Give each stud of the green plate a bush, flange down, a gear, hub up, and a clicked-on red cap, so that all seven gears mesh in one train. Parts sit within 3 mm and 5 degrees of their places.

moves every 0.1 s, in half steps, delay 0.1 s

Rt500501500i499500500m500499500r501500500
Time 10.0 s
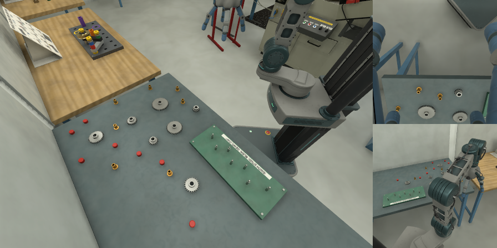C554 R544599465500600500490500400161t500407658i593500658m500593658r407500658e611554446

R504506497500506500500t500512500i488500500m500488500r512500500
R507516495500512500500
R514530489500518500500t500511499i489500499m500489499r511500499
R521546484500520500500t500511499i490500499m500490499r510500499
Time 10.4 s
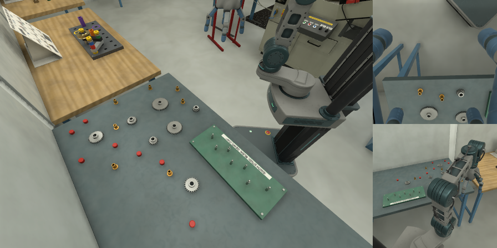C554 R545601464500600500484500401146t500418658i582500658m500582658r418500658e612554445

R531562477500520500500t500512500i489500500m500489500r511500500
R538574472500520500500t500513500i488500500m500488500r512500500
R542582469500518500500t500513500i488500500m500488500r512500500
R540584468500518500500t500512500i488500500m500488500r512500500
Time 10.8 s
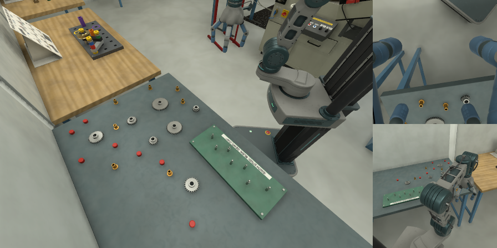C554 R552616459500600500470500405117t500433657i569500658m500569658r430500658e620555442

R539578470500520500500t500512500i488500500m500488500r512500500
R535572473500520500500t500512500i488500500m500488500r512500500
R528558478500516500500t500512500i488500500m500488500r512500500
R521544484500512500500t500512500i488500500m500488500r512500500
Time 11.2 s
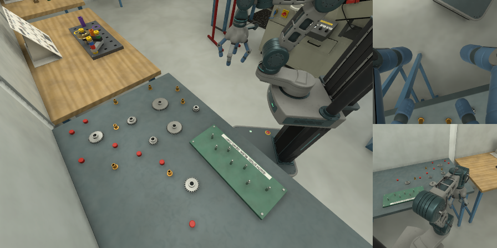C554 R560632453500600500456500410087t500449657i555500658m500555658r445500658e629558438

R513526491500508500500t500505500i488500500m500488500r512500500
R506510496t500505500i495500500m500495500r505500500
Ri494500500m500494500r505500500
R500500500t500503499i495500499m500495499r505500499
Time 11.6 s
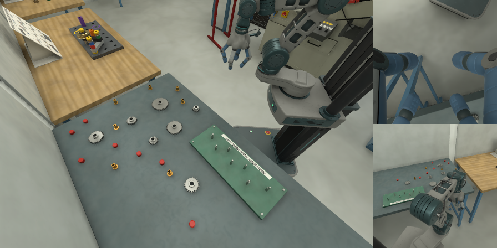C554 R562637451500600501452500412067t500458657i544500658m500544658r456500658e632559437

Rt500501500i498500500m500498500r502500500
Rt500504499i494500498m500494498r506500498 B503500496
Rt500508498i488500497m500488497r512500497 B510500486
Rt500499500i500500501m500500501r500500501 B521499472
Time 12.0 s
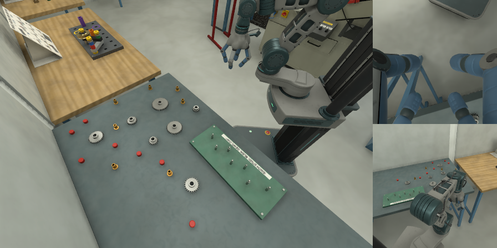C554 R562637452500600501452500413058t500462657i539500657m500539657r461500657e631559437

Rt500496501i504500501m500504501r496500501 B531499458
R496502503 B539498448
B546497439
B551497433
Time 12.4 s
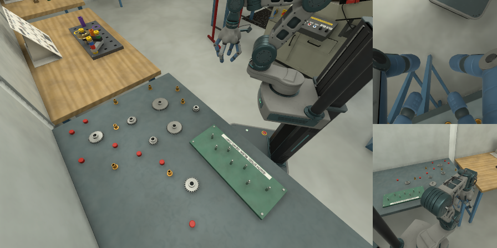C554 R552637468500600501440500420060t500460657i540500657m500540657r460500657e621559442

R498500504 B555497430
B556496427
B555496426
R502500501 B552497432
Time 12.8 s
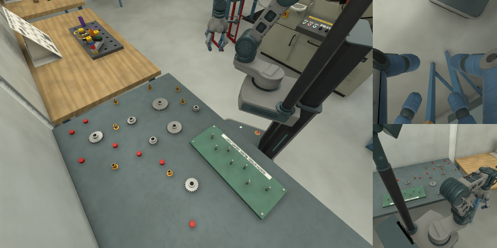C554 R541637496500600501424500435061t500460657i540500657m500540657r460500657e603559455

B547497440
B541498447
B533498458
R501500498 B523499471
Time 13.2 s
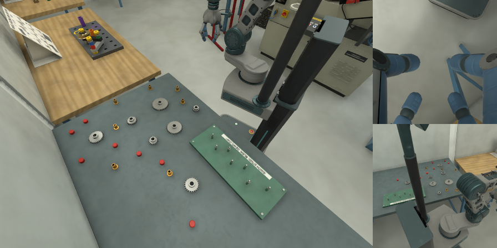C554 R536637520500600500414500450061t500460657i540500657m500540657r460500657e589559470

B513499485
R500498496 B504500498
B501500507
B502500515
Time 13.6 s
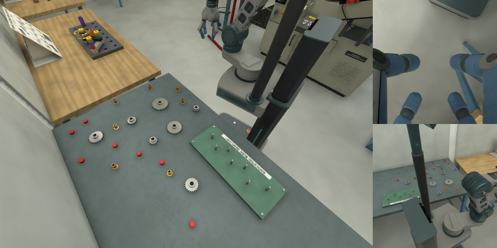C554 R535637525500600500412500453061t500460657i540500657m500540657r460500657e585559475

B503500523
B504500532
B506500540
R498500499 B507500547
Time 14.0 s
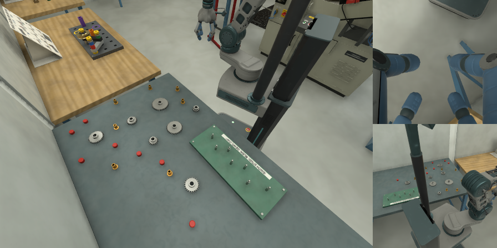C554 R528637520500600500416500446061t500460657i540500657m500540657r460500657e582559474

B508500554
B509500561
B510500567
B510500571
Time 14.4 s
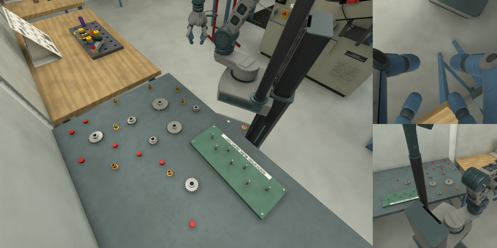C554 R513637509500600500426500433061t500460657i540500657m500540657r460500657e576559473

B511500576
R501500498 B512501579
B512501582
B512501583
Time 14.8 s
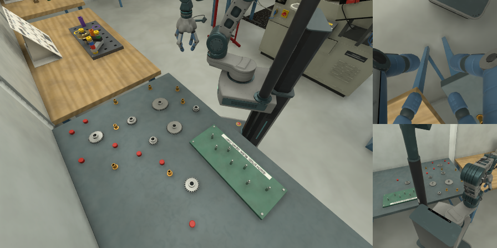C554 R498637490500600500443500418061t500460657i540500657m500540657r460500657e567559469

B513501584
B513501584
B512501583
B512501580
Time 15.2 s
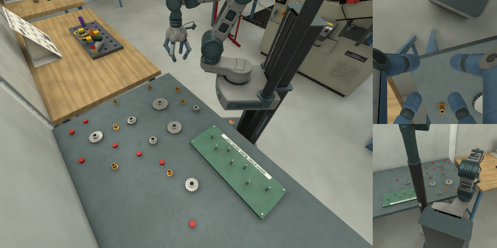C554 R486637466500600500466500406061t500460657i540500657m500540657r460500657e558559463

B511501576
B511501572
B510501568
B509500562
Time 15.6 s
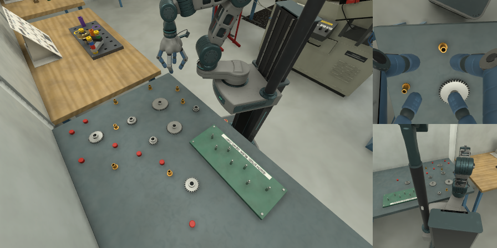C554 R481637442500600500488500401061t500460657i540500657m500540657r460500657e552559455

B508500556
B508500549
B507500542
R499500502 B505500533
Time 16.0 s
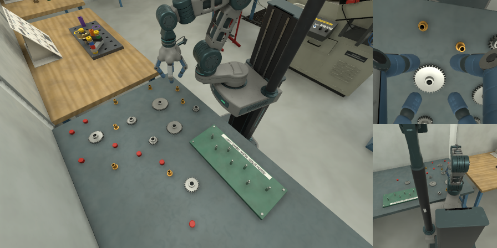C554 R481637424500600500504500400061t500460657i540500657m500540657r460500657e548559448

B504500525
B503500517
B501500508
R499500502 B504500508
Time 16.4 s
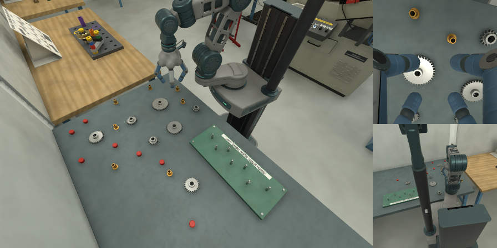C554 R482637417500600500511500401061t500460657i540500657m500540657r460500657e547559445

B514500519
B524501533
R496502494 B526501538
B518500527
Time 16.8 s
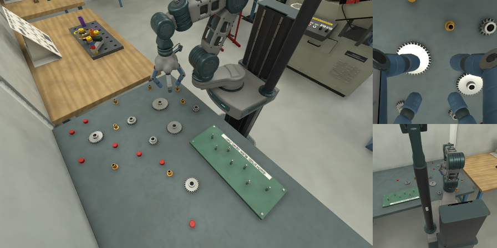C554 R478637407500600500518500402061t500460657i540500657m500540657r460500657e543559441

R504498502
R504498506
hold
R498500499
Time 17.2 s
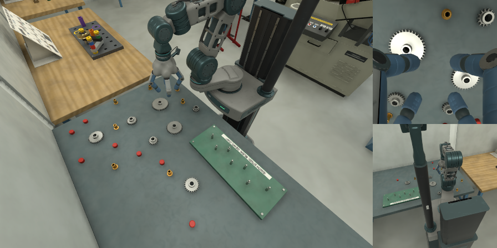C554 R477637402500600500521500402061t500460657i540500657m500540657r460500657e539559437

hold
hold
hold
hold
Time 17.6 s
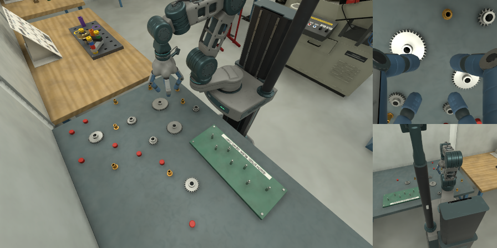C554 R477637403500600500521500402061t500460657i540500657m500540657r460500657e539559437

R493504510500492500500t500510500i490500500m500490500r510500500
R482508523500484500500t500511500i489500500m500489500r511500500
R469514541500482500500t500511500i489500500m500489500r511500500
R457518557500482500500t500503499i495500499m500495499r505500499
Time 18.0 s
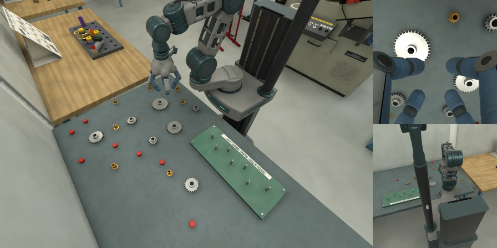C554 R474638406500600500528500404044t500469657i532500657m500532657r468500657e538558437

R447524574500480500500t500512495i482500493m500482493r518500493
R437528585500480500500t500503499i495500498m500495498r505500498
R434530590500482500500t500509497i486500494m500486494r514500494
R432532590501482503500t500497502i502500502m500502502r498500502
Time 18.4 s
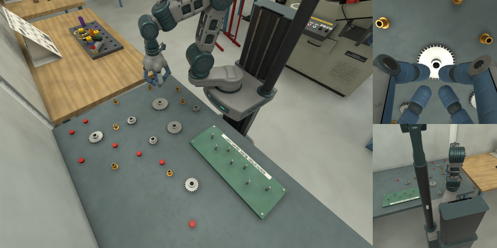C554 R462643422501600500541499409024t500478655i520500654m500520654r480500654e530556439

R432532590501482503500t500505498i492500497m500492497r508500497
R436534587501480503500t500494503i510500505m500510505r491500505
R448542571501480503500
R466548548501482503500
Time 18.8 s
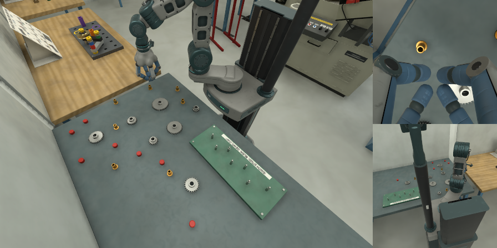C554 R449651440501600500554499416024t500477656i520500655m500520655r480500655e515554443

R482542524501486503500
R491530509502490501500
R499516502502494501500
R500506500r499500500
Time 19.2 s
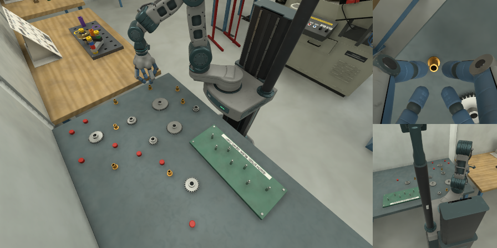C554 R445659445501600500562499421034t500474657i526500657m500526657r474500657e506555446

hold
hold
R498518499t500504500i495500500m500495500r505500500
R498538499
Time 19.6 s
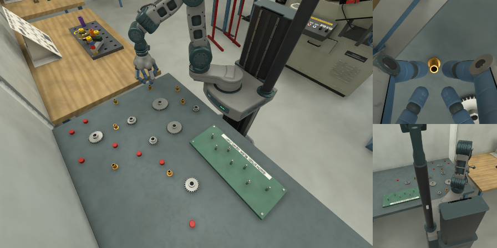C554 R445659445500600500562500422034t500474657i526500657m500526657r474500657e506555446

R498546499t500505500i495500500m500495500r505500500
R500542500t500505500i495500500m500495500r505500500
R500532500t500505500i495500500m500495500r505500500
R500524500t500505500i495500500m500495500r505500500
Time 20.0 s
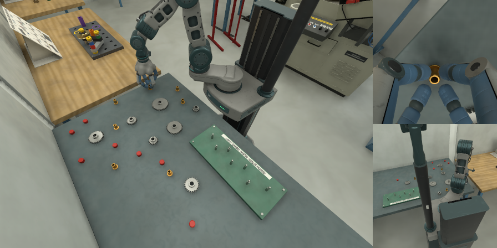C554 R445668445500600500562500422021t500480657i520500658m500520658r480500657e500556446

R500512500t500505500i495500500m500495500r505500500
Rt500505500i495500500m500495500r505500500
Rt500501499i499500499m500499499r501500499
Rt500505497i491500495m500491495r509500495
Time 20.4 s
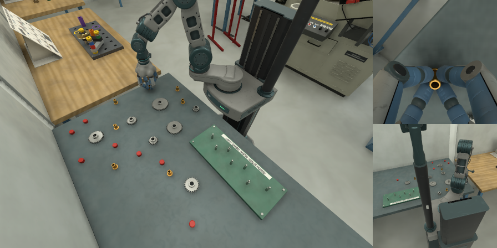C554 R445671445500600500562500422013t500485658i516500658m500516658r484500658e498556446

Rt500510494i483500490m500483490r517500490
Rt500513493i479500488m500479488r521500488
R500498500t500513493
R500488500
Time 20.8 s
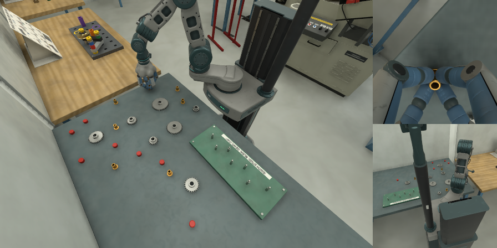C554 R445671445500600500562500422010t500486657i515500657m500515657r485500657e498556446

R501472498
R504452495
R511436487
R529434467
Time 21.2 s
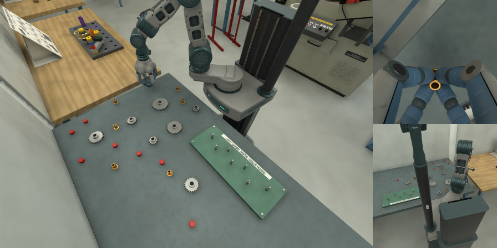C554 R446663444500600500562500422010t500486656i515500657m500515657r485500657e502555446

R548442446
R563466428
R569486420
R573498417
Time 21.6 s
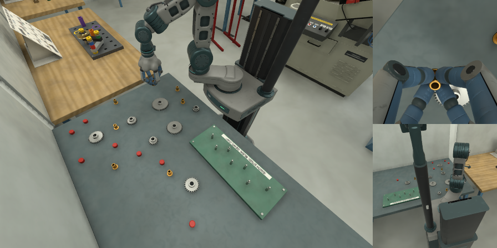C554 R456653432499600500562501422010t500486656i515500657m500515657r485500657e518554443

R572500419
R570500425
R565500429e525510521
R564502427e496504549
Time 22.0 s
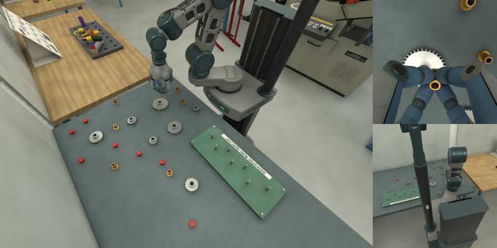C554 R471653416499600501562501421010t500486656i515500657m500515657r485500657e530556441

R568502424e476500550
R571500421e472498531
R573500417e470498508
R573500417e464494492
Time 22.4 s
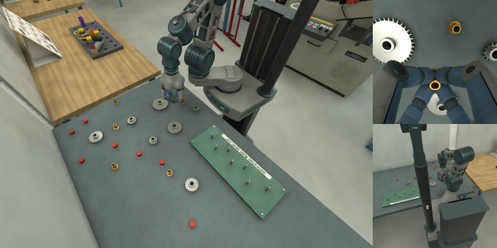C554 R485653400499600501562501421010t500486656i515500657m500515657r485500657e527557450

R573500417e459490478
R575500418e460488463
R574500416e465488448
R574500416e475492437
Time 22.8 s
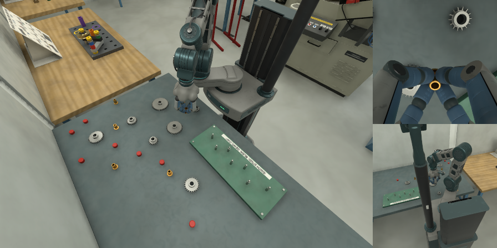C554 R501653383499600501562501421010t500486656i515500657m500515657r485500657e519555445

R573500417e486496431
R575502418e498498426
R573502417
R567504426
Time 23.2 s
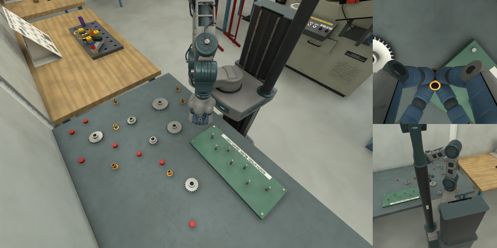C554 R516653365499600501562501422010t500486656i515500657m500515657r485500657e516554431

R556504438
R541502456
R526502468
R515502483
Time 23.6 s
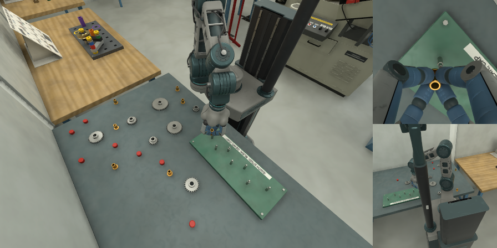C554 R527654353500600501562501422010t500486656i515500657m500515657r485500657e518554417

hold
R500500500498500499500
hold
hold
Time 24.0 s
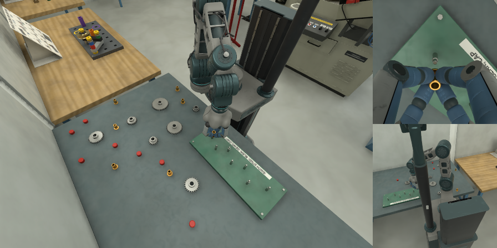C554 R528654352500600500562500421010t500486656i515500657m500515657r485500657e519554414

R500502509
R503508521
R502514523
R501516512
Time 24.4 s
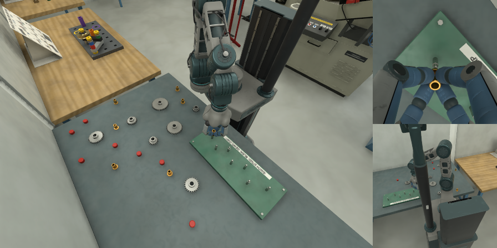C554 R529656355500600500562500422010t500486656i515500657m500515657r485500657e519554416

R499520502
R500524500
R500528500
R500530500
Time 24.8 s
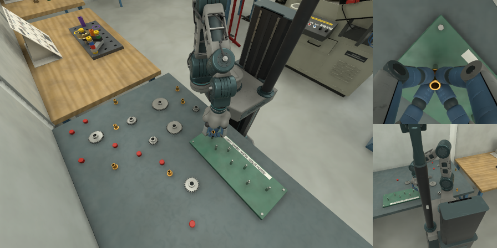C554 R529660355500600500562500422010t500486656i515500657m500515657r485500657e519554415

R500530500
R500528500
R498522499
hold
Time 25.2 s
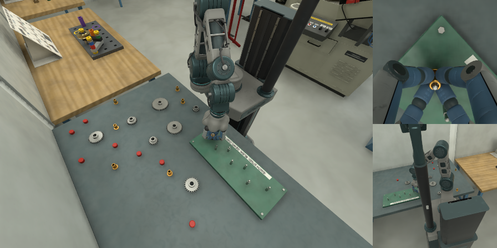C554 R529667356500600500562500422010t500486656i515500657m500515657r486500657e520555411

hold
R500500500t500508496i486500492m500486492r514500492
Rt500502499i496500498m500496498r504500498
Rt500499500i501500500m500501500r499500500
R500498500t500497500i503500500m500503500r497500500
R498486499t500495500i505500500m500505500r495500500
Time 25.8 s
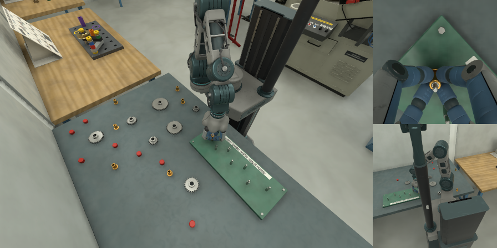C554 R529667356500600500562500422014t500484657i516500657m500516657r484500657e520555410

R497472501t500489500i511500500m500511500r489500500
R495454511t500491500i509500500m500508500r491500500
R489442523i505500500
R471452551
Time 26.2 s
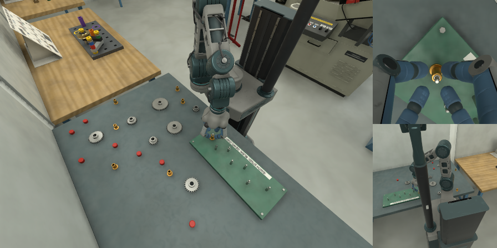C554 R528660357500600500562500422033t500474657i526500657m500525657r475500657e519554415

R455470576
R447488592
R445496596
R445500596e498500592
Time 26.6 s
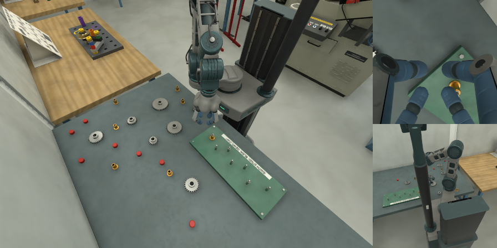C554 R519654373500600499562499422034t500473657i526500657m500526657r473500657e516554434

R447500597
R446500598
R446502594
R444506593
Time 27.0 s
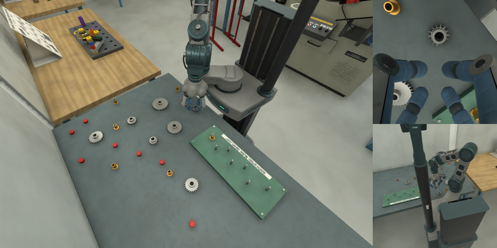C554 R507654393500600499562499422034t500473657i526500657m500526657r473500657e517555454

R447512592
R456516579
R465520563
R475516543e523488498
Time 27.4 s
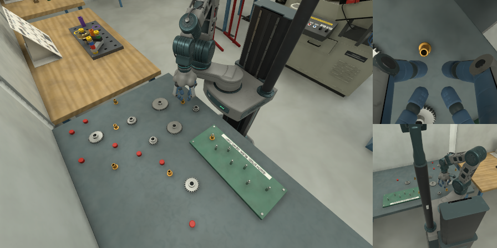C554 R497657411501600499562499422034t500473657i526500657m500526657r473500657e525556466

R484512528e516492494
R492506512501500503500e513496495
R498502504e512500494
Re510498494
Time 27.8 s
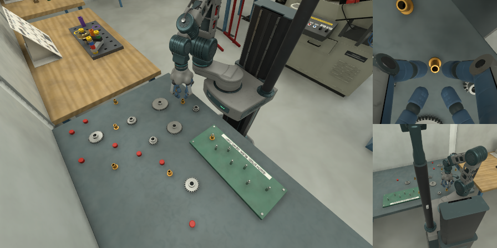C554 R494659417500600500562500422034t500473657i526500657m500526657r473500657e527554467

Re509498491
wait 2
R500520500t500503500i496500500m500496500r504500500
R501538498
R502546501t500503500i496500500m500496500r504500500
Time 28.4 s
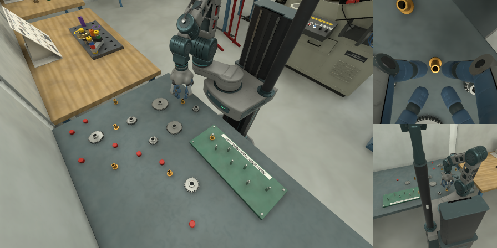C554 R494660416500600500562500422033t500474657i525500657m500525657r474500657e526554466

R500542500t500503500i495500500m500496500r504500500
R500532500t500503500m500496500r504500500
R500522500t500503500i495500500m500496500r504500500
R500512500t500503500i495500500m500496500r504500500
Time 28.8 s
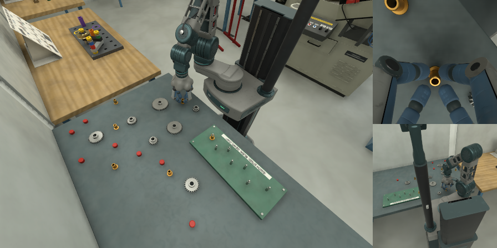C554 R494669416500600500562500422024t500478657i520500657m500520657r479500657e522553459

Rt500503500i495500500m500496500r504500500
Rt500503500i495500500m500496500r504500500
Rt500504501i499500500m500495500r504500500
Ri501500500m500501500r499500500
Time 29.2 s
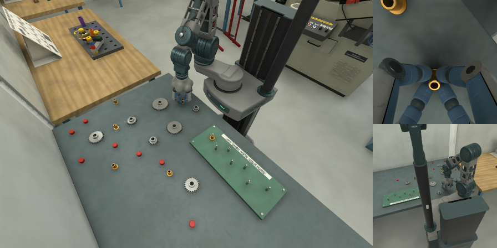C554 R494671416500600500562500422016t500482657i515500658m500516658r483500658e521553458

Rt500504500m500501499
Rt500504498i490500496m500491496r509500496
Rt500508495i482500491m500482491r517500492
R500498500t500512492i477500487m500475486r523500487
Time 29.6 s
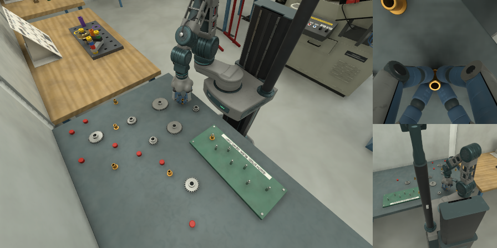C554 R494671416500600500562500422013t500485658i515500658m500517657r483500657e521553458

R500488500i479500488m500477487r522500488
R501474498
R503454495t500511494m500478488
R507438486
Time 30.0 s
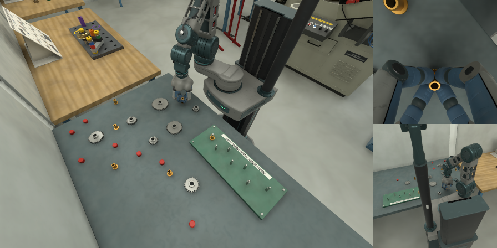C554 R494668416500600500562500422010t500486656i514500657m500515657r485500657e523553460

R518434462e518500518
R529442439
R541464420
R541486405
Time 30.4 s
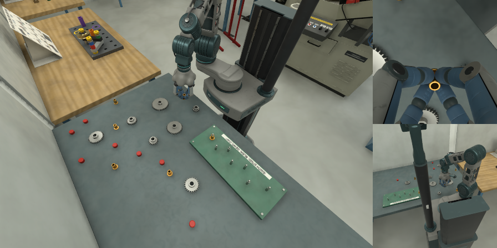C554 R498655409499600500562500421010t500486656i514500657m500515658r485500657e526553464

R545498402
R548498405
R546500404
R544500404
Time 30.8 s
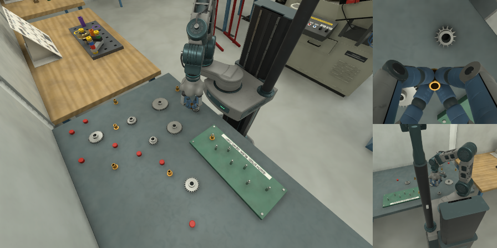C554 R507653389499600501562501421010t500486656i514500657m500515658r485500657e520554451

R546500404
R545500406t500510495i479501488m500477487r521501488
R545500406
R543500405i479501488m500478487r521501488
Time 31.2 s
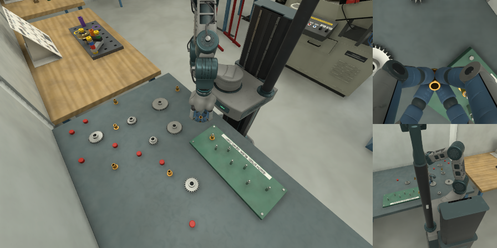C554 R517653369500600501562501422010t500486656i514500657m500514658r485500657e517555433

R545502406i479501488r521501488
R544502408i479501488r521501488e513526418
R539504419i479501488r521501488e514526429
R531504435i479502488r521502488e512522443
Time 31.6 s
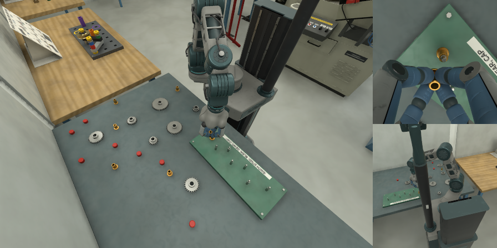C554 R526654349500600501562501421010t500485656i514500657m500514658r485500657e519560414

R520504454i479502488r521502488
R514502471i479502488r521502488
R506500487i479502488r521502488
Ri479502488r521502488
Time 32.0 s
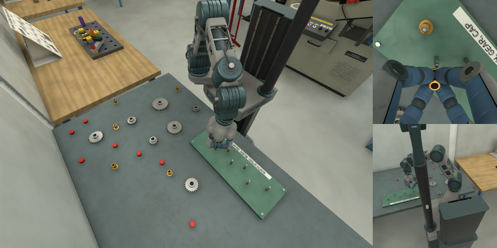C554 R531654338500600501562501422010t500485656i514500657m500514658r485500657e521563405

Ri479502488r521502488
Ri479502488m500477486r521502488
R501500503498500499500i479502488r521502488
R502506514495500496500i479502488r521502488
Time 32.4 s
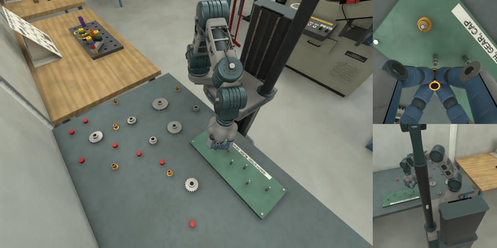C554 R531654338500600500562500422010t500485656i514500657m500514658r485500657e521563404

R502510523491500491500i479502488m499478487r521502488
R502512519i479502488r521502488
R501514507i479502488m499478486r521502488
R501522498i479502488m499477486r521502488
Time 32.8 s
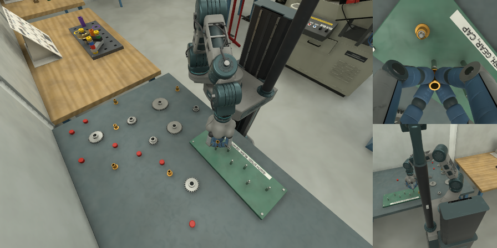C554 R532656341504600496562494422010t500485656i514500657m500514658r485500657e520562409

R500528500i479502488r521502488
R499530502i479502488r521502488
R500530500t500510495i479502488r521502488
R500530500i479502488r521502488
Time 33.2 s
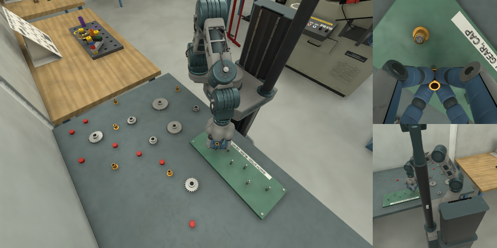C554 R532662341504600496562494422010t500485656i514500657m500514658r485500657e520563407

R500526500i479503488r521503488
R500516500i479503488r521503488
Ri479503488r521503488
Ri479503488r521503488
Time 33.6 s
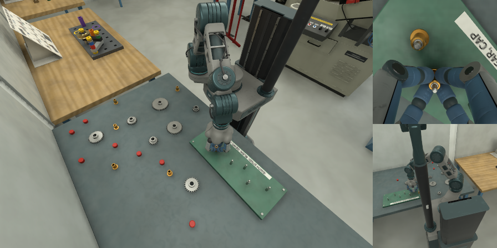C554 R532667341504600496562495422010t500485656i514500657m500514658r485500657e520565405

Ri479503488r521503488
Rt500507496i484502491m499483490r516502491
R500500500t500503499i494501497m500494497r506501497
R500498500t500499500i501500500m500501500r499500500
Rt500497500i503500500m500503500r497500500
R500498500t500495500i505500500m500504500r495500500
R500486500t500489500i512500499m500512499r490500499
R499472502t500492501i510500500m500510500r492500500
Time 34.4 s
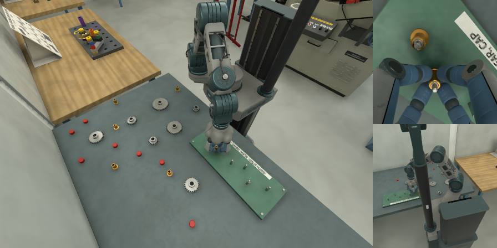C554 R532666341504600496562494422019t500480656i518500658m500519658r480500657e520565405

R495452511m500506500
R488440525i502500500
R474452559502500501500
R460472587
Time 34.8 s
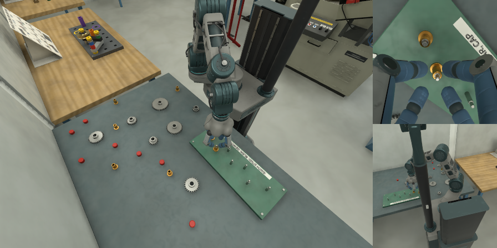C554 R530656345504600495562494422034t500474657i527500657m500527658r474500657e519561411

R453488602502500501500
R452496604
R452500604504500502500
R452502605
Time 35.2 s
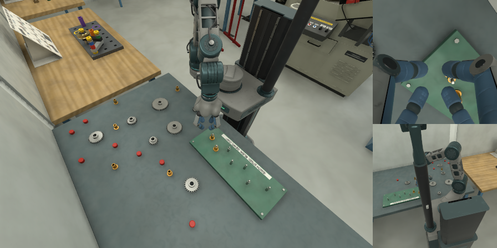C554 R520654366503600496562495422034t500474657i526500657m500526658r474500657e517556431

R452500605
R452500605
R452500604504500502500e527496582
R452500604
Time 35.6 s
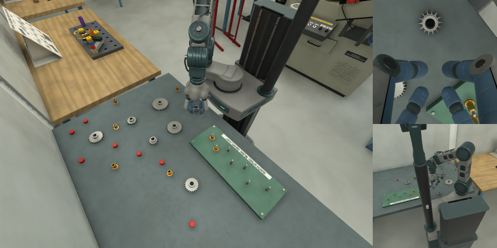C554 R510654389503600496562496422034t500474657i526500657m500526658r474500657e519554450

R454500604504500502500
R452500604
R452500604504500502500
R452500604
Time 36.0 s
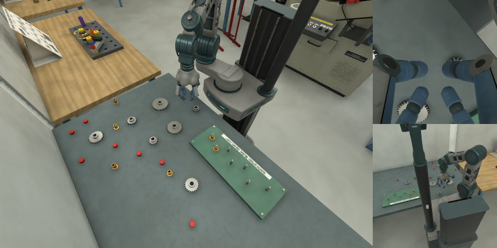C554 R500654411502600498562497422034t500474657i526500657m500526658r474500657e527553466

R452506604e548498525
R451512601504500502500e539498512
R462518588e520500505
R465520568e508500502
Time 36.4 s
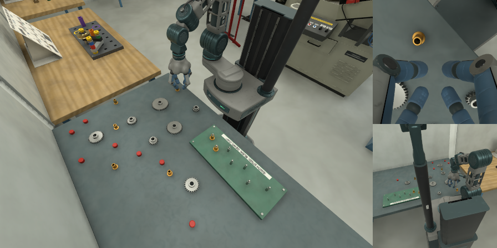C554 R491656433501600499562498422034t500474657i526500657m500526658r474500657e536553473

R476518546e502500496
R487512532503500504500
R493506514
hold
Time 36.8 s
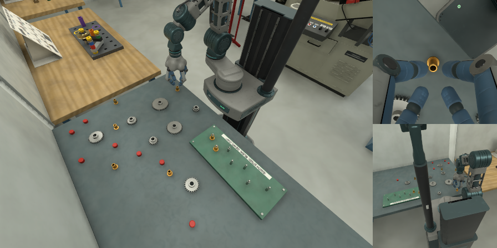C554 R486659442500600500563500422034t500474657i526500657m500526658r474500657e537553473

hold
hold
R501518498t500505500i495500500m500494500r505500500
R501538498
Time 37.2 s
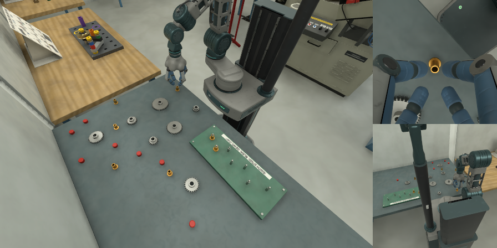C554 R486659442500600500563500422034t500474657i526500657m500526658r474500657e537553473

R501546498t500505500i495500500m500494500r505500500
R500542500t500505500i495500500m500494500r505500500
R500532500t500505500i495500500m500494500r505500500
R500522500t500505500i495500500m500494500r505500500
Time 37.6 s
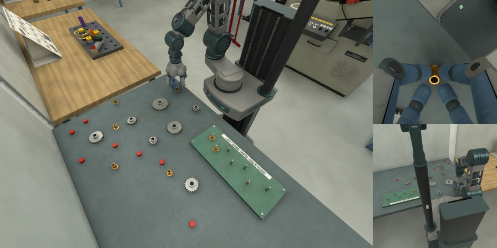C554 R486669442500600500563500422019t500481658i520500657m500519658r480500657e532554469

R500512500t500505500i495500500m500494500r505500500
Rt500501500i495500500m500499499r505500500
Rt500501500i499500500m500497499r501500500
Rt500507497i492500496m500489495r508500496
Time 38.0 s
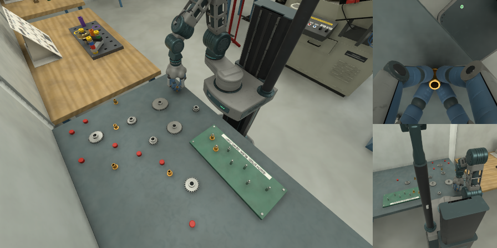C554 R486671442500600500563500422014t500484658i516500658m500516658r484500658e529554468

Rt500512494i484500491m500481490r516500491
Rt500515491i479500487m500476486r522500487
R500498500i480500488
R501486498r520500488
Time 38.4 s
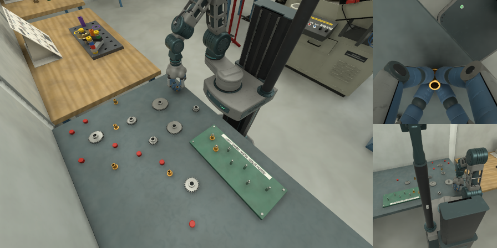C554 R486671442500600500563500422010t500486657i514500657m500514658r485500657e529554468

R501470498t500513493
R503450493
R510434483
R525434457
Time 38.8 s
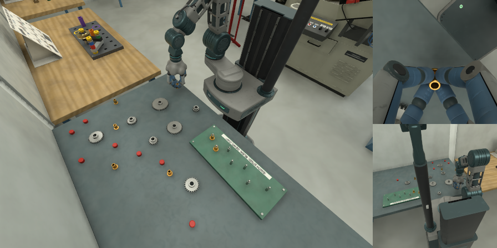C554 R487663441500600500563500422010t500486657i514500657m500514658r485500657e534554471

R539444428e521500508
R549468408e498500490
R557488401
R557500396
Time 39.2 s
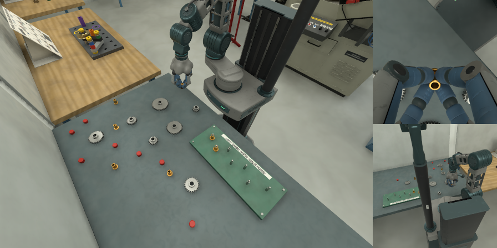C554 R495653425499600501562501422010t500486657i514500657m500514658r485500657e538553473

R557502396
R558500399e451500454
R558500399e446500445
R556500398e451502432
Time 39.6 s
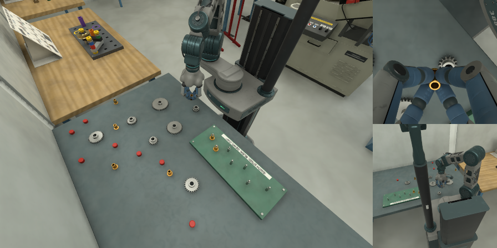C554 R507653404499600501563501422010t500486657i514500657m500514658r485500657e530553465

R558500397e460502421
R558500399e472504415
R555500400
R555500400
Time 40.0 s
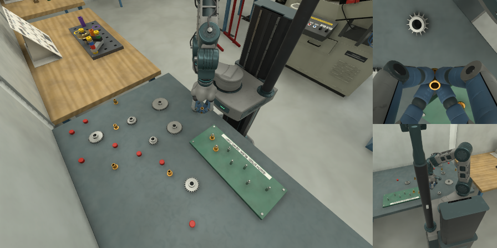C554 R519653382499600501562501422010t500486657i514500657m500514658r485500657e521554448

R558500399498500499500
R556500398
R555500400
R555502400
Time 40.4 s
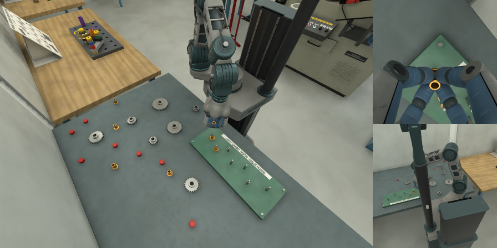C554 R531653361500600501562501422010t500486657i514500657m500514658r485500657e520557427

R556502403
R548504414
R538504430e518526440
R527502453e515522460
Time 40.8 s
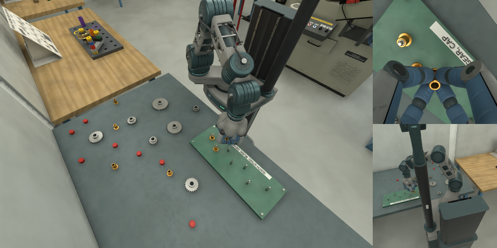C554 R542654341500600501562501422010t500486657i514500657m500514658r485500657e524562408

R518502471
R507500486
R500500496
hold
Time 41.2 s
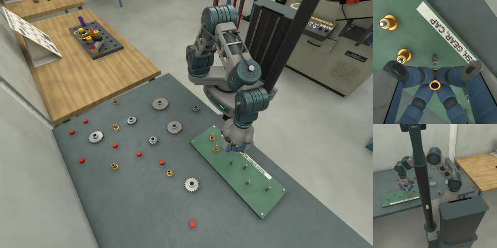C554 R545654335500600501562501422010t500486657i514500657m500514658r485500657e526566401

hold
R503506512
R503512521
R503514517
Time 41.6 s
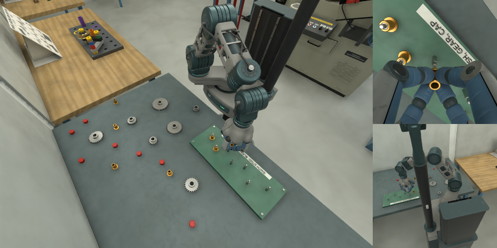C554 R545655337500600500563500422010t500486657i514500657m500514658r485500657e526565402

R501516507
R500522500t500512494i481501488r520501488
R500528500
R500530500
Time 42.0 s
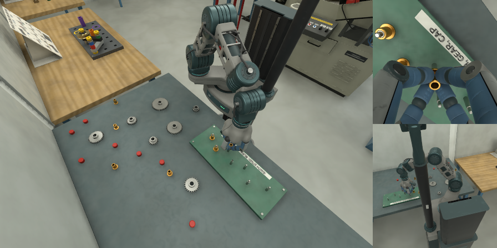C554 R546659339500600500562500422010t500485657i514500657m500514658r485500657e526566402

R500530500
R500530500
R500528500
R500516500
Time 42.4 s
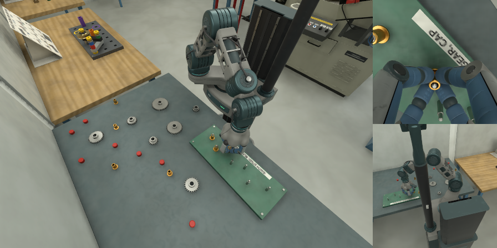C554 R545666339500600500562500422010t500485657i514500657m500514658r485500657e527567400

hold
R500502500
hold
Rt500509495i485501492m500482490r515501491
R500500500t500503498i495500497m500494497r505500497
Rt500499500i501500500m500501500r499500500
R500500500t500497500i503500500m500503500r497500500
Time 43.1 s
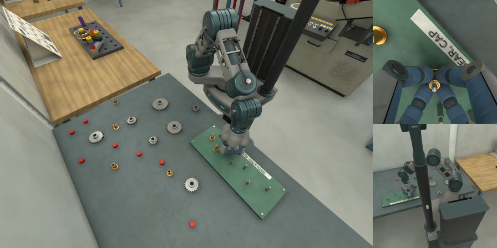C554 R546667339500600500562500422012t500484657i515500657m500515658r484500657e527568400

R500498500t500495500i505500500m500505500r495500500
R500486500t500489500i512500500m500513499r489500500
R497472501t500492500i509500500m500510499r491500500
R490454506r495500500
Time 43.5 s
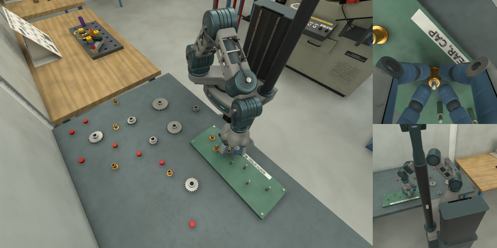C554 R546665339500600500562500422029t500476657i523500657m500523658r477500657e527567400

R477442511m500501500
R449450529
R422470542
R407488551
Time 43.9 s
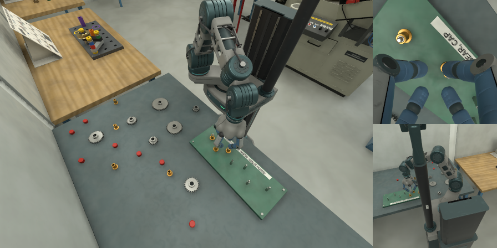C554 R538655343500600500562500422034t500474657i527500657m500526657r474500657e524563407

R402496552
R402500552
R402500552e479496552
R403500553
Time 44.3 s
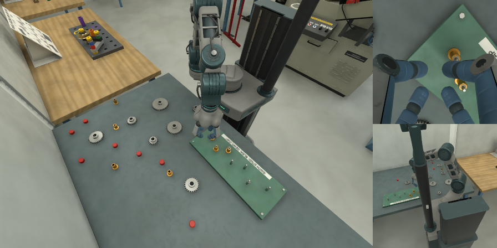C554 R517654354500600500563500422034t500474657i527500657m500526657r474500657e517559419

R403500553
R402500551
R402500551
R404498552
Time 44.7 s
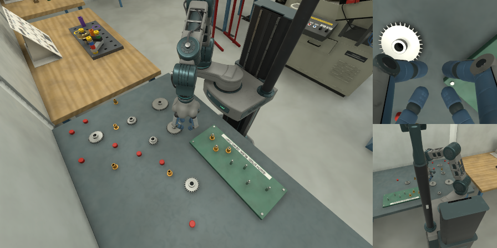C554 R496654365500600500563500422034t500474657i527500657m500526657r474500657e513559428

R403500553
R402502552
R402500552
R402500551
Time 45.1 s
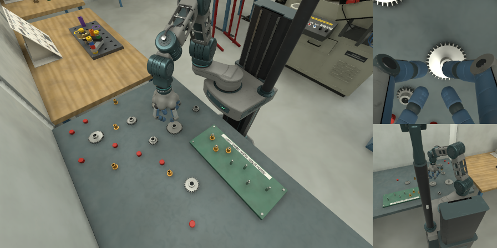C554 R476654376501600500563500422034t500474657i527500657m500526657r474500657e508559433

R404500552
R404500552
R403500553e464522514
R402500552e461522512
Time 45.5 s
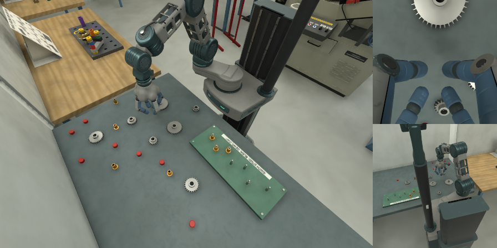C554 R455654387501600500563500422034t500474657i527500657m500526657r474500657e501561436

R403500553
R402500551
R404502552
R403500553
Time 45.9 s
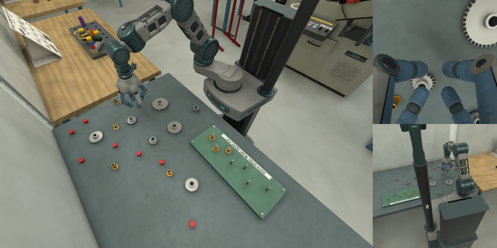C554 R434654398501600500563500422034t500474657i527500657m500526657r474500657e491565437

R402502551
R402506551
R407512551
R419518543
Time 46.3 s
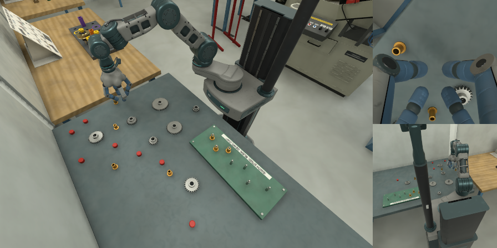C554 R414655410501600500563499422034t500474657i527500657m500526657r474500657e479572438

R435522533
R456518521
R472512513
hold
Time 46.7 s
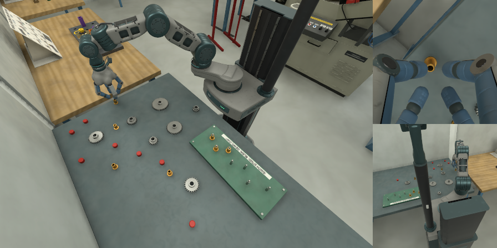C554 R401659416501600500563499422034t500474657i527500657m500526657r474500657e469579438

hold
hold
R500500500
R500504500t500504500i497500500m500495500r504500500e500508504
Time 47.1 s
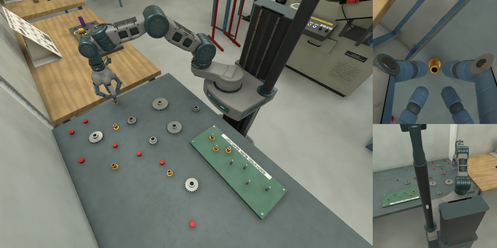C554 R400659417500600500562500422034t500474657i527500657m500526657r474500657e468580438

R500520500
R501536498t500504500i497500501m500495500r504500500
R499544497t500504500i497500501m500495500r504500500
R499542497t500504500i496500500m500495500r504500500
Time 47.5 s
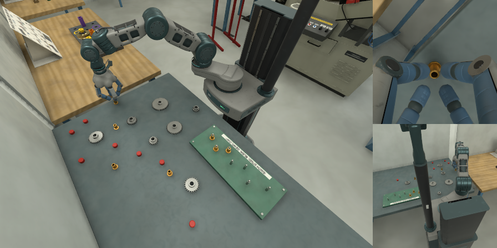C554 R400664416500600500563500422025t500478657i524500657m500521657r478500657e467583439

R500534500t500504500i495500500m500495500r504500500
R500524500t500504500i495500500m500495500r505500500
Rt500504500i495500500m500495500r505500500
Rt500504500i495500500m500495500r505500500
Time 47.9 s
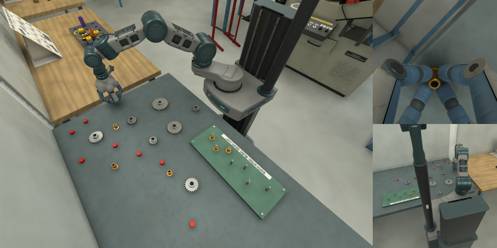C554 R400671416500600500563500422014t500483657i518500658m500516658r483500657e466585438

Rt500499500i495500500m500500499r499500500
Rt500502499i498500499m500496498r502500499
Rt500507497i491500495m500488494r510500495
Rt500511494i486500491m500483491r517500491
R500498500i486500492
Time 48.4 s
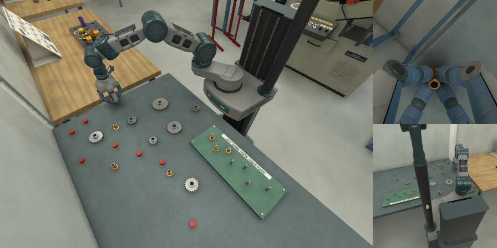C554 R400671416500600500562500422012t500484657i515500658m500515658r484500658e466585438

R500488500t500510495r515500492
R503472499
R506450496t500509496
R513436491
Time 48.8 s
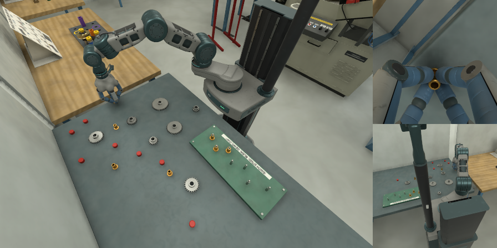C554 R400668416500600500562500422011t500485657i515500657m500514658r485500657e467584438

R539434474
R565442458
R581464446t500510495i486500492m500483491r516500491
R589486441t500512494i484500491m500481489r518500490
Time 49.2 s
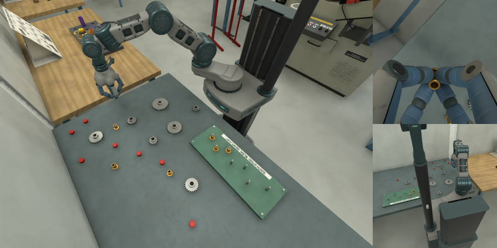C554 R408655411499600500562500422011t500485657i515500657m500514658r485500657e474575438

R592498438t500513494i482500490m499479488r520500489e554474493
R594500439t500513493i481500489m499478487r521500488
R593500440
R592500438t500513493m499478487
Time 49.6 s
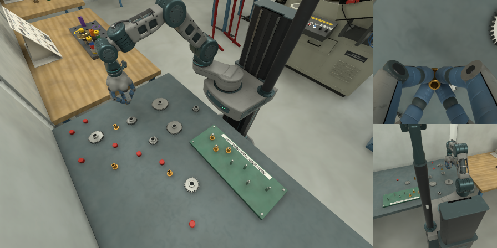C554 R427653399499600500562501422010t500485657i515500657m500514657r486500657e486568436

R592500438
R593498440
R591498440
R592500438
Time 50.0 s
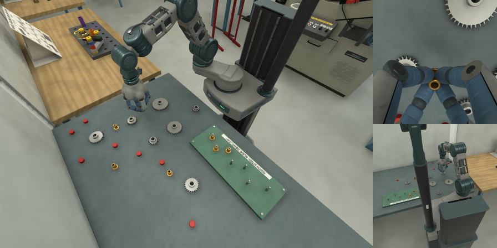C554 R447653386499600500562501422010t500485657i515500657m500514657r486500657e496564433

R592500438
R591500440
R591500440
R591500440e525500476
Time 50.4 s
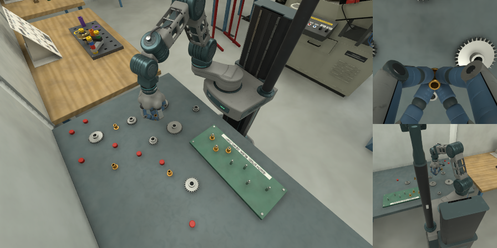C554 R466653373499600500562501422010t500485657i515500657m500514657r486500657e503561429

R592500438e526502475
R594498439e524504469
R593500440
R591500440
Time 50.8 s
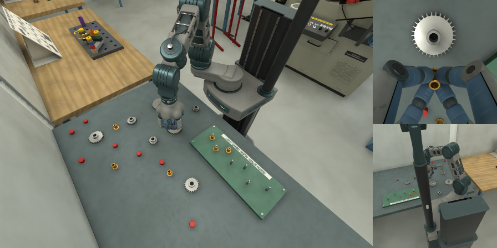C554 R486653360499600500562501422010t500485657i515500657m500514657r486500657e508561423

R591500440
R591500440
R592500438
R592500438
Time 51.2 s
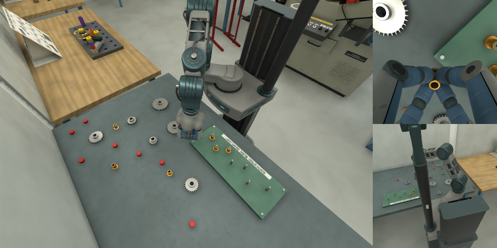C554 R506653347500600500562501422010t500485657i515500657m500514657r486500657e513562414

R591500440
R590500441
R591500440e532524447
R590502441
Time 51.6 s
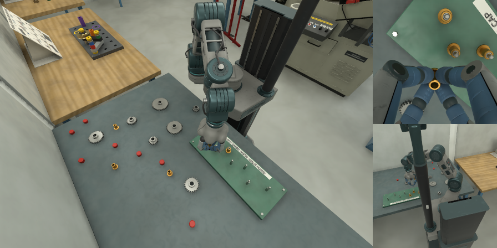C554 R525653334500600500562501422010t500485657i515500657m500514657r486500657e519564402

R580504450
R563504457
R543504470
R528502483m499478487
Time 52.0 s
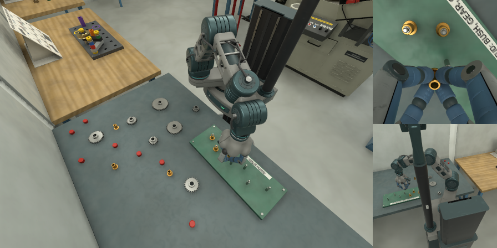C554 R542654323500600501562501422010t500485657i515500657m500514657r486500657e526569390

R513500491m499478487
Rm499478487
Rm499478487
R499500502m499478487
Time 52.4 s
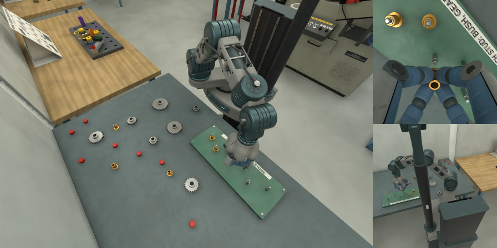C554 R546654320500600500562500422010t500485657i515500657m500514657r486500657e527570387

R501500503m499478487
R503506512m499478487
R503512521m499478487
R503514517m499478487
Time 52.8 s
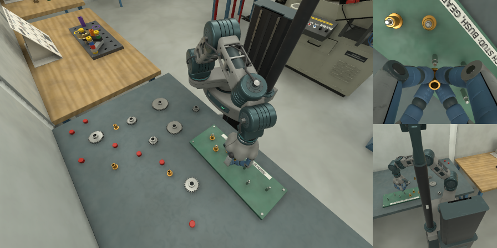C554 R546655321500600500562500422010t500485657i515500657m500514657r486500657e527570388

R501516507m498478487
R500522500m498478487
R500528500m498478487
R500528500m498478487
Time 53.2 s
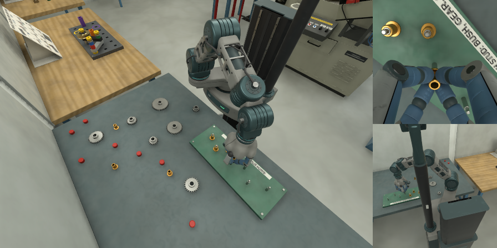C554 R546659323500600500562500422010t500485657i515500657m500514657r486500657e528570389

R500530500m498478487
R500530500m498478487
R500528500m498478487
R500516500m498478487
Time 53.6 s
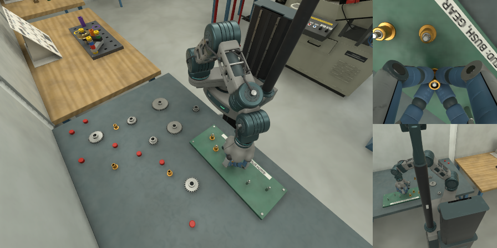C554 R546665323500600500562500422010t500485657i515500657m500514657r486500657e528572387

R500506500m498478487
Rm498478487
Rm498478487
Rt500510495i486500492m499483491r516500491
R500500500t500503498i495500497m500494497r506500497
Rt500499500i501500500m500501500r499500500
R500500500t500497500i503500500m500503500r497500500
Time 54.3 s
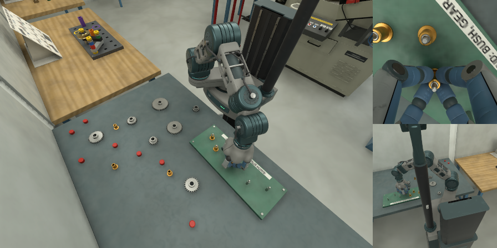C554 R546667323500600500562500422012t500484657i515500657m500514658r485500657e528573387

R500498500t500495500i505500500m500505500r495500500
R500486500t500489500i511500500m500513499r489500500
R497472501t500492500i509500500m500510499r491500500
R488454506i505500500m500506500
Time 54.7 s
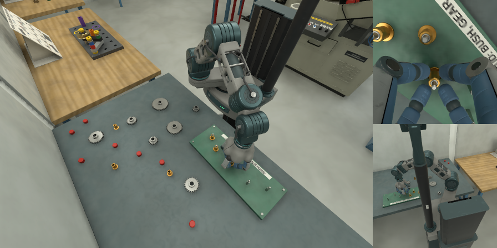C554 R546665323500600500562500422029t500475657i523500657m500523657r477500657e528572387

R473446509
R440460522
R411482533500502500500
R395496538
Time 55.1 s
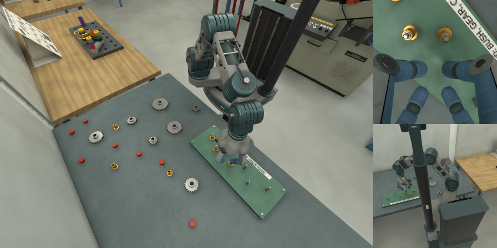C554 R537656327500600500562500422034t500473657i526500657m500526657r473500657e525568393

R394498540e461494544
R397500539e464498543
R396500541
R395500538
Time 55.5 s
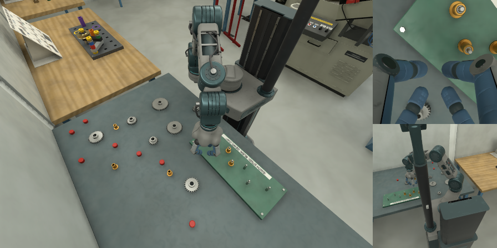C554 R515656335500600500562500422034t500473657i526500657m500526657r473500657e516566402

R395500538
R394500540
R395500538
R395500538
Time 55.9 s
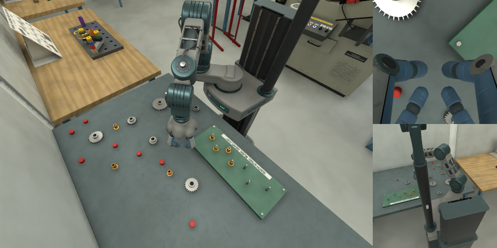C554 R493656344500600500562500422034t500473657i526500657m500526657r473500657e509565409

R395500538
R395500538
R397500539
R397500539e460518514
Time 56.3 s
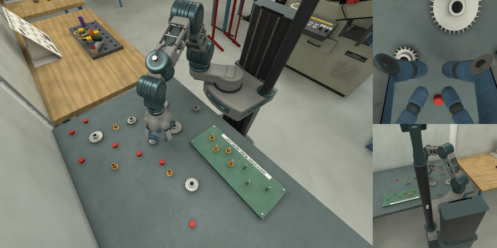C554 R470656352500600500562500422034t500473657i526500657m500526657r473500657e501566413

R394500540
R394500540
R396502536
R398500537
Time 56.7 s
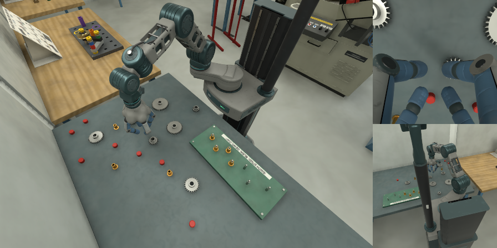C554 R448656360501600500562500422034t500473657i526500657m500526657r473500657e491570415

R396500541
R394504540
R399508536
R411512533
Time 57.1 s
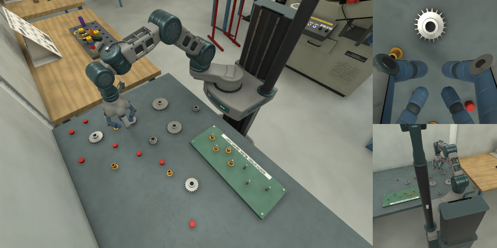C554 R426657369501600500562499422034t500473657i526500657m500526657r473500657e480575415

R430512526
R451510519
R469508509
R485504504
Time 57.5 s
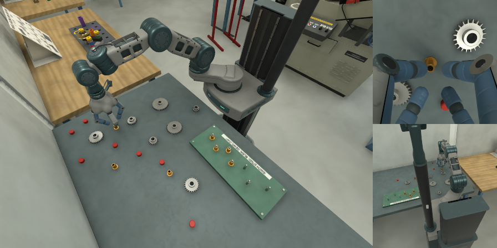C554 R412659374501600500562499422034t500473657i526500657m500526657r473500657e471582414

hold
hold
hold
R501518498t500504500i496500500m500495500r504500500e499512502
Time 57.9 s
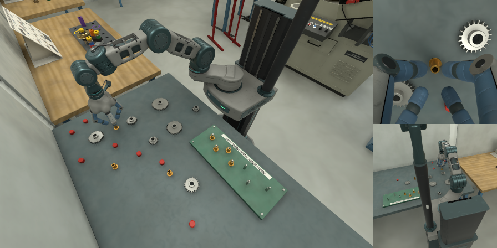C554 R411659374500600500562500421034t500473657i526500657m500526657r473500657e470583414

R501538498
R501546498t500504500m500495500r504500500
R501542498t500504500i496500500m500495500r504500500
R503534499t500504500m500495500r504500500
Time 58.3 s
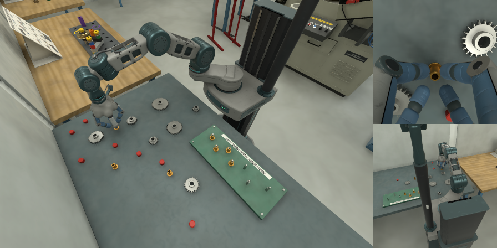C554 R411667373500600500562500421025t500478657i522500657m500521658r477500657e469586414

R502524501t500504500i496500500m500495500r504500500
R499512502t500504500i496500500m500495500r505500500
Rt500504500i496500500m500495500r505500500
Rt500504500i496500500m500495500r505500500
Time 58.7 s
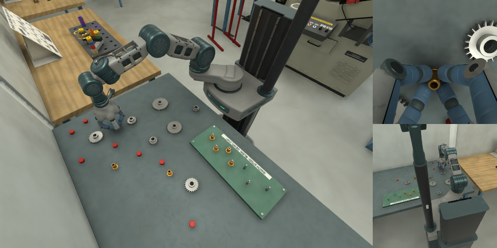C554 R411671374500600500562500421014t500483657i518500657m500516658r482500657e469587413

Rt500499500i496500500m500500499r499500500
Rt500501500i501500500m500497499r501500499
Rt500506497i493500496m500489494r510500495
Rt500509496i489500494m500485493r514500493
Ri490500495m500488494r512500495
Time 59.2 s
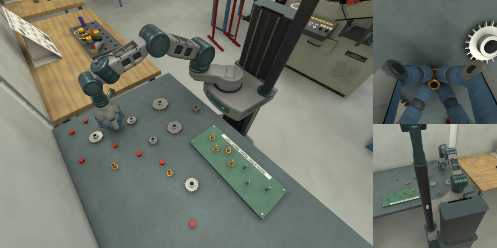C554 R411671374500600500562500421012t500483658i516500657m500515658r484500657e469587413

R501498498t500509496i489500495m500486493r513500494
R501486498t500510495i487500494m500484492r515500493
R501470498i487500493
R507448499
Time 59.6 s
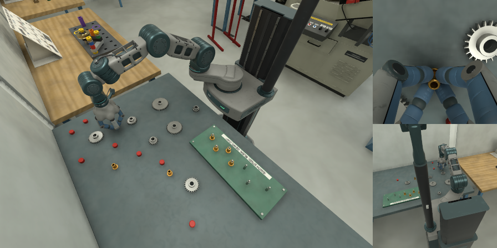C554 R411670373500600500562500421011t500484657i515500657m500514658r485500657e469587413

R519434493
R549434481
R577444468
R596466462t500511495m500484491r516500491
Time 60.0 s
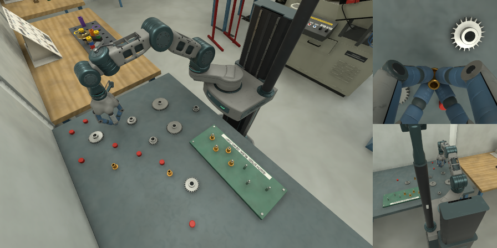C554 R416658372500600500562500421011t500484657i514500656m500514658r485500658e473580414

R604488459t500512494i485500492m500482490r518500490e556470505
R609500457t500513493i483500490m500479488r520500488
R609500457t500514492i482499489m500479487r521499488
R609498457
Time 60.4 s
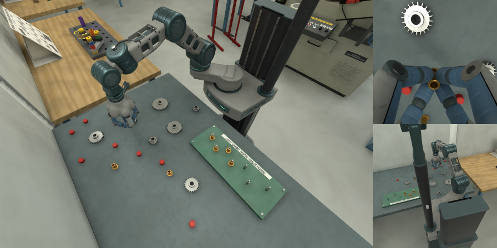C554 R437654363499600500562500421010t500484657i514500656m500513658r485500657e486572415

R608500456i482499490r520499488
R608500456
R609500457
R609500457
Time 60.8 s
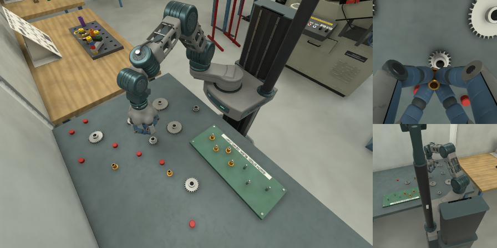C554 R460653354499600500562500421010t500484657i514500656m500513658r485500657e496567414

R607500458
R607498458
R609500459e534502481
R609500457
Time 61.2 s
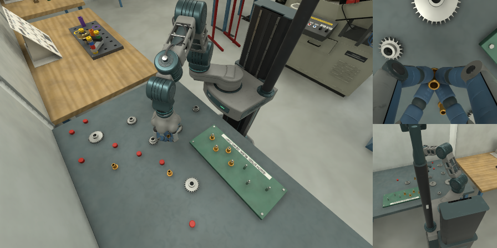C554 R483653345499600500562500421010t500484657i514500656m500513658r485500657e505565410

R608500456
R608500456
R607500458
R609500459
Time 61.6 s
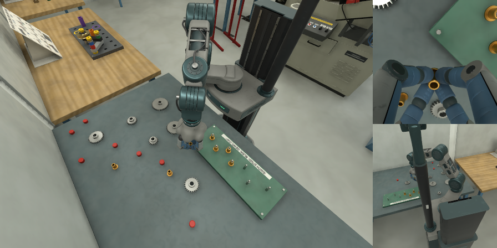C554 R506654336499600500562500421010t500484657i514500656m500513658r485500657e512565404

R609500457i482499490r521499488
R608500456i482499490m499479488r521499488
R607498458i482499490m499479488r521499488
R607500458i482499490m499479488r521499488e543520452
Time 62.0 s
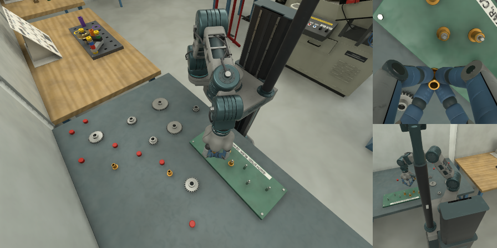C554 R529654327500600500562500421010t500484657i514500656m500513658r485500657e521567395

R606502460t500513493i482499490m499479488r521499488e546524451
R592504465i482499490m499479488r521499488e541520456
R574504471i482499490m499479488r521499488e534518465
R551504478i482498490m499479488r521498488e525512472
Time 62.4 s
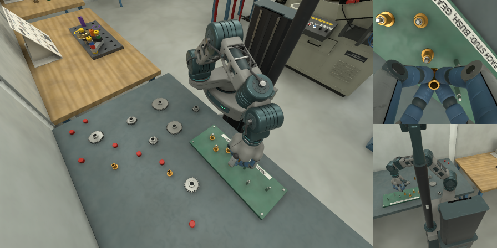C554 R551654319499600500562501421010t500484657i514500656m500513658r485500657e530571385

R533502487i482498490m499479488r521498488e515508487
R516500494i482498490m499479488r521498488e506506496
Ri482498490m499479488r521498488
Ri482498490m499479488r521498488
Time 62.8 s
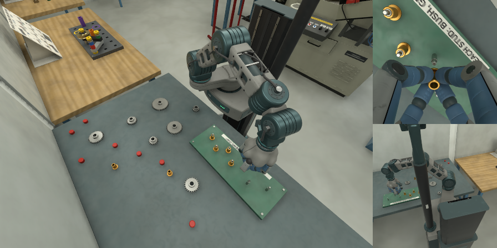C554 R559654315500600500562500421010t500484657i514500656m500513658r485500657e534573381

Ri482498490m499479488r521498488
R499502502i482498490m499479488r521498488
R501506512i482498490m499479488r521498488
R502512519i482498490m499479488r521498488
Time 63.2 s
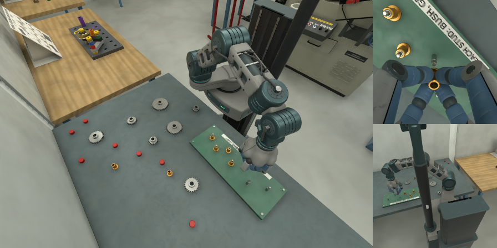C554 R559655316500600500562500421010t500484657i514500656m500513658r485500657e534573381

R502514514i482498490m499479488r521498488
R500516504i482498490m499479488r521498488
R498522499i482498490m499479488r521498488
R500526500i482498490m499479488r521498488
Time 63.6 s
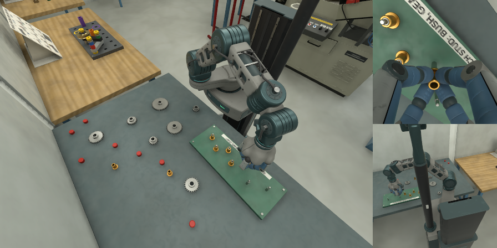C554 R559658318500600500562500421010t500484657i514500656m500513658r485500657e534573383

R500528500i482498490m499479488r521498488
R500530500i482498490m499479488r521498488
R500530500i482498490m499479488r521498488
R500528500t500512495i485498492m499482490r518498490
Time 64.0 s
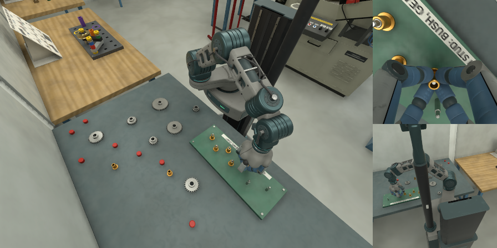C554 R559664318500600500562500421010t500484657i514500656m500513658r485500657e534575381

R500518500t500509496i488498494m499486492r515498492
Rt500510495i488498493m499486492r515498492
Rt500511495i487498493m499485492r516498492
Rt500512494i484497491m499482490r518497490
Rt500510495i487498493m499486492r514498492
Rt500503499i496499498m500495498r505499498
R501500498t500499500i501500500m500501500r499500500
Rt500497500i503500500m500503500r497500500
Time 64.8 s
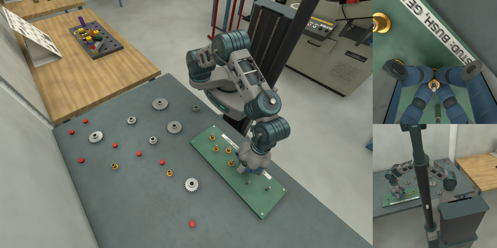C554 R559667318500600500562500421012t500483657i515500657m500514658r485500657e535576381

R500498500t500495500i505500500m500505500r495500500
R500486500t500490499i511500500m500513499r489500499
R497470501t500492500i509500501m500511500r491500500
R487454500500504500500t500496500m500507500
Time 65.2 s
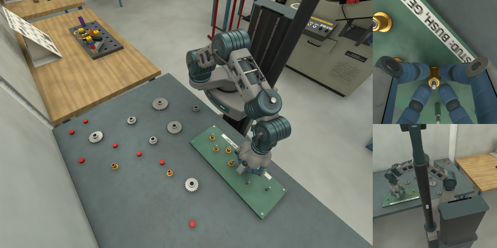C554 R559665318500600500562500421028t500475657i523500657m500522658r477500657e535575381

R469446500500506500500i502500500
R433460501500508500500
R401482503500508500500
R385498504500508500500
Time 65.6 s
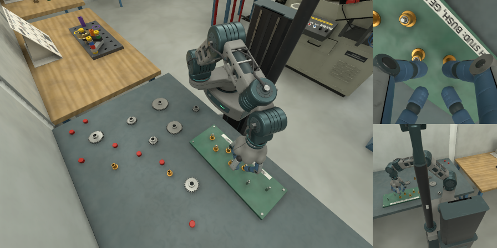C554 R550656318500600499558500419035t500473657i527500657m500527658r474500657e531571384

R383500504499508502500
R385500504499508502500
R385500504499508502500e455504514
R383500504499508502500e456508508
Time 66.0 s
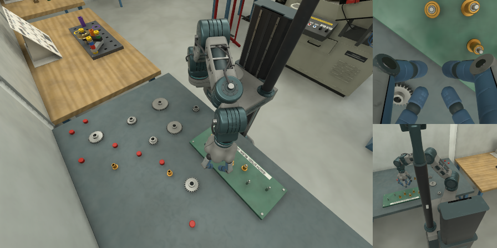C554 R525656319500600499553499416035t500473657i527500657m500527658r473500657e520570388

R383500504499508502500e455514505
R386500503500508500500e453512500
R385500504499508502500e456510499
R384500502499508502500e455510496
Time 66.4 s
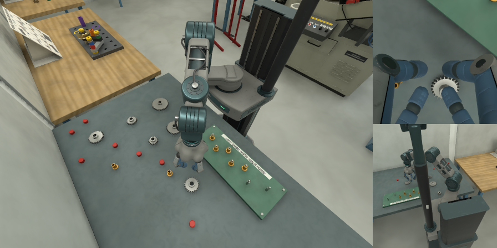C554 R500656320499600499548499413035t500473657i527500657m500527658r473500657e511572390

R386500503499508502500e454516494
R385498504499508502500e452522493
R385500504499508502500e452524490
R385500504499508502500
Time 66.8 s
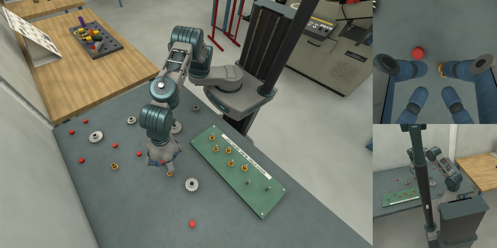C554 R475656320499600499543499410035t500473657i527500657m500527658r473500657e500576389

R384502502499508502500
R384500502499510502500
R386500503497510501500
R386504503497508501500
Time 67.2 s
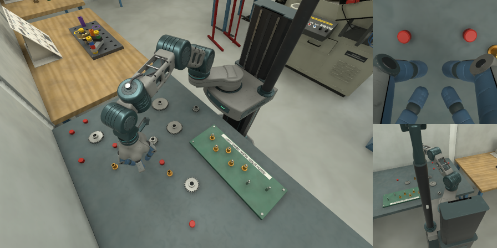C554 R451656321499600498537499407035t500473657i527500657m500527658r473500657e489582385

R387508504499508502500
R402512501498508504500
R422512500498508504500
R446510501499506502500
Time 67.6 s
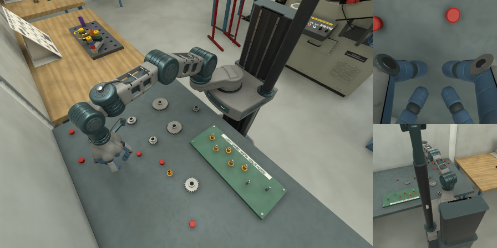C554 R429658322498600498532498405035t500473657i527500657m500527658r473500657e478592379

R465508499499504502500
R483504498
hold
hold
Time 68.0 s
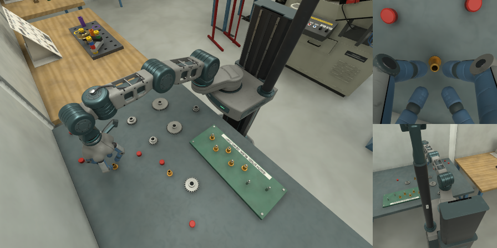C554 R422659322498600497530498405035t500473657i527500657m500527658r473500657e474598375

hold
R501520498t500504500i496500500m500494500r505500500
R501538498
R498546499t500505500i496500500m500494499r505500500e495520502
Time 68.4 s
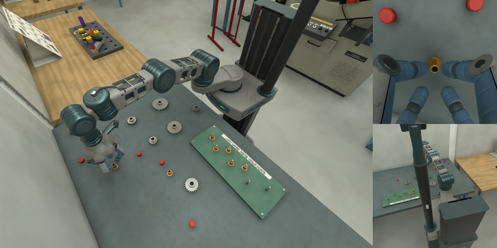C554 R422662322497600497530498405030t500475657i525500657m500524658r476500657e474598375

R498542499t500505500i496500500m500494499r505500500
R500534500t500505500i496500500m500495500r505500500
R500524500t500505500i496500500m500496500r505500500
R500512500t500505500i496500500m500496500r505500500
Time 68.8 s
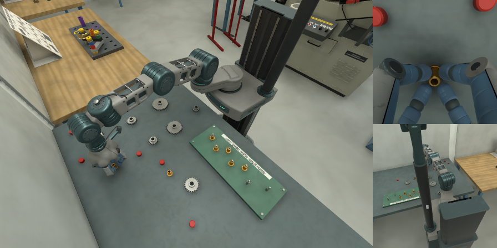C554 R422670322497600497530498405017t500481657i520500657m500517657r481500657e474602376

Rt500505500i496500500m500495500r505500500
Rt500499500i496500500m500501500r505500500
Rt500501499i499500500m500499499r501500499
Rt500507496i493500496m500490495r508500495
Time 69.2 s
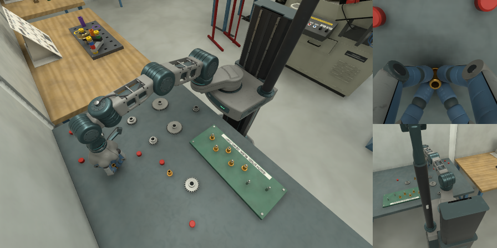C554 R422671322497600497530498405014t500483658i517500658m500516658r485500658e474602376

Rt500512494i485500492m500482491r516500491
R500498500t500515493i480500488m500478488r521500488
R500486500t500514493
R502472501r519500489
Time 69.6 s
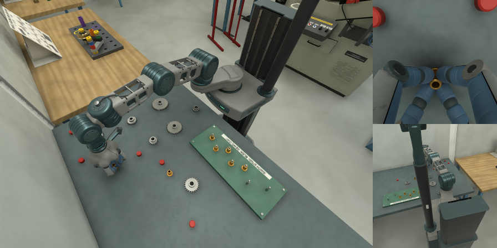C554 R422671322497600497530498405010t500486657i516500657m500514657r487500657e474602376

R506452501500498500500i480500489
R517436497502494501500
R546432493502492501500
R578442486500492500500
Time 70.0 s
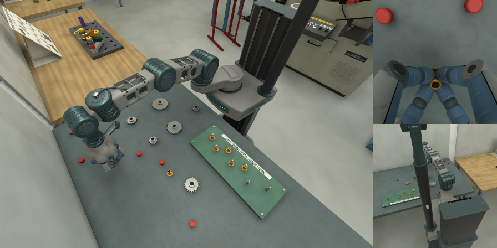C554 R425660321497600497532499405010t500486657i516500657m500514657r487500657e475598376

R596464486501494498500
R603486485501492498500e545460522
R609498481501492498500e546470520
R610498484501492498500
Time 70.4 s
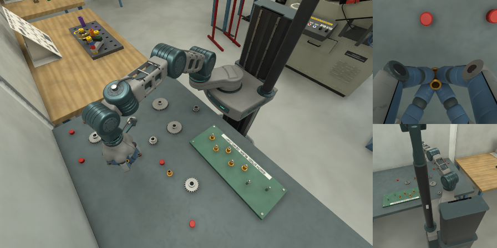C554 R445654318497600498538499407010t500486657i516500657m500514657r487500657e485586380

R608500483501492498500
R609502481501492498500
R609500481501494498500
R608498483501494498500
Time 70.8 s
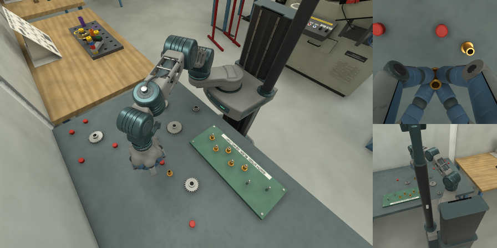C554 R468654314497600498543499410010t500486657i516500657m500514657r487500657e495580382

R609500481501492498500
R609500481500492500500
R609498481500492500500
R608498483501492498500e543496494
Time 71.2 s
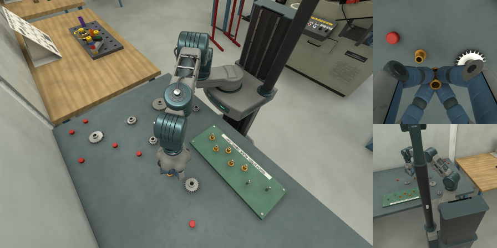C554 R491654310497600498547499412010t500486657i516500657m500514657r487500657e505577382

R608500483501492498500e543500490
R608500483501492498500e543502490
R609500481501492498500
R609500481500492500500
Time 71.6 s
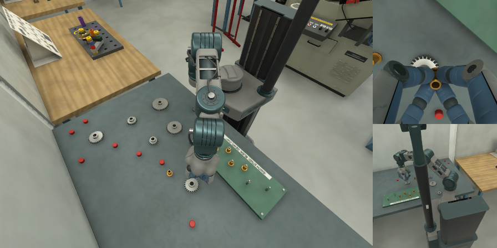C554 R514654307498600498552499415010t500486657i516500657m500514657r487500657e515576380

R608500483500492500500
R608500483501492498500
R608500483501492498500
R606502482500492500500
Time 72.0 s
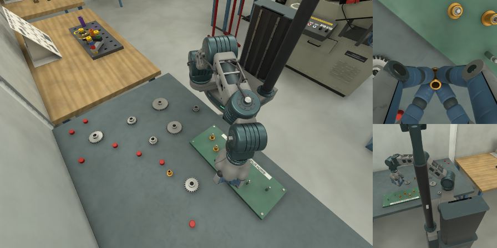C554 R537654303498600498557500418010t500486657i516500657m500514657r487500657e525576375

R594504485498492499500
R575504487498494499500
R551502491501494498500
R534502494
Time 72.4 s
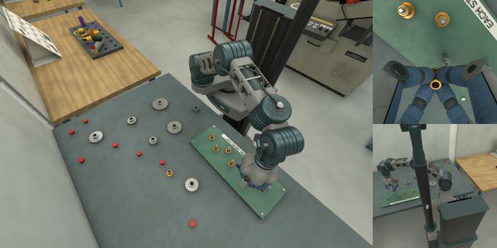C554 R556654300498600498561499421010t500486657i516500657m500514657r487500657e535578370

R514502498500498500500
R502500501
hold
hold
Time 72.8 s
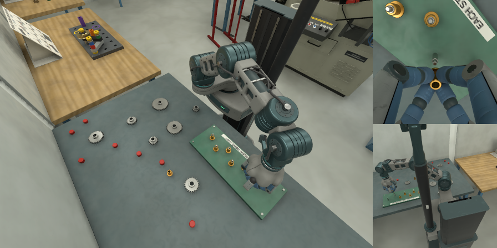C554 R559655300498600498562499422010t500486657i516500657m500514657r487500657e537579368

R499506511501500498500
R499510520504500497500
R499514515504500497500i479500488m501479488e492506507
R500516504e496514500
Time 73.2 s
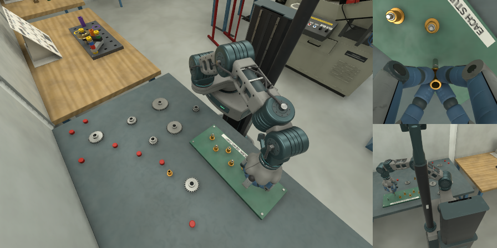C554 R558656302500600499562500422010t500486657i516500657m500514657r487500657e536578370

R500522500
R499524502
R501532503m501479488
R500530500t500509496i485500492m501485492r512500494
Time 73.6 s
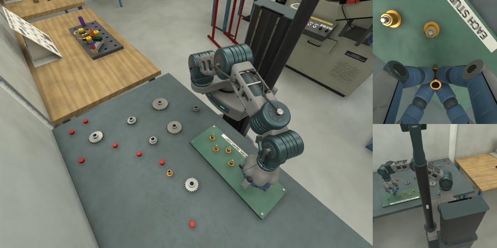C554 R559661302500600500562500422010t500486657i516500657m500514657r487500657e536581369

R500528500m501485492
R500526500m501485492
R500518500m501485492r513500493
Rm501485492
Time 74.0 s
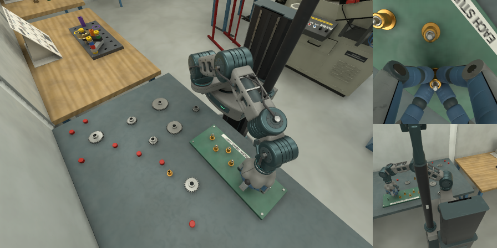C554 R559667302500600500562500422011t500485657i516500657m500514657r486500657e536583368

Rt500510495i484500491m501484492r514500493
Rt500512494i482500490m501482490r516500491
Rt500509495i486500492m501486492r513500493
R500502500t500503499i495500498m500495498r504500498
R500500500t500499500i501500500m500501500r499500500
Rt500497500i503500500m500503500r497500500
R500500500t500495500i505500500m500505500r495500500
R500488500t500489500i511500500m500511500r488500500
R498474499t500491500i508500500r490500500
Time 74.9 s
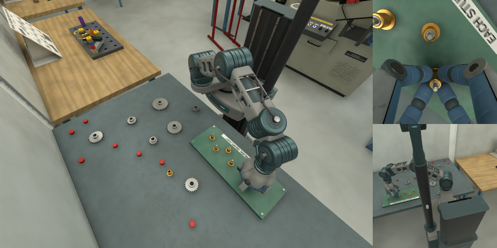C554 R559667302500600500562500422017t500482657i519500657m500517657r483500657e536583368

R488456501t500495500i504500500m500506500
R473448505
R442460510
R413478514
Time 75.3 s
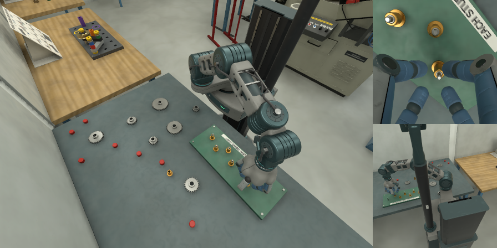C554 R556659303500600500562500422034t500473657i527500657m500526657r474500657e534580370

R399492516
R396498517
R399500516
R397500515
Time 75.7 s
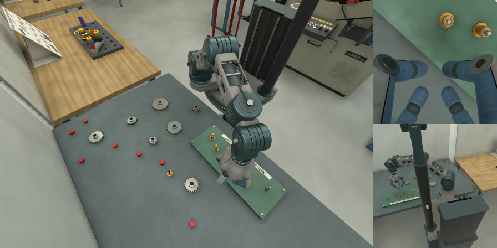C554 R536656306500600500562500422034t500473657i526500657m500526657r474500657e525576376

R397498515e455506520
R397498515
R398500518
R399502516
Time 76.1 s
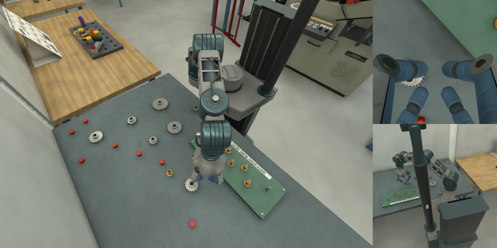C554 R515656309500600500562500422034t500473657i526500657m500526657r474500657e515577380

R399504516
R399506516
R413510514
R430512511
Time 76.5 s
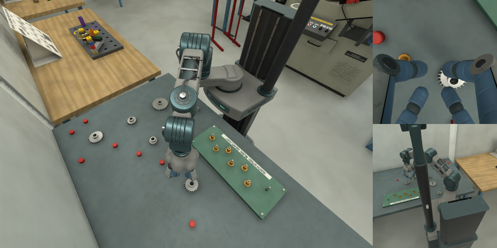C554 R493657312501600500562500422034t500473657i526500657m500526657r474500657e506578382

R452510508
R469506505
R486504502
hold
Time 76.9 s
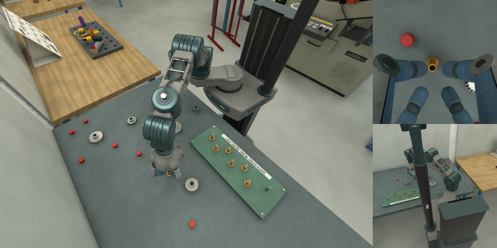C554 R482659314500600500562500422034t500473657i526500657m500526657r474500657e501579382

hold
hold
R502518501t500505500i496500500m500495500r504500500
R502538501
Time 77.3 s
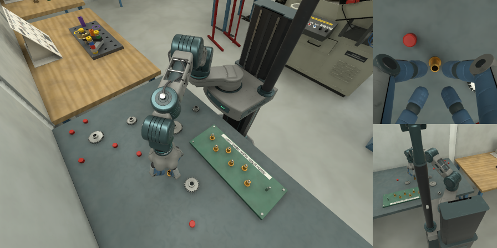C554 R481659314500600500562500422034t500473658i526500657m500526657r474500657e501579382

R502546501t500505500i496500500m500495500r504500500
R500542500t500505500i496500500m500495500r504500500
R500534500t500505500i496500500m500495500r504500500
R500524500t500505500i496500500m500495500r504500500
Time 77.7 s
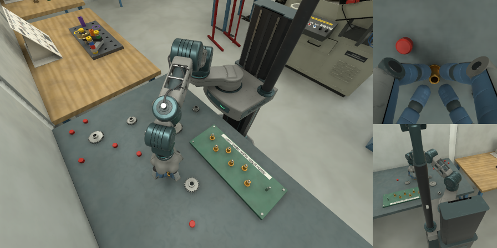C554 R481669314500600500562500422020t500481658i521500657m500520658r479500657e500582381

Rt500505500i496500500m500495500r504500500
R500504500t500505500i496500500m500495500r504500500
R500500500t500500499i496500500m500500499r504500500
Ri496500500m500500499r505500500
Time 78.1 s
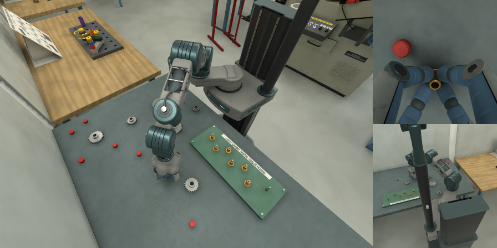C554 R481671314500600500562500422013t500485658i517500657m500516658r483500657e500583381

Rt500505498i497500498m500494497r503500498
Rt500511496i490500494m500485494r510500494
Rt500515493i482500489m500479489r518500489
Rt500515492i480500488m500477487r520500488
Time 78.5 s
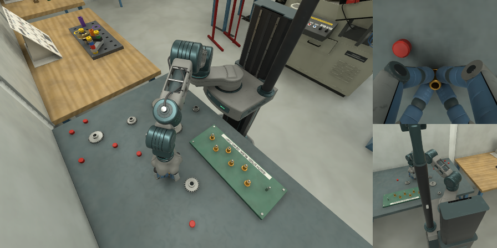C554 R482671314500600500562500422011t500486657i515500657m500516658r485500657e500583381

R500498500i481500489r519500489
R500486500
R503470499e503496508
R507448499
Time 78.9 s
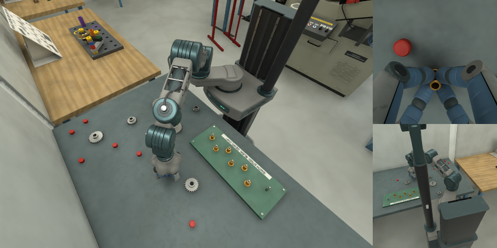C554 R482669314500600500562500422010t500486657i515500656m500515658r485500656e500583381

R519434498
R550432489
R580446481
R603468476
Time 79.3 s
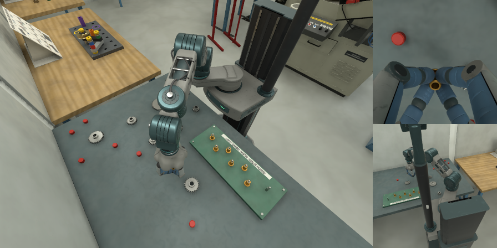C554 R489656313500600500562500422010t500486657i515500656m500515658r485500656e503579383

R609488477
R613498477
R614500475
R614500475e548510474
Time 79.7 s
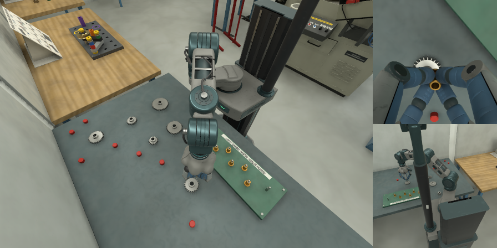C554 R512653308500600500562500422010t500486657i515500656m500515658r485500656e513576380

R612500474
R611500476
R614500475
R614500475
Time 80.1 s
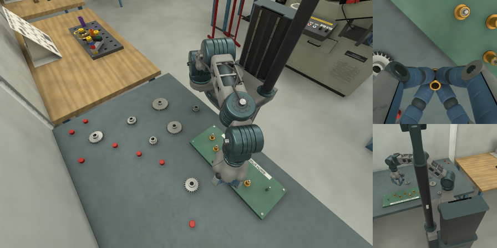C554 R536653302500600500562500422010t500486657i515500656m500515658r485500656e524577374

R611500476
R611502476
R609502477
R596504480
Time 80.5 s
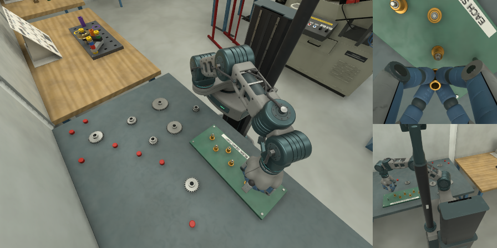C554 R560654297500600500562500422010t500486657i515500656m500515658r485500656e536580366

R577504484
R554504488e531520482
R535502492
R517500497
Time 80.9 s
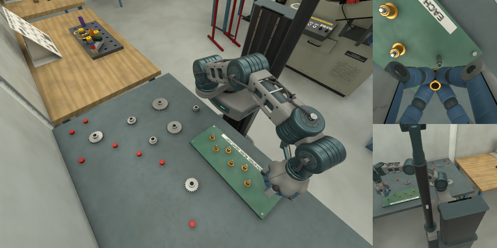C554 R575655294500600500562500422010t500486657i515500656m500515658r485500656e546583360

hold
hold
hold
hold
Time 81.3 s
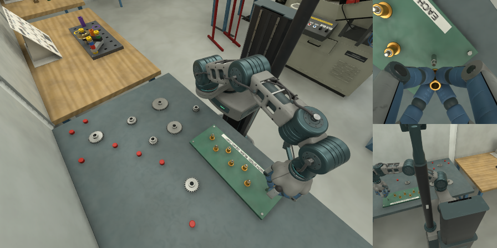C554 R576654294500600500562500422010t500486657i515500656m500515658r485500656e547584359

R499506511
R499512521
R500514518
R499516506
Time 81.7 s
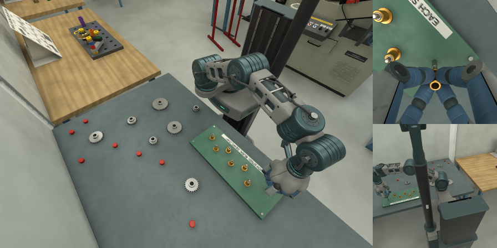C554 R576656296500600500562500422010t500486657i515500656m500515658r485500656e546584361

R500522500
R500526500
R499528502
R500530500
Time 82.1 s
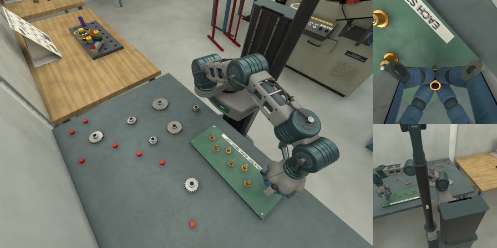C554 R576661297500600500562500422010t500486657i515500656m500515658r485500656e546585361

R500530500
R500528500
R500518500
hold
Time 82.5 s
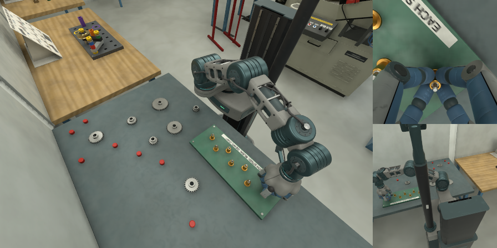C554 R576667297500600500562500422010t500486657i515500656m500515658r485500656e546587361

hold
R500502500t500510495i486501493m500483491r514501492
R500500500t500504499i495500498m500494498r505500498
Rt500499500i501500500m500501500r499500500
R500498500t500497500i503500500m500503500r497500500
R500488500t500495499i505500499m500505499r495500499
R497474501t500485499i515500500m500514499r485500500
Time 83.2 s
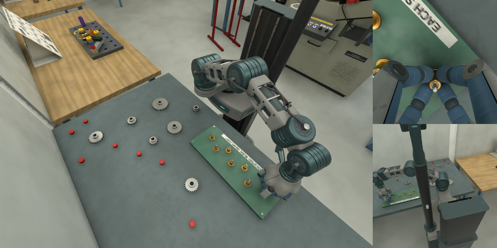C554 R576667297500600500562500422016t500483658i517500657m500518658r483500657e546587361

R484458501t500487500i511500501m500512500r489500501
R465450503t500492500m500508500
R431464505m500502500
R404484510
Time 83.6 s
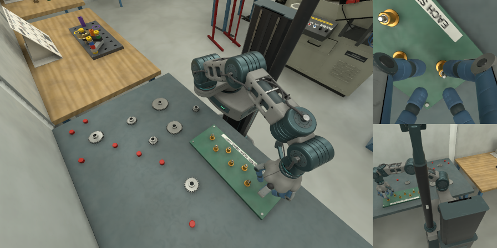C554 R571658297500600500562500422040t500470657i528500657m500529658r472500657e544583363

R391496510
R391500510e443494526
R389500509e445498522
R389500509e447500517
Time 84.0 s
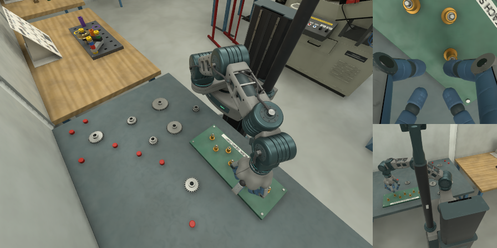C554 R549657299500600500562500422040t500470657i529500657m500529658r471500657e533580368

R389500509
R392500508
R392504508
R394508509
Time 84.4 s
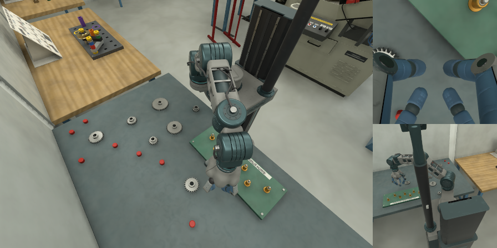C554 R525657301500600500562500422040t500470657i529500657m500529658r471500657e521580371

R407510509
R426510506
R449510504
R468508502
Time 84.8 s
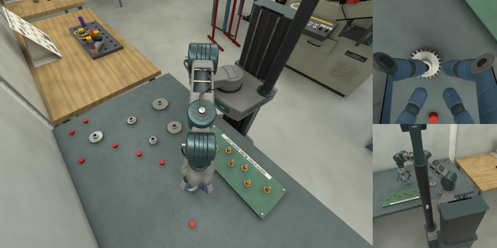C554 R507659302501600500562500422040t500470657i529500657m500529658r471500657e513581373

R484504501
R496500500
hold
hold
R502518501t500504500i495500500m500495500r505500500
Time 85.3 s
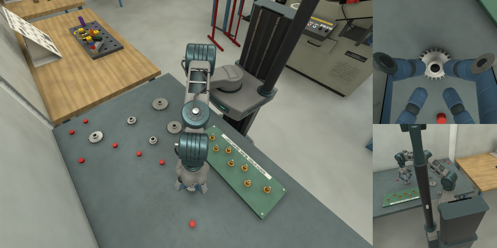C554 R504660302500600500562500422040t500470657i529500657m500529658r471500657e511581373

R502538501
R501548503t500504500i495500500m500495500r505500500
R500544500t500504500i495500500m500495500r505500500e498522499
R500532500t500504500i495500500m500495500r505500500
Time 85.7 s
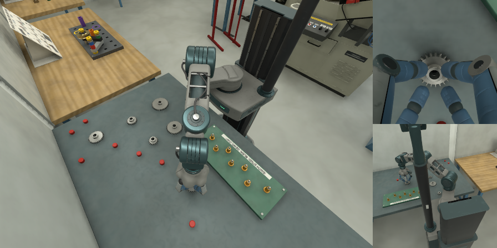C554 R504667303500600500562500422032t500474657i524500657m500525658r476500657e511583372

R500522500t500504500i495500500m500495500r505500500
R500512500t500504500i499500500m500495500r500500499
Rt500501500i498500499m500498499r502500499
Rt500508496i485500493m500486493r516500493
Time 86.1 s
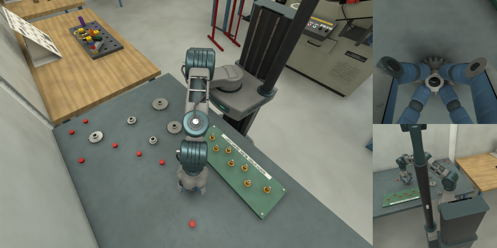C554 R504670303500600500562500422024t500478658i521500658m500521658r479500658e511586372

Rt500517490i473500484m500474484r528500484
Rt500522487i466500477m500466477r535500477
Ri466500478m500467478r534500478
Ri467500479m500468479r533500479
hold
R499508502
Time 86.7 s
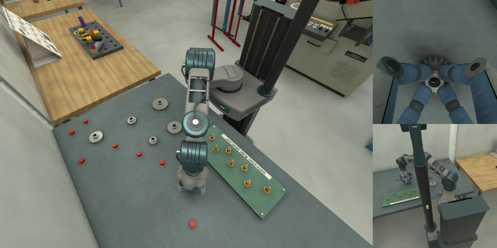C554 R504671303500600500562500422020t500480656i519500656m500518656r481500657e511586372

R499498502
R502484501
R504458500
R512434499
R534426499
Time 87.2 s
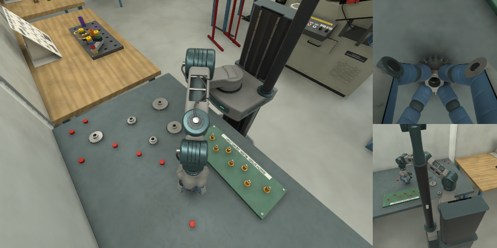C554 R505667303500600500562500422020t500480656i519500656m500518656r481500657e511584372

R560432496
R584454492
R595478492
R601494493
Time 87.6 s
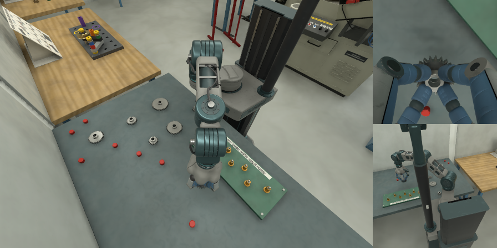C554 R516654302500600500562500422020t500480656i519500656m500518656r481500657e516578373

R604498492e545504489
R602498491e545508484
R601498493e546506482
R602498491500498500500e549506481
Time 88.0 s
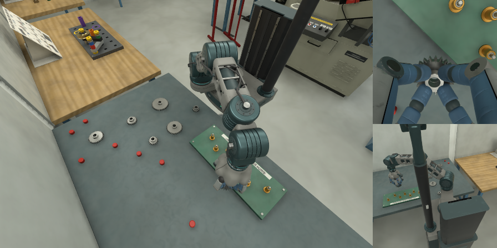C554 R537653300500600500562500422020t500480656i519500656m500518656r481500657e526579371

R604500492
R602502491
R599502492
R586502492
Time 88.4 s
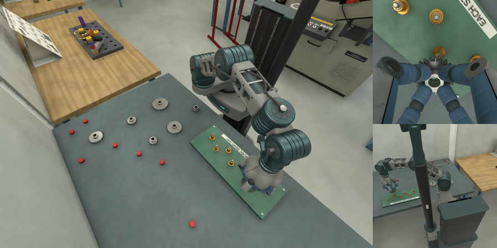C554 R559653298500600500563500422020t500480656i519500656m500518656r481500657e537580366

R570502494
R547502498
R531500500
hold
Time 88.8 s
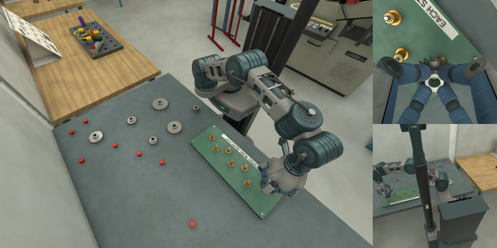C554 R575654297499600500563501422020t500480656i519500656m500518656r481500657e545582362

R504500500
hold
hold
hold
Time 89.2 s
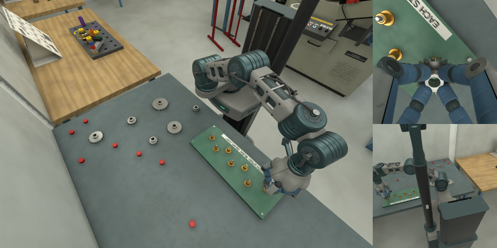C554 R576654297500600500563500422020t500480656i519500656m500518656r481500657e546582362

R500502500
R498506499
R499510497
R501510498
R500510500
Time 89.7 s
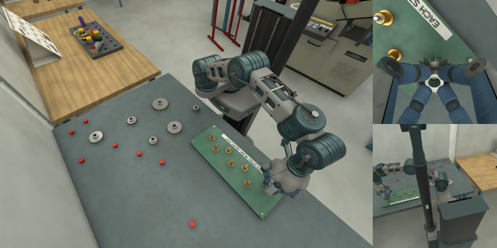C554 R576656296500600500563500422020t500480656i519500656m500518656r481500657e546583362

R500510500
R500510500
R500510500
R499510502
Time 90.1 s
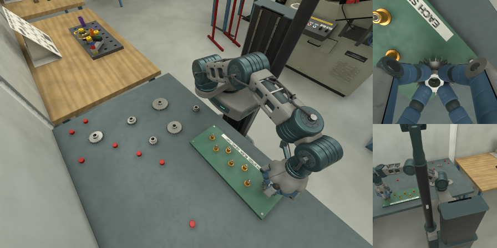C554 R576658296500600500563500422020t500480656i519500656m500518656r481500657e547583361

R499510502
R500510500
R500510500
R500510500
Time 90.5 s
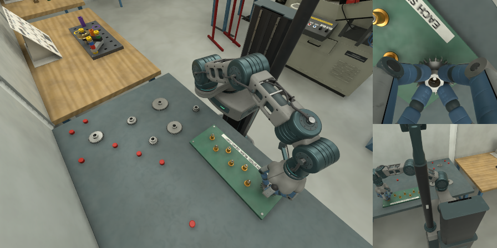C554 R576661296500600500563500422020t500480656i519500656m500518656r481500657e547584361

R500510500
R502510501
R499510502e500510500
R499510502e497512501
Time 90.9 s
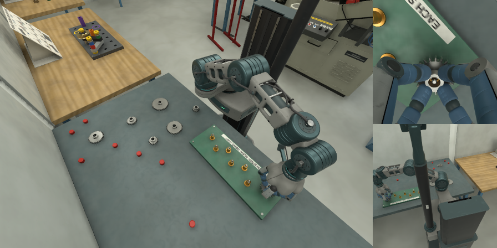C554 R577663296500600500563500422020t500480656i519500656m500518656r481500657e547585361

R500510500
R500508500i467499479r533499478
hold
R500502500
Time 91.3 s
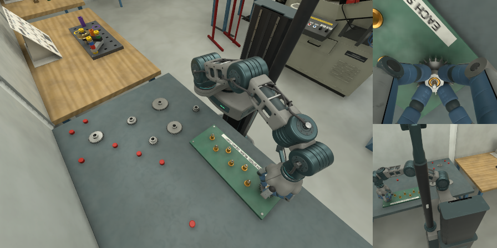C554 R576666296500600500563500422020t500480656i519500656m500518656r481500657e547587361

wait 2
Rt500515492i476499487m500477487r524499486
R500500500t500504498i493500497m500493497r507500497
Rt500499500i501500500m500501500r499500500
R500498500t500497500i503500500m500503500r497500500
R500486500t500495500i506500500m500506500r494500500
R496472503t500491500i509500500m500510500r491500500
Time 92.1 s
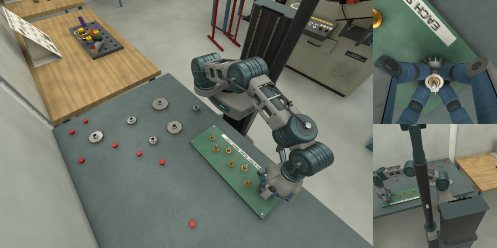C554 R577665296500600500563500422026t500477656i522500657m500521657r478500657e547587361

R486458515t500494501
R469456532m500505500
R445470554
R428488572
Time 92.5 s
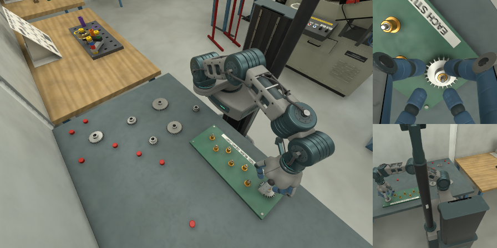C554 R572657301500600500563500422041t500470657i530500657m500530657r470500657e544582365

R420498584
R420498584
R420500584e453470584
R418500583
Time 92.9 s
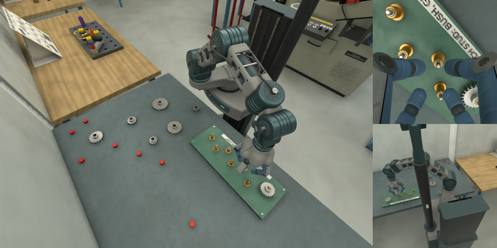C554 R555657318500600499563499422041t500470657i530500657m500530657r469500657e533573382

R418498583
R421498582
R420500584
R418500583
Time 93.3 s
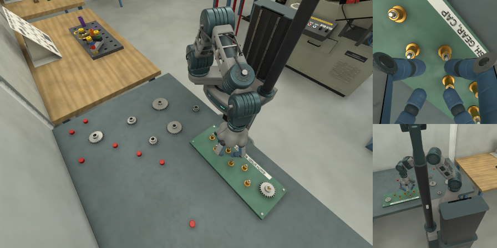C554 R538657335500600499563499422041t500470657i530500657m500530657r469500657e525567400

R418500583
R419500581
R419498581
R418498583
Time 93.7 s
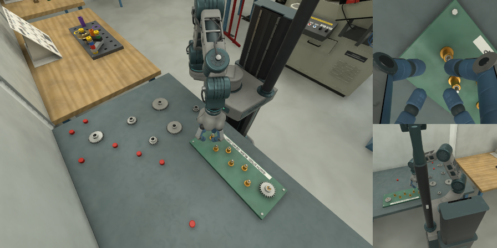C554 R521657353500600499563499422041t500470657i530500657m500530657r469500657e519561417

R420500584
R421500582
R419500581e496494563
R419500581e500498560
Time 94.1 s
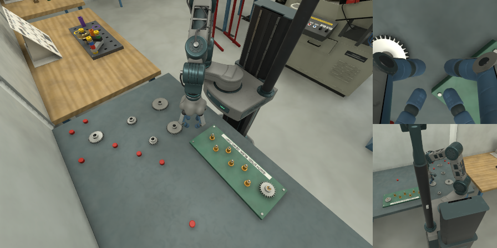C554 R504657370500600499563499422041t500470657i530500657m500530657r469500657e516557432

R420500584
R419500581
R419500581
R420500584
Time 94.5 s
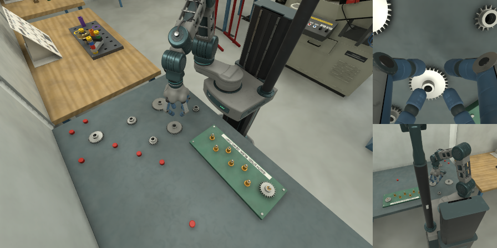C554 R487657388500600499563499422041t500470657i530500657m500530657r469500657e515556443

R420504584
R422508580
R431512569
R444514555
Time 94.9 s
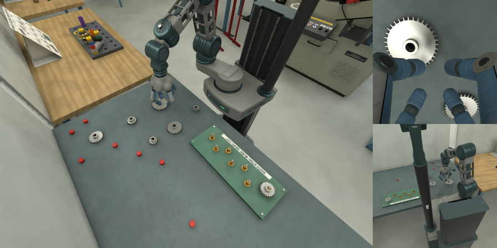C554 R470658405500600500563499422041t500470657i530500657m500530657r469500657e513556450

R462512537
R477508525
R489504513
hold
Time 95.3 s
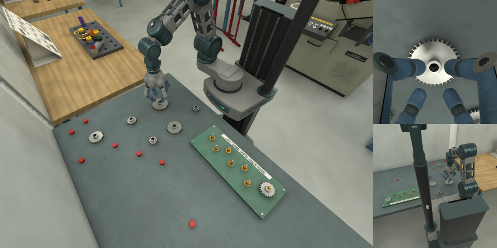C554 R463660413500600500563500422041t500470657i530500657m500530657r469500657e510557452

hold
hold
R501500498500502500500
R501504498t500505500i496500500m500496500r504500500
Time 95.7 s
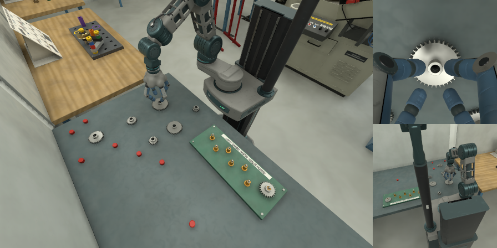C554 R463660413500600500563500422041t500470657i530500657m500530657r469500657e510557452

R501520498
R501536498t500505500i496500500m500496500r504500500
R500544500t500505500i496500500m500496500r504500500
R500542500t500505500i496500500m500496500r504500500
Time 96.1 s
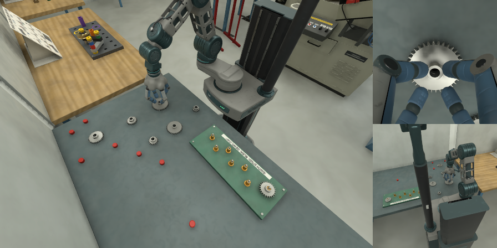C554 R463665413500600500562500422032t500475657i526500657m500526657r473500657e509558450

R500534500t500505500i496500500m500496500r504500500
R500524500t500505500i496500500m500496500r504500500
Rt500500499i496500500m500496500r504500500
Rt500499500i501500500m500501500r504500500
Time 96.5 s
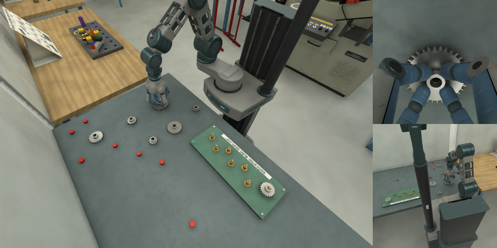C554 R462670413500600500562500421023t500480658i522500657m500523657r478500657e506559448

R501512498t500499500i501500500r504500500
Rt500506498i492500497m500493497r507500497
Rt500516492i476500488m500476488r521500488
Rt500525485i463500476m500464476r534500476
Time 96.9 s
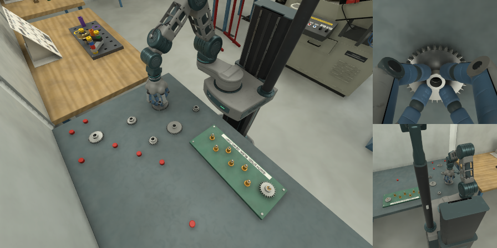C554 R462670413500600500562500422022t500480657i522500657m500521657r481500657e506559448

R503510499t500526484i461500473m500462473r537500473
Rr536500474
R503508499
R503496499
R503482499
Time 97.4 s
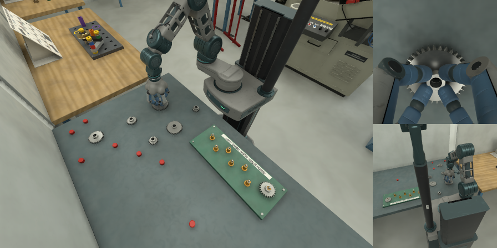C554 R462671413500600500562500422019t500482656i520500656m500520656r482500656e505560448

R504454495
R510432489
R525422470
R542428449
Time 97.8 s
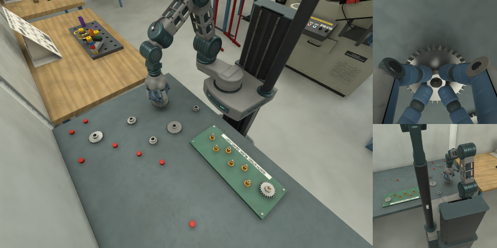C554 R464661411500600500562500422019t500482656i521500656m500520656r483500656e509557451

R558452430500498500500
R567478421
R572494419
R572498419e503506466
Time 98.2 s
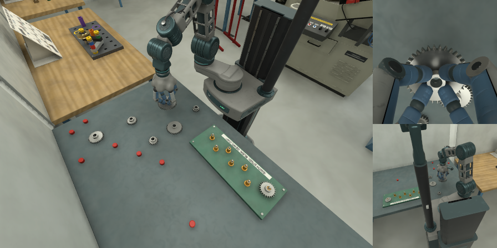C554 R477653396499600500563500422019t500482656i521500656m500520656r483500656e514555450

R572498419e503508461
R572498419t500524485i461500472m501462473
R571498417m501462473
R570498418m501462473
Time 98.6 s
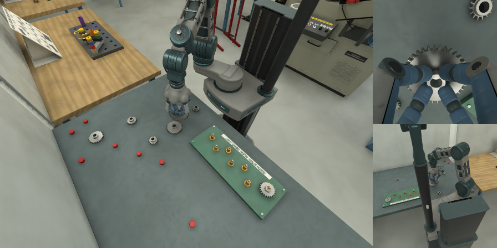C554 R492653379500600500562501422019t500482656i521500656m500520656r483500656e515556441

R572496419m502462473
R572496419m502462473
R570498418m502462473
R570498418m502462473
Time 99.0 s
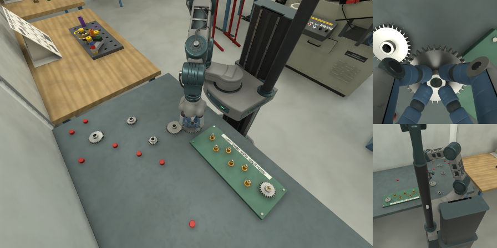C554 R507653362500600500563501422019t500482656i521500656m500520656r483500656e515558429

R570498418m502462473
R570496418m502462473e518526431
R572496419498498499500m502462473e520528430
R571498421m502462473
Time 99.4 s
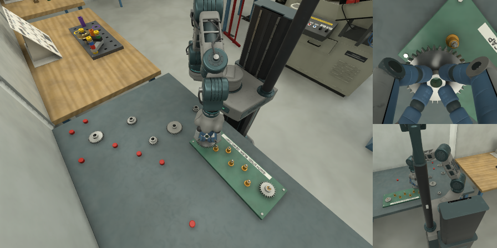C554 R522653344500600501563501422019t500482656i520500656m500520656r483500656e518562413

R570498418m502462473
R570498418t501524485m502462473
R571496421t501524485m502462473
R571498421t501524485m502462473r535500475
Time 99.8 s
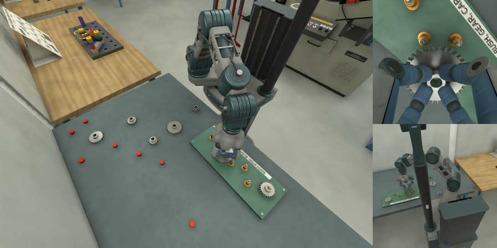C554 R537653327500600500563500422019t500482656i521500656m500520656r483500656e523567397

R570498418m503462473
R569500420m503462473
R560500431t501524486m503462473
R549502444t501524486m503462473e530532446
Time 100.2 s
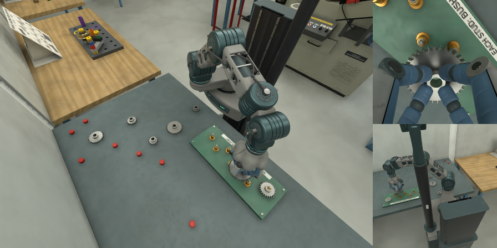C554 R552653310500600500563500423019t500482656i520500656m500520656r483500656e530573380

R533500463t501524486m503462473
R522500477t501524486m503462473
R510498489t501524486m503462473
Rt501524486m503462473
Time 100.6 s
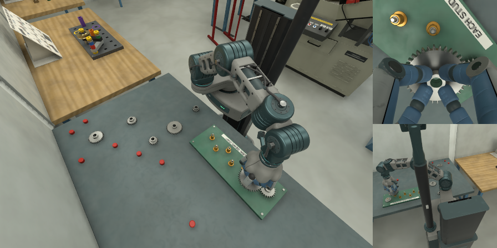C554 R559654302500600500563500422019t500482656i520500656m500520656r483500656e535578371

Rt501524485m503462473
Rt501524485i460500471m503462473
R502498501t501524486m503462473
R500508500500502500500t501524486m503462473
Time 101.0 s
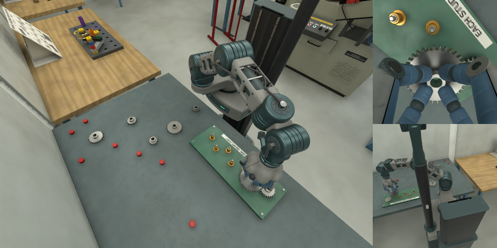C554 R559654302500600500563500422019t500482656i520500656m500520656r483500656e536578370

R499518502500504500500t501524486m503462473
R497524501t501524486m503462473
R499524502t501524486m503462473
R500524500t501524486m503462473
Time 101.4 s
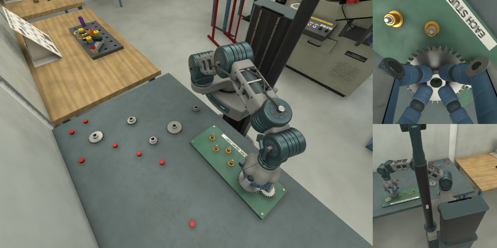C554 R558659302500600500562500421019t500482656i520500656m500520656r483500656e536580370

R500524500t501524486m503462473r534500476
R500524500t501524486m503462473
R500522500t501524486m503462473
R500514500t501524486m504462473
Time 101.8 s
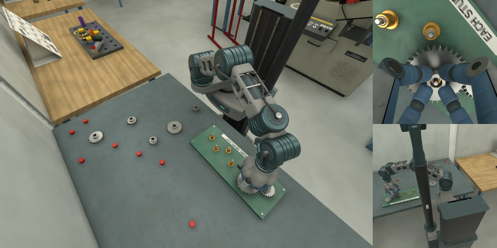C554 R558665303500600500562500421019t500482656i520500656m500520656r482500656e536581369

Rt501524486m504462473
R500500500t501524486i461500472m504462473
Rt501524486m504462473
R500502500t501518490i469500481m503470481r527500483
Rt500506497i489500495m501489495r510500495
R500500500t500499500i501500500m500501500r499500500
Rt500497500i503500500m500503500r497500500
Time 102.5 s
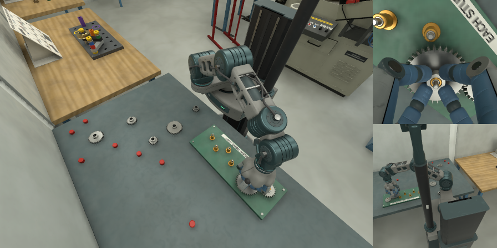C554 R558666302500600500562500421021t500481656i521500656m500520656r481500656e536582369

R500498500t500496500i505500500m500505500r496500500
R500488500t500492500i508500500m500508500r491500500
R498474504t500492501i507500501m500506501r492500501
R491460518t500495501i503500501
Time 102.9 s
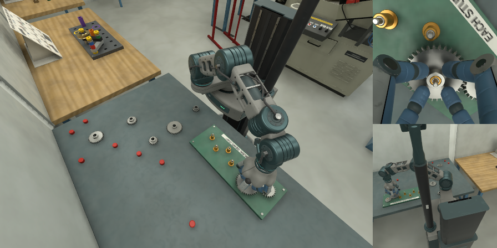C554 R559664302500600500562500421034t500474656i528500657m500527657r475500657e536582369

R483454536
R468468567
R458488591
R453498602e467466595
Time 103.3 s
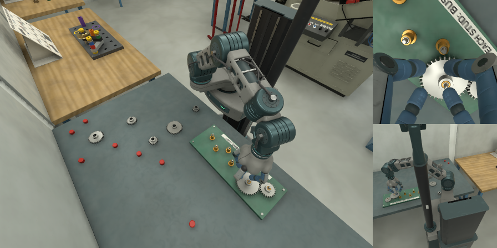C554 R554657313500600499562500421040t500471657i529500657m500529657r471500657e533575377

R453498602
R453498602
R453500602
R451500603
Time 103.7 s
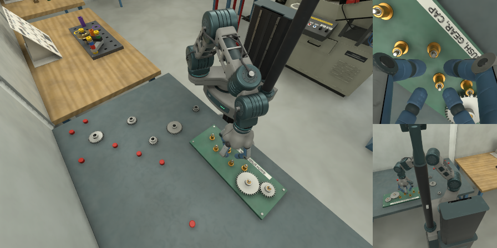C554 R544657334500600499562499421040t500471657i529500658m500529657r471500657e526567398

R451500603
R453498602
R453498602
R451500601
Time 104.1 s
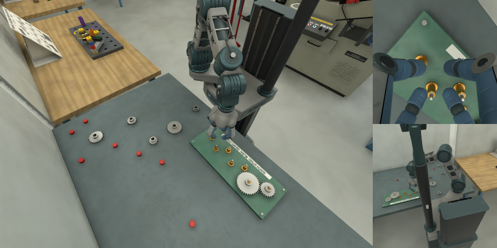C554 R534657356500600499562499421040t500471657i529500658m500529657r471500657e522560418

R451500601
R454500600
R453500602
R451502601
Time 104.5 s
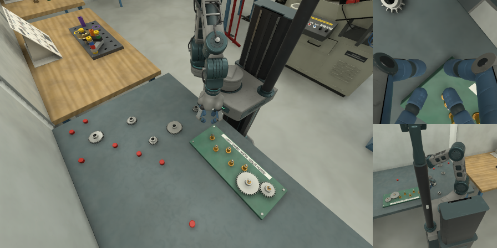C554 R524657378500600499562499421040t500471657i529500658m500529657r471500657e520555438

R453506597502498501500
R459512585
R467514568
R477512547
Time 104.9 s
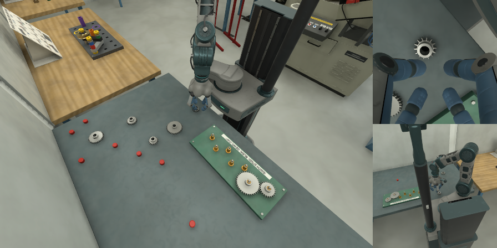C554 R514658397500600499563499422040t500471657i529500658m500529657r471500657e522553456

R485508531
R493504514
R498500504
hold
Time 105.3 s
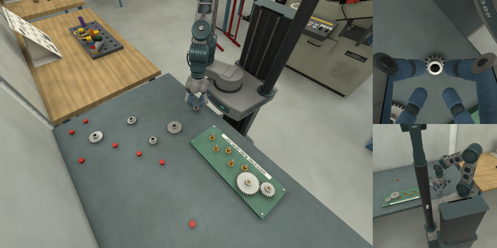C554 R512660403500600500563500422040t500471657i529500658m500529657r471500657e523553461

hold
R500518500t500505500i495500500m500495500r505500500
R500538500e501502470
R500546500t500505500i495500500m500495500r505500500
R502542501t500505500i495500500m500495500r505500500
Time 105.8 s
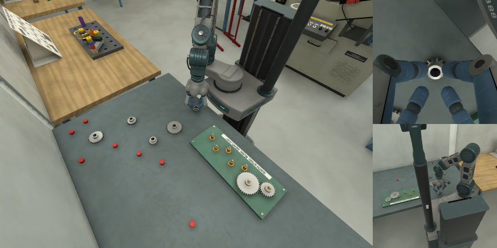C554 R512665403500600500563500422031t500475657i525500658m500525657r475500657e523553458

R500532500500500500500t500505500i495500500m500495500r505500500
R500522500t500505500i495500500m500495500r505500500e504506482
R500512500t500499500i498500500m500498500r505500500
Rt500504498i493500497m500494497r506500497
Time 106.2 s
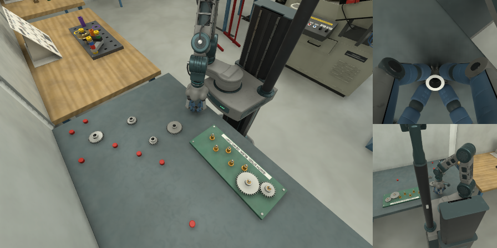C554 R512671403500600500563500422023t500479658i522500658m500521658r479500658e523554452

Rt500509495i487500493m500487493r512500493
Rt500513494i481500490m500482491r517500490
hold
Rt500511495
hold
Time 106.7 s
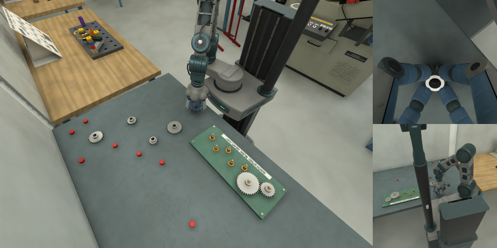C554 R512671403500600500563500422021t500480657i520500657m500520657r481500657e523554452

hold
R500490500
R500474500
R503450495
R510432485500498500500
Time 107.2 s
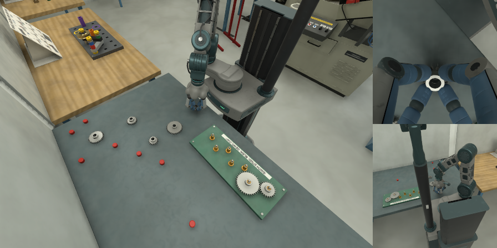C554 R512667403500600500563500422021t500480657i520500657m500520657r481500657e523554454

R525430457500496500500
R539440428500494500500
R550464409e471502435
R557488401501496498500e473502409
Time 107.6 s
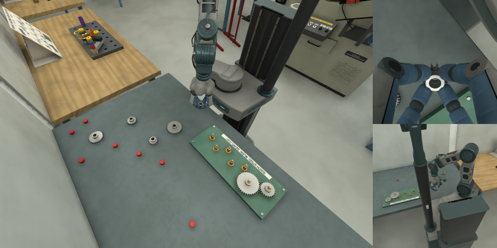C554 R518654392499600499565500424021t500480657i520500657m500520657r481500657e523553456

R556500398501494498500
R558500399
R558500399500496500500
R558500399500496500500
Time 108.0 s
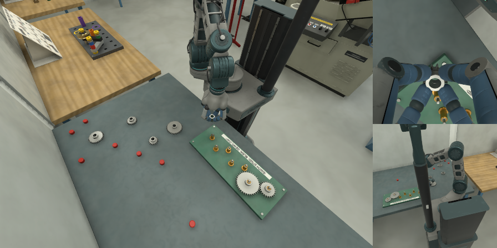C554 R530653370500600501567501426021t500480657i520500657m500520657r481500657e519555436

R558500399498496499500
R558500399498496499500
R556500398497496501500
R556500398497496501500
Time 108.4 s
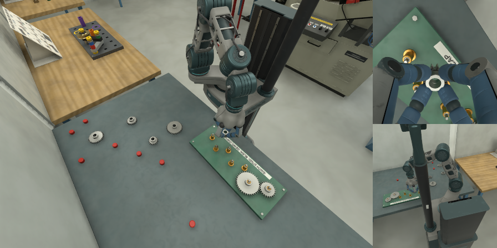C554 R542654349500600501569501428021t500480657i520500657m500520657r481500657e523559414

R558500399498494499500e530536410
R556502403
R548504414498496499500
R538504430
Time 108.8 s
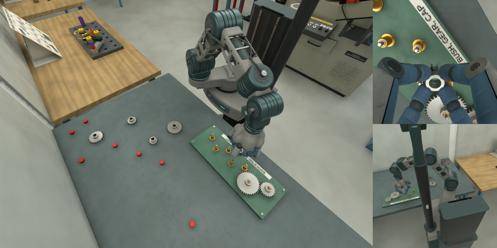C554 R554654328500600501571501430021t500480657i520500657m500520657r481500657e529566394

R527502453497496501500
R517502470
R507502486498498499500
hold
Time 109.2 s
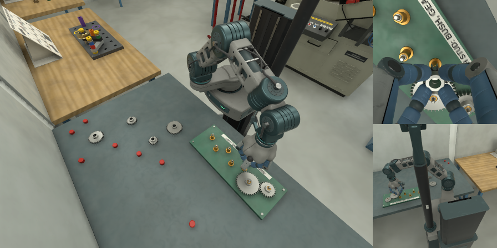C554 R559655318499600501573501432021t500480657i520500657m500520657r481500657e534570383

R499498502498500499500i482499491m501484492r516499492
Ri482499491m501484492r516499492
R500502500i482499491m501484492r516499492
R498512499i482499491m501484492r516499492
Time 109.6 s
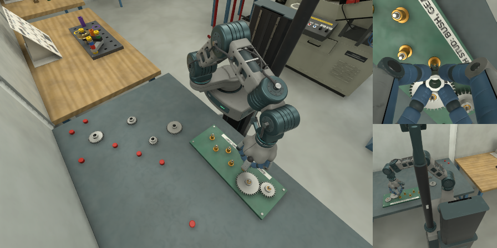C554 R559655318500600500573500432021t500480657i520500657m500520657r481500657e533570383

R498520499i482499491m501484492r516499492
R500526500i482499491m501484492r516499492
R500526500i482499491m501484492r516499492
R500526500i482498491m501484492r516498492
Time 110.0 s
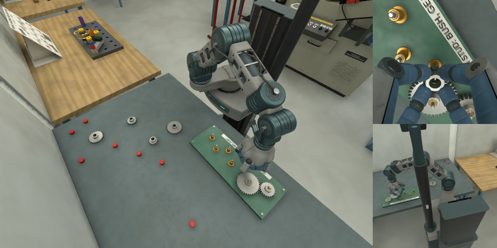C554 R559659318500600500573500432021t500480657i520500657m500520657r481500657e534571382

R499526502i482498491m501484492r516498492
R500528500i482498491m501484492r516498492
R502526501i482498491m501484492r516498492
R502516501i482498491m501484492r516498492
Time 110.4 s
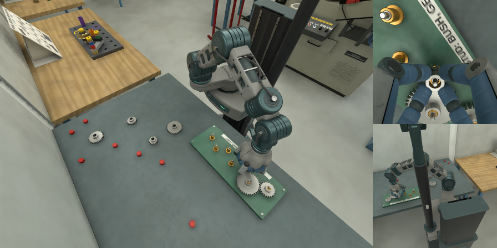C554 R559665318500600500573500432021t500480657i520500657m500520657r481500657e534573381

Ri482498491m501484492r516498492
Ri482498490m501484492r516498491
Ri482498490m501484492r516498491
Rt500508496i486499493m501488494r512499494
Rt500503499i495500498m500496498r504500498
R500500500t500499500i501500500m500501500r499500500
Rt500497500i503500500m500503500r497500500
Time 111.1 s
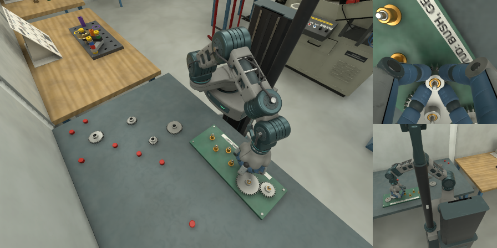C554 R559666318500600500573500432022t500480657i521500657m500520657r480500657e534574380

R500498500t500495500i505500500m500505500r495500500
R500488500t500491500i509500500m500509500r490500500
R497474501i507500500r489500501
R487460509500502500500t500496501r493500501
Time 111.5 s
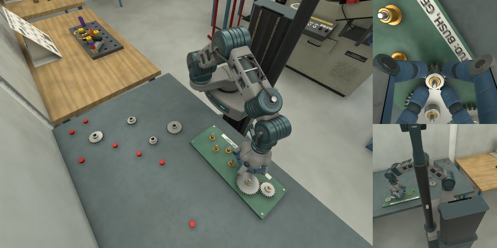C554 R559664318500600500573500432036t500472657i528500657m500527657r473500657e534573381

R472454522500504500500r498500500
R445468540500504500500e469480551
R425488555500504500500r501500500
R414498563500504500500
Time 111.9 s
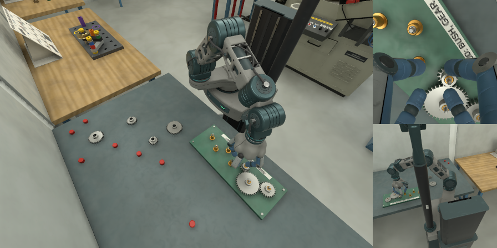C554 R551657324500600500571500430042t500470658i530500657m500530657r469500657e530569388

R414498563500504500500
R414500563502504501500
R412500562502504501500
R412500562502506501500
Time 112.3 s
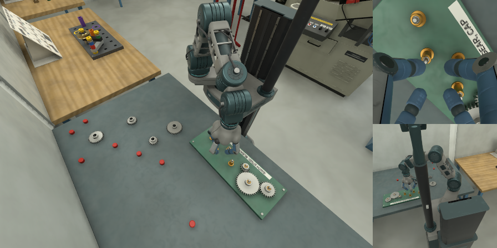C554 R533657338500600499569500428042t500470658i530500657m500530657r470500657e522564402

R414500563
R414500563502504501500
R414500563502504501500
R415498561500504500500
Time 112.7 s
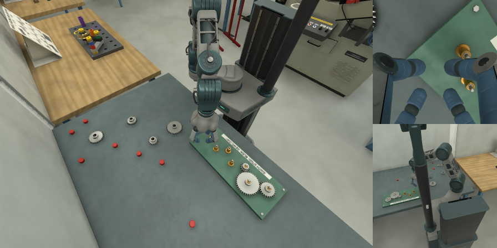C554 R514657351500600500567500426042t500470658i530500657m500530657r470500657e516560414

R415500561500504500500
R414504563502504501500
R416508559502506501500
R427510551e487504532
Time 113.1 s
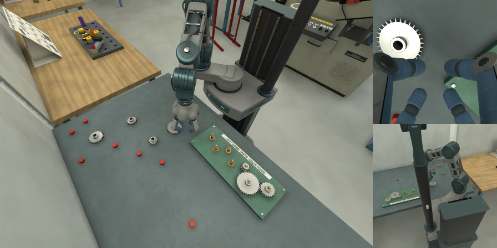C554 R496658364500600500565500424042t500470658i530500657m500530657r470500657e512558425

R442512543500504500500e489508523
R460510532
R473508518
R488504507501502503500
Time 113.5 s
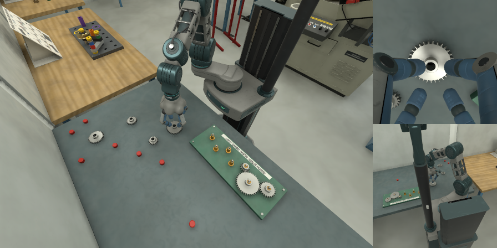C554 R485660373501600500563499422042t500470658i530500657m500530657r470500657e509559430

hold
hold
R501500498500500500500
hold
R500502500t500506499i496500500m500496500r504500500
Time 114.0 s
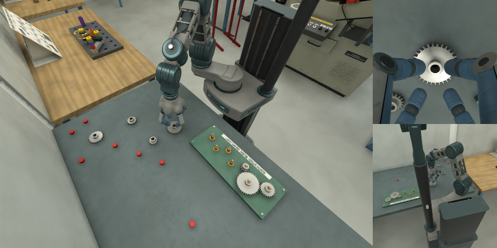C554 R484660373500600500562500422042t500470658i530500657m500530657r470500657e509559431

R500518500
R500536500t500505500i496500500r504500500
R500546500t500504500i495500500m500496500r504500500
R500544500t500504500r504500500
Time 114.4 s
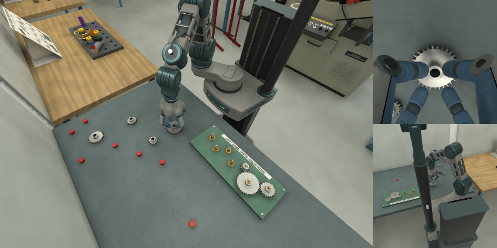C554 R484665373500600500562500422032t500476657i526500657m500527657r474500657e508560429

R502534501t500505500i495500500m500496500r504500500
R500522500t500504500i495500500m500496500r505500500
R500512500t500499500i496500500m500496500r504500500
R501512498i501500500m500496500r504500500
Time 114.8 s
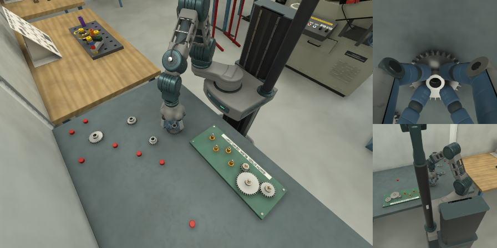C554 R484670373499600500562500422024t500480657i521500657m500522657r479500657e507562426

Rt500506498i492500497m500493497r508500497
Rt500517492i477500487m500478488r523500487
Rt500526485i463500475m500465476r535500475
Rt500526483i461500472m500463473r538500472
Rt500526484i462500473r537500473
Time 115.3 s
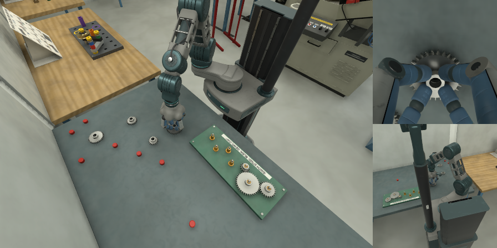C554 R484671373500600500562500422019t500482656i519500656m500520656r481500656e507562426

Ri463500474
R503508499t500525485
R503496499
R503480499
R504454495
R511432492
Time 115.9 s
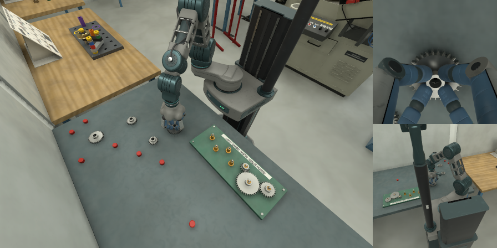C554 R484669373500600500562500422019t500482656i519500656m500520656r482500656e507561426

R530424474
R554430457
R573456440
R583480433
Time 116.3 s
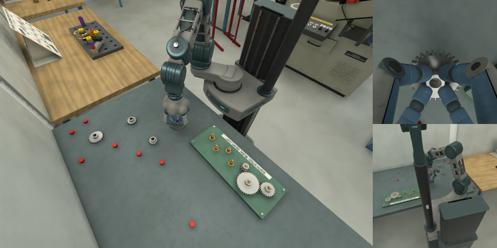C554 R490655368500600500562500422019t500482656i519500656m500520656r482500656e511558430

R587494431
R588498432
R588498432e521516443
R587498431499502497500
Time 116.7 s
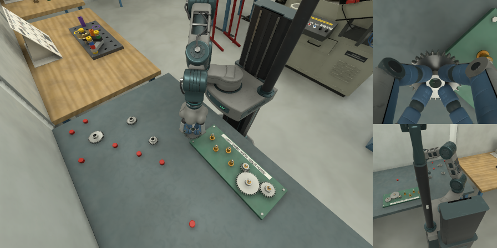C554 R508653354499600500562501422019t500482656i519500656m500520656r482500656e514559419

R587498431
R587500431
R587500431
R585500434
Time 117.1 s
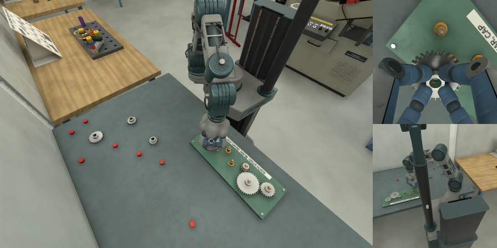C554 R527653339500600500561500421019t500482656i519500656m500520656r482500656e519562406

R572500442
R560502453
R542502469
R527500480
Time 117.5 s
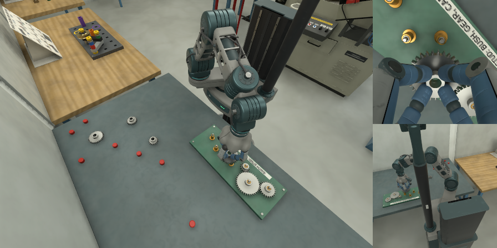C554 R543654326500600500561500421019t500482656i519500656m500520656r482500656e525566393

R511498490
hold
hold
Ri462501473m501464474r536501474
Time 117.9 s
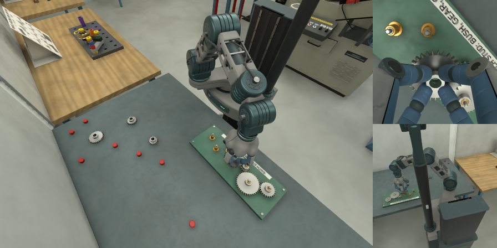C554 R546654324500600500561500421019t500482656i519500656m500520656r482500656e527567390

hold
R500504500
R497516501
R497524501e502516496
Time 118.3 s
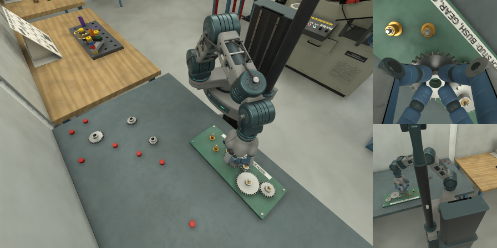C554 R546655323501600500562499421019t500482656i519500656m500520656r481500656e527567390

R499526502e503518495
R500526500e503510490
R500526500
R500524500
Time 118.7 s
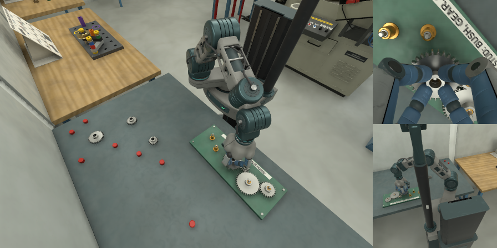C554 R546661324500600500562500421019t500482656i519500656m500520656r481500656e527570389

R500524500
R500520500
R500510500
Ri463501474m501464474r536501474
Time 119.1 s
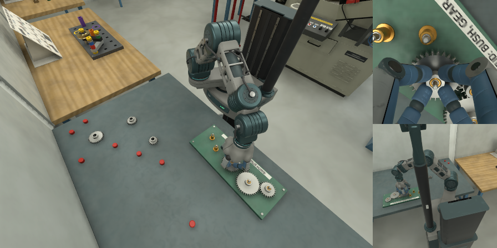C554 R546666324500600500562500421019t500482656i519500656m500520656r481500656e528571387

Ri462501473m501464474r536501474
Ri462501473m501464474r536501474
R500502500t500513493i479501489m501480489r520501489
R500500500t500500499i501500500m500500501r501500500
Rt500498500i502500500m500502500r498500500
Rt500496500i504500500m500504500r496500500
R500494500t500493501i507500500m500507500r492500500
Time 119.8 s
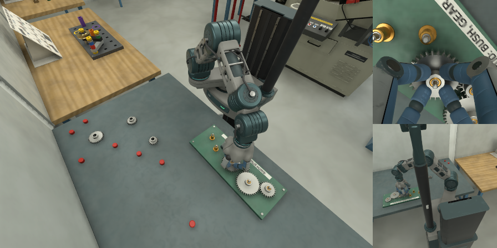C554 R546666323500600500562499421024t500479656i522500657m500522657r479500657e528571387

R500480500t500492500i508500500m500509500r491500500
R487468505t500495501i505500501m500505501r493500501
R464466514r497500501
R435474524t500499501
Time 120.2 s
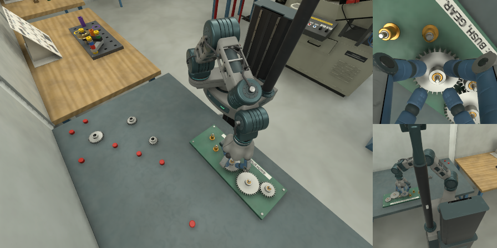C554 R544661324500600500562499421039t500471657i529500657m500529657r471500657e527570389

R411488533
R396498536502500501500
R389500537
R390500540
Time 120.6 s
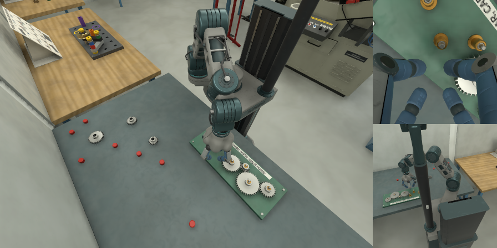C554 R525659331500600500562500421040t500471658i529500657m500529658r470500658e520566397

R390498540
R391500538
R391500538e462504533
R391500538e464508529
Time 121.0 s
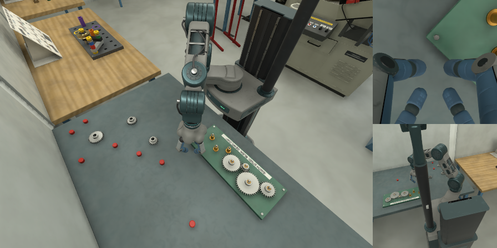C554 R502659339501600500562500421040t500471658i529500657m500529658r470500658e511565404

R390500540499500502500
R391502538
R391502537
R399502536
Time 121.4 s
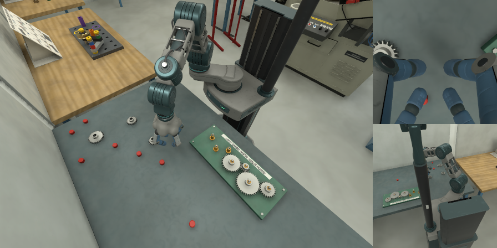C554 R478659348500600500562500421040t500471658i529500657m500529658r470500658e503566410

R415504530
R436504522
R457504515499498502500
R476502508
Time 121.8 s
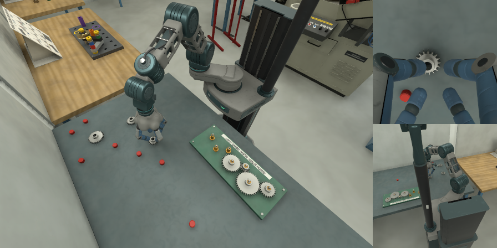C554 R462660353500600500562500421040t500471658i529500657m500529658r470500658e496568411

hold
hold
R502500501
hold
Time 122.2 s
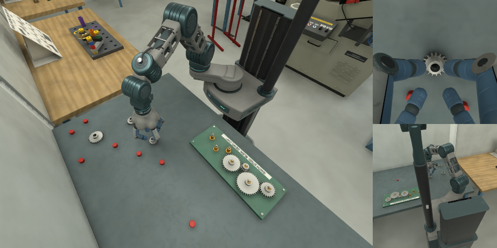C554 R460660354500600499563500422040t500471658i529500657m500529658r470500658e495568412

R500510500t500506500i495500500m500495500r505500500
R501530498
R502542501t500506500i495500500m500495500r505500500
R502544501t500506500i495500500m500495500r505500500
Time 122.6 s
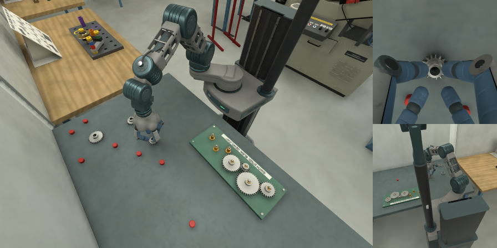C554 R460664354500600500563500422031t500476658i525500657m500525658r474500658e494569411

R500538500500500500500t500506500i495500500m500495500r505500500
R500530500t500506500i495500500m500495500r505500500
R500518500t500501500i495500500m500495500r505500500
Rt500504498i496500498m500494497r504500498
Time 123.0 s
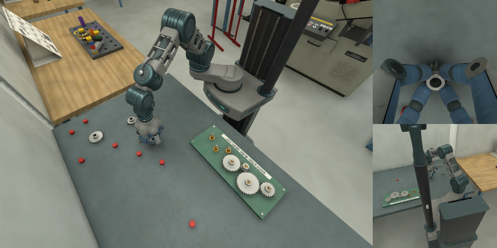C554 R460670354500600500562500422022t500481658i521500658m500522658r479500658e493571409

R500512500t500508496i490500495m500488494r511500495
Rt500513494i483500491m500482491r517500491
Rt500513493i482500490m500480490r518500490
Rt500513494i483500491
Rr517500491
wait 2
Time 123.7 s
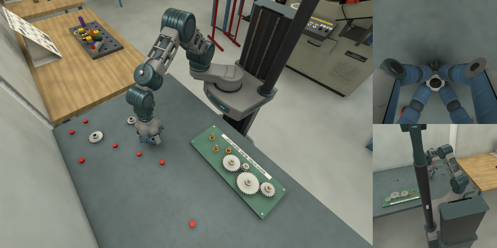C554 R460670354500600499563500422020t500482657i519500657m500521657r480500657e493572409

R500498500
R503482499
R505456498e509492513
R514434498500502500500
R538428496
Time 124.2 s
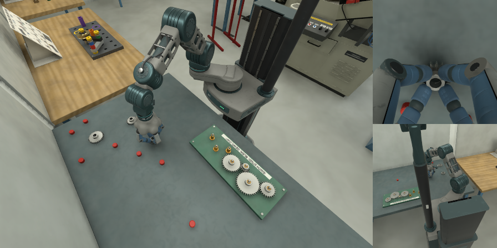C554 R460666354500600500563500422020t500482657i519500657m500521657r480500657e494570410

R564434486
R588458483
R599480483
R602496482503502499500
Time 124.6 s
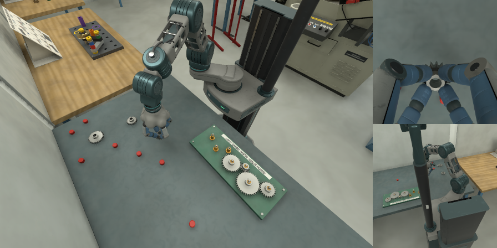C554 R473654352500600500562500421020t500482657i519500657m500521657r480500657e501565414

R604498481
R605500480
R604500481
R604500481
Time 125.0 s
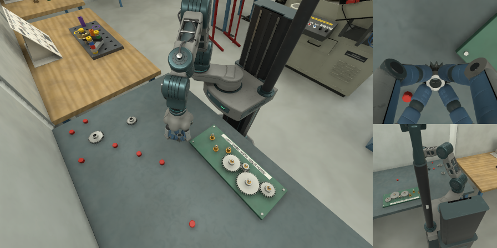C554 R495653348499600501561501421020t500482657i519500657m500521657r480500657e509562413

R604498481498502499500
R604498481
R604500481
R604502481501500498500e532510475
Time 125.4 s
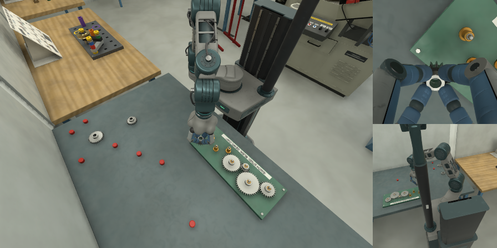C554 R517653344499600500560500420020t500482657i519500657m500521657r480500657e516561411

R602502482
R589502485
R571504485
R549504490
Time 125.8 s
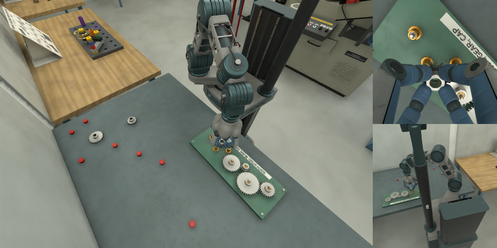C554 R538653340500600500560500420020t500482657i519500657m500521657r480500657e523562406

R531500495500502500500
R517500497
R505500498
hold
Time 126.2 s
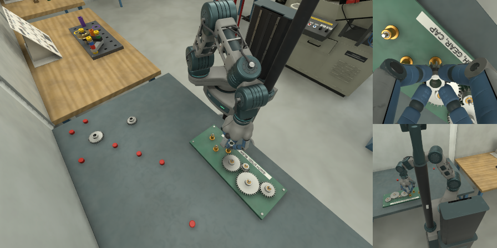C554 R546654339499600500559501419020t500482657i519500657m500521657r480500657e526563403

R497498501499500497500
hold
hold
R499512502
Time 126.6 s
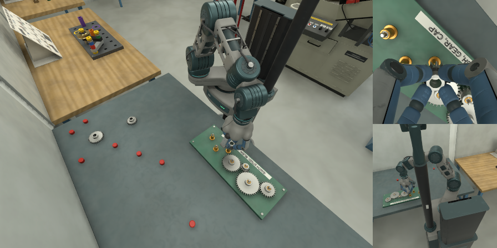C554 R545654339500600500559500420020t500482657i519500657m500521657r480500657e525563403

R497522501
R497526501
R500526500499502502500
R502526501
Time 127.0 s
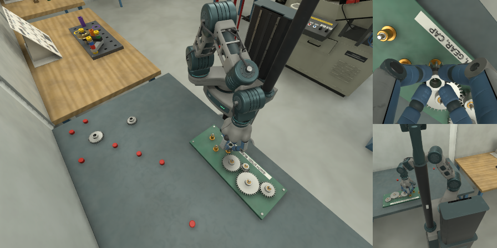C554 R545658339500600500559500419020t500482657i519500657m500521657r480500657e525564402

R500526500500500500500
R498528499
R500526500
R500516500
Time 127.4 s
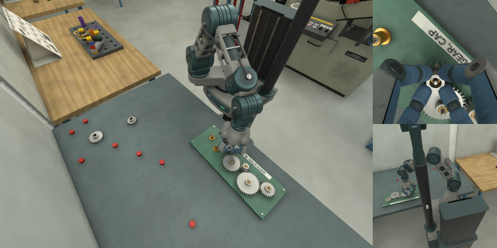C554 R545664339500600500559500419020t500482657i520500657m500521657r480500657e526565400

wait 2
R500502500t500506498i491501496m500490496r509501496
Rt500499500i499500500m500499500r499500500
R500500500t500498500i502500500m500502500r498500500
Rt500496500i504500500m500504500r496500500
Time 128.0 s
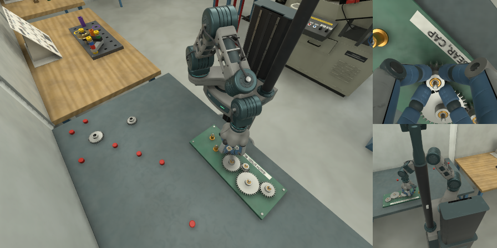C554 R545665339500600500559500419022t500480658i521500658m500522658r479500658e526566399

R498488499t500489500i510500500m500510500r491500500
R496474500t500488500i510500500m500511500
R479462503498502504500t500493500i506500500m500506500
R457460506497502507500t500499500m500501500r498500500
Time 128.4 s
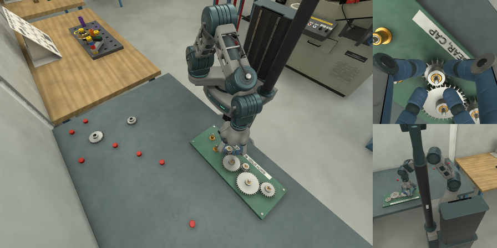C554 R544662339500600500559500419043t500469658i530500658m500531658r471500658e526565400

R426474511497504507500
R401490512497504507500
R387498512497504507500m500499500
R385500513496504509500
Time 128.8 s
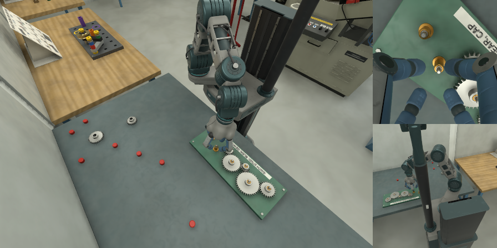C554 R527657341495600497557501418043t500470658i531500658m500531658r470500658e522562407

R387500514496504509500
R387500514496504509500e475504524
R387500512497504507500
R389500513497504507500
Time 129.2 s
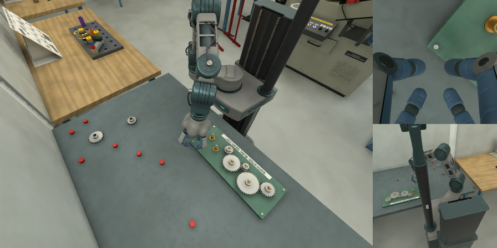C554 R503657344489599494554501416042t500470658i531500658m500530658r470500658e516561412

R387500512494504508500
R387500512494504508500
R388500515496504509500
R387500512496504509500
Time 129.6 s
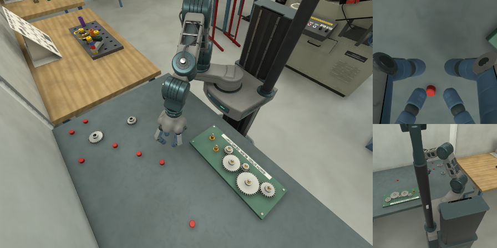C554 R479657346484598491552501415042t500470658i531500658m500530658r470500658e509562414

R387500512496504509500
R387500512496504509500
R389500513496504509500
R389500513494504508500
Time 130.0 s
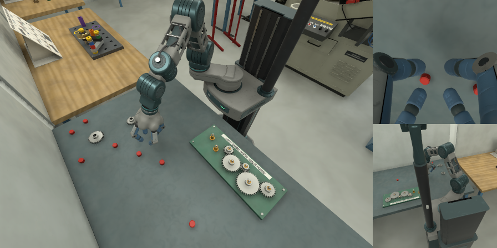C554 R455657349479597489550501413042t500470658i531500658m500530658r470500658e502565414

R387500512494504508500e456526499
R387500512496504509500
R389500513496504509500
R389500513496504509500
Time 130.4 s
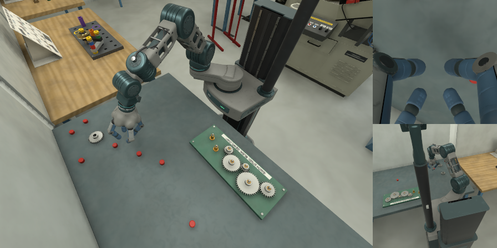C554 R431657352473595487547501412042t500470658i531500658m500530658r470500658e492570413

R387500512496504509500
R388500511494504508500
R388500511494504508500
R392502512496502509500
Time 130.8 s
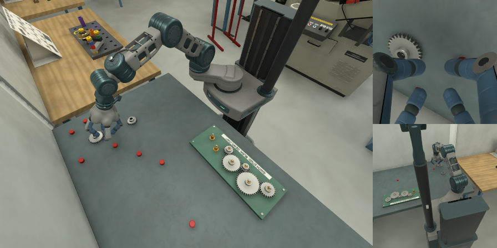C554 R407657354468593484545500411042t500470658i531500658m500530658r470500658e481576411

R404504511496502509500
R423504507496504509500
R447502503496504509500
R468502502497502507500
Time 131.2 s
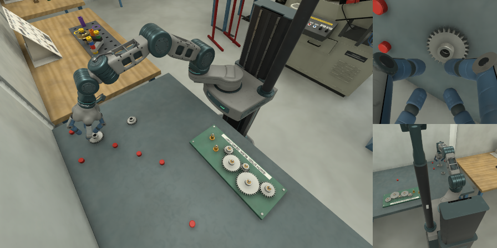C554 R388658357463591483543501410042t500470658i531500658m500530658r470500658e471584409

R484500501
hold
R501500498
hold
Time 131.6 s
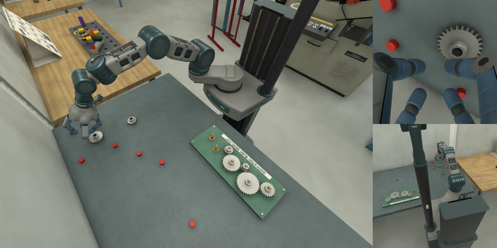C554 R385658357461590482542500409042t500470658i531500658m500530658r470500658e469586408

R500504500
R501522498e497514501
R501540498498502499500
R499540497
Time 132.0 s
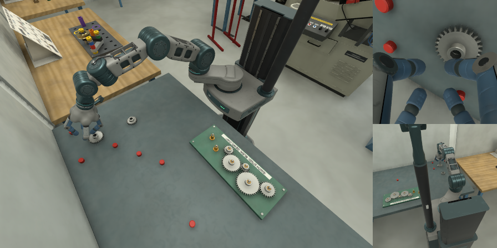C554 R385661357461590482542500409042t500470658i531500658m500530658r470500658e469587408

R498530499
R501516498
R503506499
R510504503
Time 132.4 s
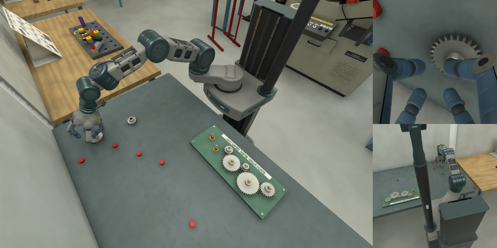C554 R385666357461590482541500409042t500470658i529500657m500530658r470500658e468589408

R520504505
R535502510
R543502516i506500502
R538502514i507500503
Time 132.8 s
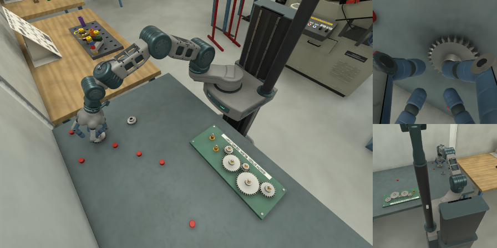C554 R390666358460590482542500409042t500470658i526500656m500530658r470500658e470587410

R524500509
R512494503i508500503
R504488502502500496500i508500503
R498484499506498487500i507500502
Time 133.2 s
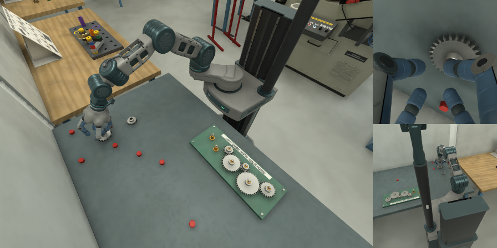C554 R394666360461590482542500409042t500470658i530500658m500530658r470500658e474583413

R496484498511498477500
R502480501515498469500i499500499
R510478503516500468500i496500499
R516482508516500468500i496500499
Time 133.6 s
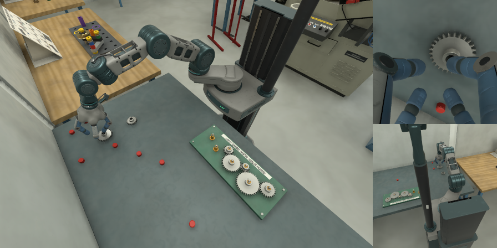C554 R395662360477597489543500410042t500470658i534500659m500530658r470500658e470585408

R520492510515498469500i497500499
R516498508512498475500
R513500506509500482500
R507500503505500489500
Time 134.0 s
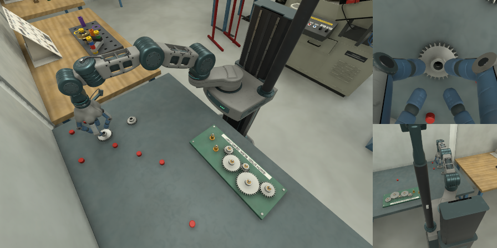C554 R399660362497600498543500410042t500470658i531500658m500530658r470500658e464593401

hold
hold
R500500500
R500504500t500505500i495500500m500494500r505500500
R500520500
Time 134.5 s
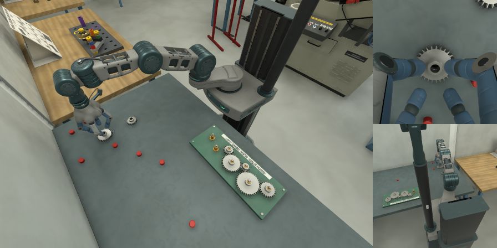C554 R400660363500600500543500410042t500470658i530500658m500530658r470500658e462596399

R501536498t500506500i495500500m500494500r505500500
R503544499t500506500i495500500m500494500r505500500
R500542500t500506500i495500500m500494500r505500500
R500534500t500506500i495500500m500494500r505500500
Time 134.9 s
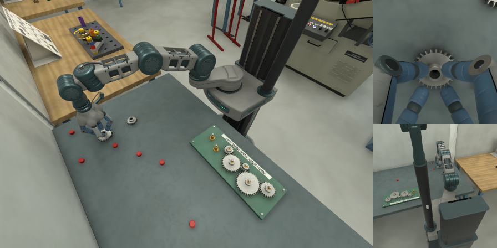C554 R400666362500600500543500410028t500477658i525500658m500523658r475500658e462597399

R500524500t500506500i494500500m500494500r505500500
R500514500t500501499i499500500m500499499r505500500
Rt500506496i492500496m500491495r508500496
Rt500515491i479500488m500477487r520500488
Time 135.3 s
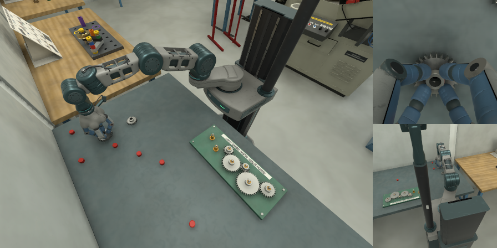C554 R400670363499600499543500410022t500480659i521500658m500521659r479500658e462598399

Rt500523487i468500480m500466479r531500480
Rt500524486i466500478m500465477r533500478
hold
hold
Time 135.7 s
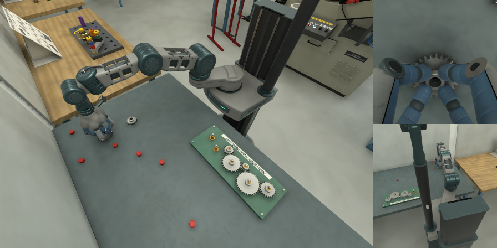C554 R400670363500600499543499410019t500481657i520500657m500519657r481500657e461598399

R501500498t500523487
R503484499
R505456498502498501500e507488499
R514430498502496501500
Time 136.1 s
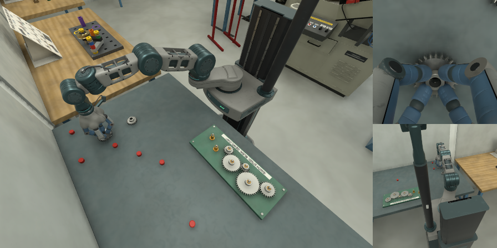C554 R400669362500600500543500410019t500481657i519500657m500519657r481500657e462597399

R538424494500494500500
R563432488500494500500
R587452486500494500500
R601476484500494500500
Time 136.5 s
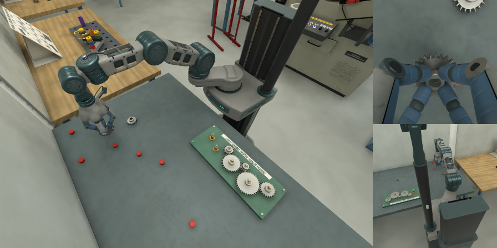C554 R410654361499600500547500412019t500481657i519500657m500519657r481500657e467587402

R607494485501494498500
R607496485
R606498482499496497500
R607498480499494497500
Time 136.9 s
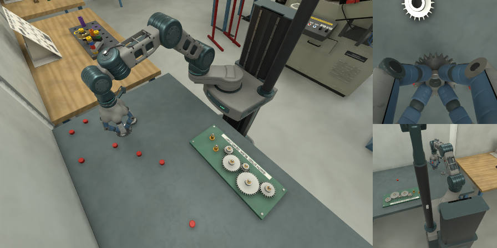C554 R432653357499600500550501413019t500481657i519500657m500519657r481500657e481574407

R606498482501494498500
R606498482501494498500e550474515
R606498482501494498500e548480516
R608498483501494498500
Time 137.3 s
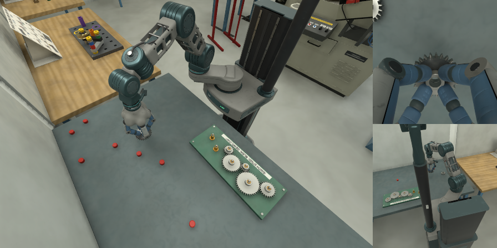C554 R455653353499600500554500416019t500481657i519500657m500519657r481500657e492567410

R606498482501494498500
R606498482501494498500
R606498482499494497500
R606498482
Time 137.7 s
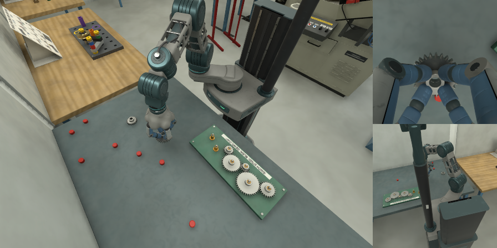C554 R477653350499600500557501418019t500481657i519500657m500519657r481500657e502563412

R606498482500496500500
R606498482500494500500
R606498482501494498500
R604498481501494498500
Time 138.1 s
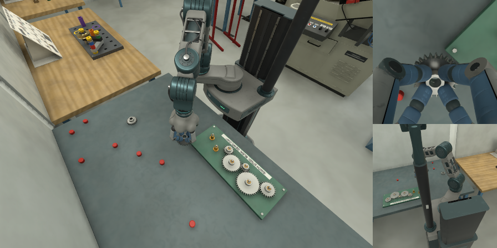C554 R500653346499600500560500420019t500481657i519500657m500519657r481500657e510560412

R606500482501494498500
R604500483500494500500
R589500485500494500500
R572502488501494498500
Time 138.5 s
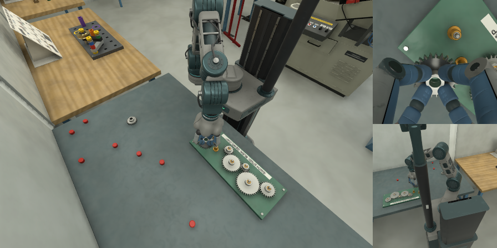C554 R522653342499600500563501423019t500481657i519500657m500519657r481500657e517559409

R551502491499496497500r533500477
R533500496
R515498501500498500500
R504498500
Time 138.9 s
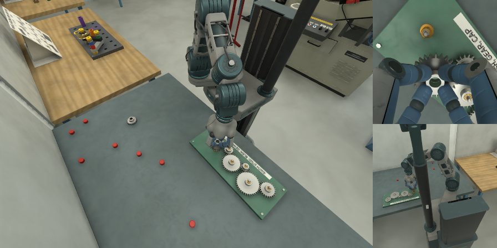C554 R532654341500600500565500424019t500481657i520500657m500519657r481500657e520560406

hold
hold
R499510502500502500500
R497522501500504500500e502512496
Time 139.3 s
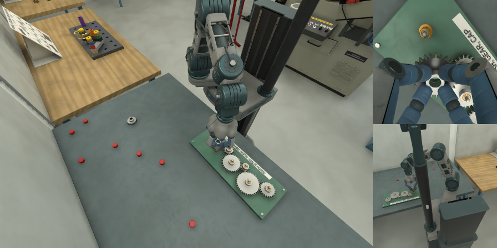C554 R532654341500600500566500424019t500481657i520500657m500519657r481500657e520560406

R498526499
R500524500
R502526501
R500526500
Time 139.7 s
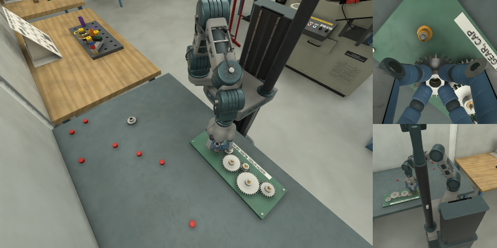C554 R532660341500600500564500423019t500481657i520500657m500519657r481500657e521562404

R500526500
R500524500
R500514500
R500504500498500499500
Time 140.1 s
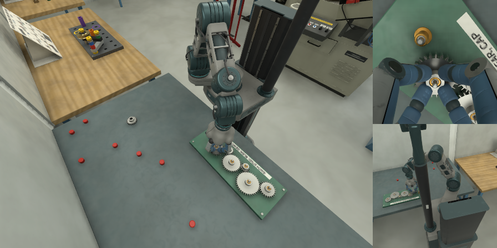C554 R532665341500600500564500423019t500481657i520500657m500519657r481500657e521563402

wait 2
Rt500517491i474500485m500473484r526500484
Rt500506498i491500496m500490496r509500496
R500500500t500499500i501500500m500501500r499500500
R500498500t500497500i503500500m500503500r497500500
R500488500t500495500i505500500m500505500r495500500
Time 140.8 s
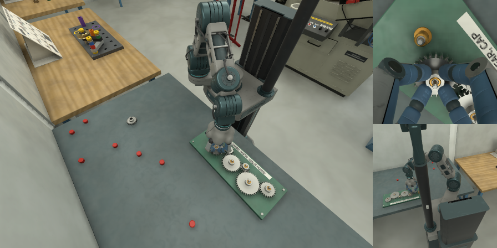C554 R532665341500600500564500423022t500480657i521500657m500520658r480500657e521563402

R497474501t500492500i508500500m500509500r492500500
R483460507i506500500m500507500
R462454515m500504500
R431470529t500499500
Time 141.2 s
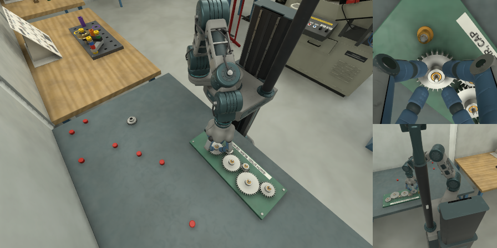C554 R530660341500600500564500423037t500472657i528500657m500528658r473500657e520562405

R408490540502502501500
R396500545
R394500545
R394500545
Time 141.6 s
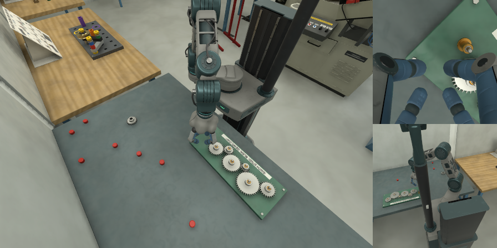C554 R513657349500600500564500423039t500471657i529500657m500529658r471500657e515559413

R395500543
R395500543500502500500
R396500545
R396500545
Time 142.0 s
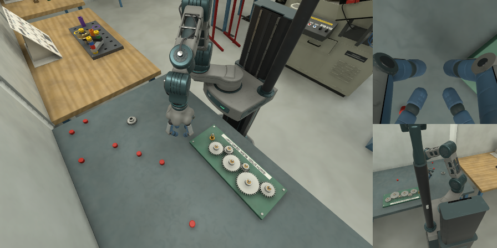C554 R490657358500600500563500423039t500471657i529500657m500529658r471500657e508559420

R397500544
R395500543
R395500543e463518513
R396500545
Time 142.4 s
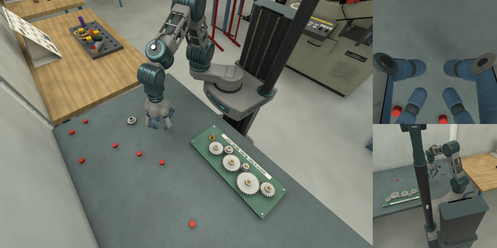C554 R468657367501600500563499423039t500471657i529500657m500529658r471500657e501560423

R396500545
R395504543499502502500
R399510540
R413514538
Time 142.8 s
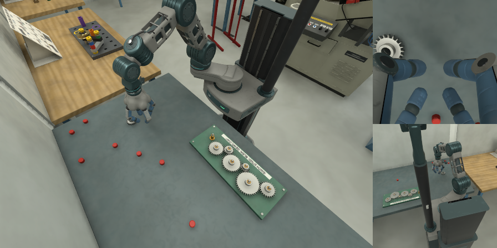C554 R446657377501600500563499422039t500471657i529500657m500529658r471500657e492565425

R431514529
R453512520
R470510512
R486504506
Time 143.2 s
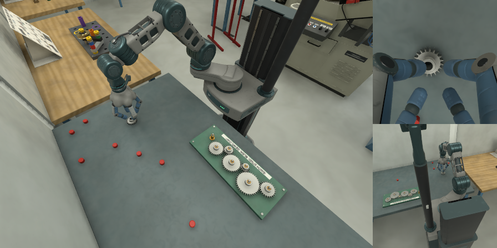C554 R431660383501600500563499422039t500471657i529500657m500529658r471500657e484569425

hold
hold
R500500500
R498504499t500505500i496500500m500495500r505500500
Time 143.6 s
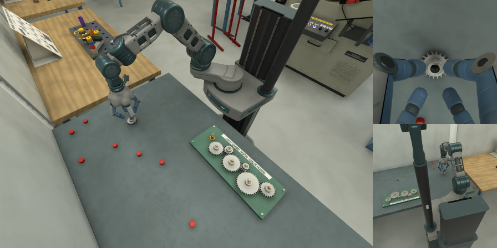C554 R429660384500600500563499422039t500471657i529500657m500529658r471500657e483570425

R501520498
R501536498t500505500i496500500m500495500r505500500
R501544498t500505500i495500500m500495500r505500500
R500542500t500505500m500495500r505500500
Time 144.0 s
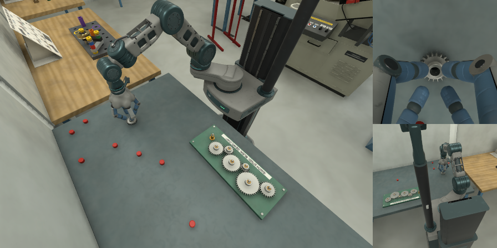C554 R429664384500600500563500422030t500476657i525500657m500525658r475500657e482571424

R500534500t500505500i495500500m500495500r505500500
R502524501t500505500i495500500m500495500r505500500
Rt500504498i495500497m500494497r506500497
Rt500512493i482500490m500480489r519500490
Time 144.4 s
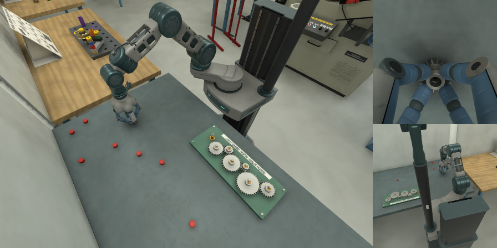C554 R429670384500600499562500422023t500480658i522500658m500521658r480500658e480573423

Rt500520488i470500481m500468480r530500481
Rt500523487i467500479m500465477r533500478
R500512500m500467478
Rr532500479
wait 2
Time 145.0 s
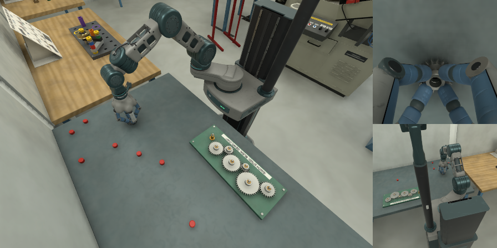C554 R429671384500600499563500422019t500481656i520500656m500519657r482500657e480573423

R500498500
R502482501
R505454498
R515432496
R541426489e539470516
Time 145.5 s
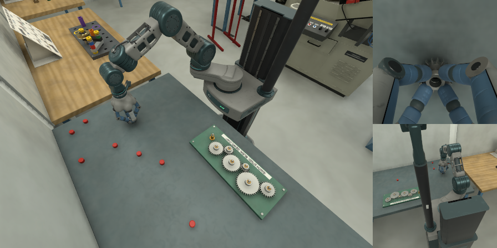C554 R429667384500600500563500422019t500481656i520500656m500519657r482500657e482571424

R569434480e549468517
R593456474502498501500
R603482470
R606496469501498498500
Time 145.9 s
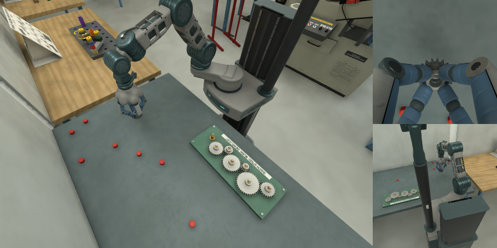C554 R442653380499600500563500422019t500481656i520500656m500519657r482500657e492564427

R606498469
R608498470
R609500468
R609500468501498498500
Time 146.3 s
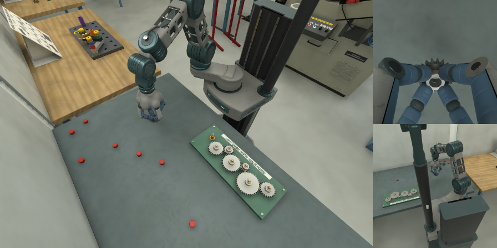C554 R465653374499600500563500423019t500481656i520500656m500519657r482500657e502559429

R609500468
R609498468
R608498470
R608498470499498497500
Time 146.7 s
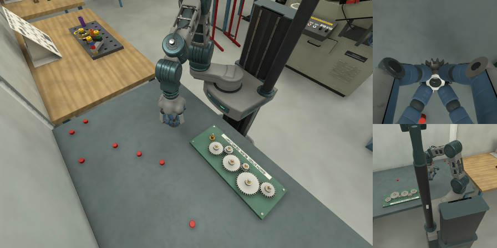C554 R488653367499600500564501423019t500481656i520500656m500519657r482500657e510557428

R606500469
R608502470501498498500
R606502469500498500500
R593502474
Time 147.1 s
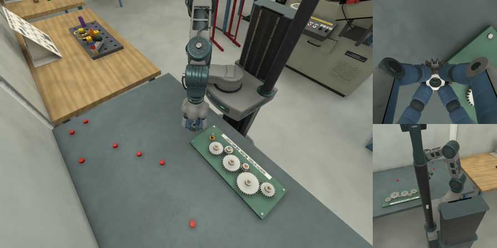C554 R511653361500600500565500424019t500481656i520500656m500519657r482500657e515556425

R575502478e518508477
R552502485501498498500e514510485
R533502491e508504488
R515500496e503500495
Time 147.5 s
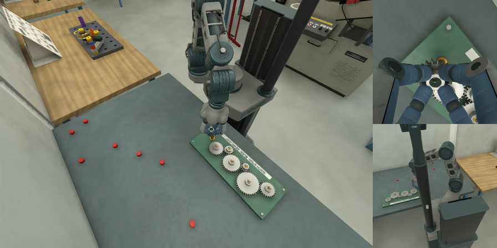C554 R527654356499600500565501424019t500481656i520500656m500519657r482500657e519557420

hold
hold
hold
hold
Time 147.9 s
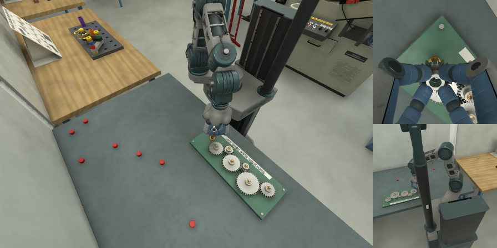C554 R529654355500600500566501425019t500481656i520500656m500519657r482500657e519557419

R498510499498500499500
R498522499
R498528499
R500528500
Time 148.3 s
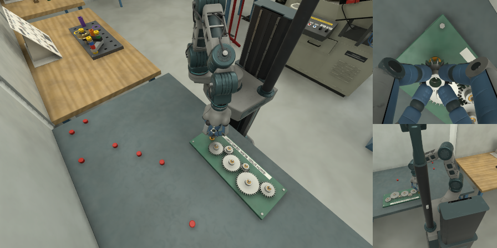C554 R529656355500600500566500425019t500481656i520500656m500519657r482500657e519557418

R500526500
R500526500
R500528500
R501526498
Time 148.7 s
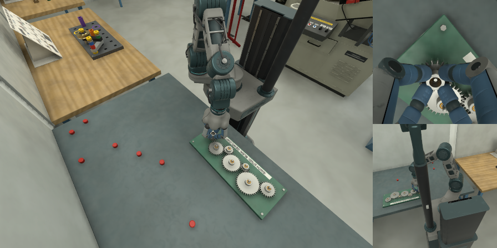C554 R529662355500600500566500425019t500481656i520500656m500519657r482500657e519559416

R501514498i468499480m500467479r532499478
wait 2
Rt500512494i483500491m500482491r517500491
Rt500500501i499500500m500501500r500500501
Rt500498500i502500500m500502500r498500500
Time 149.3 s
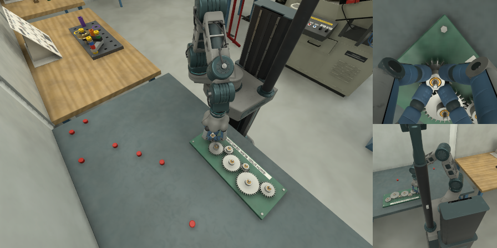C554 R529666355500600500566500425020t500481657i521500657m500519657r482500657e520559414

R498500499t500496500i504500500m500504500r496500500
R498490499t500491500i508500500m500508500r490500500
R496476500t500490500i510500500m500509500r489500500
R479466499t500494500i506500500m500506500r493500500
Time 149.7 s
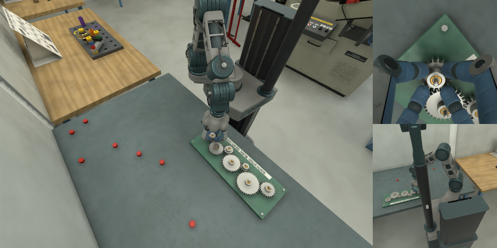C554 R529664355500600500566500425034t500473657i527500657m500526657r475500657e519559414

R451468496i502500500
R420480495
R399492493502502501500
R388500493
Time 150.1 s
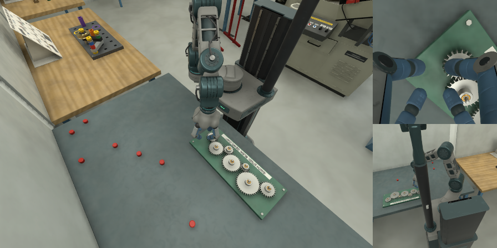C554 R516659354500600500566500425042t500469657i531500657m500530657r470500657e516558417

R385502494500502500500
R385500494
R385500494
R386500492499502502500
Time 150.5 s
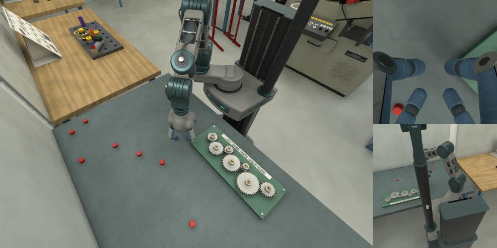C554 R492659353501600500565499424042t500469657i531500657m500530657r470500657e509560415

R388500493
R388500493e454528480
R388500493e450532478
R386500492499502502500e448532475
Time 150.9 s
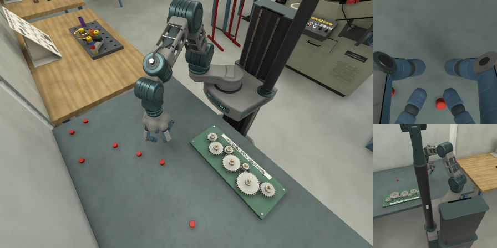C554 R468659351501600500564500423042t500469657i531500657m500530657r470500657e499564411

R386500492e446534474
R388502493499502502500
R388502493
R387504490
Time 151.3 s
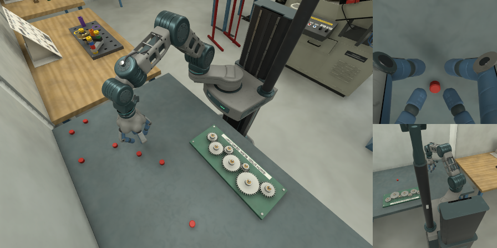C554 R444659350501600500563499423042t500469657i531500657m500530657r470500657e487572405

R392508490501502503500
R406510492
R423512494499502502500
R447510495
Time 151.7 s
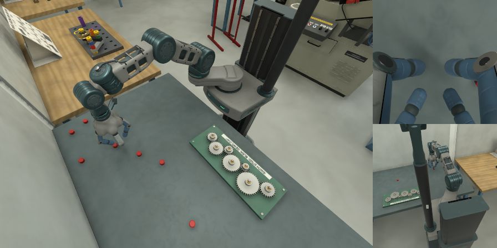C554 R422660348501600500563500422042t500469657i531500657m500530657r470500657e475583397

R467508495
R484502497
hold
R500500500
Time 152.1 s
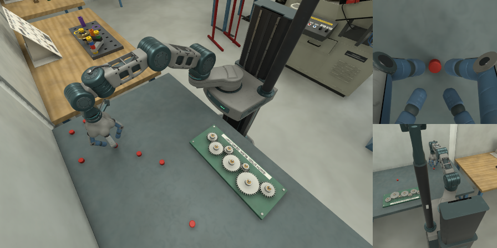C554 R416662348501600500562500422042t500469657i531500657m500530657r470500657e470589394

hold
hold
hold
R502518501t500504500i496500500m500496500r504500500
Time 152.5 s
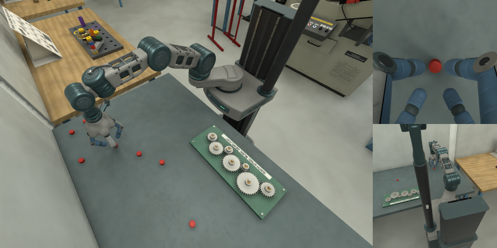C554 R416662348500600500562500422042t500469657i531500657m500530657r470500657e471589394

R502538501
R500548500t500504500m500496500r504500500
R500542500t500504500i496500500m500496500r504500500
R502532501t500504500m500496500r504500500
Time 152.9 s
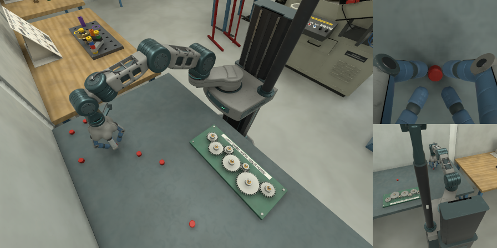C554 R416669348500600500562500422033t500474657i527500657m500526657r474500657e470590394

R500522500t500504500i496500500m500496500r504500500
R500512500t500504500i496500500m500496500r504500500
R500504500t500504500i496500500m500496500r504500500
Rt500504500i496500500m500496500r504500500
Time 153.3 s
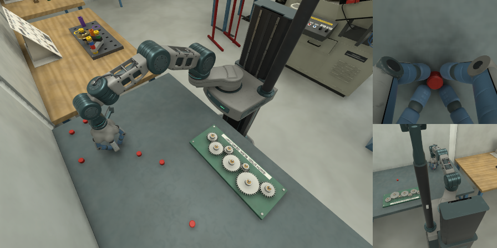C554 R416673348500600500562500422023t500479657i522500657m500521657r479500657e469592394

Rt500504500i496500500m500496500r504500500
Rt500499500i496500500m500501500r504500500
Rt500501500i499500500m500499500r501500500
Rt500508496i489500494m500488494r511500494
Rt500515492i478500487m500477487r522500487
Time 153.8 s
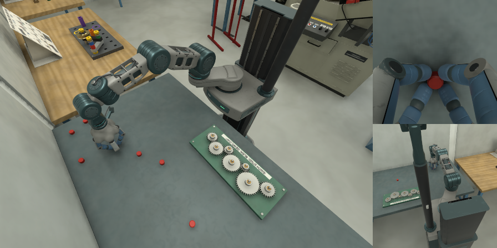C554 R416673348500600500562500422020t500481657i520500657m500520657r481500658e470592394

R500502500t500519489i472500482m500471482r529500481
R500490500i473500483m500472483r527500483
R502474501t500517491i474500484
R506450501
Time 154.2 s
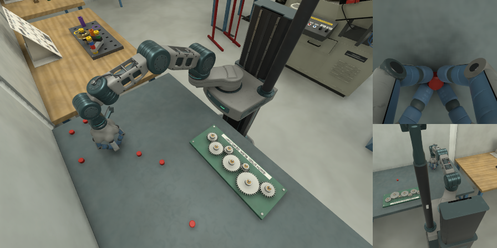C554 R416672348500600500562500422016t500483656i518500656m500518657r483500656e470592394

R517434502e514472511
R543432503
R571440505
R592462507
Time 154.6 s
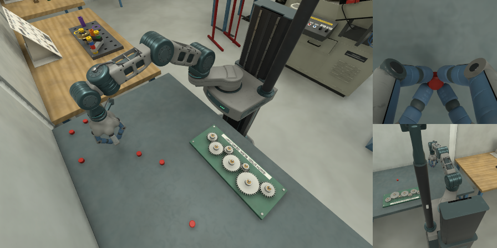C554 R422659348500600500562500422016t500483656i518500656m500518657r483500656e473585396

R606484506
R609496508
R609498508
R609500508
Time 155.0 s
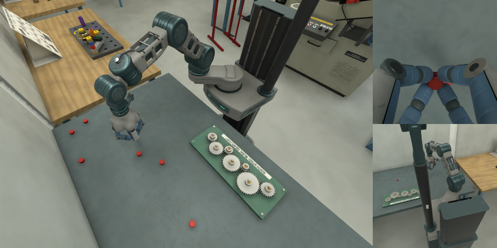C554 R444655350499600500562500422016t500483656i518500656m500518657r483500656e486572404

R609502508
R610500506
R608500506
R608500506e544484528
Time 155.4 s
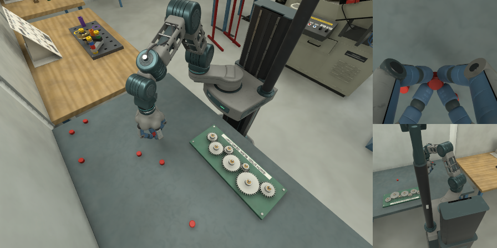C554 R467655351499600500562500422016t500483656i518500656m500518657r483500656e498565410

R609500508
R608500510
R610500506
R608500506
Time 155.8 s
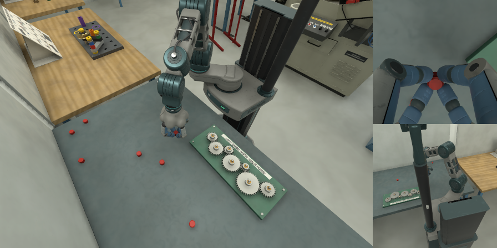C554 R490656353499600500562500422016t500483656i518500656m500518657r483500656e507561416

R607500507
R607502507
R606502506
R592502507
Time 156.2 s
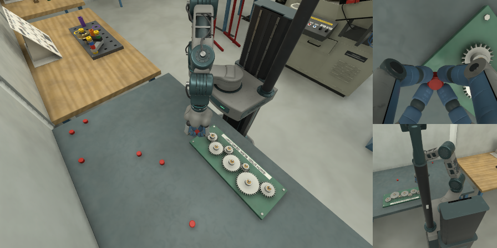C554 R513656354499600500562500422016t500483656i518500656m500518657r483500656e514558419

R575504505
R552504503
R532502502
R517500502
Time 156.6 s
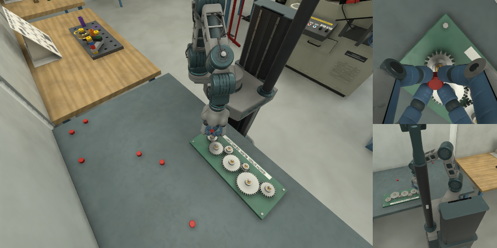C554 R528656355500600500562500422016t500483656i518500656m500518657r483500656e518557418

hold
hold
hold
R497508501494500499500
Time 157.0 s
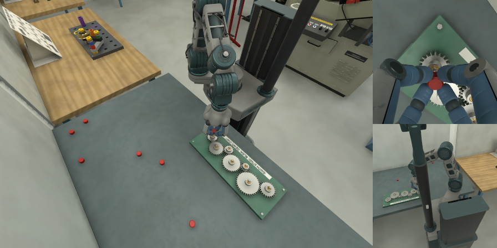C554 R529656355500600500562500422016t500483656i518500656m500518657r483500656e519557418

R496514503487500500500
R498516504
R499516502
R500518500
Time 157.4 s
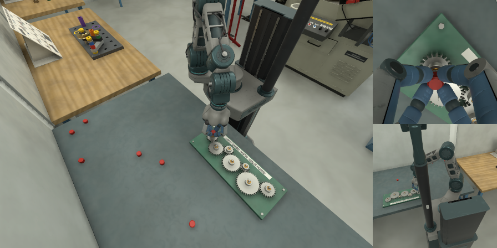C554 R529659356500600494562495422016t500483656i518500656m500518657r483500656e519557421

R500518500
R499518502
R500518500
R500514500
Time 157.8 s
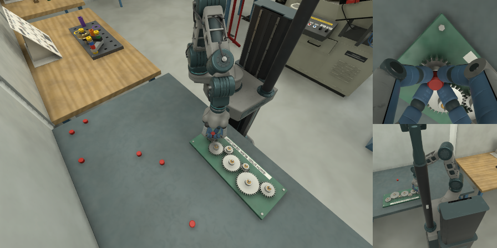C554 R529663356500600494562495422016t500483656i518500656m500518656r483500656e519557419

R500510500
R500502500
R500496500
R500496500t500516491i474501485m500472482r526501484
hold
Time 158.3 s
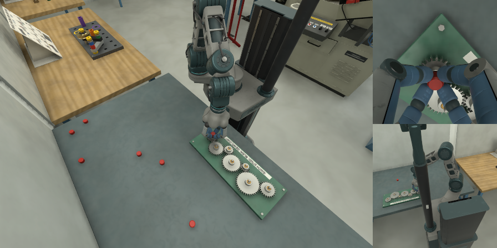C554 R529662356500600494562495422016t500483656i518500656m500518657r483500656e519557419

hold
Rt500508496i486500493m500485492r514500493
R500500500t500501500i500500499m500501500r499500500
Rt500498500i502500500m500502500r498500500
R500498500t500496500i504500500m500504500r496500500
R500488500t500490500i510500500m500509500r490500500
R497474501t500489500i510500500m500510500r489500500
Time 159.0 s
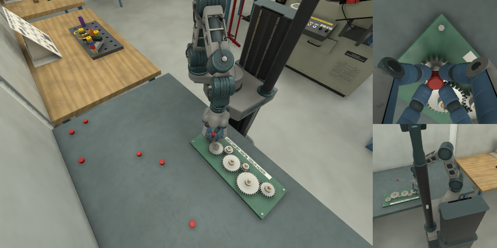C554 R529662356500600494562495422023t500479656i521500657m500522657r479500657e519557419

R480460504498504504500t500492501i507500501r492500501
R462456506497506505500t500497501m500503501
R430470511497508505500
R404490516499508506500
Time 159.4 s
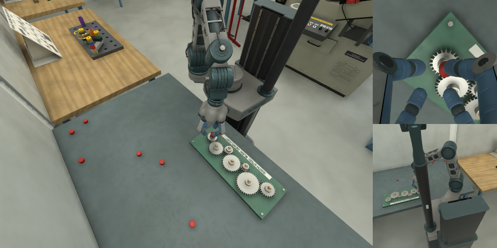C554 R523654356497600492560495420042t500470657i530500657m500530657r470500658e518556424

R391500519498506508500
R392500517498506508500
R392500517498508508500
R389500518497508507500
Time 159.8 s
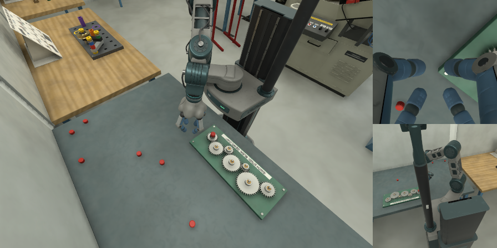C554 R500653360492599492556497417041t500470657i530500658m500530658r470500658e515555429

R391500519497506507500
R391500519497508510500
R392500517497508510500
R392500517497508507500e473516500
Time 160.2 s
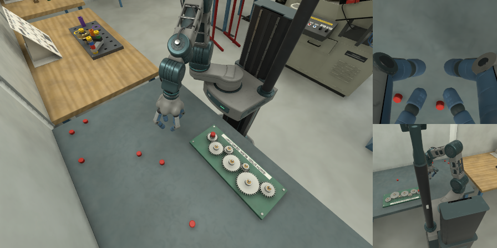C554 R477654364487599490552499415041t500470657i530500658m500530658r470500658e511556430

R392500517497508507500
R391500519497508510500
R391500514497506510500
R392500517497506507500
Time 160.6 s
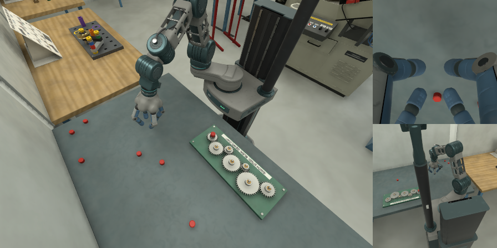C554 R454654367481598489547500412041t500470657i530500658m500530658r470500658e504559429

R391500519497508507500
R392500517497508510500
R393500515497508510500
R392500517497508507500
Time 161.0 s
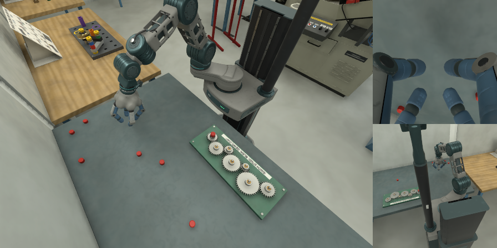C554 R430654371476596489543500410041t500470657i530500658m500530658r470500658e495563426

R392500517497506507500
R390500516497506510500
R393500515497508510500
R393500515496508509500
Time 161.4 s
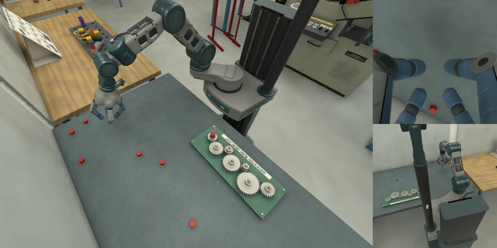C554 R407654375471595488538501408041t500470657i530500658m500530658r470500658e484569423

R391500514496508509500
R390502516498506508500
R393506515498506508500
R396514514496508509500
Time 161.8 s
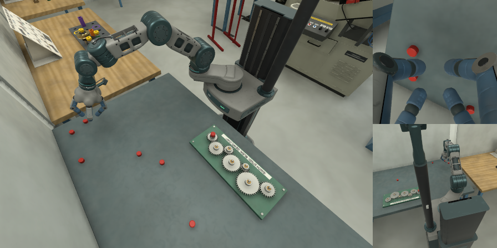C554 R384654379466593488534501406041t500470657i530500658m500530658r470500658e471578419

R410520512496508509500
R428522507497508510500
R452518503498506508500
R471512501499504506500
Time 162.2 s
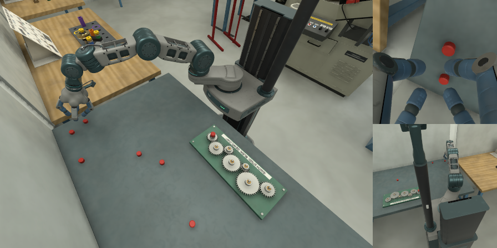C554 R366658382460591489528500404041t500470657i530500658m500530658r470500658e460591416

R485506499498502504500
hold
hold
hold
R501520498
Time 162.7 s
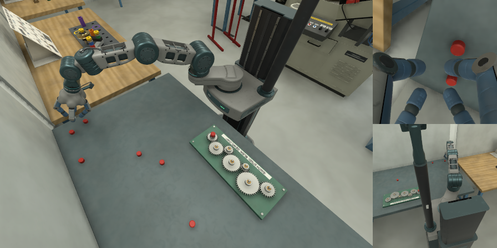C554 R363659382459590488527500404041t500470657i530500658m500530658r470500658e458595415

R502540496e498516504
R501542498
R500528500
R501514498
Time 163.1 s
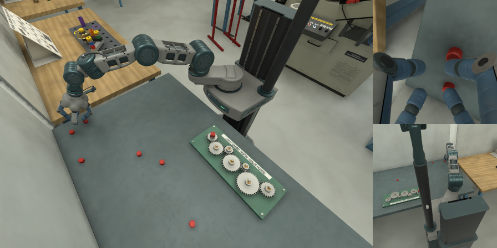C554 R363665382459590488527500404041t500470657i530500658m500530658r470500658e457598415

R504506497
R509504500
R519504502i504500501
R537502507
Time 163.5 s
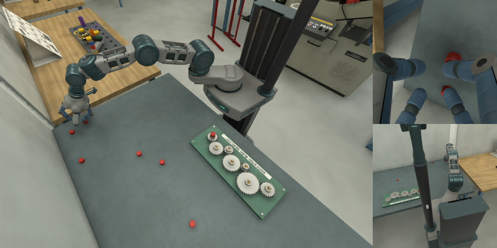C554 R364667382458590488527500404041t500470657i527500656m500530658r470500658e458597415

R550500511i507500502
R557500512
R557502510500500500500i508500503
R557502510
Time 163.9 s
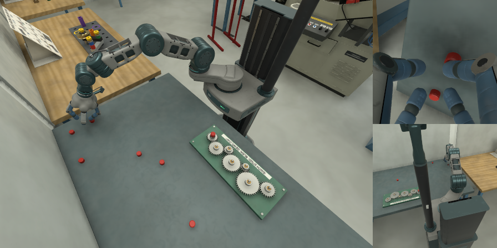C554 R373667383458590488527500404041t500470657i527500656m500530658r470500658e464588420

R555502511i508500503
R540504508i509500503
R525502503
R511496501i509500503
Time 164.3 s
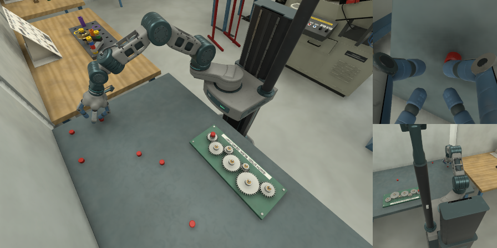C554 R384667385457590488527500404041t500470657i528500657m500530658r470500658e471580424

R503490499502500496500i510500503
R498486499504500487500
R496484498506500474500i504500501
R502484501509500467500i496500499
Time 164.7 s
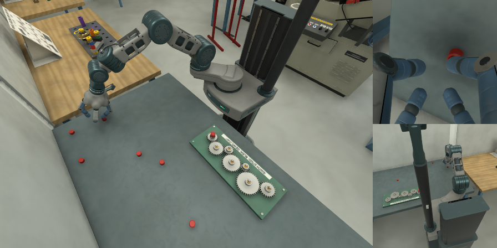C554 R386665385461592489527500404041t500470657i536500659m500530658r470500658e471580423

R510482503510500465500i494500498
R517486506510500465500
R519492507509500467500i497500499
R515498505509500473500
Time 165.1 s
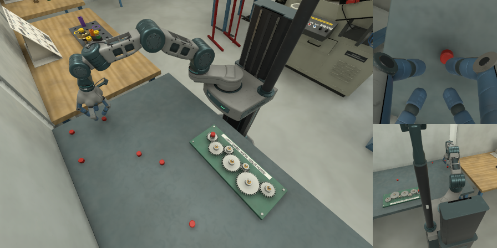C554 R389662386485599496527500404041t500470657i532500658m500530658r470500658e463586418

R510500503505500480500
R506500501503500490500
hold
hold
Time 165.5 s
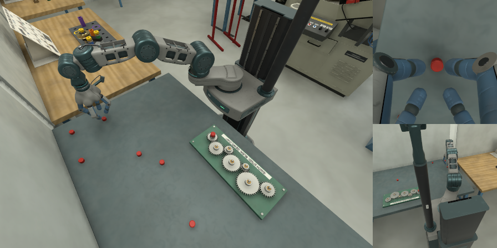C554 R391661387500600500527500404041t500470657i531500658m500530658r470500658e459593414

hold
R502520501t500505500i494500500m500494500r506500500
R504540500
R504548500t500505500i494500500m500494500r506500500
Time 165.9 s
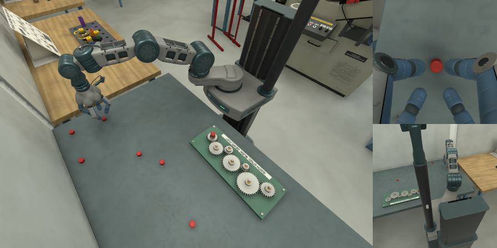C554 R392663387500600500527500404039t500471657i530500658m500529658r471500658e459593414

R503542499t500505500i494500500m500494500r506500500
R500532500t500505500i494500500m500494500r506500500e494518504
R500524500t500505500i494500500m500494500r506500500
R500512500t500505500i494500500m500494500r506500500
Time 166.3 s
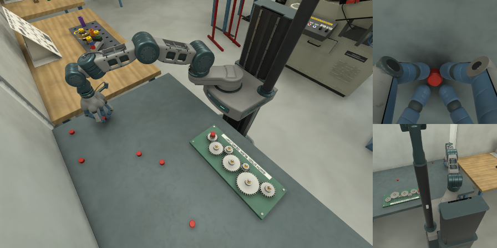C554 R392672387500600500527500404024t500478658i522500658m500521658r479500658e458595414

Rt500505500i497500500m500497500r506500500
R500506500501500498500t500507496i489500494m500489494r511500494
Rt500513492i478500487m500478487r522500487
R502506501t500519488i470500480m500470480r529500480
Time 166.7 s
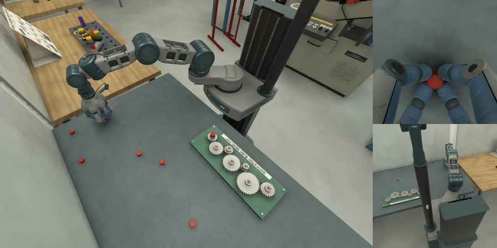C554 R392673387500600500527500404018t500482658i519500658m500518658r482500659e458596415

Ri471500481
R501502503t500517490i472500482r528500482
R499490502m500472482
R502476501
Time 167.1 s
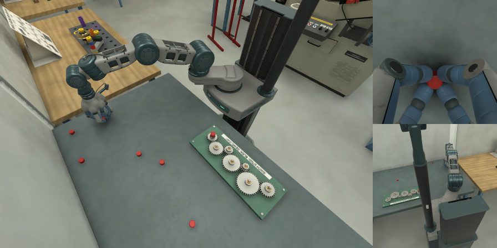C554 R392673387500600500527500404015t500482656i518500657m500517657r483500657e458596414

R505452498500498500500
R516436494500494500500
R540432486500492500500
R569440477500492500500
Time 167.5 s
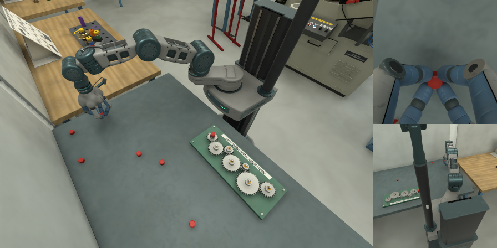C554 R394662386500600500530500405015t500482656i518500657m500517657r483500657e460592415

R589460472500494500500
R600482468501494498500
R603496465501492498500
R603500465501492498500
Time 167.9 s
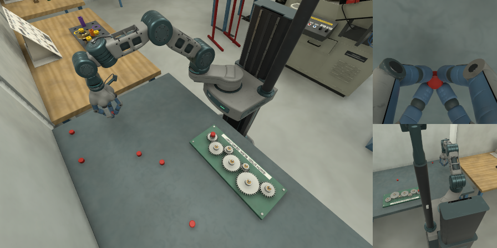C554 R413655380499600500534500406015t500482656i518500657m500517657r483500657e472577417

R603500465501492498500
R603500465499492497500
R603500465499492497500e551474509
R602498467501492498500e551478509
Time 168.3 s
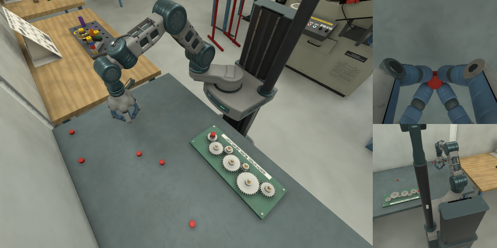C554 R435656373499600500540500408015t500482656i518500657m500517657r483500657e485568418

R602500467501492498500
R603500465499492497500
R603500465499492497500
R603498465501492498500
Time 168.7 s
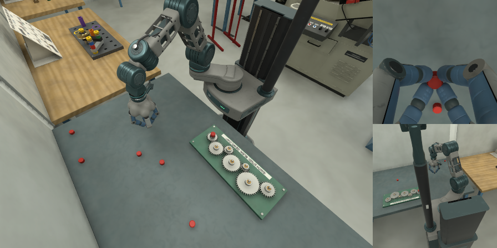C554 R457656366500600500545500411015t500482656i518500657m500517657r483500657e495563419

R603500465501494498500
R601500464501494498500
R601500466500492500500
R602500467500492500500
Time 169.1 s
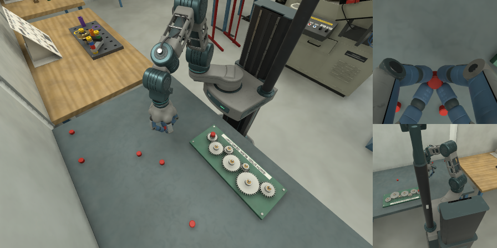C554 R479655358500600500549500413015t500482656i518500657m500517657r483500657e504560418

R603500465501492498500
R603500465499492497500t500516492m500471481
R603500465499492497500
R602500467501492498500
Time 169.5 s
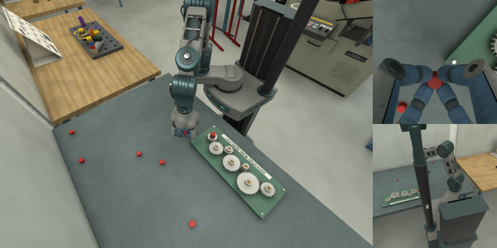C554 R501656351500600500554500416016t500482656i518500657m500517657r483500657e511558415

R601500466500492500500
R599502465500492500500
R587504471500492500500
R571504477501492498500e521508475
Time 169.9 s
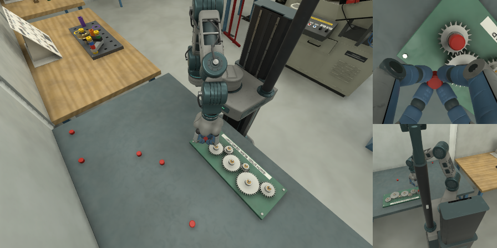C554 R522656344499600500559501419016t500482656i518500657m500517657r483500657e517558409

R550504484499494497500e514510485
R531502491
R515500496
R504500497500498500500
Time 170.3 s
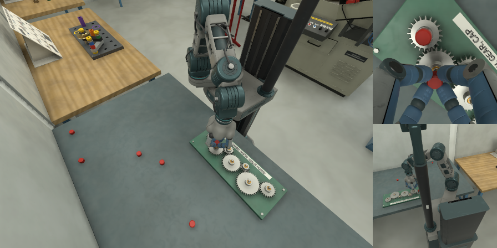C554 R532657341500600500562500421016t500482656i518500657m500517657r483500657e520560405

hold
hold
R500512500
R500522500
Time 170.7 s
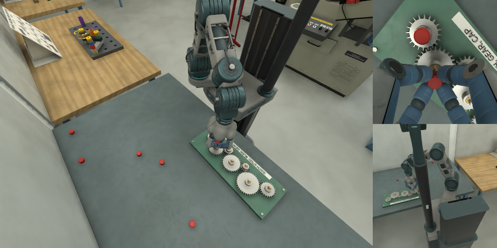C554 R532657341500600500562500422016t500482656i518500657m500517657r483500657e520560405

R500524500
R500522500
R500520500
R500518500
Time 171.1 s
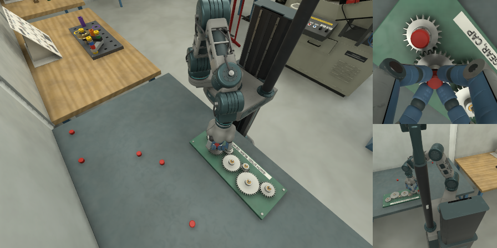C554 R532662341500600500562500422016t500482656i518500657m500517657r483500657e521561403

hold
hold
R500502500
R500496500
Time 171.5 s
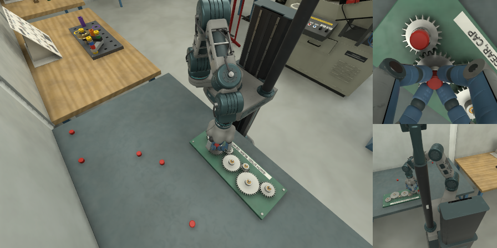C554 R532662341500600500562500422016t500482656i518500657m500516657r483500657e521561402

R500496500
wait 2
R500498500t500508496i485500492m500485492r515500492
R500500500t500501500i499500500m500501500r499500500
Rt500498500i502500500m500502500r498500500
R500498500t500496500i504500500m500504500r496500500
R500488500t500489500i510500500m500511500r489500500
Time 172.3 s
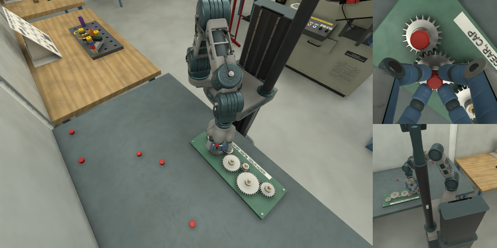C554 R532662341500600500562500422020t500480657i520500658m500519658r481500658e521561402

R496474498t500489500i511500500m500511500r488500500
R480460499t500494500i508500500r492500500
R459456498i503500500
R426470498m500501500
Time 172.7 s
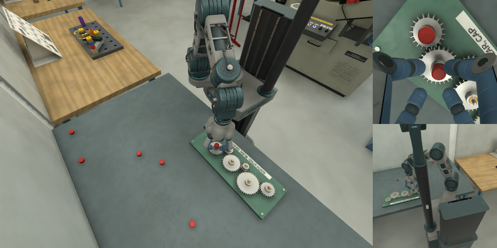C554 R529656341500600500562500422041t500470657i530500658m500530657r470500658e520560404

R400488496
R386500496
R385502494
R387500495
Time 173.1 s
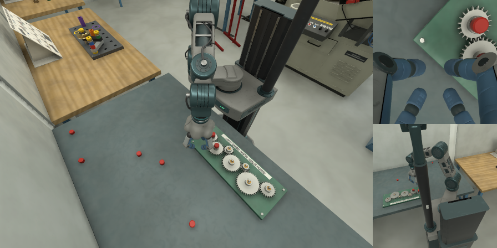C554 R508653340500600500563500422041t500470657i530500658m500530658r470500658e514560406

R387500495t500500501
R386500496
R386500496
R386500496e454528485
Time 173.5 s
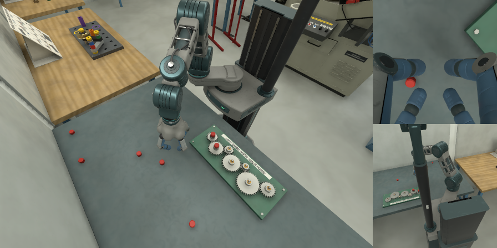C554 R484653339501600501563500422042t500470658i530500658m500530658r470500658e506563403

R387504495
R387512495
R394522494
R411530495
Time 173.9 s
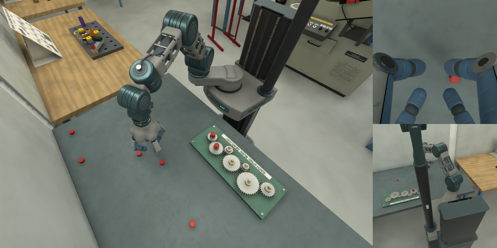C554 R460655338501600501563500422041t500470658i530500658m500530658r470500658e495569399

R430534497
R453528497
R473520496
R487510498
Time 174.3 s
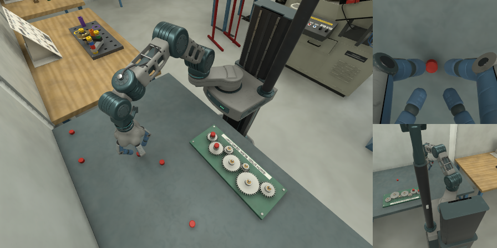C554 R446661337501600501563500422041t500470658i530500658m500530658r470500658e487576394

hold
hold
hold
hold
R502518501t500506500i495500500m500495500r505500500
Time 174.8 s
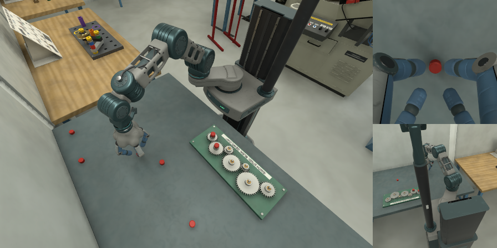C554 R445662337500600500562500422041t500470658i530500658m500530658r470500658e486577393

R502536501
R502546501t500506500i495500500m500495500r505500500
R500542500t500506500i495500500m500495500r505500500
R500534500t500506500i495500500m500495500r505500500
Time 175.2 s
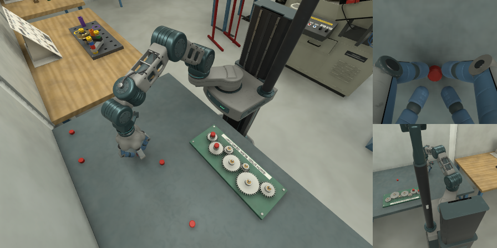C554 R446669337500600500562500422030t500477658i525500658m500525658r475500658e485578392

R500522500t500506500i495500500m500495500r505500500
R500512500t500506500i495500500m500495500r505500500
Rt500506500i495500500m500495500r505500500
Rt500500499i495500500m500500499r505500500
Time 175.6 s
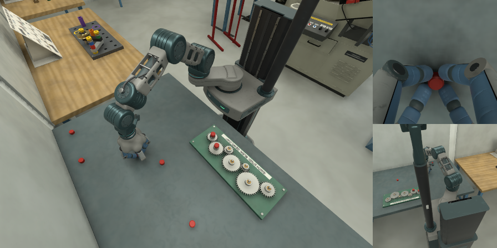C554 R446673337500600500562500422019t500483658i520500658m500521658r480500658e484580391

Rt500505497i494500497m500493496r506500497
Rt500513493i483500491m500481491r516500491
Rt500520489i474500483m500472484r526500483
R501500498t500521488i471500481m500469481r529500481
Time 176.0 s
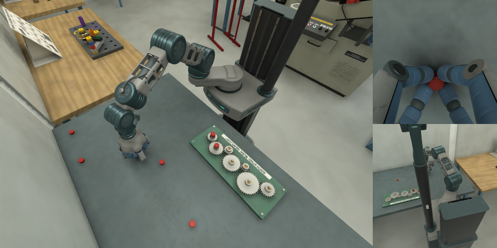C554 R446673337500600500562500422016t500485657i518500657m500520657r483500657e484580391

R500490500i472500482r528500482
R503476499t500519489m500469482
R506452501
R515436501
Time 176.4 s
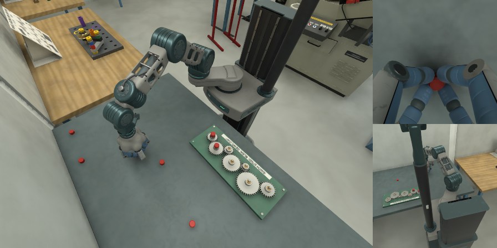C554 R446669337500600500562500422016t500486657i517500657m500520658r483500657e485579392

R541432502
R571440501
R591462500e546468529
R601484502
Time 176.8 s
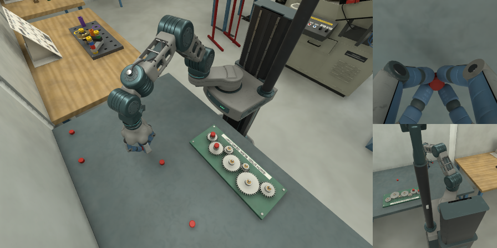C554 R457656337499600500562500422016t500486657i517500657m500520658r483500657e491572396

R605496504
R608498501
R608500501
R608500501
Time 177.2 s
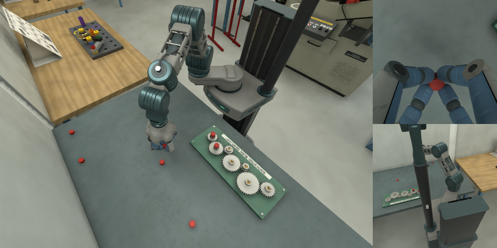C554 R479655337499600500562500422016t500486657i517500657m500520658r483500657e501566401

R608500501
R608500501
R606500502
R606500502
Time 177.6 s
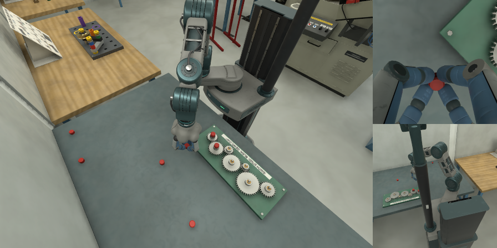C554 R502655338499600500562500422016t500486657i517500657m500520658r483500657e510562403

R606500502
R607500503t500518490i472501483m500469481r527501483
R608500501i472501483r527501483
R604502501i472501483r527501483
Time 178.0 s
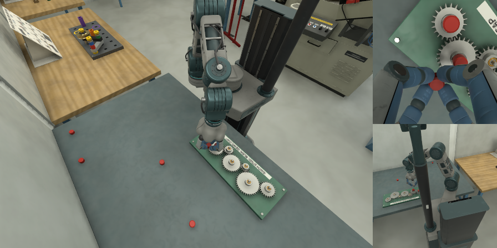C554 R524655338499600500562500422016t500486657i517500657m500520658r483500657e517560404

R590504501i472501482m500468480r527501482
R572504502i472501482r527501482
R550502502i472502483r527502483
R533502500i472502482r527502483
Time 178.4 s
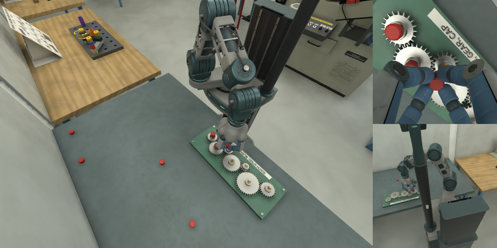C554 R542656338499600500562501422016t500486657i517500657m500520658r483500657e524560401

R515502501i472502482r527502483
Ri472502482r527502483
Ri472502482r527502483
Ri472502482r527502483
R500502500i472502482r527502483
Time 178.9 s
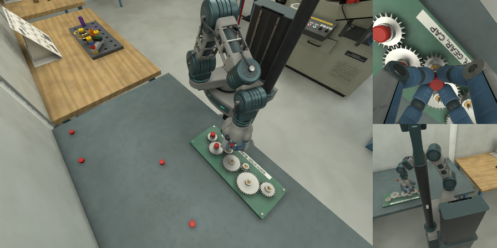C554 R545656339500600500562500422016t500486657i517500657m500520658r483500657e525560400

R499512502i472502482r527502483
R497522505i472502482r527502483
R498524504i472502482r527502483e501510503
R499522502i472502482r527502483
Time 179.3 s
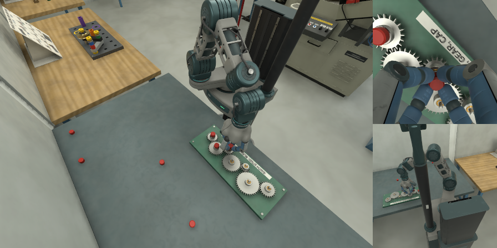C554 R545659339500600500562500422016t500486657i517500657m500520658r483500657e525560400

R500518500i472502482r527502483
R501518498i472502482r527502483
R500512500498500499500i472502482r527502483
Ri472502482r527502483
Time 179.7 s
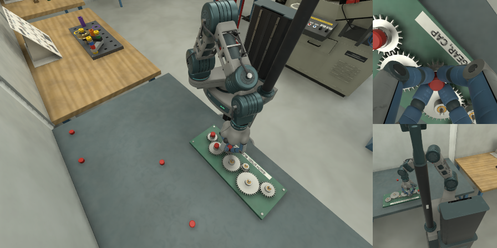C554 R545662339500600500562500422015t500486657i517500657m500520658r483500657e526562399

R501502498i472502482r527503483
R501496498i472503482r527503483
R501494498i472503482r527503483
Ri472503482r527503483
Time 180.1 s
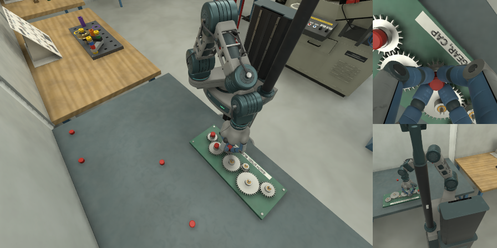C554 R545662339500600500562500422015t500486657i517500657m500520658r483500657e525562399

Rt500518490i472503482r527503483
Ri472503482r527503483
Rt500514493i478502487m500475486r521502488
R501498498t500505498i492501496m500491496r507501496
R501500498t500499500i501500500m500501500r499500500
Rt500497500i503500500m500503500r497500500
R500498500t500496500i505500500m500505500r496500500
R500488500t500485499i513500499m500513499r487500499
R496476500t500485499i511500500m500509500r490500500
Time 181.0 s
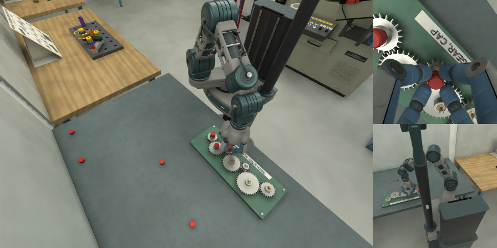C554 R545662339500600500562500422025t500480658i522500657m500524658r479500657e526562399

R477468498t500491500i506500500m500504500
R452468493t500499500
R424480488
R401492484t500501500
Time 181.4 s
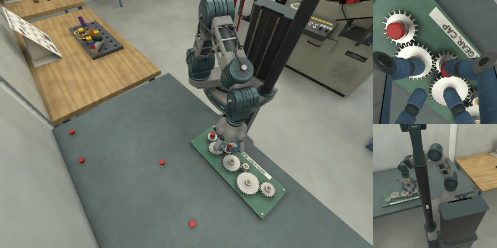C554 R538655338500600499563499422043t500469657i530500657m500531658r470500657e523560402

R391500481
R391500481
R391500481
R391500481
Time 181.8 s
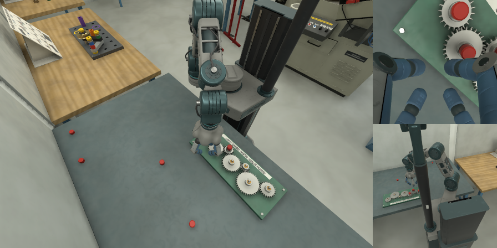C554 R516655334501600500562499422042t500470657i530500657m500531658r470500657e516561401

R391502481
R391502481
R393508482
R396516481
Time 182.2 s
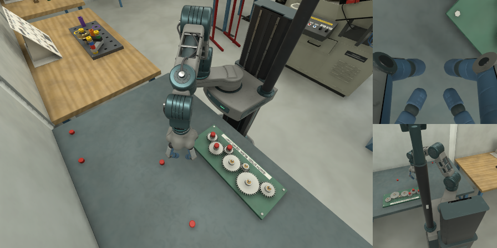C554 R492655330501600500562499422042t500470657i530500657m500530658r470500657e508564397

R411524486e459536474
R430526489e467532477
R452522493
R472514493
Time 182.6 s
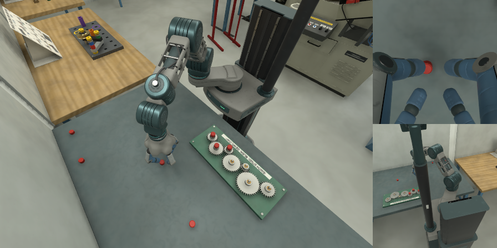C554 R475660327501600500562499422042t500470657i530500657m500530658r470500657e499571391

R487506496
hold
hold
hold
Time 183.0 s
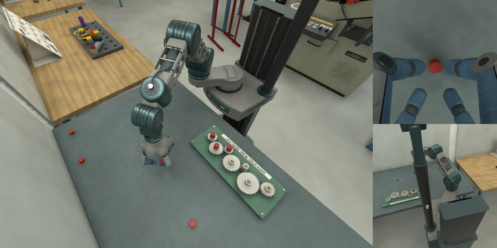C554 R472661327500600500562499422042t500470657i530500657m500530658r470500657e498572390

R502520501t500504500i496500500m500495500r504500500
R502538501
R501546498t500505500i496500500m500495500r504500500
R501542498t500505500i496500500m500495500r504500500
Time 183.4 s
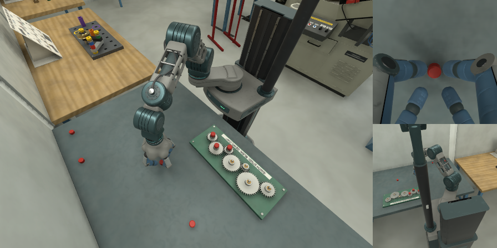C554 R472667327500600500562500422035t500473657i527500657m500527658r473500657e497573389

R500534500t500505500i496500500m500495500r504500500
R499524502t500505500i496500500m500495500r504500500
R499512502t500505500i496500500m500495500r504500500
Rt500505500i496500500m500495500r504500500
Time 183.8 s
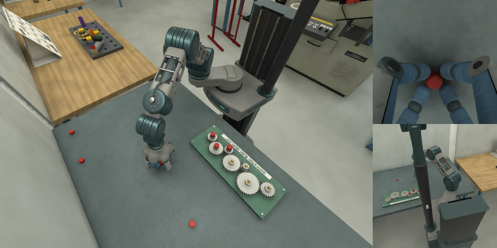C554 R472673326500600500562500422023t500479657i523500657m500521657r477500657e496576387

Rt500505500i496500500m500495500r504500500
Rt500499500i496500501m500500499r504500501
R500504500i496500500m500500499r505500500
R500504500502500501500t500506497i494500497m500491496r506500497
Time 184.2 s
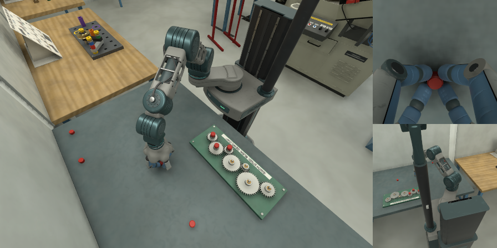C554 R472673326500600499562499422020t500481658i519500658m500520658r481500658e497576387

Rt500514494i483500490m500479490r517500490
Rt500520490i473500483m500470483r526500483
R500500500t500520489i472500482m500470481r528500482
R500490500i473500483
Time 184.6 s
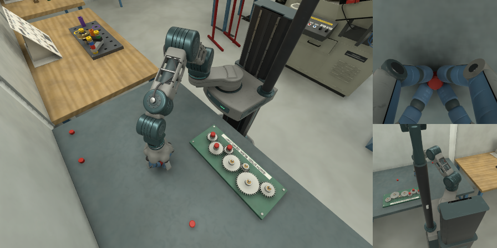C554 R472673326500600500562500422016t500483657i517500657m500518657r483500657e497576387

R502476501r527500483
R504454500m500470481
R513440500
R538434499
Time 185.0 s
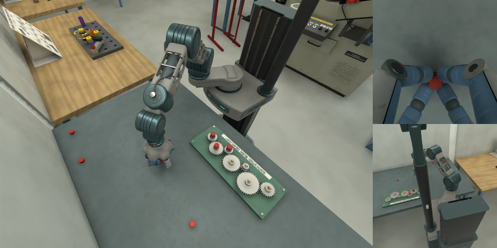C554 R473666326500600500562500422016t500483657i517500657m500518657r483500657e498574388

R566438496
R587458495
R597482496
R602496496
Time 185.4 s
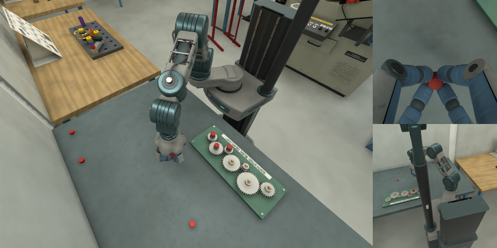C554 R488656326499600500562500422016t500483657i517500657m500518657r483500657e504568392

R604500497
R604500497e537496502
R602500496
R602500496
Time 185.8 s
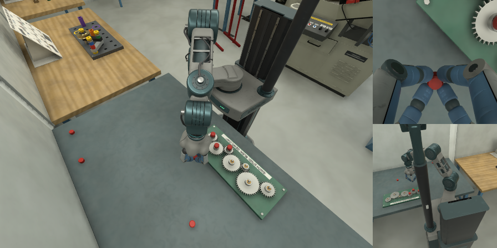C554 R510655325499600500562500422016t500483657i517500657m500518657r483500657e513565393

R605500495
R602502496
R599502497
R588502496
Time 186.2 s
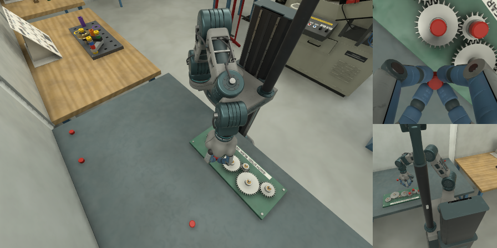C554 R531656324499600500562501422016t500483657i517500657m500518657r483500657e521564391

R572504497m500469481r526500484
R548504497
R529502499
R515500501
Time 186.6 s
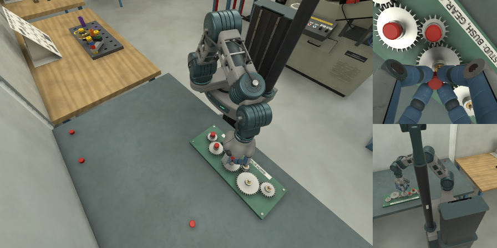C554 R545656323499600500562501422016t500483657i517500657m500518657r483500657e527564388

hold
hold
hold
hold
R498512499
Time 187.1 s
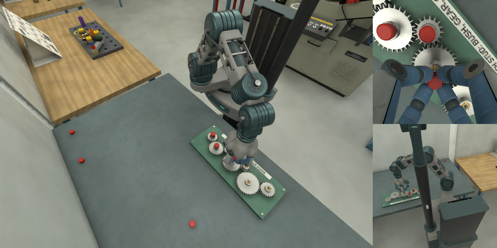C554 R546656324500600500562500422016t500483657i517500657m500518657r483500657e528564388

R497524501
R499528502t500520489i474501484m500469480
R500522500
R500520500
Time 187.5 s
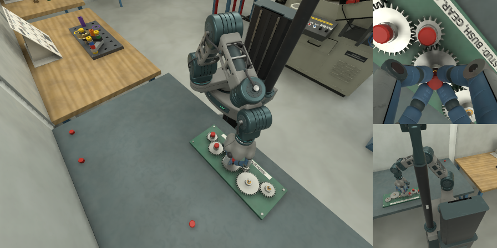C554 R546661324500600500562500422015t500483657i517500657m500518657r483500657e528565387

R500518500
hold
hold
R500502500
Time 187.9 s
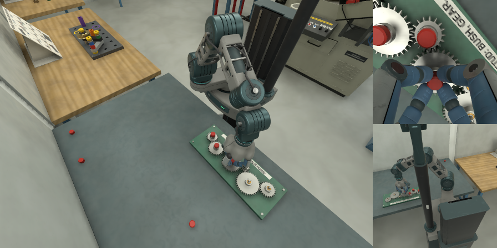C554 R546662324500600500562500422015t500483657i517500657m500517657r483500657e528566386

R500496500
R500496500
Ri474501484r525501484
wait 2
Rt500510495i486500493m500483491r513500493
R500500500t500501500i499500500m500501500r500500501
Rt500498500i502500500m500502500r498500500
R500498500t500496500i504500500m500504500r496500500
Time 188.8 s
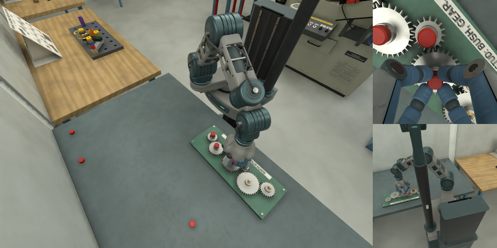C554 R546662324500600500562500422017t500482657i518500657m500519657r482500657e528566386

R500488500t500489499i510500499m500510499r490500499
R497476501t500488500i511500500m500511500r489500500
R478468505496502503500t500492500i508500500m500507500r492500500
R453468511495504506500
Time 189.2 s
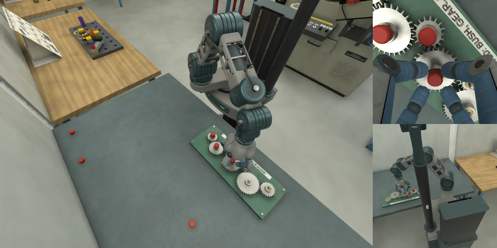C554 R546660324500600500562500422036t500472657i527500657m500527657r473500657e528565387

R422480518496506509500i501500500
R402494524495506511500
R390500525495506511500
R390500525495504511500
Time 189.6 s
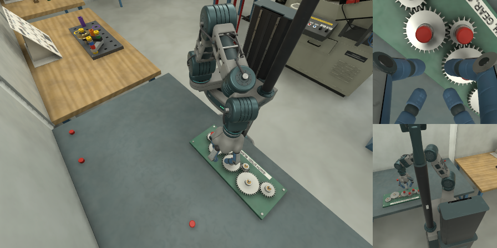C554 R531655327494600496559501420042t500469657i530500657m500530657r470500657e523562395

R390500525495504511500
R390500525495506511500
R390498525495506511500
R390500525495506511500
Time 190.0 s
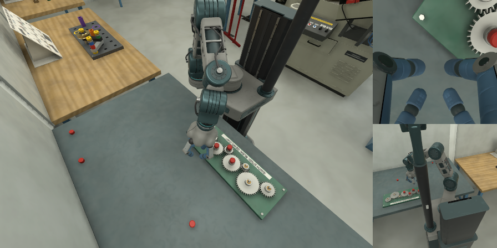C554 R507655332487599493557501418042t500469657i530500657m500530657r470500657e517560402

R393500524495504511500
R391500523495506511500e473510520
R390500525495506511500
R391500528495506511500
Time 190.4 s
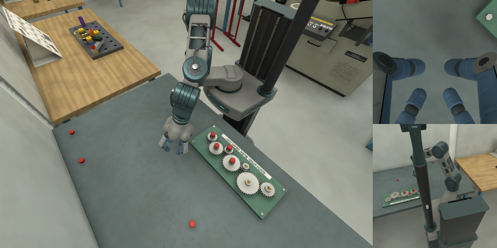C554 R484655337480597490553502415042t500469657i530500657m500530657r470500657e511561407

R391500523495504511500
R391500523495504511500
R390500525495506511500
R390500525493506510500
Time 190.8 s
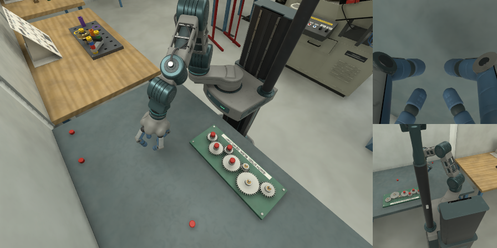C554 R460655342472595487550503414042t500469657i530500657m500530657r470500657e505562410

R391500523493506510500
R390500525495506511500
R390500525495504511500
R391500523495504511500
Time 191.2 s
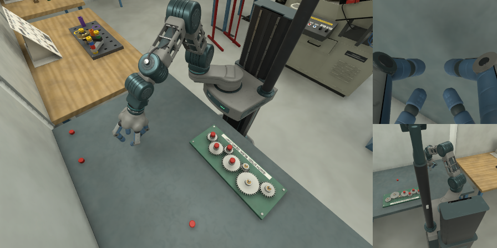C554 R437655347465593485546503411042t500469657i530500657m500530657r470500657e497565410

R392500526495506511500
R391500523493506510500
R391500523493506510500
R391500523495504511500
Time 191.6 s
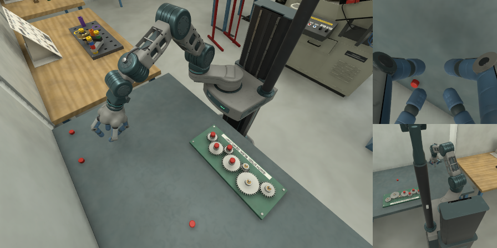C554 R413655353459589483543503410042t500469657i530500657m500530657r470500657e487569411

R391500523494504513500
R391500523494506513500e450544503
R391500523493506510500
R391502523493504510500
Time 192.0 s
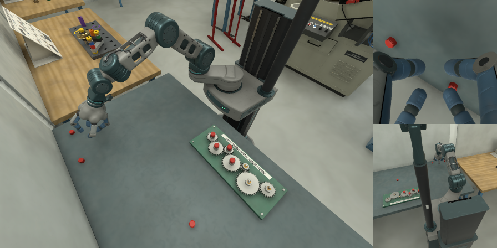C554 R390655358451585481539502408042t500469657i530500657m500530657r470500657e476577410

R392504521494504513500
R395506520494506513500
R409508518493506510500
R427510514493504510500
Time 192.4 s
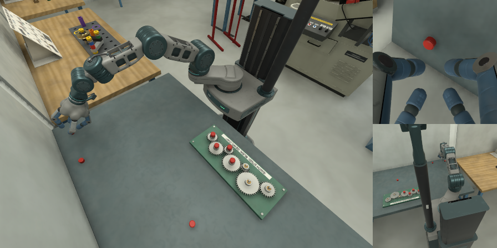C554 R367656363445581480536501407042t500469657i530500657m500530657r470500657e465589410

R447508508495502511500
R467506504497502507500
R485504499498502504500
hold
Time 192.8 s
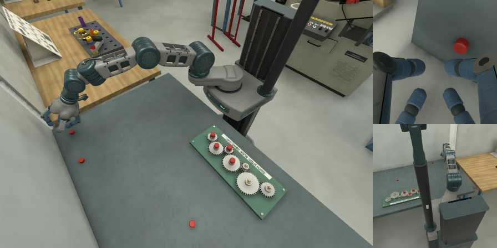C554 R354658366440577479534500406042t500469657i530500657m500530657r470500657e459598409

R501498498499500502500
hold
hold
hold
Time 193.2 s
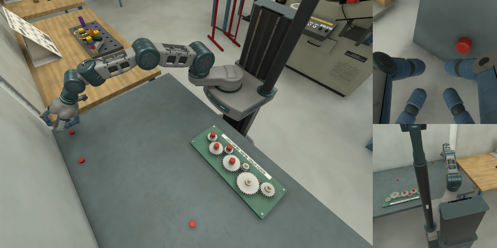C554 R354658366439577479533500406042t500469657i530500657m500530657r470500657e459598409

hold
R498522499
R498544499
R499546497
R501528498
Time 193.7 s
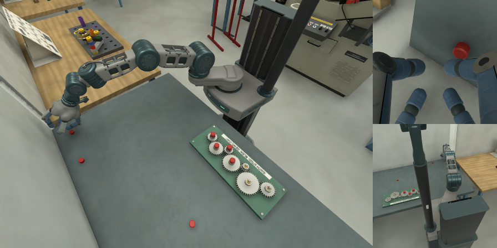C554 R354662366439577479533500406042t500469657i530500657m500530657r470500657e458600408

R501514498
R502506501i501500501
R508504502
R517502502i504500502
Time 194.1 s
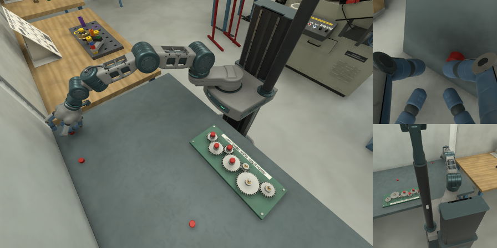C554 R354666365439577479533500406042t500469657i527500656m500530657r470500657e458601408

R533502505i505500502
R546502506i506500502
R551502509i507500502e529462523
R554502508i508500503
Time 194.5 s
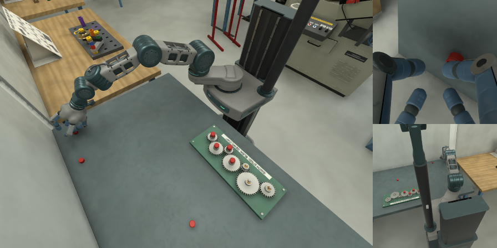C554 R360666366439576478533500406042t500469657i526500656m500530657r470500657e461594411

R554502508i509500503
R553502505i509500503
R553502505i509500503
R552504507i510500503
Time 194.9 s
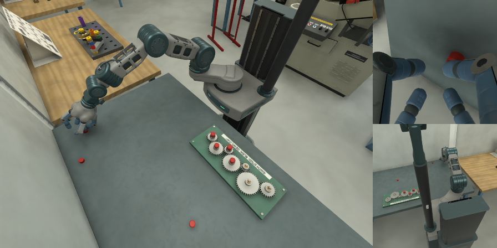C554 R371666368439576478533500406042t500469657i527500657m500530657r470500657e468587415

R552504507
R552504507i510500503
R552504507i511500503
R550504506
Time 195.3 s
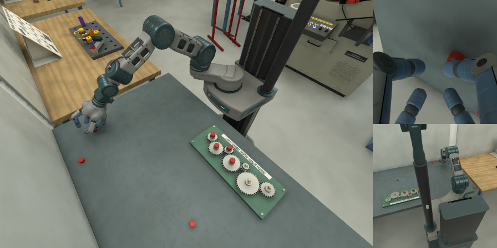C554 R382666369439576478533500406042t500469657i528500657m500530657r470500657e474580417

R539504506i512500503
R523504502
R511498501
R503492499502500496500
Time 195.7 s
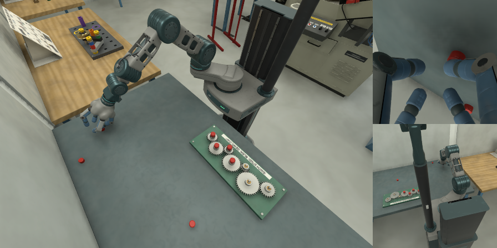C554 R390665370439576478533500406042t500469657i529500657m500530657r470500657e479576419

R498490499505500485500i511500502
R496492498509500473500
R496492498511500468500i504500500
R500488500513500468500i501500500
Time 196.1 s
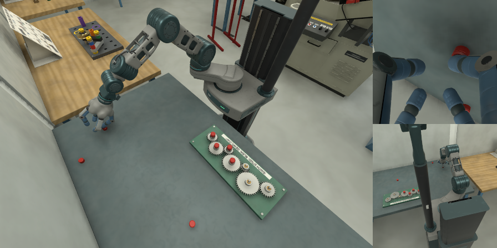C554 R391664371447583481533500406042t500469657i538500659m500530657r470500657e478576419

R504488500511500468500i493500499
R506490501511500468500i491500498
R508494502511498468500
R510496503511498468500
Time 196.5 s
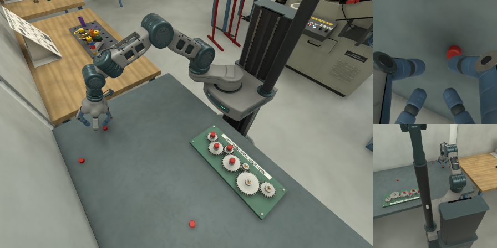C554 R392662371468594489533500406042t500469657i535500658m500530657r469500657e472579414

R507498503511500468500
R505500503511500468500
R504502500510500474500
R502502501507500481500
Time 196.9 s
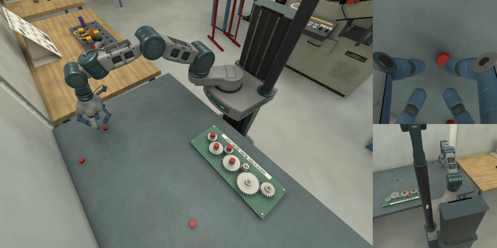C554 R395661372491600496534500406042t500469657i531500657m500530657r469500657e464588408

R502500501504500491500
R501500503502500496500
hold
hold
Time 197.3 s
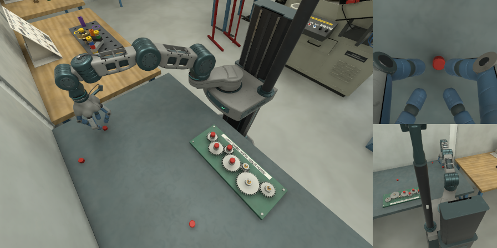C554 R395662372500600500534500406042t500469657i531500657m500530657r469500657e460595404

R506520501t500504500i495500500m500495500r504500500
R512538503
R512546503t500504500m500495500r504500500
R505542503t500504500i495500500m500495500r504500500
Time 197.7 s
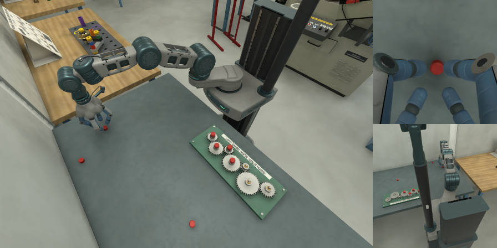C554 R397666372500600500534500406036t500472657i528500657m500527657r472500657e461594405

R503534499t500504500i495500500m500495500r504500500
R502524501t500504500i495500500m500495500r504500500
Rt500504500i495500500m500495500r504500500
Rt500504500i495500500m500495500r504500500
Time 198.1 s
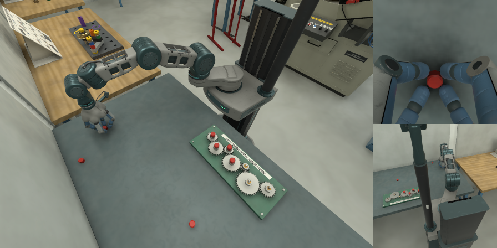C554 R397673372500600500534500406025t500477657i522500657m500521657r477500657e461595405

Rt500504500i495500500m500495500r504500500
R500504500t500499500i495500500m500500499r504500500
Rt500501500i499500500m500499500r501500500
Rt500508496i489500494m500488494r511500495
Rt500516492i478500487m500477487r522500487
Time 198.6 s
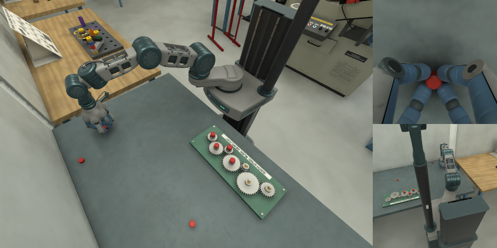C554 R398673372500600500534500406021t500479658i518500658m500519658r480500658e461595405

Rt500520489i471500481m500470481r529500482
R499500502i472500482
R499488502t500518490m500472483
R500472500i473500483
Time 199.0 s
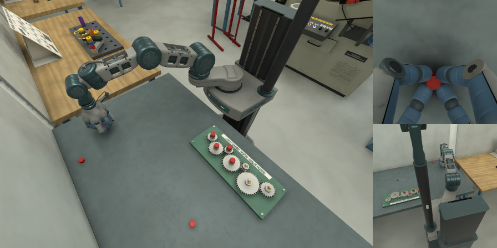C554 R398673372500600500534500406015t500482656i516500656m500516657r482500657e461595405

R506450496500498500500
R519434493500496500500e517468506
R548430483500494500500e535446510
R577440475500494500500e552432512
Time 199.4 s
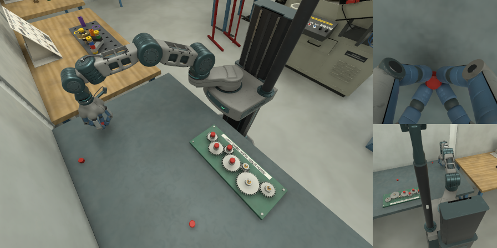C554 R399664372500600500535500406016t500482656i516500656m500516657r482500657e463590406

R598464467500494500500e561432512
R608486465501494498500
R610498464501494498500
R611500463501494498500
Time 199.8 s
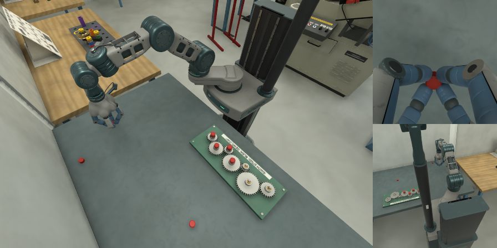C554 R418655366499600500539500408016t500482656i516500656m500516657r482500657e475576408

R612500461501494498500
R611500463499494497500
R610500464499494497500
R610500464501494498500
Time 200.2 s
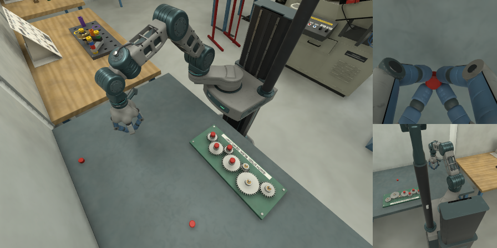C554 R441655358499600500543500410016t500482656i516500656m500516657r482500657e488568409

R609500462501494498500
R609500462501494498500
R609500462501494498500
R610500464501494498500
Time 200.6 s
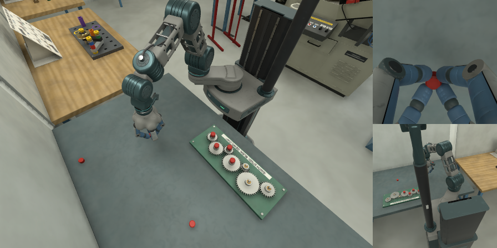C554 R465655350499600500547500412015t500482656i516500656m500516657r482500657e498563408

R611500463499494497500m500472482
R609498463498494499500
R609500463500494500500
R609500462501494498500e532504480
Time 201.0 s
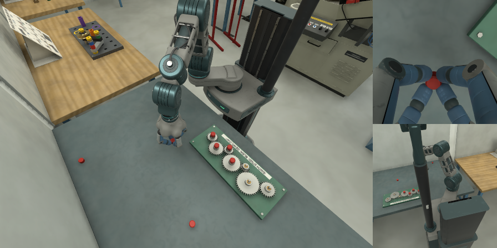C554 R488655342500600500551500414015t500482656i516500656m500516657r482500657e507560405

R609500462501494498500
R608500465501494498500
R610500464500494500500
R611500463500494500500
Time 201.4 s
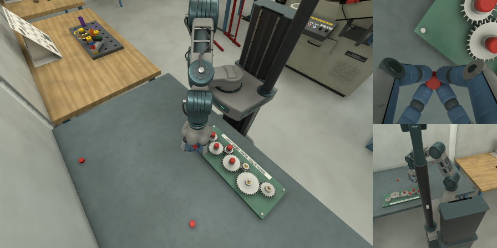C554 R511655334500600500554500416015t500482656i516500656m500516657r482500657e514561400

R609500463
R609500463499494497500
R609500462499494497500
R609502463500494500500
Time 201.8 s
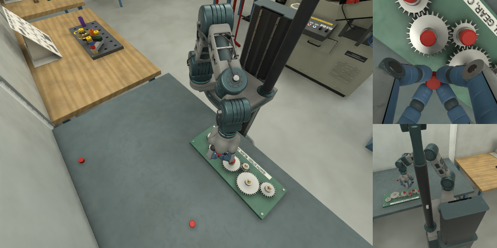C554 R535656326500600500557500418015t500482656i516500656m500516657r482500657e523562392

R594504470500494500500
R577504475498494499500
R551502482498496499500
R532502489500496500500
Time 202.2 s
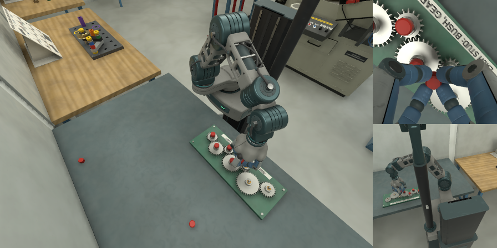C554 R555656320500600500561500421015t500482656i516500656m500516657r482500657e532564383

R516502494i474500484m500471481
hold
R497500501499500497500
R497500501
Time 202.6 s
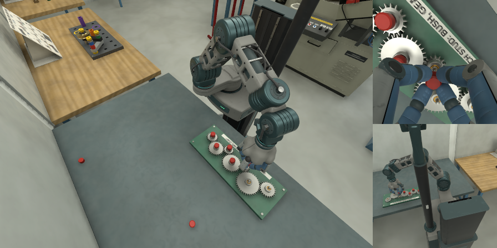C554 R559656318499600500562501422015t500482656i516500656m500516657r482500657e535565380

hold
hold
R503512499
R504524500
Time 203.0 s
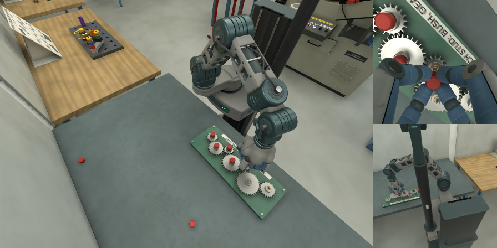C554 R559657318500600500562500422015t500482656i516500656m500516657r482500657e534565381

R504526502
R500520500
R497520501
R500524500
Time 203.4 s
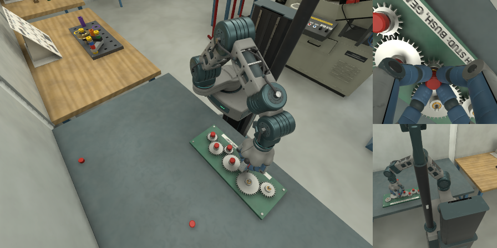C554 R560660318500600500562500422015t500482656i516500656m500516657r482500657e535566379

R501514498
R498508499
R499502497
R499496497
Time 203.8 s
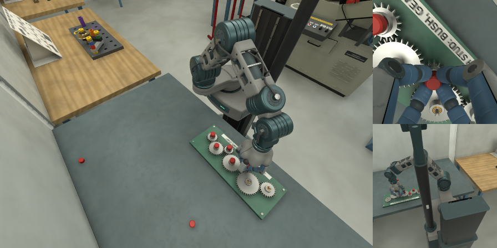C554 R560663318501600500562499422015t500481656i516500656m500515657r482500657e535567379

R498494499
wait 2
R501498498t500509496i486500493m500485492r514500493
R501500498t500499500i499500500m500499500r499500500
Rt500498500i502500500m500502500r498500500
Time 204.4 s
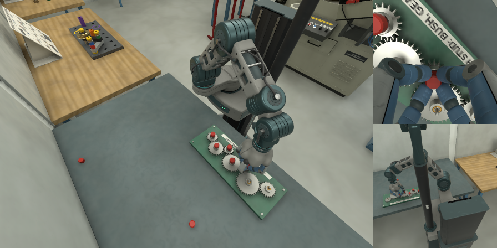C554 R560662318500600500562500422016t500481657i517500657m500516657r481500657e535567379

R500498500t500497500i504500500m500504500r496500500
R498488499t500491500i512500500m500513500r491500500
R496476500499500502500t500489500i512500500m500513500r491500500
R479468503497502505500t500494500i508500500m500509500
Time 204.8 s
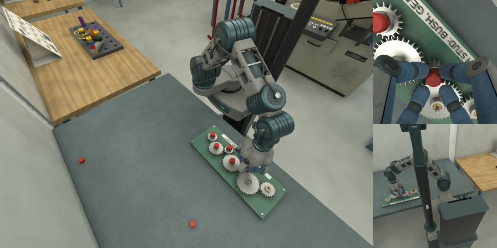C554 R559660318500600500562500422032t500473657i525500657m500524657r475500657e535566379

R454468504496502509500
R424480506493502510500
R402492506492502512500
R392498508492502512500
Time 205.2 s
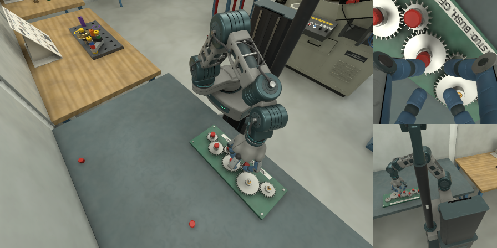C554 R547655319495600496561500421042t500470657i530500657m500530657r470500657e532563384

R392500508492502512500
R391500505492502512500
R391500505492502512500
R390500507492502512500
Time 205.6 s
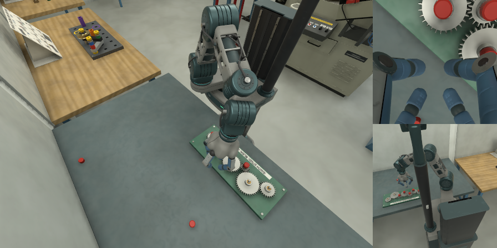C554 R524655320487599490560500420042t500470657i530500657m500530657r470500657e525562390

R392500508492502512500e470504521
R392500508494502513500e471506519
R392500508492502512500
R391500505492502512500
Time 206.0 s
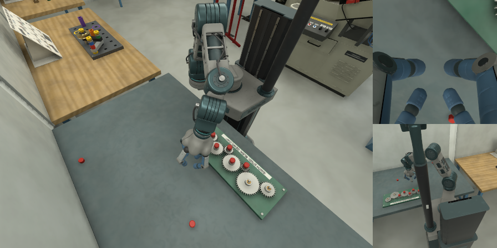C554 R501655321479597485559501419042t500470657i530500657m500530657r470500657e518562395

R391502505492502512500
R391500505492502512500
R391498505492502512500
R393500506491502514500
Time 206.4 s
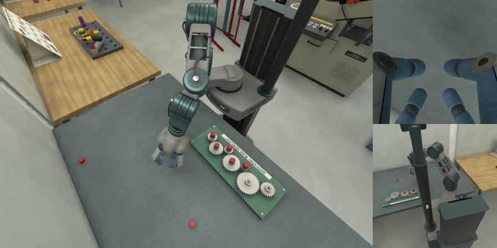C554 R477655322471594481558501419042t500470657i530500657m500530657r470500657e512563397

R392502508492502512500
R393500506490502511500
R391500505490502511500
R391500505492502512500
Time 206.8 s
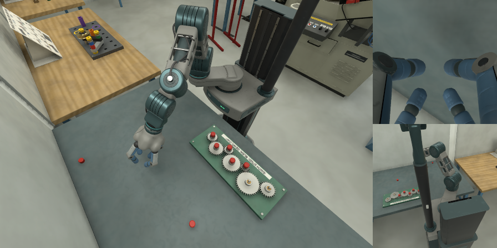C554 R454655323463590476557501418042t500470657i530500657m500530657r470500657e504565398

R393500506492502512500
R392500508492502512500
R392500508489502513500
R391500505489502513500e454532502
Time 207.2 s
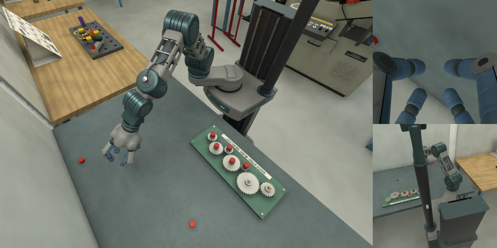C554 R430655325456585472556501417042t500470657i530500657m500530657r470500657e496568397

R391500505492502512500
R393500506492502512500
R394500504490502511500
R392502503490502511500
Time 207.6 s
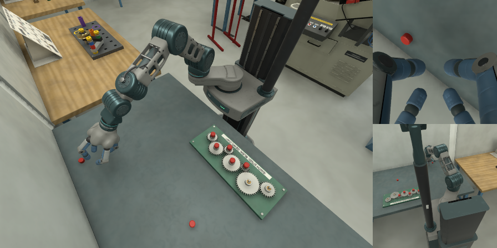C554 R407655326449580468554501416042t500470657i530500657m500530657r470500657e486575397

R394504504492502512500
R410508503492502512500
R428508503490502511500
R449506500490500511500
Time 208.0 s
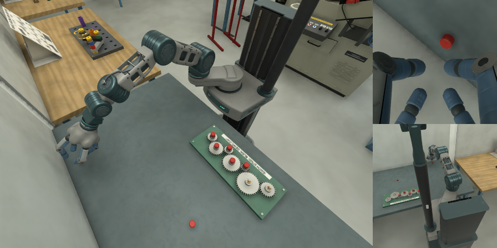C554 R386656327443574465553501415042t500470657i530500657m500530657r470500657e475584396

R469506500494500508500
R487504498
R496500498
hold
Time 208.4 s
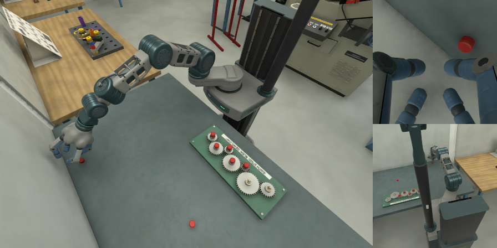C554 R380657327439570462553500415042t500470657i530500657m500530657r470500657e472588396

hold
R503522499
R503542499
R503544499
R501528498
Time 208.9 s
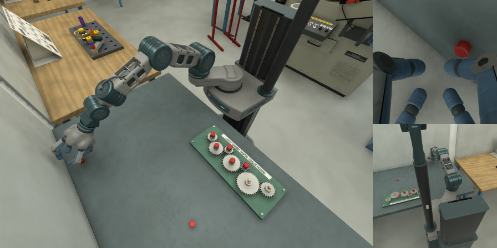C554 R380661327439570462553500415042t500470657i530500657m500530657r470500657e471590395

R502514501
hold
R506502505
R514502511i502500501
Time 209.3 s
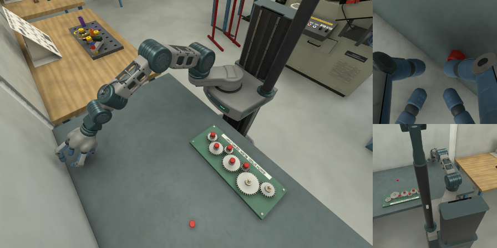C554 R380665327439570462553500415042t500470657i528500657m500530657r470500657e471591394

R526500519i503500501
R534500525i504500501
R539500530
R539502530i504500501e520476527
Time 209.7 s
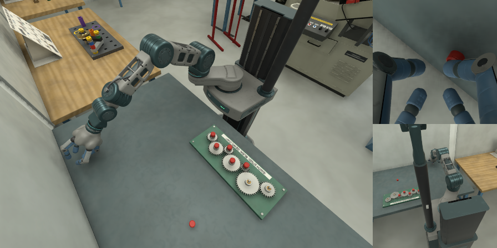C554 R385665331439570462553500415042t500470657i528500657m500530657r470500657e473587398

R539502530e522476528
R539502530i504500502e521478526
R540502528i505500502
R540502528
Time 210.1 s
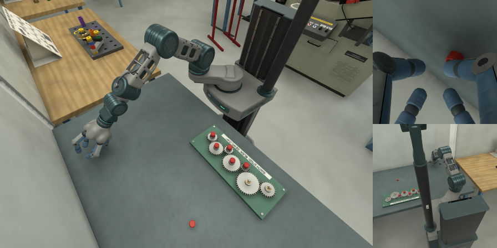C554 R394665337439569462553500415042t500470657i529500657m500530657r470500657e478581403

R539502530
R536502531i506500502
R527502522
R516500512
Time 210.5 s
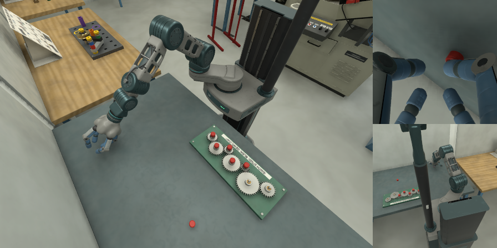C554 R402665344439569462553500415042t500470657i529500657m500530657r470500657e483576408

R507494503
R502490501502500496500i506500501
R498488499509500486500
R496490498517500475500i500500499
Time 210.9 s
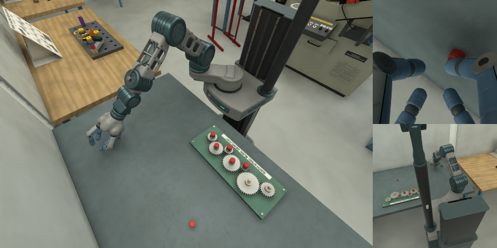C554 R404664345440570462553500415042t500470657i533500658m500530657r470500657e484574410

R497490496520500467500i497500499
R500492500521502466500i496500499
R501490503521502466500
R504492502521500466500
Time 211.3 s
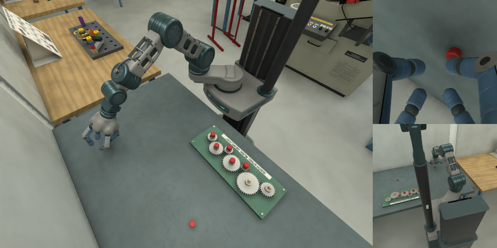C554 R404662346456586473552500415042t500470657i532500658m500530657r470500657e481575407

R505494503521500466500
R507498503521500466500
R505498503521500466500
R502500501520500467500
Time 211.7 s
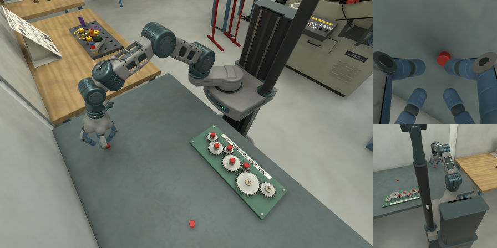C554 R406661347479597487552500415042t500470657i531500657m500530657r470500657e474581399

R502502501517500475500
R502502501511500481500
R502500501507500490500
hold
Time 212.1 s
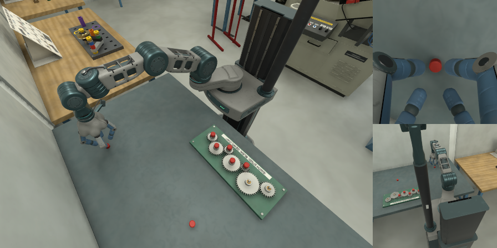C554 R407661347498600499552500415042t500470657i531500657m500530657r470500657e467593390

R500502500
hold
hold
hold
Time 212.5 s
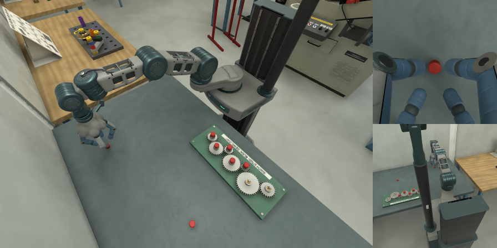C554 R407661347500600500552500415042t500470657i531500657m500530657r470500657e467595389

R498518499t500504500i495500500m500496500r504500500
R499538497
R499548497i495500500m500496500r504500500
R499542497498500499500t500504500i495500500m500496500r504500500
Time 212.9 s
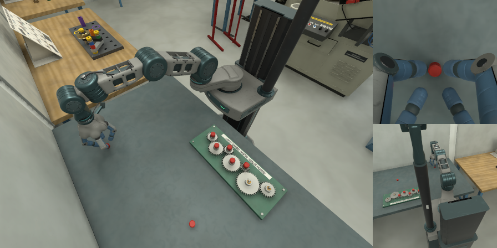C554 R407665347500600500552500415036t500473657i527500657m500527657r473500657e467596388

R500534500i495500500m500496500r504500500
R499522502t500504500i495500500m500496500r504500500
R500510500500500500500t500504500i495500500m500496500r504500500
Ri495500500m500496500r504500500
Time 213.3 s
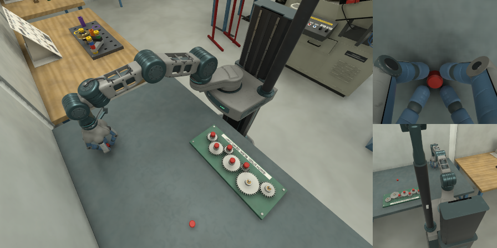C554 R407673347500600500552500415028t500477657i522500657m500523657r477500657e466598389

Rt500504500i495500500m500496500r504500500
Rt500504500i495500500m500496500r504500500
Rt500504500i501500500m500496500r499500500
Rt500503498i493500496m500494497r506500497
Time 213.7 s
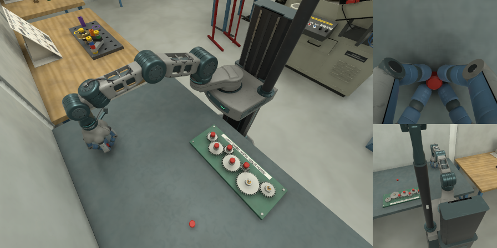C554 R407673347500600500552500415020t500481657i518500658m500519658r480500658e466598388

Rt500510494i482500490m500483491r518500490
Rt500516490i472500483m500474484r528500484
Rt500518490i471500482m500473483r529500483
R500488500t500517491m500473483r528500483
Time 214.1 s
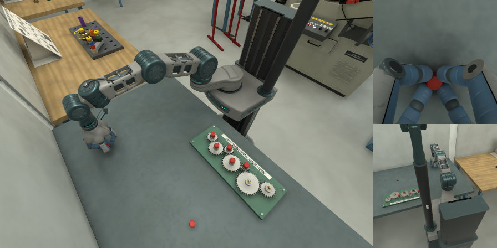C554 R407673347500600500552500415016t500482656i516500657m500517657r481500657e466598388

R500472500t500516491
R507448499
R518432495500498500500
R547432485
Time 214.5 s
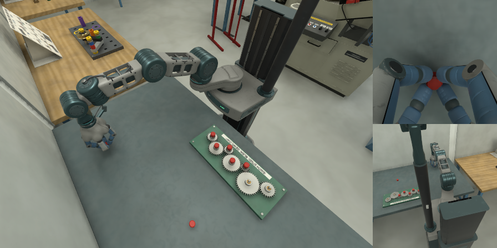C554 R408667347500600500552500415016t500483656i516500657m500517657r482500657e466596389

R577442477500498500500e546430515
R600464473500496500500
R608484470
R611498467501498498500
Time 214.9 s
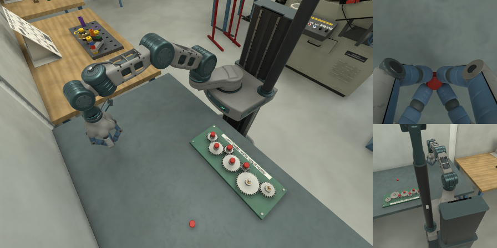C554 R422655343499600499554500416016t500483656i516500657m500517657r482500657e475582391

R612500465501498498500
R612500470501498498500
R611500467501498498500
R611500467501496498500
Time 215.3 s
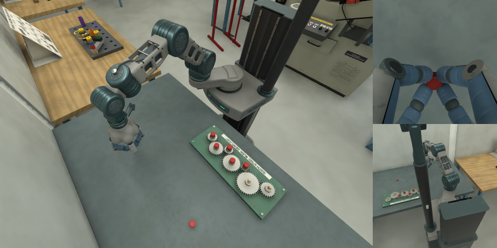C554 R446655336499600500555500416016t500483656i516500657m500517657r482500657e488573392

R611498467
R610498469
R611498467501498498500
R611500467501496498500
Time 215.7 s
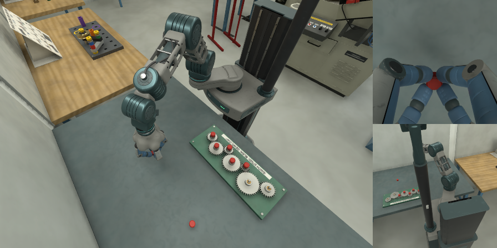C554 R469655329499600500556500417016t500483656i516500657m500517657r482500657e499567391

R611500467
R611500467
R611500467500498500500e542500482
R611500467500496500500
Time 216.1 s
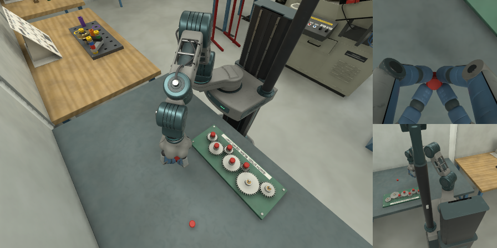C554 R493655322500600500557500418016t500483656i516500657m500517657r482500657e509565388

R610498469
R611500467499498497500
R611500467499496497500m500472482
R609500468
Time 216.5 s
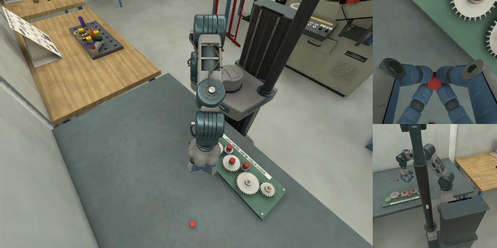C554 R517655315500600500559500419016t500483656i516500657m500517657r482500657e518565383

R610500469500498500500
R611502467500498500500
R609502468
R593502472500498500500
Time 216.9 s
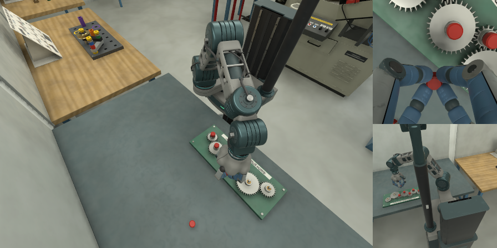C554 R540655308500600500561500420016t500483656i516500657m500517657r482500657e528567375

R575502478500496500500
R552504485
R534504490
R518500495
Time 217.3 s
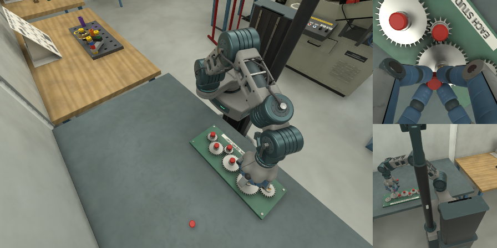C554 R557656303499600500562501422016t500483656i516500657m500517657r482500657e537569369

hold
hold
hold
R499508502
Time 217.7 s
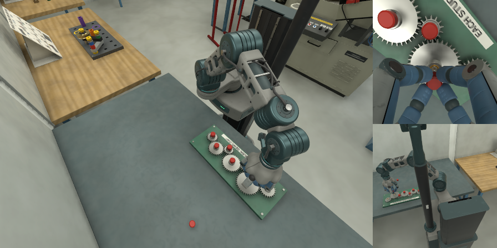C554 R559656302500600500562500422016t500483656i516500657m500517657r482500657e538569368

R501514503
R501516503
R500516500
R498518499
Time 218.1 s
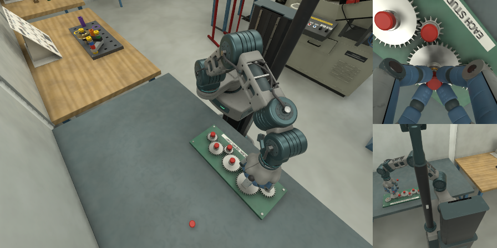C554 R559658303500600500562500422016t500483656i516500657m500517657r482500657e539570368

R498518499
R500518500
R500518500
R500512500
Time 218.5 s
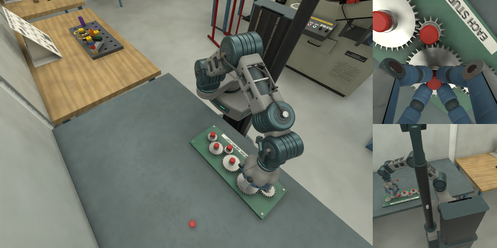C554 R559662303500600500562500422016t500483656i516500657m500517657r482500657e539571367

hold
R500502500
R500496500
R500496500
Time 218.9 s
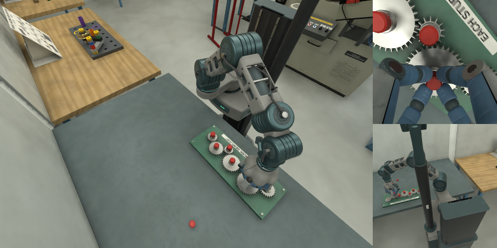C554 R559662303500600500562500422016t500482656i516500657m500517656r482500657e539571367

R500496500
hold
Rt500515492
Rt500512494i478500487m500479487r521500488
R500498500t500504498i492500496m500492496r508500496
R500500500t500499500i501500500m500501500r499500500
Rt500497500i503500500m500503500r497500500
R500498500t500496500i505500500m500505500r495500500
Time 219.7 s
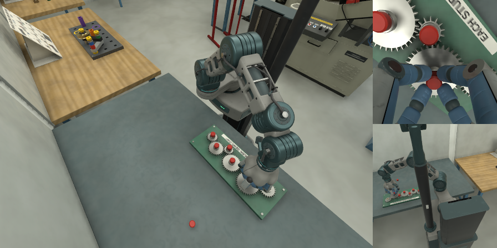C554 R559662303500600500562500422019t500480656i518500657m500518657r480500657e539571367

R500488500t500489500i513500500m500512500r490500500
R498476499t500491501i511500500m500510500
R487462494
R472456484498500499500
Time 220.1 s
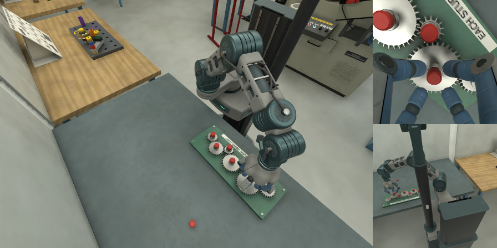C554 R559659303500600500562500422039t500471657i529500657m500529657r471500657e539570367

R447468468m500501500
R425486453e471522473
R415498446e469530463
R412502447e469530463
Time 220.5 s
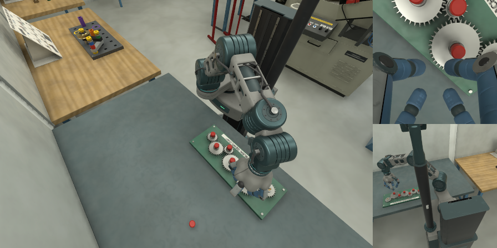C554 R547653295500600499562499422041t500470657i531500657m500530657r470500657e534571365

R416502449497500501500
R414502448
R414500448
R414504448
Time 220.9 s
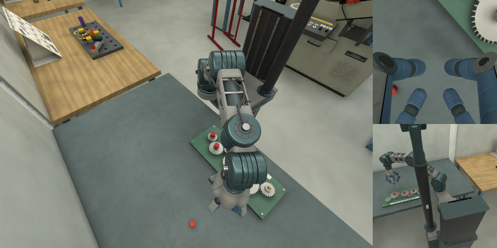C554 R528653284500600499562499422041t500470657i531500657m500530657r470500657e528577357

R417514447497500501500
R420524448496500503500
R434530457
R449532467
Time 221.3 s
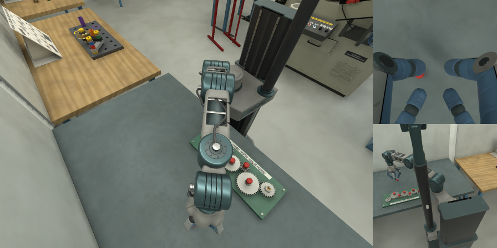C554 R511657273500600498562499422041t500470657i531500657m500530657r470500657e522588347

R465526476
R478516485
R490508493
hold
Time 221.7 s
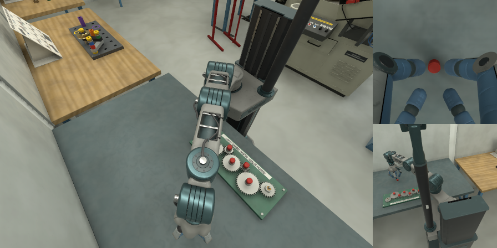C554 R504661269500600498562498422041t500470657i531500657m500530657r470500657e520597341

hold
hold
hold
R500518500t500504500i496500500m500497500r504500500
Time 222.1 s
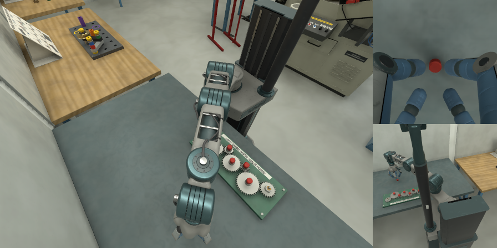C554 R504661268499600497562498422041t500470657i531500657m500530657r470500657e520598340

R503536499
R503546499t500504500i496500500r504500500
R500542500t500504500i496500500m500497500r504500500
R497534501t500504500i496500500m500497500r504500500
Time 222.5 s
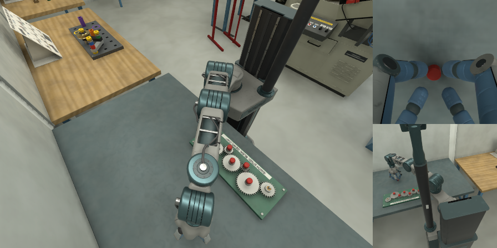C554 R504669268499600498562499422034t500474657i527500657m500527657r474500657e520599340

R500522500t500505500i496500500m500497500r504500500
R503512499t500505500i496500500m500497500r504500500
Rt500505500i496500500m500497500r504500500
Rt500504500i496500500m500497500r504500500
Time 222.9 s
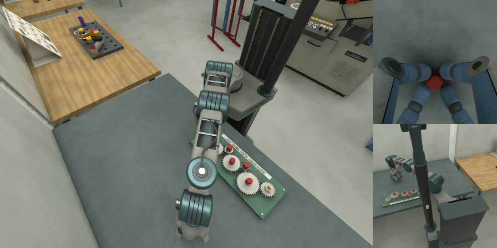C554 R504673268499600497562498422025t500480657i522500657m500524657r478500657e520601340

Rt500504500i496500500m500497500r504500500
Rt500504500i496500500m500497500r504500500
Rt500503499i496500498m500496499r505500498
Rt500509495i485500492m500485493r516500492
Rt500516490i475500484m500475485r525500484
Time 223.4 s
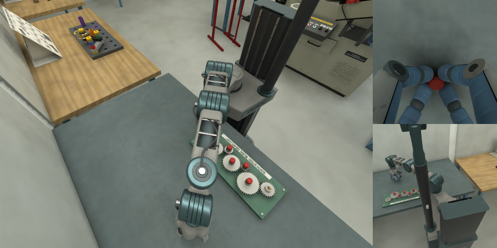C554 R504673268499600497562498422019t500484657i518500657m500522657r482500657e520601340

Rt500517489i473500483m500472483r528500482
Rr527500483
R500498500t500515491
R500488500
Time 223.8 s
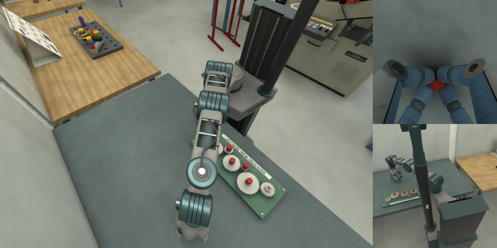C554 R504673268499600497562498422016t500486655i517500656m500521657r483500656e520601340

R500474500
R505452503
R514436507e506476512
R539432516
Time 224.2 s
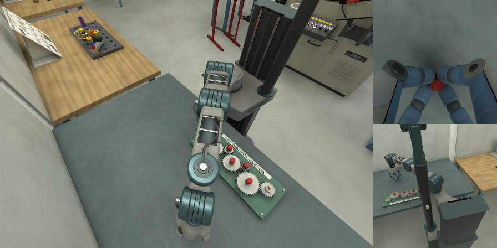C554 R505666268499600497562498422016t500486655i517500656m500521657r483500656e520599341

R565440527
R587462535
R597482538
R598496541
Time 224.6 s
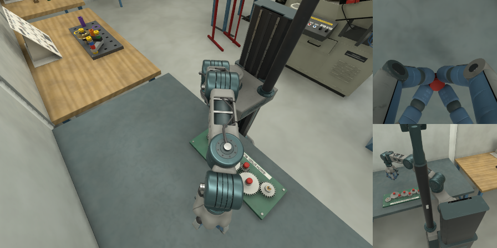C554 R520656274499600497562498422016t500486655i517500656m500521657r483500656e525588347

R599498539
R601500540
R601500540t500514492i474501484m500472482r526501483
R601500540
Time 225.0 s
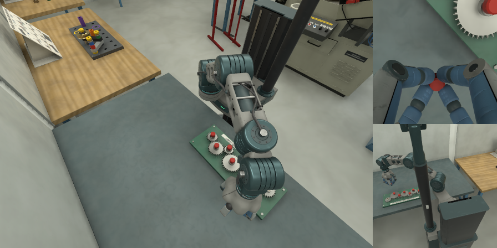C554 R541655282499600497562498422016t500486656i517500656m500521657r483500656e533579355

R601500540i474501484r526501483
R601500540i474501484r526501483
R597502538i474501484r526501484e537498516
R584502534i474502484r526502483e532502511
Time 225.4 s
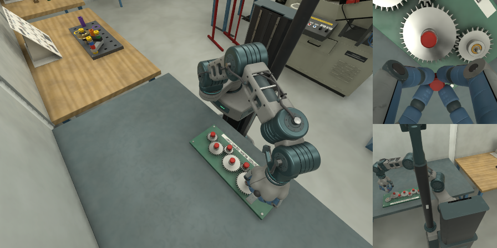C554 R562655291499600497562498422016t500486656i517500656m500520656r483500656e542574360

R567504528i474502484r526502483e530496508
R549504517501500498500i474502484r526502483e521498503
R532502511i474502484r526502483e513500502
R513500506i474502484r526502483
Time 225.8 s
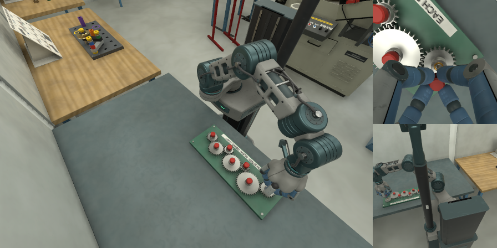C554 R575656296499600497562499422016t500486656i517500656m500520656r483500656e548574362

Ri474502484r526502483
R500500500i474502484r526502483
Ri474502484m500471482r526502483
R499502502i474502484r526502484
R498512504503500499500i474502484r526502483
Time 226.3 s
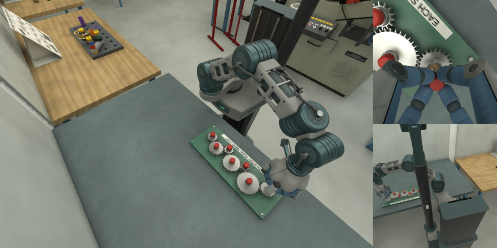C554 R576656296499600498562498422016t500486656i517500656m500520656r483500656e548574362

R496524505505500498500i474502483m500472482r526502483
R496526503i474502484r526502484
R497522501t500514493i474502484r526502484
R499520502i474502484m500471482r526502484
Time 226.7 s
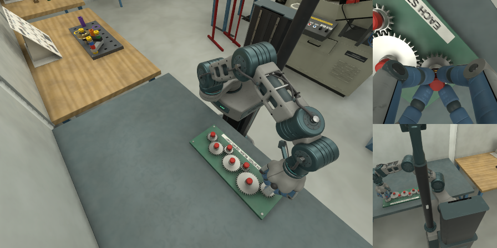C554 R576660297500600500562500422016t500486656i517500656m500520656r483500656e548575361

R500520500i474502484r526502484
R500512500t500514492i474502484m500472482r526502483
Ri474503484r526503483
R500502500i474503484r526503483
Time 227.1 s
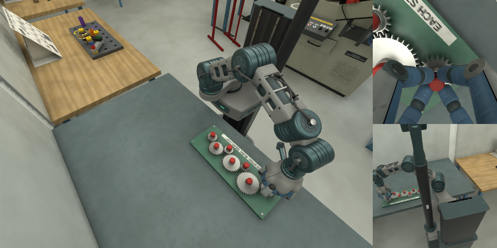C554 R576662297500600499562499422016t500486656i517500656m500520656r483500656e548576360

R500496500i474503484r526503484
R500494500i474503484r526503484
Ri474503484r526503484
Ri474503483r526503483
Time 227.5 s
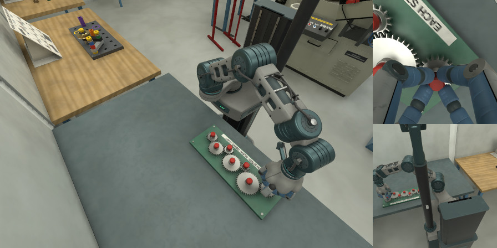C554 R576662297500600500562500422017t500485656i518500656m500521656r483500656e548576361

Ri474503484r526503484
Rt500511494i480502488m500478487r520502488
R500498500t500504499i493501497m500492497r507501497
Rt500499500i501500500m500501500r499500500
R500500500t500497500i503500500m500503500r497500500
R500498500t500495499i505500499m500505499r495500499
R500488500t500480500i518500500m500518500r482500500
R500476500t500475501i523500501m500522501r477500501
R499458502i518500501m500515501
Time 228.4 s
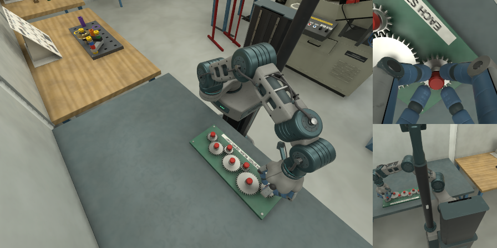C554 R576661297500600500562500422033t500477656i525500656m500528656r475500656e548575361

R499440502
R500422500
R500410500
R500404500
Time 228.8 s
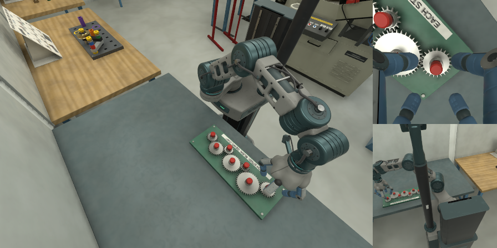C554 R576649297500600500562499422067t500457657i543500657m500543657r457500657e547572363

R499404502
R502418501
R500434500
R498454499
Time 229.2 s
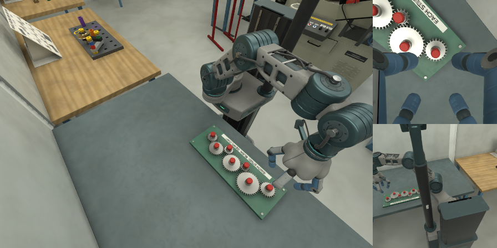C554 R576629297501600499562499422067t500457657i543500657m500543657r457500657e548568364

R498470499
R502486501
R502496501
Re501490498
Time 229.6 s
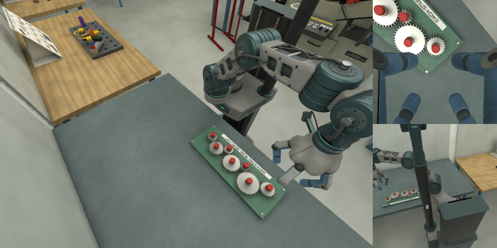C554 R576622297500600500562500422067t500457657i543500657m500543657r457500657e549567364

Re499490497
hold
hold
hold
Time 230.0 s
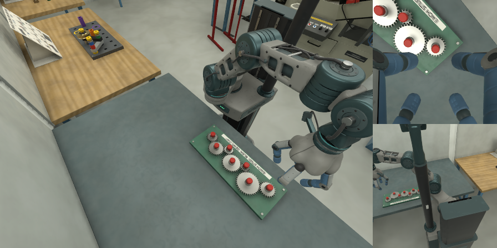C554 R576622297500600500562500422067t500457657i543500657m500543657r457500657e549567364

hold
hold
hold
hold
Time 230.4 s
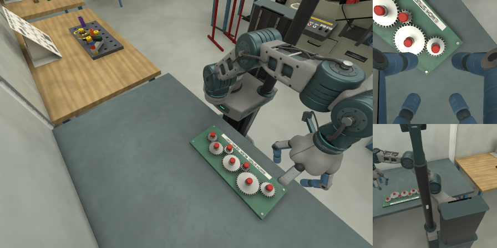C554 R576622297500600500562500422067t500457657i543500657m500543657r457500657e549567364

done
